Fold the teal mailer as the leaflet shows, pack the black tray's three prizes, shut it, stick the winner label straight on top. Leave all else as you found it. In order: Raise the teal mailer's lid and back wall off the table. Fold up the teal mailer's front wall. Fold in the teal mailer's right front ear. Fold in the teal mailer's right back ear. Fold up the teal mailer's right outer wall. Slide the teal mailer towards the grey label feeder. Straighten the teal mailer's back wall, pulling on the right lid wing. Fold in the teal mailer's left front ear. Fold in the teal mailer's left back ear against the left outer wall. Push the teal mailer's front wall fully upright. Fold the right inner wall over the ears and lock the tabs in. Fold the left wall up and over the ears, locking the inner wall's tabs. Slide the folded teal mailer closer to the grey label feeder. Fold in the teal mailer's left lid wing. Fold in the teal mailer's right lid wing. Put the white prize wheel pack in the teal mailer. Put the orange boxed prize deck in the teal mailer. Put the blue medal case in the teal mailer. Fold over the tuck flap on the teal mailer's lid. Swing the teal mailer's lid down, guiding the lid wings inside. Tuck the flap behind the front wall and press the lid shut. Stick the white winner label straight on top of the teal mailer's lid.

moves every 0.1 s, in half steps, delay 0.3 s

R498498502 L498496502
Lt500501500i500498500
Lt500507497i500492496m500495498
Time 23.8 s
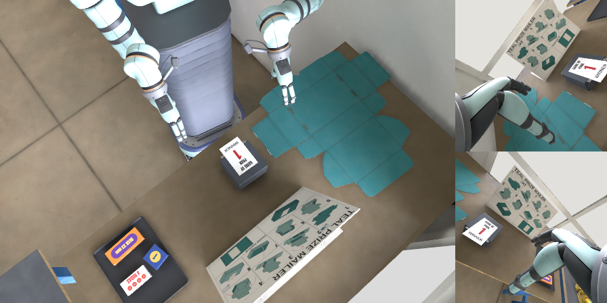C572 R456722344500600500544500410081t513490603i518589604m503590605e423734405 L530734375500600500456500590081t513510603i518411604m503410605e561711455

L498498500t500513493i500486493m500489494
Lt499516490i500482488m500483489
Lt499514489i500486489
Lt499509492i500491492m500491493
Li500494493m500494495
Li500497497
Lt501501499m500498498
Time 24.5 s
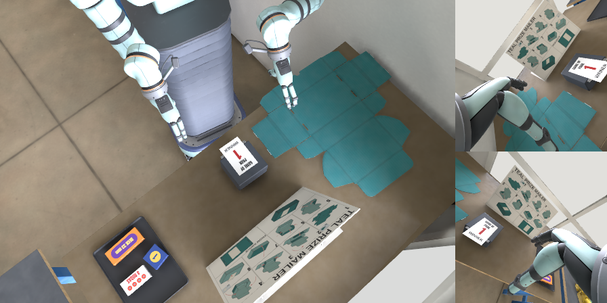C572 R456722344500600500544500410081t513490603i518589604m503590605e423734405 L530734375500600500456500590081t512527594i518394595m503395596e561711455

Rt500499500i500502500
Rt500493497i500508496m500505498
Rt500487493i500516491m500512493
Rt499483489i500520487m500514491
Rt500486489i500515489m500513490
Rt500491492i500510492m500510492
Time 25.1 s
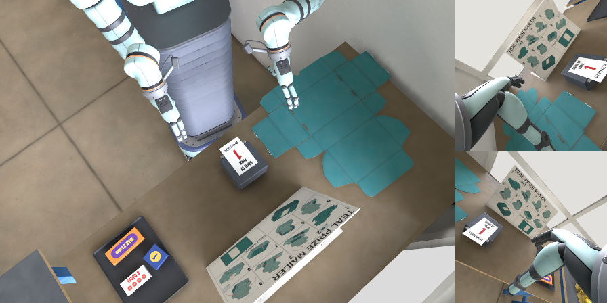C572 R456722344500600500544500410081t512488603i518590604m503591605e423734405 L530734375500600500456500590081t512531589i518390590m503389591e561711455

Ri500506494m500507495
Ri500506494m500504497
Ri500505495
Ri500504495
R498504500i501503496e486510488 L498504502e498510500
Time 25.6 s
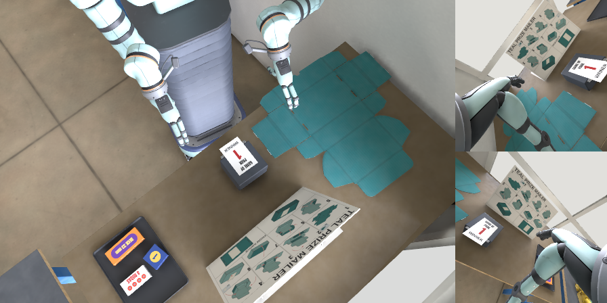C572 R456722344500600500544500410081t512469590i518608594m503609592e423734405 L530734375500600500456500590081t512531589i518390590m503389591e561711455

R498520500i501502497e469526475 L498520502e496528499
R496536501i500502497e462542468 L496536501e497546496
R498546500i500502497e458548466 L498546500e497556496
R498550500i500502497e456548467 L498550500e496556499
R498546500i500502497e463544472 L498544500500500500500e498552498
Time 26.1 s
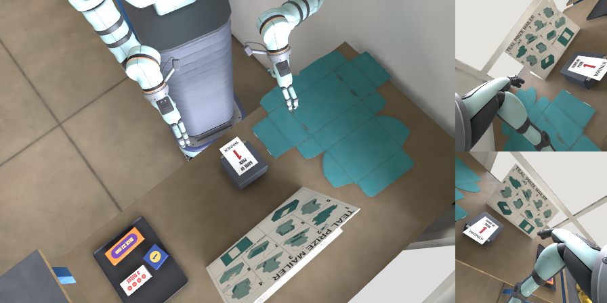C572 R456726344499600500544500410081t512469589i518610592m503611591e419737402 L530737375500600500456500590081t512531589i518390590m503389591e561714455

R498538500i500502497e478540475 L498538502e499548496
R498536502i500502496e482538475 L498536502e499548496
R498536502e479538473 L498536502e499548494
R498536502e479536469 L498534500e501548494
R498534502i500499500e476534463 L498534500e501550492
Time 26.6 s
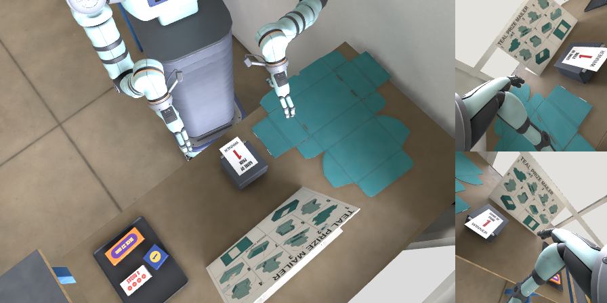C572 R456739344500600500544500410081t512469589i517610592m503611591e408749395 L530751375500600500456499590081t512531589i518390590m503389591e560729455

R498526500e483532460 L498526502e500550490
R498512500e497522472 L498512502e498536490
R498498502e502508488 L500498502e499514494
hold
hold
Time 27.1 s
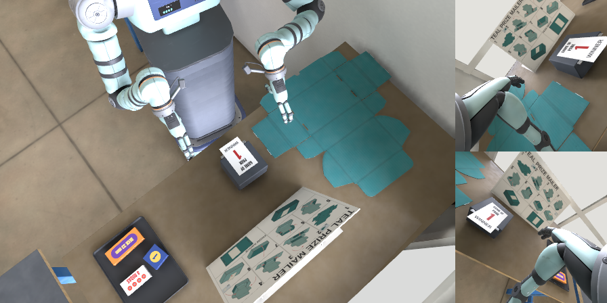C572 R456749344500600500544500410081t512469589i518610590m503611591e402760386 L530760375499600500456499590081t512531589i518390590m503389591e560742453

hold
L498500500
L498500498e480520501
Le442554504
Le414572504
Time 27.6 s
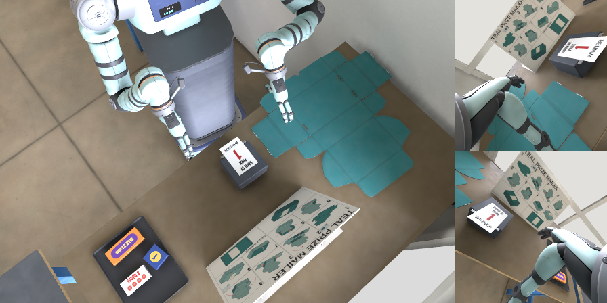C572 R456748344500600500544500410081t512469589i517610590m503611591e403761385 L530760375500600500456500590081t512531589i518390590m503389591e560744453

Le401568500
Le396558497
Le393546493
L498498502500500498500e395534489
Le396524487
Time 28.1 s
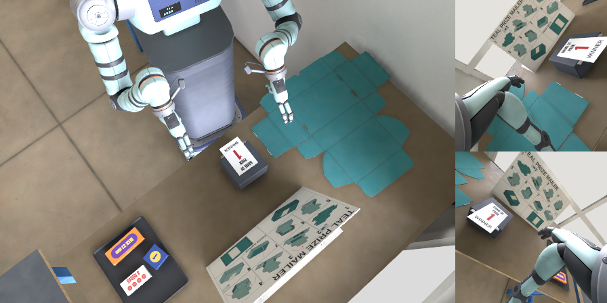C572 R456748344500600500544500410081t512469589i517610590m503611591e403761385 L530760375499600500456499590081t512531589i518390590m503389591e544757453

Le416512485
hold
hold
hold
B500500502
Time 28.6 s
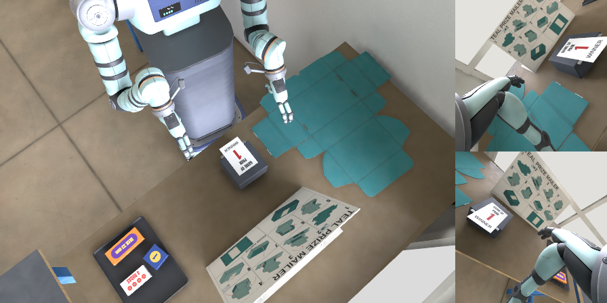C572 R456748344500600500544500410081t512469589i517610590m503611591e403761385 L530760375499600500457499590081t512531589i518390590m503389591e516765450

B498498513
B496494529
B494491545
B493490557
B492489562
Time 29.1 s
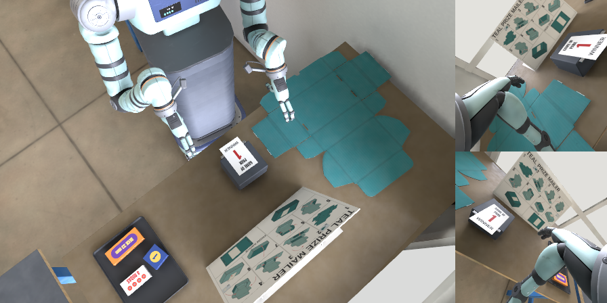C572 R458748344500600500546500411081t512469589i517610590m503611591e403761384 L532760378500600500454500589081t512531589i518390590m503389591e515766451

B492489561
B493490553
B494493540
B497496523
hold
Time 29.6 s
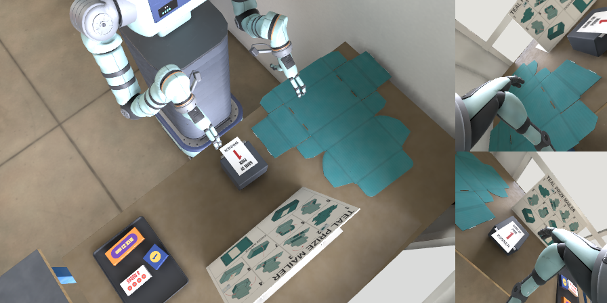C572 R475748350500600500564500423081t512469589i517610590m503611591e412761377 L539760398500600500436500577081t512531589i518390590m503389591e508766466

hold
hold
hold
hold
R528508497495500505500t500505504i500494505m500495504 L544504507504502497500t500495504i500507505m500505504e563490524
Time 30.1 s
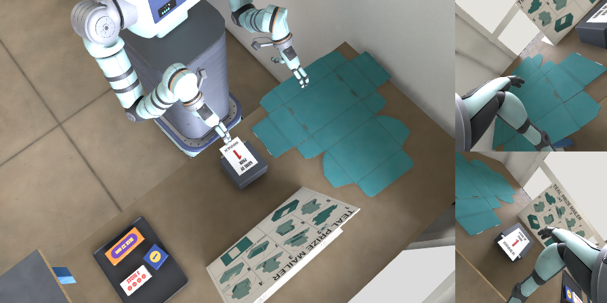C572 R479748352500600500569500427081t512469589i517610590m503611591e416761375 L541760404500600500432500573081t512531589i518390590m503389591e505765471

R560522492491500510500t500510508i500488509m500489509 L591512511507504495500t500490508i500513509m500511508e606476541
R576526492489500510500t500511508i500487509m500488509 L612516516509506494500t500489508i500514510m500512509e597470537
R576526493489500510500t500508506i500486509m500487508 L610516516509506494500t500492506i500513508m500512508e578470528
R572526492489500510500t500505503i500487507m500487507 L606514515509506494500t500495503i500508505m500511507
R570524492489500508500t500504502i500487505m500488505 L604510515509506492500t500496502i500506503m500505503
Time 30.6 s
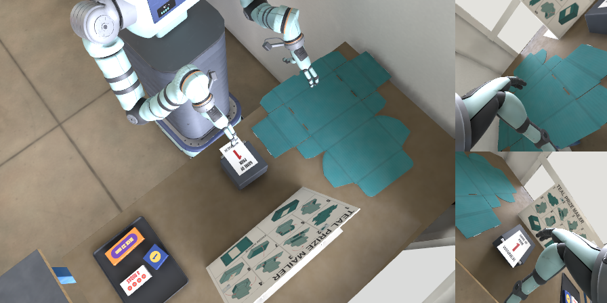C572 R487752351495600496568501427081t512475595i517602596m503604597e419758371 L553762405502600504433498574081t513525595i518398597m503396596e516763475

R567524491489500508500t500505502i500487502m500488502 L604512515507506493500t500495503m500505503
R569526491491500508500t500506504i500492501m500489501 L606514515507506493500t500494503i500502501
R569530491491500508500t500507504i500496500m500495500 L608514515509506492500t500498501i500502501m500502500
R563536491491500508500t500508503m500496500 L608514515509506492500t500491502i500509503m500506501
R547550492493500505500t500512502m500498500e531472489 L606514513509506492500t500498501i500499500m500501500
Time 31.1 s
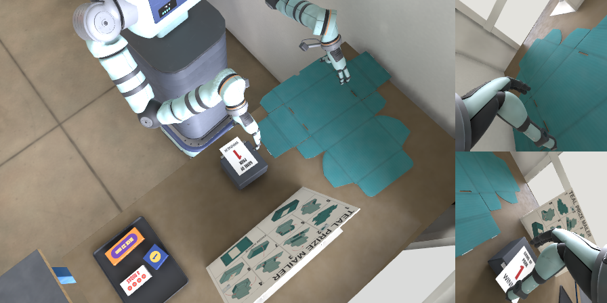C572 R507760348485598487568501427081t513485601i517581605m503584605e430750365 L583767409507599513437495578081t513516601i518410603m503408605e535754481

R529560493494498503500t500505502i500497501m500497500 L600512514509506492500t500491503i500504502m500502501
R511556494t500513503i500490501m500494500 L585508510507504493500t500502500i500496499m500497500
R497544496t500502500i501500500m500501500 L566506507505504493500
R493532497500500498500t500505501i500499500m500499500 L548504506505504495500
R496524499t500514500i500494500m500496500 L533502505
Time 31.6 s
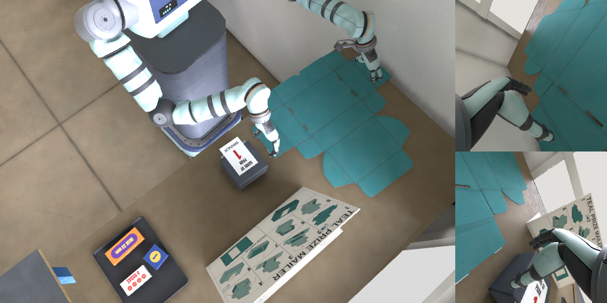C572 R521773345478596480568500427069t513496605i517578606m503578605e440743363 L613771413513597521441491580081t513507604i518414605m503412605e548742479

R496514501t500498499i500503500m500502500 L521500503
R496506501t500495498i500505499m500503500 L511500502502500498500
R496502501t500492498i500507499
hold
hold
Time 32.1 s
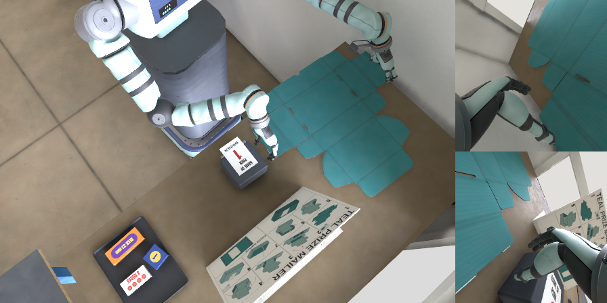C572 R520781345479596480568500427058t513505606i518575606m503577605e439744363 L624773414516596523442490581081t512511603i518410604m503410605e553735475

hold
hold
hold
R496494501 L494492501
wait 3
R489516496
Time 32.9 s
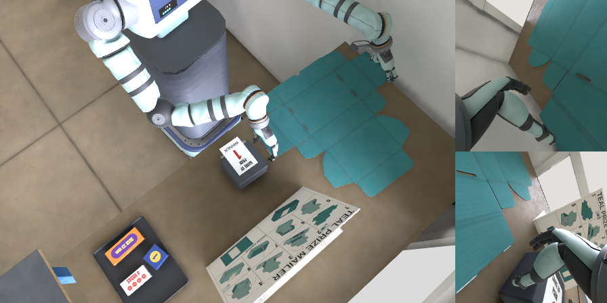C572 R520781345479596480568500427067t512500604i518579605m503579605e438745363 L624773414516596524442490581081t512511603i518410604m503410605e553735474

R482532489
R475522484
R473504482
R480498487
hold
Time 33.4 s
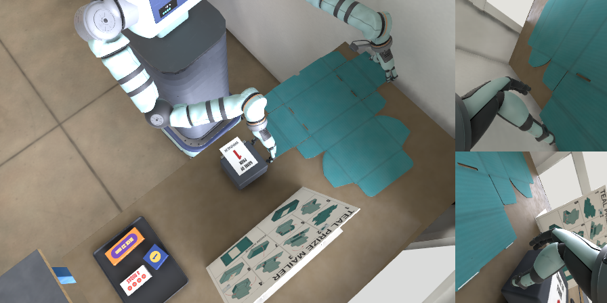C572 R518785344479596480568500427067t512500604i518579605m503579605e436746363 L624773415516596524442489581081t512511603i518410604m503410605e553735474

Rt493498500
Rt492498500
R491500493t491495499i500502500m497502500e503494495 L496496499
R507500503500502500500t490489498i500508500m497508500e516490501 L496508499
R520496511504504497500t489484496i500510499m496513500 L496520499
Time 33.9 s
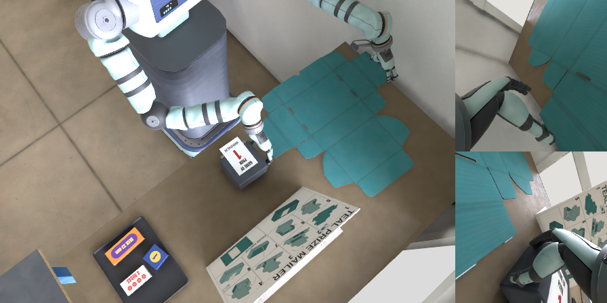C572 R516786342479596480569500427066t518501605i518579605m506580605e433746361 L624773415516596524442489581081t512511603i518410604m503410605e553735475

R525490504514510489500t491484494m497511499 L496526501
R523486490524516484500t498492497m500504499 L496528503
R515488483526516484500t504500501m501500500 L496524503
R507492483522514486500t505504502m501499500 L498518500
R504494485516510489500t504504502 L498510500
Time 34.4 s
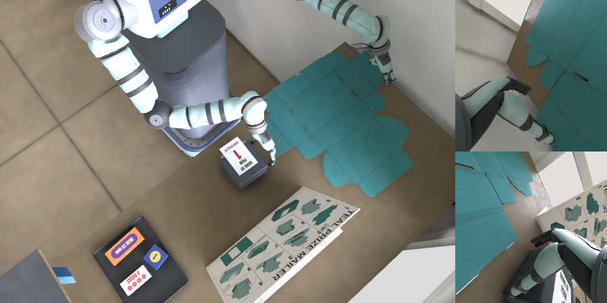C572 R520785343482597487565502424081t508487602i518589604m502591605e437745362 L624777414516596524442489581081t512511603i518410604m503410605e552735474

R500494490511506490500 L496506501
R499494494507504495500 L496502501
R497496496504504497500 L496498501
R498498498502502498500
hold
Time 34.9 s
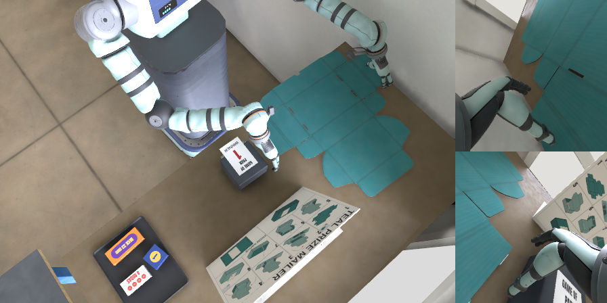C572 R523784339493600506557509418081t512488603i518589604m503591605e438743361 L624783415516596524442489581081t512511603i518410604m503410605e551736473

hold
hold
L496496499
L493496493 B500503501
L488496486500502500500 B500506503
L485498480 B499508504
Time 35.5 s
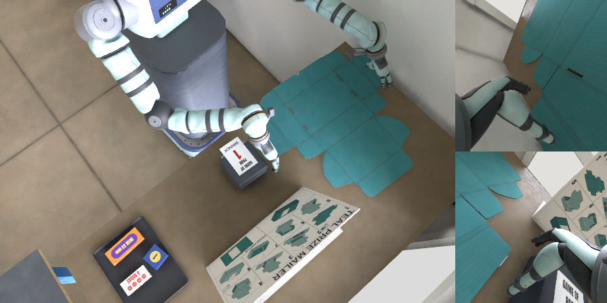C572 R523784339494599509556510418081t512489603i518589604m503591605e438743361 L624783414516596524442489581081t512511603i518410604m503410605e551736473

R500496502 L482498477500502500500 B499510504
L477496471 B499512505
L474496468500502498500 B499514506
L474496466 B499514506
L474496466500504500500 B500514506
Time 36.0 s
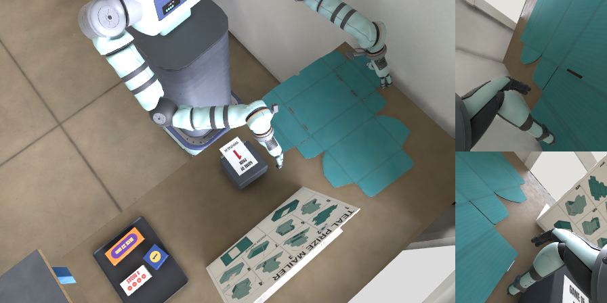C572 R527784343494599508557510418081t512489603i518589604m503591605e441743364 L624784414516596524443489581081t512511603i518410604m503410605e552737475

L476496465 B500514506
L476496467 B499513505
L477496473500502500500 B499512504
L480494477 B499510504
R496496501 L485494482 B499507503
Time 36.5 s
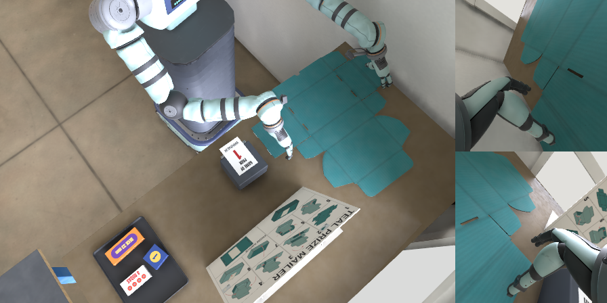C572 R536784350494599508559510420081t512489603i518589604m503591605e448743369 L624784414517596524443489581081t512511603i518410604m503410605e555737477

L490496489 B500504502
L493496493
L495496497
hold
hold
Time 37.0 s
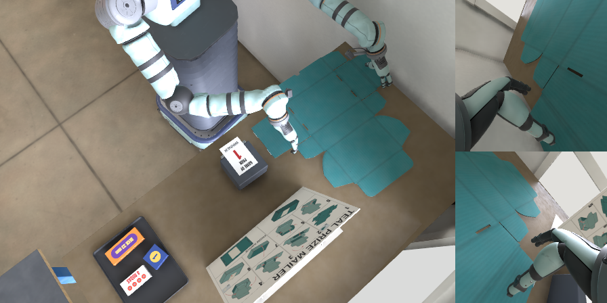C572 R539784355494599508560510420081t512489603i518589604m503591605e453743373 L624784415517596524442490581081t512511603i518410604m503410605e557737479

hold
hold
hold
hold
R498510500500498500500 L498510500
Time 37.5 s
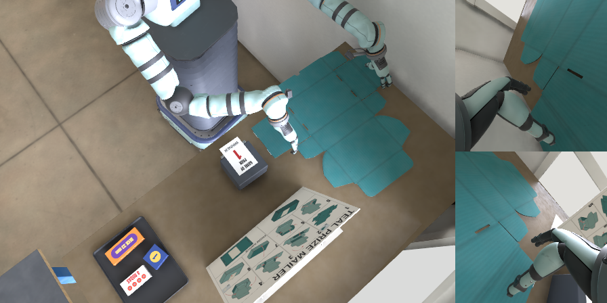C572 R539784354494599508560510420081t512489603i518589604m503591605e453743373 L624784414517596524442490581081t512511603i518410604m503410605e557737479

R500524500500496500500 L500524502
R500530500500494500500 L500528502
R500528500 L500526502
R498516500500498500500 L498514502
hold
hold
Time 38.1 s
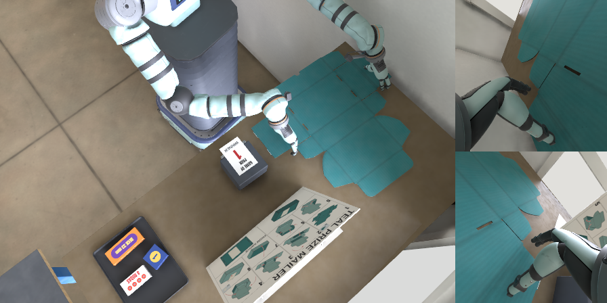C572 R540789354493599508562510422081t512489603i518589604m503591605e453744373 L625788414517596524442489581081t512511603i518410604m503410605e556737478

hold
R498502500m501499501 L498500500
R498506500 L498504500
hold
hold
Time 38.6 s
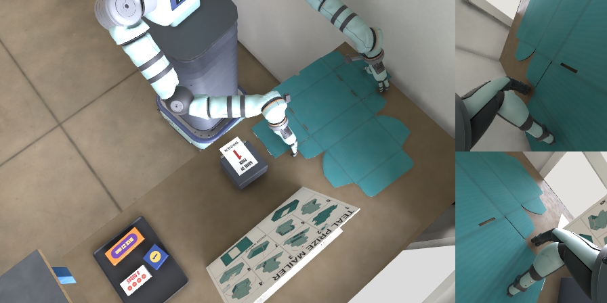C572 R540791354493599508563510423081t512489603i518589604m503591604e453744374 L625791415517596524442490581081t512511603i518410604m503410605e556737477

hold
R499504508 L492498503
R499504516m500499501 L487498508m500500499
R498502523m501498501 L486496511i501501500
R496500525m502496501 L482496515
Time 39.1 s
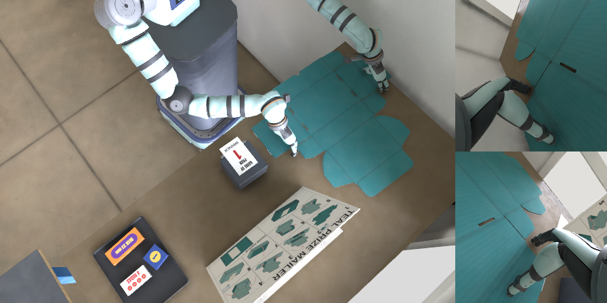C572 R540791354494600507562509422081t512489603i518589604m503591605e453744374 L625791415517596524442490581081t512511603i517410604m503409605e556737477

R480500536m502494502 L467496536500498502500
R463500549504498501500m502493502 L450496555500496502500m500500501
R454500554 L442496564498494502500i501502501
R452502555502498502500m501493501e463526512 L440496567498494502500
R454502552m500494501 L442498566500494502500i500501501
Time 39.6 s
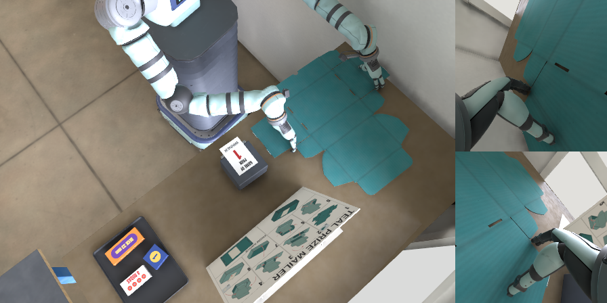C572 R538791360494600507562509422081t512489603i518590604m503594604e451747376 L620791419516596524442490581081t512511603i518409603m503410604e554743485

R459502545 L449498559500494502500i499500500
R475498518 L477494532
R492494491 L507492505
R502496486 L511494494
Rm499502499
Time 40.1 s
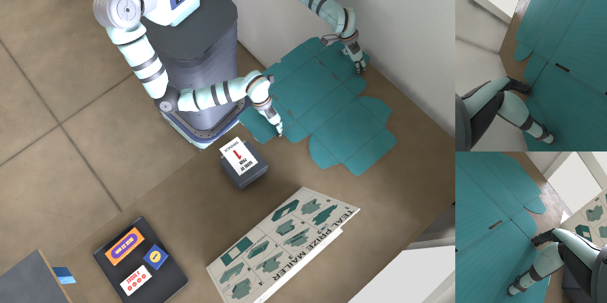C572 R527791373494600507563509423081t512489603i518590604m504589605e440755380 L605791436514596523438490578081t512511603i518410604m503410605e543755504

R496496499m499504499
R496496501m499505499
hold
Le489508484
R498498500500498500500 L500496498e472518468
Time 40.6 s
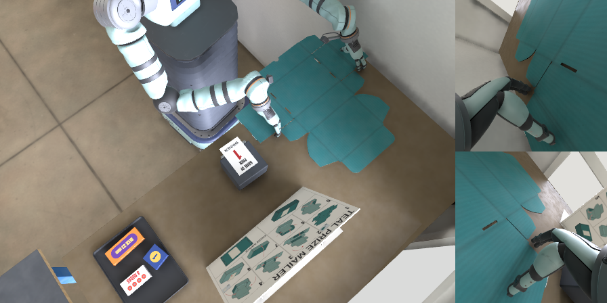C572 R526791372493599508563510423081t512488603i518590604m504588605e440754379 L606790437513596524437490577081t512511603i518411604m503410605e544754504

Le467520463
L496496501
hold
hold
R499474484500472500500t500499499i500502499m500502499 L472466492498506500500
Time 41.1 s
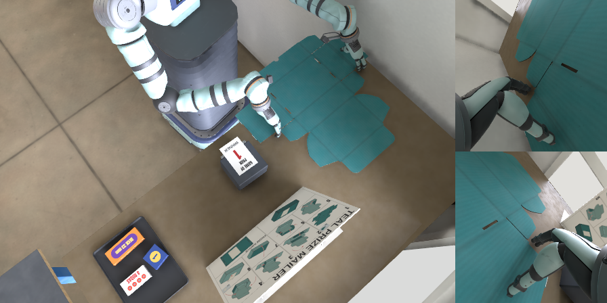C572 R526791372493599508564510424081t512488603i518590604m503590605e440754379 L606790436513596524438490577081t512511603i518411604m503410605e539758499

R502454465500442498500t500493496i500508495m500507496 L442440483492512503500e476512492
R507460454499430496500t502488493i500513492m500512493 L418454471489522506500
R512478451501430492500t500485490i500516489m500516489 L405480463485532509500
R520492450500430488500t499487490i500515489m500511492 L400492460483538509500
R526500447500430486500t499492492i500510491m500509493 L400496460483538509500
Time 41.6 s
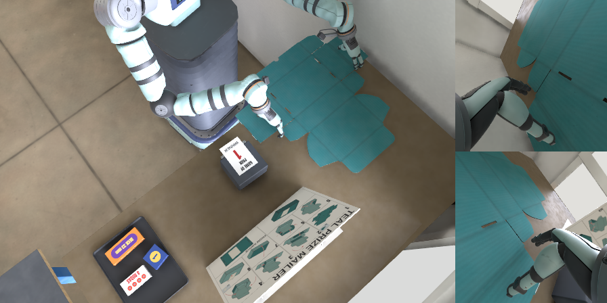C572 R527786368492599506579510439081t513487602i518591604m503593603e438750372 L600784435513597520441491580081t512511603i518411604m503410605e536759498

R530504446499432484500 L402498459484538511500
R528508447499434484500 L400498458482538511500
R523530456500446486500 L398496458481538509500
R517548467498458488500 L404498461483536509500
R508536485497476492500 L426510472487528508500e498502514
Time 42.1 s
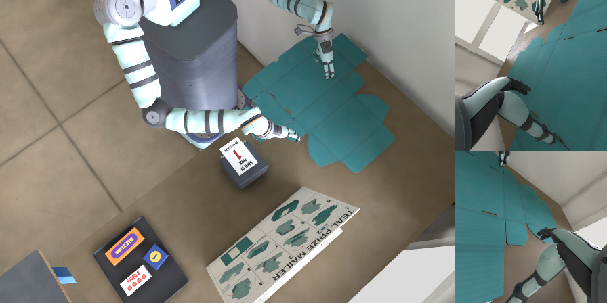C572 R533785354499600502600501500081t513470589i518610591m503610592e438739360 L574782423510599502471501596081t512511603i518411604m503410605e526764501

L448522480489520506500e501500516
L465524487493514505500
L474516492494508503500
L483510497496504503500
L491506497498504502500
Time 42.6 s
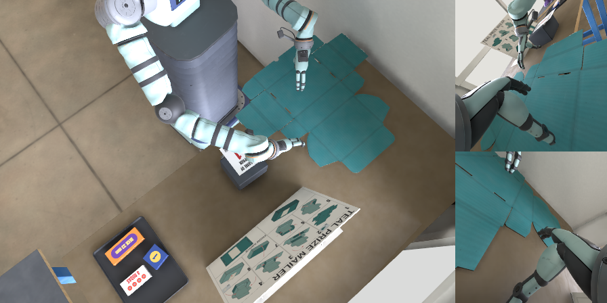C572 R537793347507600503594493532081t513469589i518610590m503611591e447737363 L552784413502599487498513599081t512511603i518411604m503410605e522766504

L496500499
hold
hold
hold
hold
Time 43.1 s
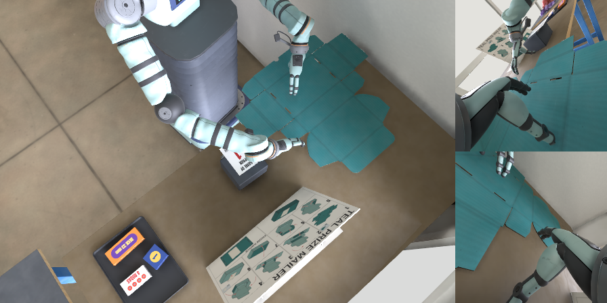C572 R537793347507600502595493532081t513469589i518610590m503611591e447737363 L548787412499599484503516599081t512511603i518411604m503410605e520766504

L500498502
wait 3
L498506502494498499500
L498514502488496500500
L496510501486496500500
L496502501484496499500
L494502501484494499500
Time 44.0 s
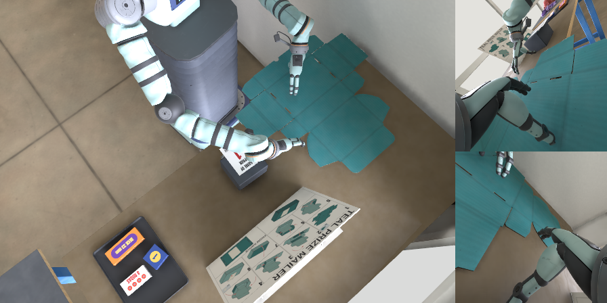C572 R537793347507600502595493532081t513469589i518610590m503611591e447737363 L549789412500598481502519598081t512511603i518411604m503410605e520766505

L494504501484494501500t502498501e485504519
L494504501484494501500e492502524
R502496502 L496502501484494499500t503497502e491500522
R510496509 L496500501488496500500t504496502
R519498517
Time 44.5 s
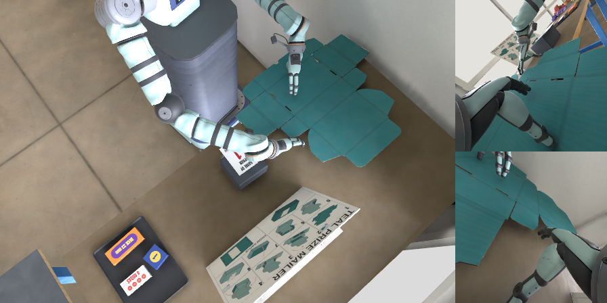C572 R537793347507600502595493532081t513469589i518610590m503611591e447737363 L548790412501595468498532595081t510513602i518411604m503410605e514768510

R525498518
R529498515500498500500 Lt503496502
R530500507500496502500
R529500503 L498500500502500500500
R519498503 L500502498516504501500
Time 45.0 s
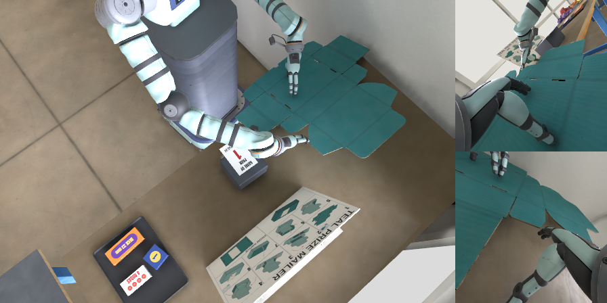C572 R542793350507600502594493532081t513469589i518610590m503611591e451736365 L548790411502593462495538592081t513512603i518411604m503410605e513768513

L499504496533506501500t502496501
L501504496540508499500t501497501
L502504498540508499500t499498501
L502506498541508501500t498500500m501502500
L504508497539510502500t498502499
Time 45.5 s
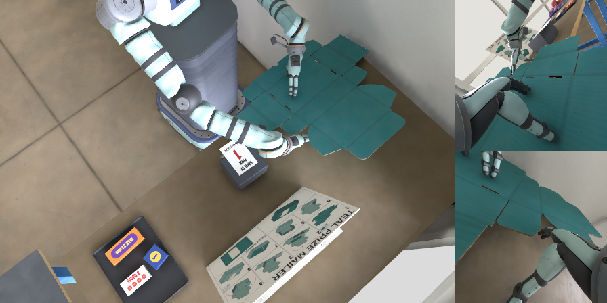C572 R547794350505600503594494534081t513469589i518610590m503611591e460733369 L548791412501598478498522598081t515509604i518411604m503408605e517767509

L510508496524528500500t498503499m502505501
Rm501501499 L515506495508546501500
L517508495499554504500m503505503e545476476
Rm501501498 L519510495497556505500m504504503e539476469
Rm501502498 L519510493496558503500e538472463
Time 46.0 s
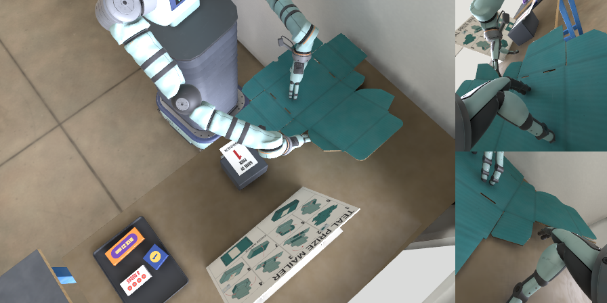C572 R547794350505600502594494533081t513469589i517610590m503610592e460733369 L550791411501600504515495599081t513510603i518411604m501408603e530763498

Ri501500499 L517510493498558502500e540470459
L517508493498556502500e537468451
Rm500503498 L517510493498552502500m503501502
Ri500501499 L510512496500534500500m503501501
R498492502501498496500 L500516502m503501501
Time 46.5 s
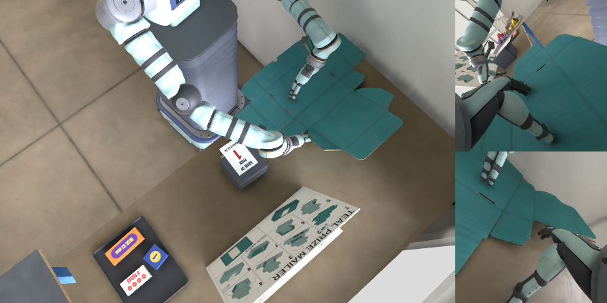C572 R547794350505600502594494533081t513469589i518610590m504610591e460733369 L556792408499600498563503578081t513511603i518411604m503411605e541756491

R499478506507490481500 L499518504t495499500
R502464510514482463500 Lt493498500m502500501
R502458514519476458500m500501499 L499518504495502495500
R502458522518472463500i500501500 L497518505488502490500t492498500
R500458536514472473500 L497518507486502486500t491497501
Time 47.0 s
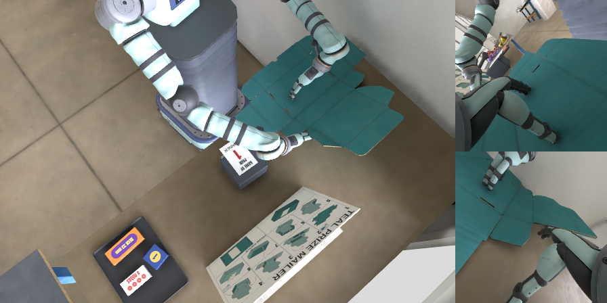C572 R547791351515599507591484538081t513469589i518610590m504611590e458734368 L558792407497600497576504565081t517512603i518411604m504411605e545751485

R500458547510476484500i501504498 L499518506484502487500t490496501
R495462554505478493500i502506496 L499516506484502487500t492495501m501499501
R489466559502480500500i503509494 L497516505484502487500t494494501
R484472561497486507500i504510493m500501500 L495516505479502481500t496493502m502497500
R476478563491490510500i504512492 L493516505474500476500t498492502m502495500
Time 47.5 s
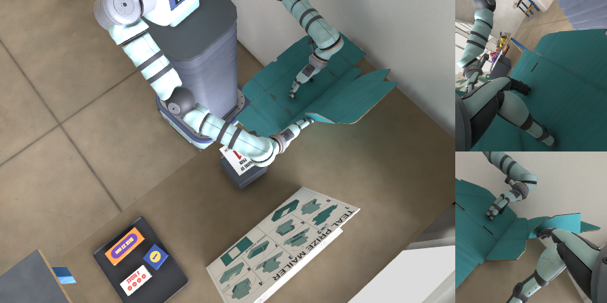C572 R547780359536590525573456553081t513469589i515604594m503610590e455737369 L558792407508598484576504565081t512514602i518411604m504412605e541755490

R468486564490496514500i505513490 L492514503469500475500t501492503
R464492563488500516500i506514490 L494514503469500473500t504492503i502500500m502496499e440528528
R461500559487502518500i506514489 L494512503469500473500t506491503m500499499e437526525
R461508557487504518500i505513490m502501500 L494512503469498473500t507491504m499501500
R463518557490504514500i504511490 L496512503469498473500t509492504i504501501
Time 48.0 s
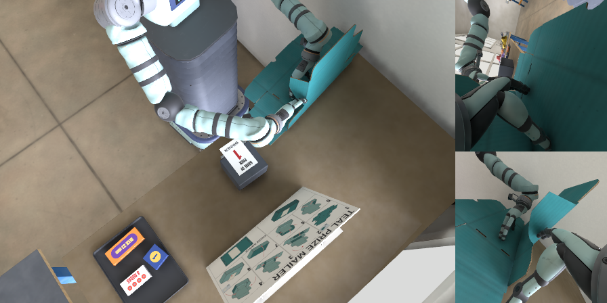C572 R540775374527594522571465561081t513469589i516606592m503611590e445743367 L558793408526588461576506564081t505513601i515410603m505409606e532762500

R466524552493504509500m504499501 L498512502471498474500t510493503
R482518537i502511490 L500510502481498483500t511493503e477506518
R497506521m505500501 Lt511494503i505502501
Ri501513489 L502508502t512494503i505502501
Ri500513488m506500501 Lt512494502i505502501
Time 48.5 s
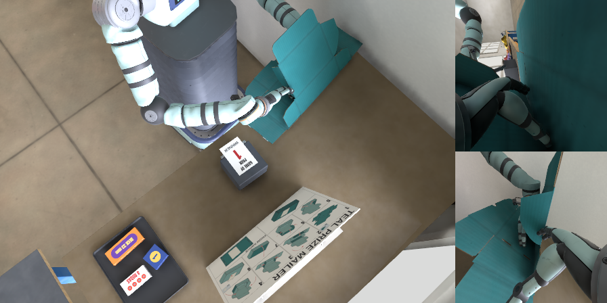C572 R529779386518598513578478559081t513469589i520608591m501611590e434747367 L557793408545565439577506564081t507510603i515409603m504409605e517767507

Ri500514488m507500501 Lt513494502i505503501
Ri499514488 L502510502t513494502
Rm508500502 Lt514494502i506504502
R510498509i499514487 Lt514494502
R528484487502494498500i498514487m509499502 Lt515494502
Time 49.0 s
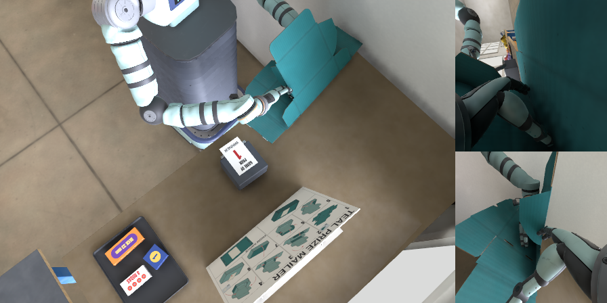C572 R529779386518598513578478559081t513469589i520608591m501611590e433747367 L557792408547564439577505564081t509511603i517409603m504409605e517767509

R548474462505490493500 L502512502503500504500t515494502
R560480447512490488500i497513487m509498501 L502510500517500515500t516494502i506505502
R561492441515492483500i496511488 L504508499533502529500
R554506432513498482500i499506493m500499499 L506510499540502534500t517494502
R540518426510508486500i499501499m496500499 L506510499540502534500t518494502
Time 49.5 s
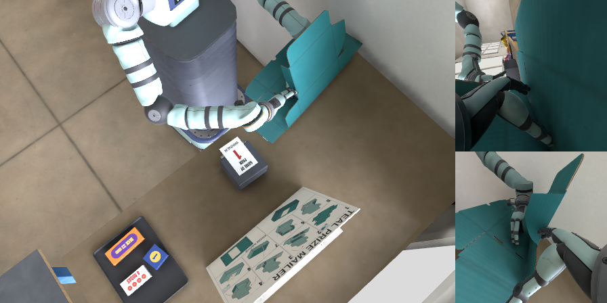C572 R535776379522596518574472561081t513469589i518614587m506611592e438745366 L557792408545566440577506564081t509511603i517409604m504409605e517767508

R524528427502516498500i499497503 L504512499540504536500t519494502e561470451
R507530430493522509500i500494505 L504512499540504536500e558466446
R476516441484524523500i501491508m499501500 L504514501540502536500e554462444
R450498456474524537500i501492507 L504516501541502538500t518493501e547460440
R443474475475528543500m499500500 L504516501541502538500t518493501i502504501
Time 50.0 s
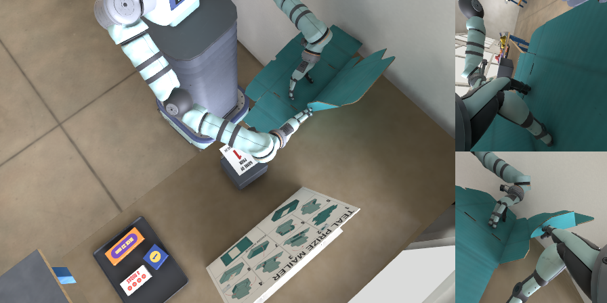C572 R547779361533591526573458554081t513469589i517620581m505610591e454738368 L558792407521593469577504564081t510511603i519410604m504409605e534761499

R445456487480534540500i500497503 L503518504538502534500t519493501i501503501m500501500
R440452490486532535500 L501518506522500523500t517493500i501501500
R432458493491526530500 Lt515493500i497498499
R426476529 L495518509503498504500t511493501i496496499m501503501
R424494567500502502500 Lt506493502i496496499m502504502
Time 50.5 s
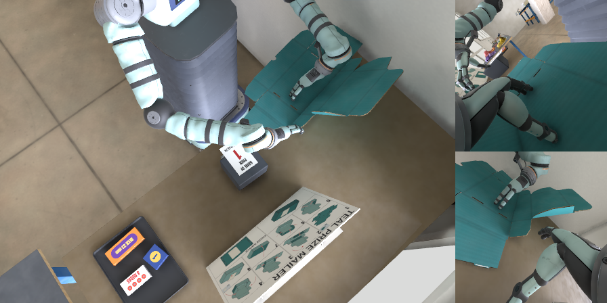C572 R532775351505600502593495536081t513469589i518610589m503611591e441734357 L558792407492600504577504563081t519512603i522414605m502408604e547748482

R427506587503498493500 Lt503494502m502505502
R433512594506498487500 Lt500494502m502505502
R444522601509496480500e423552537 Lm503506502
R453528605510496476500e426564555 Lt499494502
R457530605512498472500 Lt498493502m503507503
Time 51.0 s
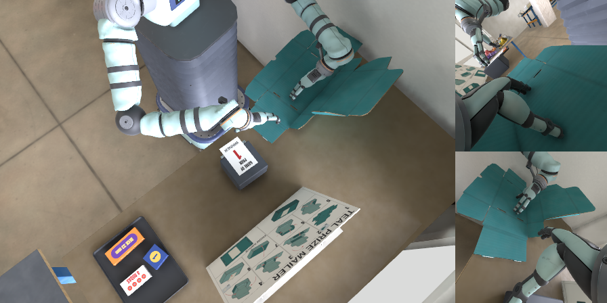C572 R512773364499600499596501528081t513469589i517610590m503611591e421732352 L558792407490599505577505564081t527512602i518410604m502407604e548747481

R459532604512498472500 Lt495493502
R459534604510498472500 Lt493493502
R462536604510498472500 Lt492493502m504508503
R474546600509496478500 Lt491492503
R484554588506494485500 Lt490492503m503508503
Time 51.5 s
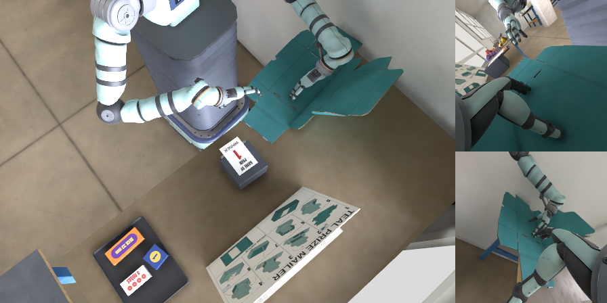C572 R500781392524597507592475529081t513469589i517610590m503611591e399748367 L558792407490599504576505564081t525513602i518410604m502408604e548747481

R494536552503494491500 Lt489492502m503509502
R501512518 Lt488492502
R502500502 Lt486491502
Lt485491502m501508502
Lt483490502m500508502
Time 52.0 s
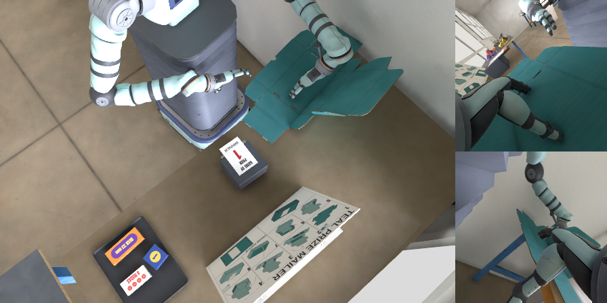C572 R495791413538591513586459531081t513469589i517610590m503611591e387757387 L558792407490599504576505565081t522512602i518410604m505409605e548747481

Lt482490501
R506500497 Lt482490501m499508502
R508500497 Lt484490500
Lt486490500m499507502
R504500499 Lm498507502
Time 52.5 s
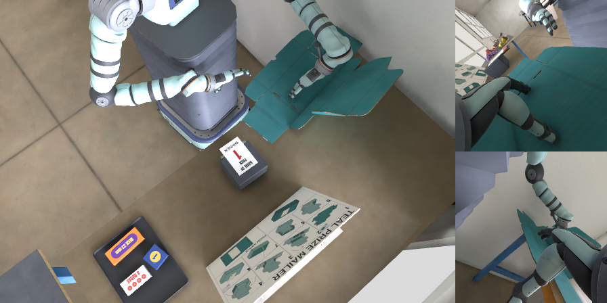C572 R495791413538591513586459531081t513469589i517610590m503611591e387757387 L558792407490599505576505565081t515512603i518410604m506410605e548747481

Lt490490501
hold
R503504504 Lm498507502
R502520522502498498500 Lt492490501
R503534540501496496500e501514528 Lt493491501m497507502
R502532538501496496500e502514526 Lt494491501
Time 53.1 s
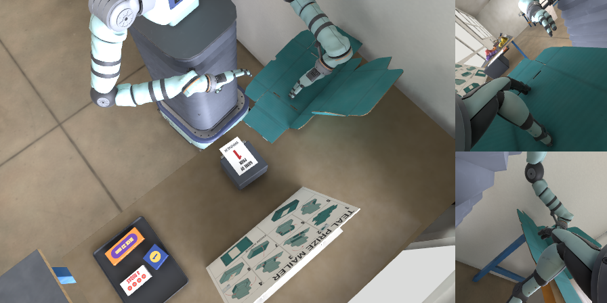C572 R495792413538591513586459531081t513469589i517610590m503611591e388757386 L558792408490599504576505565081t509511603i518410604m505410605e548747481

R503524528502496498500e503508516 Lt495491502
R503514518e503504508 Lt496491502
R503506508502498500500e501502504 Lt497491502m497508502
R502504502e500502502 Lt498492502
R502500500500500500500
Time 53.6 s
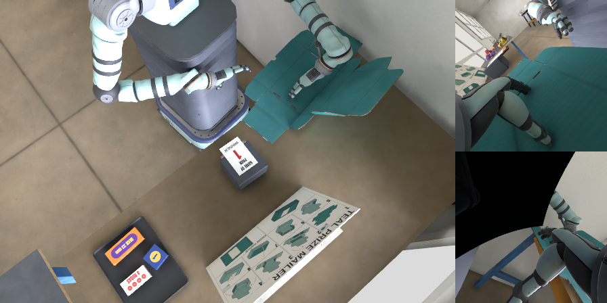C572 R495799422541590516584456533081t513469589i517610590m503611591e388760392 L558792408490599504577505564081t509510603i518410604m504410605e548747481

Lt499492502
Lt500492502
R506508497500496500500 Lm496507502
R518540489500482500500 Lt501492502
R537564476502474500500
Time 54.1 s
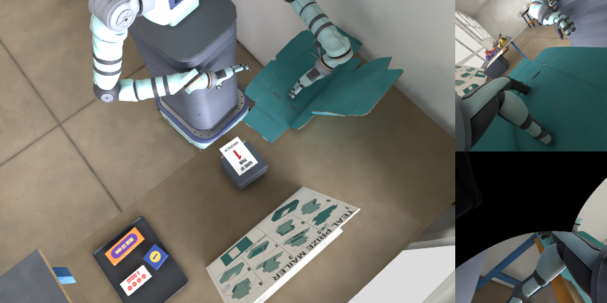C572 R495799423541590516583456533081t513469589i517610590m503611591e388760393 L558792407490599504577505564081t509511603i518410604m504410605e548747481

R557548454500480502500 Lt503492502
R567512450498490502500
R545466476499498504500 Lt503492502m496507501
R524434498499504506500 Lt505492502m499507501
R520424501498510511500m494502499 Lt507492503
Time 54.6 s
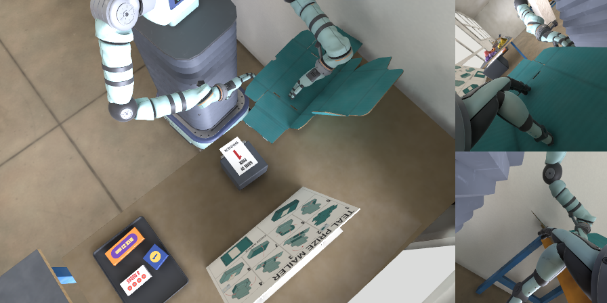C572 R504810417538590522577456546081t513469589i518610590m507610591e406753372 L558792407490599504577505563081t509511603i518410604m502410605e548747481

R530424497496514513500 Lt508491503m501507502
R541432489494516515500m495504498 Lt510490503m502507502
R549442480493516517500m495504497 Lt511490503m503506502
R558456468493512517500m495504497 Lt511490503m504506502
R561472462493510517500m496504497e573488488 Lt512490503
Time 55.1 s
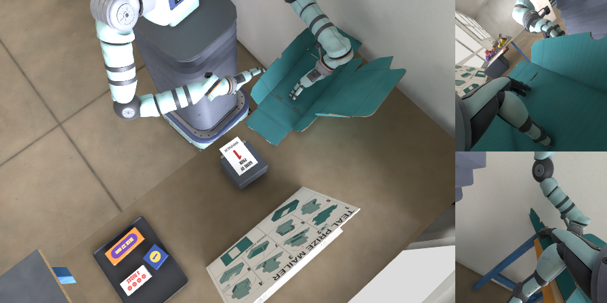C572 R511794415533593517582463543081t513469589i518610590m505608592e409756374 L558792407491599504577505564081t508511602i518410604m498410604e548747481

R560494456493506517500m496504497e571484486 Lm504507502
R552508457492504515500 Lt512491503m504507502
R530506473 Lt513491502
R511500490m496503498 Lt513491502m505506502
R502500498498502502500m496502499 Lt513491502m505506502
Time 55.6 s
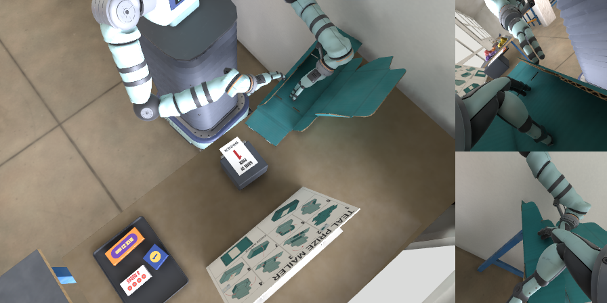C572 R526787406519598509590479539081t513469589i518610590m504610591e426754373 L558792406491599504577504564081t509511603i518410604m500410605e548747481

Rm496501500 Lt513492502m505506502
R502500498
Rm497500501
Lm502504502
R495498505502502500500m497499501
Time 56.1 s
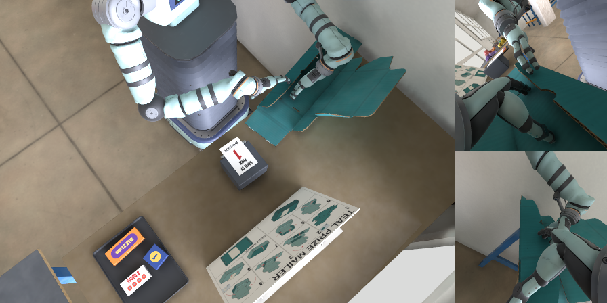C572 R528788403516598507590482539081t513469589i518610590m503613589e430752371 L558792407491599504577504564081t514510603i518410604m504411605e548747481

R470492529505502491500m497499501 Lt508493502
R443490548506500485500 Lm501503502
R426502541504498489500m499497502 Lt504493501m500503501
R418514520502498500500m500498502 Lt502493501m500502501
R419514489495500517500m501498501 Lt501494501m500502501
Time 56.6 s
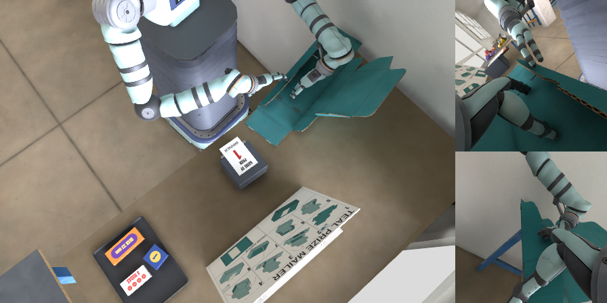C572 R524787407522597509589477539081t513469589i518610590m501613590e426754373 L558792407490599504577505564081t519509604i518410604m506411605e548747481

R427512465487504533500m502500500 Lt498493502m500502501
R446510456487510535500m502500499 Lt496493502m500502501
R466508457488512528500 Lt495493502
R478506465491510522500 Lm499501501
R486504476495508517500 Lt493493501
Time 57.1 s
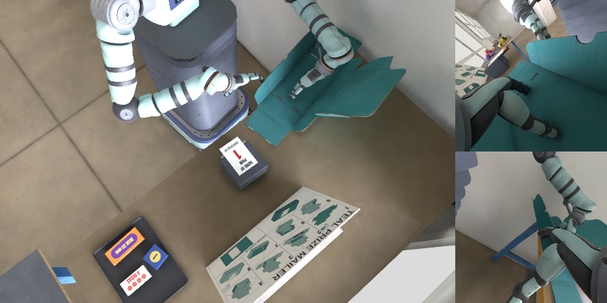C572 R503790406510599504592489538081t513469589i518610590m502610591e409754372 L558792407490599505577504564081t521509604i518410604m505411605e548747481

R491502485496506511500 Lt492493501
R494500491497504507500 Lt491493501m500500501
Lt489493501m500500501
Lt488493501
Lt487493501m500500501
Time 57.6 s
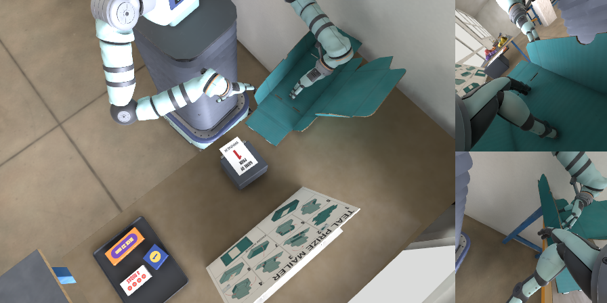C572 R497792399495600498595506531081t513469589i518610590m503610591e409750368 L558792407490599505576504564081t520509604i518410604m504411605e548747481

Lt487493501
Lt486493500
Lt487493500
Lt487493500
Lm501499501
hold
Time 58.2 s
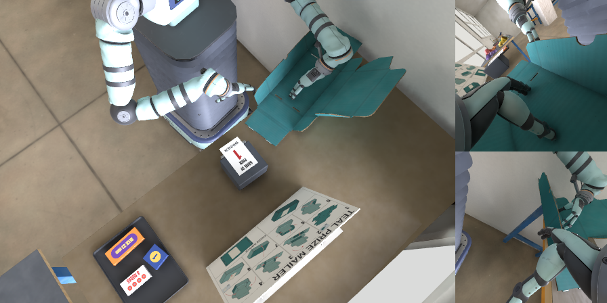C572 R496792399494600498595507531081t513469589i518610590m503610591e409750367 L558792407491599505576504565081t516508604i518410604m503411605e548747481

hold
Lm501499500
hold
Lt494494500
Lt495494500
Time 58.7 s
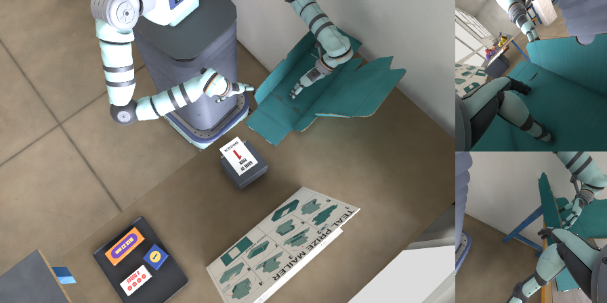C572 R496792399494600498595507531081t513469589i518610590m503610591e409750367 L558792407491599505576504565081t509508603i518410604m504410605e548747481

Lm500498501
Lt497495501
hold
hold
Lt498496500
Lt499496500
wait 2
Lt499497500m500498500
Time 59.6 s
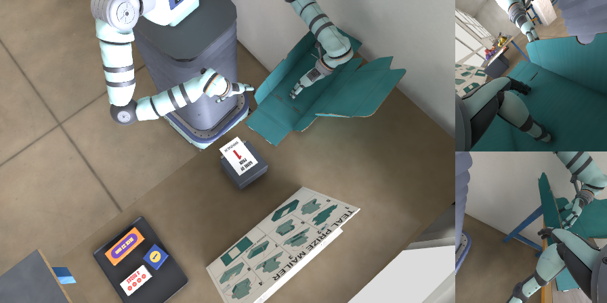C572 R497792399494600498595507531081t513469589i518610590m503610591e409750367 L558792407491599505576504565081t510508603i518410604m504410605e548747481

Lt500498500
Lt501499500m499498500
Lt502500500
R504500497 Lt502500501i500503501m499501501
R508506487500496500500 Lt502496502i500506502m499503501
R514506473500494500500 Lt502493502i499506502
R528492461500494500500e522486484 Lt502494502i500503501
R541480455500494502500 Lt502495502i500499500m500501501
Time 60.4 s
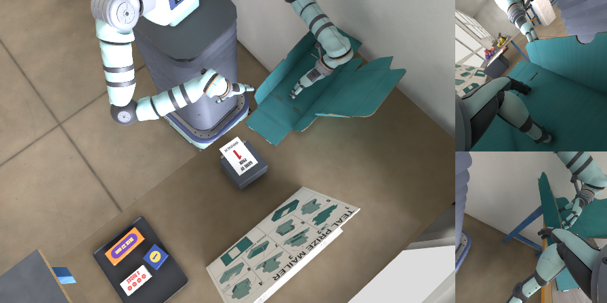C572 R497792398494600498595507531081t513469589i518610590m503610591e409750367 L558792407491599505577504564081t510509603i518412605m504411605e548747481

R554474461500492500500 Lt502497501i500498499m500500501
R565472475500490500500 Lt502499501i500497499
R570476494500488500500m500501500
R569482515500486500500 Lt502500500m499499500
R562490534500486500500 Li500497499
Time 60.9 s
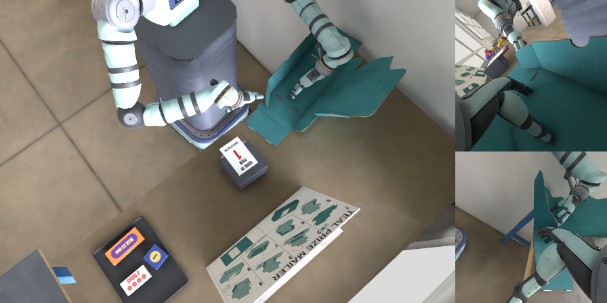C572 R507789388494600498592507538081t513469589i518610590m504610591e417745362 L558792407491599505577504564081t511509604i518416606m504412605e548747481

R553498550500486498500m500502499 Lt502500500i500497499
R534508559498486498500 Lt502500500
R516512560498488500500i501502499m499500500
R505508540500492500500m500499500
Ri502502499 Lt502501500
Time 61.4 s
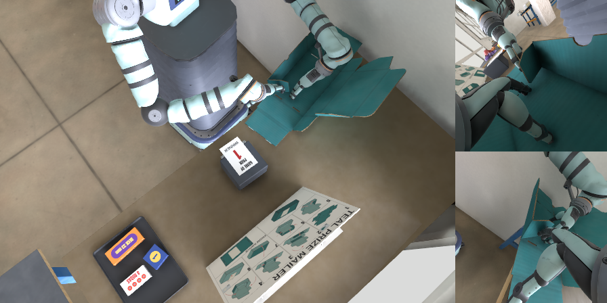C572 R523787395494600497586507550081t513469589i517609591m504611591e436743363 L558792407491599505577504564081t511510603i518412605m504412604e548747481

hold
hold
Ri501500499
hold
hold
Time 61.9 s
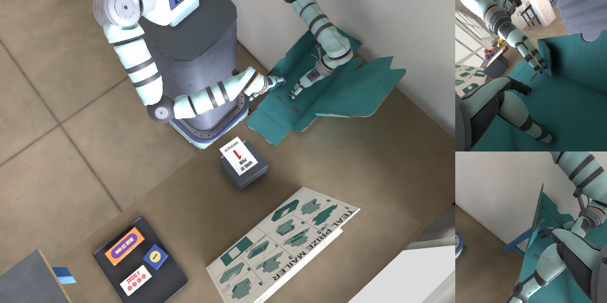C572 R524788402494600496584507554081t513469589i518611590m504610591e440745367 L558792407491599505577504564081t511510603i518411604m504412604e548747481

R501496492500502500500
R491488459500510500500
R480482428500516500500e460490476
R468486416500520500500i500499501
R470488416500522502500
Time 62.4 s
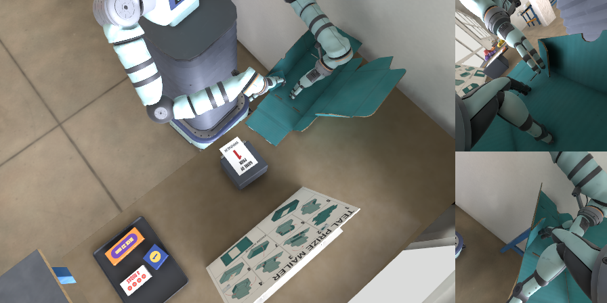C572 R524788400494600496585507552081t513469589i518611589m504610591e439745366 L558792407491599505577504564081t510510603i518411604m504412604e548747481

R499484419502520502500
R532480422506514501500
R555476426508510499500
R564476431508508499500
R565480430508506499500
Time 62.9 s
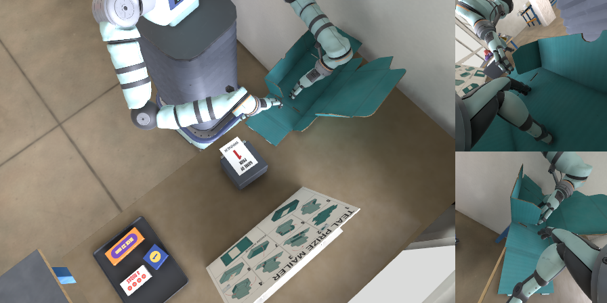C572 R520784377494600499593506536081t513469589i518610590m504610591e429741360 L558792407491599505577504564081t510510603i518411604m504412604e548747481

R566486432508506499500
R569504438512504498500
R567528452514502498500
R549558490508500499500
R524566522
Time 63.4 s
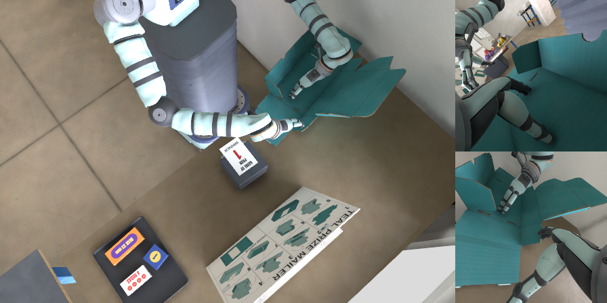C572 R536779358495599510595502530081t513469589i518610590m504610591e444733359 L558792407491599505577504564081t511510603i518411604m504412604e548747481

R486526527
R454480526496500501500
R446468543488496502500
R460474563480492503500
R483482578480490501500
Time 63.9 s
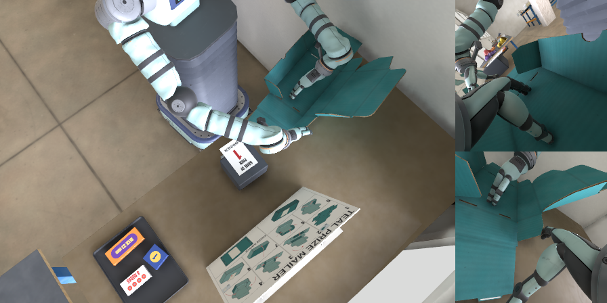C572 R542789358495599515595500530081t513469589i518610589m504610591e457733366 L558792407491599505577504564081t511510603i518411604m504412604e548747481

R507488580482488501500
R532492572490488502500
R550500559496490503500
R563514538500490502500i501501500
R566520519500490500500i500501500m500501500
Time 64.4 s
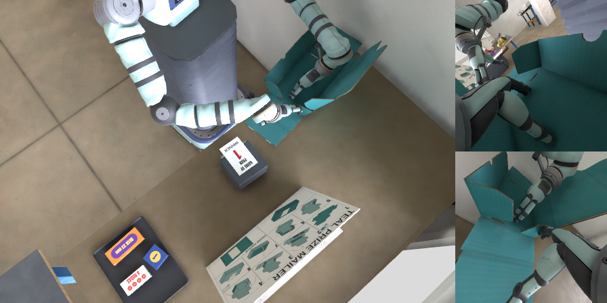C572 R536783375494600498593506537081t513469589i517609590m504610591e445737362 L558792407491599505577504564081t510510603i518411604m504412604e548747481

R542512509
Rm500502499
hold
Rm500502499
hold
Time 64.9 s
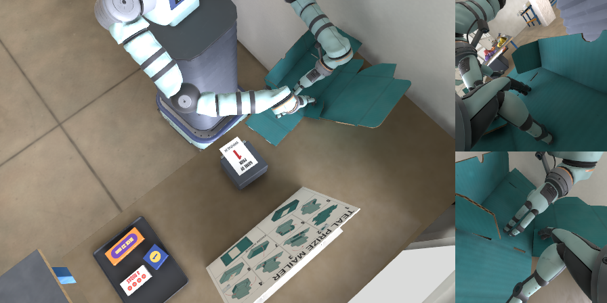C572 R549786382493600497590507543081t513469589i518610590m503610591e460735370 L558792407491599505577504564081t511510603i518411604m504412604e548747481

hold
hold
R494498499
R462486490500506500500
R433478477500510500500
R424482458500510500500
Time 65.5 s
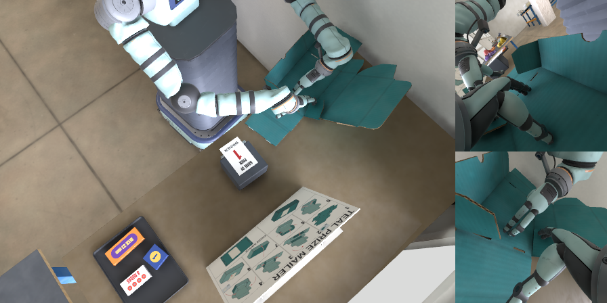C572 R549786382494600497590507543081t513469589i518610590m504611591e460735370 L558792407491599505577504564081t511510603i518411604m504412604e548747481

R432492442500510502500m500499501
R450502429500512502500
R469508424500512502500
R489508431501510504500
R503508445501508504500
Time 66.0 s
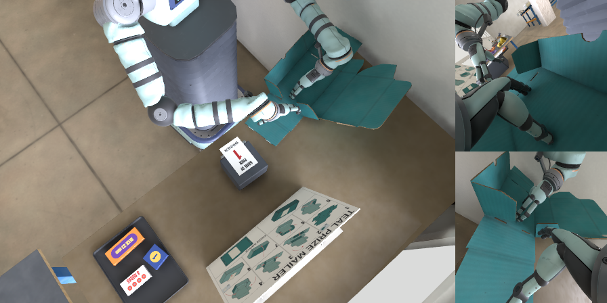C572 R532783371494600497593507535081t513469589i518610590m504611591e443736361 L558792407491599505577504564081t510510603i518411604m504412604e548747481

R508506460
R506504473498504500500
R505500481
R504500489
hold
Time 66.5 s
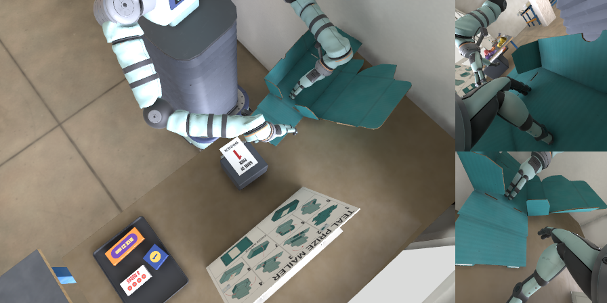C572 R530785355492600499596508528081t513469589i518610590m504611591e440734358 L558792407491599505577504564081t511510603i518411604m504412604e548747481

hold
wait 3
R500498502
R501498504
hold
hold
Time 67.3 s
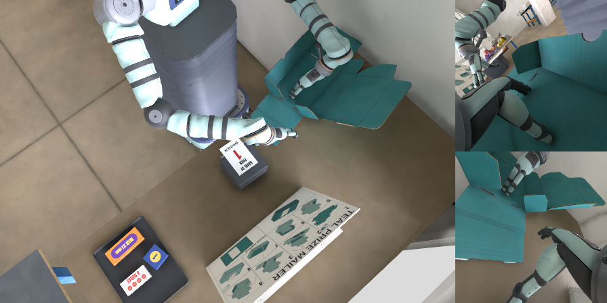C572 R530786353492600498596508527081t513469589i518610590m504611591e441734358 L558792407491599505577504564081t511510603i518411604m504412604e548747481

R502502502500502502500
R502514512500514500500 L501514506
R502528522500524500500 L501510506
R498538525500524500500 L499504506
R494538523500520500500 L499500506
R486524525500516500500
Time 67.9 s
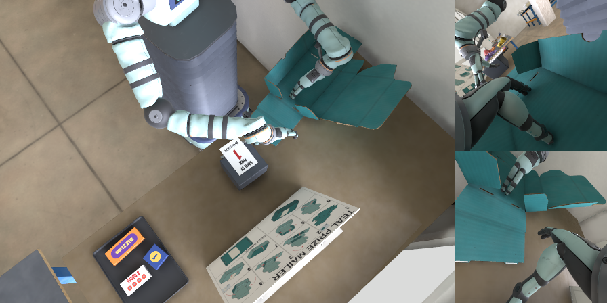C572 R530787355492600498597508523081t513469589i518610590m504611591e440735358 L558792407491599505577504564081t511510603i518411604m504412604e548747481

R478506526500514500500
R470500525500514500500
R469500523500514502500m501497501
R471500523500514502500i500499500 L498500502
R471500523500514502500m500497501
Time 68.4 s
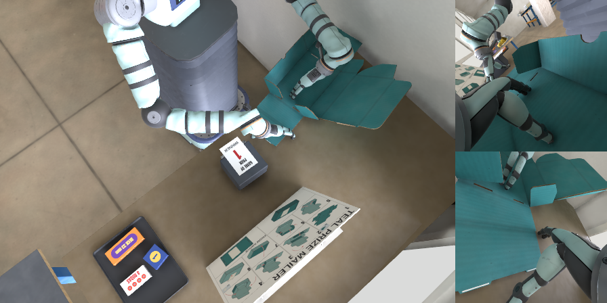C572 R528795361492600500600508504081t513469589i518610590m503613590e435741361 L558792407490599506577504564081t511509603i518411604m503410605e548747481

R471500523500516502500
R471496523500514502500
R472472525i500498502e478508504 L498504502
R471448531m501497502 L498510502
R460456549500494502500m501499501 L498514502
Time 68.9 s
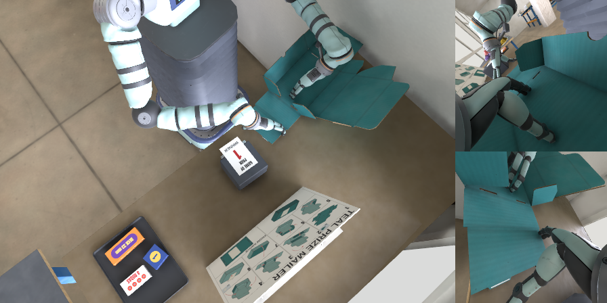C572 R520795367492600501599508490081t513469589i518611589m503611590e427745363 L558792407490599506577504564081t514510603i518411604m503410605e548747482

R446480566500488502500i500500499m500501500 L498518502
R441492573500486500500i500501499 L500520502m500499501
R441498573500486498500 L501520504
R448510578500488486500
R459522580501490471500
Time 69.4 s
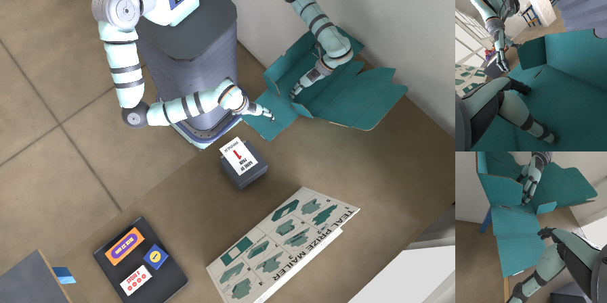C572 R509786379492600501599508491081t513469589i518609590m504609591e418746363 L558792407490599505577504564081t514512603i518411604m503412604e548747481

R469522572501494467500
R479518558499496472500
R486516541500496478500
R490512528501498484500
R495508517500500490500
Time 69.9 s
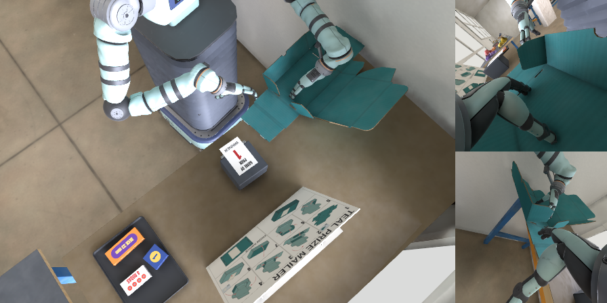C572 R497790399510599500599490500081t513469589i518610589m503610591e400753374 L558792407490599505577504564081t515512603i518411604m504412604e548747481

R498504511
R499502506500498498500
R502498502
hold
hold
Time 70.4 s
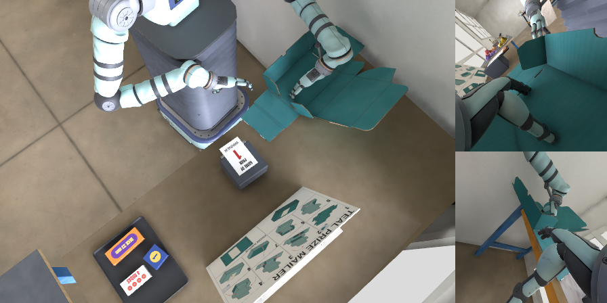C572 R494793407524597500597476501081t513469589i518610589m503610591e392756382 L558792407490599505577504564081t514512603i518411604m504412604e548747481

hold
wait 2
R504500497
hold
R502498500
hold
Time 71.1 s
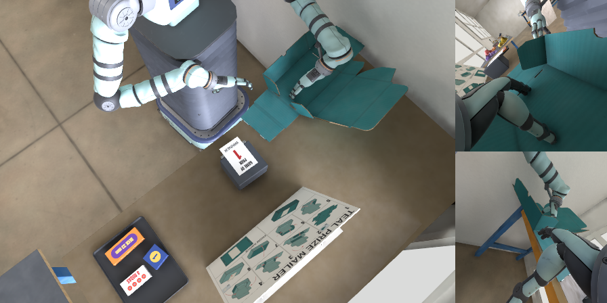C572 R494793407525597500597475502081t513469589i518610589m503610591e392756382 L558792407490599505577504564081t514512603i518411604m504412604e548747481

hold
R506536489503494481500
R509574478504488463500
R510586472503486457500
R515578467503488459500
R536548458503494471500
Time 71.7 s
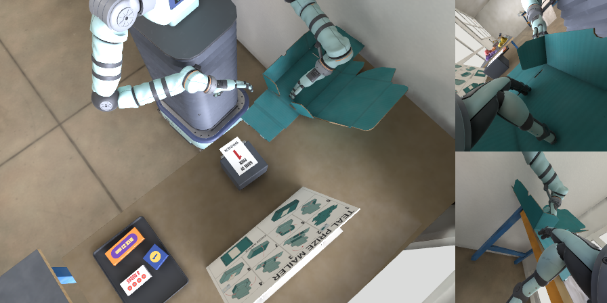C572 R495798405534594502594466505081t513469589i518610589m503610591e390755382 L558792407490599505577504564081t515512603i518411604m504412604e548747481

R551514451502498486500
R539476465500500498500
R520446485499500504500
R517434493500500510500
R523434494499496516500m499501499
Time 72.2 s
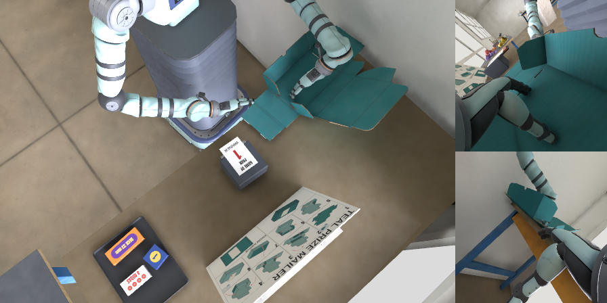C572 R504811394557582507581443510081t513469589i518610589m504610591e395757383 L558792407490599504577505564081t515512603i518411604m504412604e548747481

R531436493496492525500
R535440492497488529500m499502498
R536444498495486531500m500501499
R537450504493484532500
R542460509494482527500
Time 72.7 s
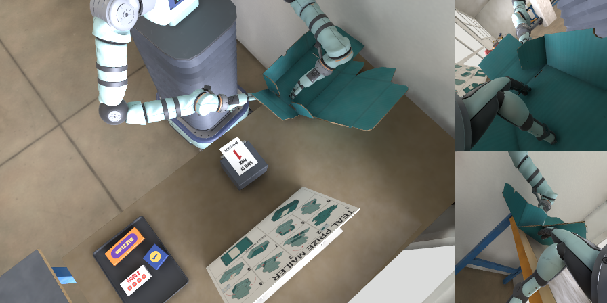C572 R510794392543590507589456515081t513469589i518609590m503610591e401748367 L558792407490599504577505564081t514512603i518411604m504412604e548747481

R549470514496482523500
R554482519495482519500i501503498m500500501
R551490524494484515500
R533496517496490511500i501504497
Ri501506496
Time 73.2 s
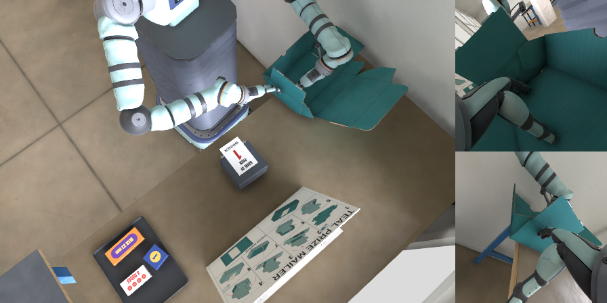C572 R520784394519598506593480531081t513469589i517608591m503611590e426727350 L558792407490599505577505564081t515512603i518411604m504412604e548747481

R505500505i501507495
Ri501508494
Ri502509494
R500498500500500500500i502510493
R474490476503502493500
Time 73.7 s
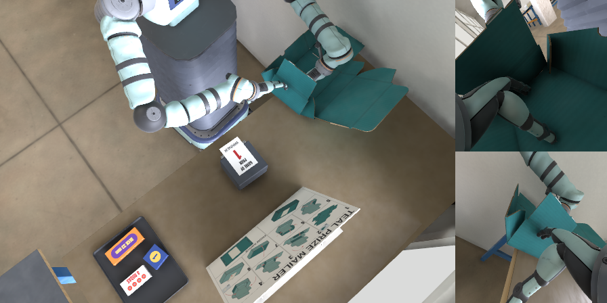C572 R524784396513599505592486537081t513469589i517606592m503611591e438720349 L558792407490599504576505564081t515512603i518411604m504412605e548747481

R445478448504506487500i503508494
R430468435i502503497
R436456434502498500500i501500500 L499518506500500500500
R454440441501494506500i499496503 L503510516497494496500
R472428452497492509500i498495504e499368480 L508502523495490495500
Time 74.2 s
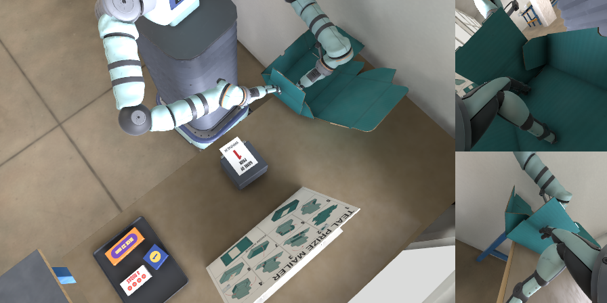C572 R516780388519598506592480534081t513469589i519616585m503611591e428719346 L558792407490599505577504564081t515511603i518411604m504411605e548747481

R494428475497490507500i499495503e517386491 L508496525493490493500
R513434496497490505500 L506490523493490495500
R515448506499492504500i500499501 L501488518495492497500
R511464504 L500490510495494497500i500499500
R507478503500498502500 L499492506
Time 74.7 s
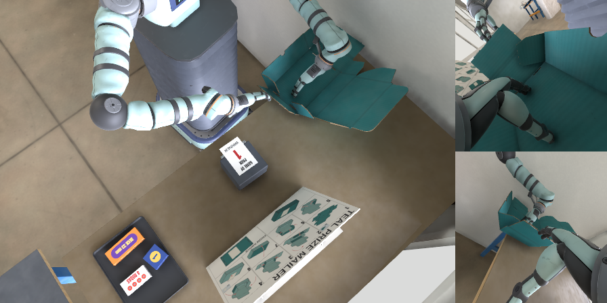C572 R508764376515599506590484540081t513469589i518610589m503611591e420692340 L560791410495600500572503569081t512510603i518411604m503409605e547750488

R502488502500498502500 Lt500501500
R502494502
R500496502 L500498502
hold
hold
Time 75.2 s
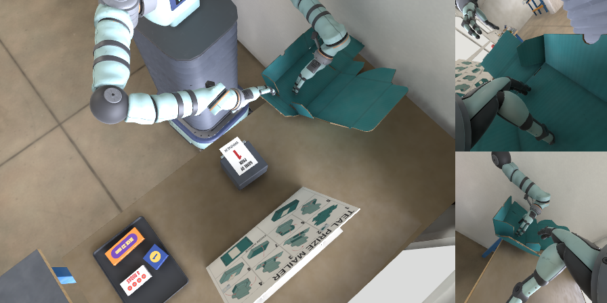C572 R511757376512599507589486543081t513469589i518610590m503611591e423683341 L560790412497600498570504572081t512511603i518411604m503410605e547752493

hold
hold
R497498505
hold
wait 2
Re489528498
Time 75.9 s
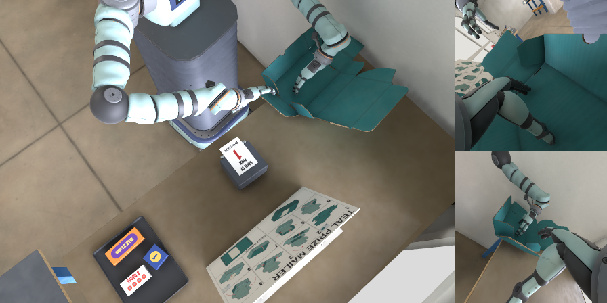C572 R510757376512599507589486543081t513469589i518610590m503611591e423683341 L560790412497600498570504572081t512511603i518411604m503410605e547751492

R499498504e475562496
Re471576499
Re476582504
Re477582508
Re482584513
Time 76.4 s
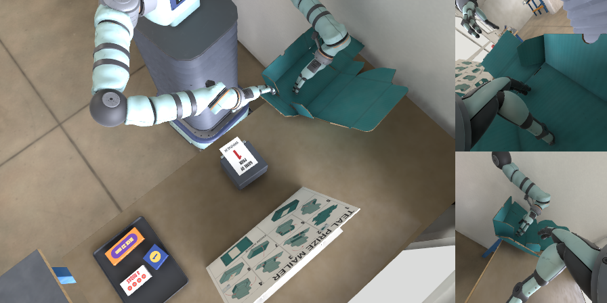C572 R511757377512599507589486543081t513469589i518610590m503611591e421689341 L560790412497600498570504571081t512511603i518411604m503410605e547751492

R498498502e485588521
Re490592528
Re498594535
Re505596542
Re512596549
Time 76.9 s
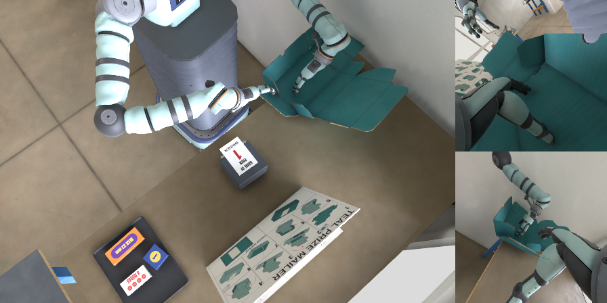C572 R510757377512599507589486543081t513469589i518610590m503611591e415712343 L560790412497600498570504572081t512511603i518411604m503410605e547751492

Re514578546
hold
hold
hold
Le493504493
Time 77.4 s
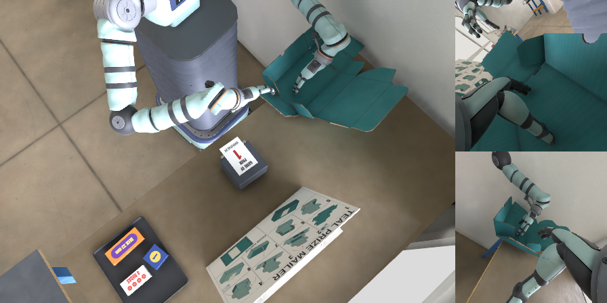C572 R510757376512599507589486543081t513469589i518610590m503611591e415736355 L560790412497600498570504572081t512511603i518411604m503410605e547752492

Le480512487
Le473516482
hold
hold
hold
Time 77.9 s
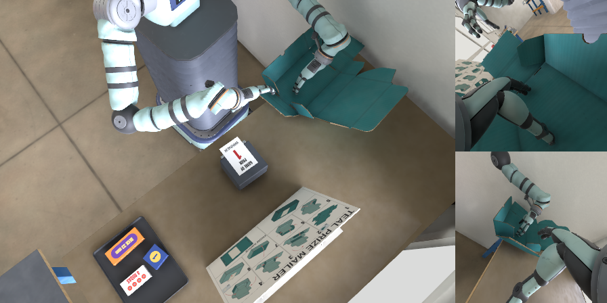C572 R510757377512599507589486543081t513469589i518610590m503611591e415737355 L560790412497600498570504572081t512511603i518411604m503410605e545753491

R500496502501496496500t500502503i500497503m500496503
R500496502503494493500t500508507i500491507m500490507
R500496502505494493500t500511509i500487509m500487509
R500496502507492491500t500510507i500487509m500487508
R501496504507492491500i500488507m500488507
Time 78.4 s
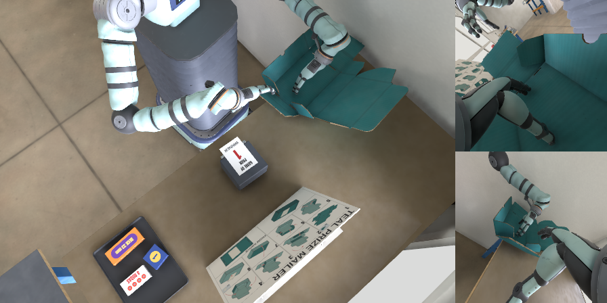C572 R510757377514599507588485544081t513470589i518610590m503610592e415737355 L560790412497600498570504572081t512511603i518411604m503410605e543754490

R503496504505492491500t500504502i500488506m500488505
R503494504505494493500t500504502i500488504m500489503
R501496504507494493500t500505503i500490502m500490501
R500496502507492491500t500507504i500492501m500489501
R500496502505492491500t500507503i500490500m500487500
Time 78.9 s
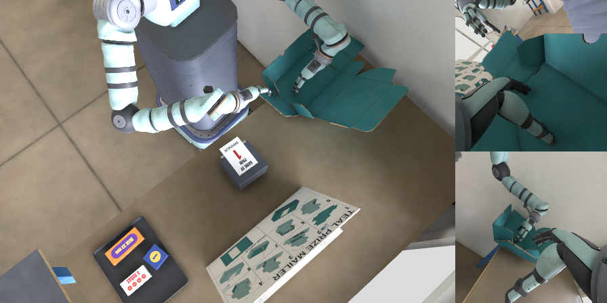C572 R511756377521597513583475549081t513482599i518591603m504591604e414740357 L560790412497600498570504572081t512511603i518411604m503410605e543754490

R503496504505494493500t500510502i500487500m500488500
R503496504507494493500t500511502i500488500m500488500
R501496504507492491500t500511501i500488500m500488500
R501496504505492491500t500513500i500488500m500488500
R503494504505492493500t500511500i500489500m500495500
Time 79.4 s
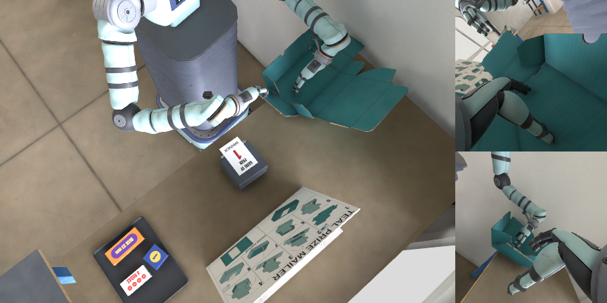C572 R512756378526594520578467553068t513492604i518574605m504573605e414742359 L560790412497600498570504572081t512511603i518411604m503410605e543754490

R502494502505492493500t500511500i500495500m500495500
R500496502505494491500t500511500i500497500m500496500
R501496504507494491500t500511500
R503496504507492493500t500505500m500499500
R503496504505492493500t501507499i500494499m500497499
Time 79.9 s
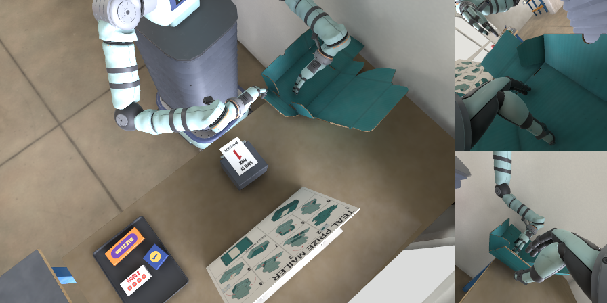C572 R513755378532591528571458556036t513509605i518557605m504559605e415744361 L560790412497600498570504572081t512511603i518411604m503410605e543754490

R501496504505492491500t500502500i500499500m500499500
R501496504507494491500t500504500i500499500m500499500
R502496502507494493500t501512497i499495498m500497499
R500496502505494493500t500502500i500501500m499500500
R500496502501496496500i500503500m500502500
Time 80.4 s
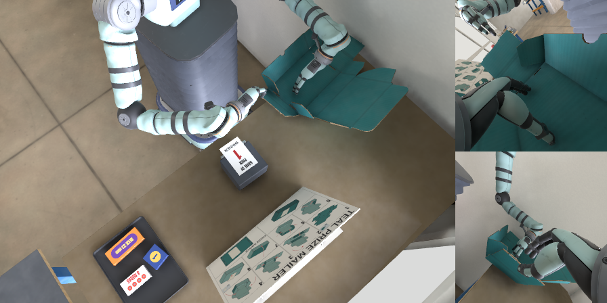C572 R514754379536586535563449559020t513521604i518553605m504554605e416746363 L560790412497600498570504572081t512511603i518411604m503410605e543754490

Ri500505501
hold
R498498502
R499500504
R506512511
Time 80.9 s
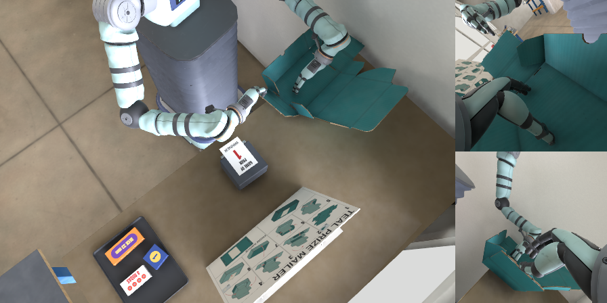C572 R515754379539583540558444559019t513524604i518555605m503555605e418747364 L560790412497600498570504572081t512511603i518411604m503410605e543754490

R513526516
R515532520
R517532519
R517530519e520518525
R515530518500500500500
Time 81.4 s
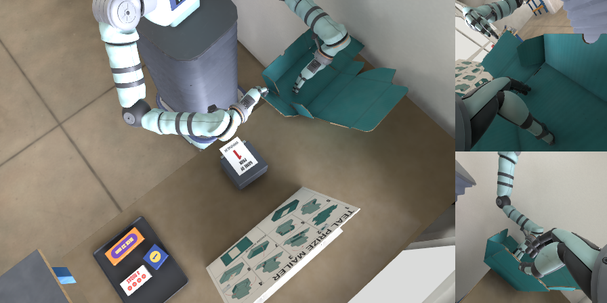C572 R517758382539583540558444559020t513523604i517556605m504556605e419748365 L560790412497600498570504572081t512511603i518411604m503410605e543754490

R508516511
hold
R498498502
hold
Rt500503500i500498500m500498500
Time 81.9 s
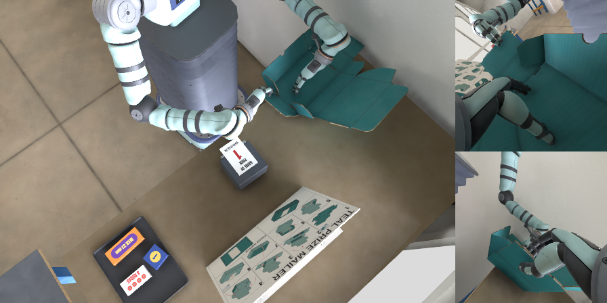C572 R520766385539583540558444559020t513523604i517556605m504556605e423753371 L560790412497600498570504572081t512511603i518411604m503410605e543754490

Rt500505500i500496500m500496500
R498498500t500505500m500496500
R498500500t500505500i500496500m500496500
Rt500504500i500496500m500496500
R498500502t500504500i500496500m500496500
R496500501t500505500i500495500m500496500 L496496499
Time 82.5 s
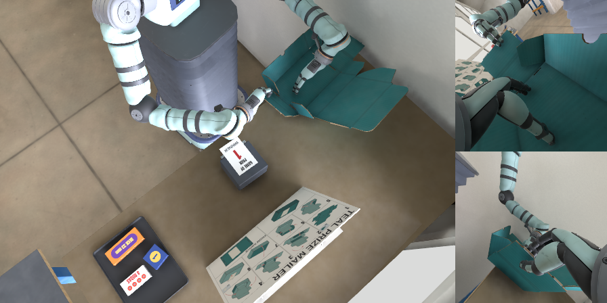C572 R520766385539583540558444559012t513528605i517552605m504552605e423753371 L560790412497600498570504572081t512511603i518411604m503410605e543754490

R482498491500502500500t500505500i500495500m500495500 L482496487500502498500
R466496479t500505500i500495500m500495500 L469498475500504498500
R457496475500504500500t500501500i500499500m500499500 L463498470500504500500
R457496475500504500500t501513495i500493497m500497498 L460496468500504500500e483504470
R460496476500504500500t503525488i499486493m500494496 L462496468500504500500
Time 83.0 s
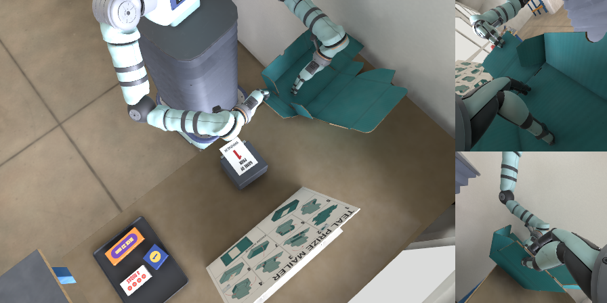C572 R518767384539583540559444559001t513533605i517546606m504546605e421753371 L558790410498600498571503571081t512511603i518411604m503410605e542754489

R462496476500504500500t504531482i498480489m500490494 L463496470500504500500
R460496476500504500500 L465496469498504500500
R460496476500504500500i499480489m501489494 L465496469498504500500
R460496476500504500500t504530483 L463498472500504500500
R460498476500504500500 L463498470500504500500e505490479
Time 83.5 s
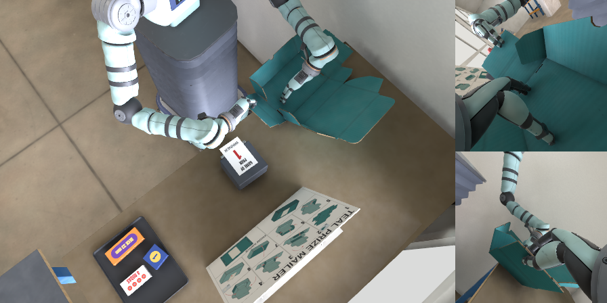C572 R507766376541583538561444556000t513536604i518545605m502545605e410752370 L548790401498600498573503568081t512511603i518411604m503410605e539755482

R462498476500504500500 L463496470500504500500e515484481
R462498476500504500500 L465496471500504500500e513484480
R462498476500504500500 L465498471498504500500e508484476
R464498478500504500500 L467496473498504500500e506484477
R478496487 L479496483e503488483
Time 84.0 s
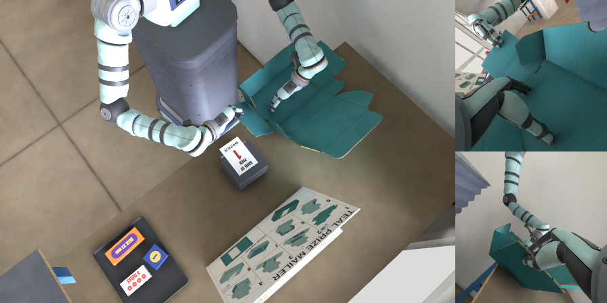C572 R496766369543583537563444554000t512535604i517544605m501545604e400750369 L538790392498600498576503565081t512511603i518411604m503410605e538753476

hold
hold
R501498504
hold
hold
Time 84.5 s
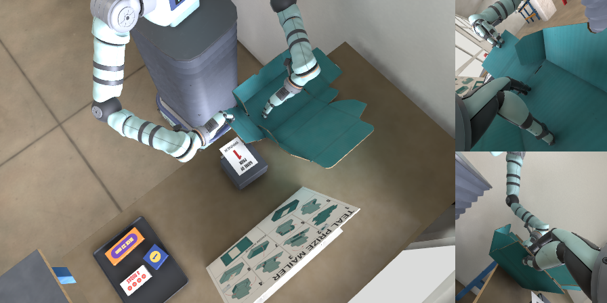C572 R490766365544583536564444552000t512535604i517544605m501545604e394748370 L532790387498600498577503563081t512511603i518411604m503410605e540750472

Rt502516493i500490495m502495497 L499502506
R500500502t501500500i500499500m500499500 L500508510
Rt500499500i500501500m500501500 L502512512
R498494502t500499500i499502500m499502500 L502510510
R490466491498502502500t500499500i499502500m499502500 L501506508500498500500t501500500
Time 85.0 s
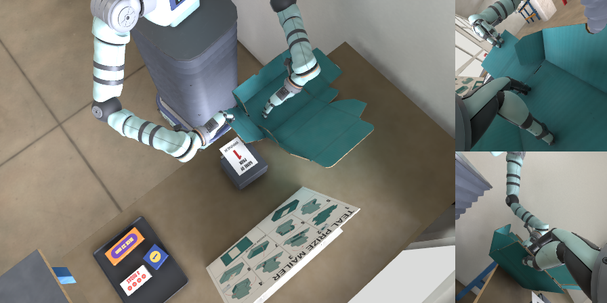C572 R490766365543583536564444552000t513535604i518545605m501545604e394748370 L532790388497600498577503563081t512511603i518411604m503410605e539750472

R487438480499504506500t500499500i500503500m499503500
R511436470497514517500t500491499i500508500m501508500 Lm500501500
R541444465496524527500t500487499i501514500m502513500 Lt503501500
R561454464495530533500t500483499i500517500m501515500 Lt504501500m501501500
R567460463495534533500t500484500i500516500m502515500
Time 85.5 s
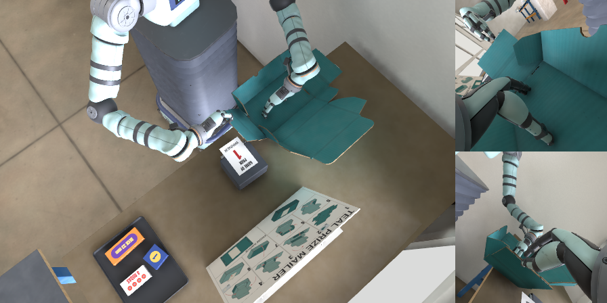C572 R488758362541585534568447551005t513531605i517548605m500549605e393745367 L532792389498600498577503564081t511511603i518411604m503409605e539751474

R568466460499540533500i500509500
R567474463505546530500e559460466 Lt504501500m500502501
R560484468512550522500m501502500e551476479
R552494471515554518500e540486487 Lt504501500
R548500472517556515500
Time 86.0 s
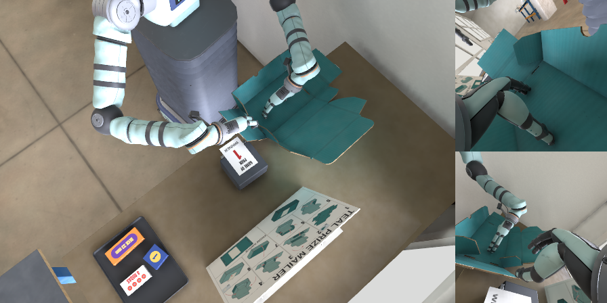C572 R504748350522595523593473525045t512511604i517569605m503569605e404730352 L532792389498600498577503564081t512511603i518411604m504409604e539751474

R548500474518556513500 Lt505501500m500503501
R548502474518554513500
R548502474518554513500
R548502474518556513500
R548502474518556513500
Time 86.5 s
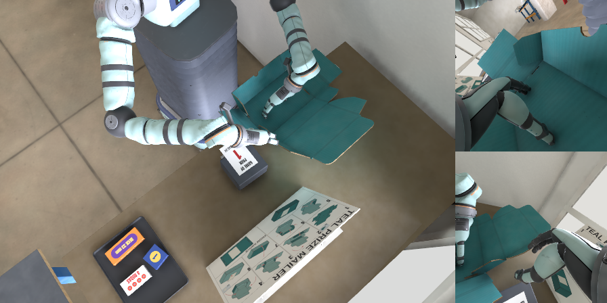C572 R518748341519594529596489473047t512509604i517569605m503570605e416725348 L532792389498600498577503564081t512511603i518411604m504409605e539751474

R546502474518556513500
R545502476518554513500 Lm500503501
R539502481514546512500
R532502485512536510500 Lm500504501
R523500490509526507500
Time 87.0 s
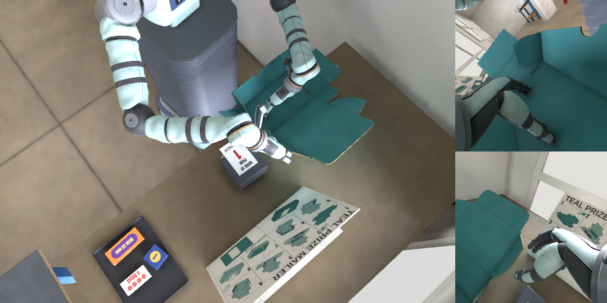C572 R531749334524591535570510429047t512509604i517569605m503570605e430720347 L532792389498600498577503564081t513511603i518411604m504409605e539751474

R515498493505520505500
R510498496503512504500
R506498499500506502500
R503498504500504500500
Lt504500500
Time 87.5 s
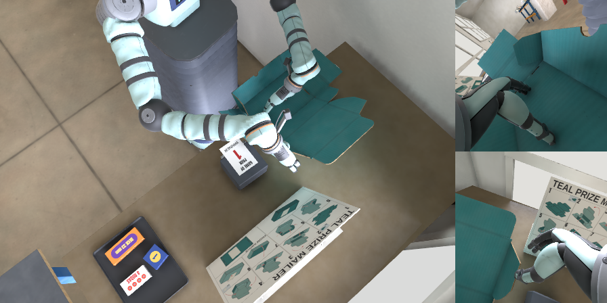C572 R538749329527589537547522414047t512509604i517569605m503570605e442717349 L532792389498600498577503564081t513512603i518411604m504409605e539751474

Lm500505501
R500496502
R503498504 Lt504499500
R510514509500496500500 L501508504
R518530513500494498500 L501510504
R519538517500492498500 L501514504
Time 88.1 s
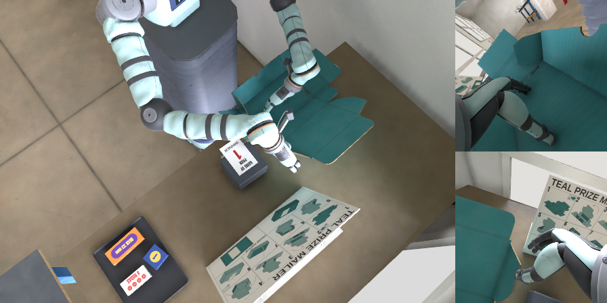C572 R539750329528589537544522413047t512509604i517569605m503570605e443717349 L532792389497600497577504564081t513512603i518411604m504409605e539751474

R517540519500492500500 L501516504
R515542520500494502500
R513538516500490500500 Lt504498501
R508520511498468498500 Lt504497501
R499498504495446495500 Lt503497501m499505501
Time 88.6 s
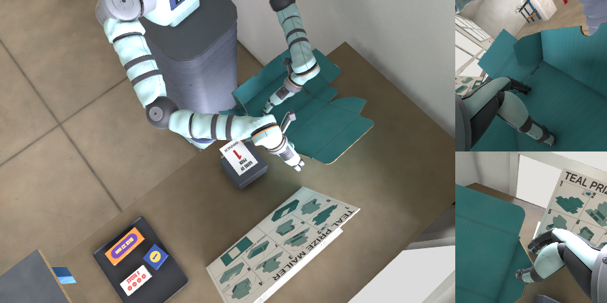C572 R543758333526588539549522416047t512509604i517569605m503570605e447720352 L532792389498600497577504564081t513513602i518411604m504409605e539751474

R484478515486450486500
R470466529478462475500 Lt502496502
R458458539473468470500 L501516506m499505502
R453456546470466468500 Lt502495502
R453462546471458470500i501501500
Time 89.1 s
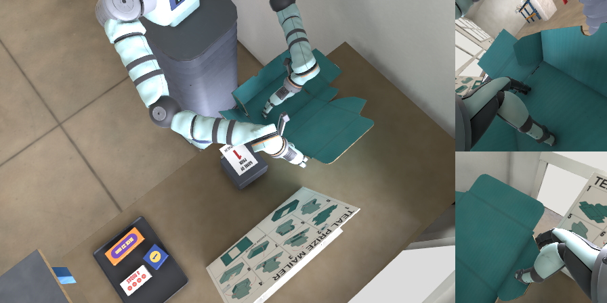C572 R542761336518590540574515435048t512509604i517569605m503570605e446723353 L532792389498600497577504564081t514513602i518411604m504410604e539751474

R457470544471448472500
R465478534474442480500 Lt503495502
R474482527478438487500 Lm500505502
R479484522478436491500e500496498
R483488517478434491500 Lt502494502
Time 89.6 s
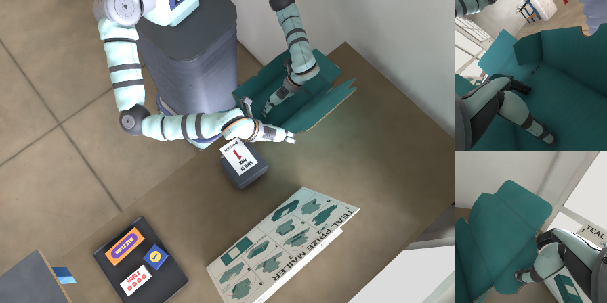C572 R531752347531592524592477468048t513509604i517569605m503570605e423729350 L532792389497600497577504564081t513512603i518411604m503410604e539751474

R492490512483434495500t498501500
R503492504485434496500
R508494499488432498500 Lt502494502
R512494498490432500500
R514494498492432499500
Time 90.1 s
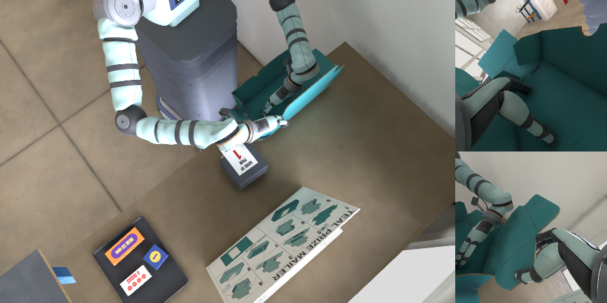C572 R525749352526594523590468530048t514509604i518570605m503570605e424727349 L532792389498600497577504564081t513512603i518411604m503409605e539751474

R516496497492438501500 Lt502493502
R510496498494462501500i500499501
Rt498500500 Lm499506502
R498498500498498502500
Lt501493502
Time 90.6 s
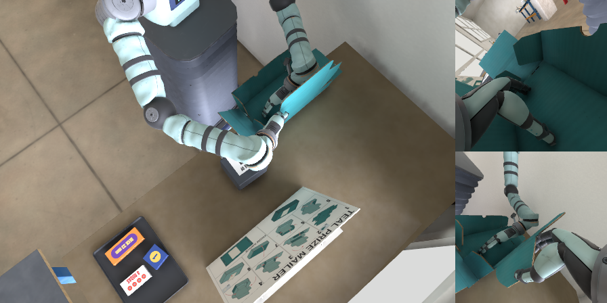C572 R527748351512596527553471579048t513509604i518570605m503570605e448718352 L532792389497600497577504564081t513512603i518411604m504409605e539751474

Ri501499500
R500500500500504500500
R498500498506526501500 Lm500507502
R495502497511550504500
R493502495513560506500i500499499
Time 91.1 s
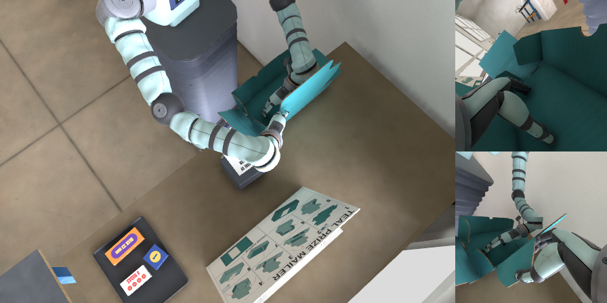C572 R527748351510596527549472583048t513509604i518570606m503570605e451716352 L532792389498600497577504564081t513512603i518411604m503409605e539751474

R495502495515562506500 Lt501492502
R503506491520560509500
R512508486524558512500t501500500 Lm500507502
R517510483527556514500
R519510481529554515500i500501500
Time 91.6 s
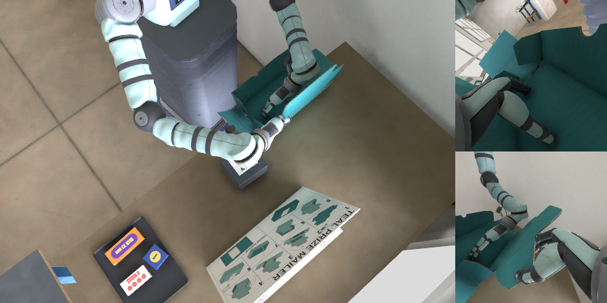C572 R527748350518594529580469551047t512509604i518569605m503570605e435723350 L532792389498600497577504564081t513512603i518411604m503409605e539751474

R520510476531552517500
R519506470531550517500 Lt501491503
R518498461533544515500 Lm500508502
R515486455535536513500
R504474461522522509500
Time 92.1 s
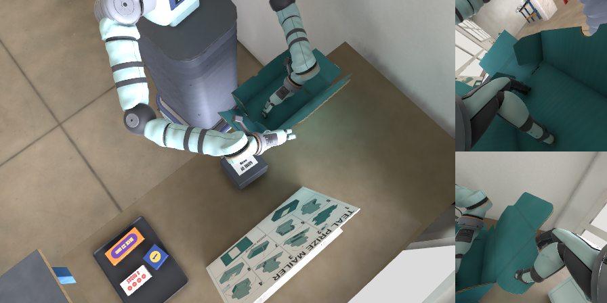C572 R531751345524587542597476495048t512509604i518569605m503570605e430724349 L532792389498600497577504564081t513512603i518411604m503409605e539751474

R493466471
R490470479 Lt501491502
R491476485
R497484492
R499490496
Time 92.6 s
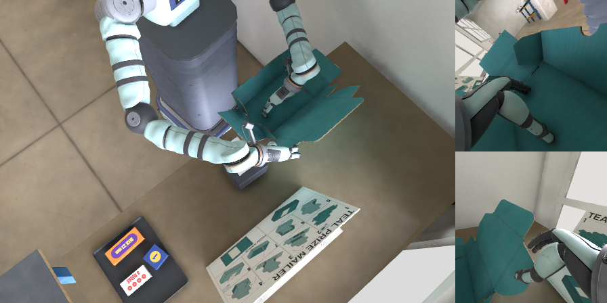C572 R533747335528579554593490465048t512509604i518569605m503570605e432719347 L532792389497600497577504564081t513511603i518411604m504409605e539751474

hold
hold
hold
hold
Lt501489503m500509502
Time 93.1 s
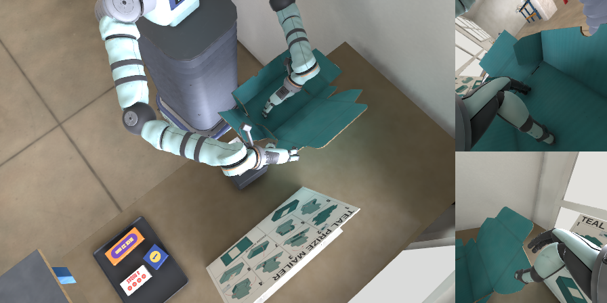C572 R532743333528579554593490466048t512509604i518569605m503570605e431717346 L532792389498600497577504564081t513512603i518411604m503409605e539751474

R502498502
R504498501
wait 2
R500498500
hold
Le479510493
Le462518488
Le455520487
hold
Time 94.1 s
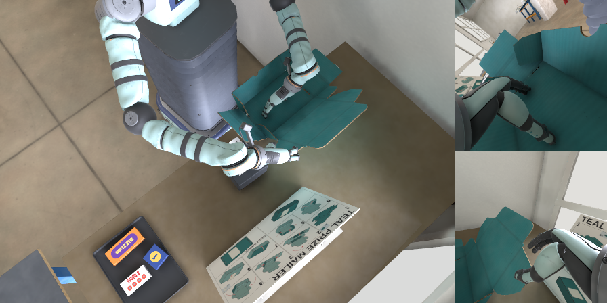C572 R532743333528579554593490466048t512509604i518569605m503570605e432717346 L532792389498600497577504564081t513511603i518411604m504409605e539751474

Lm499509501
hold
hold
R483502529486478498500t500503500i500497500m500497500 L518480521502490500500t501490502i500499499m500508501e522500525
R465506559471456495500t501507500i499495500m500498500 L533446539504482499500t501496499i500493496m500502498e542496546
R457506572465450496500t500502500i500498500 L536420545502480500500t500511494i500487492m500489494e544492545
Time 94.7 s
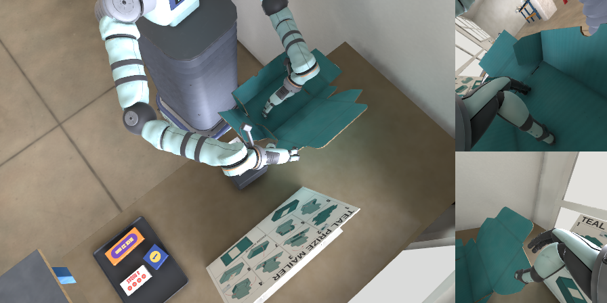C572 R532743333528579554593490466048t512509604i518569605m503570605e432717346 L532792389498600497577504564081t513512603i518411604m503409605e533754472

R452504575465448496500t500506499i500496500m500498500 L534414547502478498500t499523489i500486490m500478489e541488540
R452506575465446496500t500499500i500500501 L535418553502476498500t497522487i500486489m500478488e539486542
R453508573465448496500i500501500m500499500 L534430561502476500500t500514490e535486551
R453508571465448496500 L529462576502476502500e522498569
R453508571467446497500 L521490592502476502500t501503497e505512588
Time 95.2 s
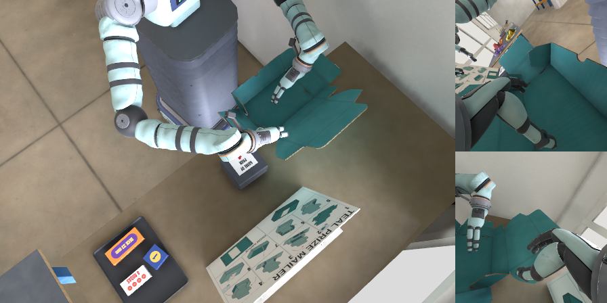C572 R522746347513592538598482508039t513515604i518565605m503567605e424719346 L541776399500600499565501576081t513521598i518398595m503400598e542753482

R453510573467446497500 L517502601500478500500i500499500e492516597
R461510573467452497500 L517504601500478500500t500501499e484512598
R502514571479470497500 L517504601502476500500e476506597
R548518567494488499500 L517506601500476502500e468502599
R570526565 L517512601498478502500e456502599
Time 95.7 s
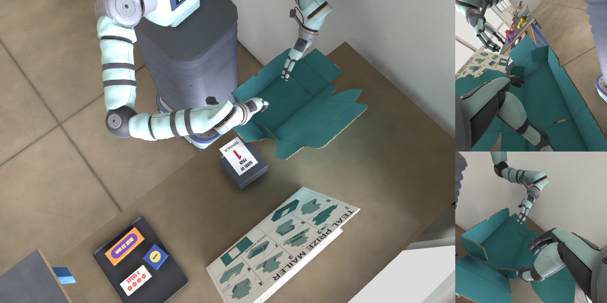C572 R509749365505599510581490558041t513513605i518567605m503566605e418720346 L547769422500600499546501589081t513531589i518390590m503390591e545754503

R569534562 L514518599496482503500e443504595
R548556545 L512520599492482501500e430502589
R527580526 L510522598492484501500e420500580
R511594514 L507528594494486501500e420496566
R503598508 L508540582500488500500e429496548
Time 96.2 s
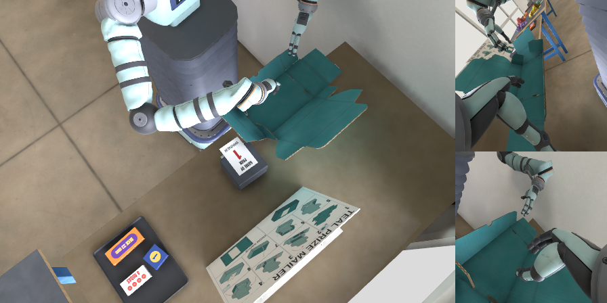C572 R523757383505600505575493566041t513513605i518567605m503566605e433725350 L552773449499600496527504596081t513531589i518390590m503390591e534755531

R500600502 L505564552512498498500e460504515
R500592498 L503582516522508496500e493514483
R500556498 L499564480519514495500e514518465
R498518500 L493534459512516496500e526516459
L491516461506514497500
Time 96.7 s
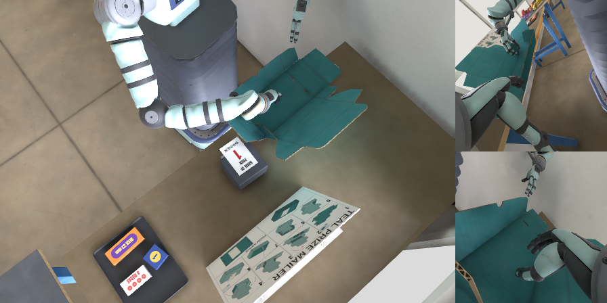C572 R526783385505600505575493566041t513513605i518567605m503566605e436739359 L554786469499600498520503598081t513531589i518390590m503390591e515755546

L491510471504510499500
L493506481502506500500
L496500488502504500500
hold
L500498498
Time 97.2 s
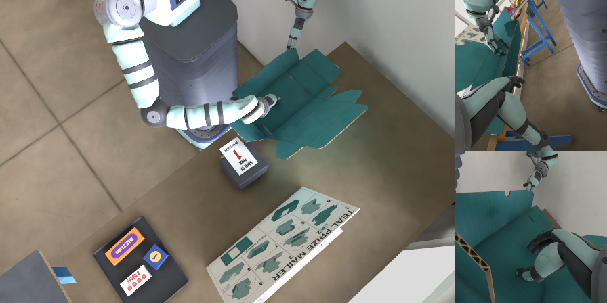C572 R526788385505600505575493566041t513513605i518567605m503566605e435742362 L553795460502600506531493595081t513531589i518390590m503389591e520759537

hold
hold
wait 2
R496496499
hold
hold
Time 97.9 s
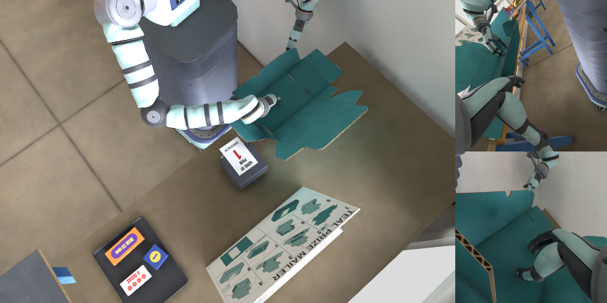C572 R526788385505600505575493566041t513513605i518567605m503566605e435742362 L553795459502600507532493594081t513531589i518390590m503389591e521759536

hold
R501510504 L500496500
R505522507 L502496500
R508526509500502500500 L504496499500502498500
R507526507 L508494497
R503526506 L524482484500504500500
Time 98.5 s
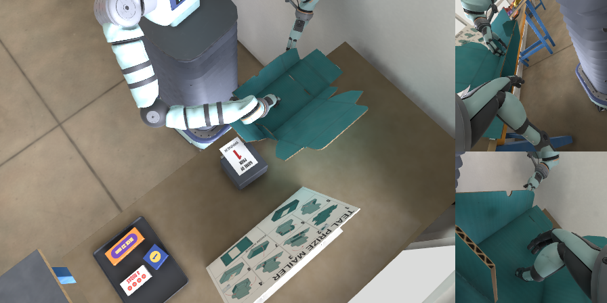C572 R526789385505600505575493566041t513513605i518567605m503566605e435742362 L553795459502600507532493594081t513531589i518390590m503389591e521759536

R500526502t500505500 L539468467
L539462451500506502500e558492458
Rt501508501 L526464439500512500500e552492447
Rt501510501 L505470432500514500500e544494446
Rt500511501 L487474431500512500500e532498448
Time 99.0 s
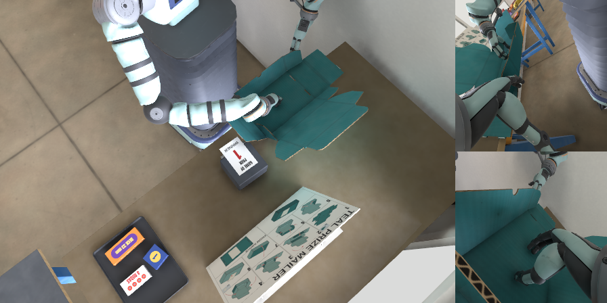C572 R527791387504600503576495565047t512507604i518567605m503566605e438743364 L558791456503600507535493594081t513531589i518390590m503390591e528758532

Rt499512500 L467484437498514500500m500498499e516504453
Rt500513500 L454494445498514500500e501508459
Rt499513500 L445510462500514500500e484514474
Rt499514500 L442518481500514500500i501498498
Rt499515500 L462514492i501498498
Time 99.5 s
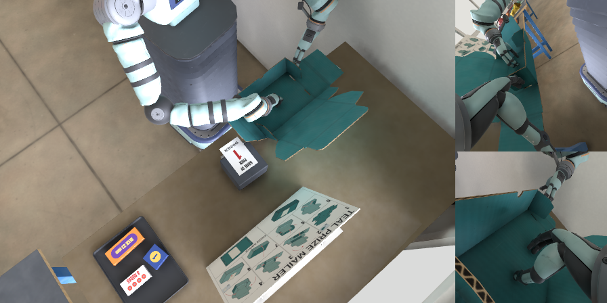C572 R528791387503600503576496565047t513507604i518567605m503566605e438743364 L558785439503600506546493589081t513531589i517391591m503390591e539757518

Rt499515500
Rt499515500
Rt499516499
hold
Rt499517498 L502498500i501500500
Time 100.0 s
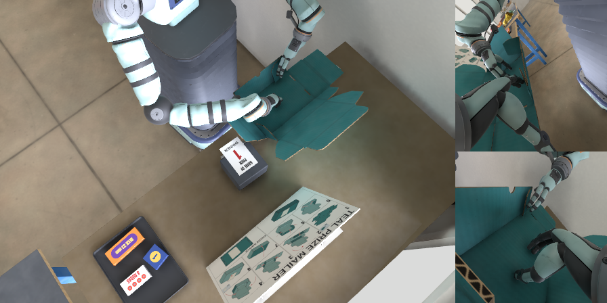C572 R527791387503600502576496565045t513509605i518567605m503566605e438742364 L547788434504600506553493584081t513531589i517390589m503389591e535759514

hold
Rt499518498 L508496501
L538486512500492500500i502500501
Rt499518498 L573478522500484500500
Rt499518498 L590484530500480500500e525484514
L594494527500478502500i499501500e519488507
Rt499519497 L589492499501482504500e529484481
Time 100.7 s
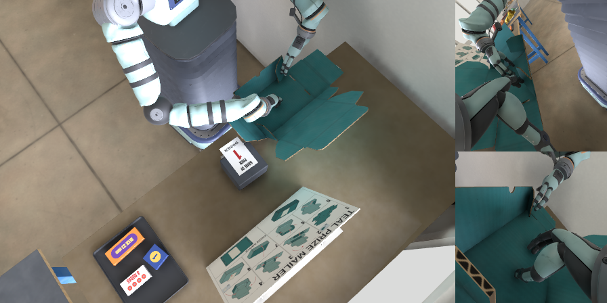C572 R527791386503600502576496565043t513510605i518567605m503566605e438742364 L552785436504600506550493587081t513531589i518389589m503389591e536758515

L586486466501486504500
Rt499520497 L580482444501488506500
L577480437499492508500
L574480433497494509500
L574486431497494509500
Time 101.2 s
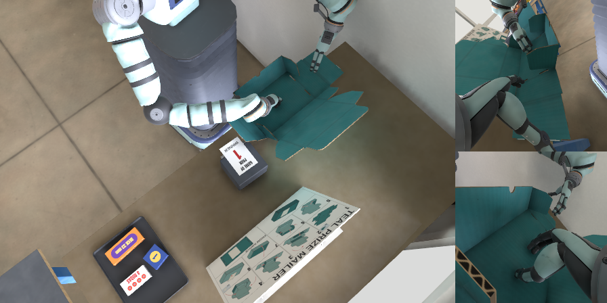C572 R527791386503600502576496565043t513511604i518567605m503566605e438742364 L576782435499600507535494594081t513531589i518390590m503389591e545753512

Rt498520497 L569504430498496512500
Rt498521497 L556528432498498514500
L518556448
L483568472
L476530512
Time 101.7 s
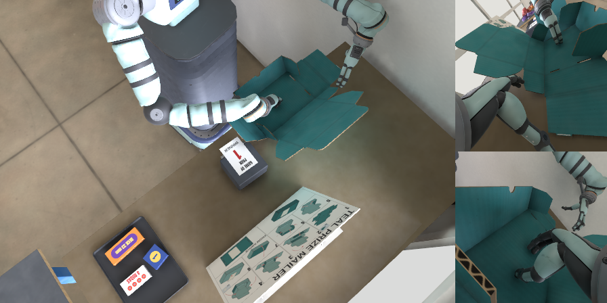C572 R527791386503600502576496565043t513511604i518567605m503566605e438742364 L594781417487599505531499595081t513531589i518390589m503389591e557740489

Rt498522497 L477482546
L464468553500504490500e477550579
Rt497522497 L444472542503508481500
L428478520503510479500i501500501
L422486497501512482500
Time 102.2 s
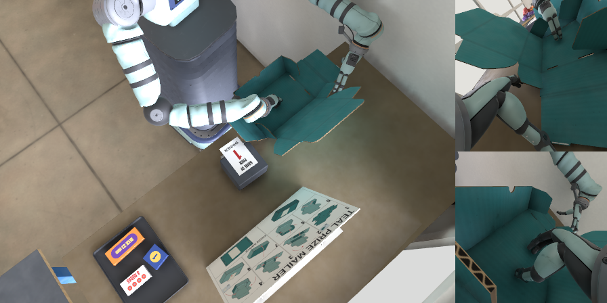C572 R527791386503600503576496565043t513511604i518567605m503566605e438742363 L590787418487599505530500595081t513531589i517390589m503389591e555742486

L428494471500512490500
Rt498523496 L442500453502510498500i502500500
L464512439502510502500
L483524436500510502500i500500499m501500500e490498437
L495518456
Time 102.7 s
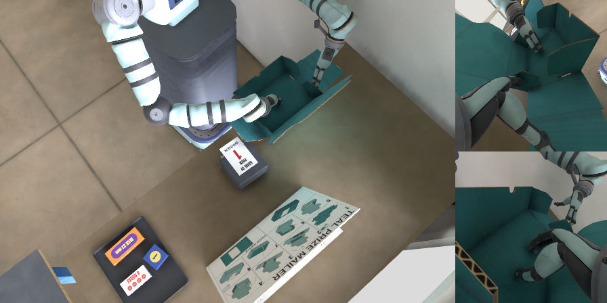C572 R527791386503600502576496565042t513512605i518567605m503566605e438742364 L572782418504600506538493592081t513531589i517391591m503389591e547752498

Rt498523496
hold
Lm500499499
hold
hold
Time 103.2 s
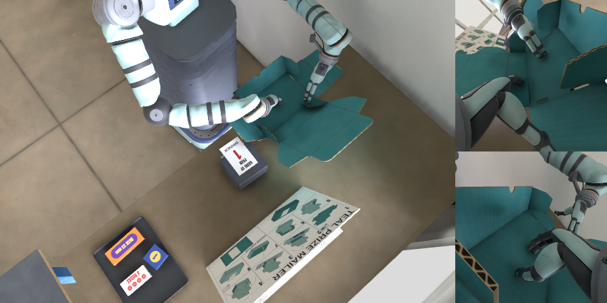C572 R527791386503600503576496565042t513512605i518567605m503566605e438742364 L568786408503600506543493590081t513531589i518390590m504390591e545751487

hold
Rt500511498
Rt500502501
Rt501496502i500500501m500501501 Lm499500500
Rt501491503
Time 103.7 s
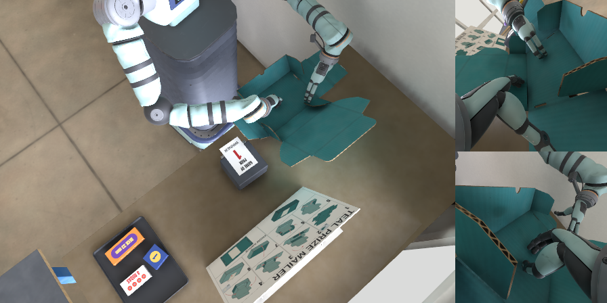C572 R527792387504600504576494565023t511530601i518566605m503566604e438743364 L568786408503600506543493590081t513531589i518390589m504389590e545752488

Rt502486504 L500500500
Rt502482504i500502501m500502501
Rt503479504m500502501
Rt504475504i500504501m500502501 L500500500m499500501
R494520499t504472503i500505500 L500502498
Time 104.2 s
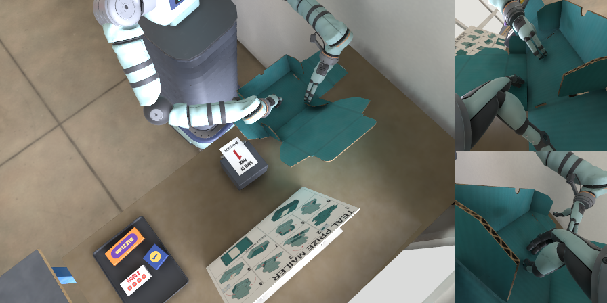C572 R528792387506600505576492565021t511532601i518564605m503565605e437744364 L568786408503600506543493590081t513531589i518390589m504389590e545752488

Rt505470503i499506500
Rt505467502 L500498498
Rt506465502i500500499
Rt506465501i500498500m500502500
Rt506466500m500500499
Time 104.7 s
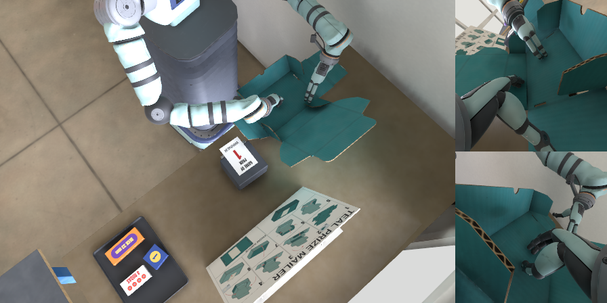C572 R529792387506600505576492565027t511527601i517568606m503566605e438744365 L568787408503600506543493590081t513531589i518390589m503389591e545752488

Rt506467499i500499500 L498498500t500499502i500501502m500503502
Rt505468498m500499500 L503490518500498500500t500493506i500507506m500508506
Rt503472497 L509482539500496500500t500489509i500511509m500513509
Rt502478497 L516480548502494500500t500490508i500513509m500512509
L526482546502492500500t500493505i500513508m500512508
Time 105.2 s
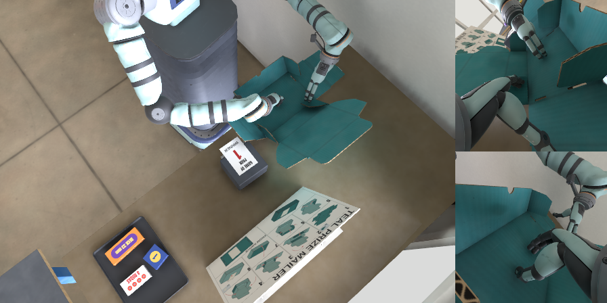C572 R528791388505600504576494565043t515511604i517566605m503567605e438743364 L568786409503600506543494590081t513530590i518391591m503391592e545752488

Rt503495499 L531472538500494502500t500496502i500513507m500512505
Rt500496499 L529460526t500496502i500512505m500513503
Rt498501501 L512452502496508503500t500494503i500512503m500512501
Rt498505503 L493450481493522505500t500492504i500509501m500511501e518480477
Rt498507503 L482454466491532508500t500492503i500510500m500512500
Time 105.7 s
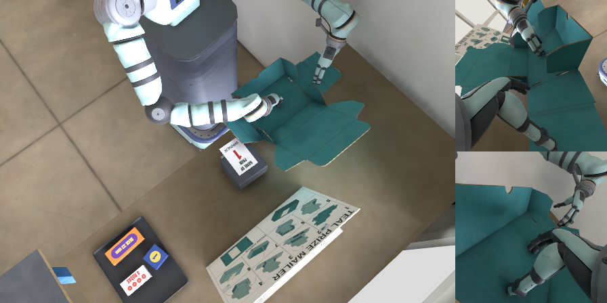C572 R528792387504600503576495565065t515489601i517566605m503566605e438743364 L575780420502600506538494592081t513518599i518410604m503410604e548751498

Rt498509502 L475458460489536508500t500489503i500511500m500512500
Rt498510501 L473460458489536508500t500489501i500511500m500512500
Rt498511501 L475460460489536510500t500489501i500510500m500505500
Rt498516501 L480474467491530508500t500489500i500505500m500505500
Rt498517501 L484490474493522505500t500489500i500504500
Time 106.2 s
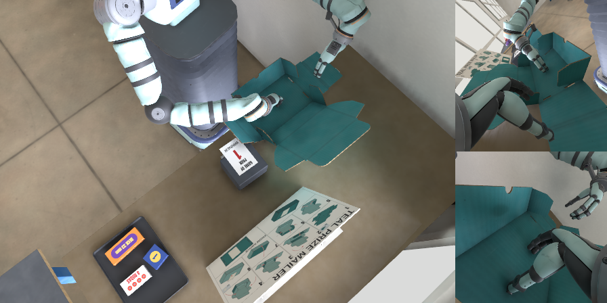C572 R528792387504600503576495565064t514490603i517567605m503567605e438743364 L572768414497600498560503580065t513506604i518428606m503429605e554745492

L489498482495516505500t500490500i500502500
Rt498516501 L494500487496512503500t500499500i500503500m500502500
L496500490496508503500t500491499i500508499m500505499
L497500494t500497500i500499500m500501500
Lt500494499i500501499m500501499
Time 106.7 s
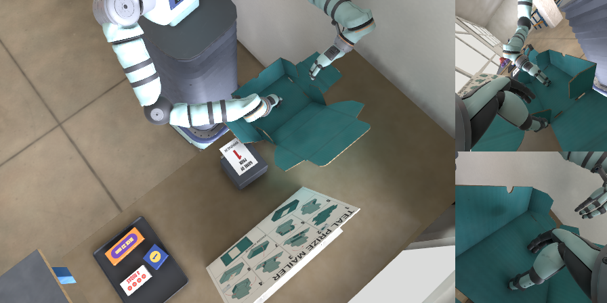C572 R527791387503600502576496565061t515494604i517567605m503569605e438743364 L567763407490599492576513564041t513490605i518436606m503435605e556740483

Rm500499500 Lt500499500i500496500m500498500
hold
Rt498508501i500498500 Lt500501500
Rt498521502i500490499m500494499
Rt499534500i500482497m500490498
Rt500541497i500481495m500489497 L501508496500502500500t500496500i500504500m500504500
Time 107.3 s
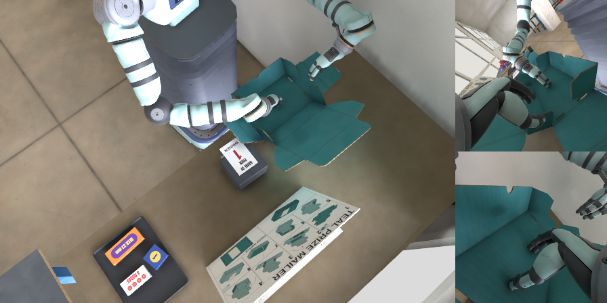C572 R527791387503600502576496565061t515494604i517567605m504569605e438743364 L566763406489599491577514562035t513485604i518437605m503437605e556740482

Rt500542496m500492498 L500528486t500493500m500501500
Rt500541495i500495498 L498542478500502500500t500499500i500501500
Rt500540494i500500501 L500546476500504500500t500497500i500502500m500501500
Rt498506500i500521505m500510503 L502530486t500501500i500500501m500500501
Rt498507500 Lt500497500i500502500m500501500
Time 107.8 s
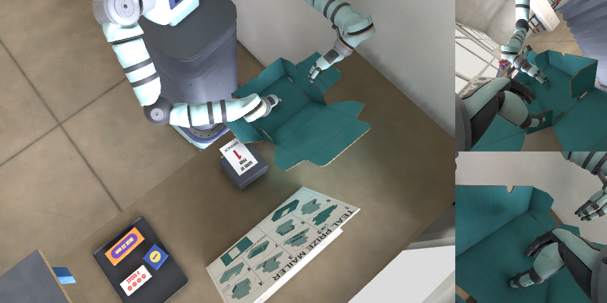C572 R527791386502600501576497564041t515498604i517546601m504557603e438742364 L566766404489599491578514561031t513482604i518439605m503439605e555740480

Rt498505500 L502500502t500501500i500501500m500501500
Rt498508500 Lm500502500
Rt498510500 Lt500501500
R500498498500500500500t498512500
Rt498513501
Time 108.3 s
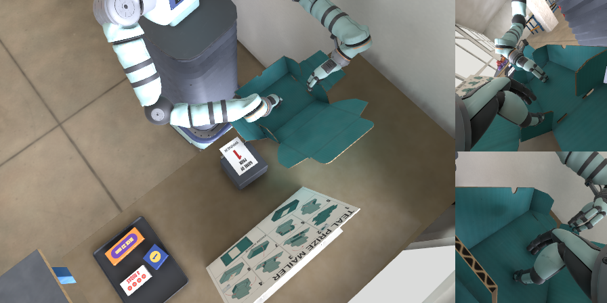C572 R528791387503600502576496565046t514506604i517565605m504565605e438742364 L566773401489599491579514560028t513480604i518441605m503439605e552741476

R502500502t499507500
Rt500501500
Rt500501500
Rt501499500
hold
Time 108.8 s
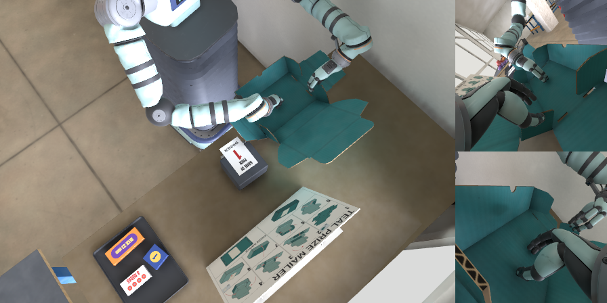C572 R528791386501600502576498565039t512514605i517566605m504566605e439742363 L566773401489599492579514560028t513481604i518441605m503440605e553741477

L498504500
Rt501498500 L496518499
L495528497
Rt501498500 L496526499
L498518500
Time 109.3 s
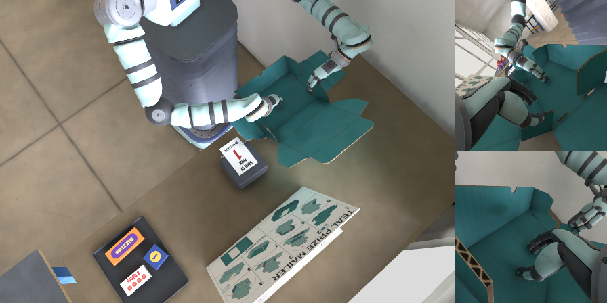C572 R528791386502600502576497565040t512514604i517566605m504566605e438742364 L566773401489599492579514560028t513481604i518441605m503440605e552741477

L498510502
hold
hold
Rt501499501
hold
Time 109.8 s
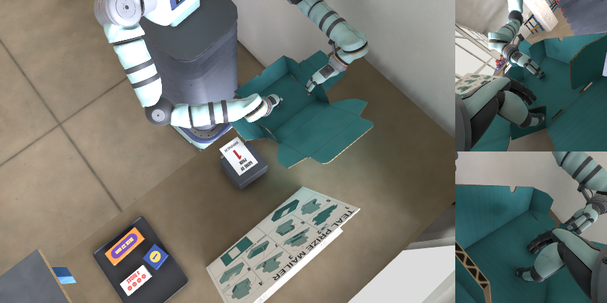C572 R528791386503600502576497565041t513513604i517566605m504566605e438742364 L566780401489599492579514560028t513481604i518441605m503440605e551742476

L498496500
Rt500499500 L498494502
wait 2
Lt500499500i500501500m500501500
Lt500495500i500505500m500505500
Li500505500m500505500
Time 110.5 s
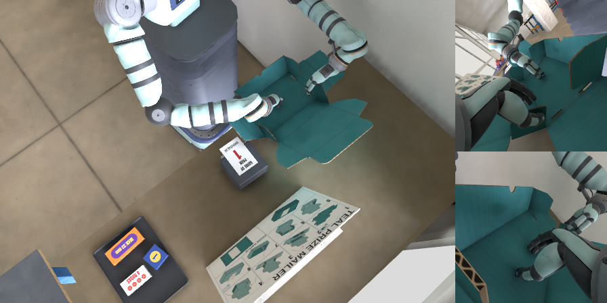C572 R528791386503600502576497565042t513512605i517566605m504566605e438742364 L566779401489599491579514560028t513481604i518441605m503440605e551743476

Lt500496500i500506500m500505500
Lt500496500i500506500m500505500
Rt499500500 Lt500496500i500506500m500505500
Lt500496500i500506500m500505500
Lt500496500i500506500m500505500
Lt500495500i500506500m500506500
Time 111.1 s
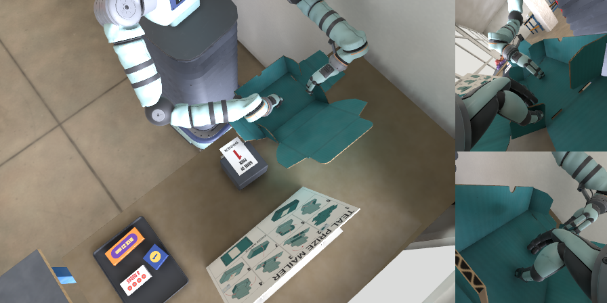C572 R528791386502600502576497565042t513512605i517566605m504566605e438742364 L566779401489599492579514560015t513476604i518449606m503448605e551743476

Lt500495500i500505500m500506500
Lt500495500i500504499m500505500
Lt500498500i500504499m500501500
Lt501488496i499509497m500503498
L498498500t502477490i498514494m501506496
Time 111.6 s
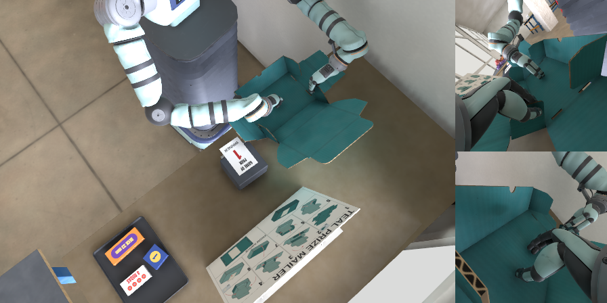C572 R528791386502600502576497565042t512512605i517566605m504566605e438742364 L566779401489599492579514560002t513470605i518456606m503456606e551743476

Rt501501500 Lt503472486i498517491m501507495
L489504508495500495500t503474487
L479514518486496488500
L476522524482494487500i497518491
L476526524480494487500t503476488
Rt500501500 L477530520481494485500
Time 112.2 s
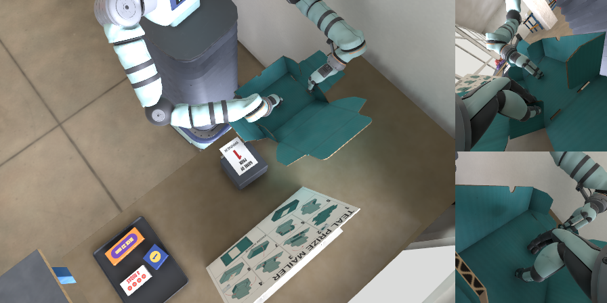C572 R528791386502600502576497565042t513512604i517566605m504566605e438742364 L564780402492599489579513560000t513468604i518458605m504458604e550744478

R498500500 L481534517481494485500
R489470496502502498500t500502500 L486530512486496490500
R478428489505504493500 L493520505
R494408499498510490500t500501500 L496514503498500502500
R523414518490518489500t500499500 L498512500
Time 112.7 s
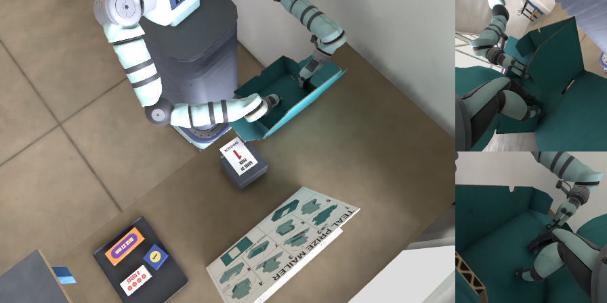C572 R527790386503600502576497565042t513512604i517566605m504566605e438742364 L560788407507596471577514562000t513467604i518457606m504458604e539757491

R552424532484524487500t500499500 L500510502
R568432541481526485500e560494518
R575436546479528485500e574496530 L500508502i497520490m499506498
R577436546477528486500e581492537
R576436542477528484500
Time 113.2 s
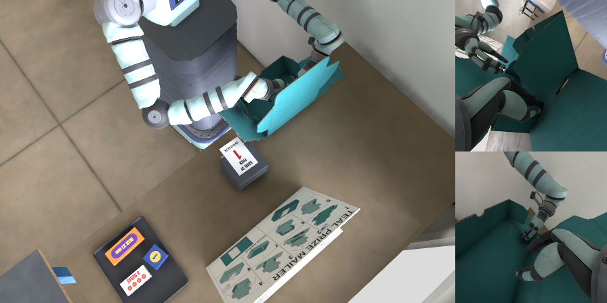C572 R533769390513599493585493553041t513513604i517566605m504566605e438736359 L559790407507595469577515562000t513467604i518457606m504458604e537758492

R575438538477528484500
R574454504475520486500
R570478458476510490500
R564508431476504492500
R560530423476504492500
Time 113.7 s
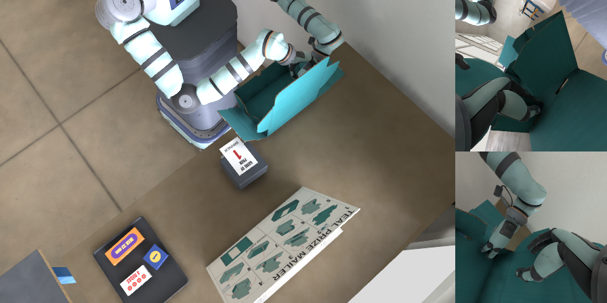C572 R555752400521593469594489531041t513512604i517566605m504566605e460733369 L559790407506595469577515562000t513466603i518457606m502458605e537758492

R539528443483502495500m499502500
R514512475
R481488517506500501500m499503501
R448470555519498505500 Lt504478489i497521489m502507496
R424476569536494506500m500503501e463526482
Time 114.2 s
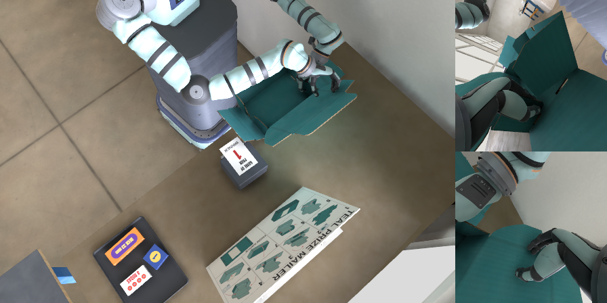C572 R570755384525584452595489530041t513512604i517566605m504565605e468727373 L559790407506595469577515562000t513466603i518457606m502458605e537758492

R409496564552492506500
R404512555560492506500m500499500
R403522553560492504500
R407530562544494499500
R411536574523496494500
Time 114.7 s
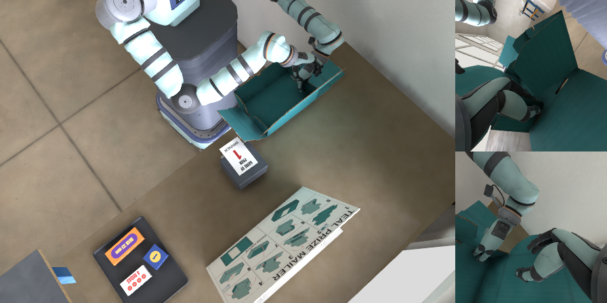C572 R553753400524595480594483530042t513512604i517566605m503568606e460733369 L559790407506595469577515562000t513467603i518457606m505458604e537758492

R416542579513500490500
R418544581508502487500
R422546578506502487500
R429554573504502487500
R456576550503502491500
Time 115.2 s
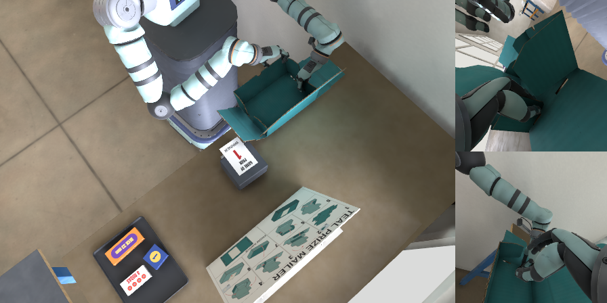C572 R529763419530595508592469526042t513512604i517566605m503566606e437751373 L559790407506595469577515562000t513467603i518457606m505458604e537758492

R489598518
R514578489
R526532471
R529500465
R529488465
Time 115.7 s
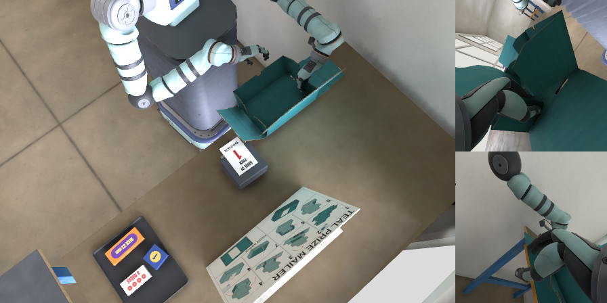C572 R518783432537592510589462524042t513512604i517566605m503566606e417763387 L559790407506595469577515562000t513467603i518457606m505458604e537758492

R529486465 L498508502493500495500
R528488463 L499508504486498488500
R520492474m500500499 L497508505481496485500e460522517
L497508505479496483500e454522516
R502496498 L497508505479496483500
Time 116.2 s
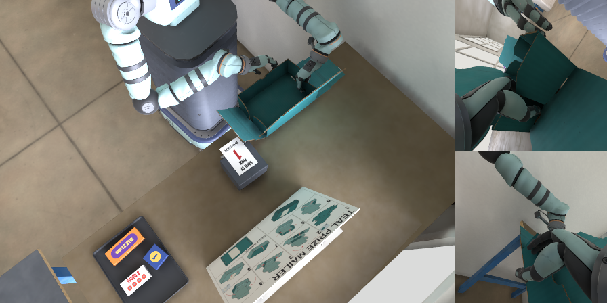C572 R526783422537592510589462524042t513512604i517566605m503566606e423759381 L559790407509593465577515562000t513467603i518457606m505458604e536759493

L497510505481496483500e465516524
Rm499504501 L497508505486498488500e479510520
Lt505478490e491504510
hold
Rm499505501
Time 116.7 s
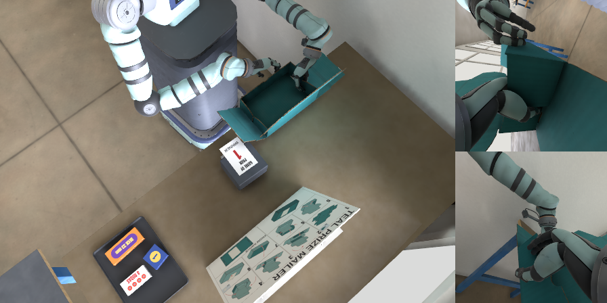C572 R527783420537592510589462524040t513512604i517566605m504564604e425757378 L559790407524583450577515562000t512467603i518458606m505457605e526764498

hold
Re492514524
Rm499505500e482534560 Lt506477489
Re480544588
Rm498505500e483542602
Re490534611
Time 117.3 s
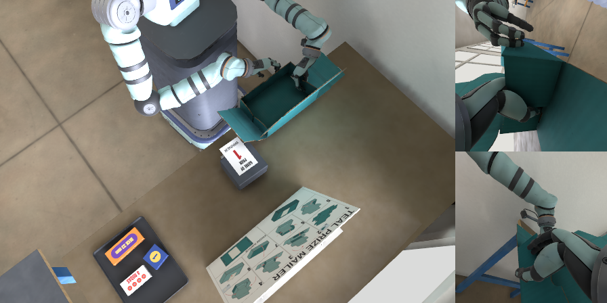C572 R527783420537592510589462524041t513512604i517566605m504565605e424759380 L559790407525582448577516562000t513467604i518458605m505457605e525764500

Re496526610
Re500514573
hold
hold
R459498486500502498500e453498473
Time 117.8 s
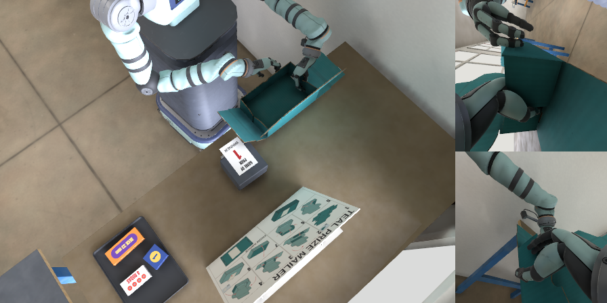C572 R527782420537592510589462524042t513512604i517566605m503566605e421768406 L559790407525582448577516562000t513467604i518458605m505457605e525764499

R416500471501502496500e408494459 Lt507477489m499508495
R404500457503502493500m500501500e393486457
R408500444503500491500m501497500e394474451
R411502438503500491500 Lm502506497
R410502436503500491500m501497500
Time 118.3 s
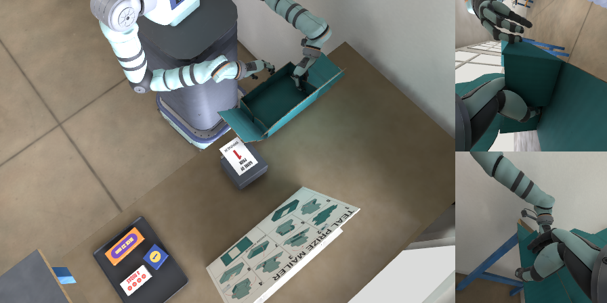C572 R519783417539592510589460523043t513512604i517566605m502570605e411768405 L559790407525582448577516562000t513467604i518458605m504457605e525764500

R411498438503504491500
R411494438502508489500e402430458 Lm501507496
R411488440502512488500e405418463
R414482443502514488500e415400453
R427482453502512488500e446368410
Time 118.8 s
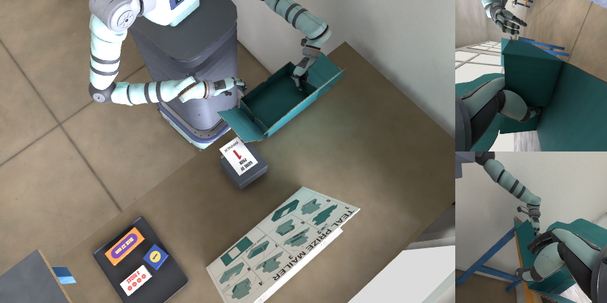C572 R495783400546588511585452521042t513512604i517566605m503567605e383756390 L559790407525582448577516562000t513467604i518458605m504457605e525764500

R436488454500514490500e491340372
R451490439501514494500
R496488426501510494500
R540486422501504496500
R564482424
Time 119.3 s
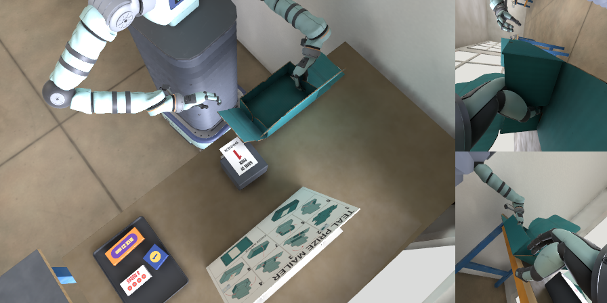C572 R474779385557582506581443510042t513512604i517566605m503566605e366724369 L559790407525582448577516562000t513467604i518458605m504457605e525764500

R571476442500496502500 Lt507477489m500508495
R567468479499484506500
R560464506497474509500
R557462515496470511500 Lm502506496
R555462515496470511500
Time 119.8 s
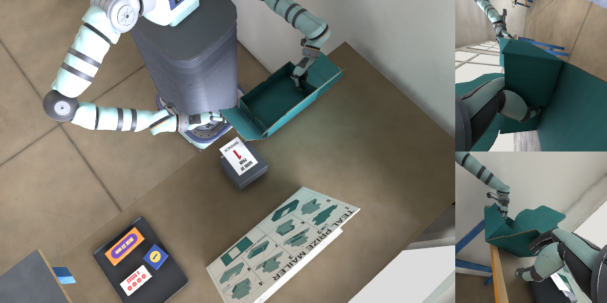C572 R483776365559580506580441507042t513512604i517566605m504566605e378715355 L559790407525582448577516562000t513467604i518458605m503458605e525764500

R556466519497472509500
R557476525499474508500 Lm501508496
R556486531499476504500
R552500534500478500500
R546520531501478496500
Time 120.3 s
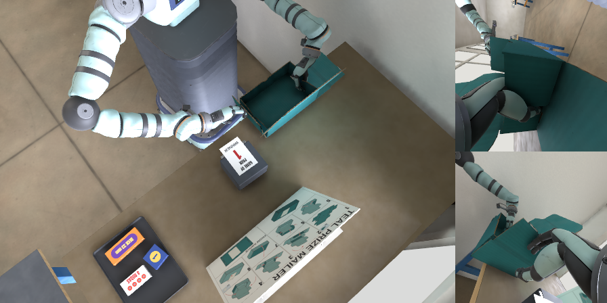C572 R498767369549585518580448530041t513512604i517566605m504566605e401699343 L559790407525582448577515562000t513467604i518458605m504457604e525764500

R537534526498478500500 Lm499509495
R530540519487480520500i501501500
R523542514473484535500
R516548512465490536500
R512552508468496528500
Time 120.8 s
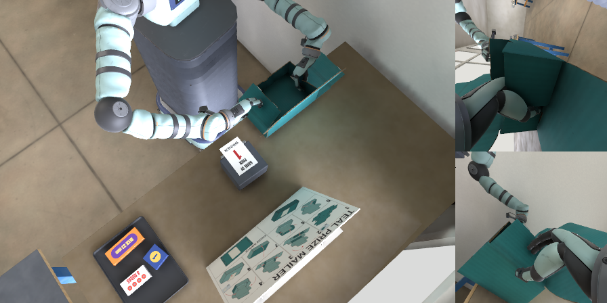C572 R511770376543586528572449547041t513512604i517566605m504566605e423697341 L559790407525582448577515562000t514468604i518458605m505458605e525764500

R507546503476500516500
R504538499483502509500
R502528500488502504500
R500518500i499498500
R500510500496500501500
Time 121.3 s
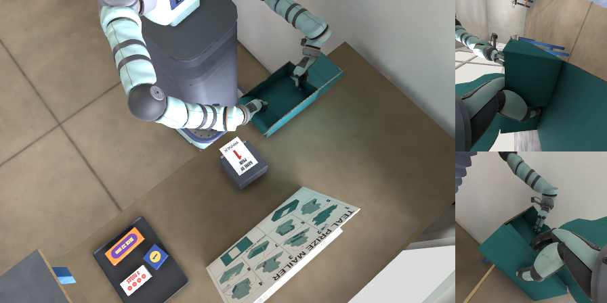C572 R515783378518598508577481561043t513512604i518567605m504567605e444690345 L559790407525582448577516562000t514467604i518458605m505458605e525764500

R500506500
Rm500499500
hold
Rm500499500
hold
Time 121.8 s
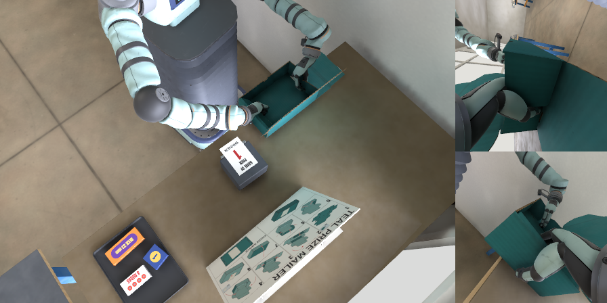C572 R515788378516599502577486562042t513512604i517567605m504567605e446694346 L559790407525582448577516562000t514467604i518458605m505458605e525764500

R500498500498500502500t500504500i501500500
R498500498t500505500m499500500 Lt508477489m499509494
R498502498497500505500m499500500
R496502499495500505500i500497500m500498500
R495502497495500505500t501515497i499489499m501494499
R495502497497500505500t502526492i499481496m501490497
R496502499497500505500t502527490i499480495m500490497
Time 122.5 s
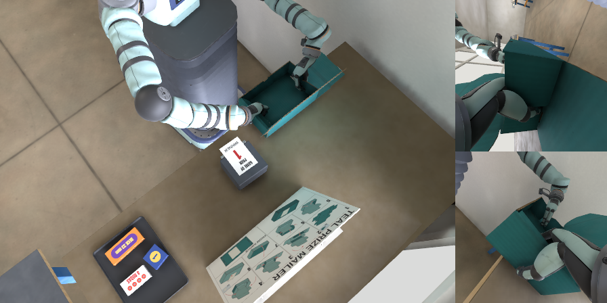C572 R515789377514599500578488562039t513515605i518567605m503567605e447693346 L559790407525582448577516562000t514468604i518458605m506458605e525764500

R498500500497500505500t502526490i500483495m500491498
R498498502500500502500t502522491i500487496m500491499
R498496502507500493500m500493499
R498494500512500484500t502520491i499489496m500494499
R495492497513500482500t502521490i499488496m500495499
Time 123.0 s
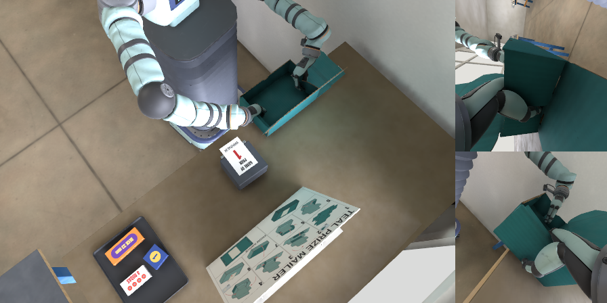C572 R513790376510599497578494562008t514532601i517549602m503556602e449691347 L559790407525582448577515562000t514468604i518458605m506458604e525764500

R493492495515500481500t502523489i499487495m500494499
R493496495515500481500i500485494m500492497
R493496495512500484500i500484494
Rt503524488i500486494m501493497 Li497519490m499510494
R498492500505500493500i500487495
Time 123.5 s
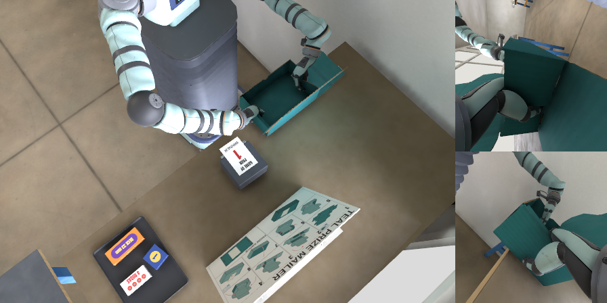C572 R512790375521598506576480561004t513534602i517550604m503551603e440697344 L559790407525582448577516562000t514468604i518458605m506458604e525764500

Lm500509495
Lm502505497
hold
Lm500509494
R499494504501500492500
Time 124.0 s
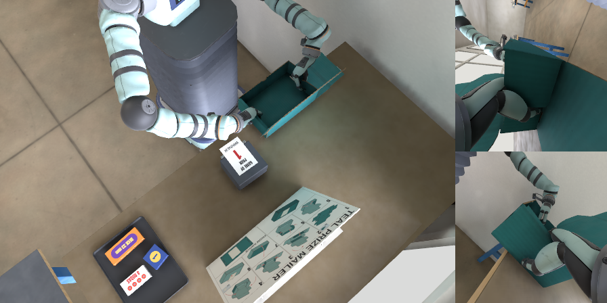C572 R512790375526596509576474559004t513531603i519548604m504549603e436701343 L559790407525582448577516562000t514468604i518458605m503458604e525764500

R499494504489504484500
R499492504478506475500 Lm497512492
R498494502473508472500i498489495m500493496
R498498500476508476500 Lm498511493
R500506498485504484500 Lm499509495
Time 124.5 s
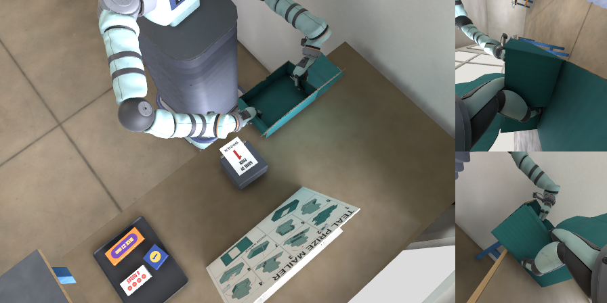C572 R512790375530595504576474559004t514531603i519547604m504549603e432704343 L559790407525582448577516562000t515468604i518458605m507458604e525764500

R502514498 L502510502
R502516498 L502504500m500507496
Ri498486493m500493497 L502500498
hold
Lm502505497
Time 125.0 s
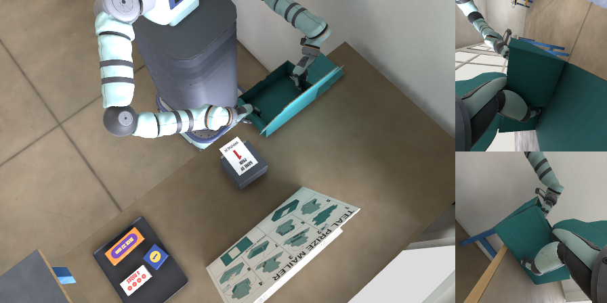C572 R512789375541590488576473559005t515531603i519548604m504550604e419717345 L559789407525582448577516562000t514467604i518458605m503458604e525764500

L502502500
hold
Lt507478490m500508496
hold
R503518495t501516493i499492496m500496498 L504502499502500502500t504486495i498512495m501505498
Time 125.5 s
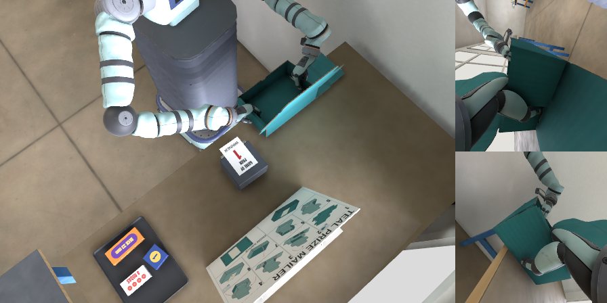C572 R512789375541590488576473559005t515532603i518547604m504550604e419717345 L559789407525582448577516562000t514467604i518458605m504457604e525764500

Rt500503499i500499499m500499499 L508500501509502507500t501497499i500502499m502501499
R501520496t500499500i500501500m500501500 L511498502514502510500t500501500i500499500m501499500
R502522498t500499500i500501500m500502500 L512498502514504512500i500498500m500498500
R500526498m500501500 L510496500514504512500t501501500i500498500m500498500
R500532498 L509494503514504510500t501502500i500497500m500498500
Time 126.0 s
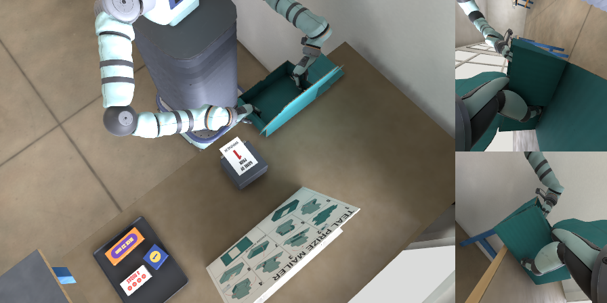C572 R512789375541590489576473559006t515531603i518548604m504550604e419717345 L559789408523584450577515562000t514469604i519458606m503457605e527764499

R498536498m500499500 L509494503512502508500t500508500i500490500m500491500
R498536498t499502499 L506494501507502505500t499513500i499486500m501487500
R502500498500500500500t499501499i500501500m500501500 L498500498498500498500t498517500i499482500m500486500
R502500498m500501500 Lt499512500i499486500m500487500
Lt499506500
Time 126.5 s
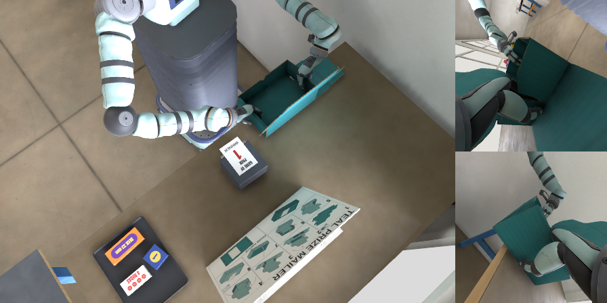C572 R512789375542590490576471559010t515528603i518550604m504551604e419717345 L561788409513591461577515561007t515472604i519453606m503452605e535759497

hold
hold
R498506502t498499501i500503501m500501501
R498510500t499503500i499500500m499500500
R498514500t500507498i499497499m500498499
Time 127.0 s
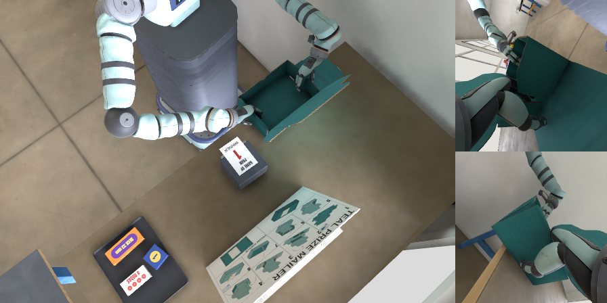C572 R513789374542590491576471558011t514528603i518551604m504552604e419717345 L561789408514591460578515561041t513488604i518434606m504435605e535760497

R498518500t501507498m500498499
Rt500505499
Ri500499500m500499500
Rt500503499
Rt500502500i500501501
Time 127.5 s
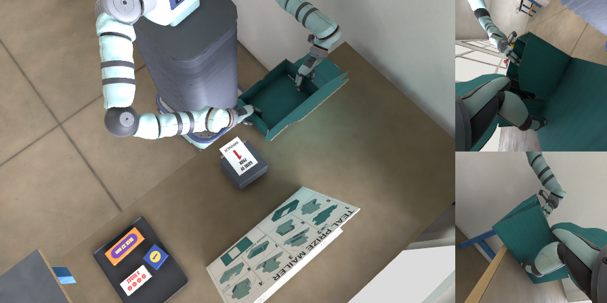C572 R513790374542590491576471558009t513529603i517550603m504552604e419717345 L561789408514591460578515561042t513488604i518434606m504434605e535760497

Rt501500500i500502501m500501500
Rt500499501i501502501m500501501
Rt500498501i501502501
hold
Rt500498500i500501500
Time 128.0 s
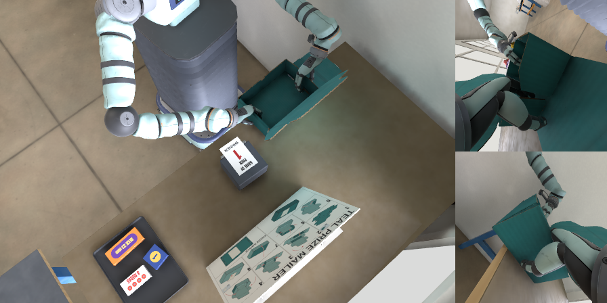C572 R513790374541591491576471558010t513529603i517551604m504551604e419717345 L561789408514591460578515561042t513488604i518434606m504434605e535760497

R498518500i500501500m500501500
R498526500
R498528498t500499500i500501500
R498528498
Rm500501500
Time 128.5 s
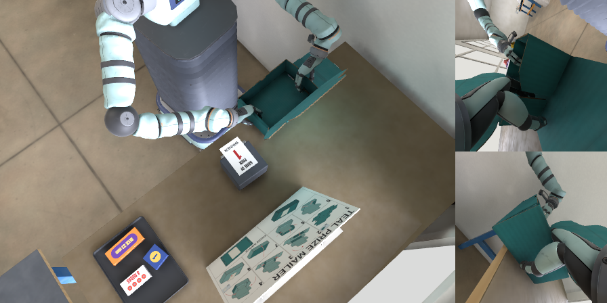C572 R513790375542590491576470558014t513526604i518553605m504552605e419717345 L561789409514591460578515561042t513488604i518434606m504434605e535760497

hold
hold
R498530498
R498534498
Ri499499500
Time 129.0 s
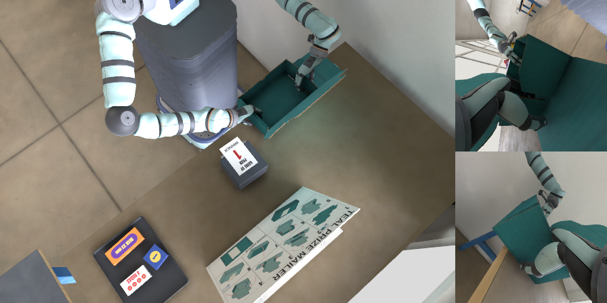C572 R513790375541591493576470558016t513525604i518554605m504554605e420717345 L561789409514591460578515561042t513488604i518434606m504434605e535760497

R500498498500500500500
R502500498
R504504499
hold
Ri501500500
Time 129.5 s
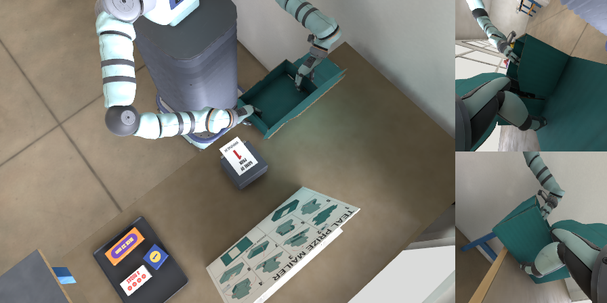C572 R513790375540591494576470557016t513525604i517554605m504554605e421715344 L561789408514591460578515561042t513488604i518434606m504434605e535760497

hold
hold
R500498500t500497500i500504500m500503500
R498494502t500491500i500510500m500508500
R498490502t500488500i500515500m500512500
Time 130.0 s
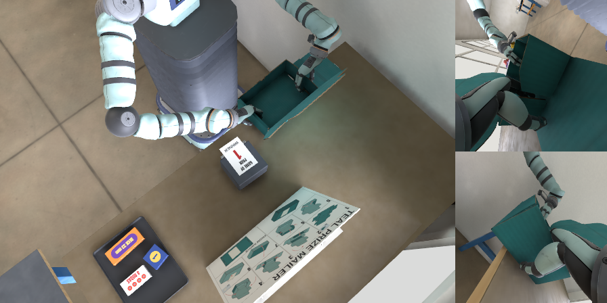C572 R513790375541591493576470557016t513525604i518554605m504554605e420716345 L561789408514591460578515561042t513488604i518434606m504434605e535760497

R498486502i500509500m500509500
R498486502
R500488502
R500492502
hold
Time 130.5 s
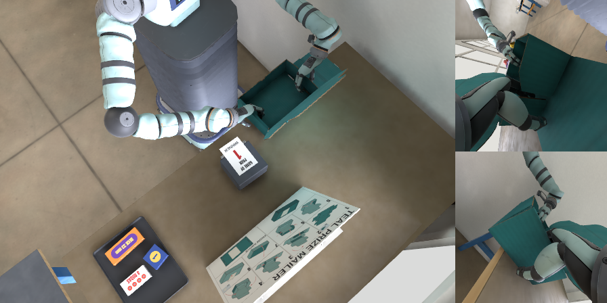C572 R513788375541591493576470558040t512514604i518567605m504565605e419715344 L561789408514591460578515561042t513488604i518434606m504434605e535760497

hold
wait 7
Re494510503
Re491518506
Re489522508
Re487524508
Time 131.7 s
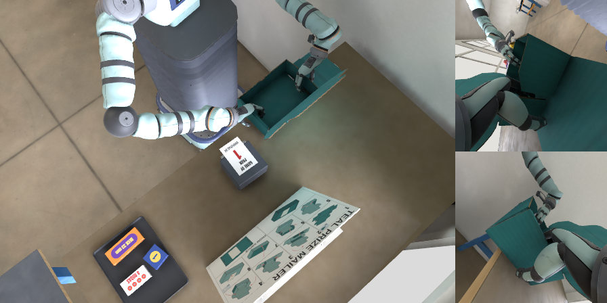C572 R513787375541591493576470558041t512513604i518567605m504566605e419714344 L561789408514591460578515561042t513488604i518434606m504434605e535760497

Re482532513
R499498504e473548523
Re469564534
Re467576544
Re471584556
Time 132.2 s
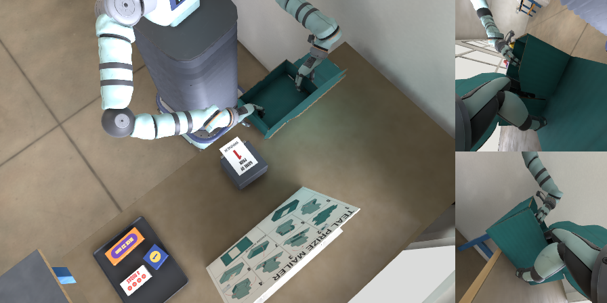C572 R513787375541591493576470558041t512513604i518567605m504566605e415721346 L561789408514591460578515561042t513488604i518434606m504434605e535760497

Re479588568
Re488570561
hold
hold
hold
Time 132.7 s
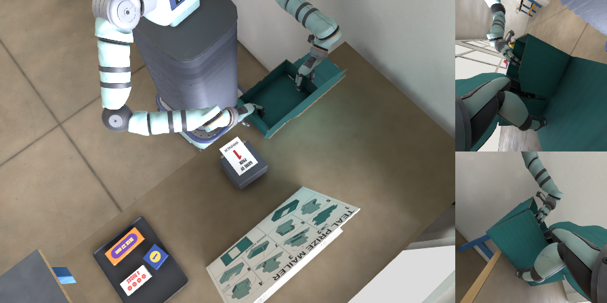C572 R513787375541591493576470558041t512513604i518567605m504566605e407742360 L561789408514591460578515561042t513488604i518434606m504434605e535760497

R500486500 L497452505512496508500
R498474500 L496410511521492517500
R498470502 L497408531520484523500
R501468504498498502500 L501422553512474526500
R501466506493492517500 L505450578503462528500e496502572
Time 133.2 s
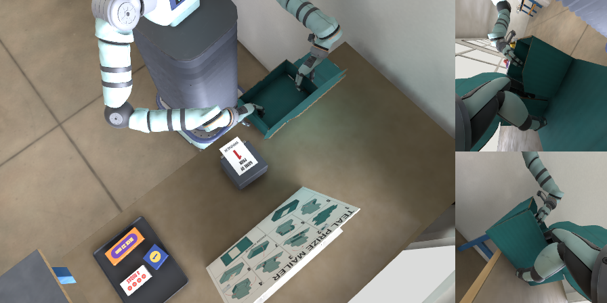C572 R513786375541591493576470558041t512513604i518567605m504566605e406745363 L561785409512592463576515563042t513488604i518434606m504434605e537759497

R501462506487484531500 L508476598495454529500e461520594
R503446504495486529500 L508490608493450530500e442520603
R509436507506492523500 L507498606488450528500e425520600
R537458530514496522500 L500522599479448522500e379534579
R568490558516498522500 L493550590470444513500
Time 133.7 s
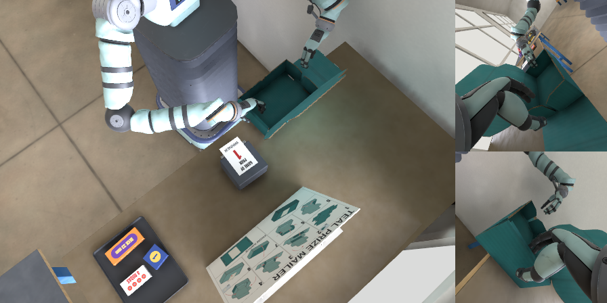C572 R513778375531595490575482564041t512513604i518567605m504566605e411738357 L561768425498596472551525582042t513488604i518434606m504434605e540756513

R576518568513498520500 L492566584464442506500
R569540562511498516500 L491570579464444504500e332510512
R548572543506500509500 L492544550478464502500e402498508
R526592524 L495514519e468498503
R510576511 Le496500501
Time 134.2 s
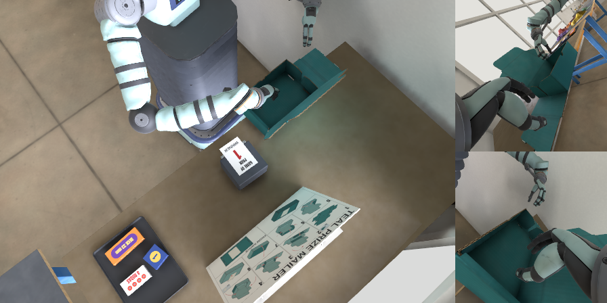C572 R525772386510599501575492566041t512513604i518567605m504566605e433732354 L561777450501586449501551586042t513488604i518434606m504434605e504765531

R500546502
R496532501 L498498500
R496528501
R496526501t500500501
hold
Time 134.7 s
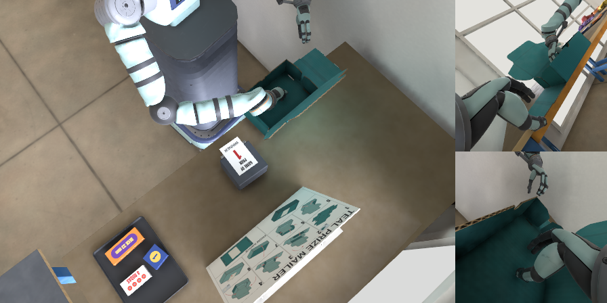C572 R532790392505600504575493566041t512513604i518567605m504566605e442740363 L561783456509581442487559580042t513488604i518434606m504434605e492764532

Rt502500502
hold
hold
Rt502500501
L503498495
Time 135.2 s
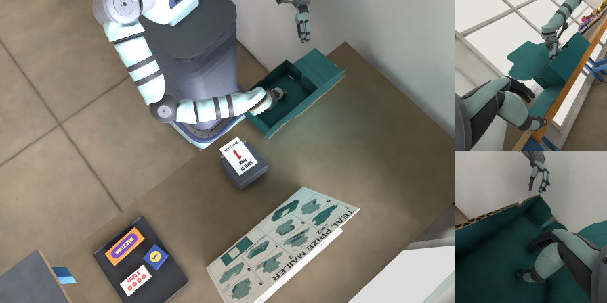C572 R532791393505600502575495566042t511512604i518567605m504566605e443740364 L560783457509581442487559580042t513488604i518434606m504434605e492764532

hold
Rt503500501 L503498495
hold
hold
hold
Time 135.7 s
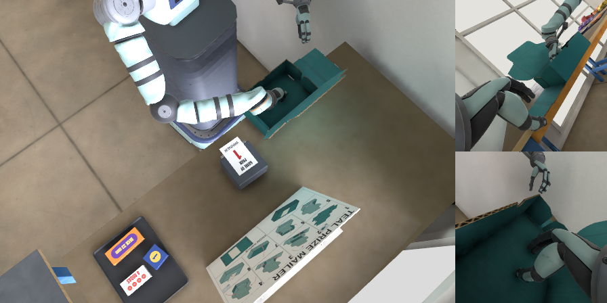C572 R532791392504600502575495566042t512512604i518567605m504566605e444740364 L561783456509581442487559580042t513488604i518434606m504434605e492764532

L496542511481492497500e474498500
L493586521462486492500e461498494
L498602514458486491500e486506478
L510594496464490492500e518516452
L535556464479496493500e545520444
Rt504500501 L553510439
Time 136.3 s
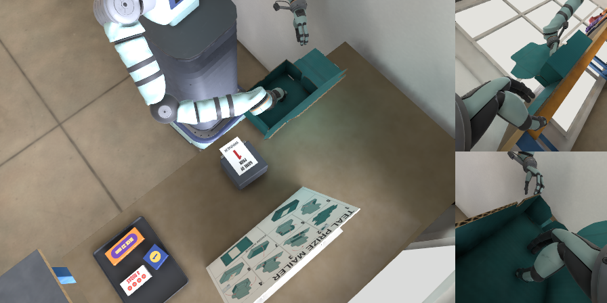C572 R532791392504600502575496566041t512512604i518567605m504566605e444740364 L560792458514571431485570570042t513488604i518434606m504434605e488764531

L539470455
L515442483507502503500e507492529
L503430493511504502500m499499501e506486550
L501428494512506502500m499498501
Rt504500502 L500432486513512504500
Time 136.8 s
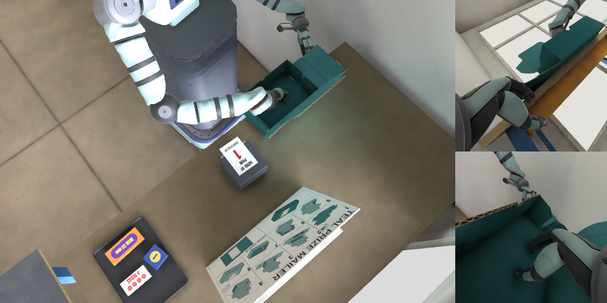C572 R532791392504600502575495566042t512512604i518567605m504566605e444740364 L568802450520557420487582555041t513488604i518434606m504435605e497768521

L498434476513516504500
Rt505500501 L497438468514520502500
L493440461516526501500
L494444454518532501500
Rt506500500 L496450450520536499500m500500499
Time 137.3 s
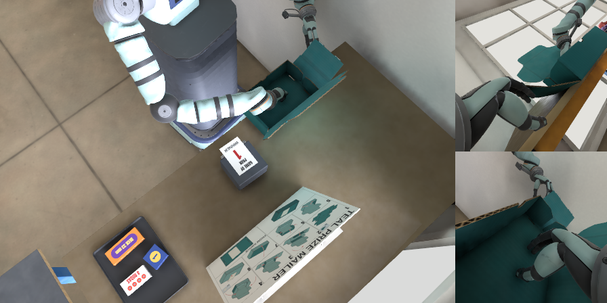C572 R532791392505600502575495566042t511512605i518567605m504566605e444740364 L568784447512566426490575565042t513488604i518434606m503434606e503764533

L496458442522544496500
L495464436522550496500
L493468436521552494500
Rt506501501 L488474437519552495500i501499499
L478482439513548494500
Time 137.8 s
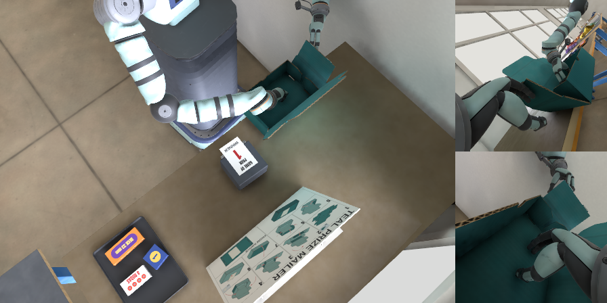C572 R532791392504600501575496566042t512512604i518567605m504566605e444740364 L566770435491579439514562577042t513488604i517434606m503433605e530755535

L479502445506542499500
Rt508497501 L474518454498536502500i500498500
Rt506498501 L469530461496528503500
L472538468512522488500i500497501
Rt505501501 L480542475528518471500
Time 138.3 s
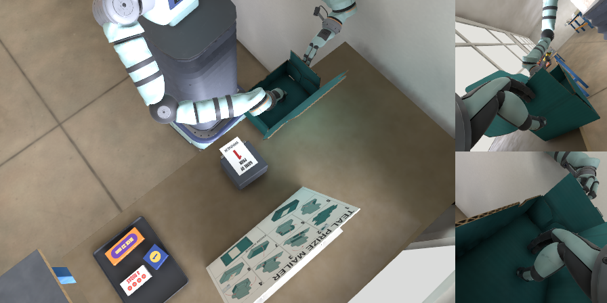C572 R532791392505600502575495566041t513513604i518567605m504566605e443740364 L560766419471587460551549570041t513488604i518435605m503433605e553745514

L487546484528510463500
L490550489522504464500
L495548493513500471500i499501500m501500501
L497542494507500481500i499502500
L499532496504500489500
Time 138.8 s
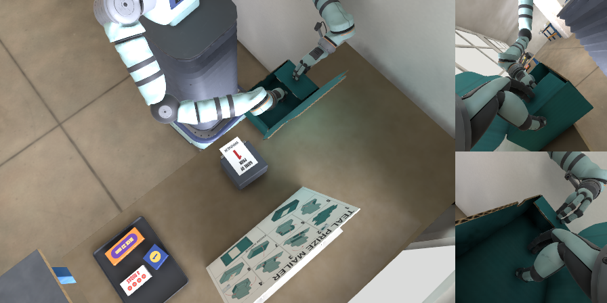C572 R533791392504600502575496566042t513512604i518567605m504566605e444740364 L555777412479595478571531564043t513488604i518432605m503434604e556743501

L501522496501498492500m500502501
L502514498501498494500i500502500
L500508498
hold
Li501502500
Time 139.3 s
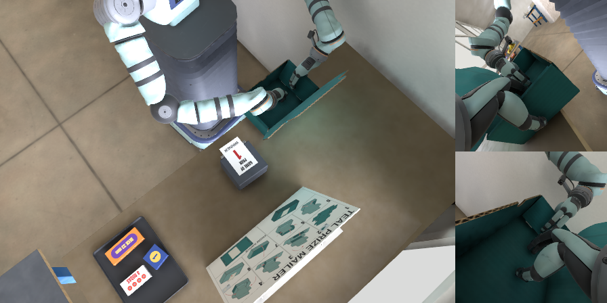C572 R532791392505600502575495566041t513513604i518567605m504566605e444740364 L554787411495599485575514565043t513488604i517433605m504433605e554745499

hold
Lm500501499
Lt500497500i500501500m500502499
L502502502502500498500t500495500
L505502503503500495500t500495500i499500500m500501500
L505502503503500495500t500496500
Rt505499501 L505502503503500495500t500496500
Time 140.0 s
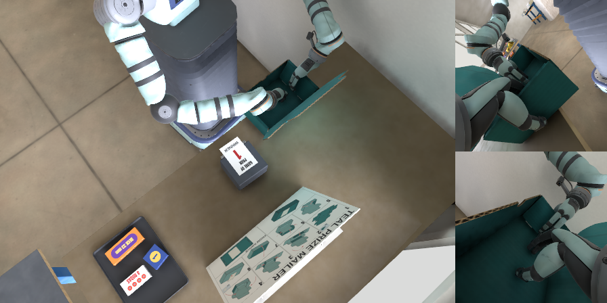C572 R532791392505600502575495566041t513513604i518567605m504566605e444740364 L554788411496599485575512565041t513487604i518434605m504434605e554745499

L504502501505500495500t500496500
L502504502505500495500
L503504504503500495500t500497500
L505502503t500497500
L507500503497500505500t500497500
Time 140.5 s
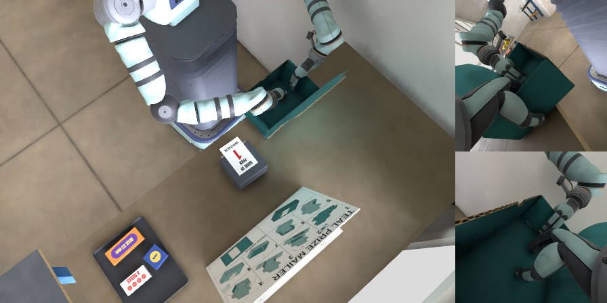C572 R532791392505600502575495566041t513513604i518567605m504566605e444740364 L555789412500599489575507566035t513481604i517433605m504434605e555745499

L507498505490500512500t500497500
L507496505487500516500t500497500m500501500
L507496505487500516500t500497500
L507496505485500517500
L507498505487500516500t500498500i501500500
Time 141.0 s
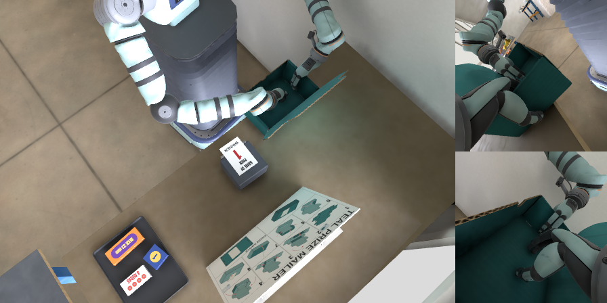C572 R532791392505600502575495566041t513513604i518567605m504566605e444740364 L556789412498599486575510565031t513477604i517433605m504433606e554745500

L505498503491500510500t500497500m500501499
hold
Lt500497500i500501500m500501499
Lt499497500i499500500
L500498500m500501500
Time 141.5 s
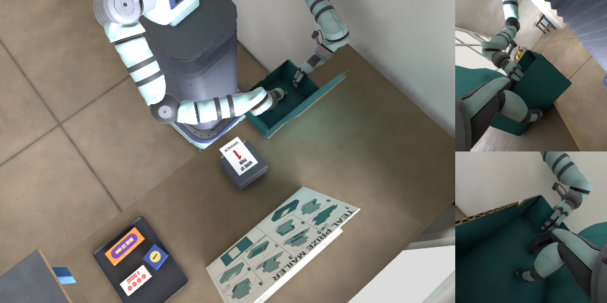C572 R532791392505600502575495566041t513513604i518567605m504566605e444740364 L557789413485595475572528563029t513473604i518432606m504432606e552747502

Lt500497500
Lt500497499i500503500
L500496500498500502500t502485494i500512499m500507499
L500492500497500505500t503475487i500520496m500511497
L500490500497500505500t504473485i500520495m500512497
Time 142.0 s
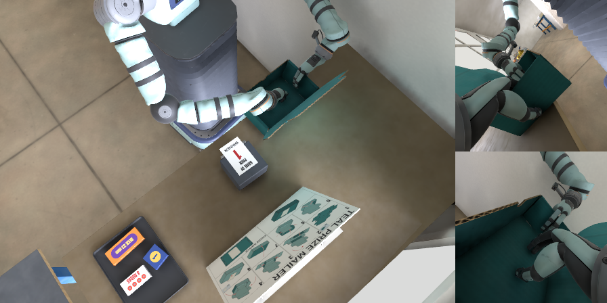C572 R533791392505600502575495566041t513513604i518567605m504566605e444740364 L557789413485595474572529563027t513470605i517431606m504431606e552747502

L500490500497500505500t504472485i500520495m500511497
hold
hold
Li499516496
Rt504500501 L498490498t504470484i499516496m500508498
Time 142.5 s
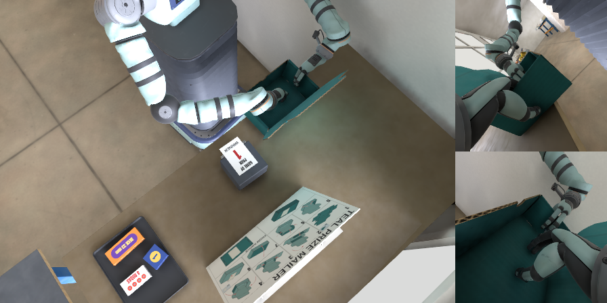C572 R533791392504600502575496566042t513512604i518567605m504566605e444740364 L558788414481594472571532562019t513467604i518436605m504435605e552748502

hold
hold
hold
hold
L495492495505500493500t502482492i500508498m500504499
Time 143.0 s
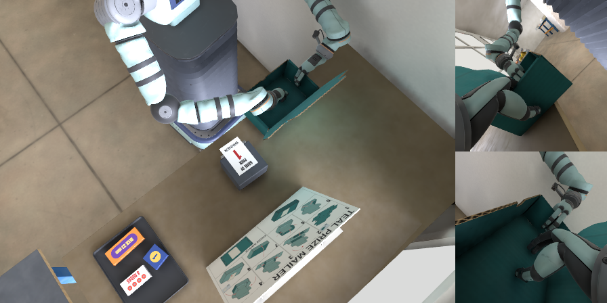C572 R533791392504600502575496566042t513512605i518567605m504566605e444740364 L558788414482594472571532562015t513467604i518440605m504439605e552748502

L490494491512500486500t500498500i500501500m500501500e503498493
Rt503501501 L488496490514500486500t500501500i500499500m500499500
L488498488513500484500t500500499i500497500m500497500
Rt504502501 L488502490515500483500t500498498i500497500m500496500
L490504491516500485500t500497498i500497500m500496500
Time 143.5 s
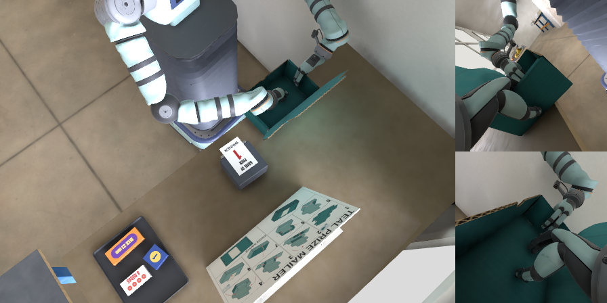C572 R533791392504600502575496566043t513511605i518567605m504566605e444740364 L557788413488597478573523564018t513470605i518441605m504440605e552747502

L495504493511500490500i500497500
Lt500493498
L498502498t500491498m500501500
Lt500490498m500501500
Lt499496499i500499501m500499501
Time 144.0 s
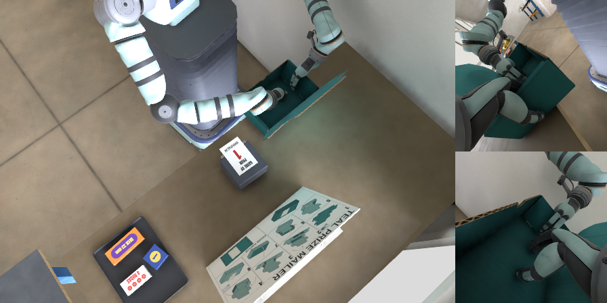C572 R532791392504600502575496566042t512512605i518567605m504566605e444740364 L555788412500599488575507566031t513478605i518435605m504434605e554745499

Lt500486496i499507500m500503500
Rt505502500 L498504500502500498500t502475490i499516497m500508498
L500504500t503466485i499521495m500511497
L500502498502500498500t504468485i500515496
L498502498504500497500t504469485i500513496
Lt503471486
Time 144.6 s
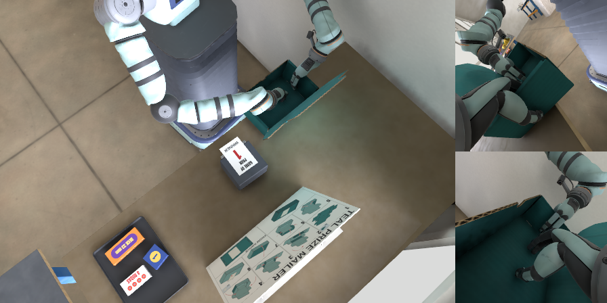C572 R533791392504600502575496566042t513512605i518567605m504566605e444740364 L556789412501599489575506566022t513474604i517441604m504439604e554745499

L495504497
L498504498
Rt504503501 L500502500497500505500
L502502502490500512500
L502500502487502516500
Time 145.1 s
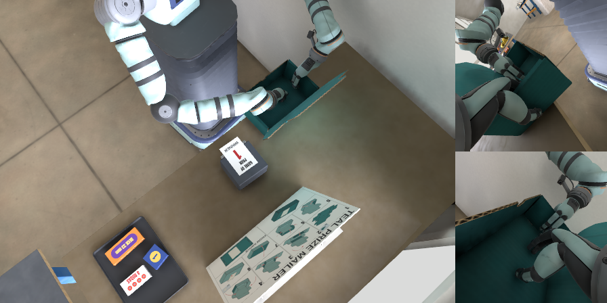C572 R533791392504600502575496566042t513512604i518567605m504566605e444740364 L557789412503599490575505566016t513471603i518444604m504443603e555745499

L503500504487502516500t503475487m500504499
L503498504487500516500
Rt504503501 L502496502487500516500t503475488i499515495m500507498
Rt504504501 L500494500491500510500t503477489m500507498
L498494500497500505500m500507498
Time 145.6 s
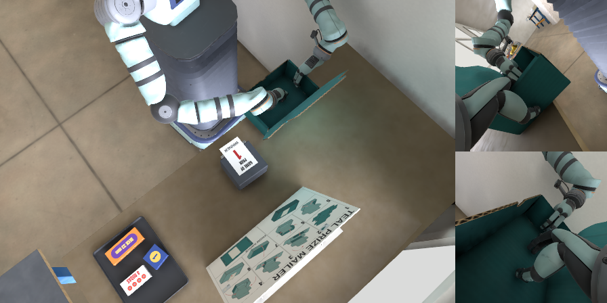C572 R533791392504600502575496566042t513512604i518567605m504566605e444740364 L558789413491597480574520564011t513466602i518444604m504442603e553747501

Lt503476488
Li500512496m500504498
Rt504502501
hold
hold
L500496500496500503500
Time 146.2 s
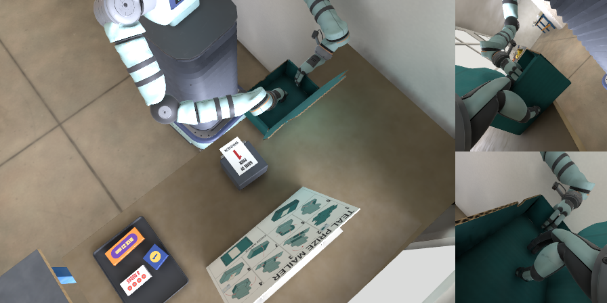C572 R532791392504600502575496566041t513513605i518567605m504566605e443740364 L558789413486596476572527564008t513466603i517447604m503445603e552748502

L498496498491498497500t503482492i500507498m500502499
L496496499480494487500t502487495i500504499m500501500
Rt504502500 L495496497472492478500t501491497i500501500m500499500
L493496495471490474500t500493498i500499500m500499500
Rt504502500 L495502495477492482500t498494498i500498500m500498500
L495512495488498492500t497494498m500497501
L497518494t499494498
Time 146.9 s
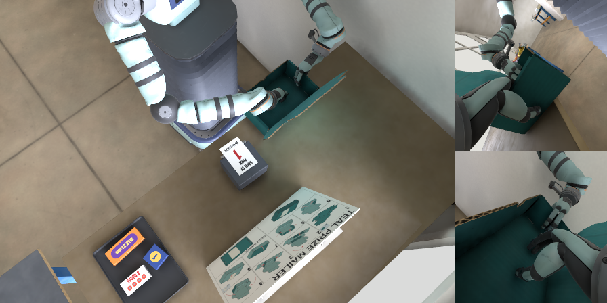C572 R532791392504600502575496566041t513513605i518567605m504566605e444740364 L558789413497594465572527564010t514468603i517446604m503445603e548751507

L497520494t499495498m500498501
Rt505503501 L497526494t500495499i500499501
L497532496500500498500
Rt506503501 L497536496t500495499i500499500m500499500
Li500499500
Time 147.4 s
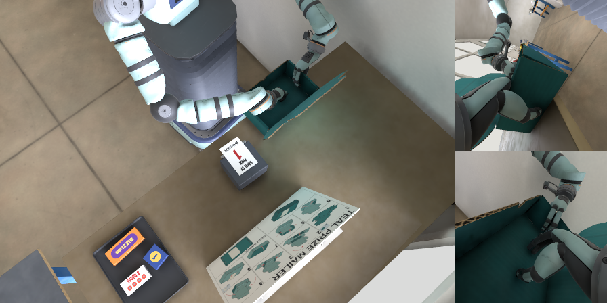C572 R532791392505600501575496566042t512512604i518567605m504566605e444740364 L558789413505589455572527563014t514470604i517444604m503441604e544754510

R503502495500500500500t507502501 L503502495500500500500
Rt508502501
hold
Li500501500
Rt501502500 Lt499496499
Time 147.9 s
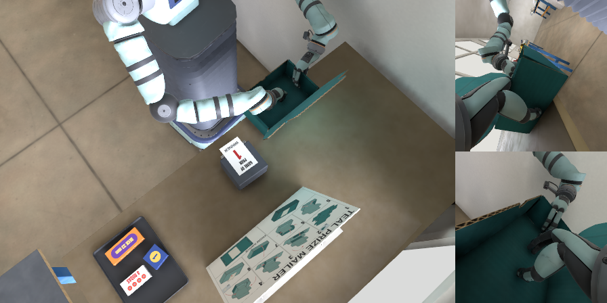C572 R532791392504600500575497566040t513514604i518567605m504566605e444739364 L557789413503590457571528564016t512470604i517443605m503440604e545754510

Rt500502500 L496504501502502500500t500497499
R498508500t500501500 L495502497510506500500t500499500i500499500
R498512500t499501500 L495500495520508501500t501500500i500499500m500501500
R496514501502500500500 L495498493524510500500t501499500m500502500
R496518501t498502500 L497498492524510500500i500502500m500503500
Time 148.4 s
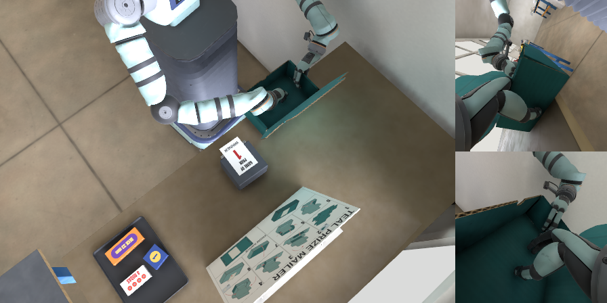C572 R533791392504600501575496566041t516513605i518567605m504566605e444739363 L558789412504590456572528564016t513470604i517443605m503440604e544754510

Rt498502500 L497500494524508500500i500503500m500504500
R496518499 L497502496526506498500i500504500m500504500
Rt497503500 L497504496526504496500t500495499
L499506496523502494500t501494498i500501500
Rt496503500 L500504498515502495500
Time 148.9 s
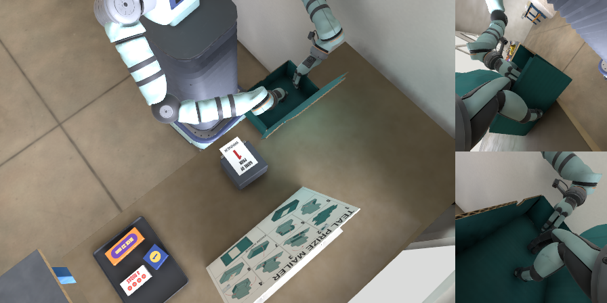C572 R533791392503600501575497566042t515512605i518567605m504566605e444739364 L557789411501597475577516562017t513473605i517444605m503443604e552748502

Lt501494498
Rt496503500 Lt501493498
Rt495504500
Lt500499500i500502501m500502501
Rt495504500 L498500498498500502500t500501500i500503501m500503501
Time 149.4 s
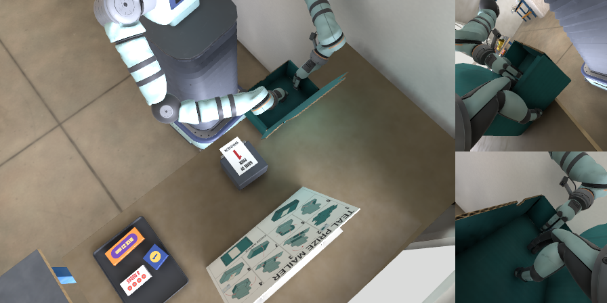C572 R533791392503600501575497566042t515512604i518567605m504566605e445739364 L557790411504599491578503562013t513472604i517446605m503446604e555744497

Rt494504500 L500502500499500504500i500504500m500504500
L502502502499500504500i500507500m500505500
Rt494504500 L502500502497500505500i500506500m500505500
L505498503491500510500t500498500i500502499m500500499
Rt493504500 L505496503488500514500t501486496i500509496m500503498
L507496505488500516500t503475490i499516492m501508496
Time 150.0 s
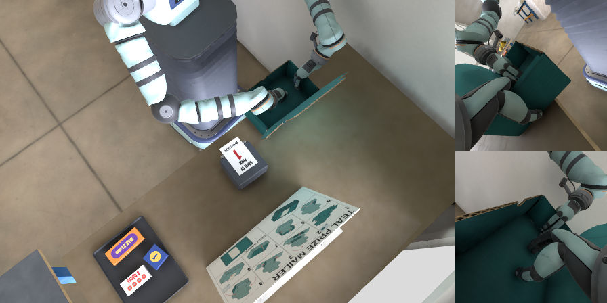C572 R533791392503600501575497566042t514512604i518567605m504566605e444739364 L557790411501599489578506562011t513474604i518450606m503450606e555744497

L507494505487500516500t504470485i499521489m501511495
L505492503487500516500t504473486
Rt493504500 L503492504488500516500t504473486i499520490m500510495
Rt493503500 L502490502491500510500
Rt493502500 Li500518491
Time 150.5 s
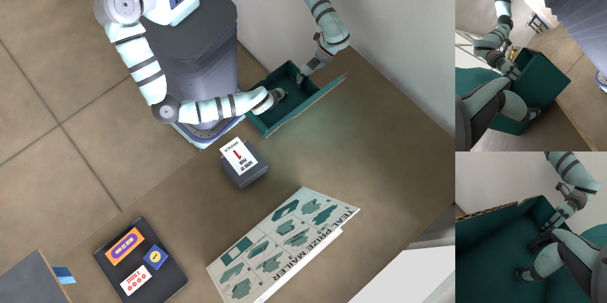C572 R533791392503600501575497566041t514513604i518567605m504566605e444739364 L558789412488597478576523560004t512469603i517453605m504452605e554746498

Li499517492m501507496
Rt493501500
Rt493500500
L500492502
Rt494499500 L500492502494500503500
L500494502485496492500
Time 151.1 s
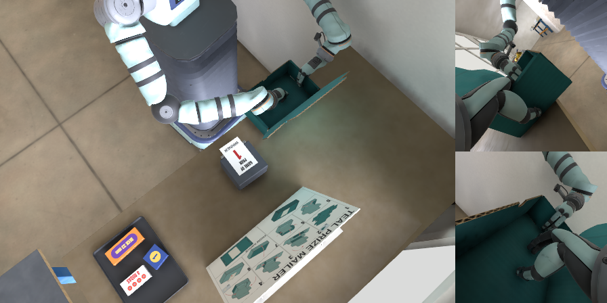C572 R533791392503600501575497566039t512515605i518567605m504566605e444739364 L558789412484596475575528560004t512471604i517454605m504453604e553747499

L500496502475492482500
Rt494498500 L498496502472492476500
L500498500472492476500
L500504500482494487500i499518491m500509495
Rt495498500 L500510500
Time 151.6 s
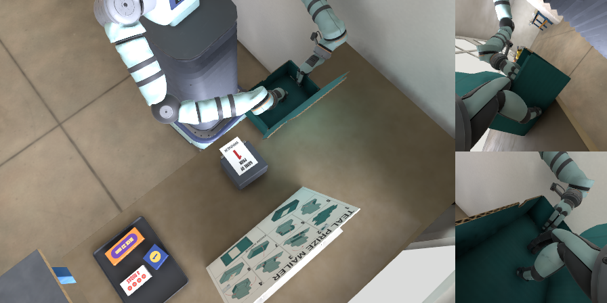C572 R533791392503600501575497566040t512514604i518567605m504566605e444739364 L558789412496593465575526560004t513470604i517454605m504452605e550749503

L502516498
Rt496497500 L502520498
hold
Rt497496500
hold
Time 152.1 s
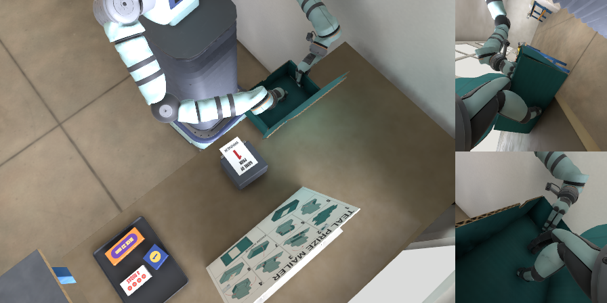C572 R533791392503600501575497566040t511514604i518567605m504566605e445739364 L559789412504590457575526561004t514469604i517454605m505452605e546753507

Rt498496500
L500520498493502495500t502475488i499516492m499508496
Rt498496501 Lt502481492i499513494m499506497
Rt499496501 Lt501485495i499510496m499505498
L500522498t501488496i499508497m500504498
L502524498t500490497i500506498m500503499
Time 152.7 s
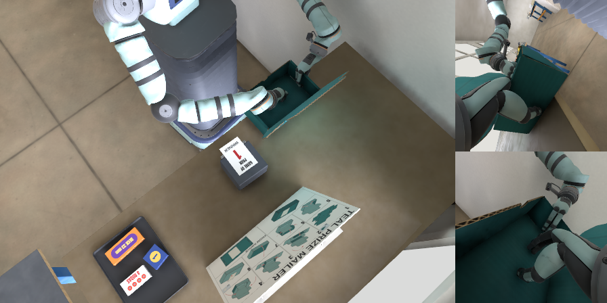C572 R533791392504600501575497566040t511514604i518567605m504566605e445739364 L559789412503590457575526561004t514470604i518454605m504452605e546753507

R502500498500500500500t499495501 L502500498500500500500t500491498i500505498m500502499
Rt500495501 L502500498
Lm500503498
hold
hold
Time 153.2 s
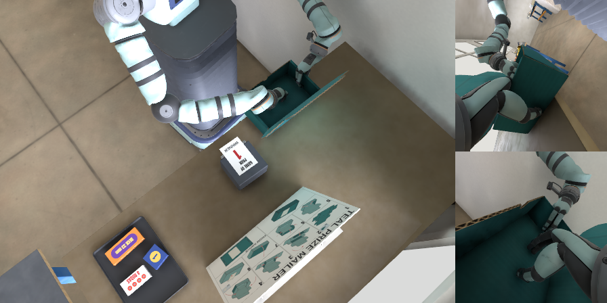C572 R533791392503600500575498566042t511512604i518567605m504566605e445739364 L559789411503591459574525562006t513470604i518453605m504451606e547752507

Rt500498500 L498510500t501492497
R498502498 L498518500t501493497i499505498
Rt501499500 L496520503t501494498i499504498m500503499
Lt500495498m500502499
Rt502499500
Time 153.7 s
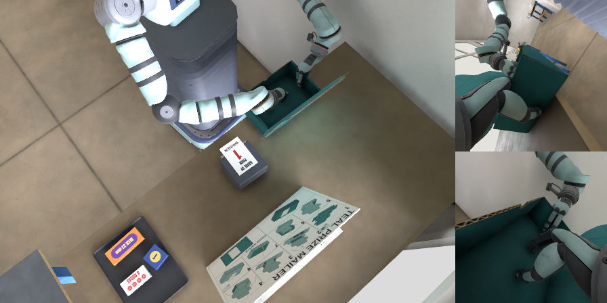C572 R533791392503600501575497566043t511511605i518567605m504566605e445739364 L559790411503591458574526561006t513470604i518453605m504451605e546753507

Lt501495499i500503499
Rt502500500 L498518502
Lt501496499
Lt500499500i500501500m500501500
L498520502t500501500i500499500m500499500
Lt500501500i500499500
Rt502500501 Lt500502500i500498500m500498500
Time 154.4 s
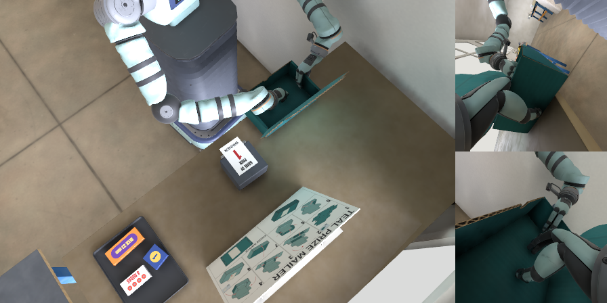C572 R533791392504600501575497566042t512512604i518567605m504566605e445739364 L559790411502591458574526562007t512471604i518453605m504451605e546752507

Rt503500501
hold
hold
Rt503501500 Lt500499500
hold
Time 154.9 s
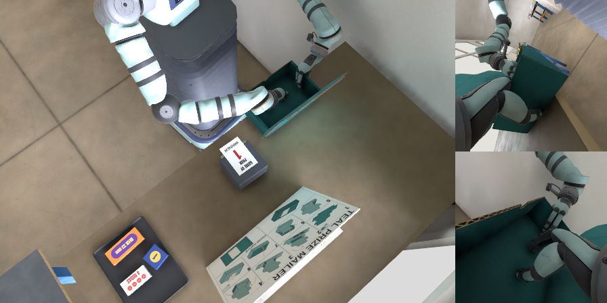C572 R533791392504600501575497566042t512512605i518567605m504566605e445739364 L559790411502591458574527562011t512473604i518450605m504448605e546752507

L498520502
Li499500499
L498522502
Rt503501499 L498530502
L498536502
R502498500500500500500 L502498500500500500500t500498499i500501500m500501500
L502498500
hold
Rt499500500
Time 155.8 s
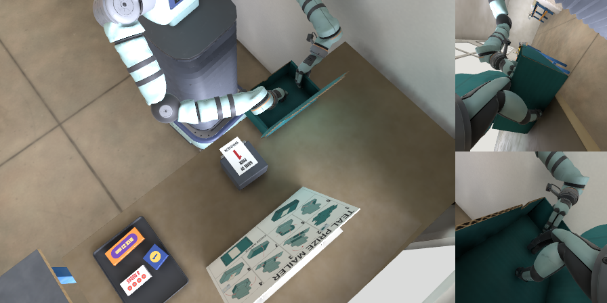C572 R533791392504600501575497566041t514513604i518567605m504566605e445739364 L559790411502591459574526562011t512473604i517450604m504448605e546752506

Rt498500500 Li501501501
R498496498498502498500 Lt501502501i501497501m500504500
R507490491490510491500t498500500 Lm500506500
R516484485483518485500 L498500502i500499500m500501499
R523490480476524480500 Lt501488496i500509497m500504497
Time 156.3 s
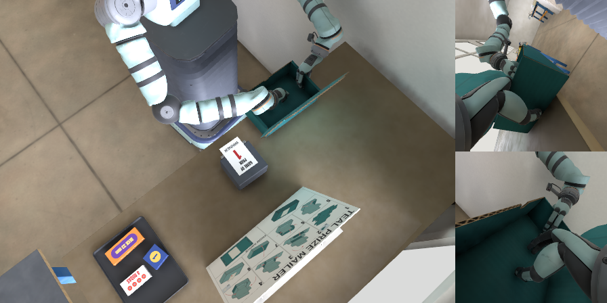C572 R533791392504600500575497566041t514513604i518567605m504566605e445739364 L559789411502591458574527562010t512472604i517451605m504449606e547752507

R526500475474528476500 Lt502476490i499517493m500507495
R530502473476524478500 Lt503471486i499520491m500511495
R534502470481518483500 L500498502i499516493m500510495
R541502477490506491500 L518498499500496500500m501511495
R548500486497496496500 L536500496500492500500i499516492
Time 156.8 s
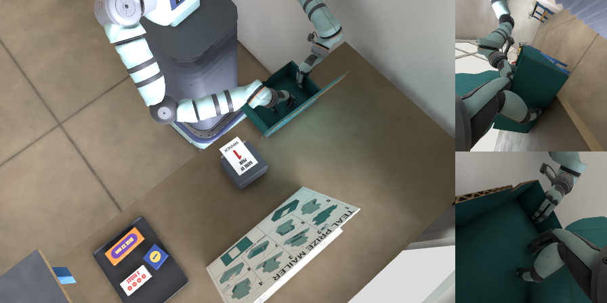C572 R540790386518596480586495551041t513513604i518567605m504566605e442742365 L559789411502591458574527562005t513470603i517454604m503452605e547752507

R551498490500492500500 L542498495500492500500
R547498492500492500500 L538498496500492500500t504474487
R526498496 L522498498
L504498501498498498500
R496496501
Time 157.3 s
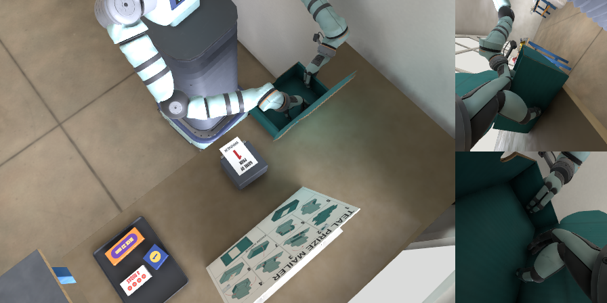C572 R552790380522594474586493550041t513513604i518567605m504566605e450740368 L567789410504591459571527565004t513470603i517454604m504452605e548751505

hold
R498498500
hold
B503496500
B510485502
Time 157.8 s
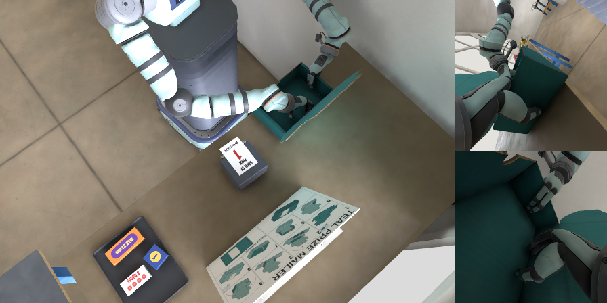C572 R555790380523594474586493551041t513513604i518567605m504566605e454739369 L569789410505591459570527567004t513470603i516454604m504452605e549750504

B519473503
B526464504
L496500487 B529460504
B526463504
B520472503
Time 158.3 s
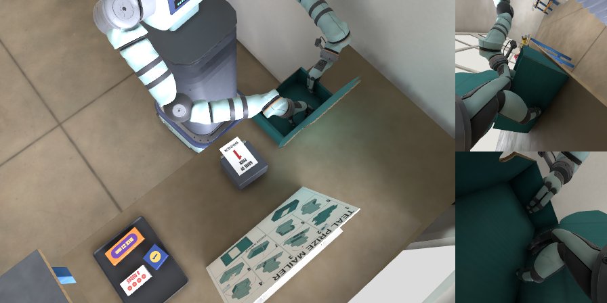C572 R554790372523594474585493552041t513513604i518567605m504566605e453739362 L568789402505591458569527567004t513470603i516454604m504452605e548750497

Rt500500501 B511485502
hold
hold
hold
hold
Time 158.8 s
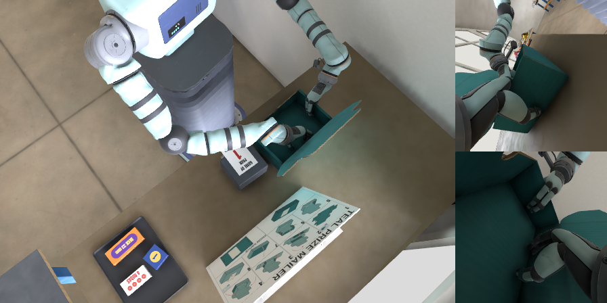C572 R552790353524594475585492553041t512512604i518567605m504566605e452739342 L565789383505591459569526568004t513470603i516454604m504452605e544750479

hold
hold
hold
hold
R486494511507492505500 L498486502500500500500t502481492i500512495m500507496
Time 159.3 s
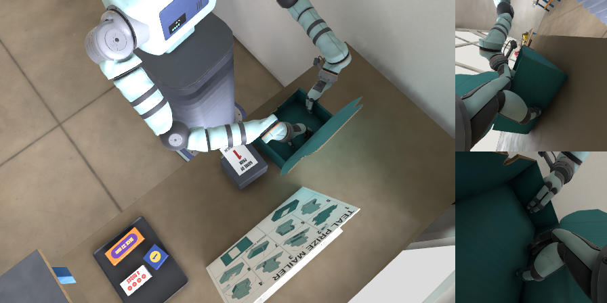C572 R552790354524594475585493553041t512513605i518567605m504566605e452739342 L566789384505591459569526568004t513470603i516454604m504453605e544750478

R473492519514484510500 L498474502t501494498i500504499m500502499
R467492522516480513500 L498468500t500501500i500499500m500499500
R467494522516480513500 L496464499502500500500t501501500i500498500m500499500
R467494522516480513500i500499500 L497450496515504495500t501501500i500498500m500499500
R469496521516482513500 L499438496529508493500t500501500i500498500m500498500
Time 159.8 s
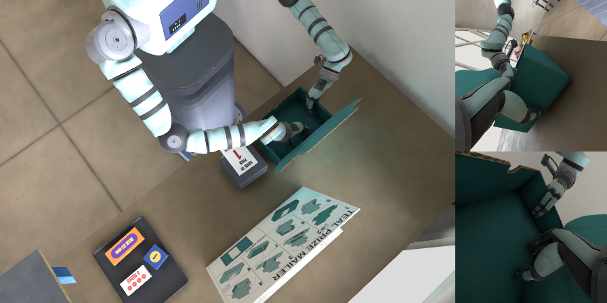C572 R549790357521596482581493559041t512513605i518567605m504566605e451737340 L566786385505591460569526568006t512471604i516454604m504451605e545750479

R480506511512488508500 L500430498528506499500t500505500i500494500m500493499
R490518504 L507432503518502509500t500511500i500487500m500487499
R496520503 L535450529495484521500t500513500i501485501m500486500
R496524501 L568470554474466529500i501489501
R498526500t501500500 L586478557465460532500i501494500m499496500
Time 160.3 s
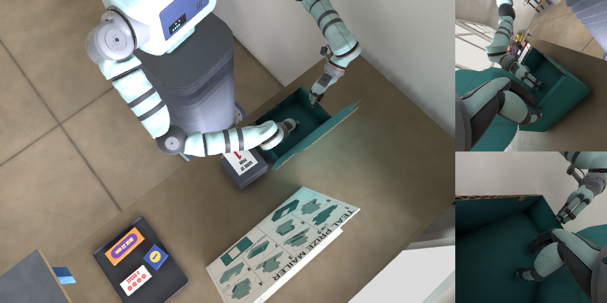C572 R542791362512599497572493569041t512513605i518566605m504566605e450736338 L566772384506597476571513569016t513476604i516448604m504446605e555740476

L596478541462462531500
Rt504500500 L598474504465470522500
L594472468470478513500i500499500
Rt505501501 L586488443479486506500
L571508429488494502500
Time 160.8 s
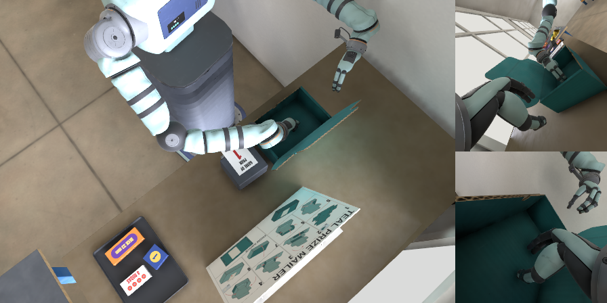C572 R542791362512599496572495569042t510511604i518566605m504566605e451736339 L586763395491587452542547578040t513487604i518434605m503434605e554739486

Rt504501502 L525514421
L481508424
L460496468
L454488518
Rt504502501 L448488539
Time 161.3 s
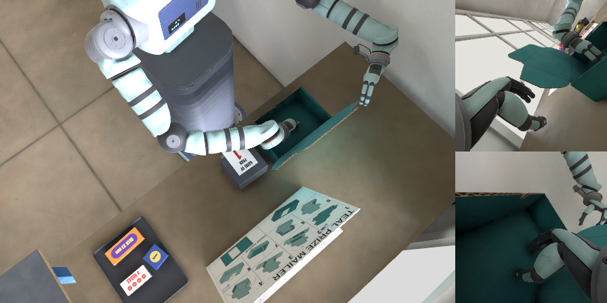C572 R542791362511599496572495569042t512512604i518566605m504566605e451736339 L601762378491579440534560573041t513487604i518434605m503434605e558734463

Rt505504501 L448488543i502498500
Rt505505501 L446492539
Rt506506501 L442498532i502497500
L440498516
Rt506505501 L437498500i501498501
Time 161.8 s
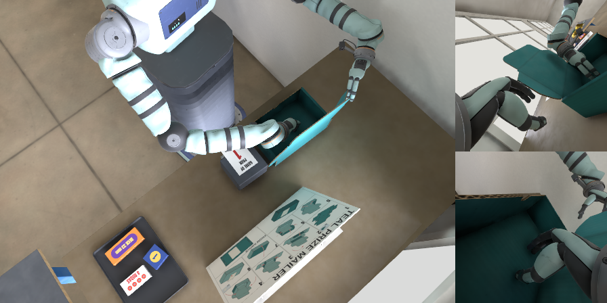C572 R542791362511599495572495569044t511510605i518566605m504566605e451736339 L589759384492579440533559574040t513487604i517435605m503434605e553742476

L443496477
L453492461
Rt507505500 L473494470i500499500
Rt507506500
L499498496500500500500
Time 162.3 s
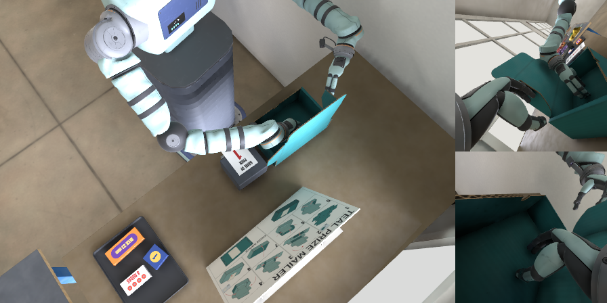C572 R542791362511599495572495569042t511511605i518566605m504566605e451736339 L573759384492580440533559574041t513487604i518433606m503434605e547748486

L505500503
Rt507506500 L526500524
L544500545
L540500560502500498500
L523500565505498495500
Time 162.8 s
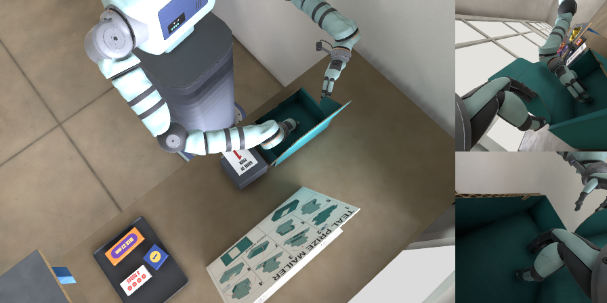C572 R542791362511599495572495569042t512512605i518566605m504566605e451736339 L571758383492579440533559573041t513487604i518433606m503434605e546748485

Rt507506500 L497500555507496491500i500501500
L479502542506496489500
Rt508506500 L476502528507498491500
L483502519505498495500
Rt508506500 L490502512504498497500
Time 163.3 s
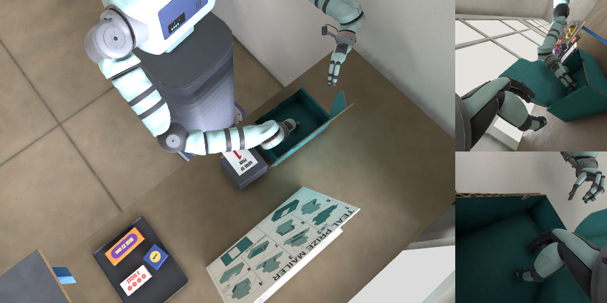C572 R542791362511599495572495569042t512512604i518566605m504566605e451736339 L577759399497582442535555576041t513487604i518433606m503434605e546746496

L495500505502498498500
L498500502502500500500
Rt508507500
L500498498
hold
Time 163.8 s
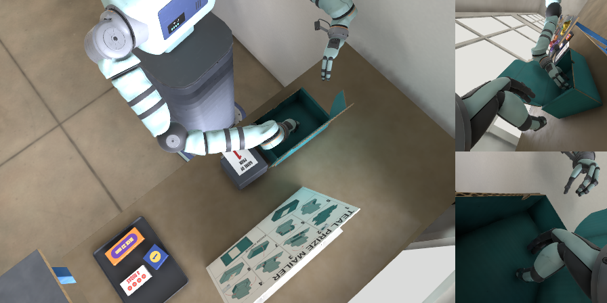C572 R542791362511599495572495569042t512512604i518566605m504566605e451736339 L573760403502584445536550579041t513487604i518433606m503434605e543746503

R496518503506502497500 L497498496502504500500
R488480502508506501500t509507500 L487502482508522499500
R480438503513510504500 L474508466513542496500
R475404498513514504500t499499500 L463508458517552495500
R464400490511514504500t494495500 L454506453519550493500
R445420473507508505500t493495500 L446506446516536485500
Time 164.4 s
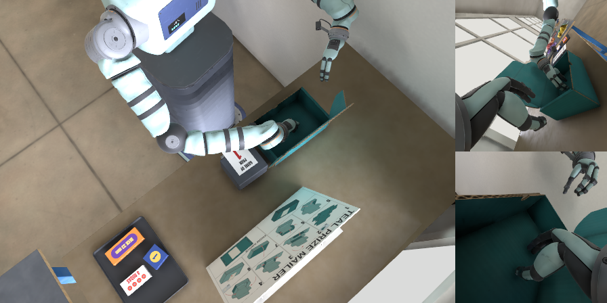C572 R541790362510599497573495568038t517516604i518566605m504566605e450736338 L572760402498585448542548577041t513487604i518433606m503434605e545744501

R428446455505504503500 L443510437511520478500
R420464444t498498500 L440512433508510474500
R417474437501502496500 L440512433506504473500
R418486433506512477500 L440514433504502473500
R423494430511522458500 L445520436504504475500
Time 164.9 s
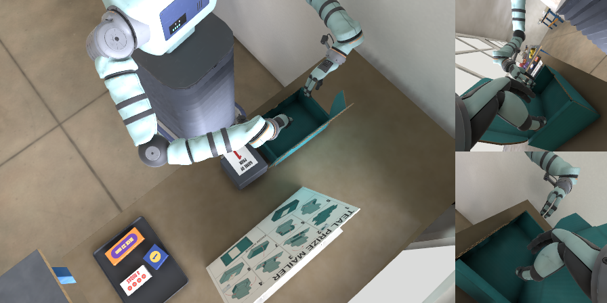C572 R529769356506600504580493560040t514514604i518566605m504566605e438726325 L560764388492593463572531562041t513487604i518433606m503434605e555739482

R429494425516526449500 L458542454503502481500
R440490419520524448500 L476566476500500490500
R471478414527516457500 L491580493
R505472410533508464500 L498582502
R534482413524504476500 L503564504500500498500e469528497
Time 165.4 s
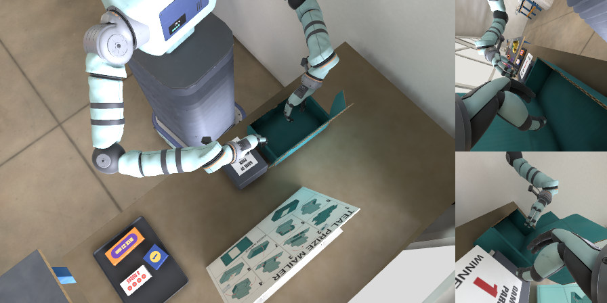C572 R510765338533594509582467547041t513513604i518566605m504566605e405730324 L546771370512594468579510560041t513487604i518433606m503434605e552742468

R548498425512502486500 L502540502
R553502463505500495500 L500526502
R549500500 L499518504
R539498514 L497514505t500500501
R528500512 L498516502t502500501
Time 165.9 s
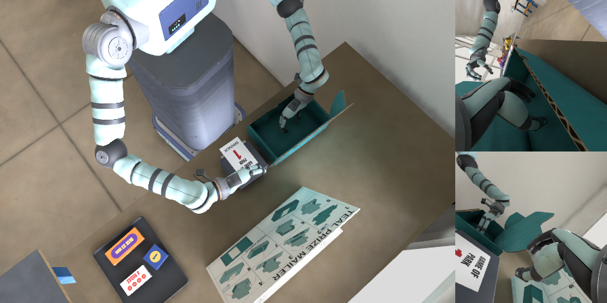C572 R513760315559577525571436530041t513513604i518566605m504566605e408739329 L545790369514594468580509560041t513487604i518433606m503434605e544750466

R519502507 L502518500t504500501
R512502502 Lt506500501
R508500501 L502518500
Lt507500501
Lt508500501
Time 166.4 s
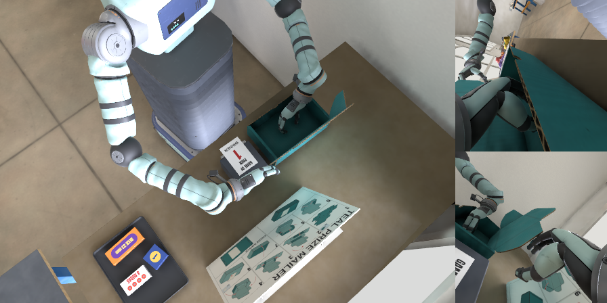C572 R522761317559577526571436530041t513513604i518566605m504566605e417740330 L545791370516593468580508560041t509487604i518433606m503434605e543750466

Lt509500501i500501499
Lt510500502
Li499501500
R504498497 Lt511500501
R506498497 Lt511500501
Lt512501501
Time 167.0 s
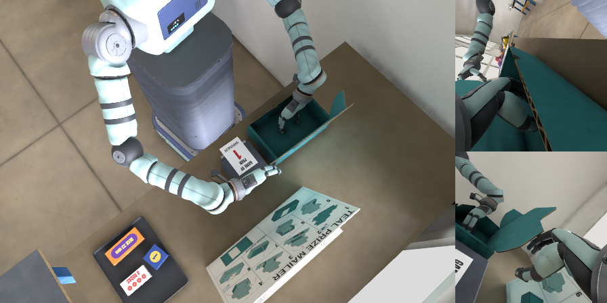C572 R522761317559577525571436530041t513513604i518566605m504566605e418740330 L545791370516593468580507560040t509487604i518434605m503434605e544750466

Lt513501501i501500500
hold
Lt513501501
R494496513 L502520502t514501501
R478492540500502500500
R467490558 Lt514501500
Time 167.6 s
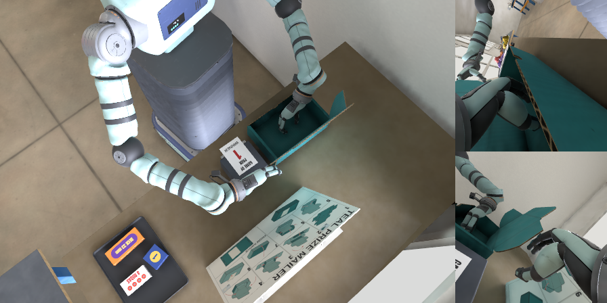C572 R523761316559577525571436530041t513513604i518566605m504566605e419740330 L545791369517593468580506560041t510487604i518434605m503434605e544750466

R462494565 Lt514501500
R475498567 Lt515501500
R495500570
R517498568e500502502 Lt516501500
R540496558i501501500e526498496
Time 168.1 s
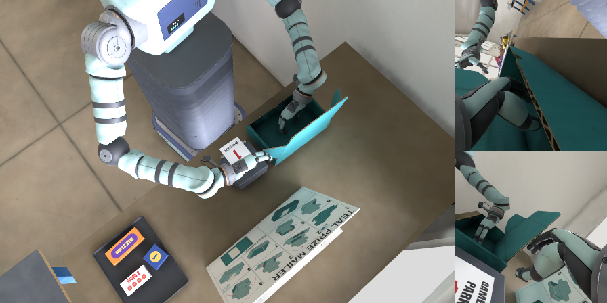C572 R515760329559577524571436529041t513513604i517566605m504566605e407742331 L545791369517593468580506560041t511487604i518434605m503434605e544750466

R543494539
R523496518 Lt516500500
R507498507
Rm500502500 Lt517500500
R490498487
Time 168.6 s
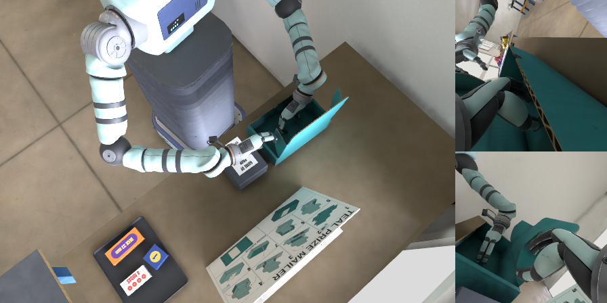C572 R521759343559577525571436529040t513512604i518566605m503565605e408742332 L545791369517593468580506560041t511488604i518434605m503434605e544750466

R464496467m500503501
R443496465498500500500 Lt518501501
R432498479496500503500m500501500
R437502500493502507500m500499500
R455504522491504510500 Lt518501500
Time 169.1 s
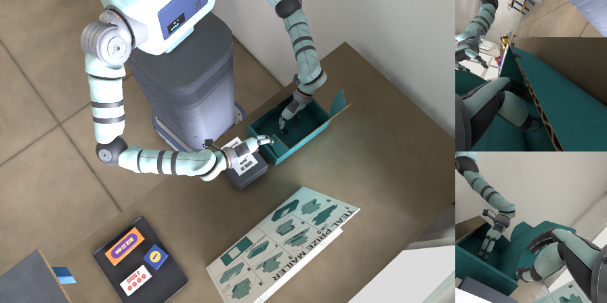C572 R516759339559577525571436529042t513512604i518566605m503567605e405742332 L545791369517593468580506560040t512487604i518434605m503434605e544750466

R472502529491504508500m500499500
R482500525493502505500
R489500518495502505500
R494500511 Lt519501499
R499500506498500502500
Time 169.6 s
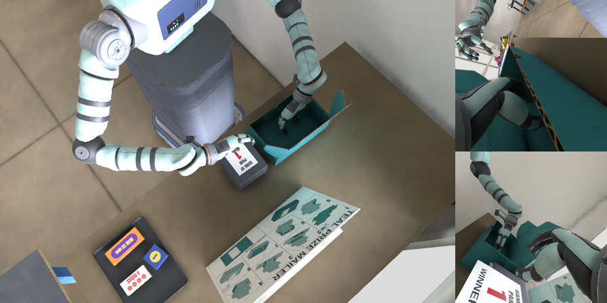C572 R502759341556581517575442531041t513512604i518566605m503567606e390737332 L545791369517593468580506560041t512487605i518434605m503434605e544750466

hold
R502498502
hold
hold
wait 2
R503498504 Lt518500500
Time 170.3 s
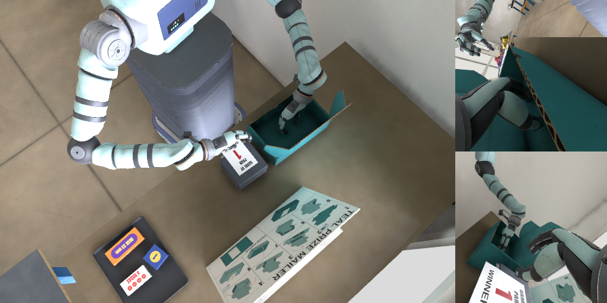C572 R500760343554583515576444532041t513512604i518566605m503566605e388734331 L545791369517593468580506560041t512488604i518434605m503434605e544750466

hold
Lt517500500
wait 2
R473500462497514507500t500494500i500506500m500505500e470466491 L501488504
R443502424496528515500t500489500i500511500m500511500e441438487 L501454506
R429500414497534517500t500489500i500511500m500511500 L500428502t507500500
R425498415495534517500 L497418505t490500500
R425500415495534517500 L499418508498500502500t486500500
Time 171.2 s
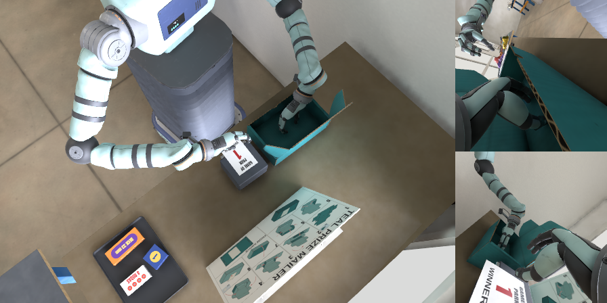C572 R498760340553584512579446529044t513511604i518567605m503567605e385731330 L545790369516594469580506560041t519488605i518434605m503434605e544749466

R429502414495534519500 L506424513501498504500
R431502412495532519500 L523440527507490507500t494500500
R430502410495534517500 L537456542512484508500
R430504410495534519500 L545472553514482510500
R428502411495534519500e487474506 L543484554514482510500
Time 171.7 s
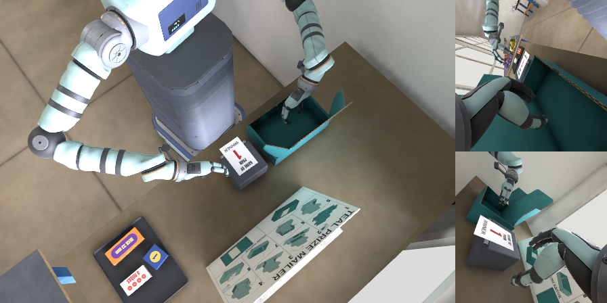C572 R478761315539592494592461503065t513501604i518578605m503578605e370712330 L546770371514594468579509561041t515488605i518434605m503434605e552742468

R428502411493534519500 L528492536509488507500
R428502411493534519500
R428504409495534517500 L500498502500498500500
R428504409495534517500 L500498500
R428502409495534519500
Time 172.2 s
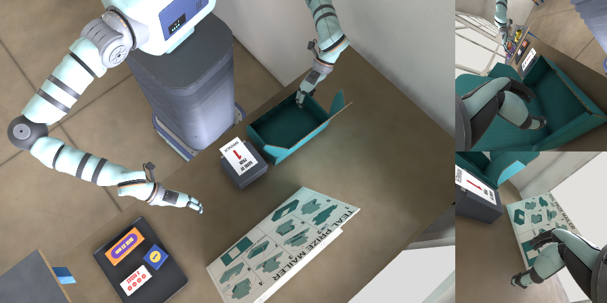C572 R458763290519596481594477476065t513500604i518578605m503578605e365701331 L556763382511597480569507572041t513488605i518434605m503434605e558734476

R430502410495536519500
R430504410493534519500
R430504410493534519500
R430508410495534519500
R434516418495532517500
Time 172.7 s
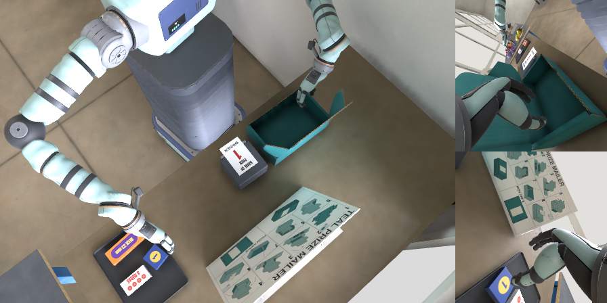C572 R438764265496597475584490447065t513500604i518578605m503578605e366699330 L556763382511598481568507573041t513488605i518434605m503434605e558734477

R454534443496522513500
R477550471497512509500
R490546487497506505500
R493534495498504502500
R495522497
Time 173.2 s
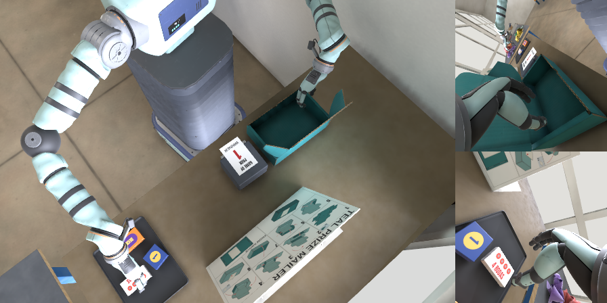C572 R421769242475594476568499426065t513500604i518578605m503578605e373707327 L556763382511598481568507573041t513488605i518434605m503434605e558734477

R498512498498502502500
hold
hold
hold
hold
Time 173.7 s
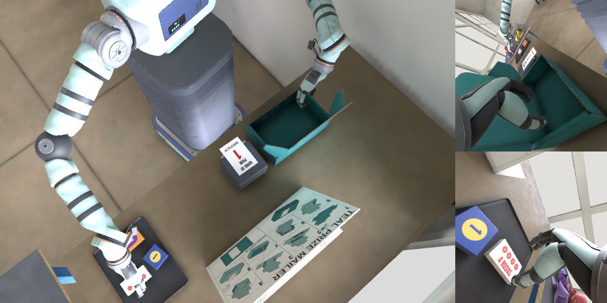C572 R418778240472593476565500424065t513500604i518578605m503578605e377714326 L556763382511598481568507573041t513488605i518434605m503434605e558734477

hold
R497494505 L499498506
hold
L499498506
L499498504
hold
R501498504 L501498504
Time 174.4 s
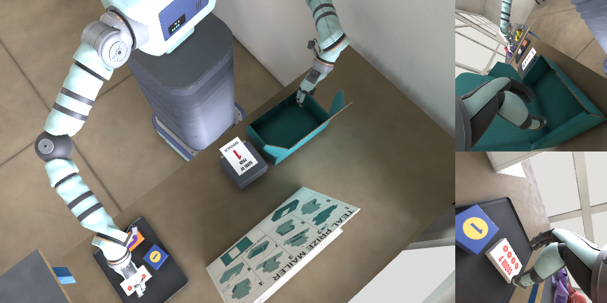C572 R418778240471593475565500424065t513500604i518578605m503578605e377714326 L556763383511598481568507573041t513488605i518434605m503434605e558735477

R500518502 L528498532493482509500e488512536
R498542502500502500500 L560500567485458519500e476522585
R501550504 L575504583481446521500
R501546504 L577506585481444521500
R500528502 L571510561479444520500
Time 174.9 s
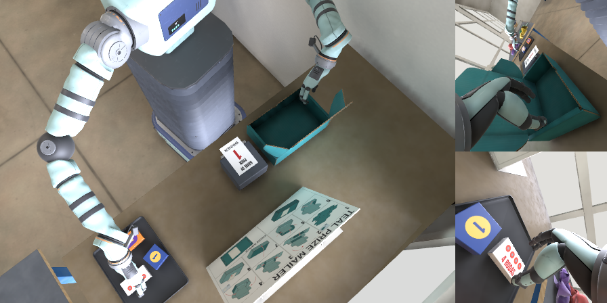C572 R418781239471593476564500424065t513500604i518578605m503578605e377715326 L560763387508597478560513579041t513488605i518434605m503434605e557736481

R500510502 L561516528476444514500
L550522498475442510500
L543526479473442509500e440564480
L536524474477450506500
L529520477482460503500
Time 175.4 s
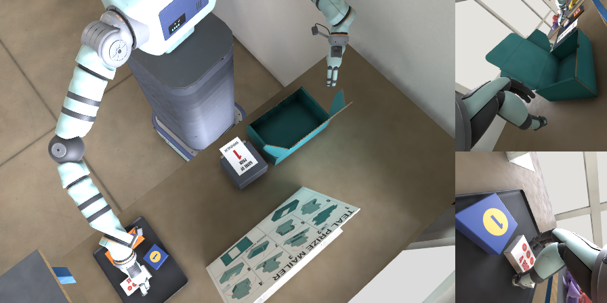C572 R418790240471593476564500423065t513500604i518578605m503578605e381722327 L579766402506592462509537592041t513488605i518434605m503434605e547742502

L519516483486470500500
L514510488490478500500
L507506491492486501500
L503502495494490501500
L502500498
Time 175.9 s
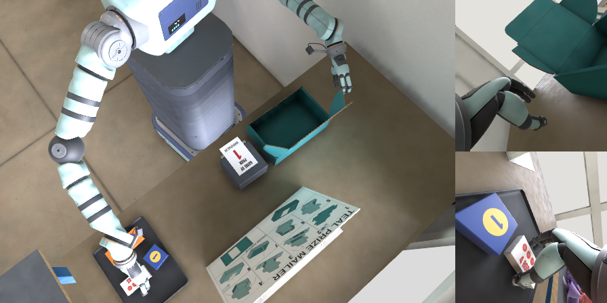C572 R418790240471593476564500423065t513500604i518578605m503578605e381722327 L588772395519585451472552581041t513488605i518434605m503434605e534755496

hold
hold
Rt500502500i500498500m500499500 L500496502
Rt500508500i500492500m500493500
Rt500513500i500487500m500488500
Rt500512500i500487500m500488500
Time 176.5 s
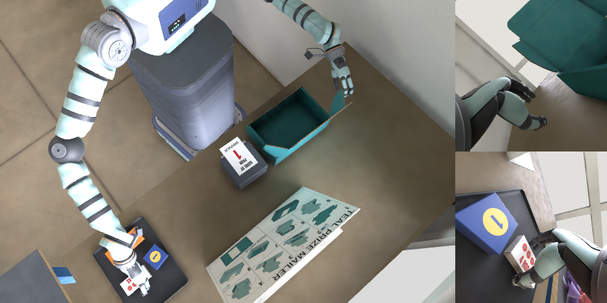C572 R418790240471593476564500423065t513500604i518578605m503578605e381722327 L589773394521584450467555577041t513488605i518434605m503434605e530758493

Rt500502500i500497500m500495500
Rt500504500i499498500
Rt500509499i499495499m500500499
Rt501512498i499493499m500498499
Ri500493499m500497499
R498480502t501512498i500490499m500494499
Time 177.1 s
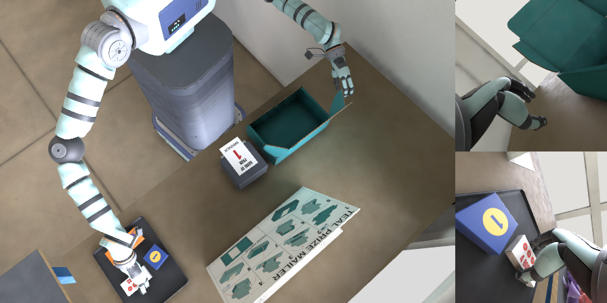C572 R418790240471593476564500423044t513511605i518567605m503567606e381722327 L589773394521584450467555577041t513488605i518434605m503434605e530758493

R498458502
R501426504
R503398506
R519404529500490500500
R542428560500478500500
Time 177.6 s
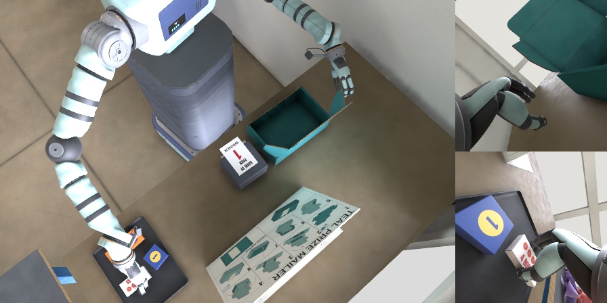C572 R418786240471593476564500423040t513513604i518565605m503566605e380719327 L589773394521584450467555577041t513488605i518434605m503434605e530758493

R558460582502470500500
R566486594502464500500
R571496598502462500500
R571498598502462500500
R569500598500462498500
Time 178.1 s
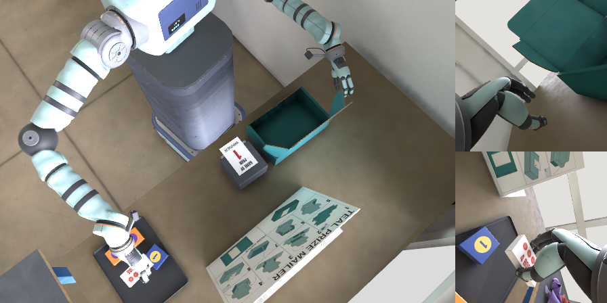C572 R426767250474592472574500433040t513513604i518565605m503566605e370704328 L589773394521584450467555577041t513488605i518434605m503434605e530758493

R569500598502464498500
R571498598502464500500
R571498598502462500500
R571498598502462500500
R571500598500462500500
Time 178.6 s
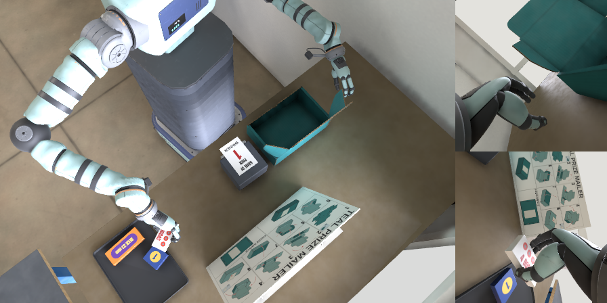C572 R446767276486592465593500462040t513513604i518565605m503566605e367702330 L589773394521584450467555577041t513488605i518434605m503434605e530758492

R571500596502462498500
R571498596502462498500
R571498598500462500500
R571498596500462500500
R569496596502464498500e555550491
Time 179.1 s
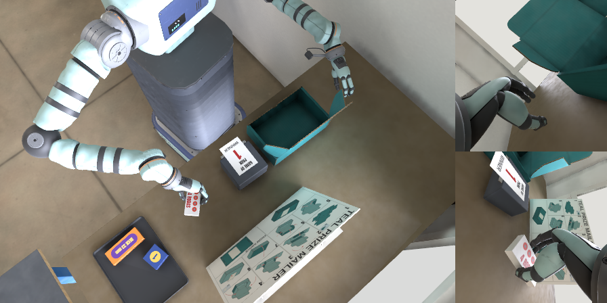C572 R465767302498593462600500496040t513513604i518565605m503566605e372709328 L589773394521584450467555577041t513488605i518434605m503434605e530758492

R569498596502464498500e563550491
R572498593502464500500e576548492
R576498589502466500500
R581496582500472500500
R586496577500478500500
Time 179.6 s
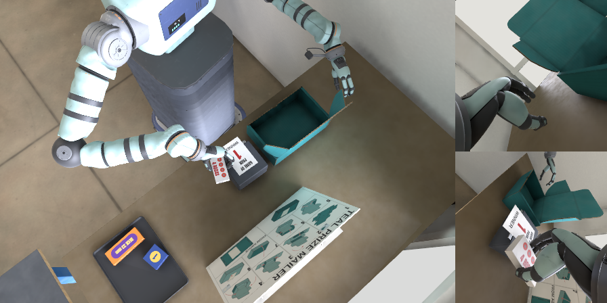C572 R485767328511592464595500531040t513513604i518565605m503566605e386722324 L589773394521584450467555577041t513488605i518434605m503434605e530758492

R589496574502482500500
R591496572502482498500
R582496553500486498500
R568498531500492498500
R551498516
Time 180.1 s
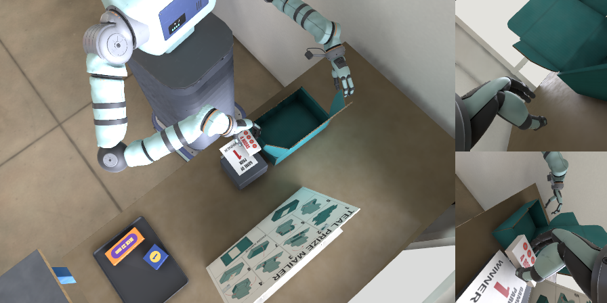C572 R509767350519593468585501553040t513513604i518565605m503566605e414733325 L589773394521584450467554577041t513488605i518434605m503434605e530758492

R536498510502498500500t500512499m500496500
R523498506
R513498504500498498500
R506496501
hold
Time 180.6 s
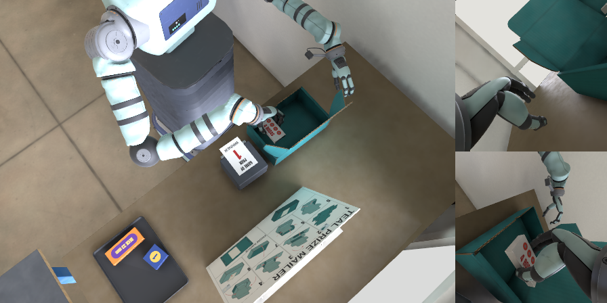C572 R527768359522593470580500560040t513513604i518565605m503566605e433734329 L589773394521584450467555577041t513488605i518434605m503434605e530758493

R498496500
hold
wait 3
R496498499
hold
hold
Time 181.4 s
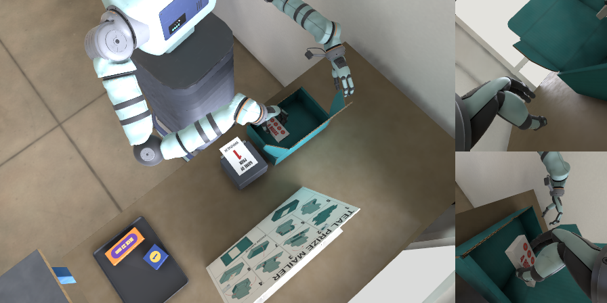C572 R529768360523593470580500560040t512512605i518565605m503565606e435734329 L589773394521584450467555577041t513488605i518434605m503434605e530758493

hold
R496534501
R496570501
R496580501
R496576501500498500500e488536526
R496552501
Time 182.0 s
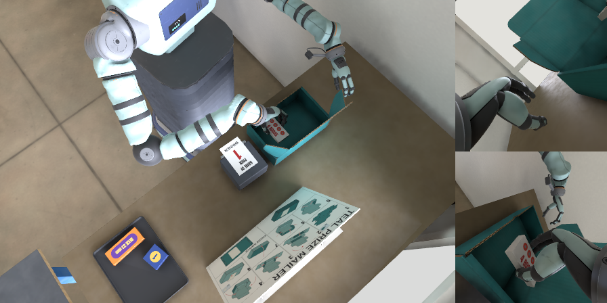C572 R528771359523593470580500560040t512513605i518565605m503565606e434736330 L589773394521584450467555577041t513488605i518434605m503434605e530758493

R496528503
R498518500
R498514500
R498506500
hold
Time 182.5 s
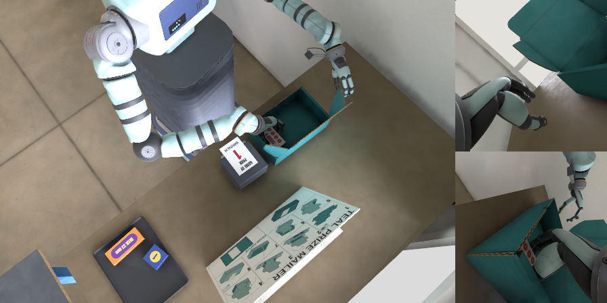C572 R528788359523593470579500561040t512512605i518565605m503565606e431744335 L589773394521584450467555577041t513488605i518434605m503434605e530758493

R498498500
hold
Rt501510499i500494499m500498499
R498496500t500503500i500498500m500499500
R498494500t500499500i500501500m500501500
Rt500499500i500501500m500501500
R498486500t500498500i500502500m500502500
R498440500t500498500i500502500m500503500
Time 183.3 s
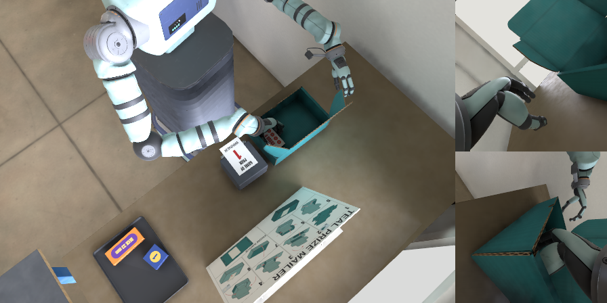C572 R528790359523593470579500561041t512512605i518565605m503566605e431744336 L589773394521584450467555577041t513488605i518434605m503434605e530758493

R494396499505502503500t500495500i500505500m500506500
R470392493518508513500t500495500i500506500m500506500
R442410481530518521500i500505500
R418446457527540516500
R402482435515562508500
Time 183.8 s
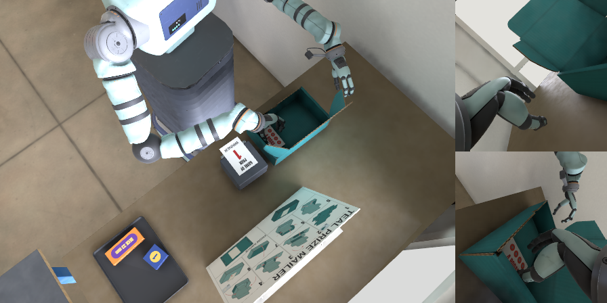C572 R528778359522593471580500560048t512508605i518569605m503570606e432739332 L589773394521584450467555577041t513488605i518434605m503434605e530758493

R396498424509572503500e390500494
R396502422504572501500
R398502422502562502500
R399500419502550502500
R399498417500538502500
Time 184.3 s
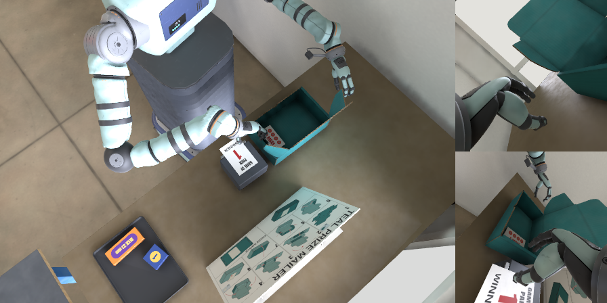C572 R505767347504599485598499522056t512505605i518573605m503574606e412732324 L589773394521584450467555577041t513488605i518434605m503434605e530758493

R397498418498530502500
R397498420500526502500
R399496419500524502500
R399496419498524500500
R402496421498524500500e438422527
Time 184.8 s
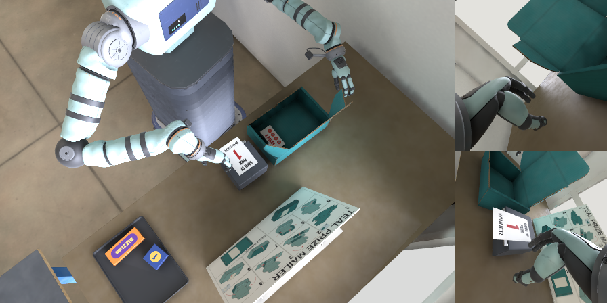C572 R478767324497599486598500478056t512505605i518573605m503574606e383721326 L589773394521584450467555577041t513488605i518434605m503434605e530758493

R402494421500524502500
R399494419500524502500
R401496419498524500500
R402496421498524500500
R402494423498526502500
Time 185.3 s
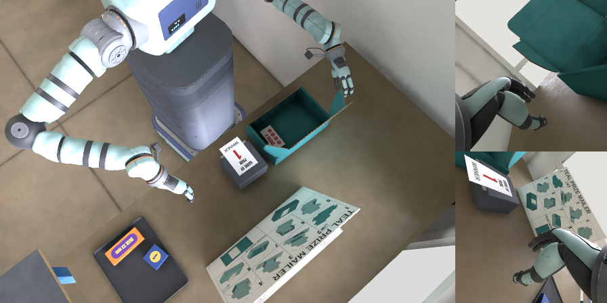C572 R450766302494599488590500457056t512505605i518573605m503574606e364697332 L589773394521584450467555577041t513488605i518434605m503434605e530758493

R402494423498526502500e518442501
R400498421500524500500e512470500
R404504425498522500500e496506501
R428524445498518500500e463566512
R459546472500510500500e456604513
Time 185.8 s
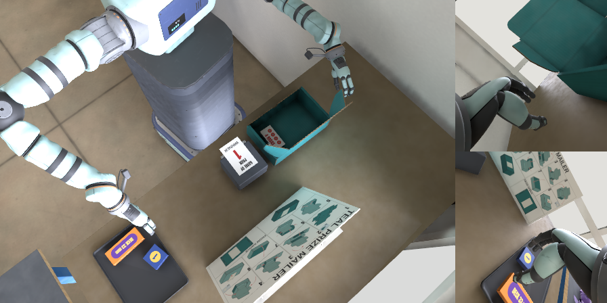C572 R423766280491599489578500437056t512505605i518573605m503574606e365675334 L589773394521584450467555577041t513488605i518434605m503434605e530758492

R480548487500504502500e475588508
R489536494498502502500e490556504
R493522497500502500500
R498510500500502500500
hold
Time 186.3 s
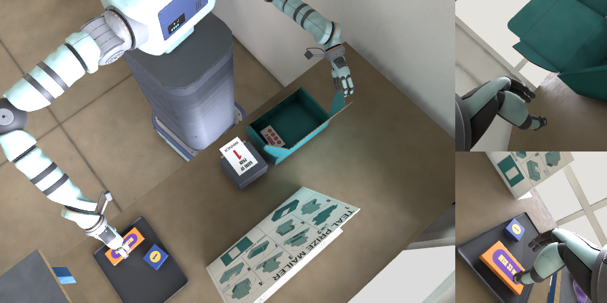C572 R407774267490599491569500428056t512505605i518573605m503574606e359689336 L589773394521584450467555577041t513488605i518434605m503434605e530758493

R498498502
hold
hold
hold
hold
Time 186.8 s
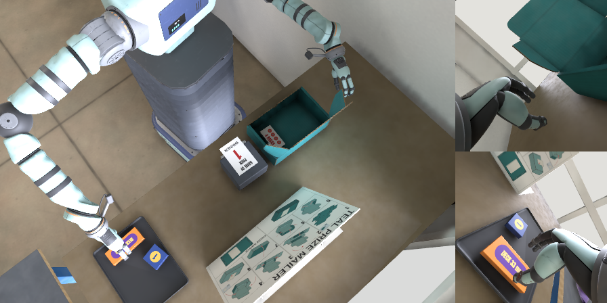C572 R406778266490599491568500427056t512505605i518573605m503574606e359694336 L589773394521584450467555577041t513488605i518434605m503434605e530758492

R501496504
R503496504
R503494504
hold
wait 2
R498524502t500494500i500506500m500506500
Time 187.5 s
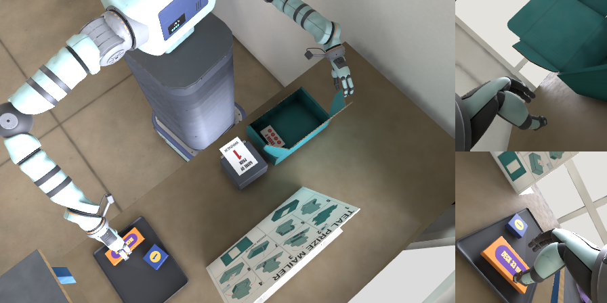C572 R406778266490599491568500427056t512505605i518573605m503574606e359694336 L589773394521584450467555577041t513488605i518434605m503434605e530758492

R499550504
R499554504
R498546502
R500524502
hold
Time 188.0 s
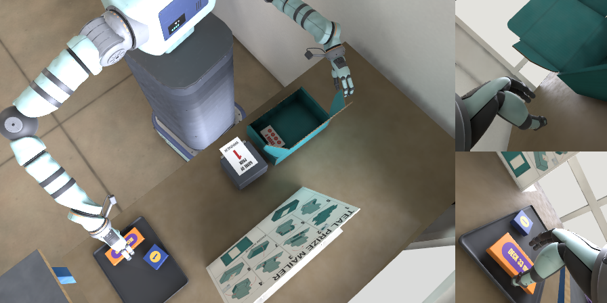C572 R406785266490599491568500427067t512500605i518579605m503579606e359700337 L589773394521584450467555577041t513488605i518434605m503434605e530758492

R500496502
hold
Rt501502500i500498500m500498500
Rt501507500i500492500m500492500
Rt500511500i500488500m500489500
Rt500510500i500489500m500488500
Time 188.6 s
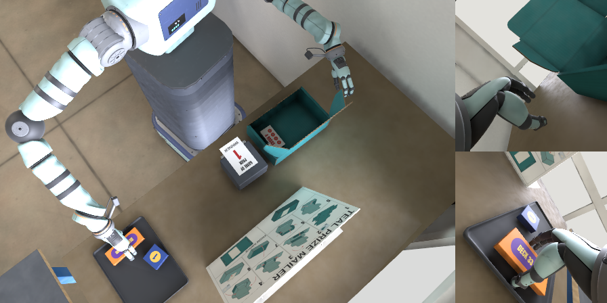C572 R406790266490599491568500427068t512499605i518579605m503580606e360707337 L589773394521584450467555577041t513488605i518434605m503434605e530758492

Rt500510500i500496500m500495500
Rt500498500m500495500
Rt500502500i500497500m500499500
Rt500507499i500493499m500497499
R500492502t501513499i500492499
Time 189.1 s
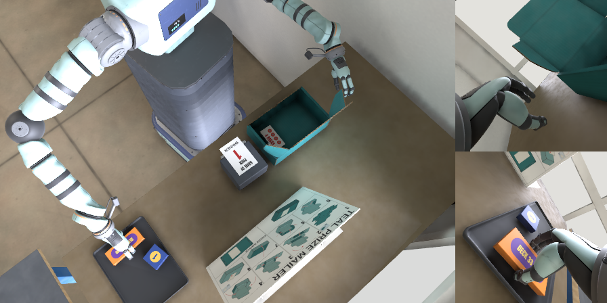C572 R406790266490599491568500427047t513508605i518568606m503568606e360707337 L589773394521584450467555577041t513488605i518434605m503434605e530758492

R500476502m501497499
R498454502t501514499i499492499m501495499
R499422504
R505396507m500495499
R531408529i500491499
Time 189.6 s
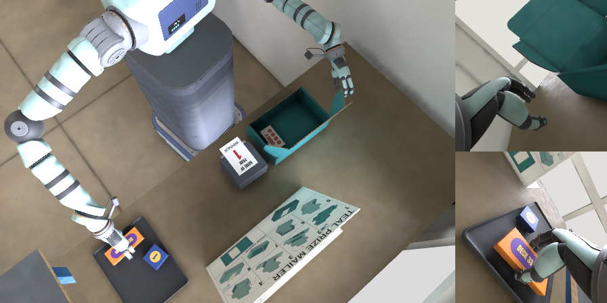C572 R406788266490599491568500427046t513509605i518566605m503567605e359705337 L589773394521584450467555577041t513488605i518434605m503434605e530758492

R561436553e512430500
R581468570502502500500e493496507
R585488575
R589494574500502498500
R589496574500502498500
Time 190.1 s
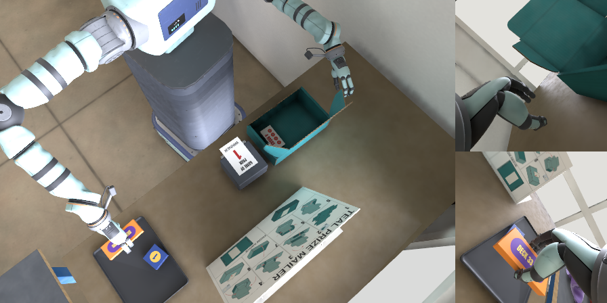C572 R413768271489599490568500427045t513509605i518566605m504567605e361681336 L589773394521584450467555577041t513488605i518434605m503434605e530758492

R590498576
R590498576500502500500
R590498576
R589498574502502500500
R587496575
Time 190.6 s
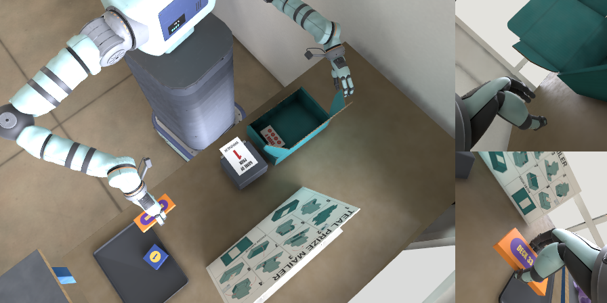C572 R437767292489599490567500425045t513509605i518566605m504567605e360696335 L589773394521584450467554577041t513488605i518434605m503434605e530759492

R588496577500502500500
R589498574
R589498574
R587498575500502500500
R587498575
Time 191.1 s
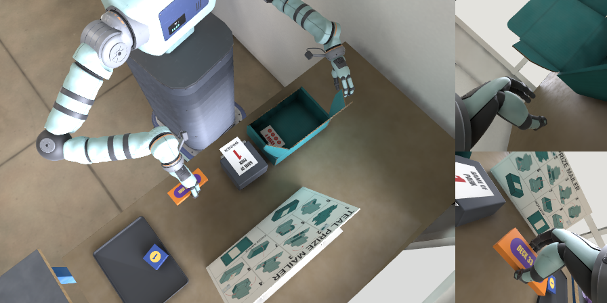C572 R462767312489599491565500424045t513509605i518566605m504567605e377721329 L589773394521584450467554577041t513488605i518434605m503434605e530759492

R587498575
R587496573500502500500
R587496573
R589498572500502498500
R589498572
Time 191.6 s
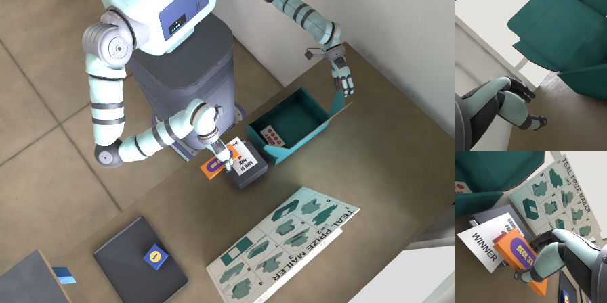C572 R487767332489599491564500423045t513509605i518566605m504567605e408741330 L589773394521584450467554577041t513488605i518434605m503434605e530759493

R589496572500502500500e605506556
R589496570e600494552
R589498570502502498500e596484551
R589498570e591474550
R586498567e585462547
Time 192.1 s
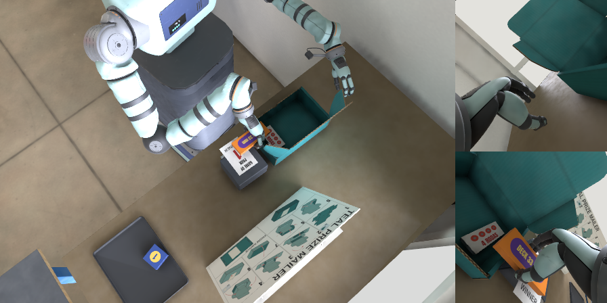C572 R513767352488599491562500421045t513509605i518566605m504567605e439749344 L589773394521584450467555577041t513488605i518434605m503434605e530758493

R572498557e571460539
R556498543e556466529
R541498530e540474522
R528498520e529478515
R516498513e519480507
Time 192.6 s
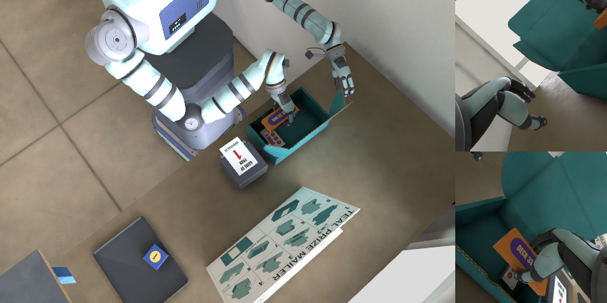C572 R537767371488599491561500421045t513509605i518566605m504567605e463741358 L589773394521584450467555577041t513488605i518434605m503434605e530758493

R509498507e514482500
Re508490497
hold
hold
hold
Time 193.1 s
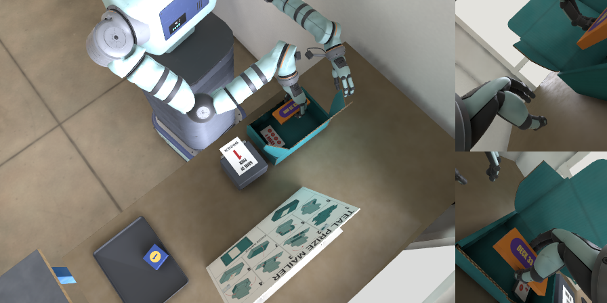C572 R545768377489599492561500421045t513509605i518566605m504567605e471736362 L589773394521584450467555577041t513488605i518434605m503434605e530758493

hold
R496496499
R493498497
R493498497498502500500
hold
R498496500500500500500
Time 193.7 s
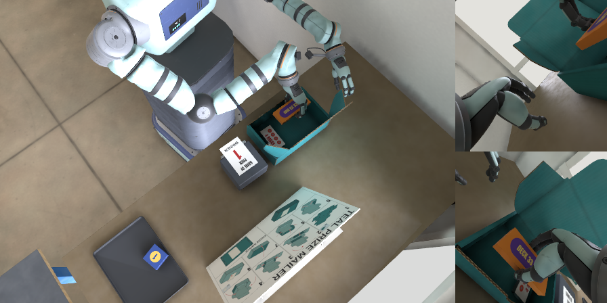C572 R545768376489599492561500421045t513509605i518566605m504567605e471735362 L589773394521584450467555577041t513488605i518434605m503434605e530758493

hold
R498508500
R498540502
R498568502
R498578500e498506502
R498572500e499504504
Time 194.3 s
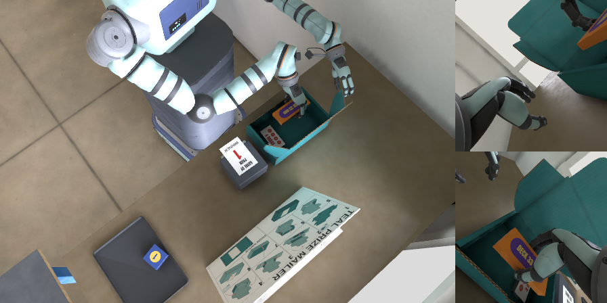C572 R545769376489599491561500421045t513509605i518566605m504567605e470736362 L589773394521584450467555577041t513488605i518434605m503434605e530758493

R498548500e499504506
R496524501e501502504
R496516501
R498514500
R498506500
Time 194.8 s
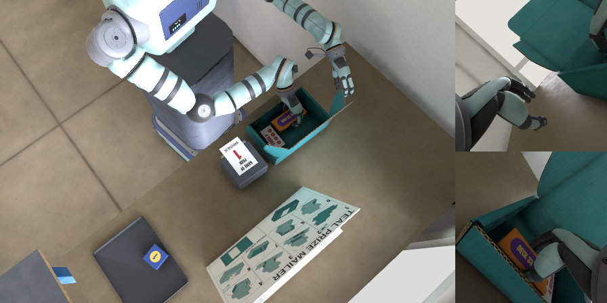C572 R545787376488599491561500421045t513509605i518566605m504567605e469738363 L589773394521584450467555577041t513488605i518434605m503434605e530758493

hold
hold
R496496501500502500500t500509499i500495499m500497499
R496494501t500502500i500499500m500499500
R498494500t500499500i500501500m500501500
R498484500t500499500i500501500m500502500
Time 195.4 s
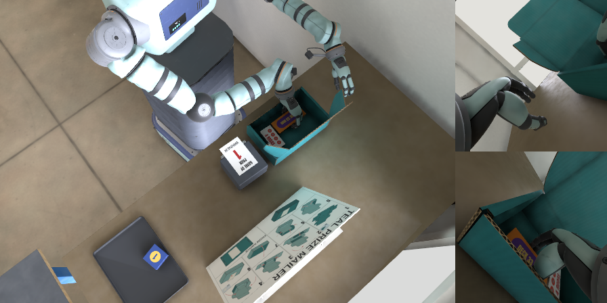C572 R545791376489599491561500421045t513509605i518566605m504567605e469738364 L589773394521584450467555577041t513488605i518434605m503434605e530758493

R496442499t500498500i500502500m500502500
R489400494t500498500i500503500m500503500e499490480
R464400476t500494500i500508500m500507500
R436420454498500502500t500495500m500507500
R414448435497500505500t500497500e437534452
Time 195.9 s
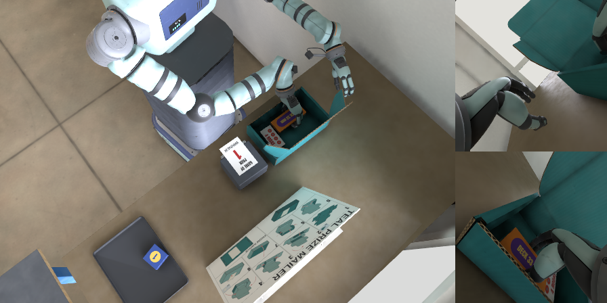C572 R545785376489599492560500420049t513507605i518568605m503569605e469738363 L589773394521584450467555577041t513488605i518434605m503434605e530758493

R403472427497498505500e426520433
R398486426498496502500e412510423
R396492426498494502500e402502423
R396498424500490502500
R396502424502488500500
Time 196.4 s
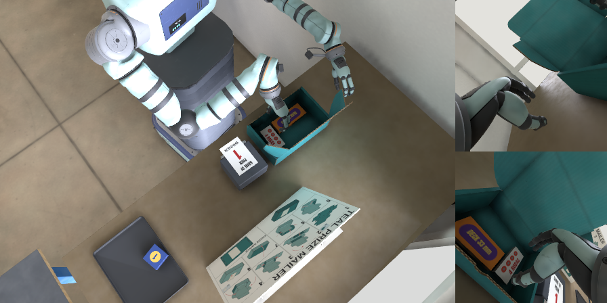C572 R528767364488599490561500421062t513502605i518576605m503576605e456743350 L589773394521584450467555577041t513488605i518434605m503434605e530758493

R398502422502488500500
R403500419502490500500e369468453
R410498411500492500500
R416498407500494500500
R421496406500496502500
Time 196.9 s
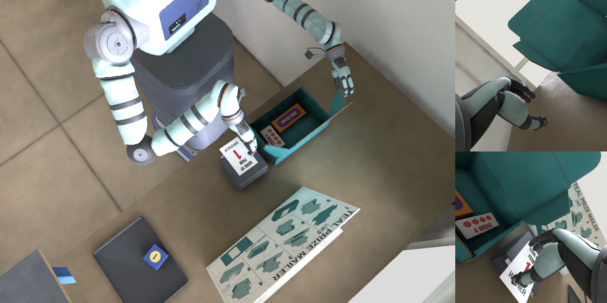C572 R500767343490599490568500427062t513502605i518576605m503576605e424740330 L589773394521584450467555577041t513488605i518434605m503434605e530758493

R423494403500496502500
R425494403500496500500
R425494405498496500500
R425494405498496500500
R425494405500496498500
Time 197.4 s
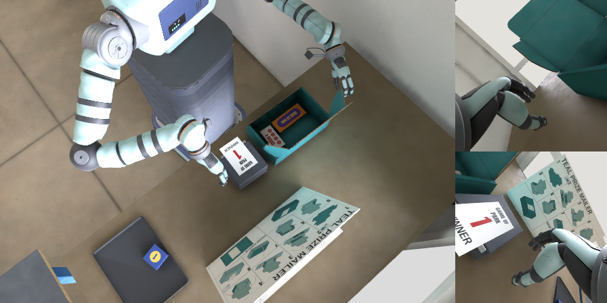C572 R478767317490599490573501431062t513502605i518576605m503576605e391724324 L589773394521584450467555577041t513488605i518434605m503434605e530758493

R425494405500494498500
R425494403500494500500
R425494403500496500500
R425496405498496500500
R425498405498496500500
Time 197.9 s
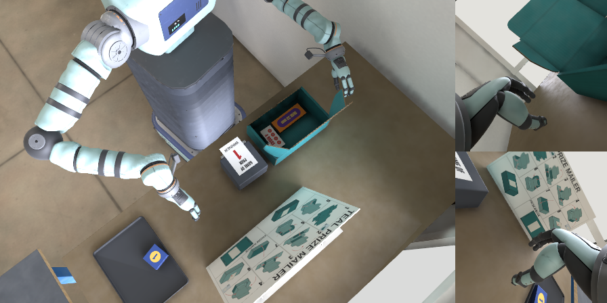C572 R457766290491599490576500435062t513502605i518576605m503576605e373705326 L589773394521584450467555577041t513488605i518434605m503434605e530758493

R430504410498496500500
R451524437
R472546468
R486546486
R492534491500498500500
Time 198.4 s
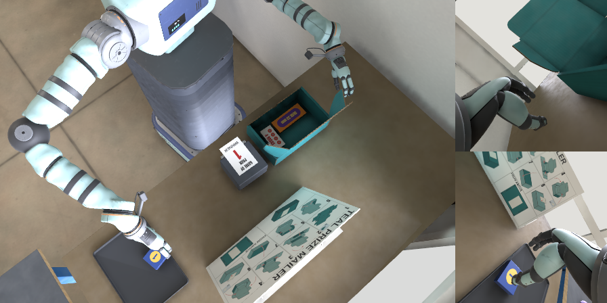C572 R437766263492599489578500438062t513502605i518576605m503576605e370697327 L589773394521584450467555577041t513488605i518434605m503434605e530758493

R495520497
R498508498
R498502500
hold
hold
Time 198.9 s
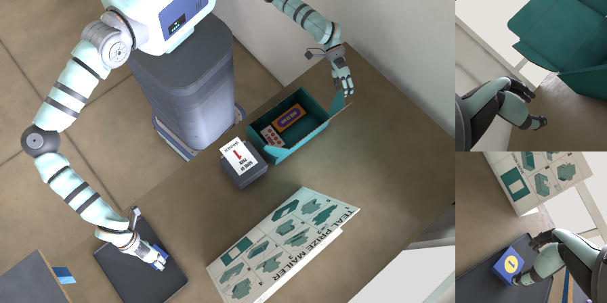C572 R432777257492599489579500439062t513502605i518576605m503576605e372706327 L589773394521584450467555577041t513488605i518434605m503434605e530758493

hold
hold
hold
R503494506
hold
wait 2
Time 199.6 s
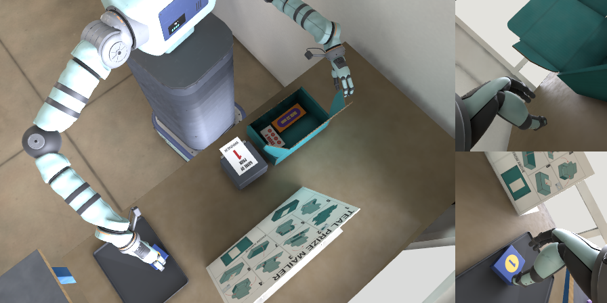C572 R432778257492599489579500439062t513502605i518576605m503576605e373706327 L589773394521584450467555577041t513488605i518434605m503434605e530758493

R501510504t500495500i500506500m500505500
R501524504t500492500i500508500m500508500
R500528502m500507500
R498528502
R498536502
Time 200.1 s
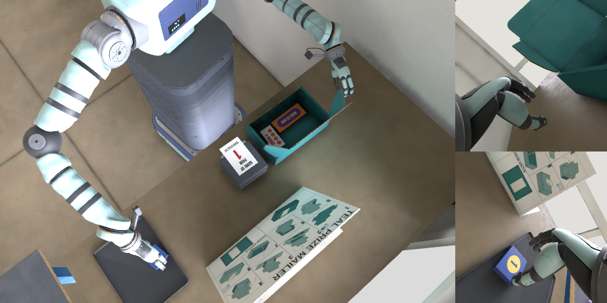C572 R432780258492599489579500439068t513499605i518580605m503579605e373707327 L589773394521584450467555577041t513488605i518434605m503434605e530758493

R501540504
R501524504
hold
hold
hold
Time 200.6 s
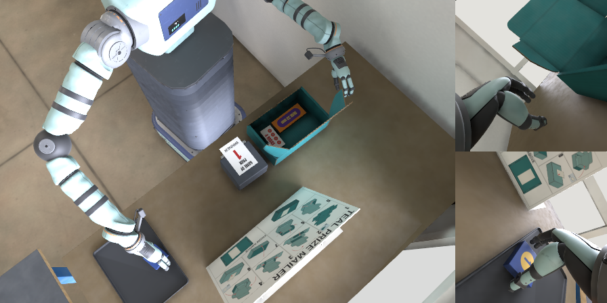C572 R433790258492599489579500439078t513494605i518584605m503584605e375714327 L589773394521584450467555577041t513488605i518434605m503434605e530758493

Rt500505500i500494500m500495500
Rt500511500i500488500m500489500
Rt500511500i500488500m500488500
Rt500510500i500495500m500489500
Rt500503500i500495500m500495500
Rt500501500i500498500m500500499
Rt500506500i499495500m500499500
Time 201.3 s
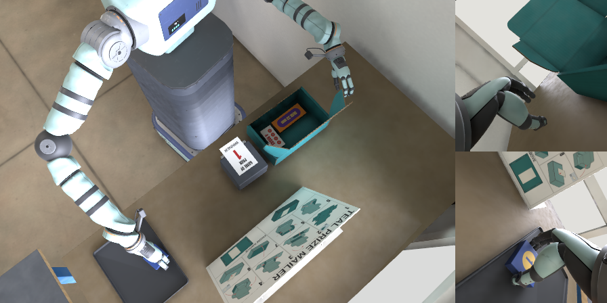C572 R432790258492599489579500439059t513503605i518573605m503575605e376715327 L589773394521584450467555577041t513488605i518434605m503434605e530758493

Rt500512500i499493500m500498500
R500486502t500513500m500497500
R500468502t500513499i500492499m500495499
R500438502i500491499
R499404504
R512398522500494500500i500492500
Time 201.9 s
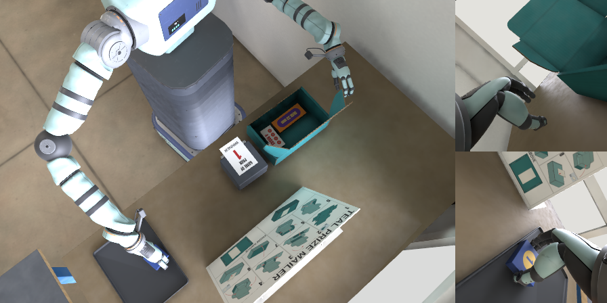C572 R432789258492599489579500439054t513506605i518571605m503572605e375715327 L589773394521584450467555577041t513488605i518434605m503434605e530758493

R537420551500484500500
R555450574500476500500
R565476588500472500500
R570494594500470500500
R571500596502470500500
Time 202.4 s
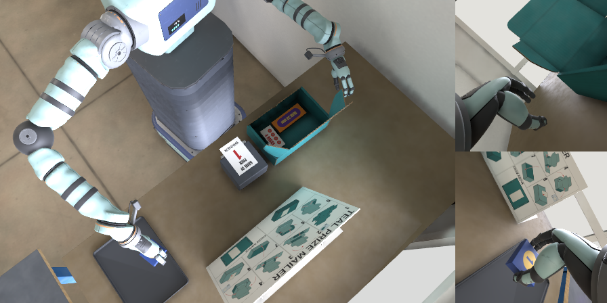C572 R436769263492599488582500443053t512505604i518571605m503571605e370699327 L589773394521584450467555577041t513488605i518434605m503434605e530758493

R571498598502468500500
R571498598502468500500
R571498598502470500500
R571498596500470498500
R571498596500470498500
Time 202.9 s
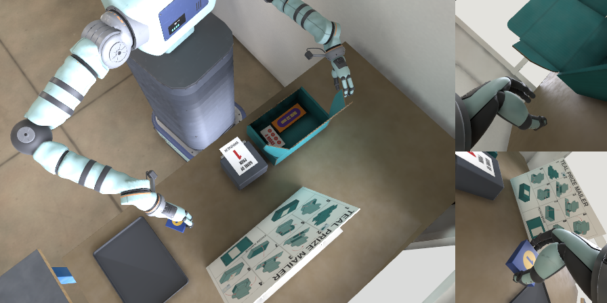C572 R455766287495599486595500468053t512505604i518571605m503571605e371699327 L589773394521584450467555577041t513488605i518434605m503434605e530758492

R571498596502468500500
R569498596502468500500
R568498594502470500500
R570498594500470500500t502512500m500496500
R570498594500470498500
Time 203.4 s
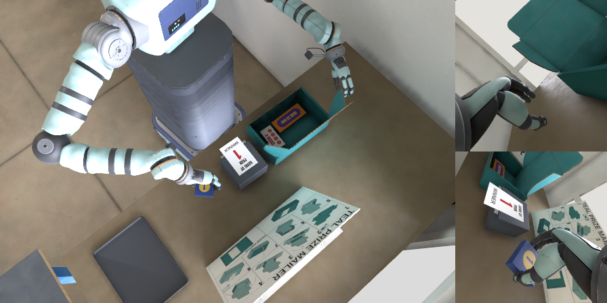C572 R474767313499599486600500496053t512505604i518571605m503571605e380710323 L589773394521584450467555577041t513488605i518434605m503434605e530758492

R574496589502468498500
R581496582502466500500
R586496577500464500500
R589496572500464500500
R592496568502464500500
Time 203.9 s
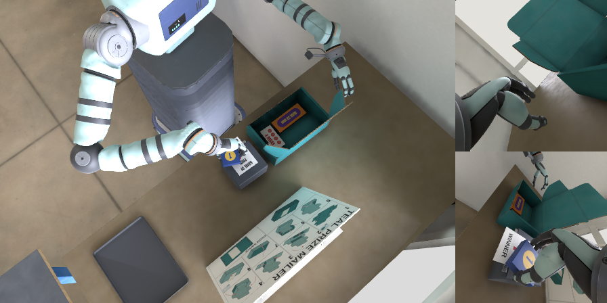C572 R494767338504599486597500525053t513505605i518571605m503571605e399723321 L589773394521584450467555577041t513488605i518434605m503434605e530758493

R596496563502468498500
R600496550500478498500t499512499e609512535
R607496533500488498500
R601498520
R583498513
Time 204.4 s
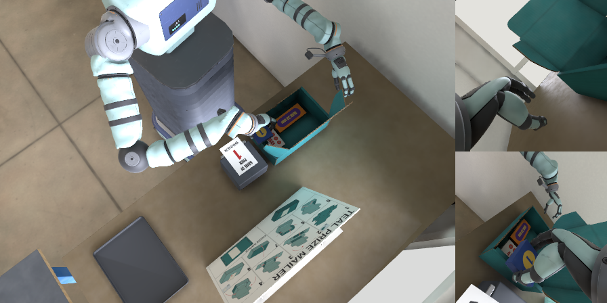C572 R520767357507599488583500556053t514505605i518571605m503571605e430727323 L589773394521584450467554577041t513488605i518434605m503434605e530758493

R562496508
R543496503
R529496501
R516496499
R508496499
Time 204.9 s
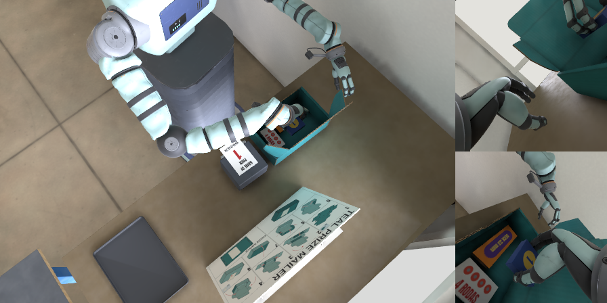C572 R545768363508599489580501561053t512505604i518571605m503571605e454727334 L589773394521584450467555577041t513488605i518434605m503434605e530758493

hold
hold
hold
hold
hold
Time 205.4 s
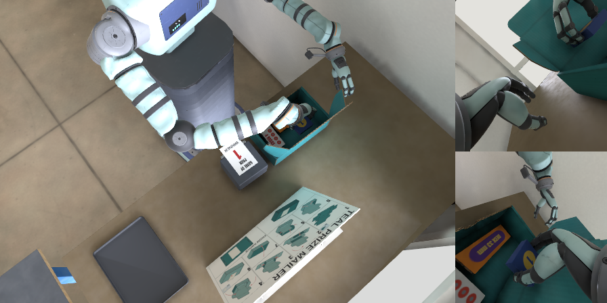C572 R550767364508599489580500560053t512505604i518571605m503571605e458726336 L589773394521584450467555577041t513488605i518434605m503434605e530758493

R495498497
R493498497
hold
Rt501512500
hold
R498500500
R504528497500498500500
R509562494
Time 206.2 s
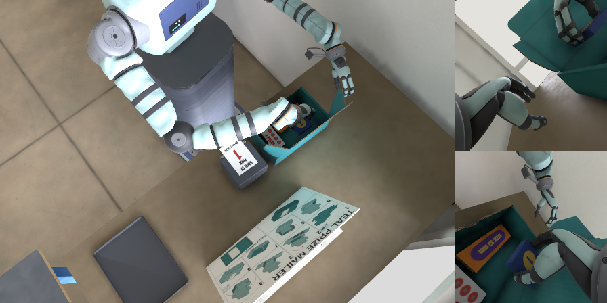C572 R550768363509599489580500560053t512505604i518571605m503571605e458726336 L589773394521584450467555577041t513488605i518434605m503434605e530758493

R507578495
R504578497
R500556500
R498530500
R496516501
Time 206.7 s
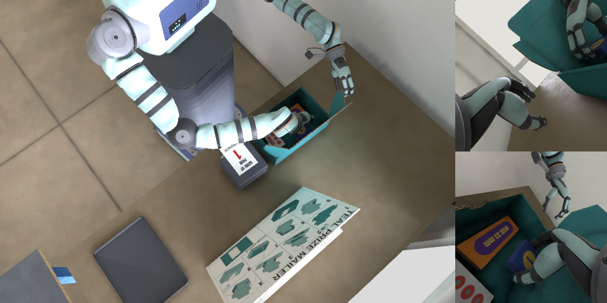C572 R552782362508599489579500561053t513505605i518571605m503571605e459731341 L589773394521584450467555577041t513488605i518434605m503434605e530758493

R496514499
R496508501
hold
hold
R498496500t501510500i500494500m500497500
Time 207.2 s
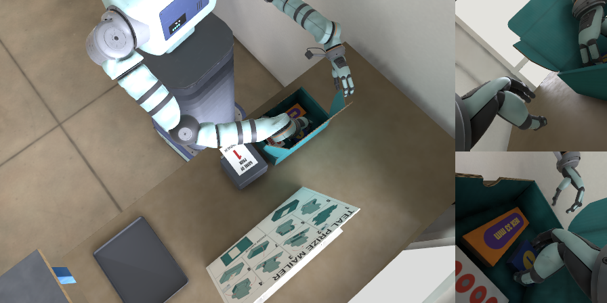C572 R552790362508599489579500561053t513505605i518571605m503571605e459735345 L589773394521584450467555577041t513488605i518434605m503434605e530758493

Rt500504500i500498500m500499500
R498494500t500499500i500501500m500501500
R498486500t500499500i500501500m500501500
R498450500t500498500i500502500m500502500
R496412501t500498500i500502500m500503500
R488398502500506500500t500495500i500506500m500506500
R475404506502516498500i500507500m500507500
R446434515503536495500
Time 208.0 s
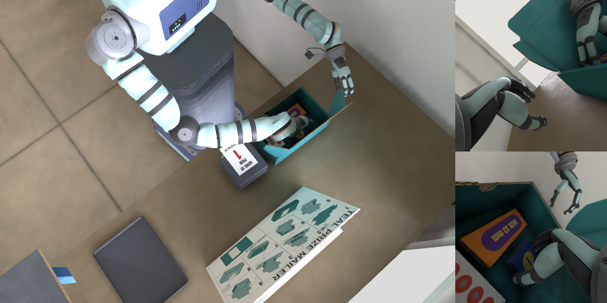C572 R552786362509599489579500561057t513503605i518573605m503573605e459733343 L589773394521584450467555577041t513488605i518434605m503434605e530758493

R417468524505556493500
R401488529506566489500e419552487
R401496529506566489500e427566510
R417496524505558491500
R434498519505546493500
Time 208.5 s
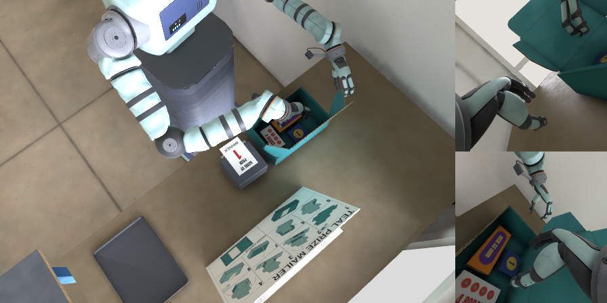C572 R541766365509599488592496538070t513498605i518580606m503580605e449730332 L589773394521584450467555577041t513488605i518434605m503434605e530758493

R452500514503534495500
R465498510502524498500
R477498508502516498500
R487498504500510500500
R492498501
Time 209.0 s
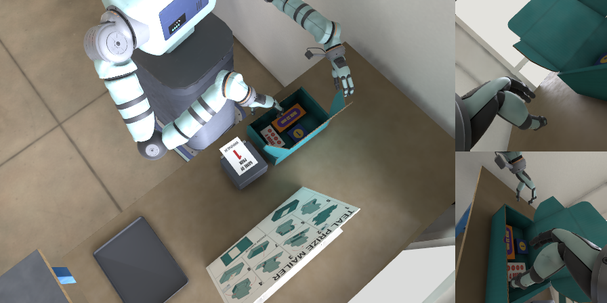C572 R521765371512599488599487490070t513498605i518580605m503581605e434744337 L589773394521584450467555577041t513488605i518434605m503434605e530758493

R496498503
hold
R498498500
R498504500t500503500i500498500m500498500 L496490501t500503500i500497500m500497500
R498542500t500508500i500492500m500492500 L488450498491496495500t500508500i500491500m500491500
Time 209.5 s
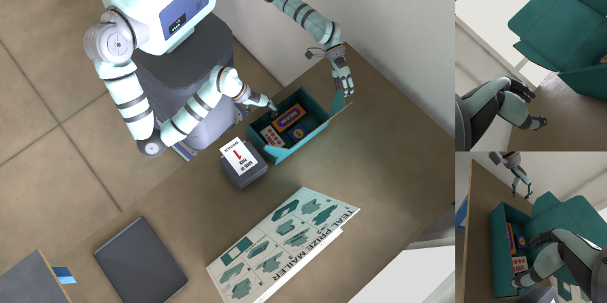C572 R518765372511599487597486482070t513498605i518580605m503581605e433747340 L589773394521584450467555577041t513488605i518434605m503434605e530758493

R496576501t500512500i500489500m500488500 L479408493482492491500t500513500i500486500m500486500e473516484
R492560503t500511500i500489500m500488500 L474390492480490489500t500517500i500484500m500483500
R493524505i500496500m500498500 L474388490480490489500t500517497i500484498m500483499
R493506507t500499500m500499500 L469392487482490491500t500517494i500484494m500483496
R493502509t500501500i500498500m500499500 L460398480487490494500t501516492i500484492m500486494e473518438
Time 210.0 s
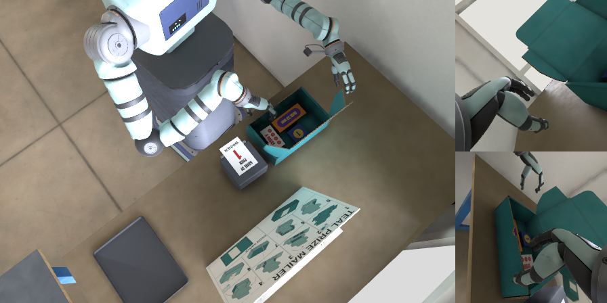C572 R518775372511599487597487482056t513505605i518573606m503573606e430749341 L587763393525580445467561572056t513495605i518426606m503426605e527760491

Rt501512499i499491499m500494499 L444410467496488499500t500516491i500485491m500487492e474516415
Rt500501500i500498500m500498500 L425426454507488505500t499511493i500489493m500489493e494502416
Rt500506499i500496499m500497499 L418434447513490508500t501506495e522486423
R498498500t499496500i500503500m500501500 L419440442516490512500t500502498e539472417
L437458427521490515500t500501499e551456404
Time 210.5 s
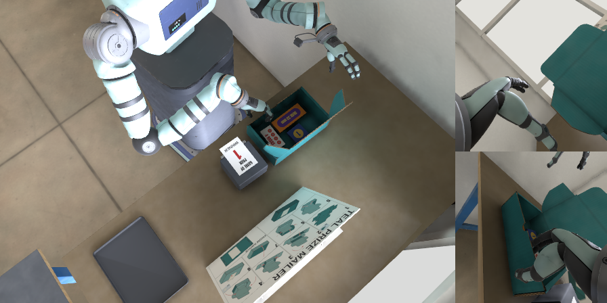C572 R517779374511599487597487482041t513513605i518565605m503567605e428751342 L577735388536571439464571561081t513521597i518400598m503401599e521764477

L458474406523492516500e558440395
Rt500498500 L474488393525494518500e563424400
L485502397525496518500e560418419
L492530439516498512500e536456470
L494552489e510506521
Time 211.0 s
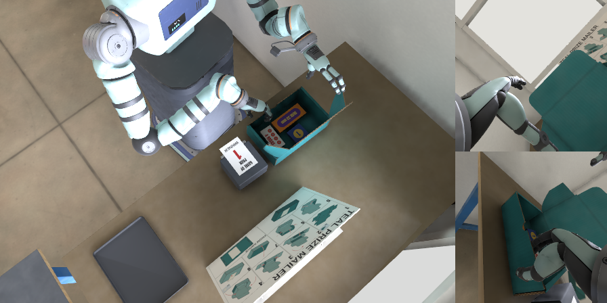C572 R517779374511599487597486482040t512513604i517566605m503566605e428751342 L559723369532583455451555567081t513527593i518394594m503394595e531755452

L482542527496500499500e493530542
L467518546491500495500
L462508551493502495500
L463510549493502493500
L476514536484500487500i499503501
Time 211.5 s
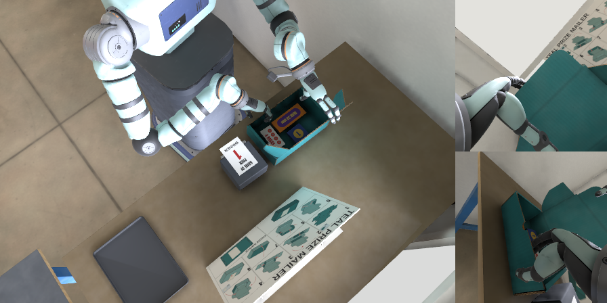C572 R517779374511599487597486482041t512512604i517566605m503566605e428751342 L555731357527590466445544571081t513527593i518394594m503394595e537748446

L485518521472498480500i499504502
L495522509465500473500e509512578
L501528504463500472500i500504502e508508574
L495542507474502478500
L488556512486502488500
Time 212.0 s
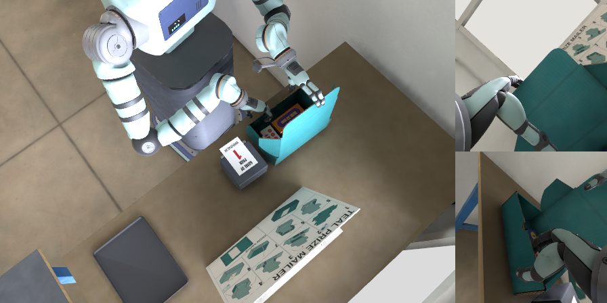C572 R516779374511599487597486482041t512512604i517566605m503566605e428751342 L548734367537580452451560563081t513527593i518392592m503394595e534756461

L492566512i499508506
L499576504505500503500i500513510
L504582497518500511500i500518514m501509505e492504513
Ri501498500 L505568495525500516500i501518512m501508504e502498500
L502538500518500513500m501507503
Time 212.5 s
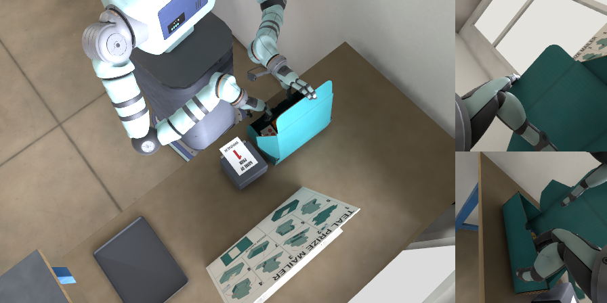C572 R516778374512598487597486482042t512512604i517567605m503566605e428751342 L546742370549559436464581546081t513528593i517383583m503387590e531759477

L498514502509500507500i501510506
Li500507504
L501496504
L501466516505506503500i500504502
L502434534507512505500i500503501m500499500
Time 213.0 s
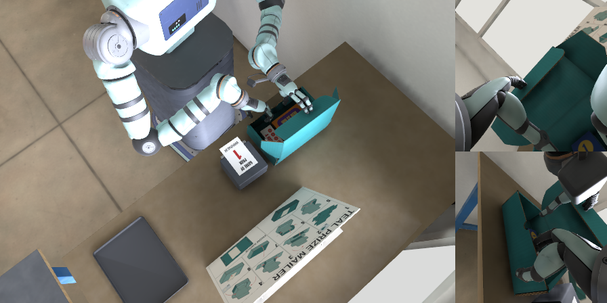C572 R517779374511599487597487482041t512512604i518566605m503566605e428751342 L546756370544570443458572555081t513527593i518398596m504395595e530760479

L521422543513520508500i500501500m500497499e574450528
L539424542518528509500i500498499e606416537
L548442535517528507500i500495497
L549462526513524506500i500494497
L539474518509518507500i500495497
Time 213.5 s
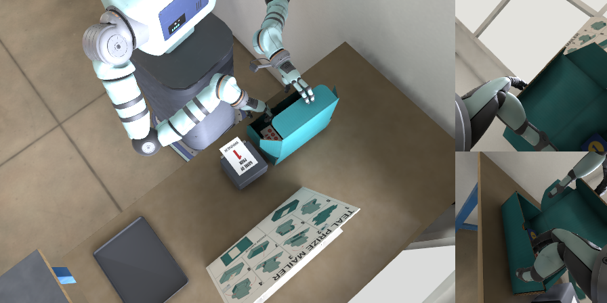C572 R516779373511599487597486482041t512512604i518566605m503566605e428751342 L547744376536574443460567563081t513527593i518401597m504396595e539755483

L528480512507512505500
L517488507504508501500
L509492505502504502500
L504494501
L500496500
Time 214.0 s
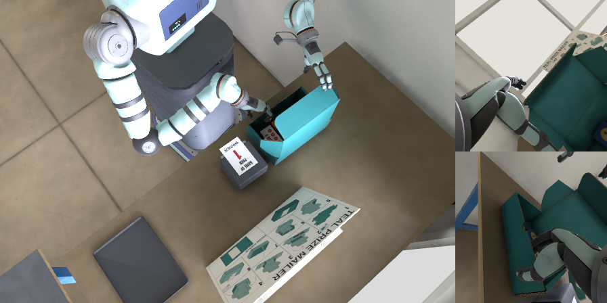C572 R517779374511599487597487482041t512512604i518566605m503566605e428751342 L558735382520582447471557577081t513527593i518394594m504394595e557733494

hold
hold
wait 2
L496498499
hold
L496496499
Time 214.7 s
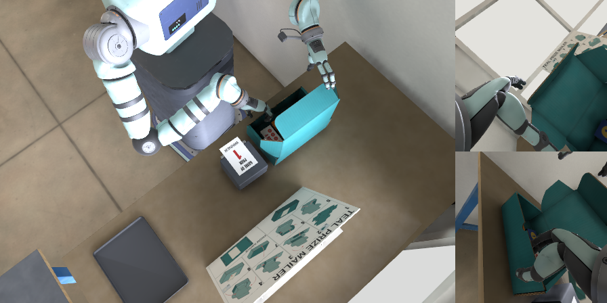C572 R517779374511599487597487482041t512512604i518566605m503566605e428751342 L560734383518583447472556578081t513527593i518394593m504394595e559730495

hold
hold
hold
Le483530493
Le463562482
Le451574476
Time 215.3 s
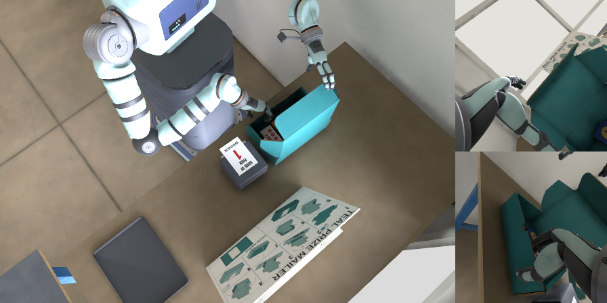C572 R517779374511599487597487482041t512512604i518566605m503566605e428751342 L559734383518583447472556578081t513527593i518394593m504394595e559730494

L496498501500500498500e446574468
Le439572461
L498498500e445558462
Le470528479
hold
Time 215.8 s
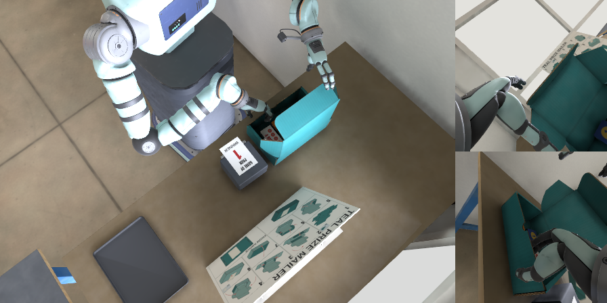C572 R517779374511599487597487482041t512512604i518566605m503566605e428751342 L559734383518583447472556578081t513527593i518394593m504394595e549745489

hold
R498490498 L502496502502502502500i500501500
R496456490500500498500e505486483 L521494503515508506500t500494504i500506504m500506504
R490424477501500496500e503474471 L541490505526516510500t500488507i500511508m500511508
R470428454503498493500 L552486508530520511500t500489507i500510507m499511508
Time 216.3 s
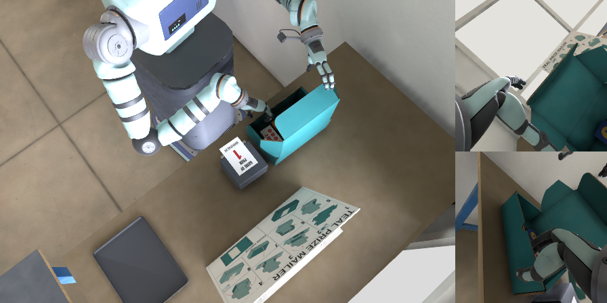C572 R517779374511599487597487482041t512512604i518566605m503566605e428751342 L559734383519583447473556578081t513527593i518394593m504394595e542752485

R448450434505496491500 L552484508533520513500i500512507m499512507
R437464423506496487500 L548484506533520513500t500496503i500512506m500513504
R432470420508496487500 L545484503533520513500t500497502i500512504m500513502e543432468
R438470419509496490500 L542488497531520515500t500496502i500511502m500511500
R454466418512496496500 L539494490529522517500t500492503i500510500m500512500
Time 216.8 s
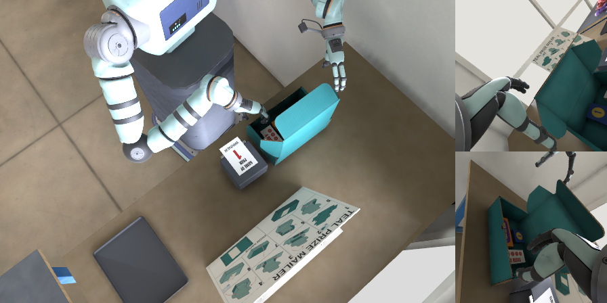C572 R511764364516598489597482483041t512512604i518566605m503566605e420744333 L570733384505594466481534592081t513516600i518406602m503406603e557735484

R492460418522496511500 L533500480527522518500t500487503i500511500m500512500
R529450420533496525500 L528504475526520520500t500488502i500511500m500512500
R550446423538498534500 L527508469526520522500t500491500i500506500m500505500
R559446427538498534500 L523512468526520520500t500491500i500504500m500504500
R567454442534498531500 L513524465521516517500t500491500i500503500
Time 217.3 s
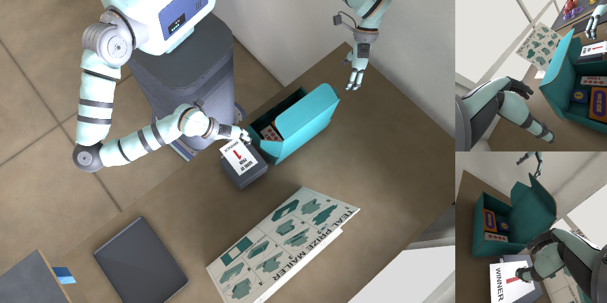C572 R499756342520598502597480484041t512512604i518566605m503566605e397723321 L581732383486599495498505600069t513507604i518425605m503426605e567718472

R572466460526496524500 L500536465516512512500t500493500i499500500m500501500
R567482491516498513500 L492536475509508505500t500494500i500506499m500503499
R556498517 L489530486502502502500t500501500i500501500m500501500
R540504524 L488524492t500497500
R530504519 L491516495t501491499i500505500m500502500
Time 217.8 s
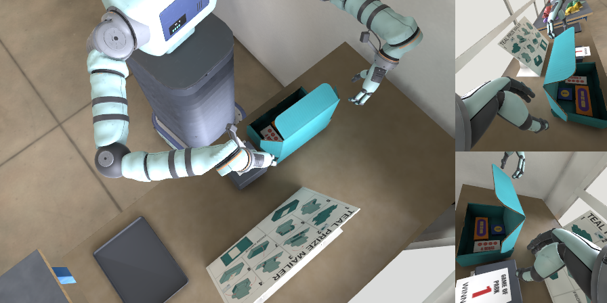C572 R515744325491594534598514487041t512512604i518566605m503566605e423707315 L585738374470593520517485597047t513492605i518432606m503433605e565708447

R518502513 L493508497t500499500i500499500m500499500
R509500507 L496504499t500500499i500499500
L496502499t500502500
hold
hold
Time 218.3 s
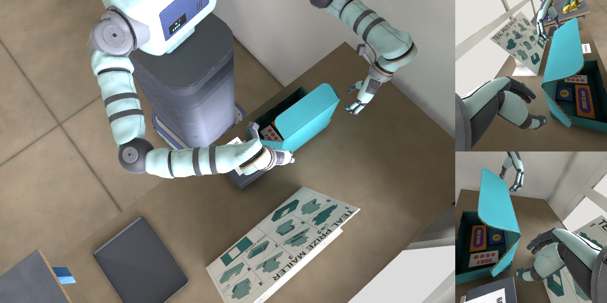C572 R526744328489593536598517487041t512512604i518566605m503566605e435707317 L583744371469593521518484597037t513486605i518437605m503435605e562710444

hold
hold
L499496504
R500498502
L499496504
hold
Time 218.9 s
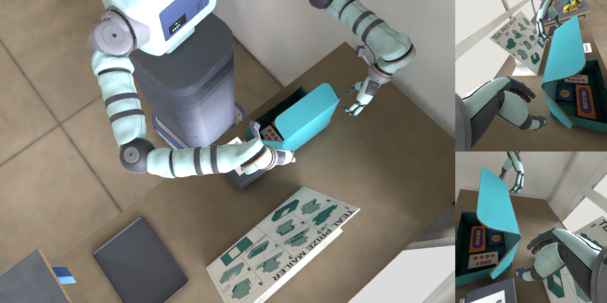C572 R527745329490593536598516487041t512512604i518566605m503566605e435708317 L583745371469593521518484597041t513488605i518434606m503434605e562710443

R498496502
L496496503
R499496506 L492496503
R504500522506500499500 L476498504501498506500
R510502535510502498500 L462502504502496512500
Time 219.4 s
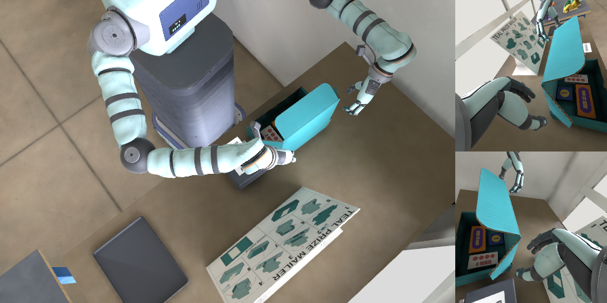C572 R527745329490593536598516487041t512512604i518566605m503566605e435708317 L584745371469593521517484597041t513488605i518434606m503434605e562710444

R508500533512508496500 L466502504500490512500
R502500526510512496500 L476500504498482511500
R499500518508518497500 L483500507497478509500
R498502514507524495500 L485500507497476507500
R498500514507526495500 L487500506497474507500
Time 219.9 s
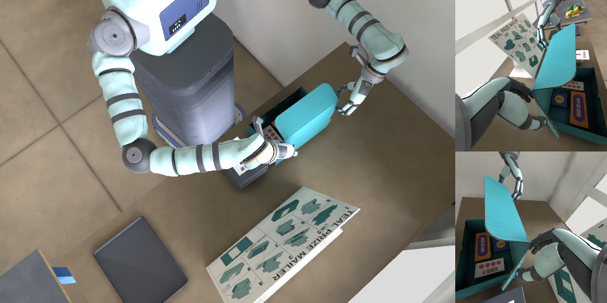C572 R529745335493590543597515484041t512512604i518566605m503566605e436709318 L577746371461590519513484598041t513488605i518434606m503434605e563714447

R498500514505526495500t501501500 L487500504497472509500t500499500
R501504518505526493500 L482502503493472509500
R502506522502524489500 L476504504489476506500
R492508526495514485500t502502500 L474508512484486499500t501498500
R483510529487506480500 L476512524479494493500
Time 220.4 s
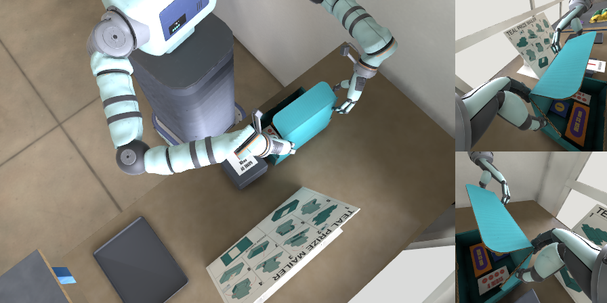C572 R530746339507587548592513463042t512511604i518566605m503566605e431711317 L573746372452587506489487599042t512489605i518434606m503434605e564720457

R477514532482502479500 L477514530474500490500t502497500
R477516532482498479500 L477516530476502488500
R479518530481494481500 L476518528477504486500e469550544
R480520528479492485500 L476520526479508485500t502498500
R482524525480490487500t502502501 L478524524481510483500t503498500
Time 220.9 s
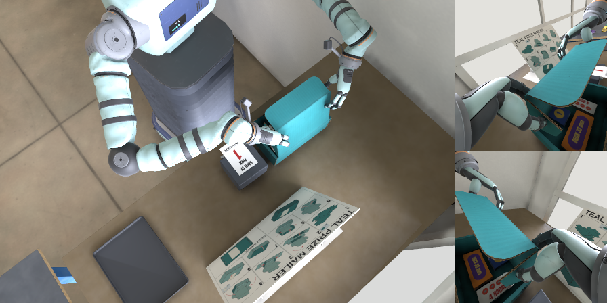C572 R527750346526588539589494455042t512512604i518566605m503566605e424718318 L567750376456588486481506598042t512488605i518434606m503434605e561730471

R484524525478488487500t502502501 L479526522483512481500
R486526523476488490500 L481526519485514480500
R487526520479488493500 L485526517487514482500
R484528515479486495500i499500500 L489530518490514479500
R483528509477486498500t501503499 L493528517494514479500
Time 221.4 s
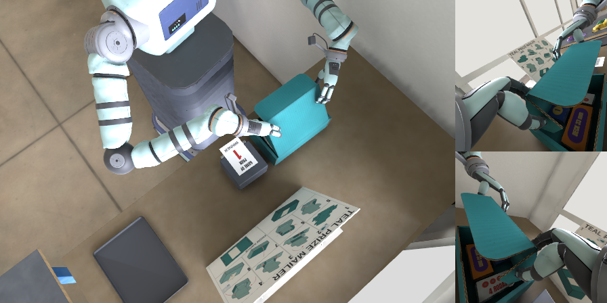C572 R522756352536591523590473466042t513512605i518566605m503566605e417727321 L562756383469591472492527596042t513488605i518433605m503434605e553742482

R488516504486490500500 L496518511498510488500
R496504503t501503499i500498500 L499506504499504496500i500503499
Lt499501500
Rt499500500i500497500
L500496502500496500500t499504500i499501500m500497500
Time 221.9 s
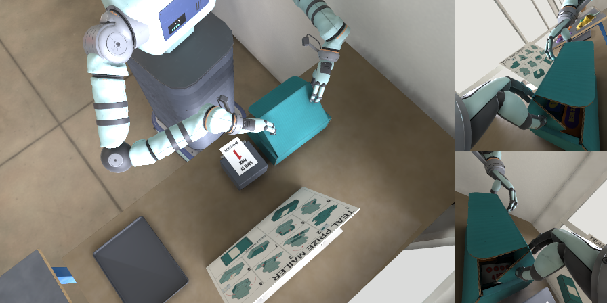C572 R519762355537592512592466481041t514514604i517568605m503566605e414731324 L561762386479592468506534594041t514486605i518432605m503434605e547747487

R498498500 L512480508489478496500t499509500i499494501m500492500
Rt500499500i500497500 L515460516483464493500t499514500i499487500m500487500e468524528
L491442522500476490500t500513500i500486500m500488500e496498523
L462436525522494488500i500492500m500492500
Ri501497500 L438448516535504490500t500504500
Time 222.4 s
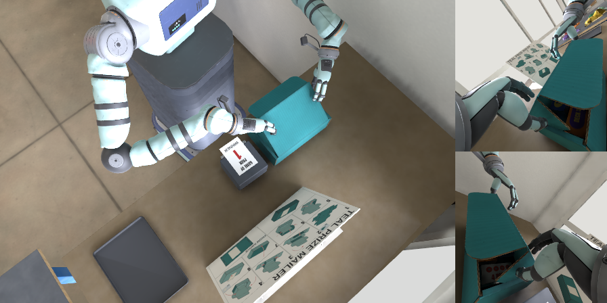C572 R519762354536592512592466481041t513513604i517567605m503566605e414731323 L563760387485591461497539592051t513492605i517429605m503428605e546748489

L423464503537506492500
L420480481529498493500
L418494461517488493500e514498423
L417500453509484492500e495514410
L419504453507482493500e489516407
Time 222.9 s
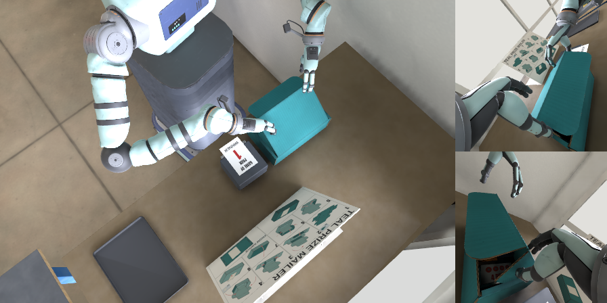C572 R519762354536592512592466481041t513513604i518566605m503566605e414731323 L549748391496598482495518598073t513504605i517418605m503418605e553739490

R498498502 L433524460507484493500
R496496503500504498500i499497500 L448540470505490495500
R488484498495524493500 L471528485502494498500
R482470491488538488500 L489508498500498500500
R497460482485518492500i500500501 Li501500500
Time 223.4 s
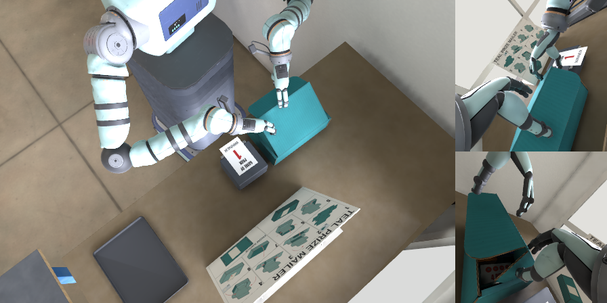C572 R519762354537592512592466481041t513513604i518566605m503566605e414731323 L530752379505600491481509598073t513503605i517418606m503418605e552742467

R516462477487488506500i500502500 L498498502
R534478474490464516500
R544492474493450521500
R549494476494446523500
R551494479492446524500
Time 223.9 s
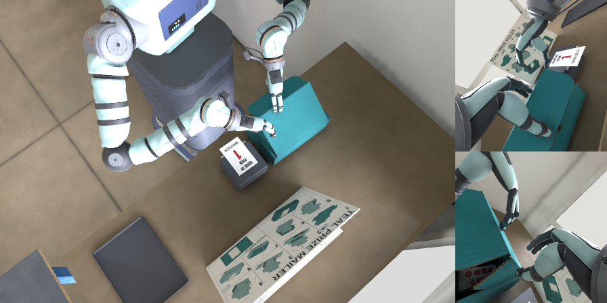C572 R520755350539592500590462478041t513513604i517565606m503566605e414733325 L527754378506600492480509598073t513503605i518418605m503418605e550744464

R564504485487452520500
R580516493485460517500e609472522 Li500501500
R587526502481464517500
R586532508480466515500
R577542512482472511500
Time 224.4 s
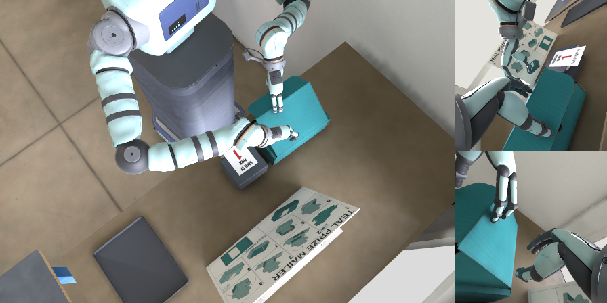C572 R535757344517598504595482525041t513513604i517566605m503566605e433707316 L527754378506600492480509598073t513503605i518418605m503418605e550744464

R561552516483478509500 Li500502500
R535556518489486506500
R511552518
R500542514
R498530511
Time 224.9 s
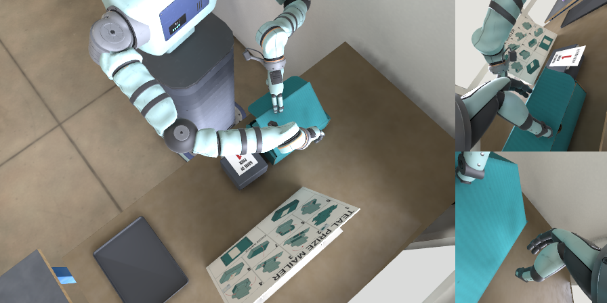C572 R556769345505600492586499551041t513513604i517566605m503566605e461710331 L528754378505600492480509598073t513503605i518418605m503418605e549744464

R497516507
R499508506
R499504504 Li500501501
hold
R496496501
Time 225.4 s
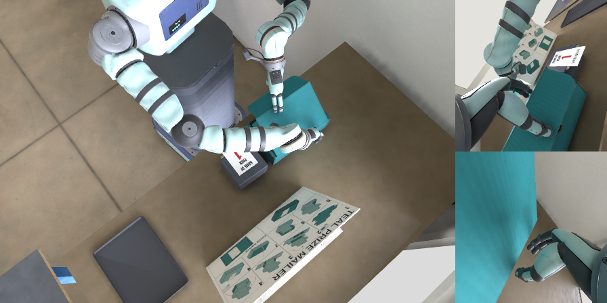C572 R557778348505599491585500552041t513513604i517566605m503566605e465716337 L528754378505600492480509598073t513503605i518419605m503418605e549744465

hold
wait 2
L498500500
L500500500i500501500
hold
hold
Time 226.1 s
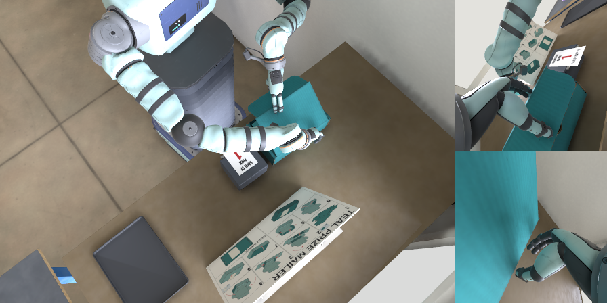C572 R557778348505599491585500552041t513513604i517566605m503566605e465717337 L528754378505600492480509598073t513503605i518418606m503418605e550744465

R495498505 L500504502486510498500
R493498507 L502510502469520495500
R493496509 L504514499461524494500
R493496509 L508516497459524497500
R495496507 L513514492464528500500i501500500
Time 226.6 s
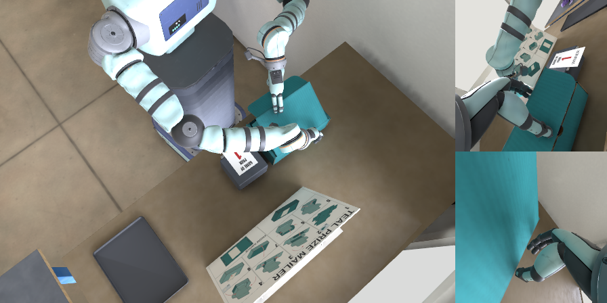C572 R556779348505599491585500552041t513513604i517566605m503566605e465717337 L528756377506599484485517597073t513503605i518419606m503418605e549745467

L514512488470536501500
R498498500 L514510486478542502500t498499499
L512506486484544503500
L511502490490536502500
L508502497494524501500t496499500i500501500
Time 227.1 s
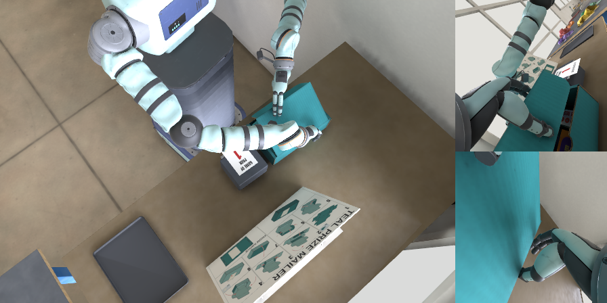C572 R556778350505599491585500552041t513513604i517566605m503566605e464717336 L530759374497588454512547588073t515504605i518418605m503418605e549745485

Ri501501500 L500508502500520500500t495499500
L495514507504516497500
L493514509505512495500t494499500i500502500
L489516510507512495500t494499500e510482486
L487516510511510494500t494499500e508484485
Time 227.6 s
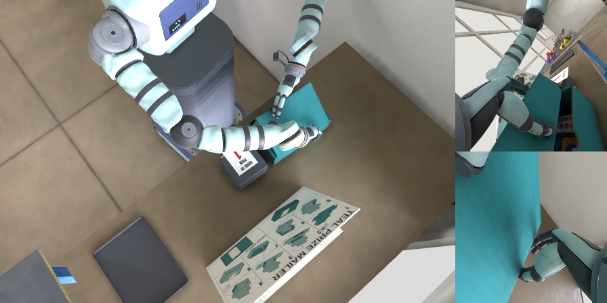C572 R556778350505599491585500552041t513513604i517566605m503566605e464717336 L532762373483586451534551579073t515503604i518417605m503418605e564725482

L485514509515506493500i501504501e505490483
L483510507528500487500i502505501e502498477
Ri501500500 L483508505539490481500e500502464
L486512502539486479500i502504501e499500458
L487522504534488482500t500499500
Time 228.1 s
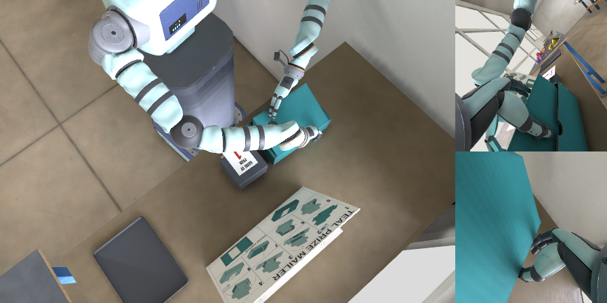C572 R556779350505599491585500552041t513512604i518566605m503566605e464717336 L530767376484591462541541581074t512504604i516417604m503418605e566720480

Ri499500500 L490530504522494488500t503500500i501503501
L494532503511500494500i501502501
L496522503t503501500
Li500499500
hold
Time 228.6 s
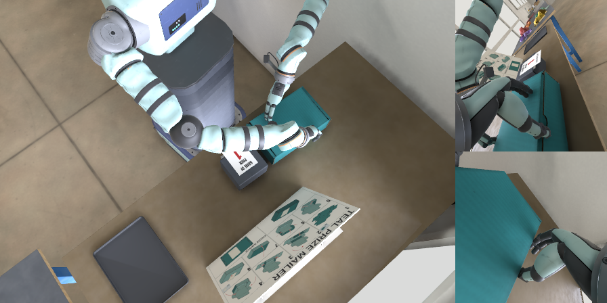C572 R556779350505599491585500552042t513512604i518567605m503566605e464717336 L528773378500599489537511592071t511503604i518420606m503418605e565721471

Li500499500
hold
Li500499500
Li499498499m501502501
hold
Lm502502501
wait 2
R496496499 Li500501500
hold
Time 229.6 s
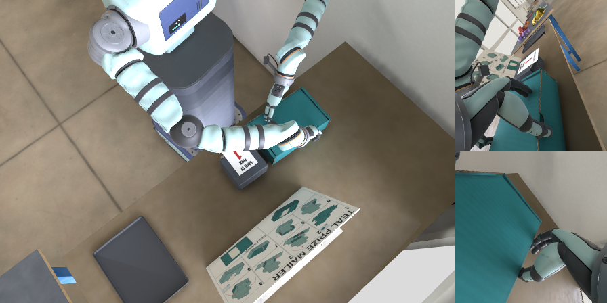C572 R556779350505599491585500552042t513512604i518567605m503566605e464717336 L528775378500599488538511592073t513503604i517418605m503418605e565722471

hold
R498496500 Lm501502501
Le488526502
L496502501m501503502e471560509
Le457578511
Le449582509
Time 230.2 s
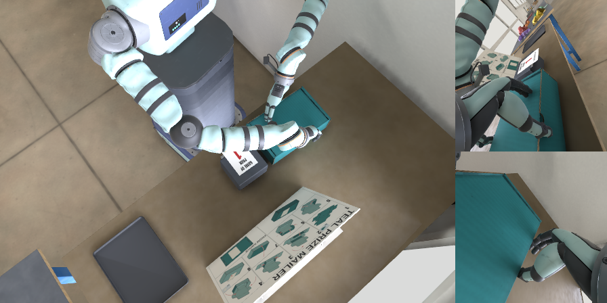C572 R556778350505599491585500552042t513512604i518567605m503566605e464717336 L528775378500599488538511592073t513503604i517419605m503418605e565722471

L496504501m502502501e440582504
Le431580497
Le442558495
hold
hold
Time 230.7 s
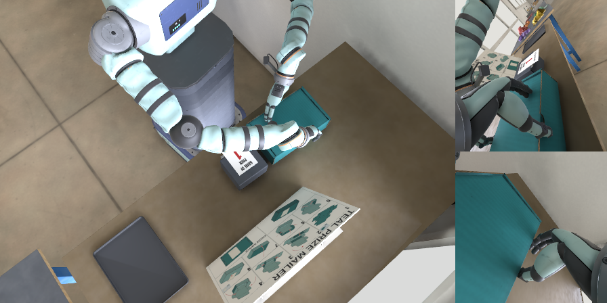C572 R556778350505599491585500552042t513512604i518567605m503566605e464717336 L528774378500599488538511592072t513503604i517419605m503418606e553741474

hold
R490454502502504498500t500505500i500495500m500495500 L509470505t500493500i500507500m500504499
R476414500503512495500t500511500i500489500m500490500 L526440510502504502500t500488500i500512500m500510499
R441426500506530489500t500505500i500497500m500499500 L549444514500506502500t500487500i500513500m499511499e534464509
R405456504511546482500t501514497i500491498m500496499 L568468521498506502500t500487500i500513500m499512500e526472520
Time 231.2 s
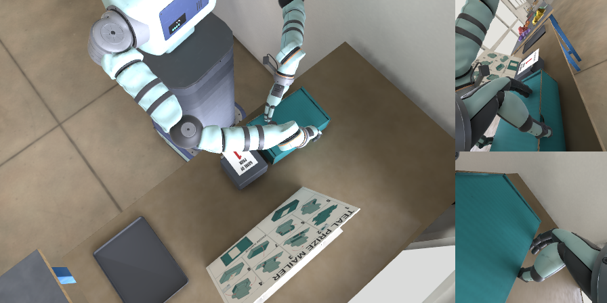C572 R555777350505599491586500552041t513513604i518566605m503566605e464717336 L528774378500599489538511592072t513503604i517419605m504419606e546749474

R386476509515552479500t500502500i500496500m500496500 L579482525498508502500t500488500i500513500m500512500e522474525
R384486511516554477500t500501500m500496500 L583486525498508502500t500489500i500512500m500512500
R391490512516556473500t500498500m501500500 L585488524498506502500t500490500i500507500m500512500
R399492515511554468500t501512497i500492498m500496499 L585490524496506503500t500492500i500504500m500505500
R416498522503548457500t500500501i501500500m500498501 L583490525496508503500t500497500i500503500m500504500
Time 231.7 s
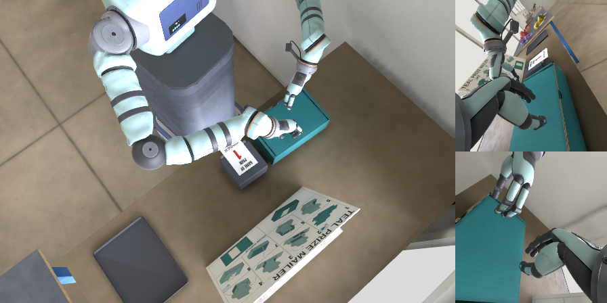C572 R535763351517598495597484518020t513524604i517555605m503558605e442710320 L545764383497599488543512590034t513484604i517439605m504437605e554740478

R434504527498544450500t500502500i500497499m500498500 L583488525498508502500t500501500i501500500m500501500
R444508532493542444500t499494502i500504501 L585488524498508502500t500494498i500504499m500503499
R449510533491542443500e418612619 L577490524498506502500t500499500i500501500m500501500
R449510533491542445500e429590623 L545492515t500495499i500503500m500501500
R444514530491540447500e439568620 L515496506t501489497i500507498m500504499
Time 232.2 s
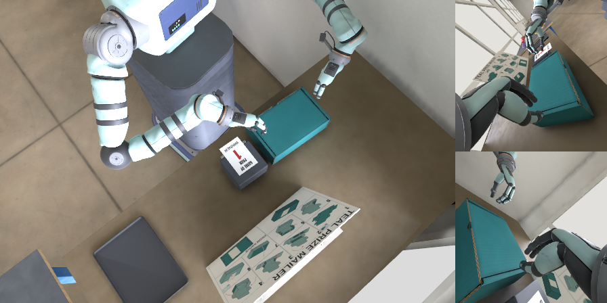C572 R513763356550586486582448474015t513527604i518552605m504555605e410737328 L568761389493599486549516586019t513477604i518445605m504445605e559734481

R432526515490532453500e436538592 L500498502500500498500t500499500i500501500m500501500
R421536499490522463500e433508558 Lt500504502i500497501m500499501
R430536481494512479500e443490524 Lt499507502m500498501
R447532472496504490500e459482499
R463526474e474484492
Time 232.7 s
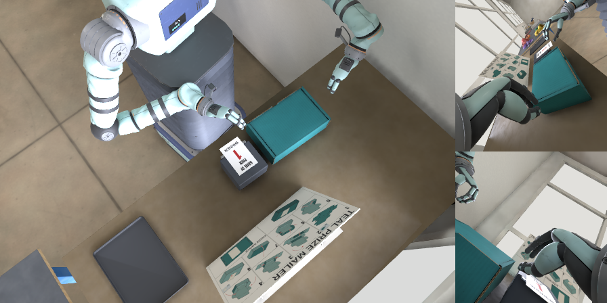C572 R498767361574554459537417459020t513523605i518555605m504555605e391758357 L577761392491598485550518585008t513469603i518450604m504448605e561731480

R474518480e483488493
R484510488
R489504494
R494500499
hold
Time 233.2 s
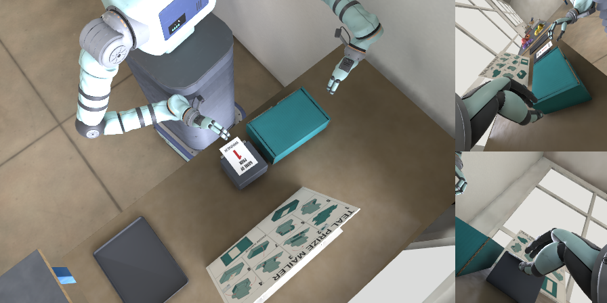C572 R487775354576547455530414460020t513523605i518555605m504555605e380755359 L577761392492598485550517585016t513475604i518447605m504447605e561731480

hold
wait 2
R505498491
R511498482
R513496480
R513496480500502500500
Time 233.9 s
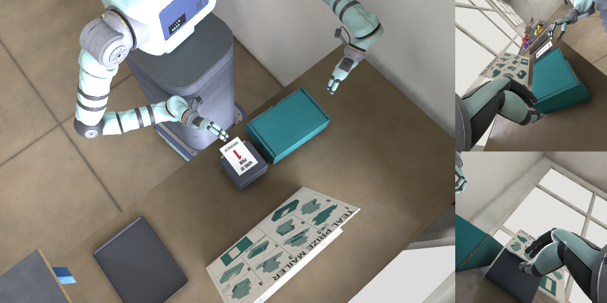C572 R487775354576548455530414460020t513523605i518555605m504555605e379754359 L577761392492598485550517585016t513475604i518447605m504447605e561731480

R513498480
R511498482
R506496489
hold
hold
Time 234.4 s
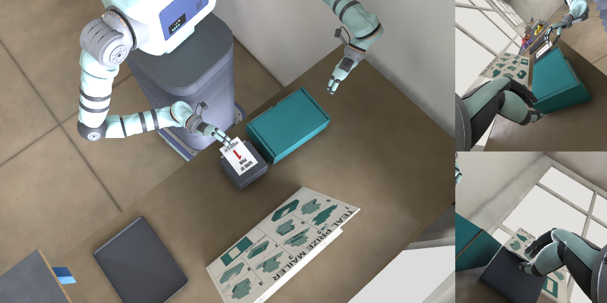C572 R491775348575547455530414459020t513523605i518555605m504555605e382754356 L577761392492598485550517585016t513475604i518447605m504447605e561731480

hold
hold
hold
R500500502
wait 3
Rt500507500i500494500m500496501
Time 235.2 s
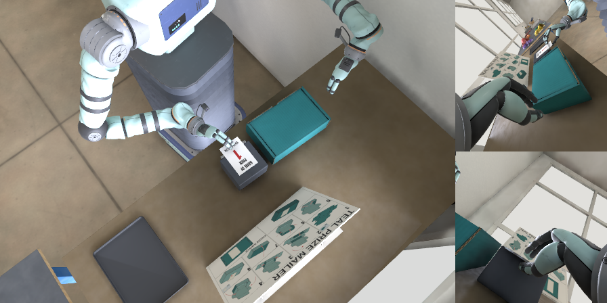C572 R491775347575548455530414459020t513523605i518555605m504555605e383755356 L577761392492598485550517585016t513475604i518447605m504447605e561731480

hold
Rt500507500i500494500m500495500
Rt500506500i500494500m500494500
Rt500506500i500494500m500494500
Rt500506500i500493500m500495500
R496486503t500503499i500497499m500499499
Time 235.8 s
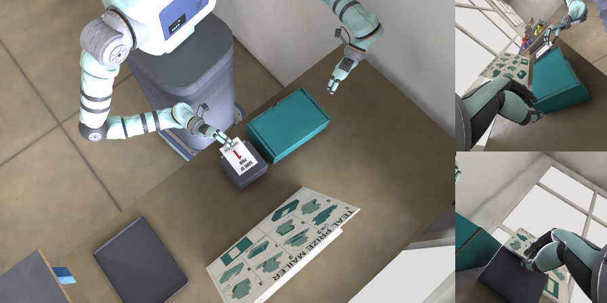C572 R491775347575548455530414459007t513530605i518549606m504550605e383755356 L577761392492598485550517585016t513475604i518447605m504447605e561731480

R497470505498500498500t501507497i499496498m500497498
R495458505t501510496i499494497m500497498e494490489
R493452507497500496500t501510496i500496498
R491452510495500497500t501511496i500494497m500496499
R493452509493500495500i500495498
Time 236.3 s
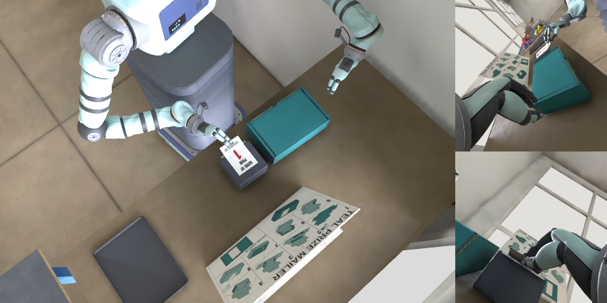C572 R491771347576547454529413460000t513534605i517543606m504546605e382754356 L577761392492598485550517585016t513475604i518447605m504447605e561731480

R510446513490500491500
R540438520484500488500
R566444532480500487500e577532499
R581460545482500487500e595538509
R584478553486500488500e599536524
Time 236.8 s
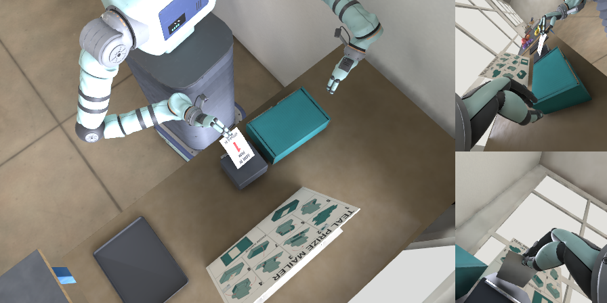C572 R492758350578540451525409466000t512534604i518541605m503545605e381753354 L577761392492598485550517585016t513475604i518447605m504447605e561731480

R584488557488502492500e599532532
R583496559491502493500e597524537
R583500559490500491500
R576504554490498491500
R560510545491498495500
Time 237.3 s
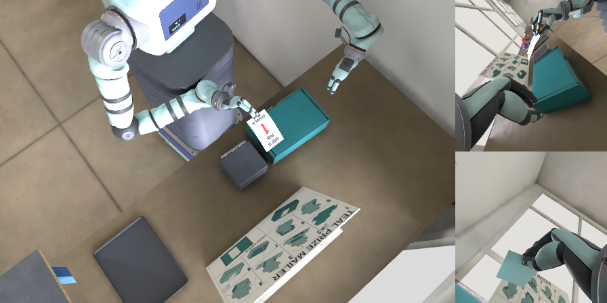C572 R515750363580524445515403479000t512534604i518541605m503545605e406762359 L577761392492598485550517585016t513475604i518447605m504447605e561731480

R544512533493500497500
R530508523495500497500
R519504515
R510502509498498498500
R503500504
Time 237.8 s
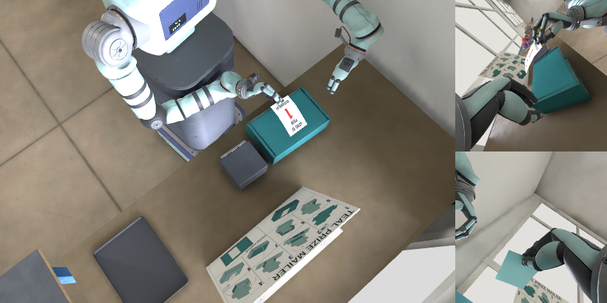C572 R533752375581514443509401487000t512534604i518541605m503545605e427765369 L577761392492598485550517585016t513475604i518447605m504447605e561731480

R500498502
hold
hold
hold
Rt502511497i499497499m500496498
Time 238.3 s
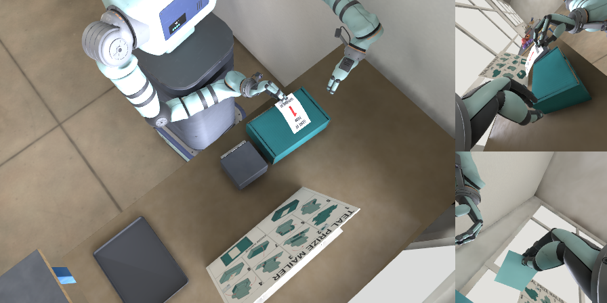C572 R535753377581513443508401489000t512534604i518541605m503545605e431765371 L577761392492598485550517585016t513475604i518447605m504447605e561731480

hold
R496496499
hold
Ri500495498
hold
hold
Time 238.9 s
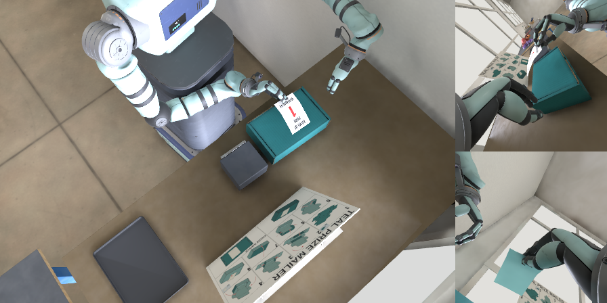C572 R535753377581513443508401489000t512535605i517543606m503545605e431765371 L577761392491598485550517585016t513475604i518447605m504447605e561731480

R498506500504502499500 L486494476505516495500
R496516501508502499500 L475492449511532492500
R496518501510502496500 L470492440513536490500
R496518501510502496500 L470490440510536488500
R498518502510502496500 L470490444510536488500
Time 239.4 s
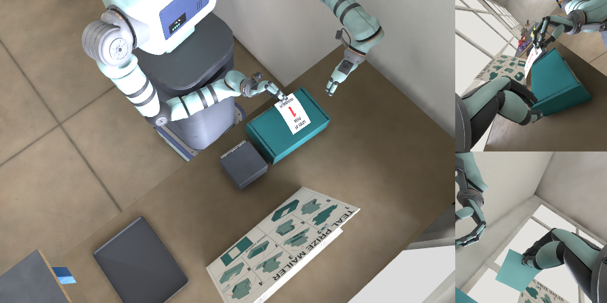C572 R535754377581514443508401487000t512534605i518542605m503545605e431765372 L575761388493599488558514580016t513475604i518447605m504447605e561730477

R498520502510502498500 L471490448511534490500
R496526503511502502500 L481492469507522493500
R496528503511502506500
R496522503518500511500
R496518503523500516500
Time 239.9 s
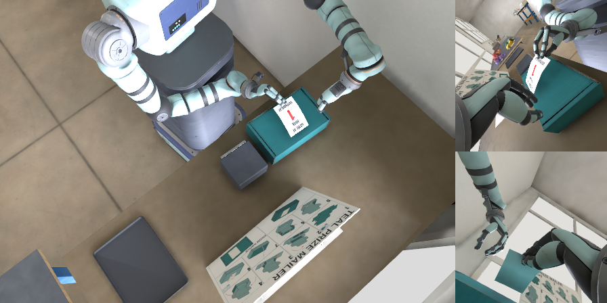C572 R535761377580517443505403478000t512534605i518542605m503545605e431766377 L569759373499600500581501558016t513475604i518447605m504447605e561722453

R496512503521500515500
R496506501516500512500e496502503
R498502500511500506500
R498500500507500503500m501495497
R498498500502500502500
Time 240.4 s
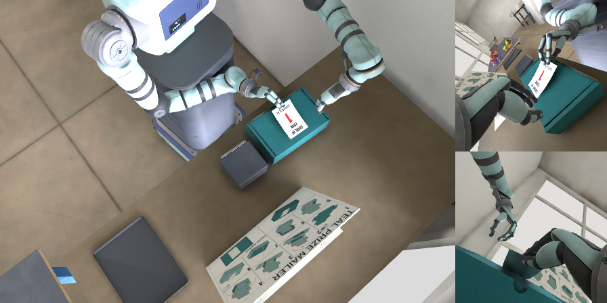C572 R535767378577536447516409461000t512534605i518542605m503545605e428767382 L568759373500600500582500557016t513475604i518447605m504447605e561721451

hold
hold
hold
hold
L498496498
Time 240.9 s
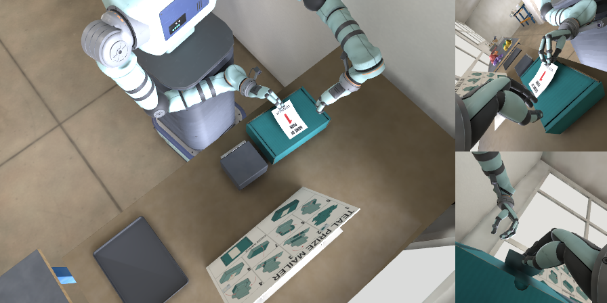C572 R535768378576540449518411458000t513534605i518542605m504544604e428767382 L568759373500600500582500557016t513475604i518447605m504447605e561721451

hold
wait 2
L466504481
L439510461
L430512455
L430516455
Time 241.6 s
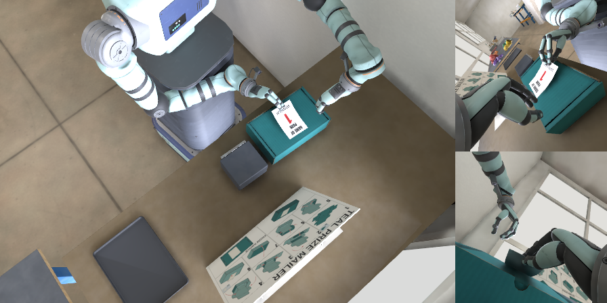C572 R535768378576540449518411458000t513534605i518542605m504544604e428767382 L568759373500600500582500557016t513475604i518447605m504447605e561721450

L434528458
R498498500 L445538464
L468536481
L489530496
L496524501
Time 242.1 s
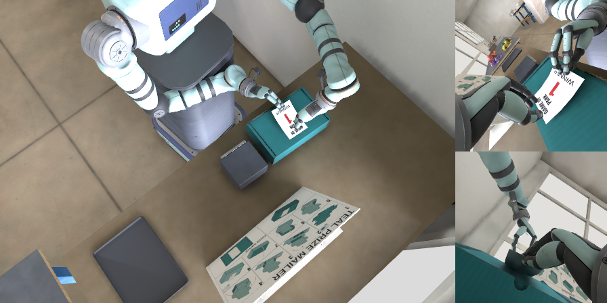C572 R535768378576540449518411458000t513534605i518542605m504544604e428767382 L550766361500600500582499557016t513475604i518447605m504447605e555726443

L498522502
L498512502
hold
hold
Rt501506498i500498499m500498499
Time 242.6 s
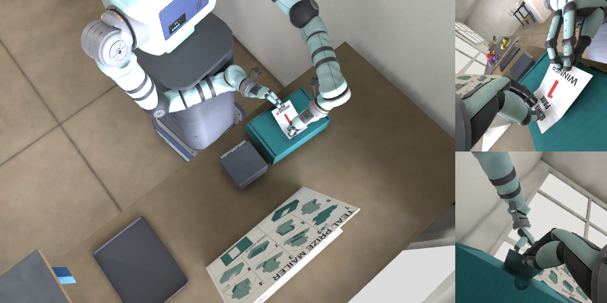C572 R535768378576540449518411458000t513534605i518542605m504544604e428767382 L547773359500600500582500557016t512475604i518447605m504447605e551729440

Rt500499500i500501500m500499500 Lt500499500i500499500
Rm500501500 Lm500498500
Rt500499500i500502501m500502500 Li500498500
Rt500499500i500504501m500503500 Lm500498501
Rt500498499i500505501m500504500
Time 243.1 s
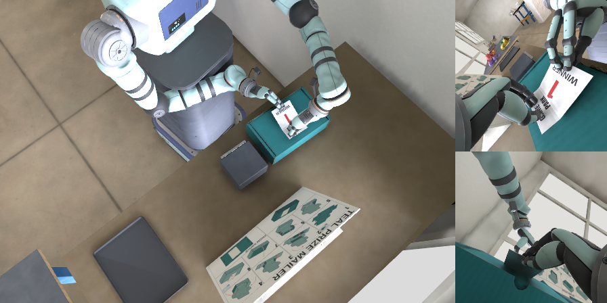C572 R535768378576540449518411458000t512533605i518542605m504544605e428767381 L547773359501600500582500557016t512475604i518447605m504447605e551729440

Rt501492499i500512501m500509501 Lt501497500i500501500
Rt501490499i500513501m500509501 Lt501493499i500503500m500501500
Rt501491499i500509499m500506501 Lt501489497i500506498m500503499
Rt501495499m500501500 Lt501490497
Lt501493498i500502499
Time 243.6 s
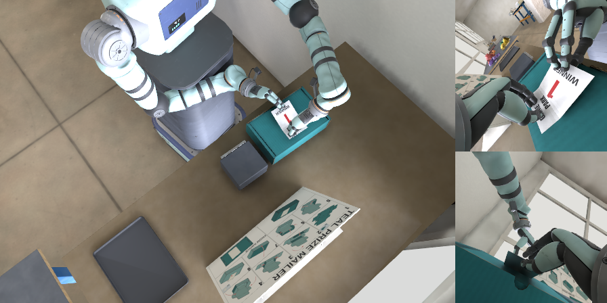C572 R535768378576540449518411458011t512527605i518548607m504551605e428767381 L547773359501600500582499557016t513475604i518447605m504446605e551729440

Rt502500499 Lt500497500i500499501m500500501
R496496501505500503500t502501500 Lm500499501
R498494500514500510500t502502500 Li500498501
R500492500521500515500t502503500 Lt500501500
R500492500523500516500 Lt500502501i500497501m500498501
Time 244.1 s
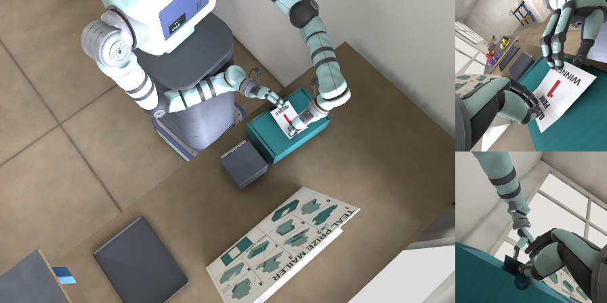C572 R535768378576540449518411457022t512520604i518555605m504554605e428767381 L548773359501600500582499557006t513469603i517452604m504450604e551730440

R496490503523500514500t502502500 Lt500503501
R493486505521500515500t502502500 Lt500503501i500496501
R491484510520500513500t500501501e500500514 Lt500504501
R493482509520500513500e507498503
R495486505514500510500e508498499 Lt500504501m500498501
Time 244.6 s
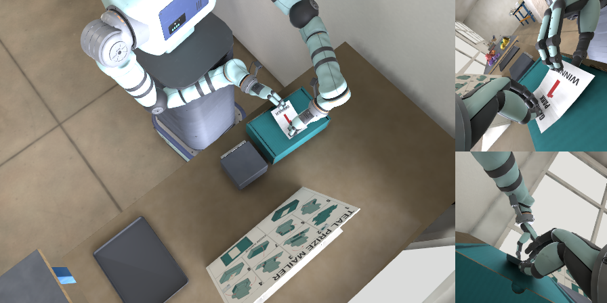C572 R535767378569559458529424442019t514523604i518555605m504554605e427768385 L547773359501600500582500557007t513469603i517451604m504449604e551730440

R496494503507500505500t499500500
hold
Li500496501m500497501
hold
hold
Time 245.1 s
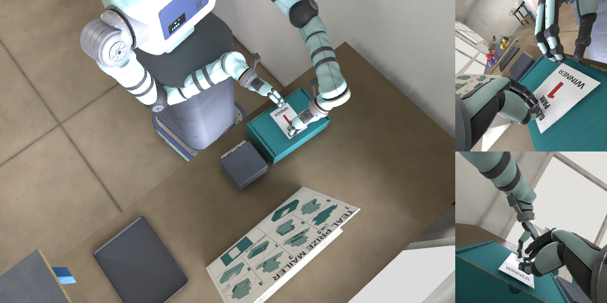C572 R533765380564569466536435433018t513524605i518555605m504554605e428767387 L547773359501600500582500557008t513470603i517451604m504449604e551729440

Li500497501m500498501
R502498498 Lt500503501i500498501
Lt500502501
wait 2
R467488497t500495500i500505500m499506500 L500502502t500503501
R436480490498498500500t500489500i500511500m499511500 L500494502i500497501
R425480478492496501500t500485500i500515500m500515500 L498486500t500504501
R430484467488492504500t500482500i500517500m500517500e433500448 L496480503
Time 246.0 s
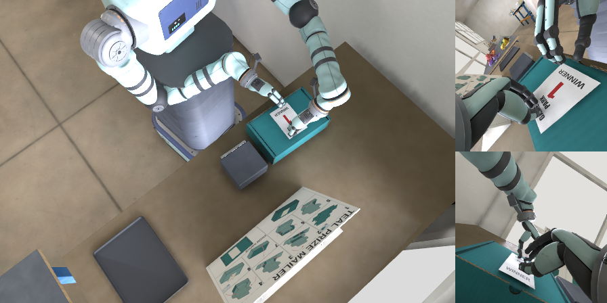C572 R533765380564569466535435433018t513524605i518555605m504554605e428767387 L547773359500600500582500557008t513470603i517450604m504449604e551730440

R432486459485490505500t500483500i500516500m500517500e434492432 L487480516t500503501i500499501
R436488454483488505500m500511500e432486430 L477486532i500499500
R438488454483488505500e430478431 L474496539t500501500
R440488453483488505500e429468429 L474506537
R438490454483488507500e427460429 L484512523
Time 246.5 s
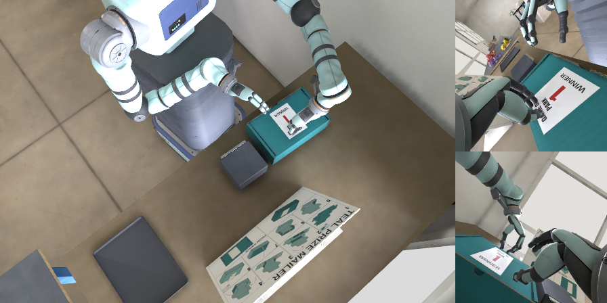C572 R516761373564568465541431440059t513504605i518576606m503575606e410768377 L546770360501600500582500557014t513474604i517447605m504447605e553729442

R438492454483488507500e428452431 L495514509
R439492451483490505500e426442435 L498514500
R444490455483490505500 L498512500
R463492474 L498506502
R489496494496498501500
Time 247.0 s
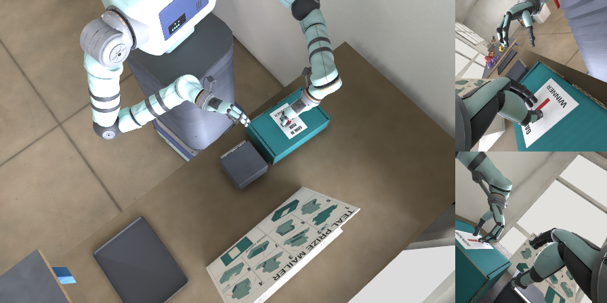C572 R499758360565566462552425458070t513498605i518580606m503580605e390758358 L542772367501600500582500557015t513475604i517447605m504447605e554733450

L500492502i501499501m500499501
R502498502 L499480504
L490476516
L481484530e502510526
L476496536
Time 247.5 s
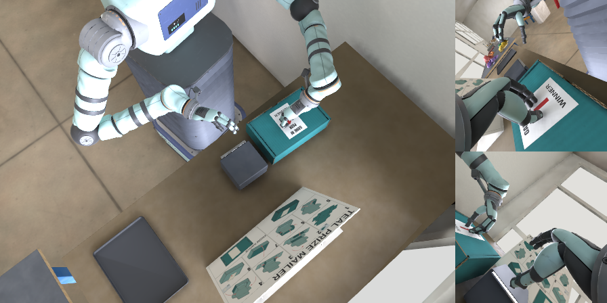C572 R491757353566564460555423467070t513498605i518580606m503580605e380749350 L542773367501600500582499557016t512475604i517447605m504447605e554733450

L477506534
L485510521
L495512507
L500516502
L500514500
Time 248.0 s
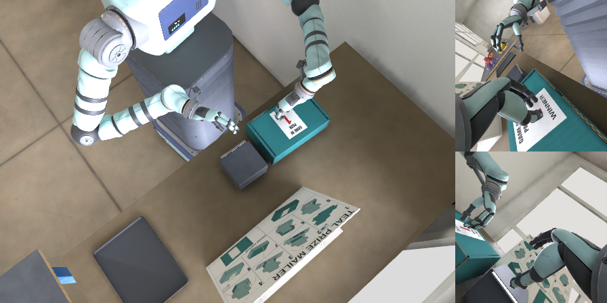C572 R491757354565564460555423467070t513498605i518580606m503580605e380749350 L537771374501600500582499557016t513475604i518446606m504446606e555736457

hold
L500504502
L500492502i499499499
L503476504500500500500
L514446512498496502500
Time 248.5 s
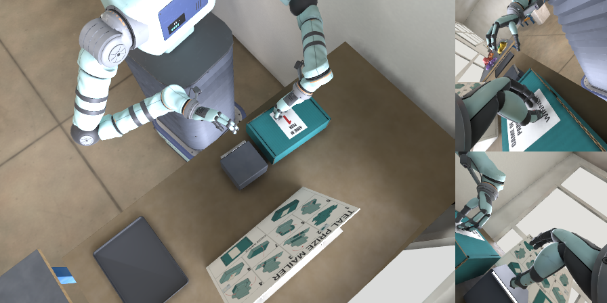C572 R491757354566564460555423467070t513498605i518580606m503580605e380749350 L536773374500600500582500557015t513475604i518447605m504447605e554737457

L529430526496490503500i500500501
L552446542495484505500
L570470553493478507500
R500498502 L579484558493476507500
L581488560493476507500e504500570
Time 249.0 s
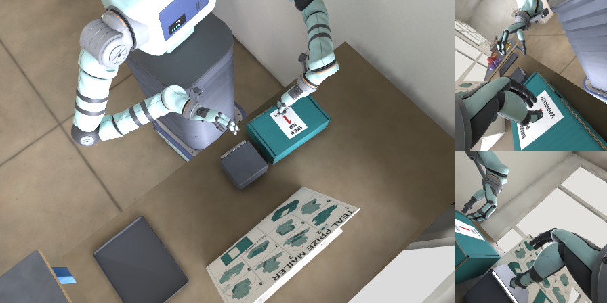C572 R491757353565564460555423467070t513498605i518580606m503580605e380749350 L540764377499600498580502560016t513475604i517446605m504446606e558733461

L579488560493476507500e499500565
L575488559493476505500
L563490550495480505500
L549492539497484505500
L535492527496488503500
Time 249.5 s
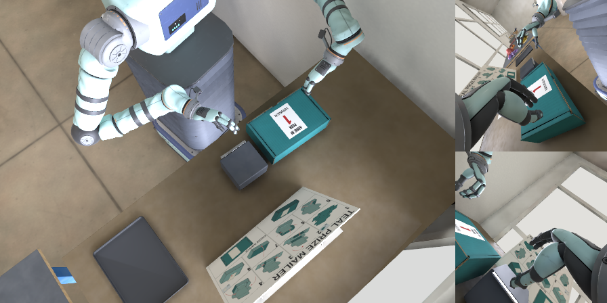C572 R491757353565564460555423467070t513498605i518580606m503580605e380749350 L561759392493599491564511576016t513475604i517446606m504446606e561731480

L526494520498492502500
L516496513
L507496507500498500500
L503496504
hold
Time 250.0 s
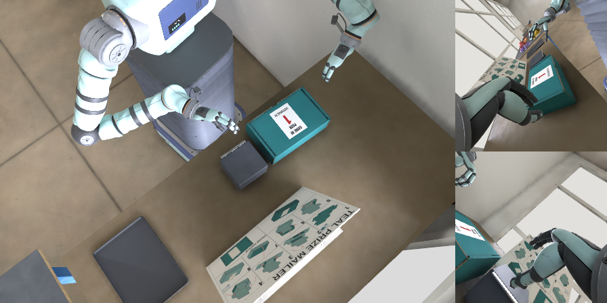C572 R491757353565564460555423467070t513498605i518580606m503580605e380749350 L574757402491599485552517583016t513475604i517446606m504446606e560729490

hold
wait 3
R496498503
hold
hold
R498496500
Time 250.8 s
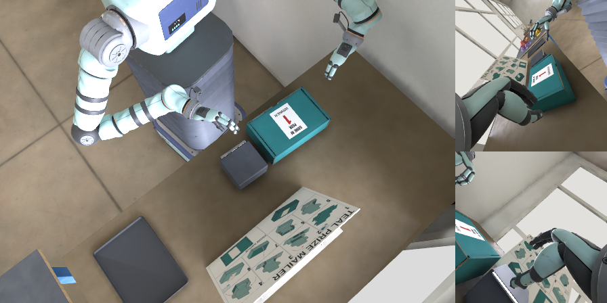C572 R491757353565564460555423467070t513498605i518580606m503580605e380749350 L575757402491599485552517584016t513475604i517446606m504446606e560729490

hold
L496496503t500503501i500497500m500497500
L497490507t500508501i500492500m500492500
L496484511t500513500i500487500m500487500
L496480513t500517500i500484500m500485500
L496480513t500518500i500482500m500483500
L497488509t500515499i500485499m500485499
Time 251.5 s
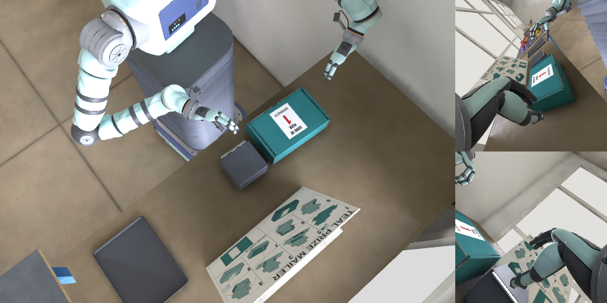C572 R491757354565564460555423467070t513498605i518580606m503580605e380749350 L575756403491599485552517584026t513480605i517441606m504441606e560728491

hold
hold
Lt500502500i500499500
hold
hold
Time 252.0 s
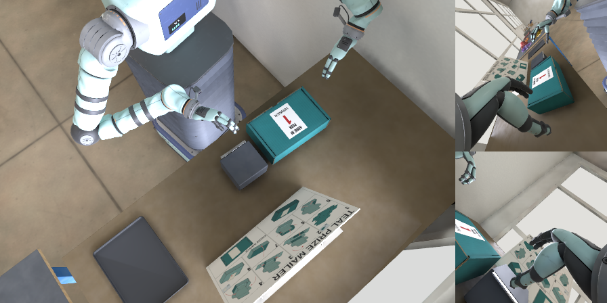C572 R491757354565564460555423467070t513498605i518580606m503580605e380749350 L575753405491599485551517584069t512501604i518419605m504420605e561727493

hold
hold
hold
hold
hold
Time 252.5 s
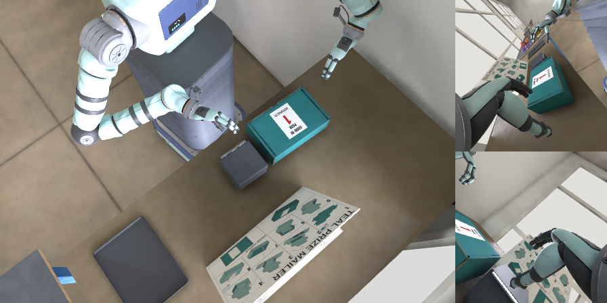C572 R491757354565564460555423467070t513498605i518580606m503580605e380749350 L575753405491599485552517584071t512502604i518419605m504419605e561727493

hold
hold
hold
hold
hold
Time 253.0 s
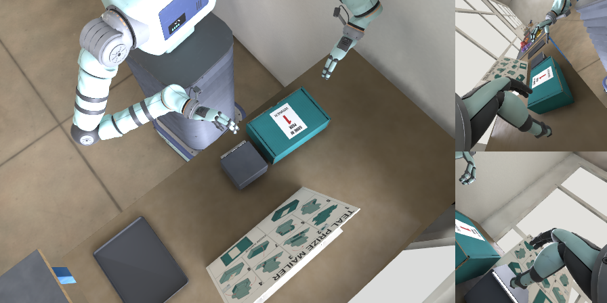C572 R491757354565564460555423467070t513498605i518580606m503580605e380749350 L575753405491599485552517584071t512502604i518419605m504419605e561727493

done
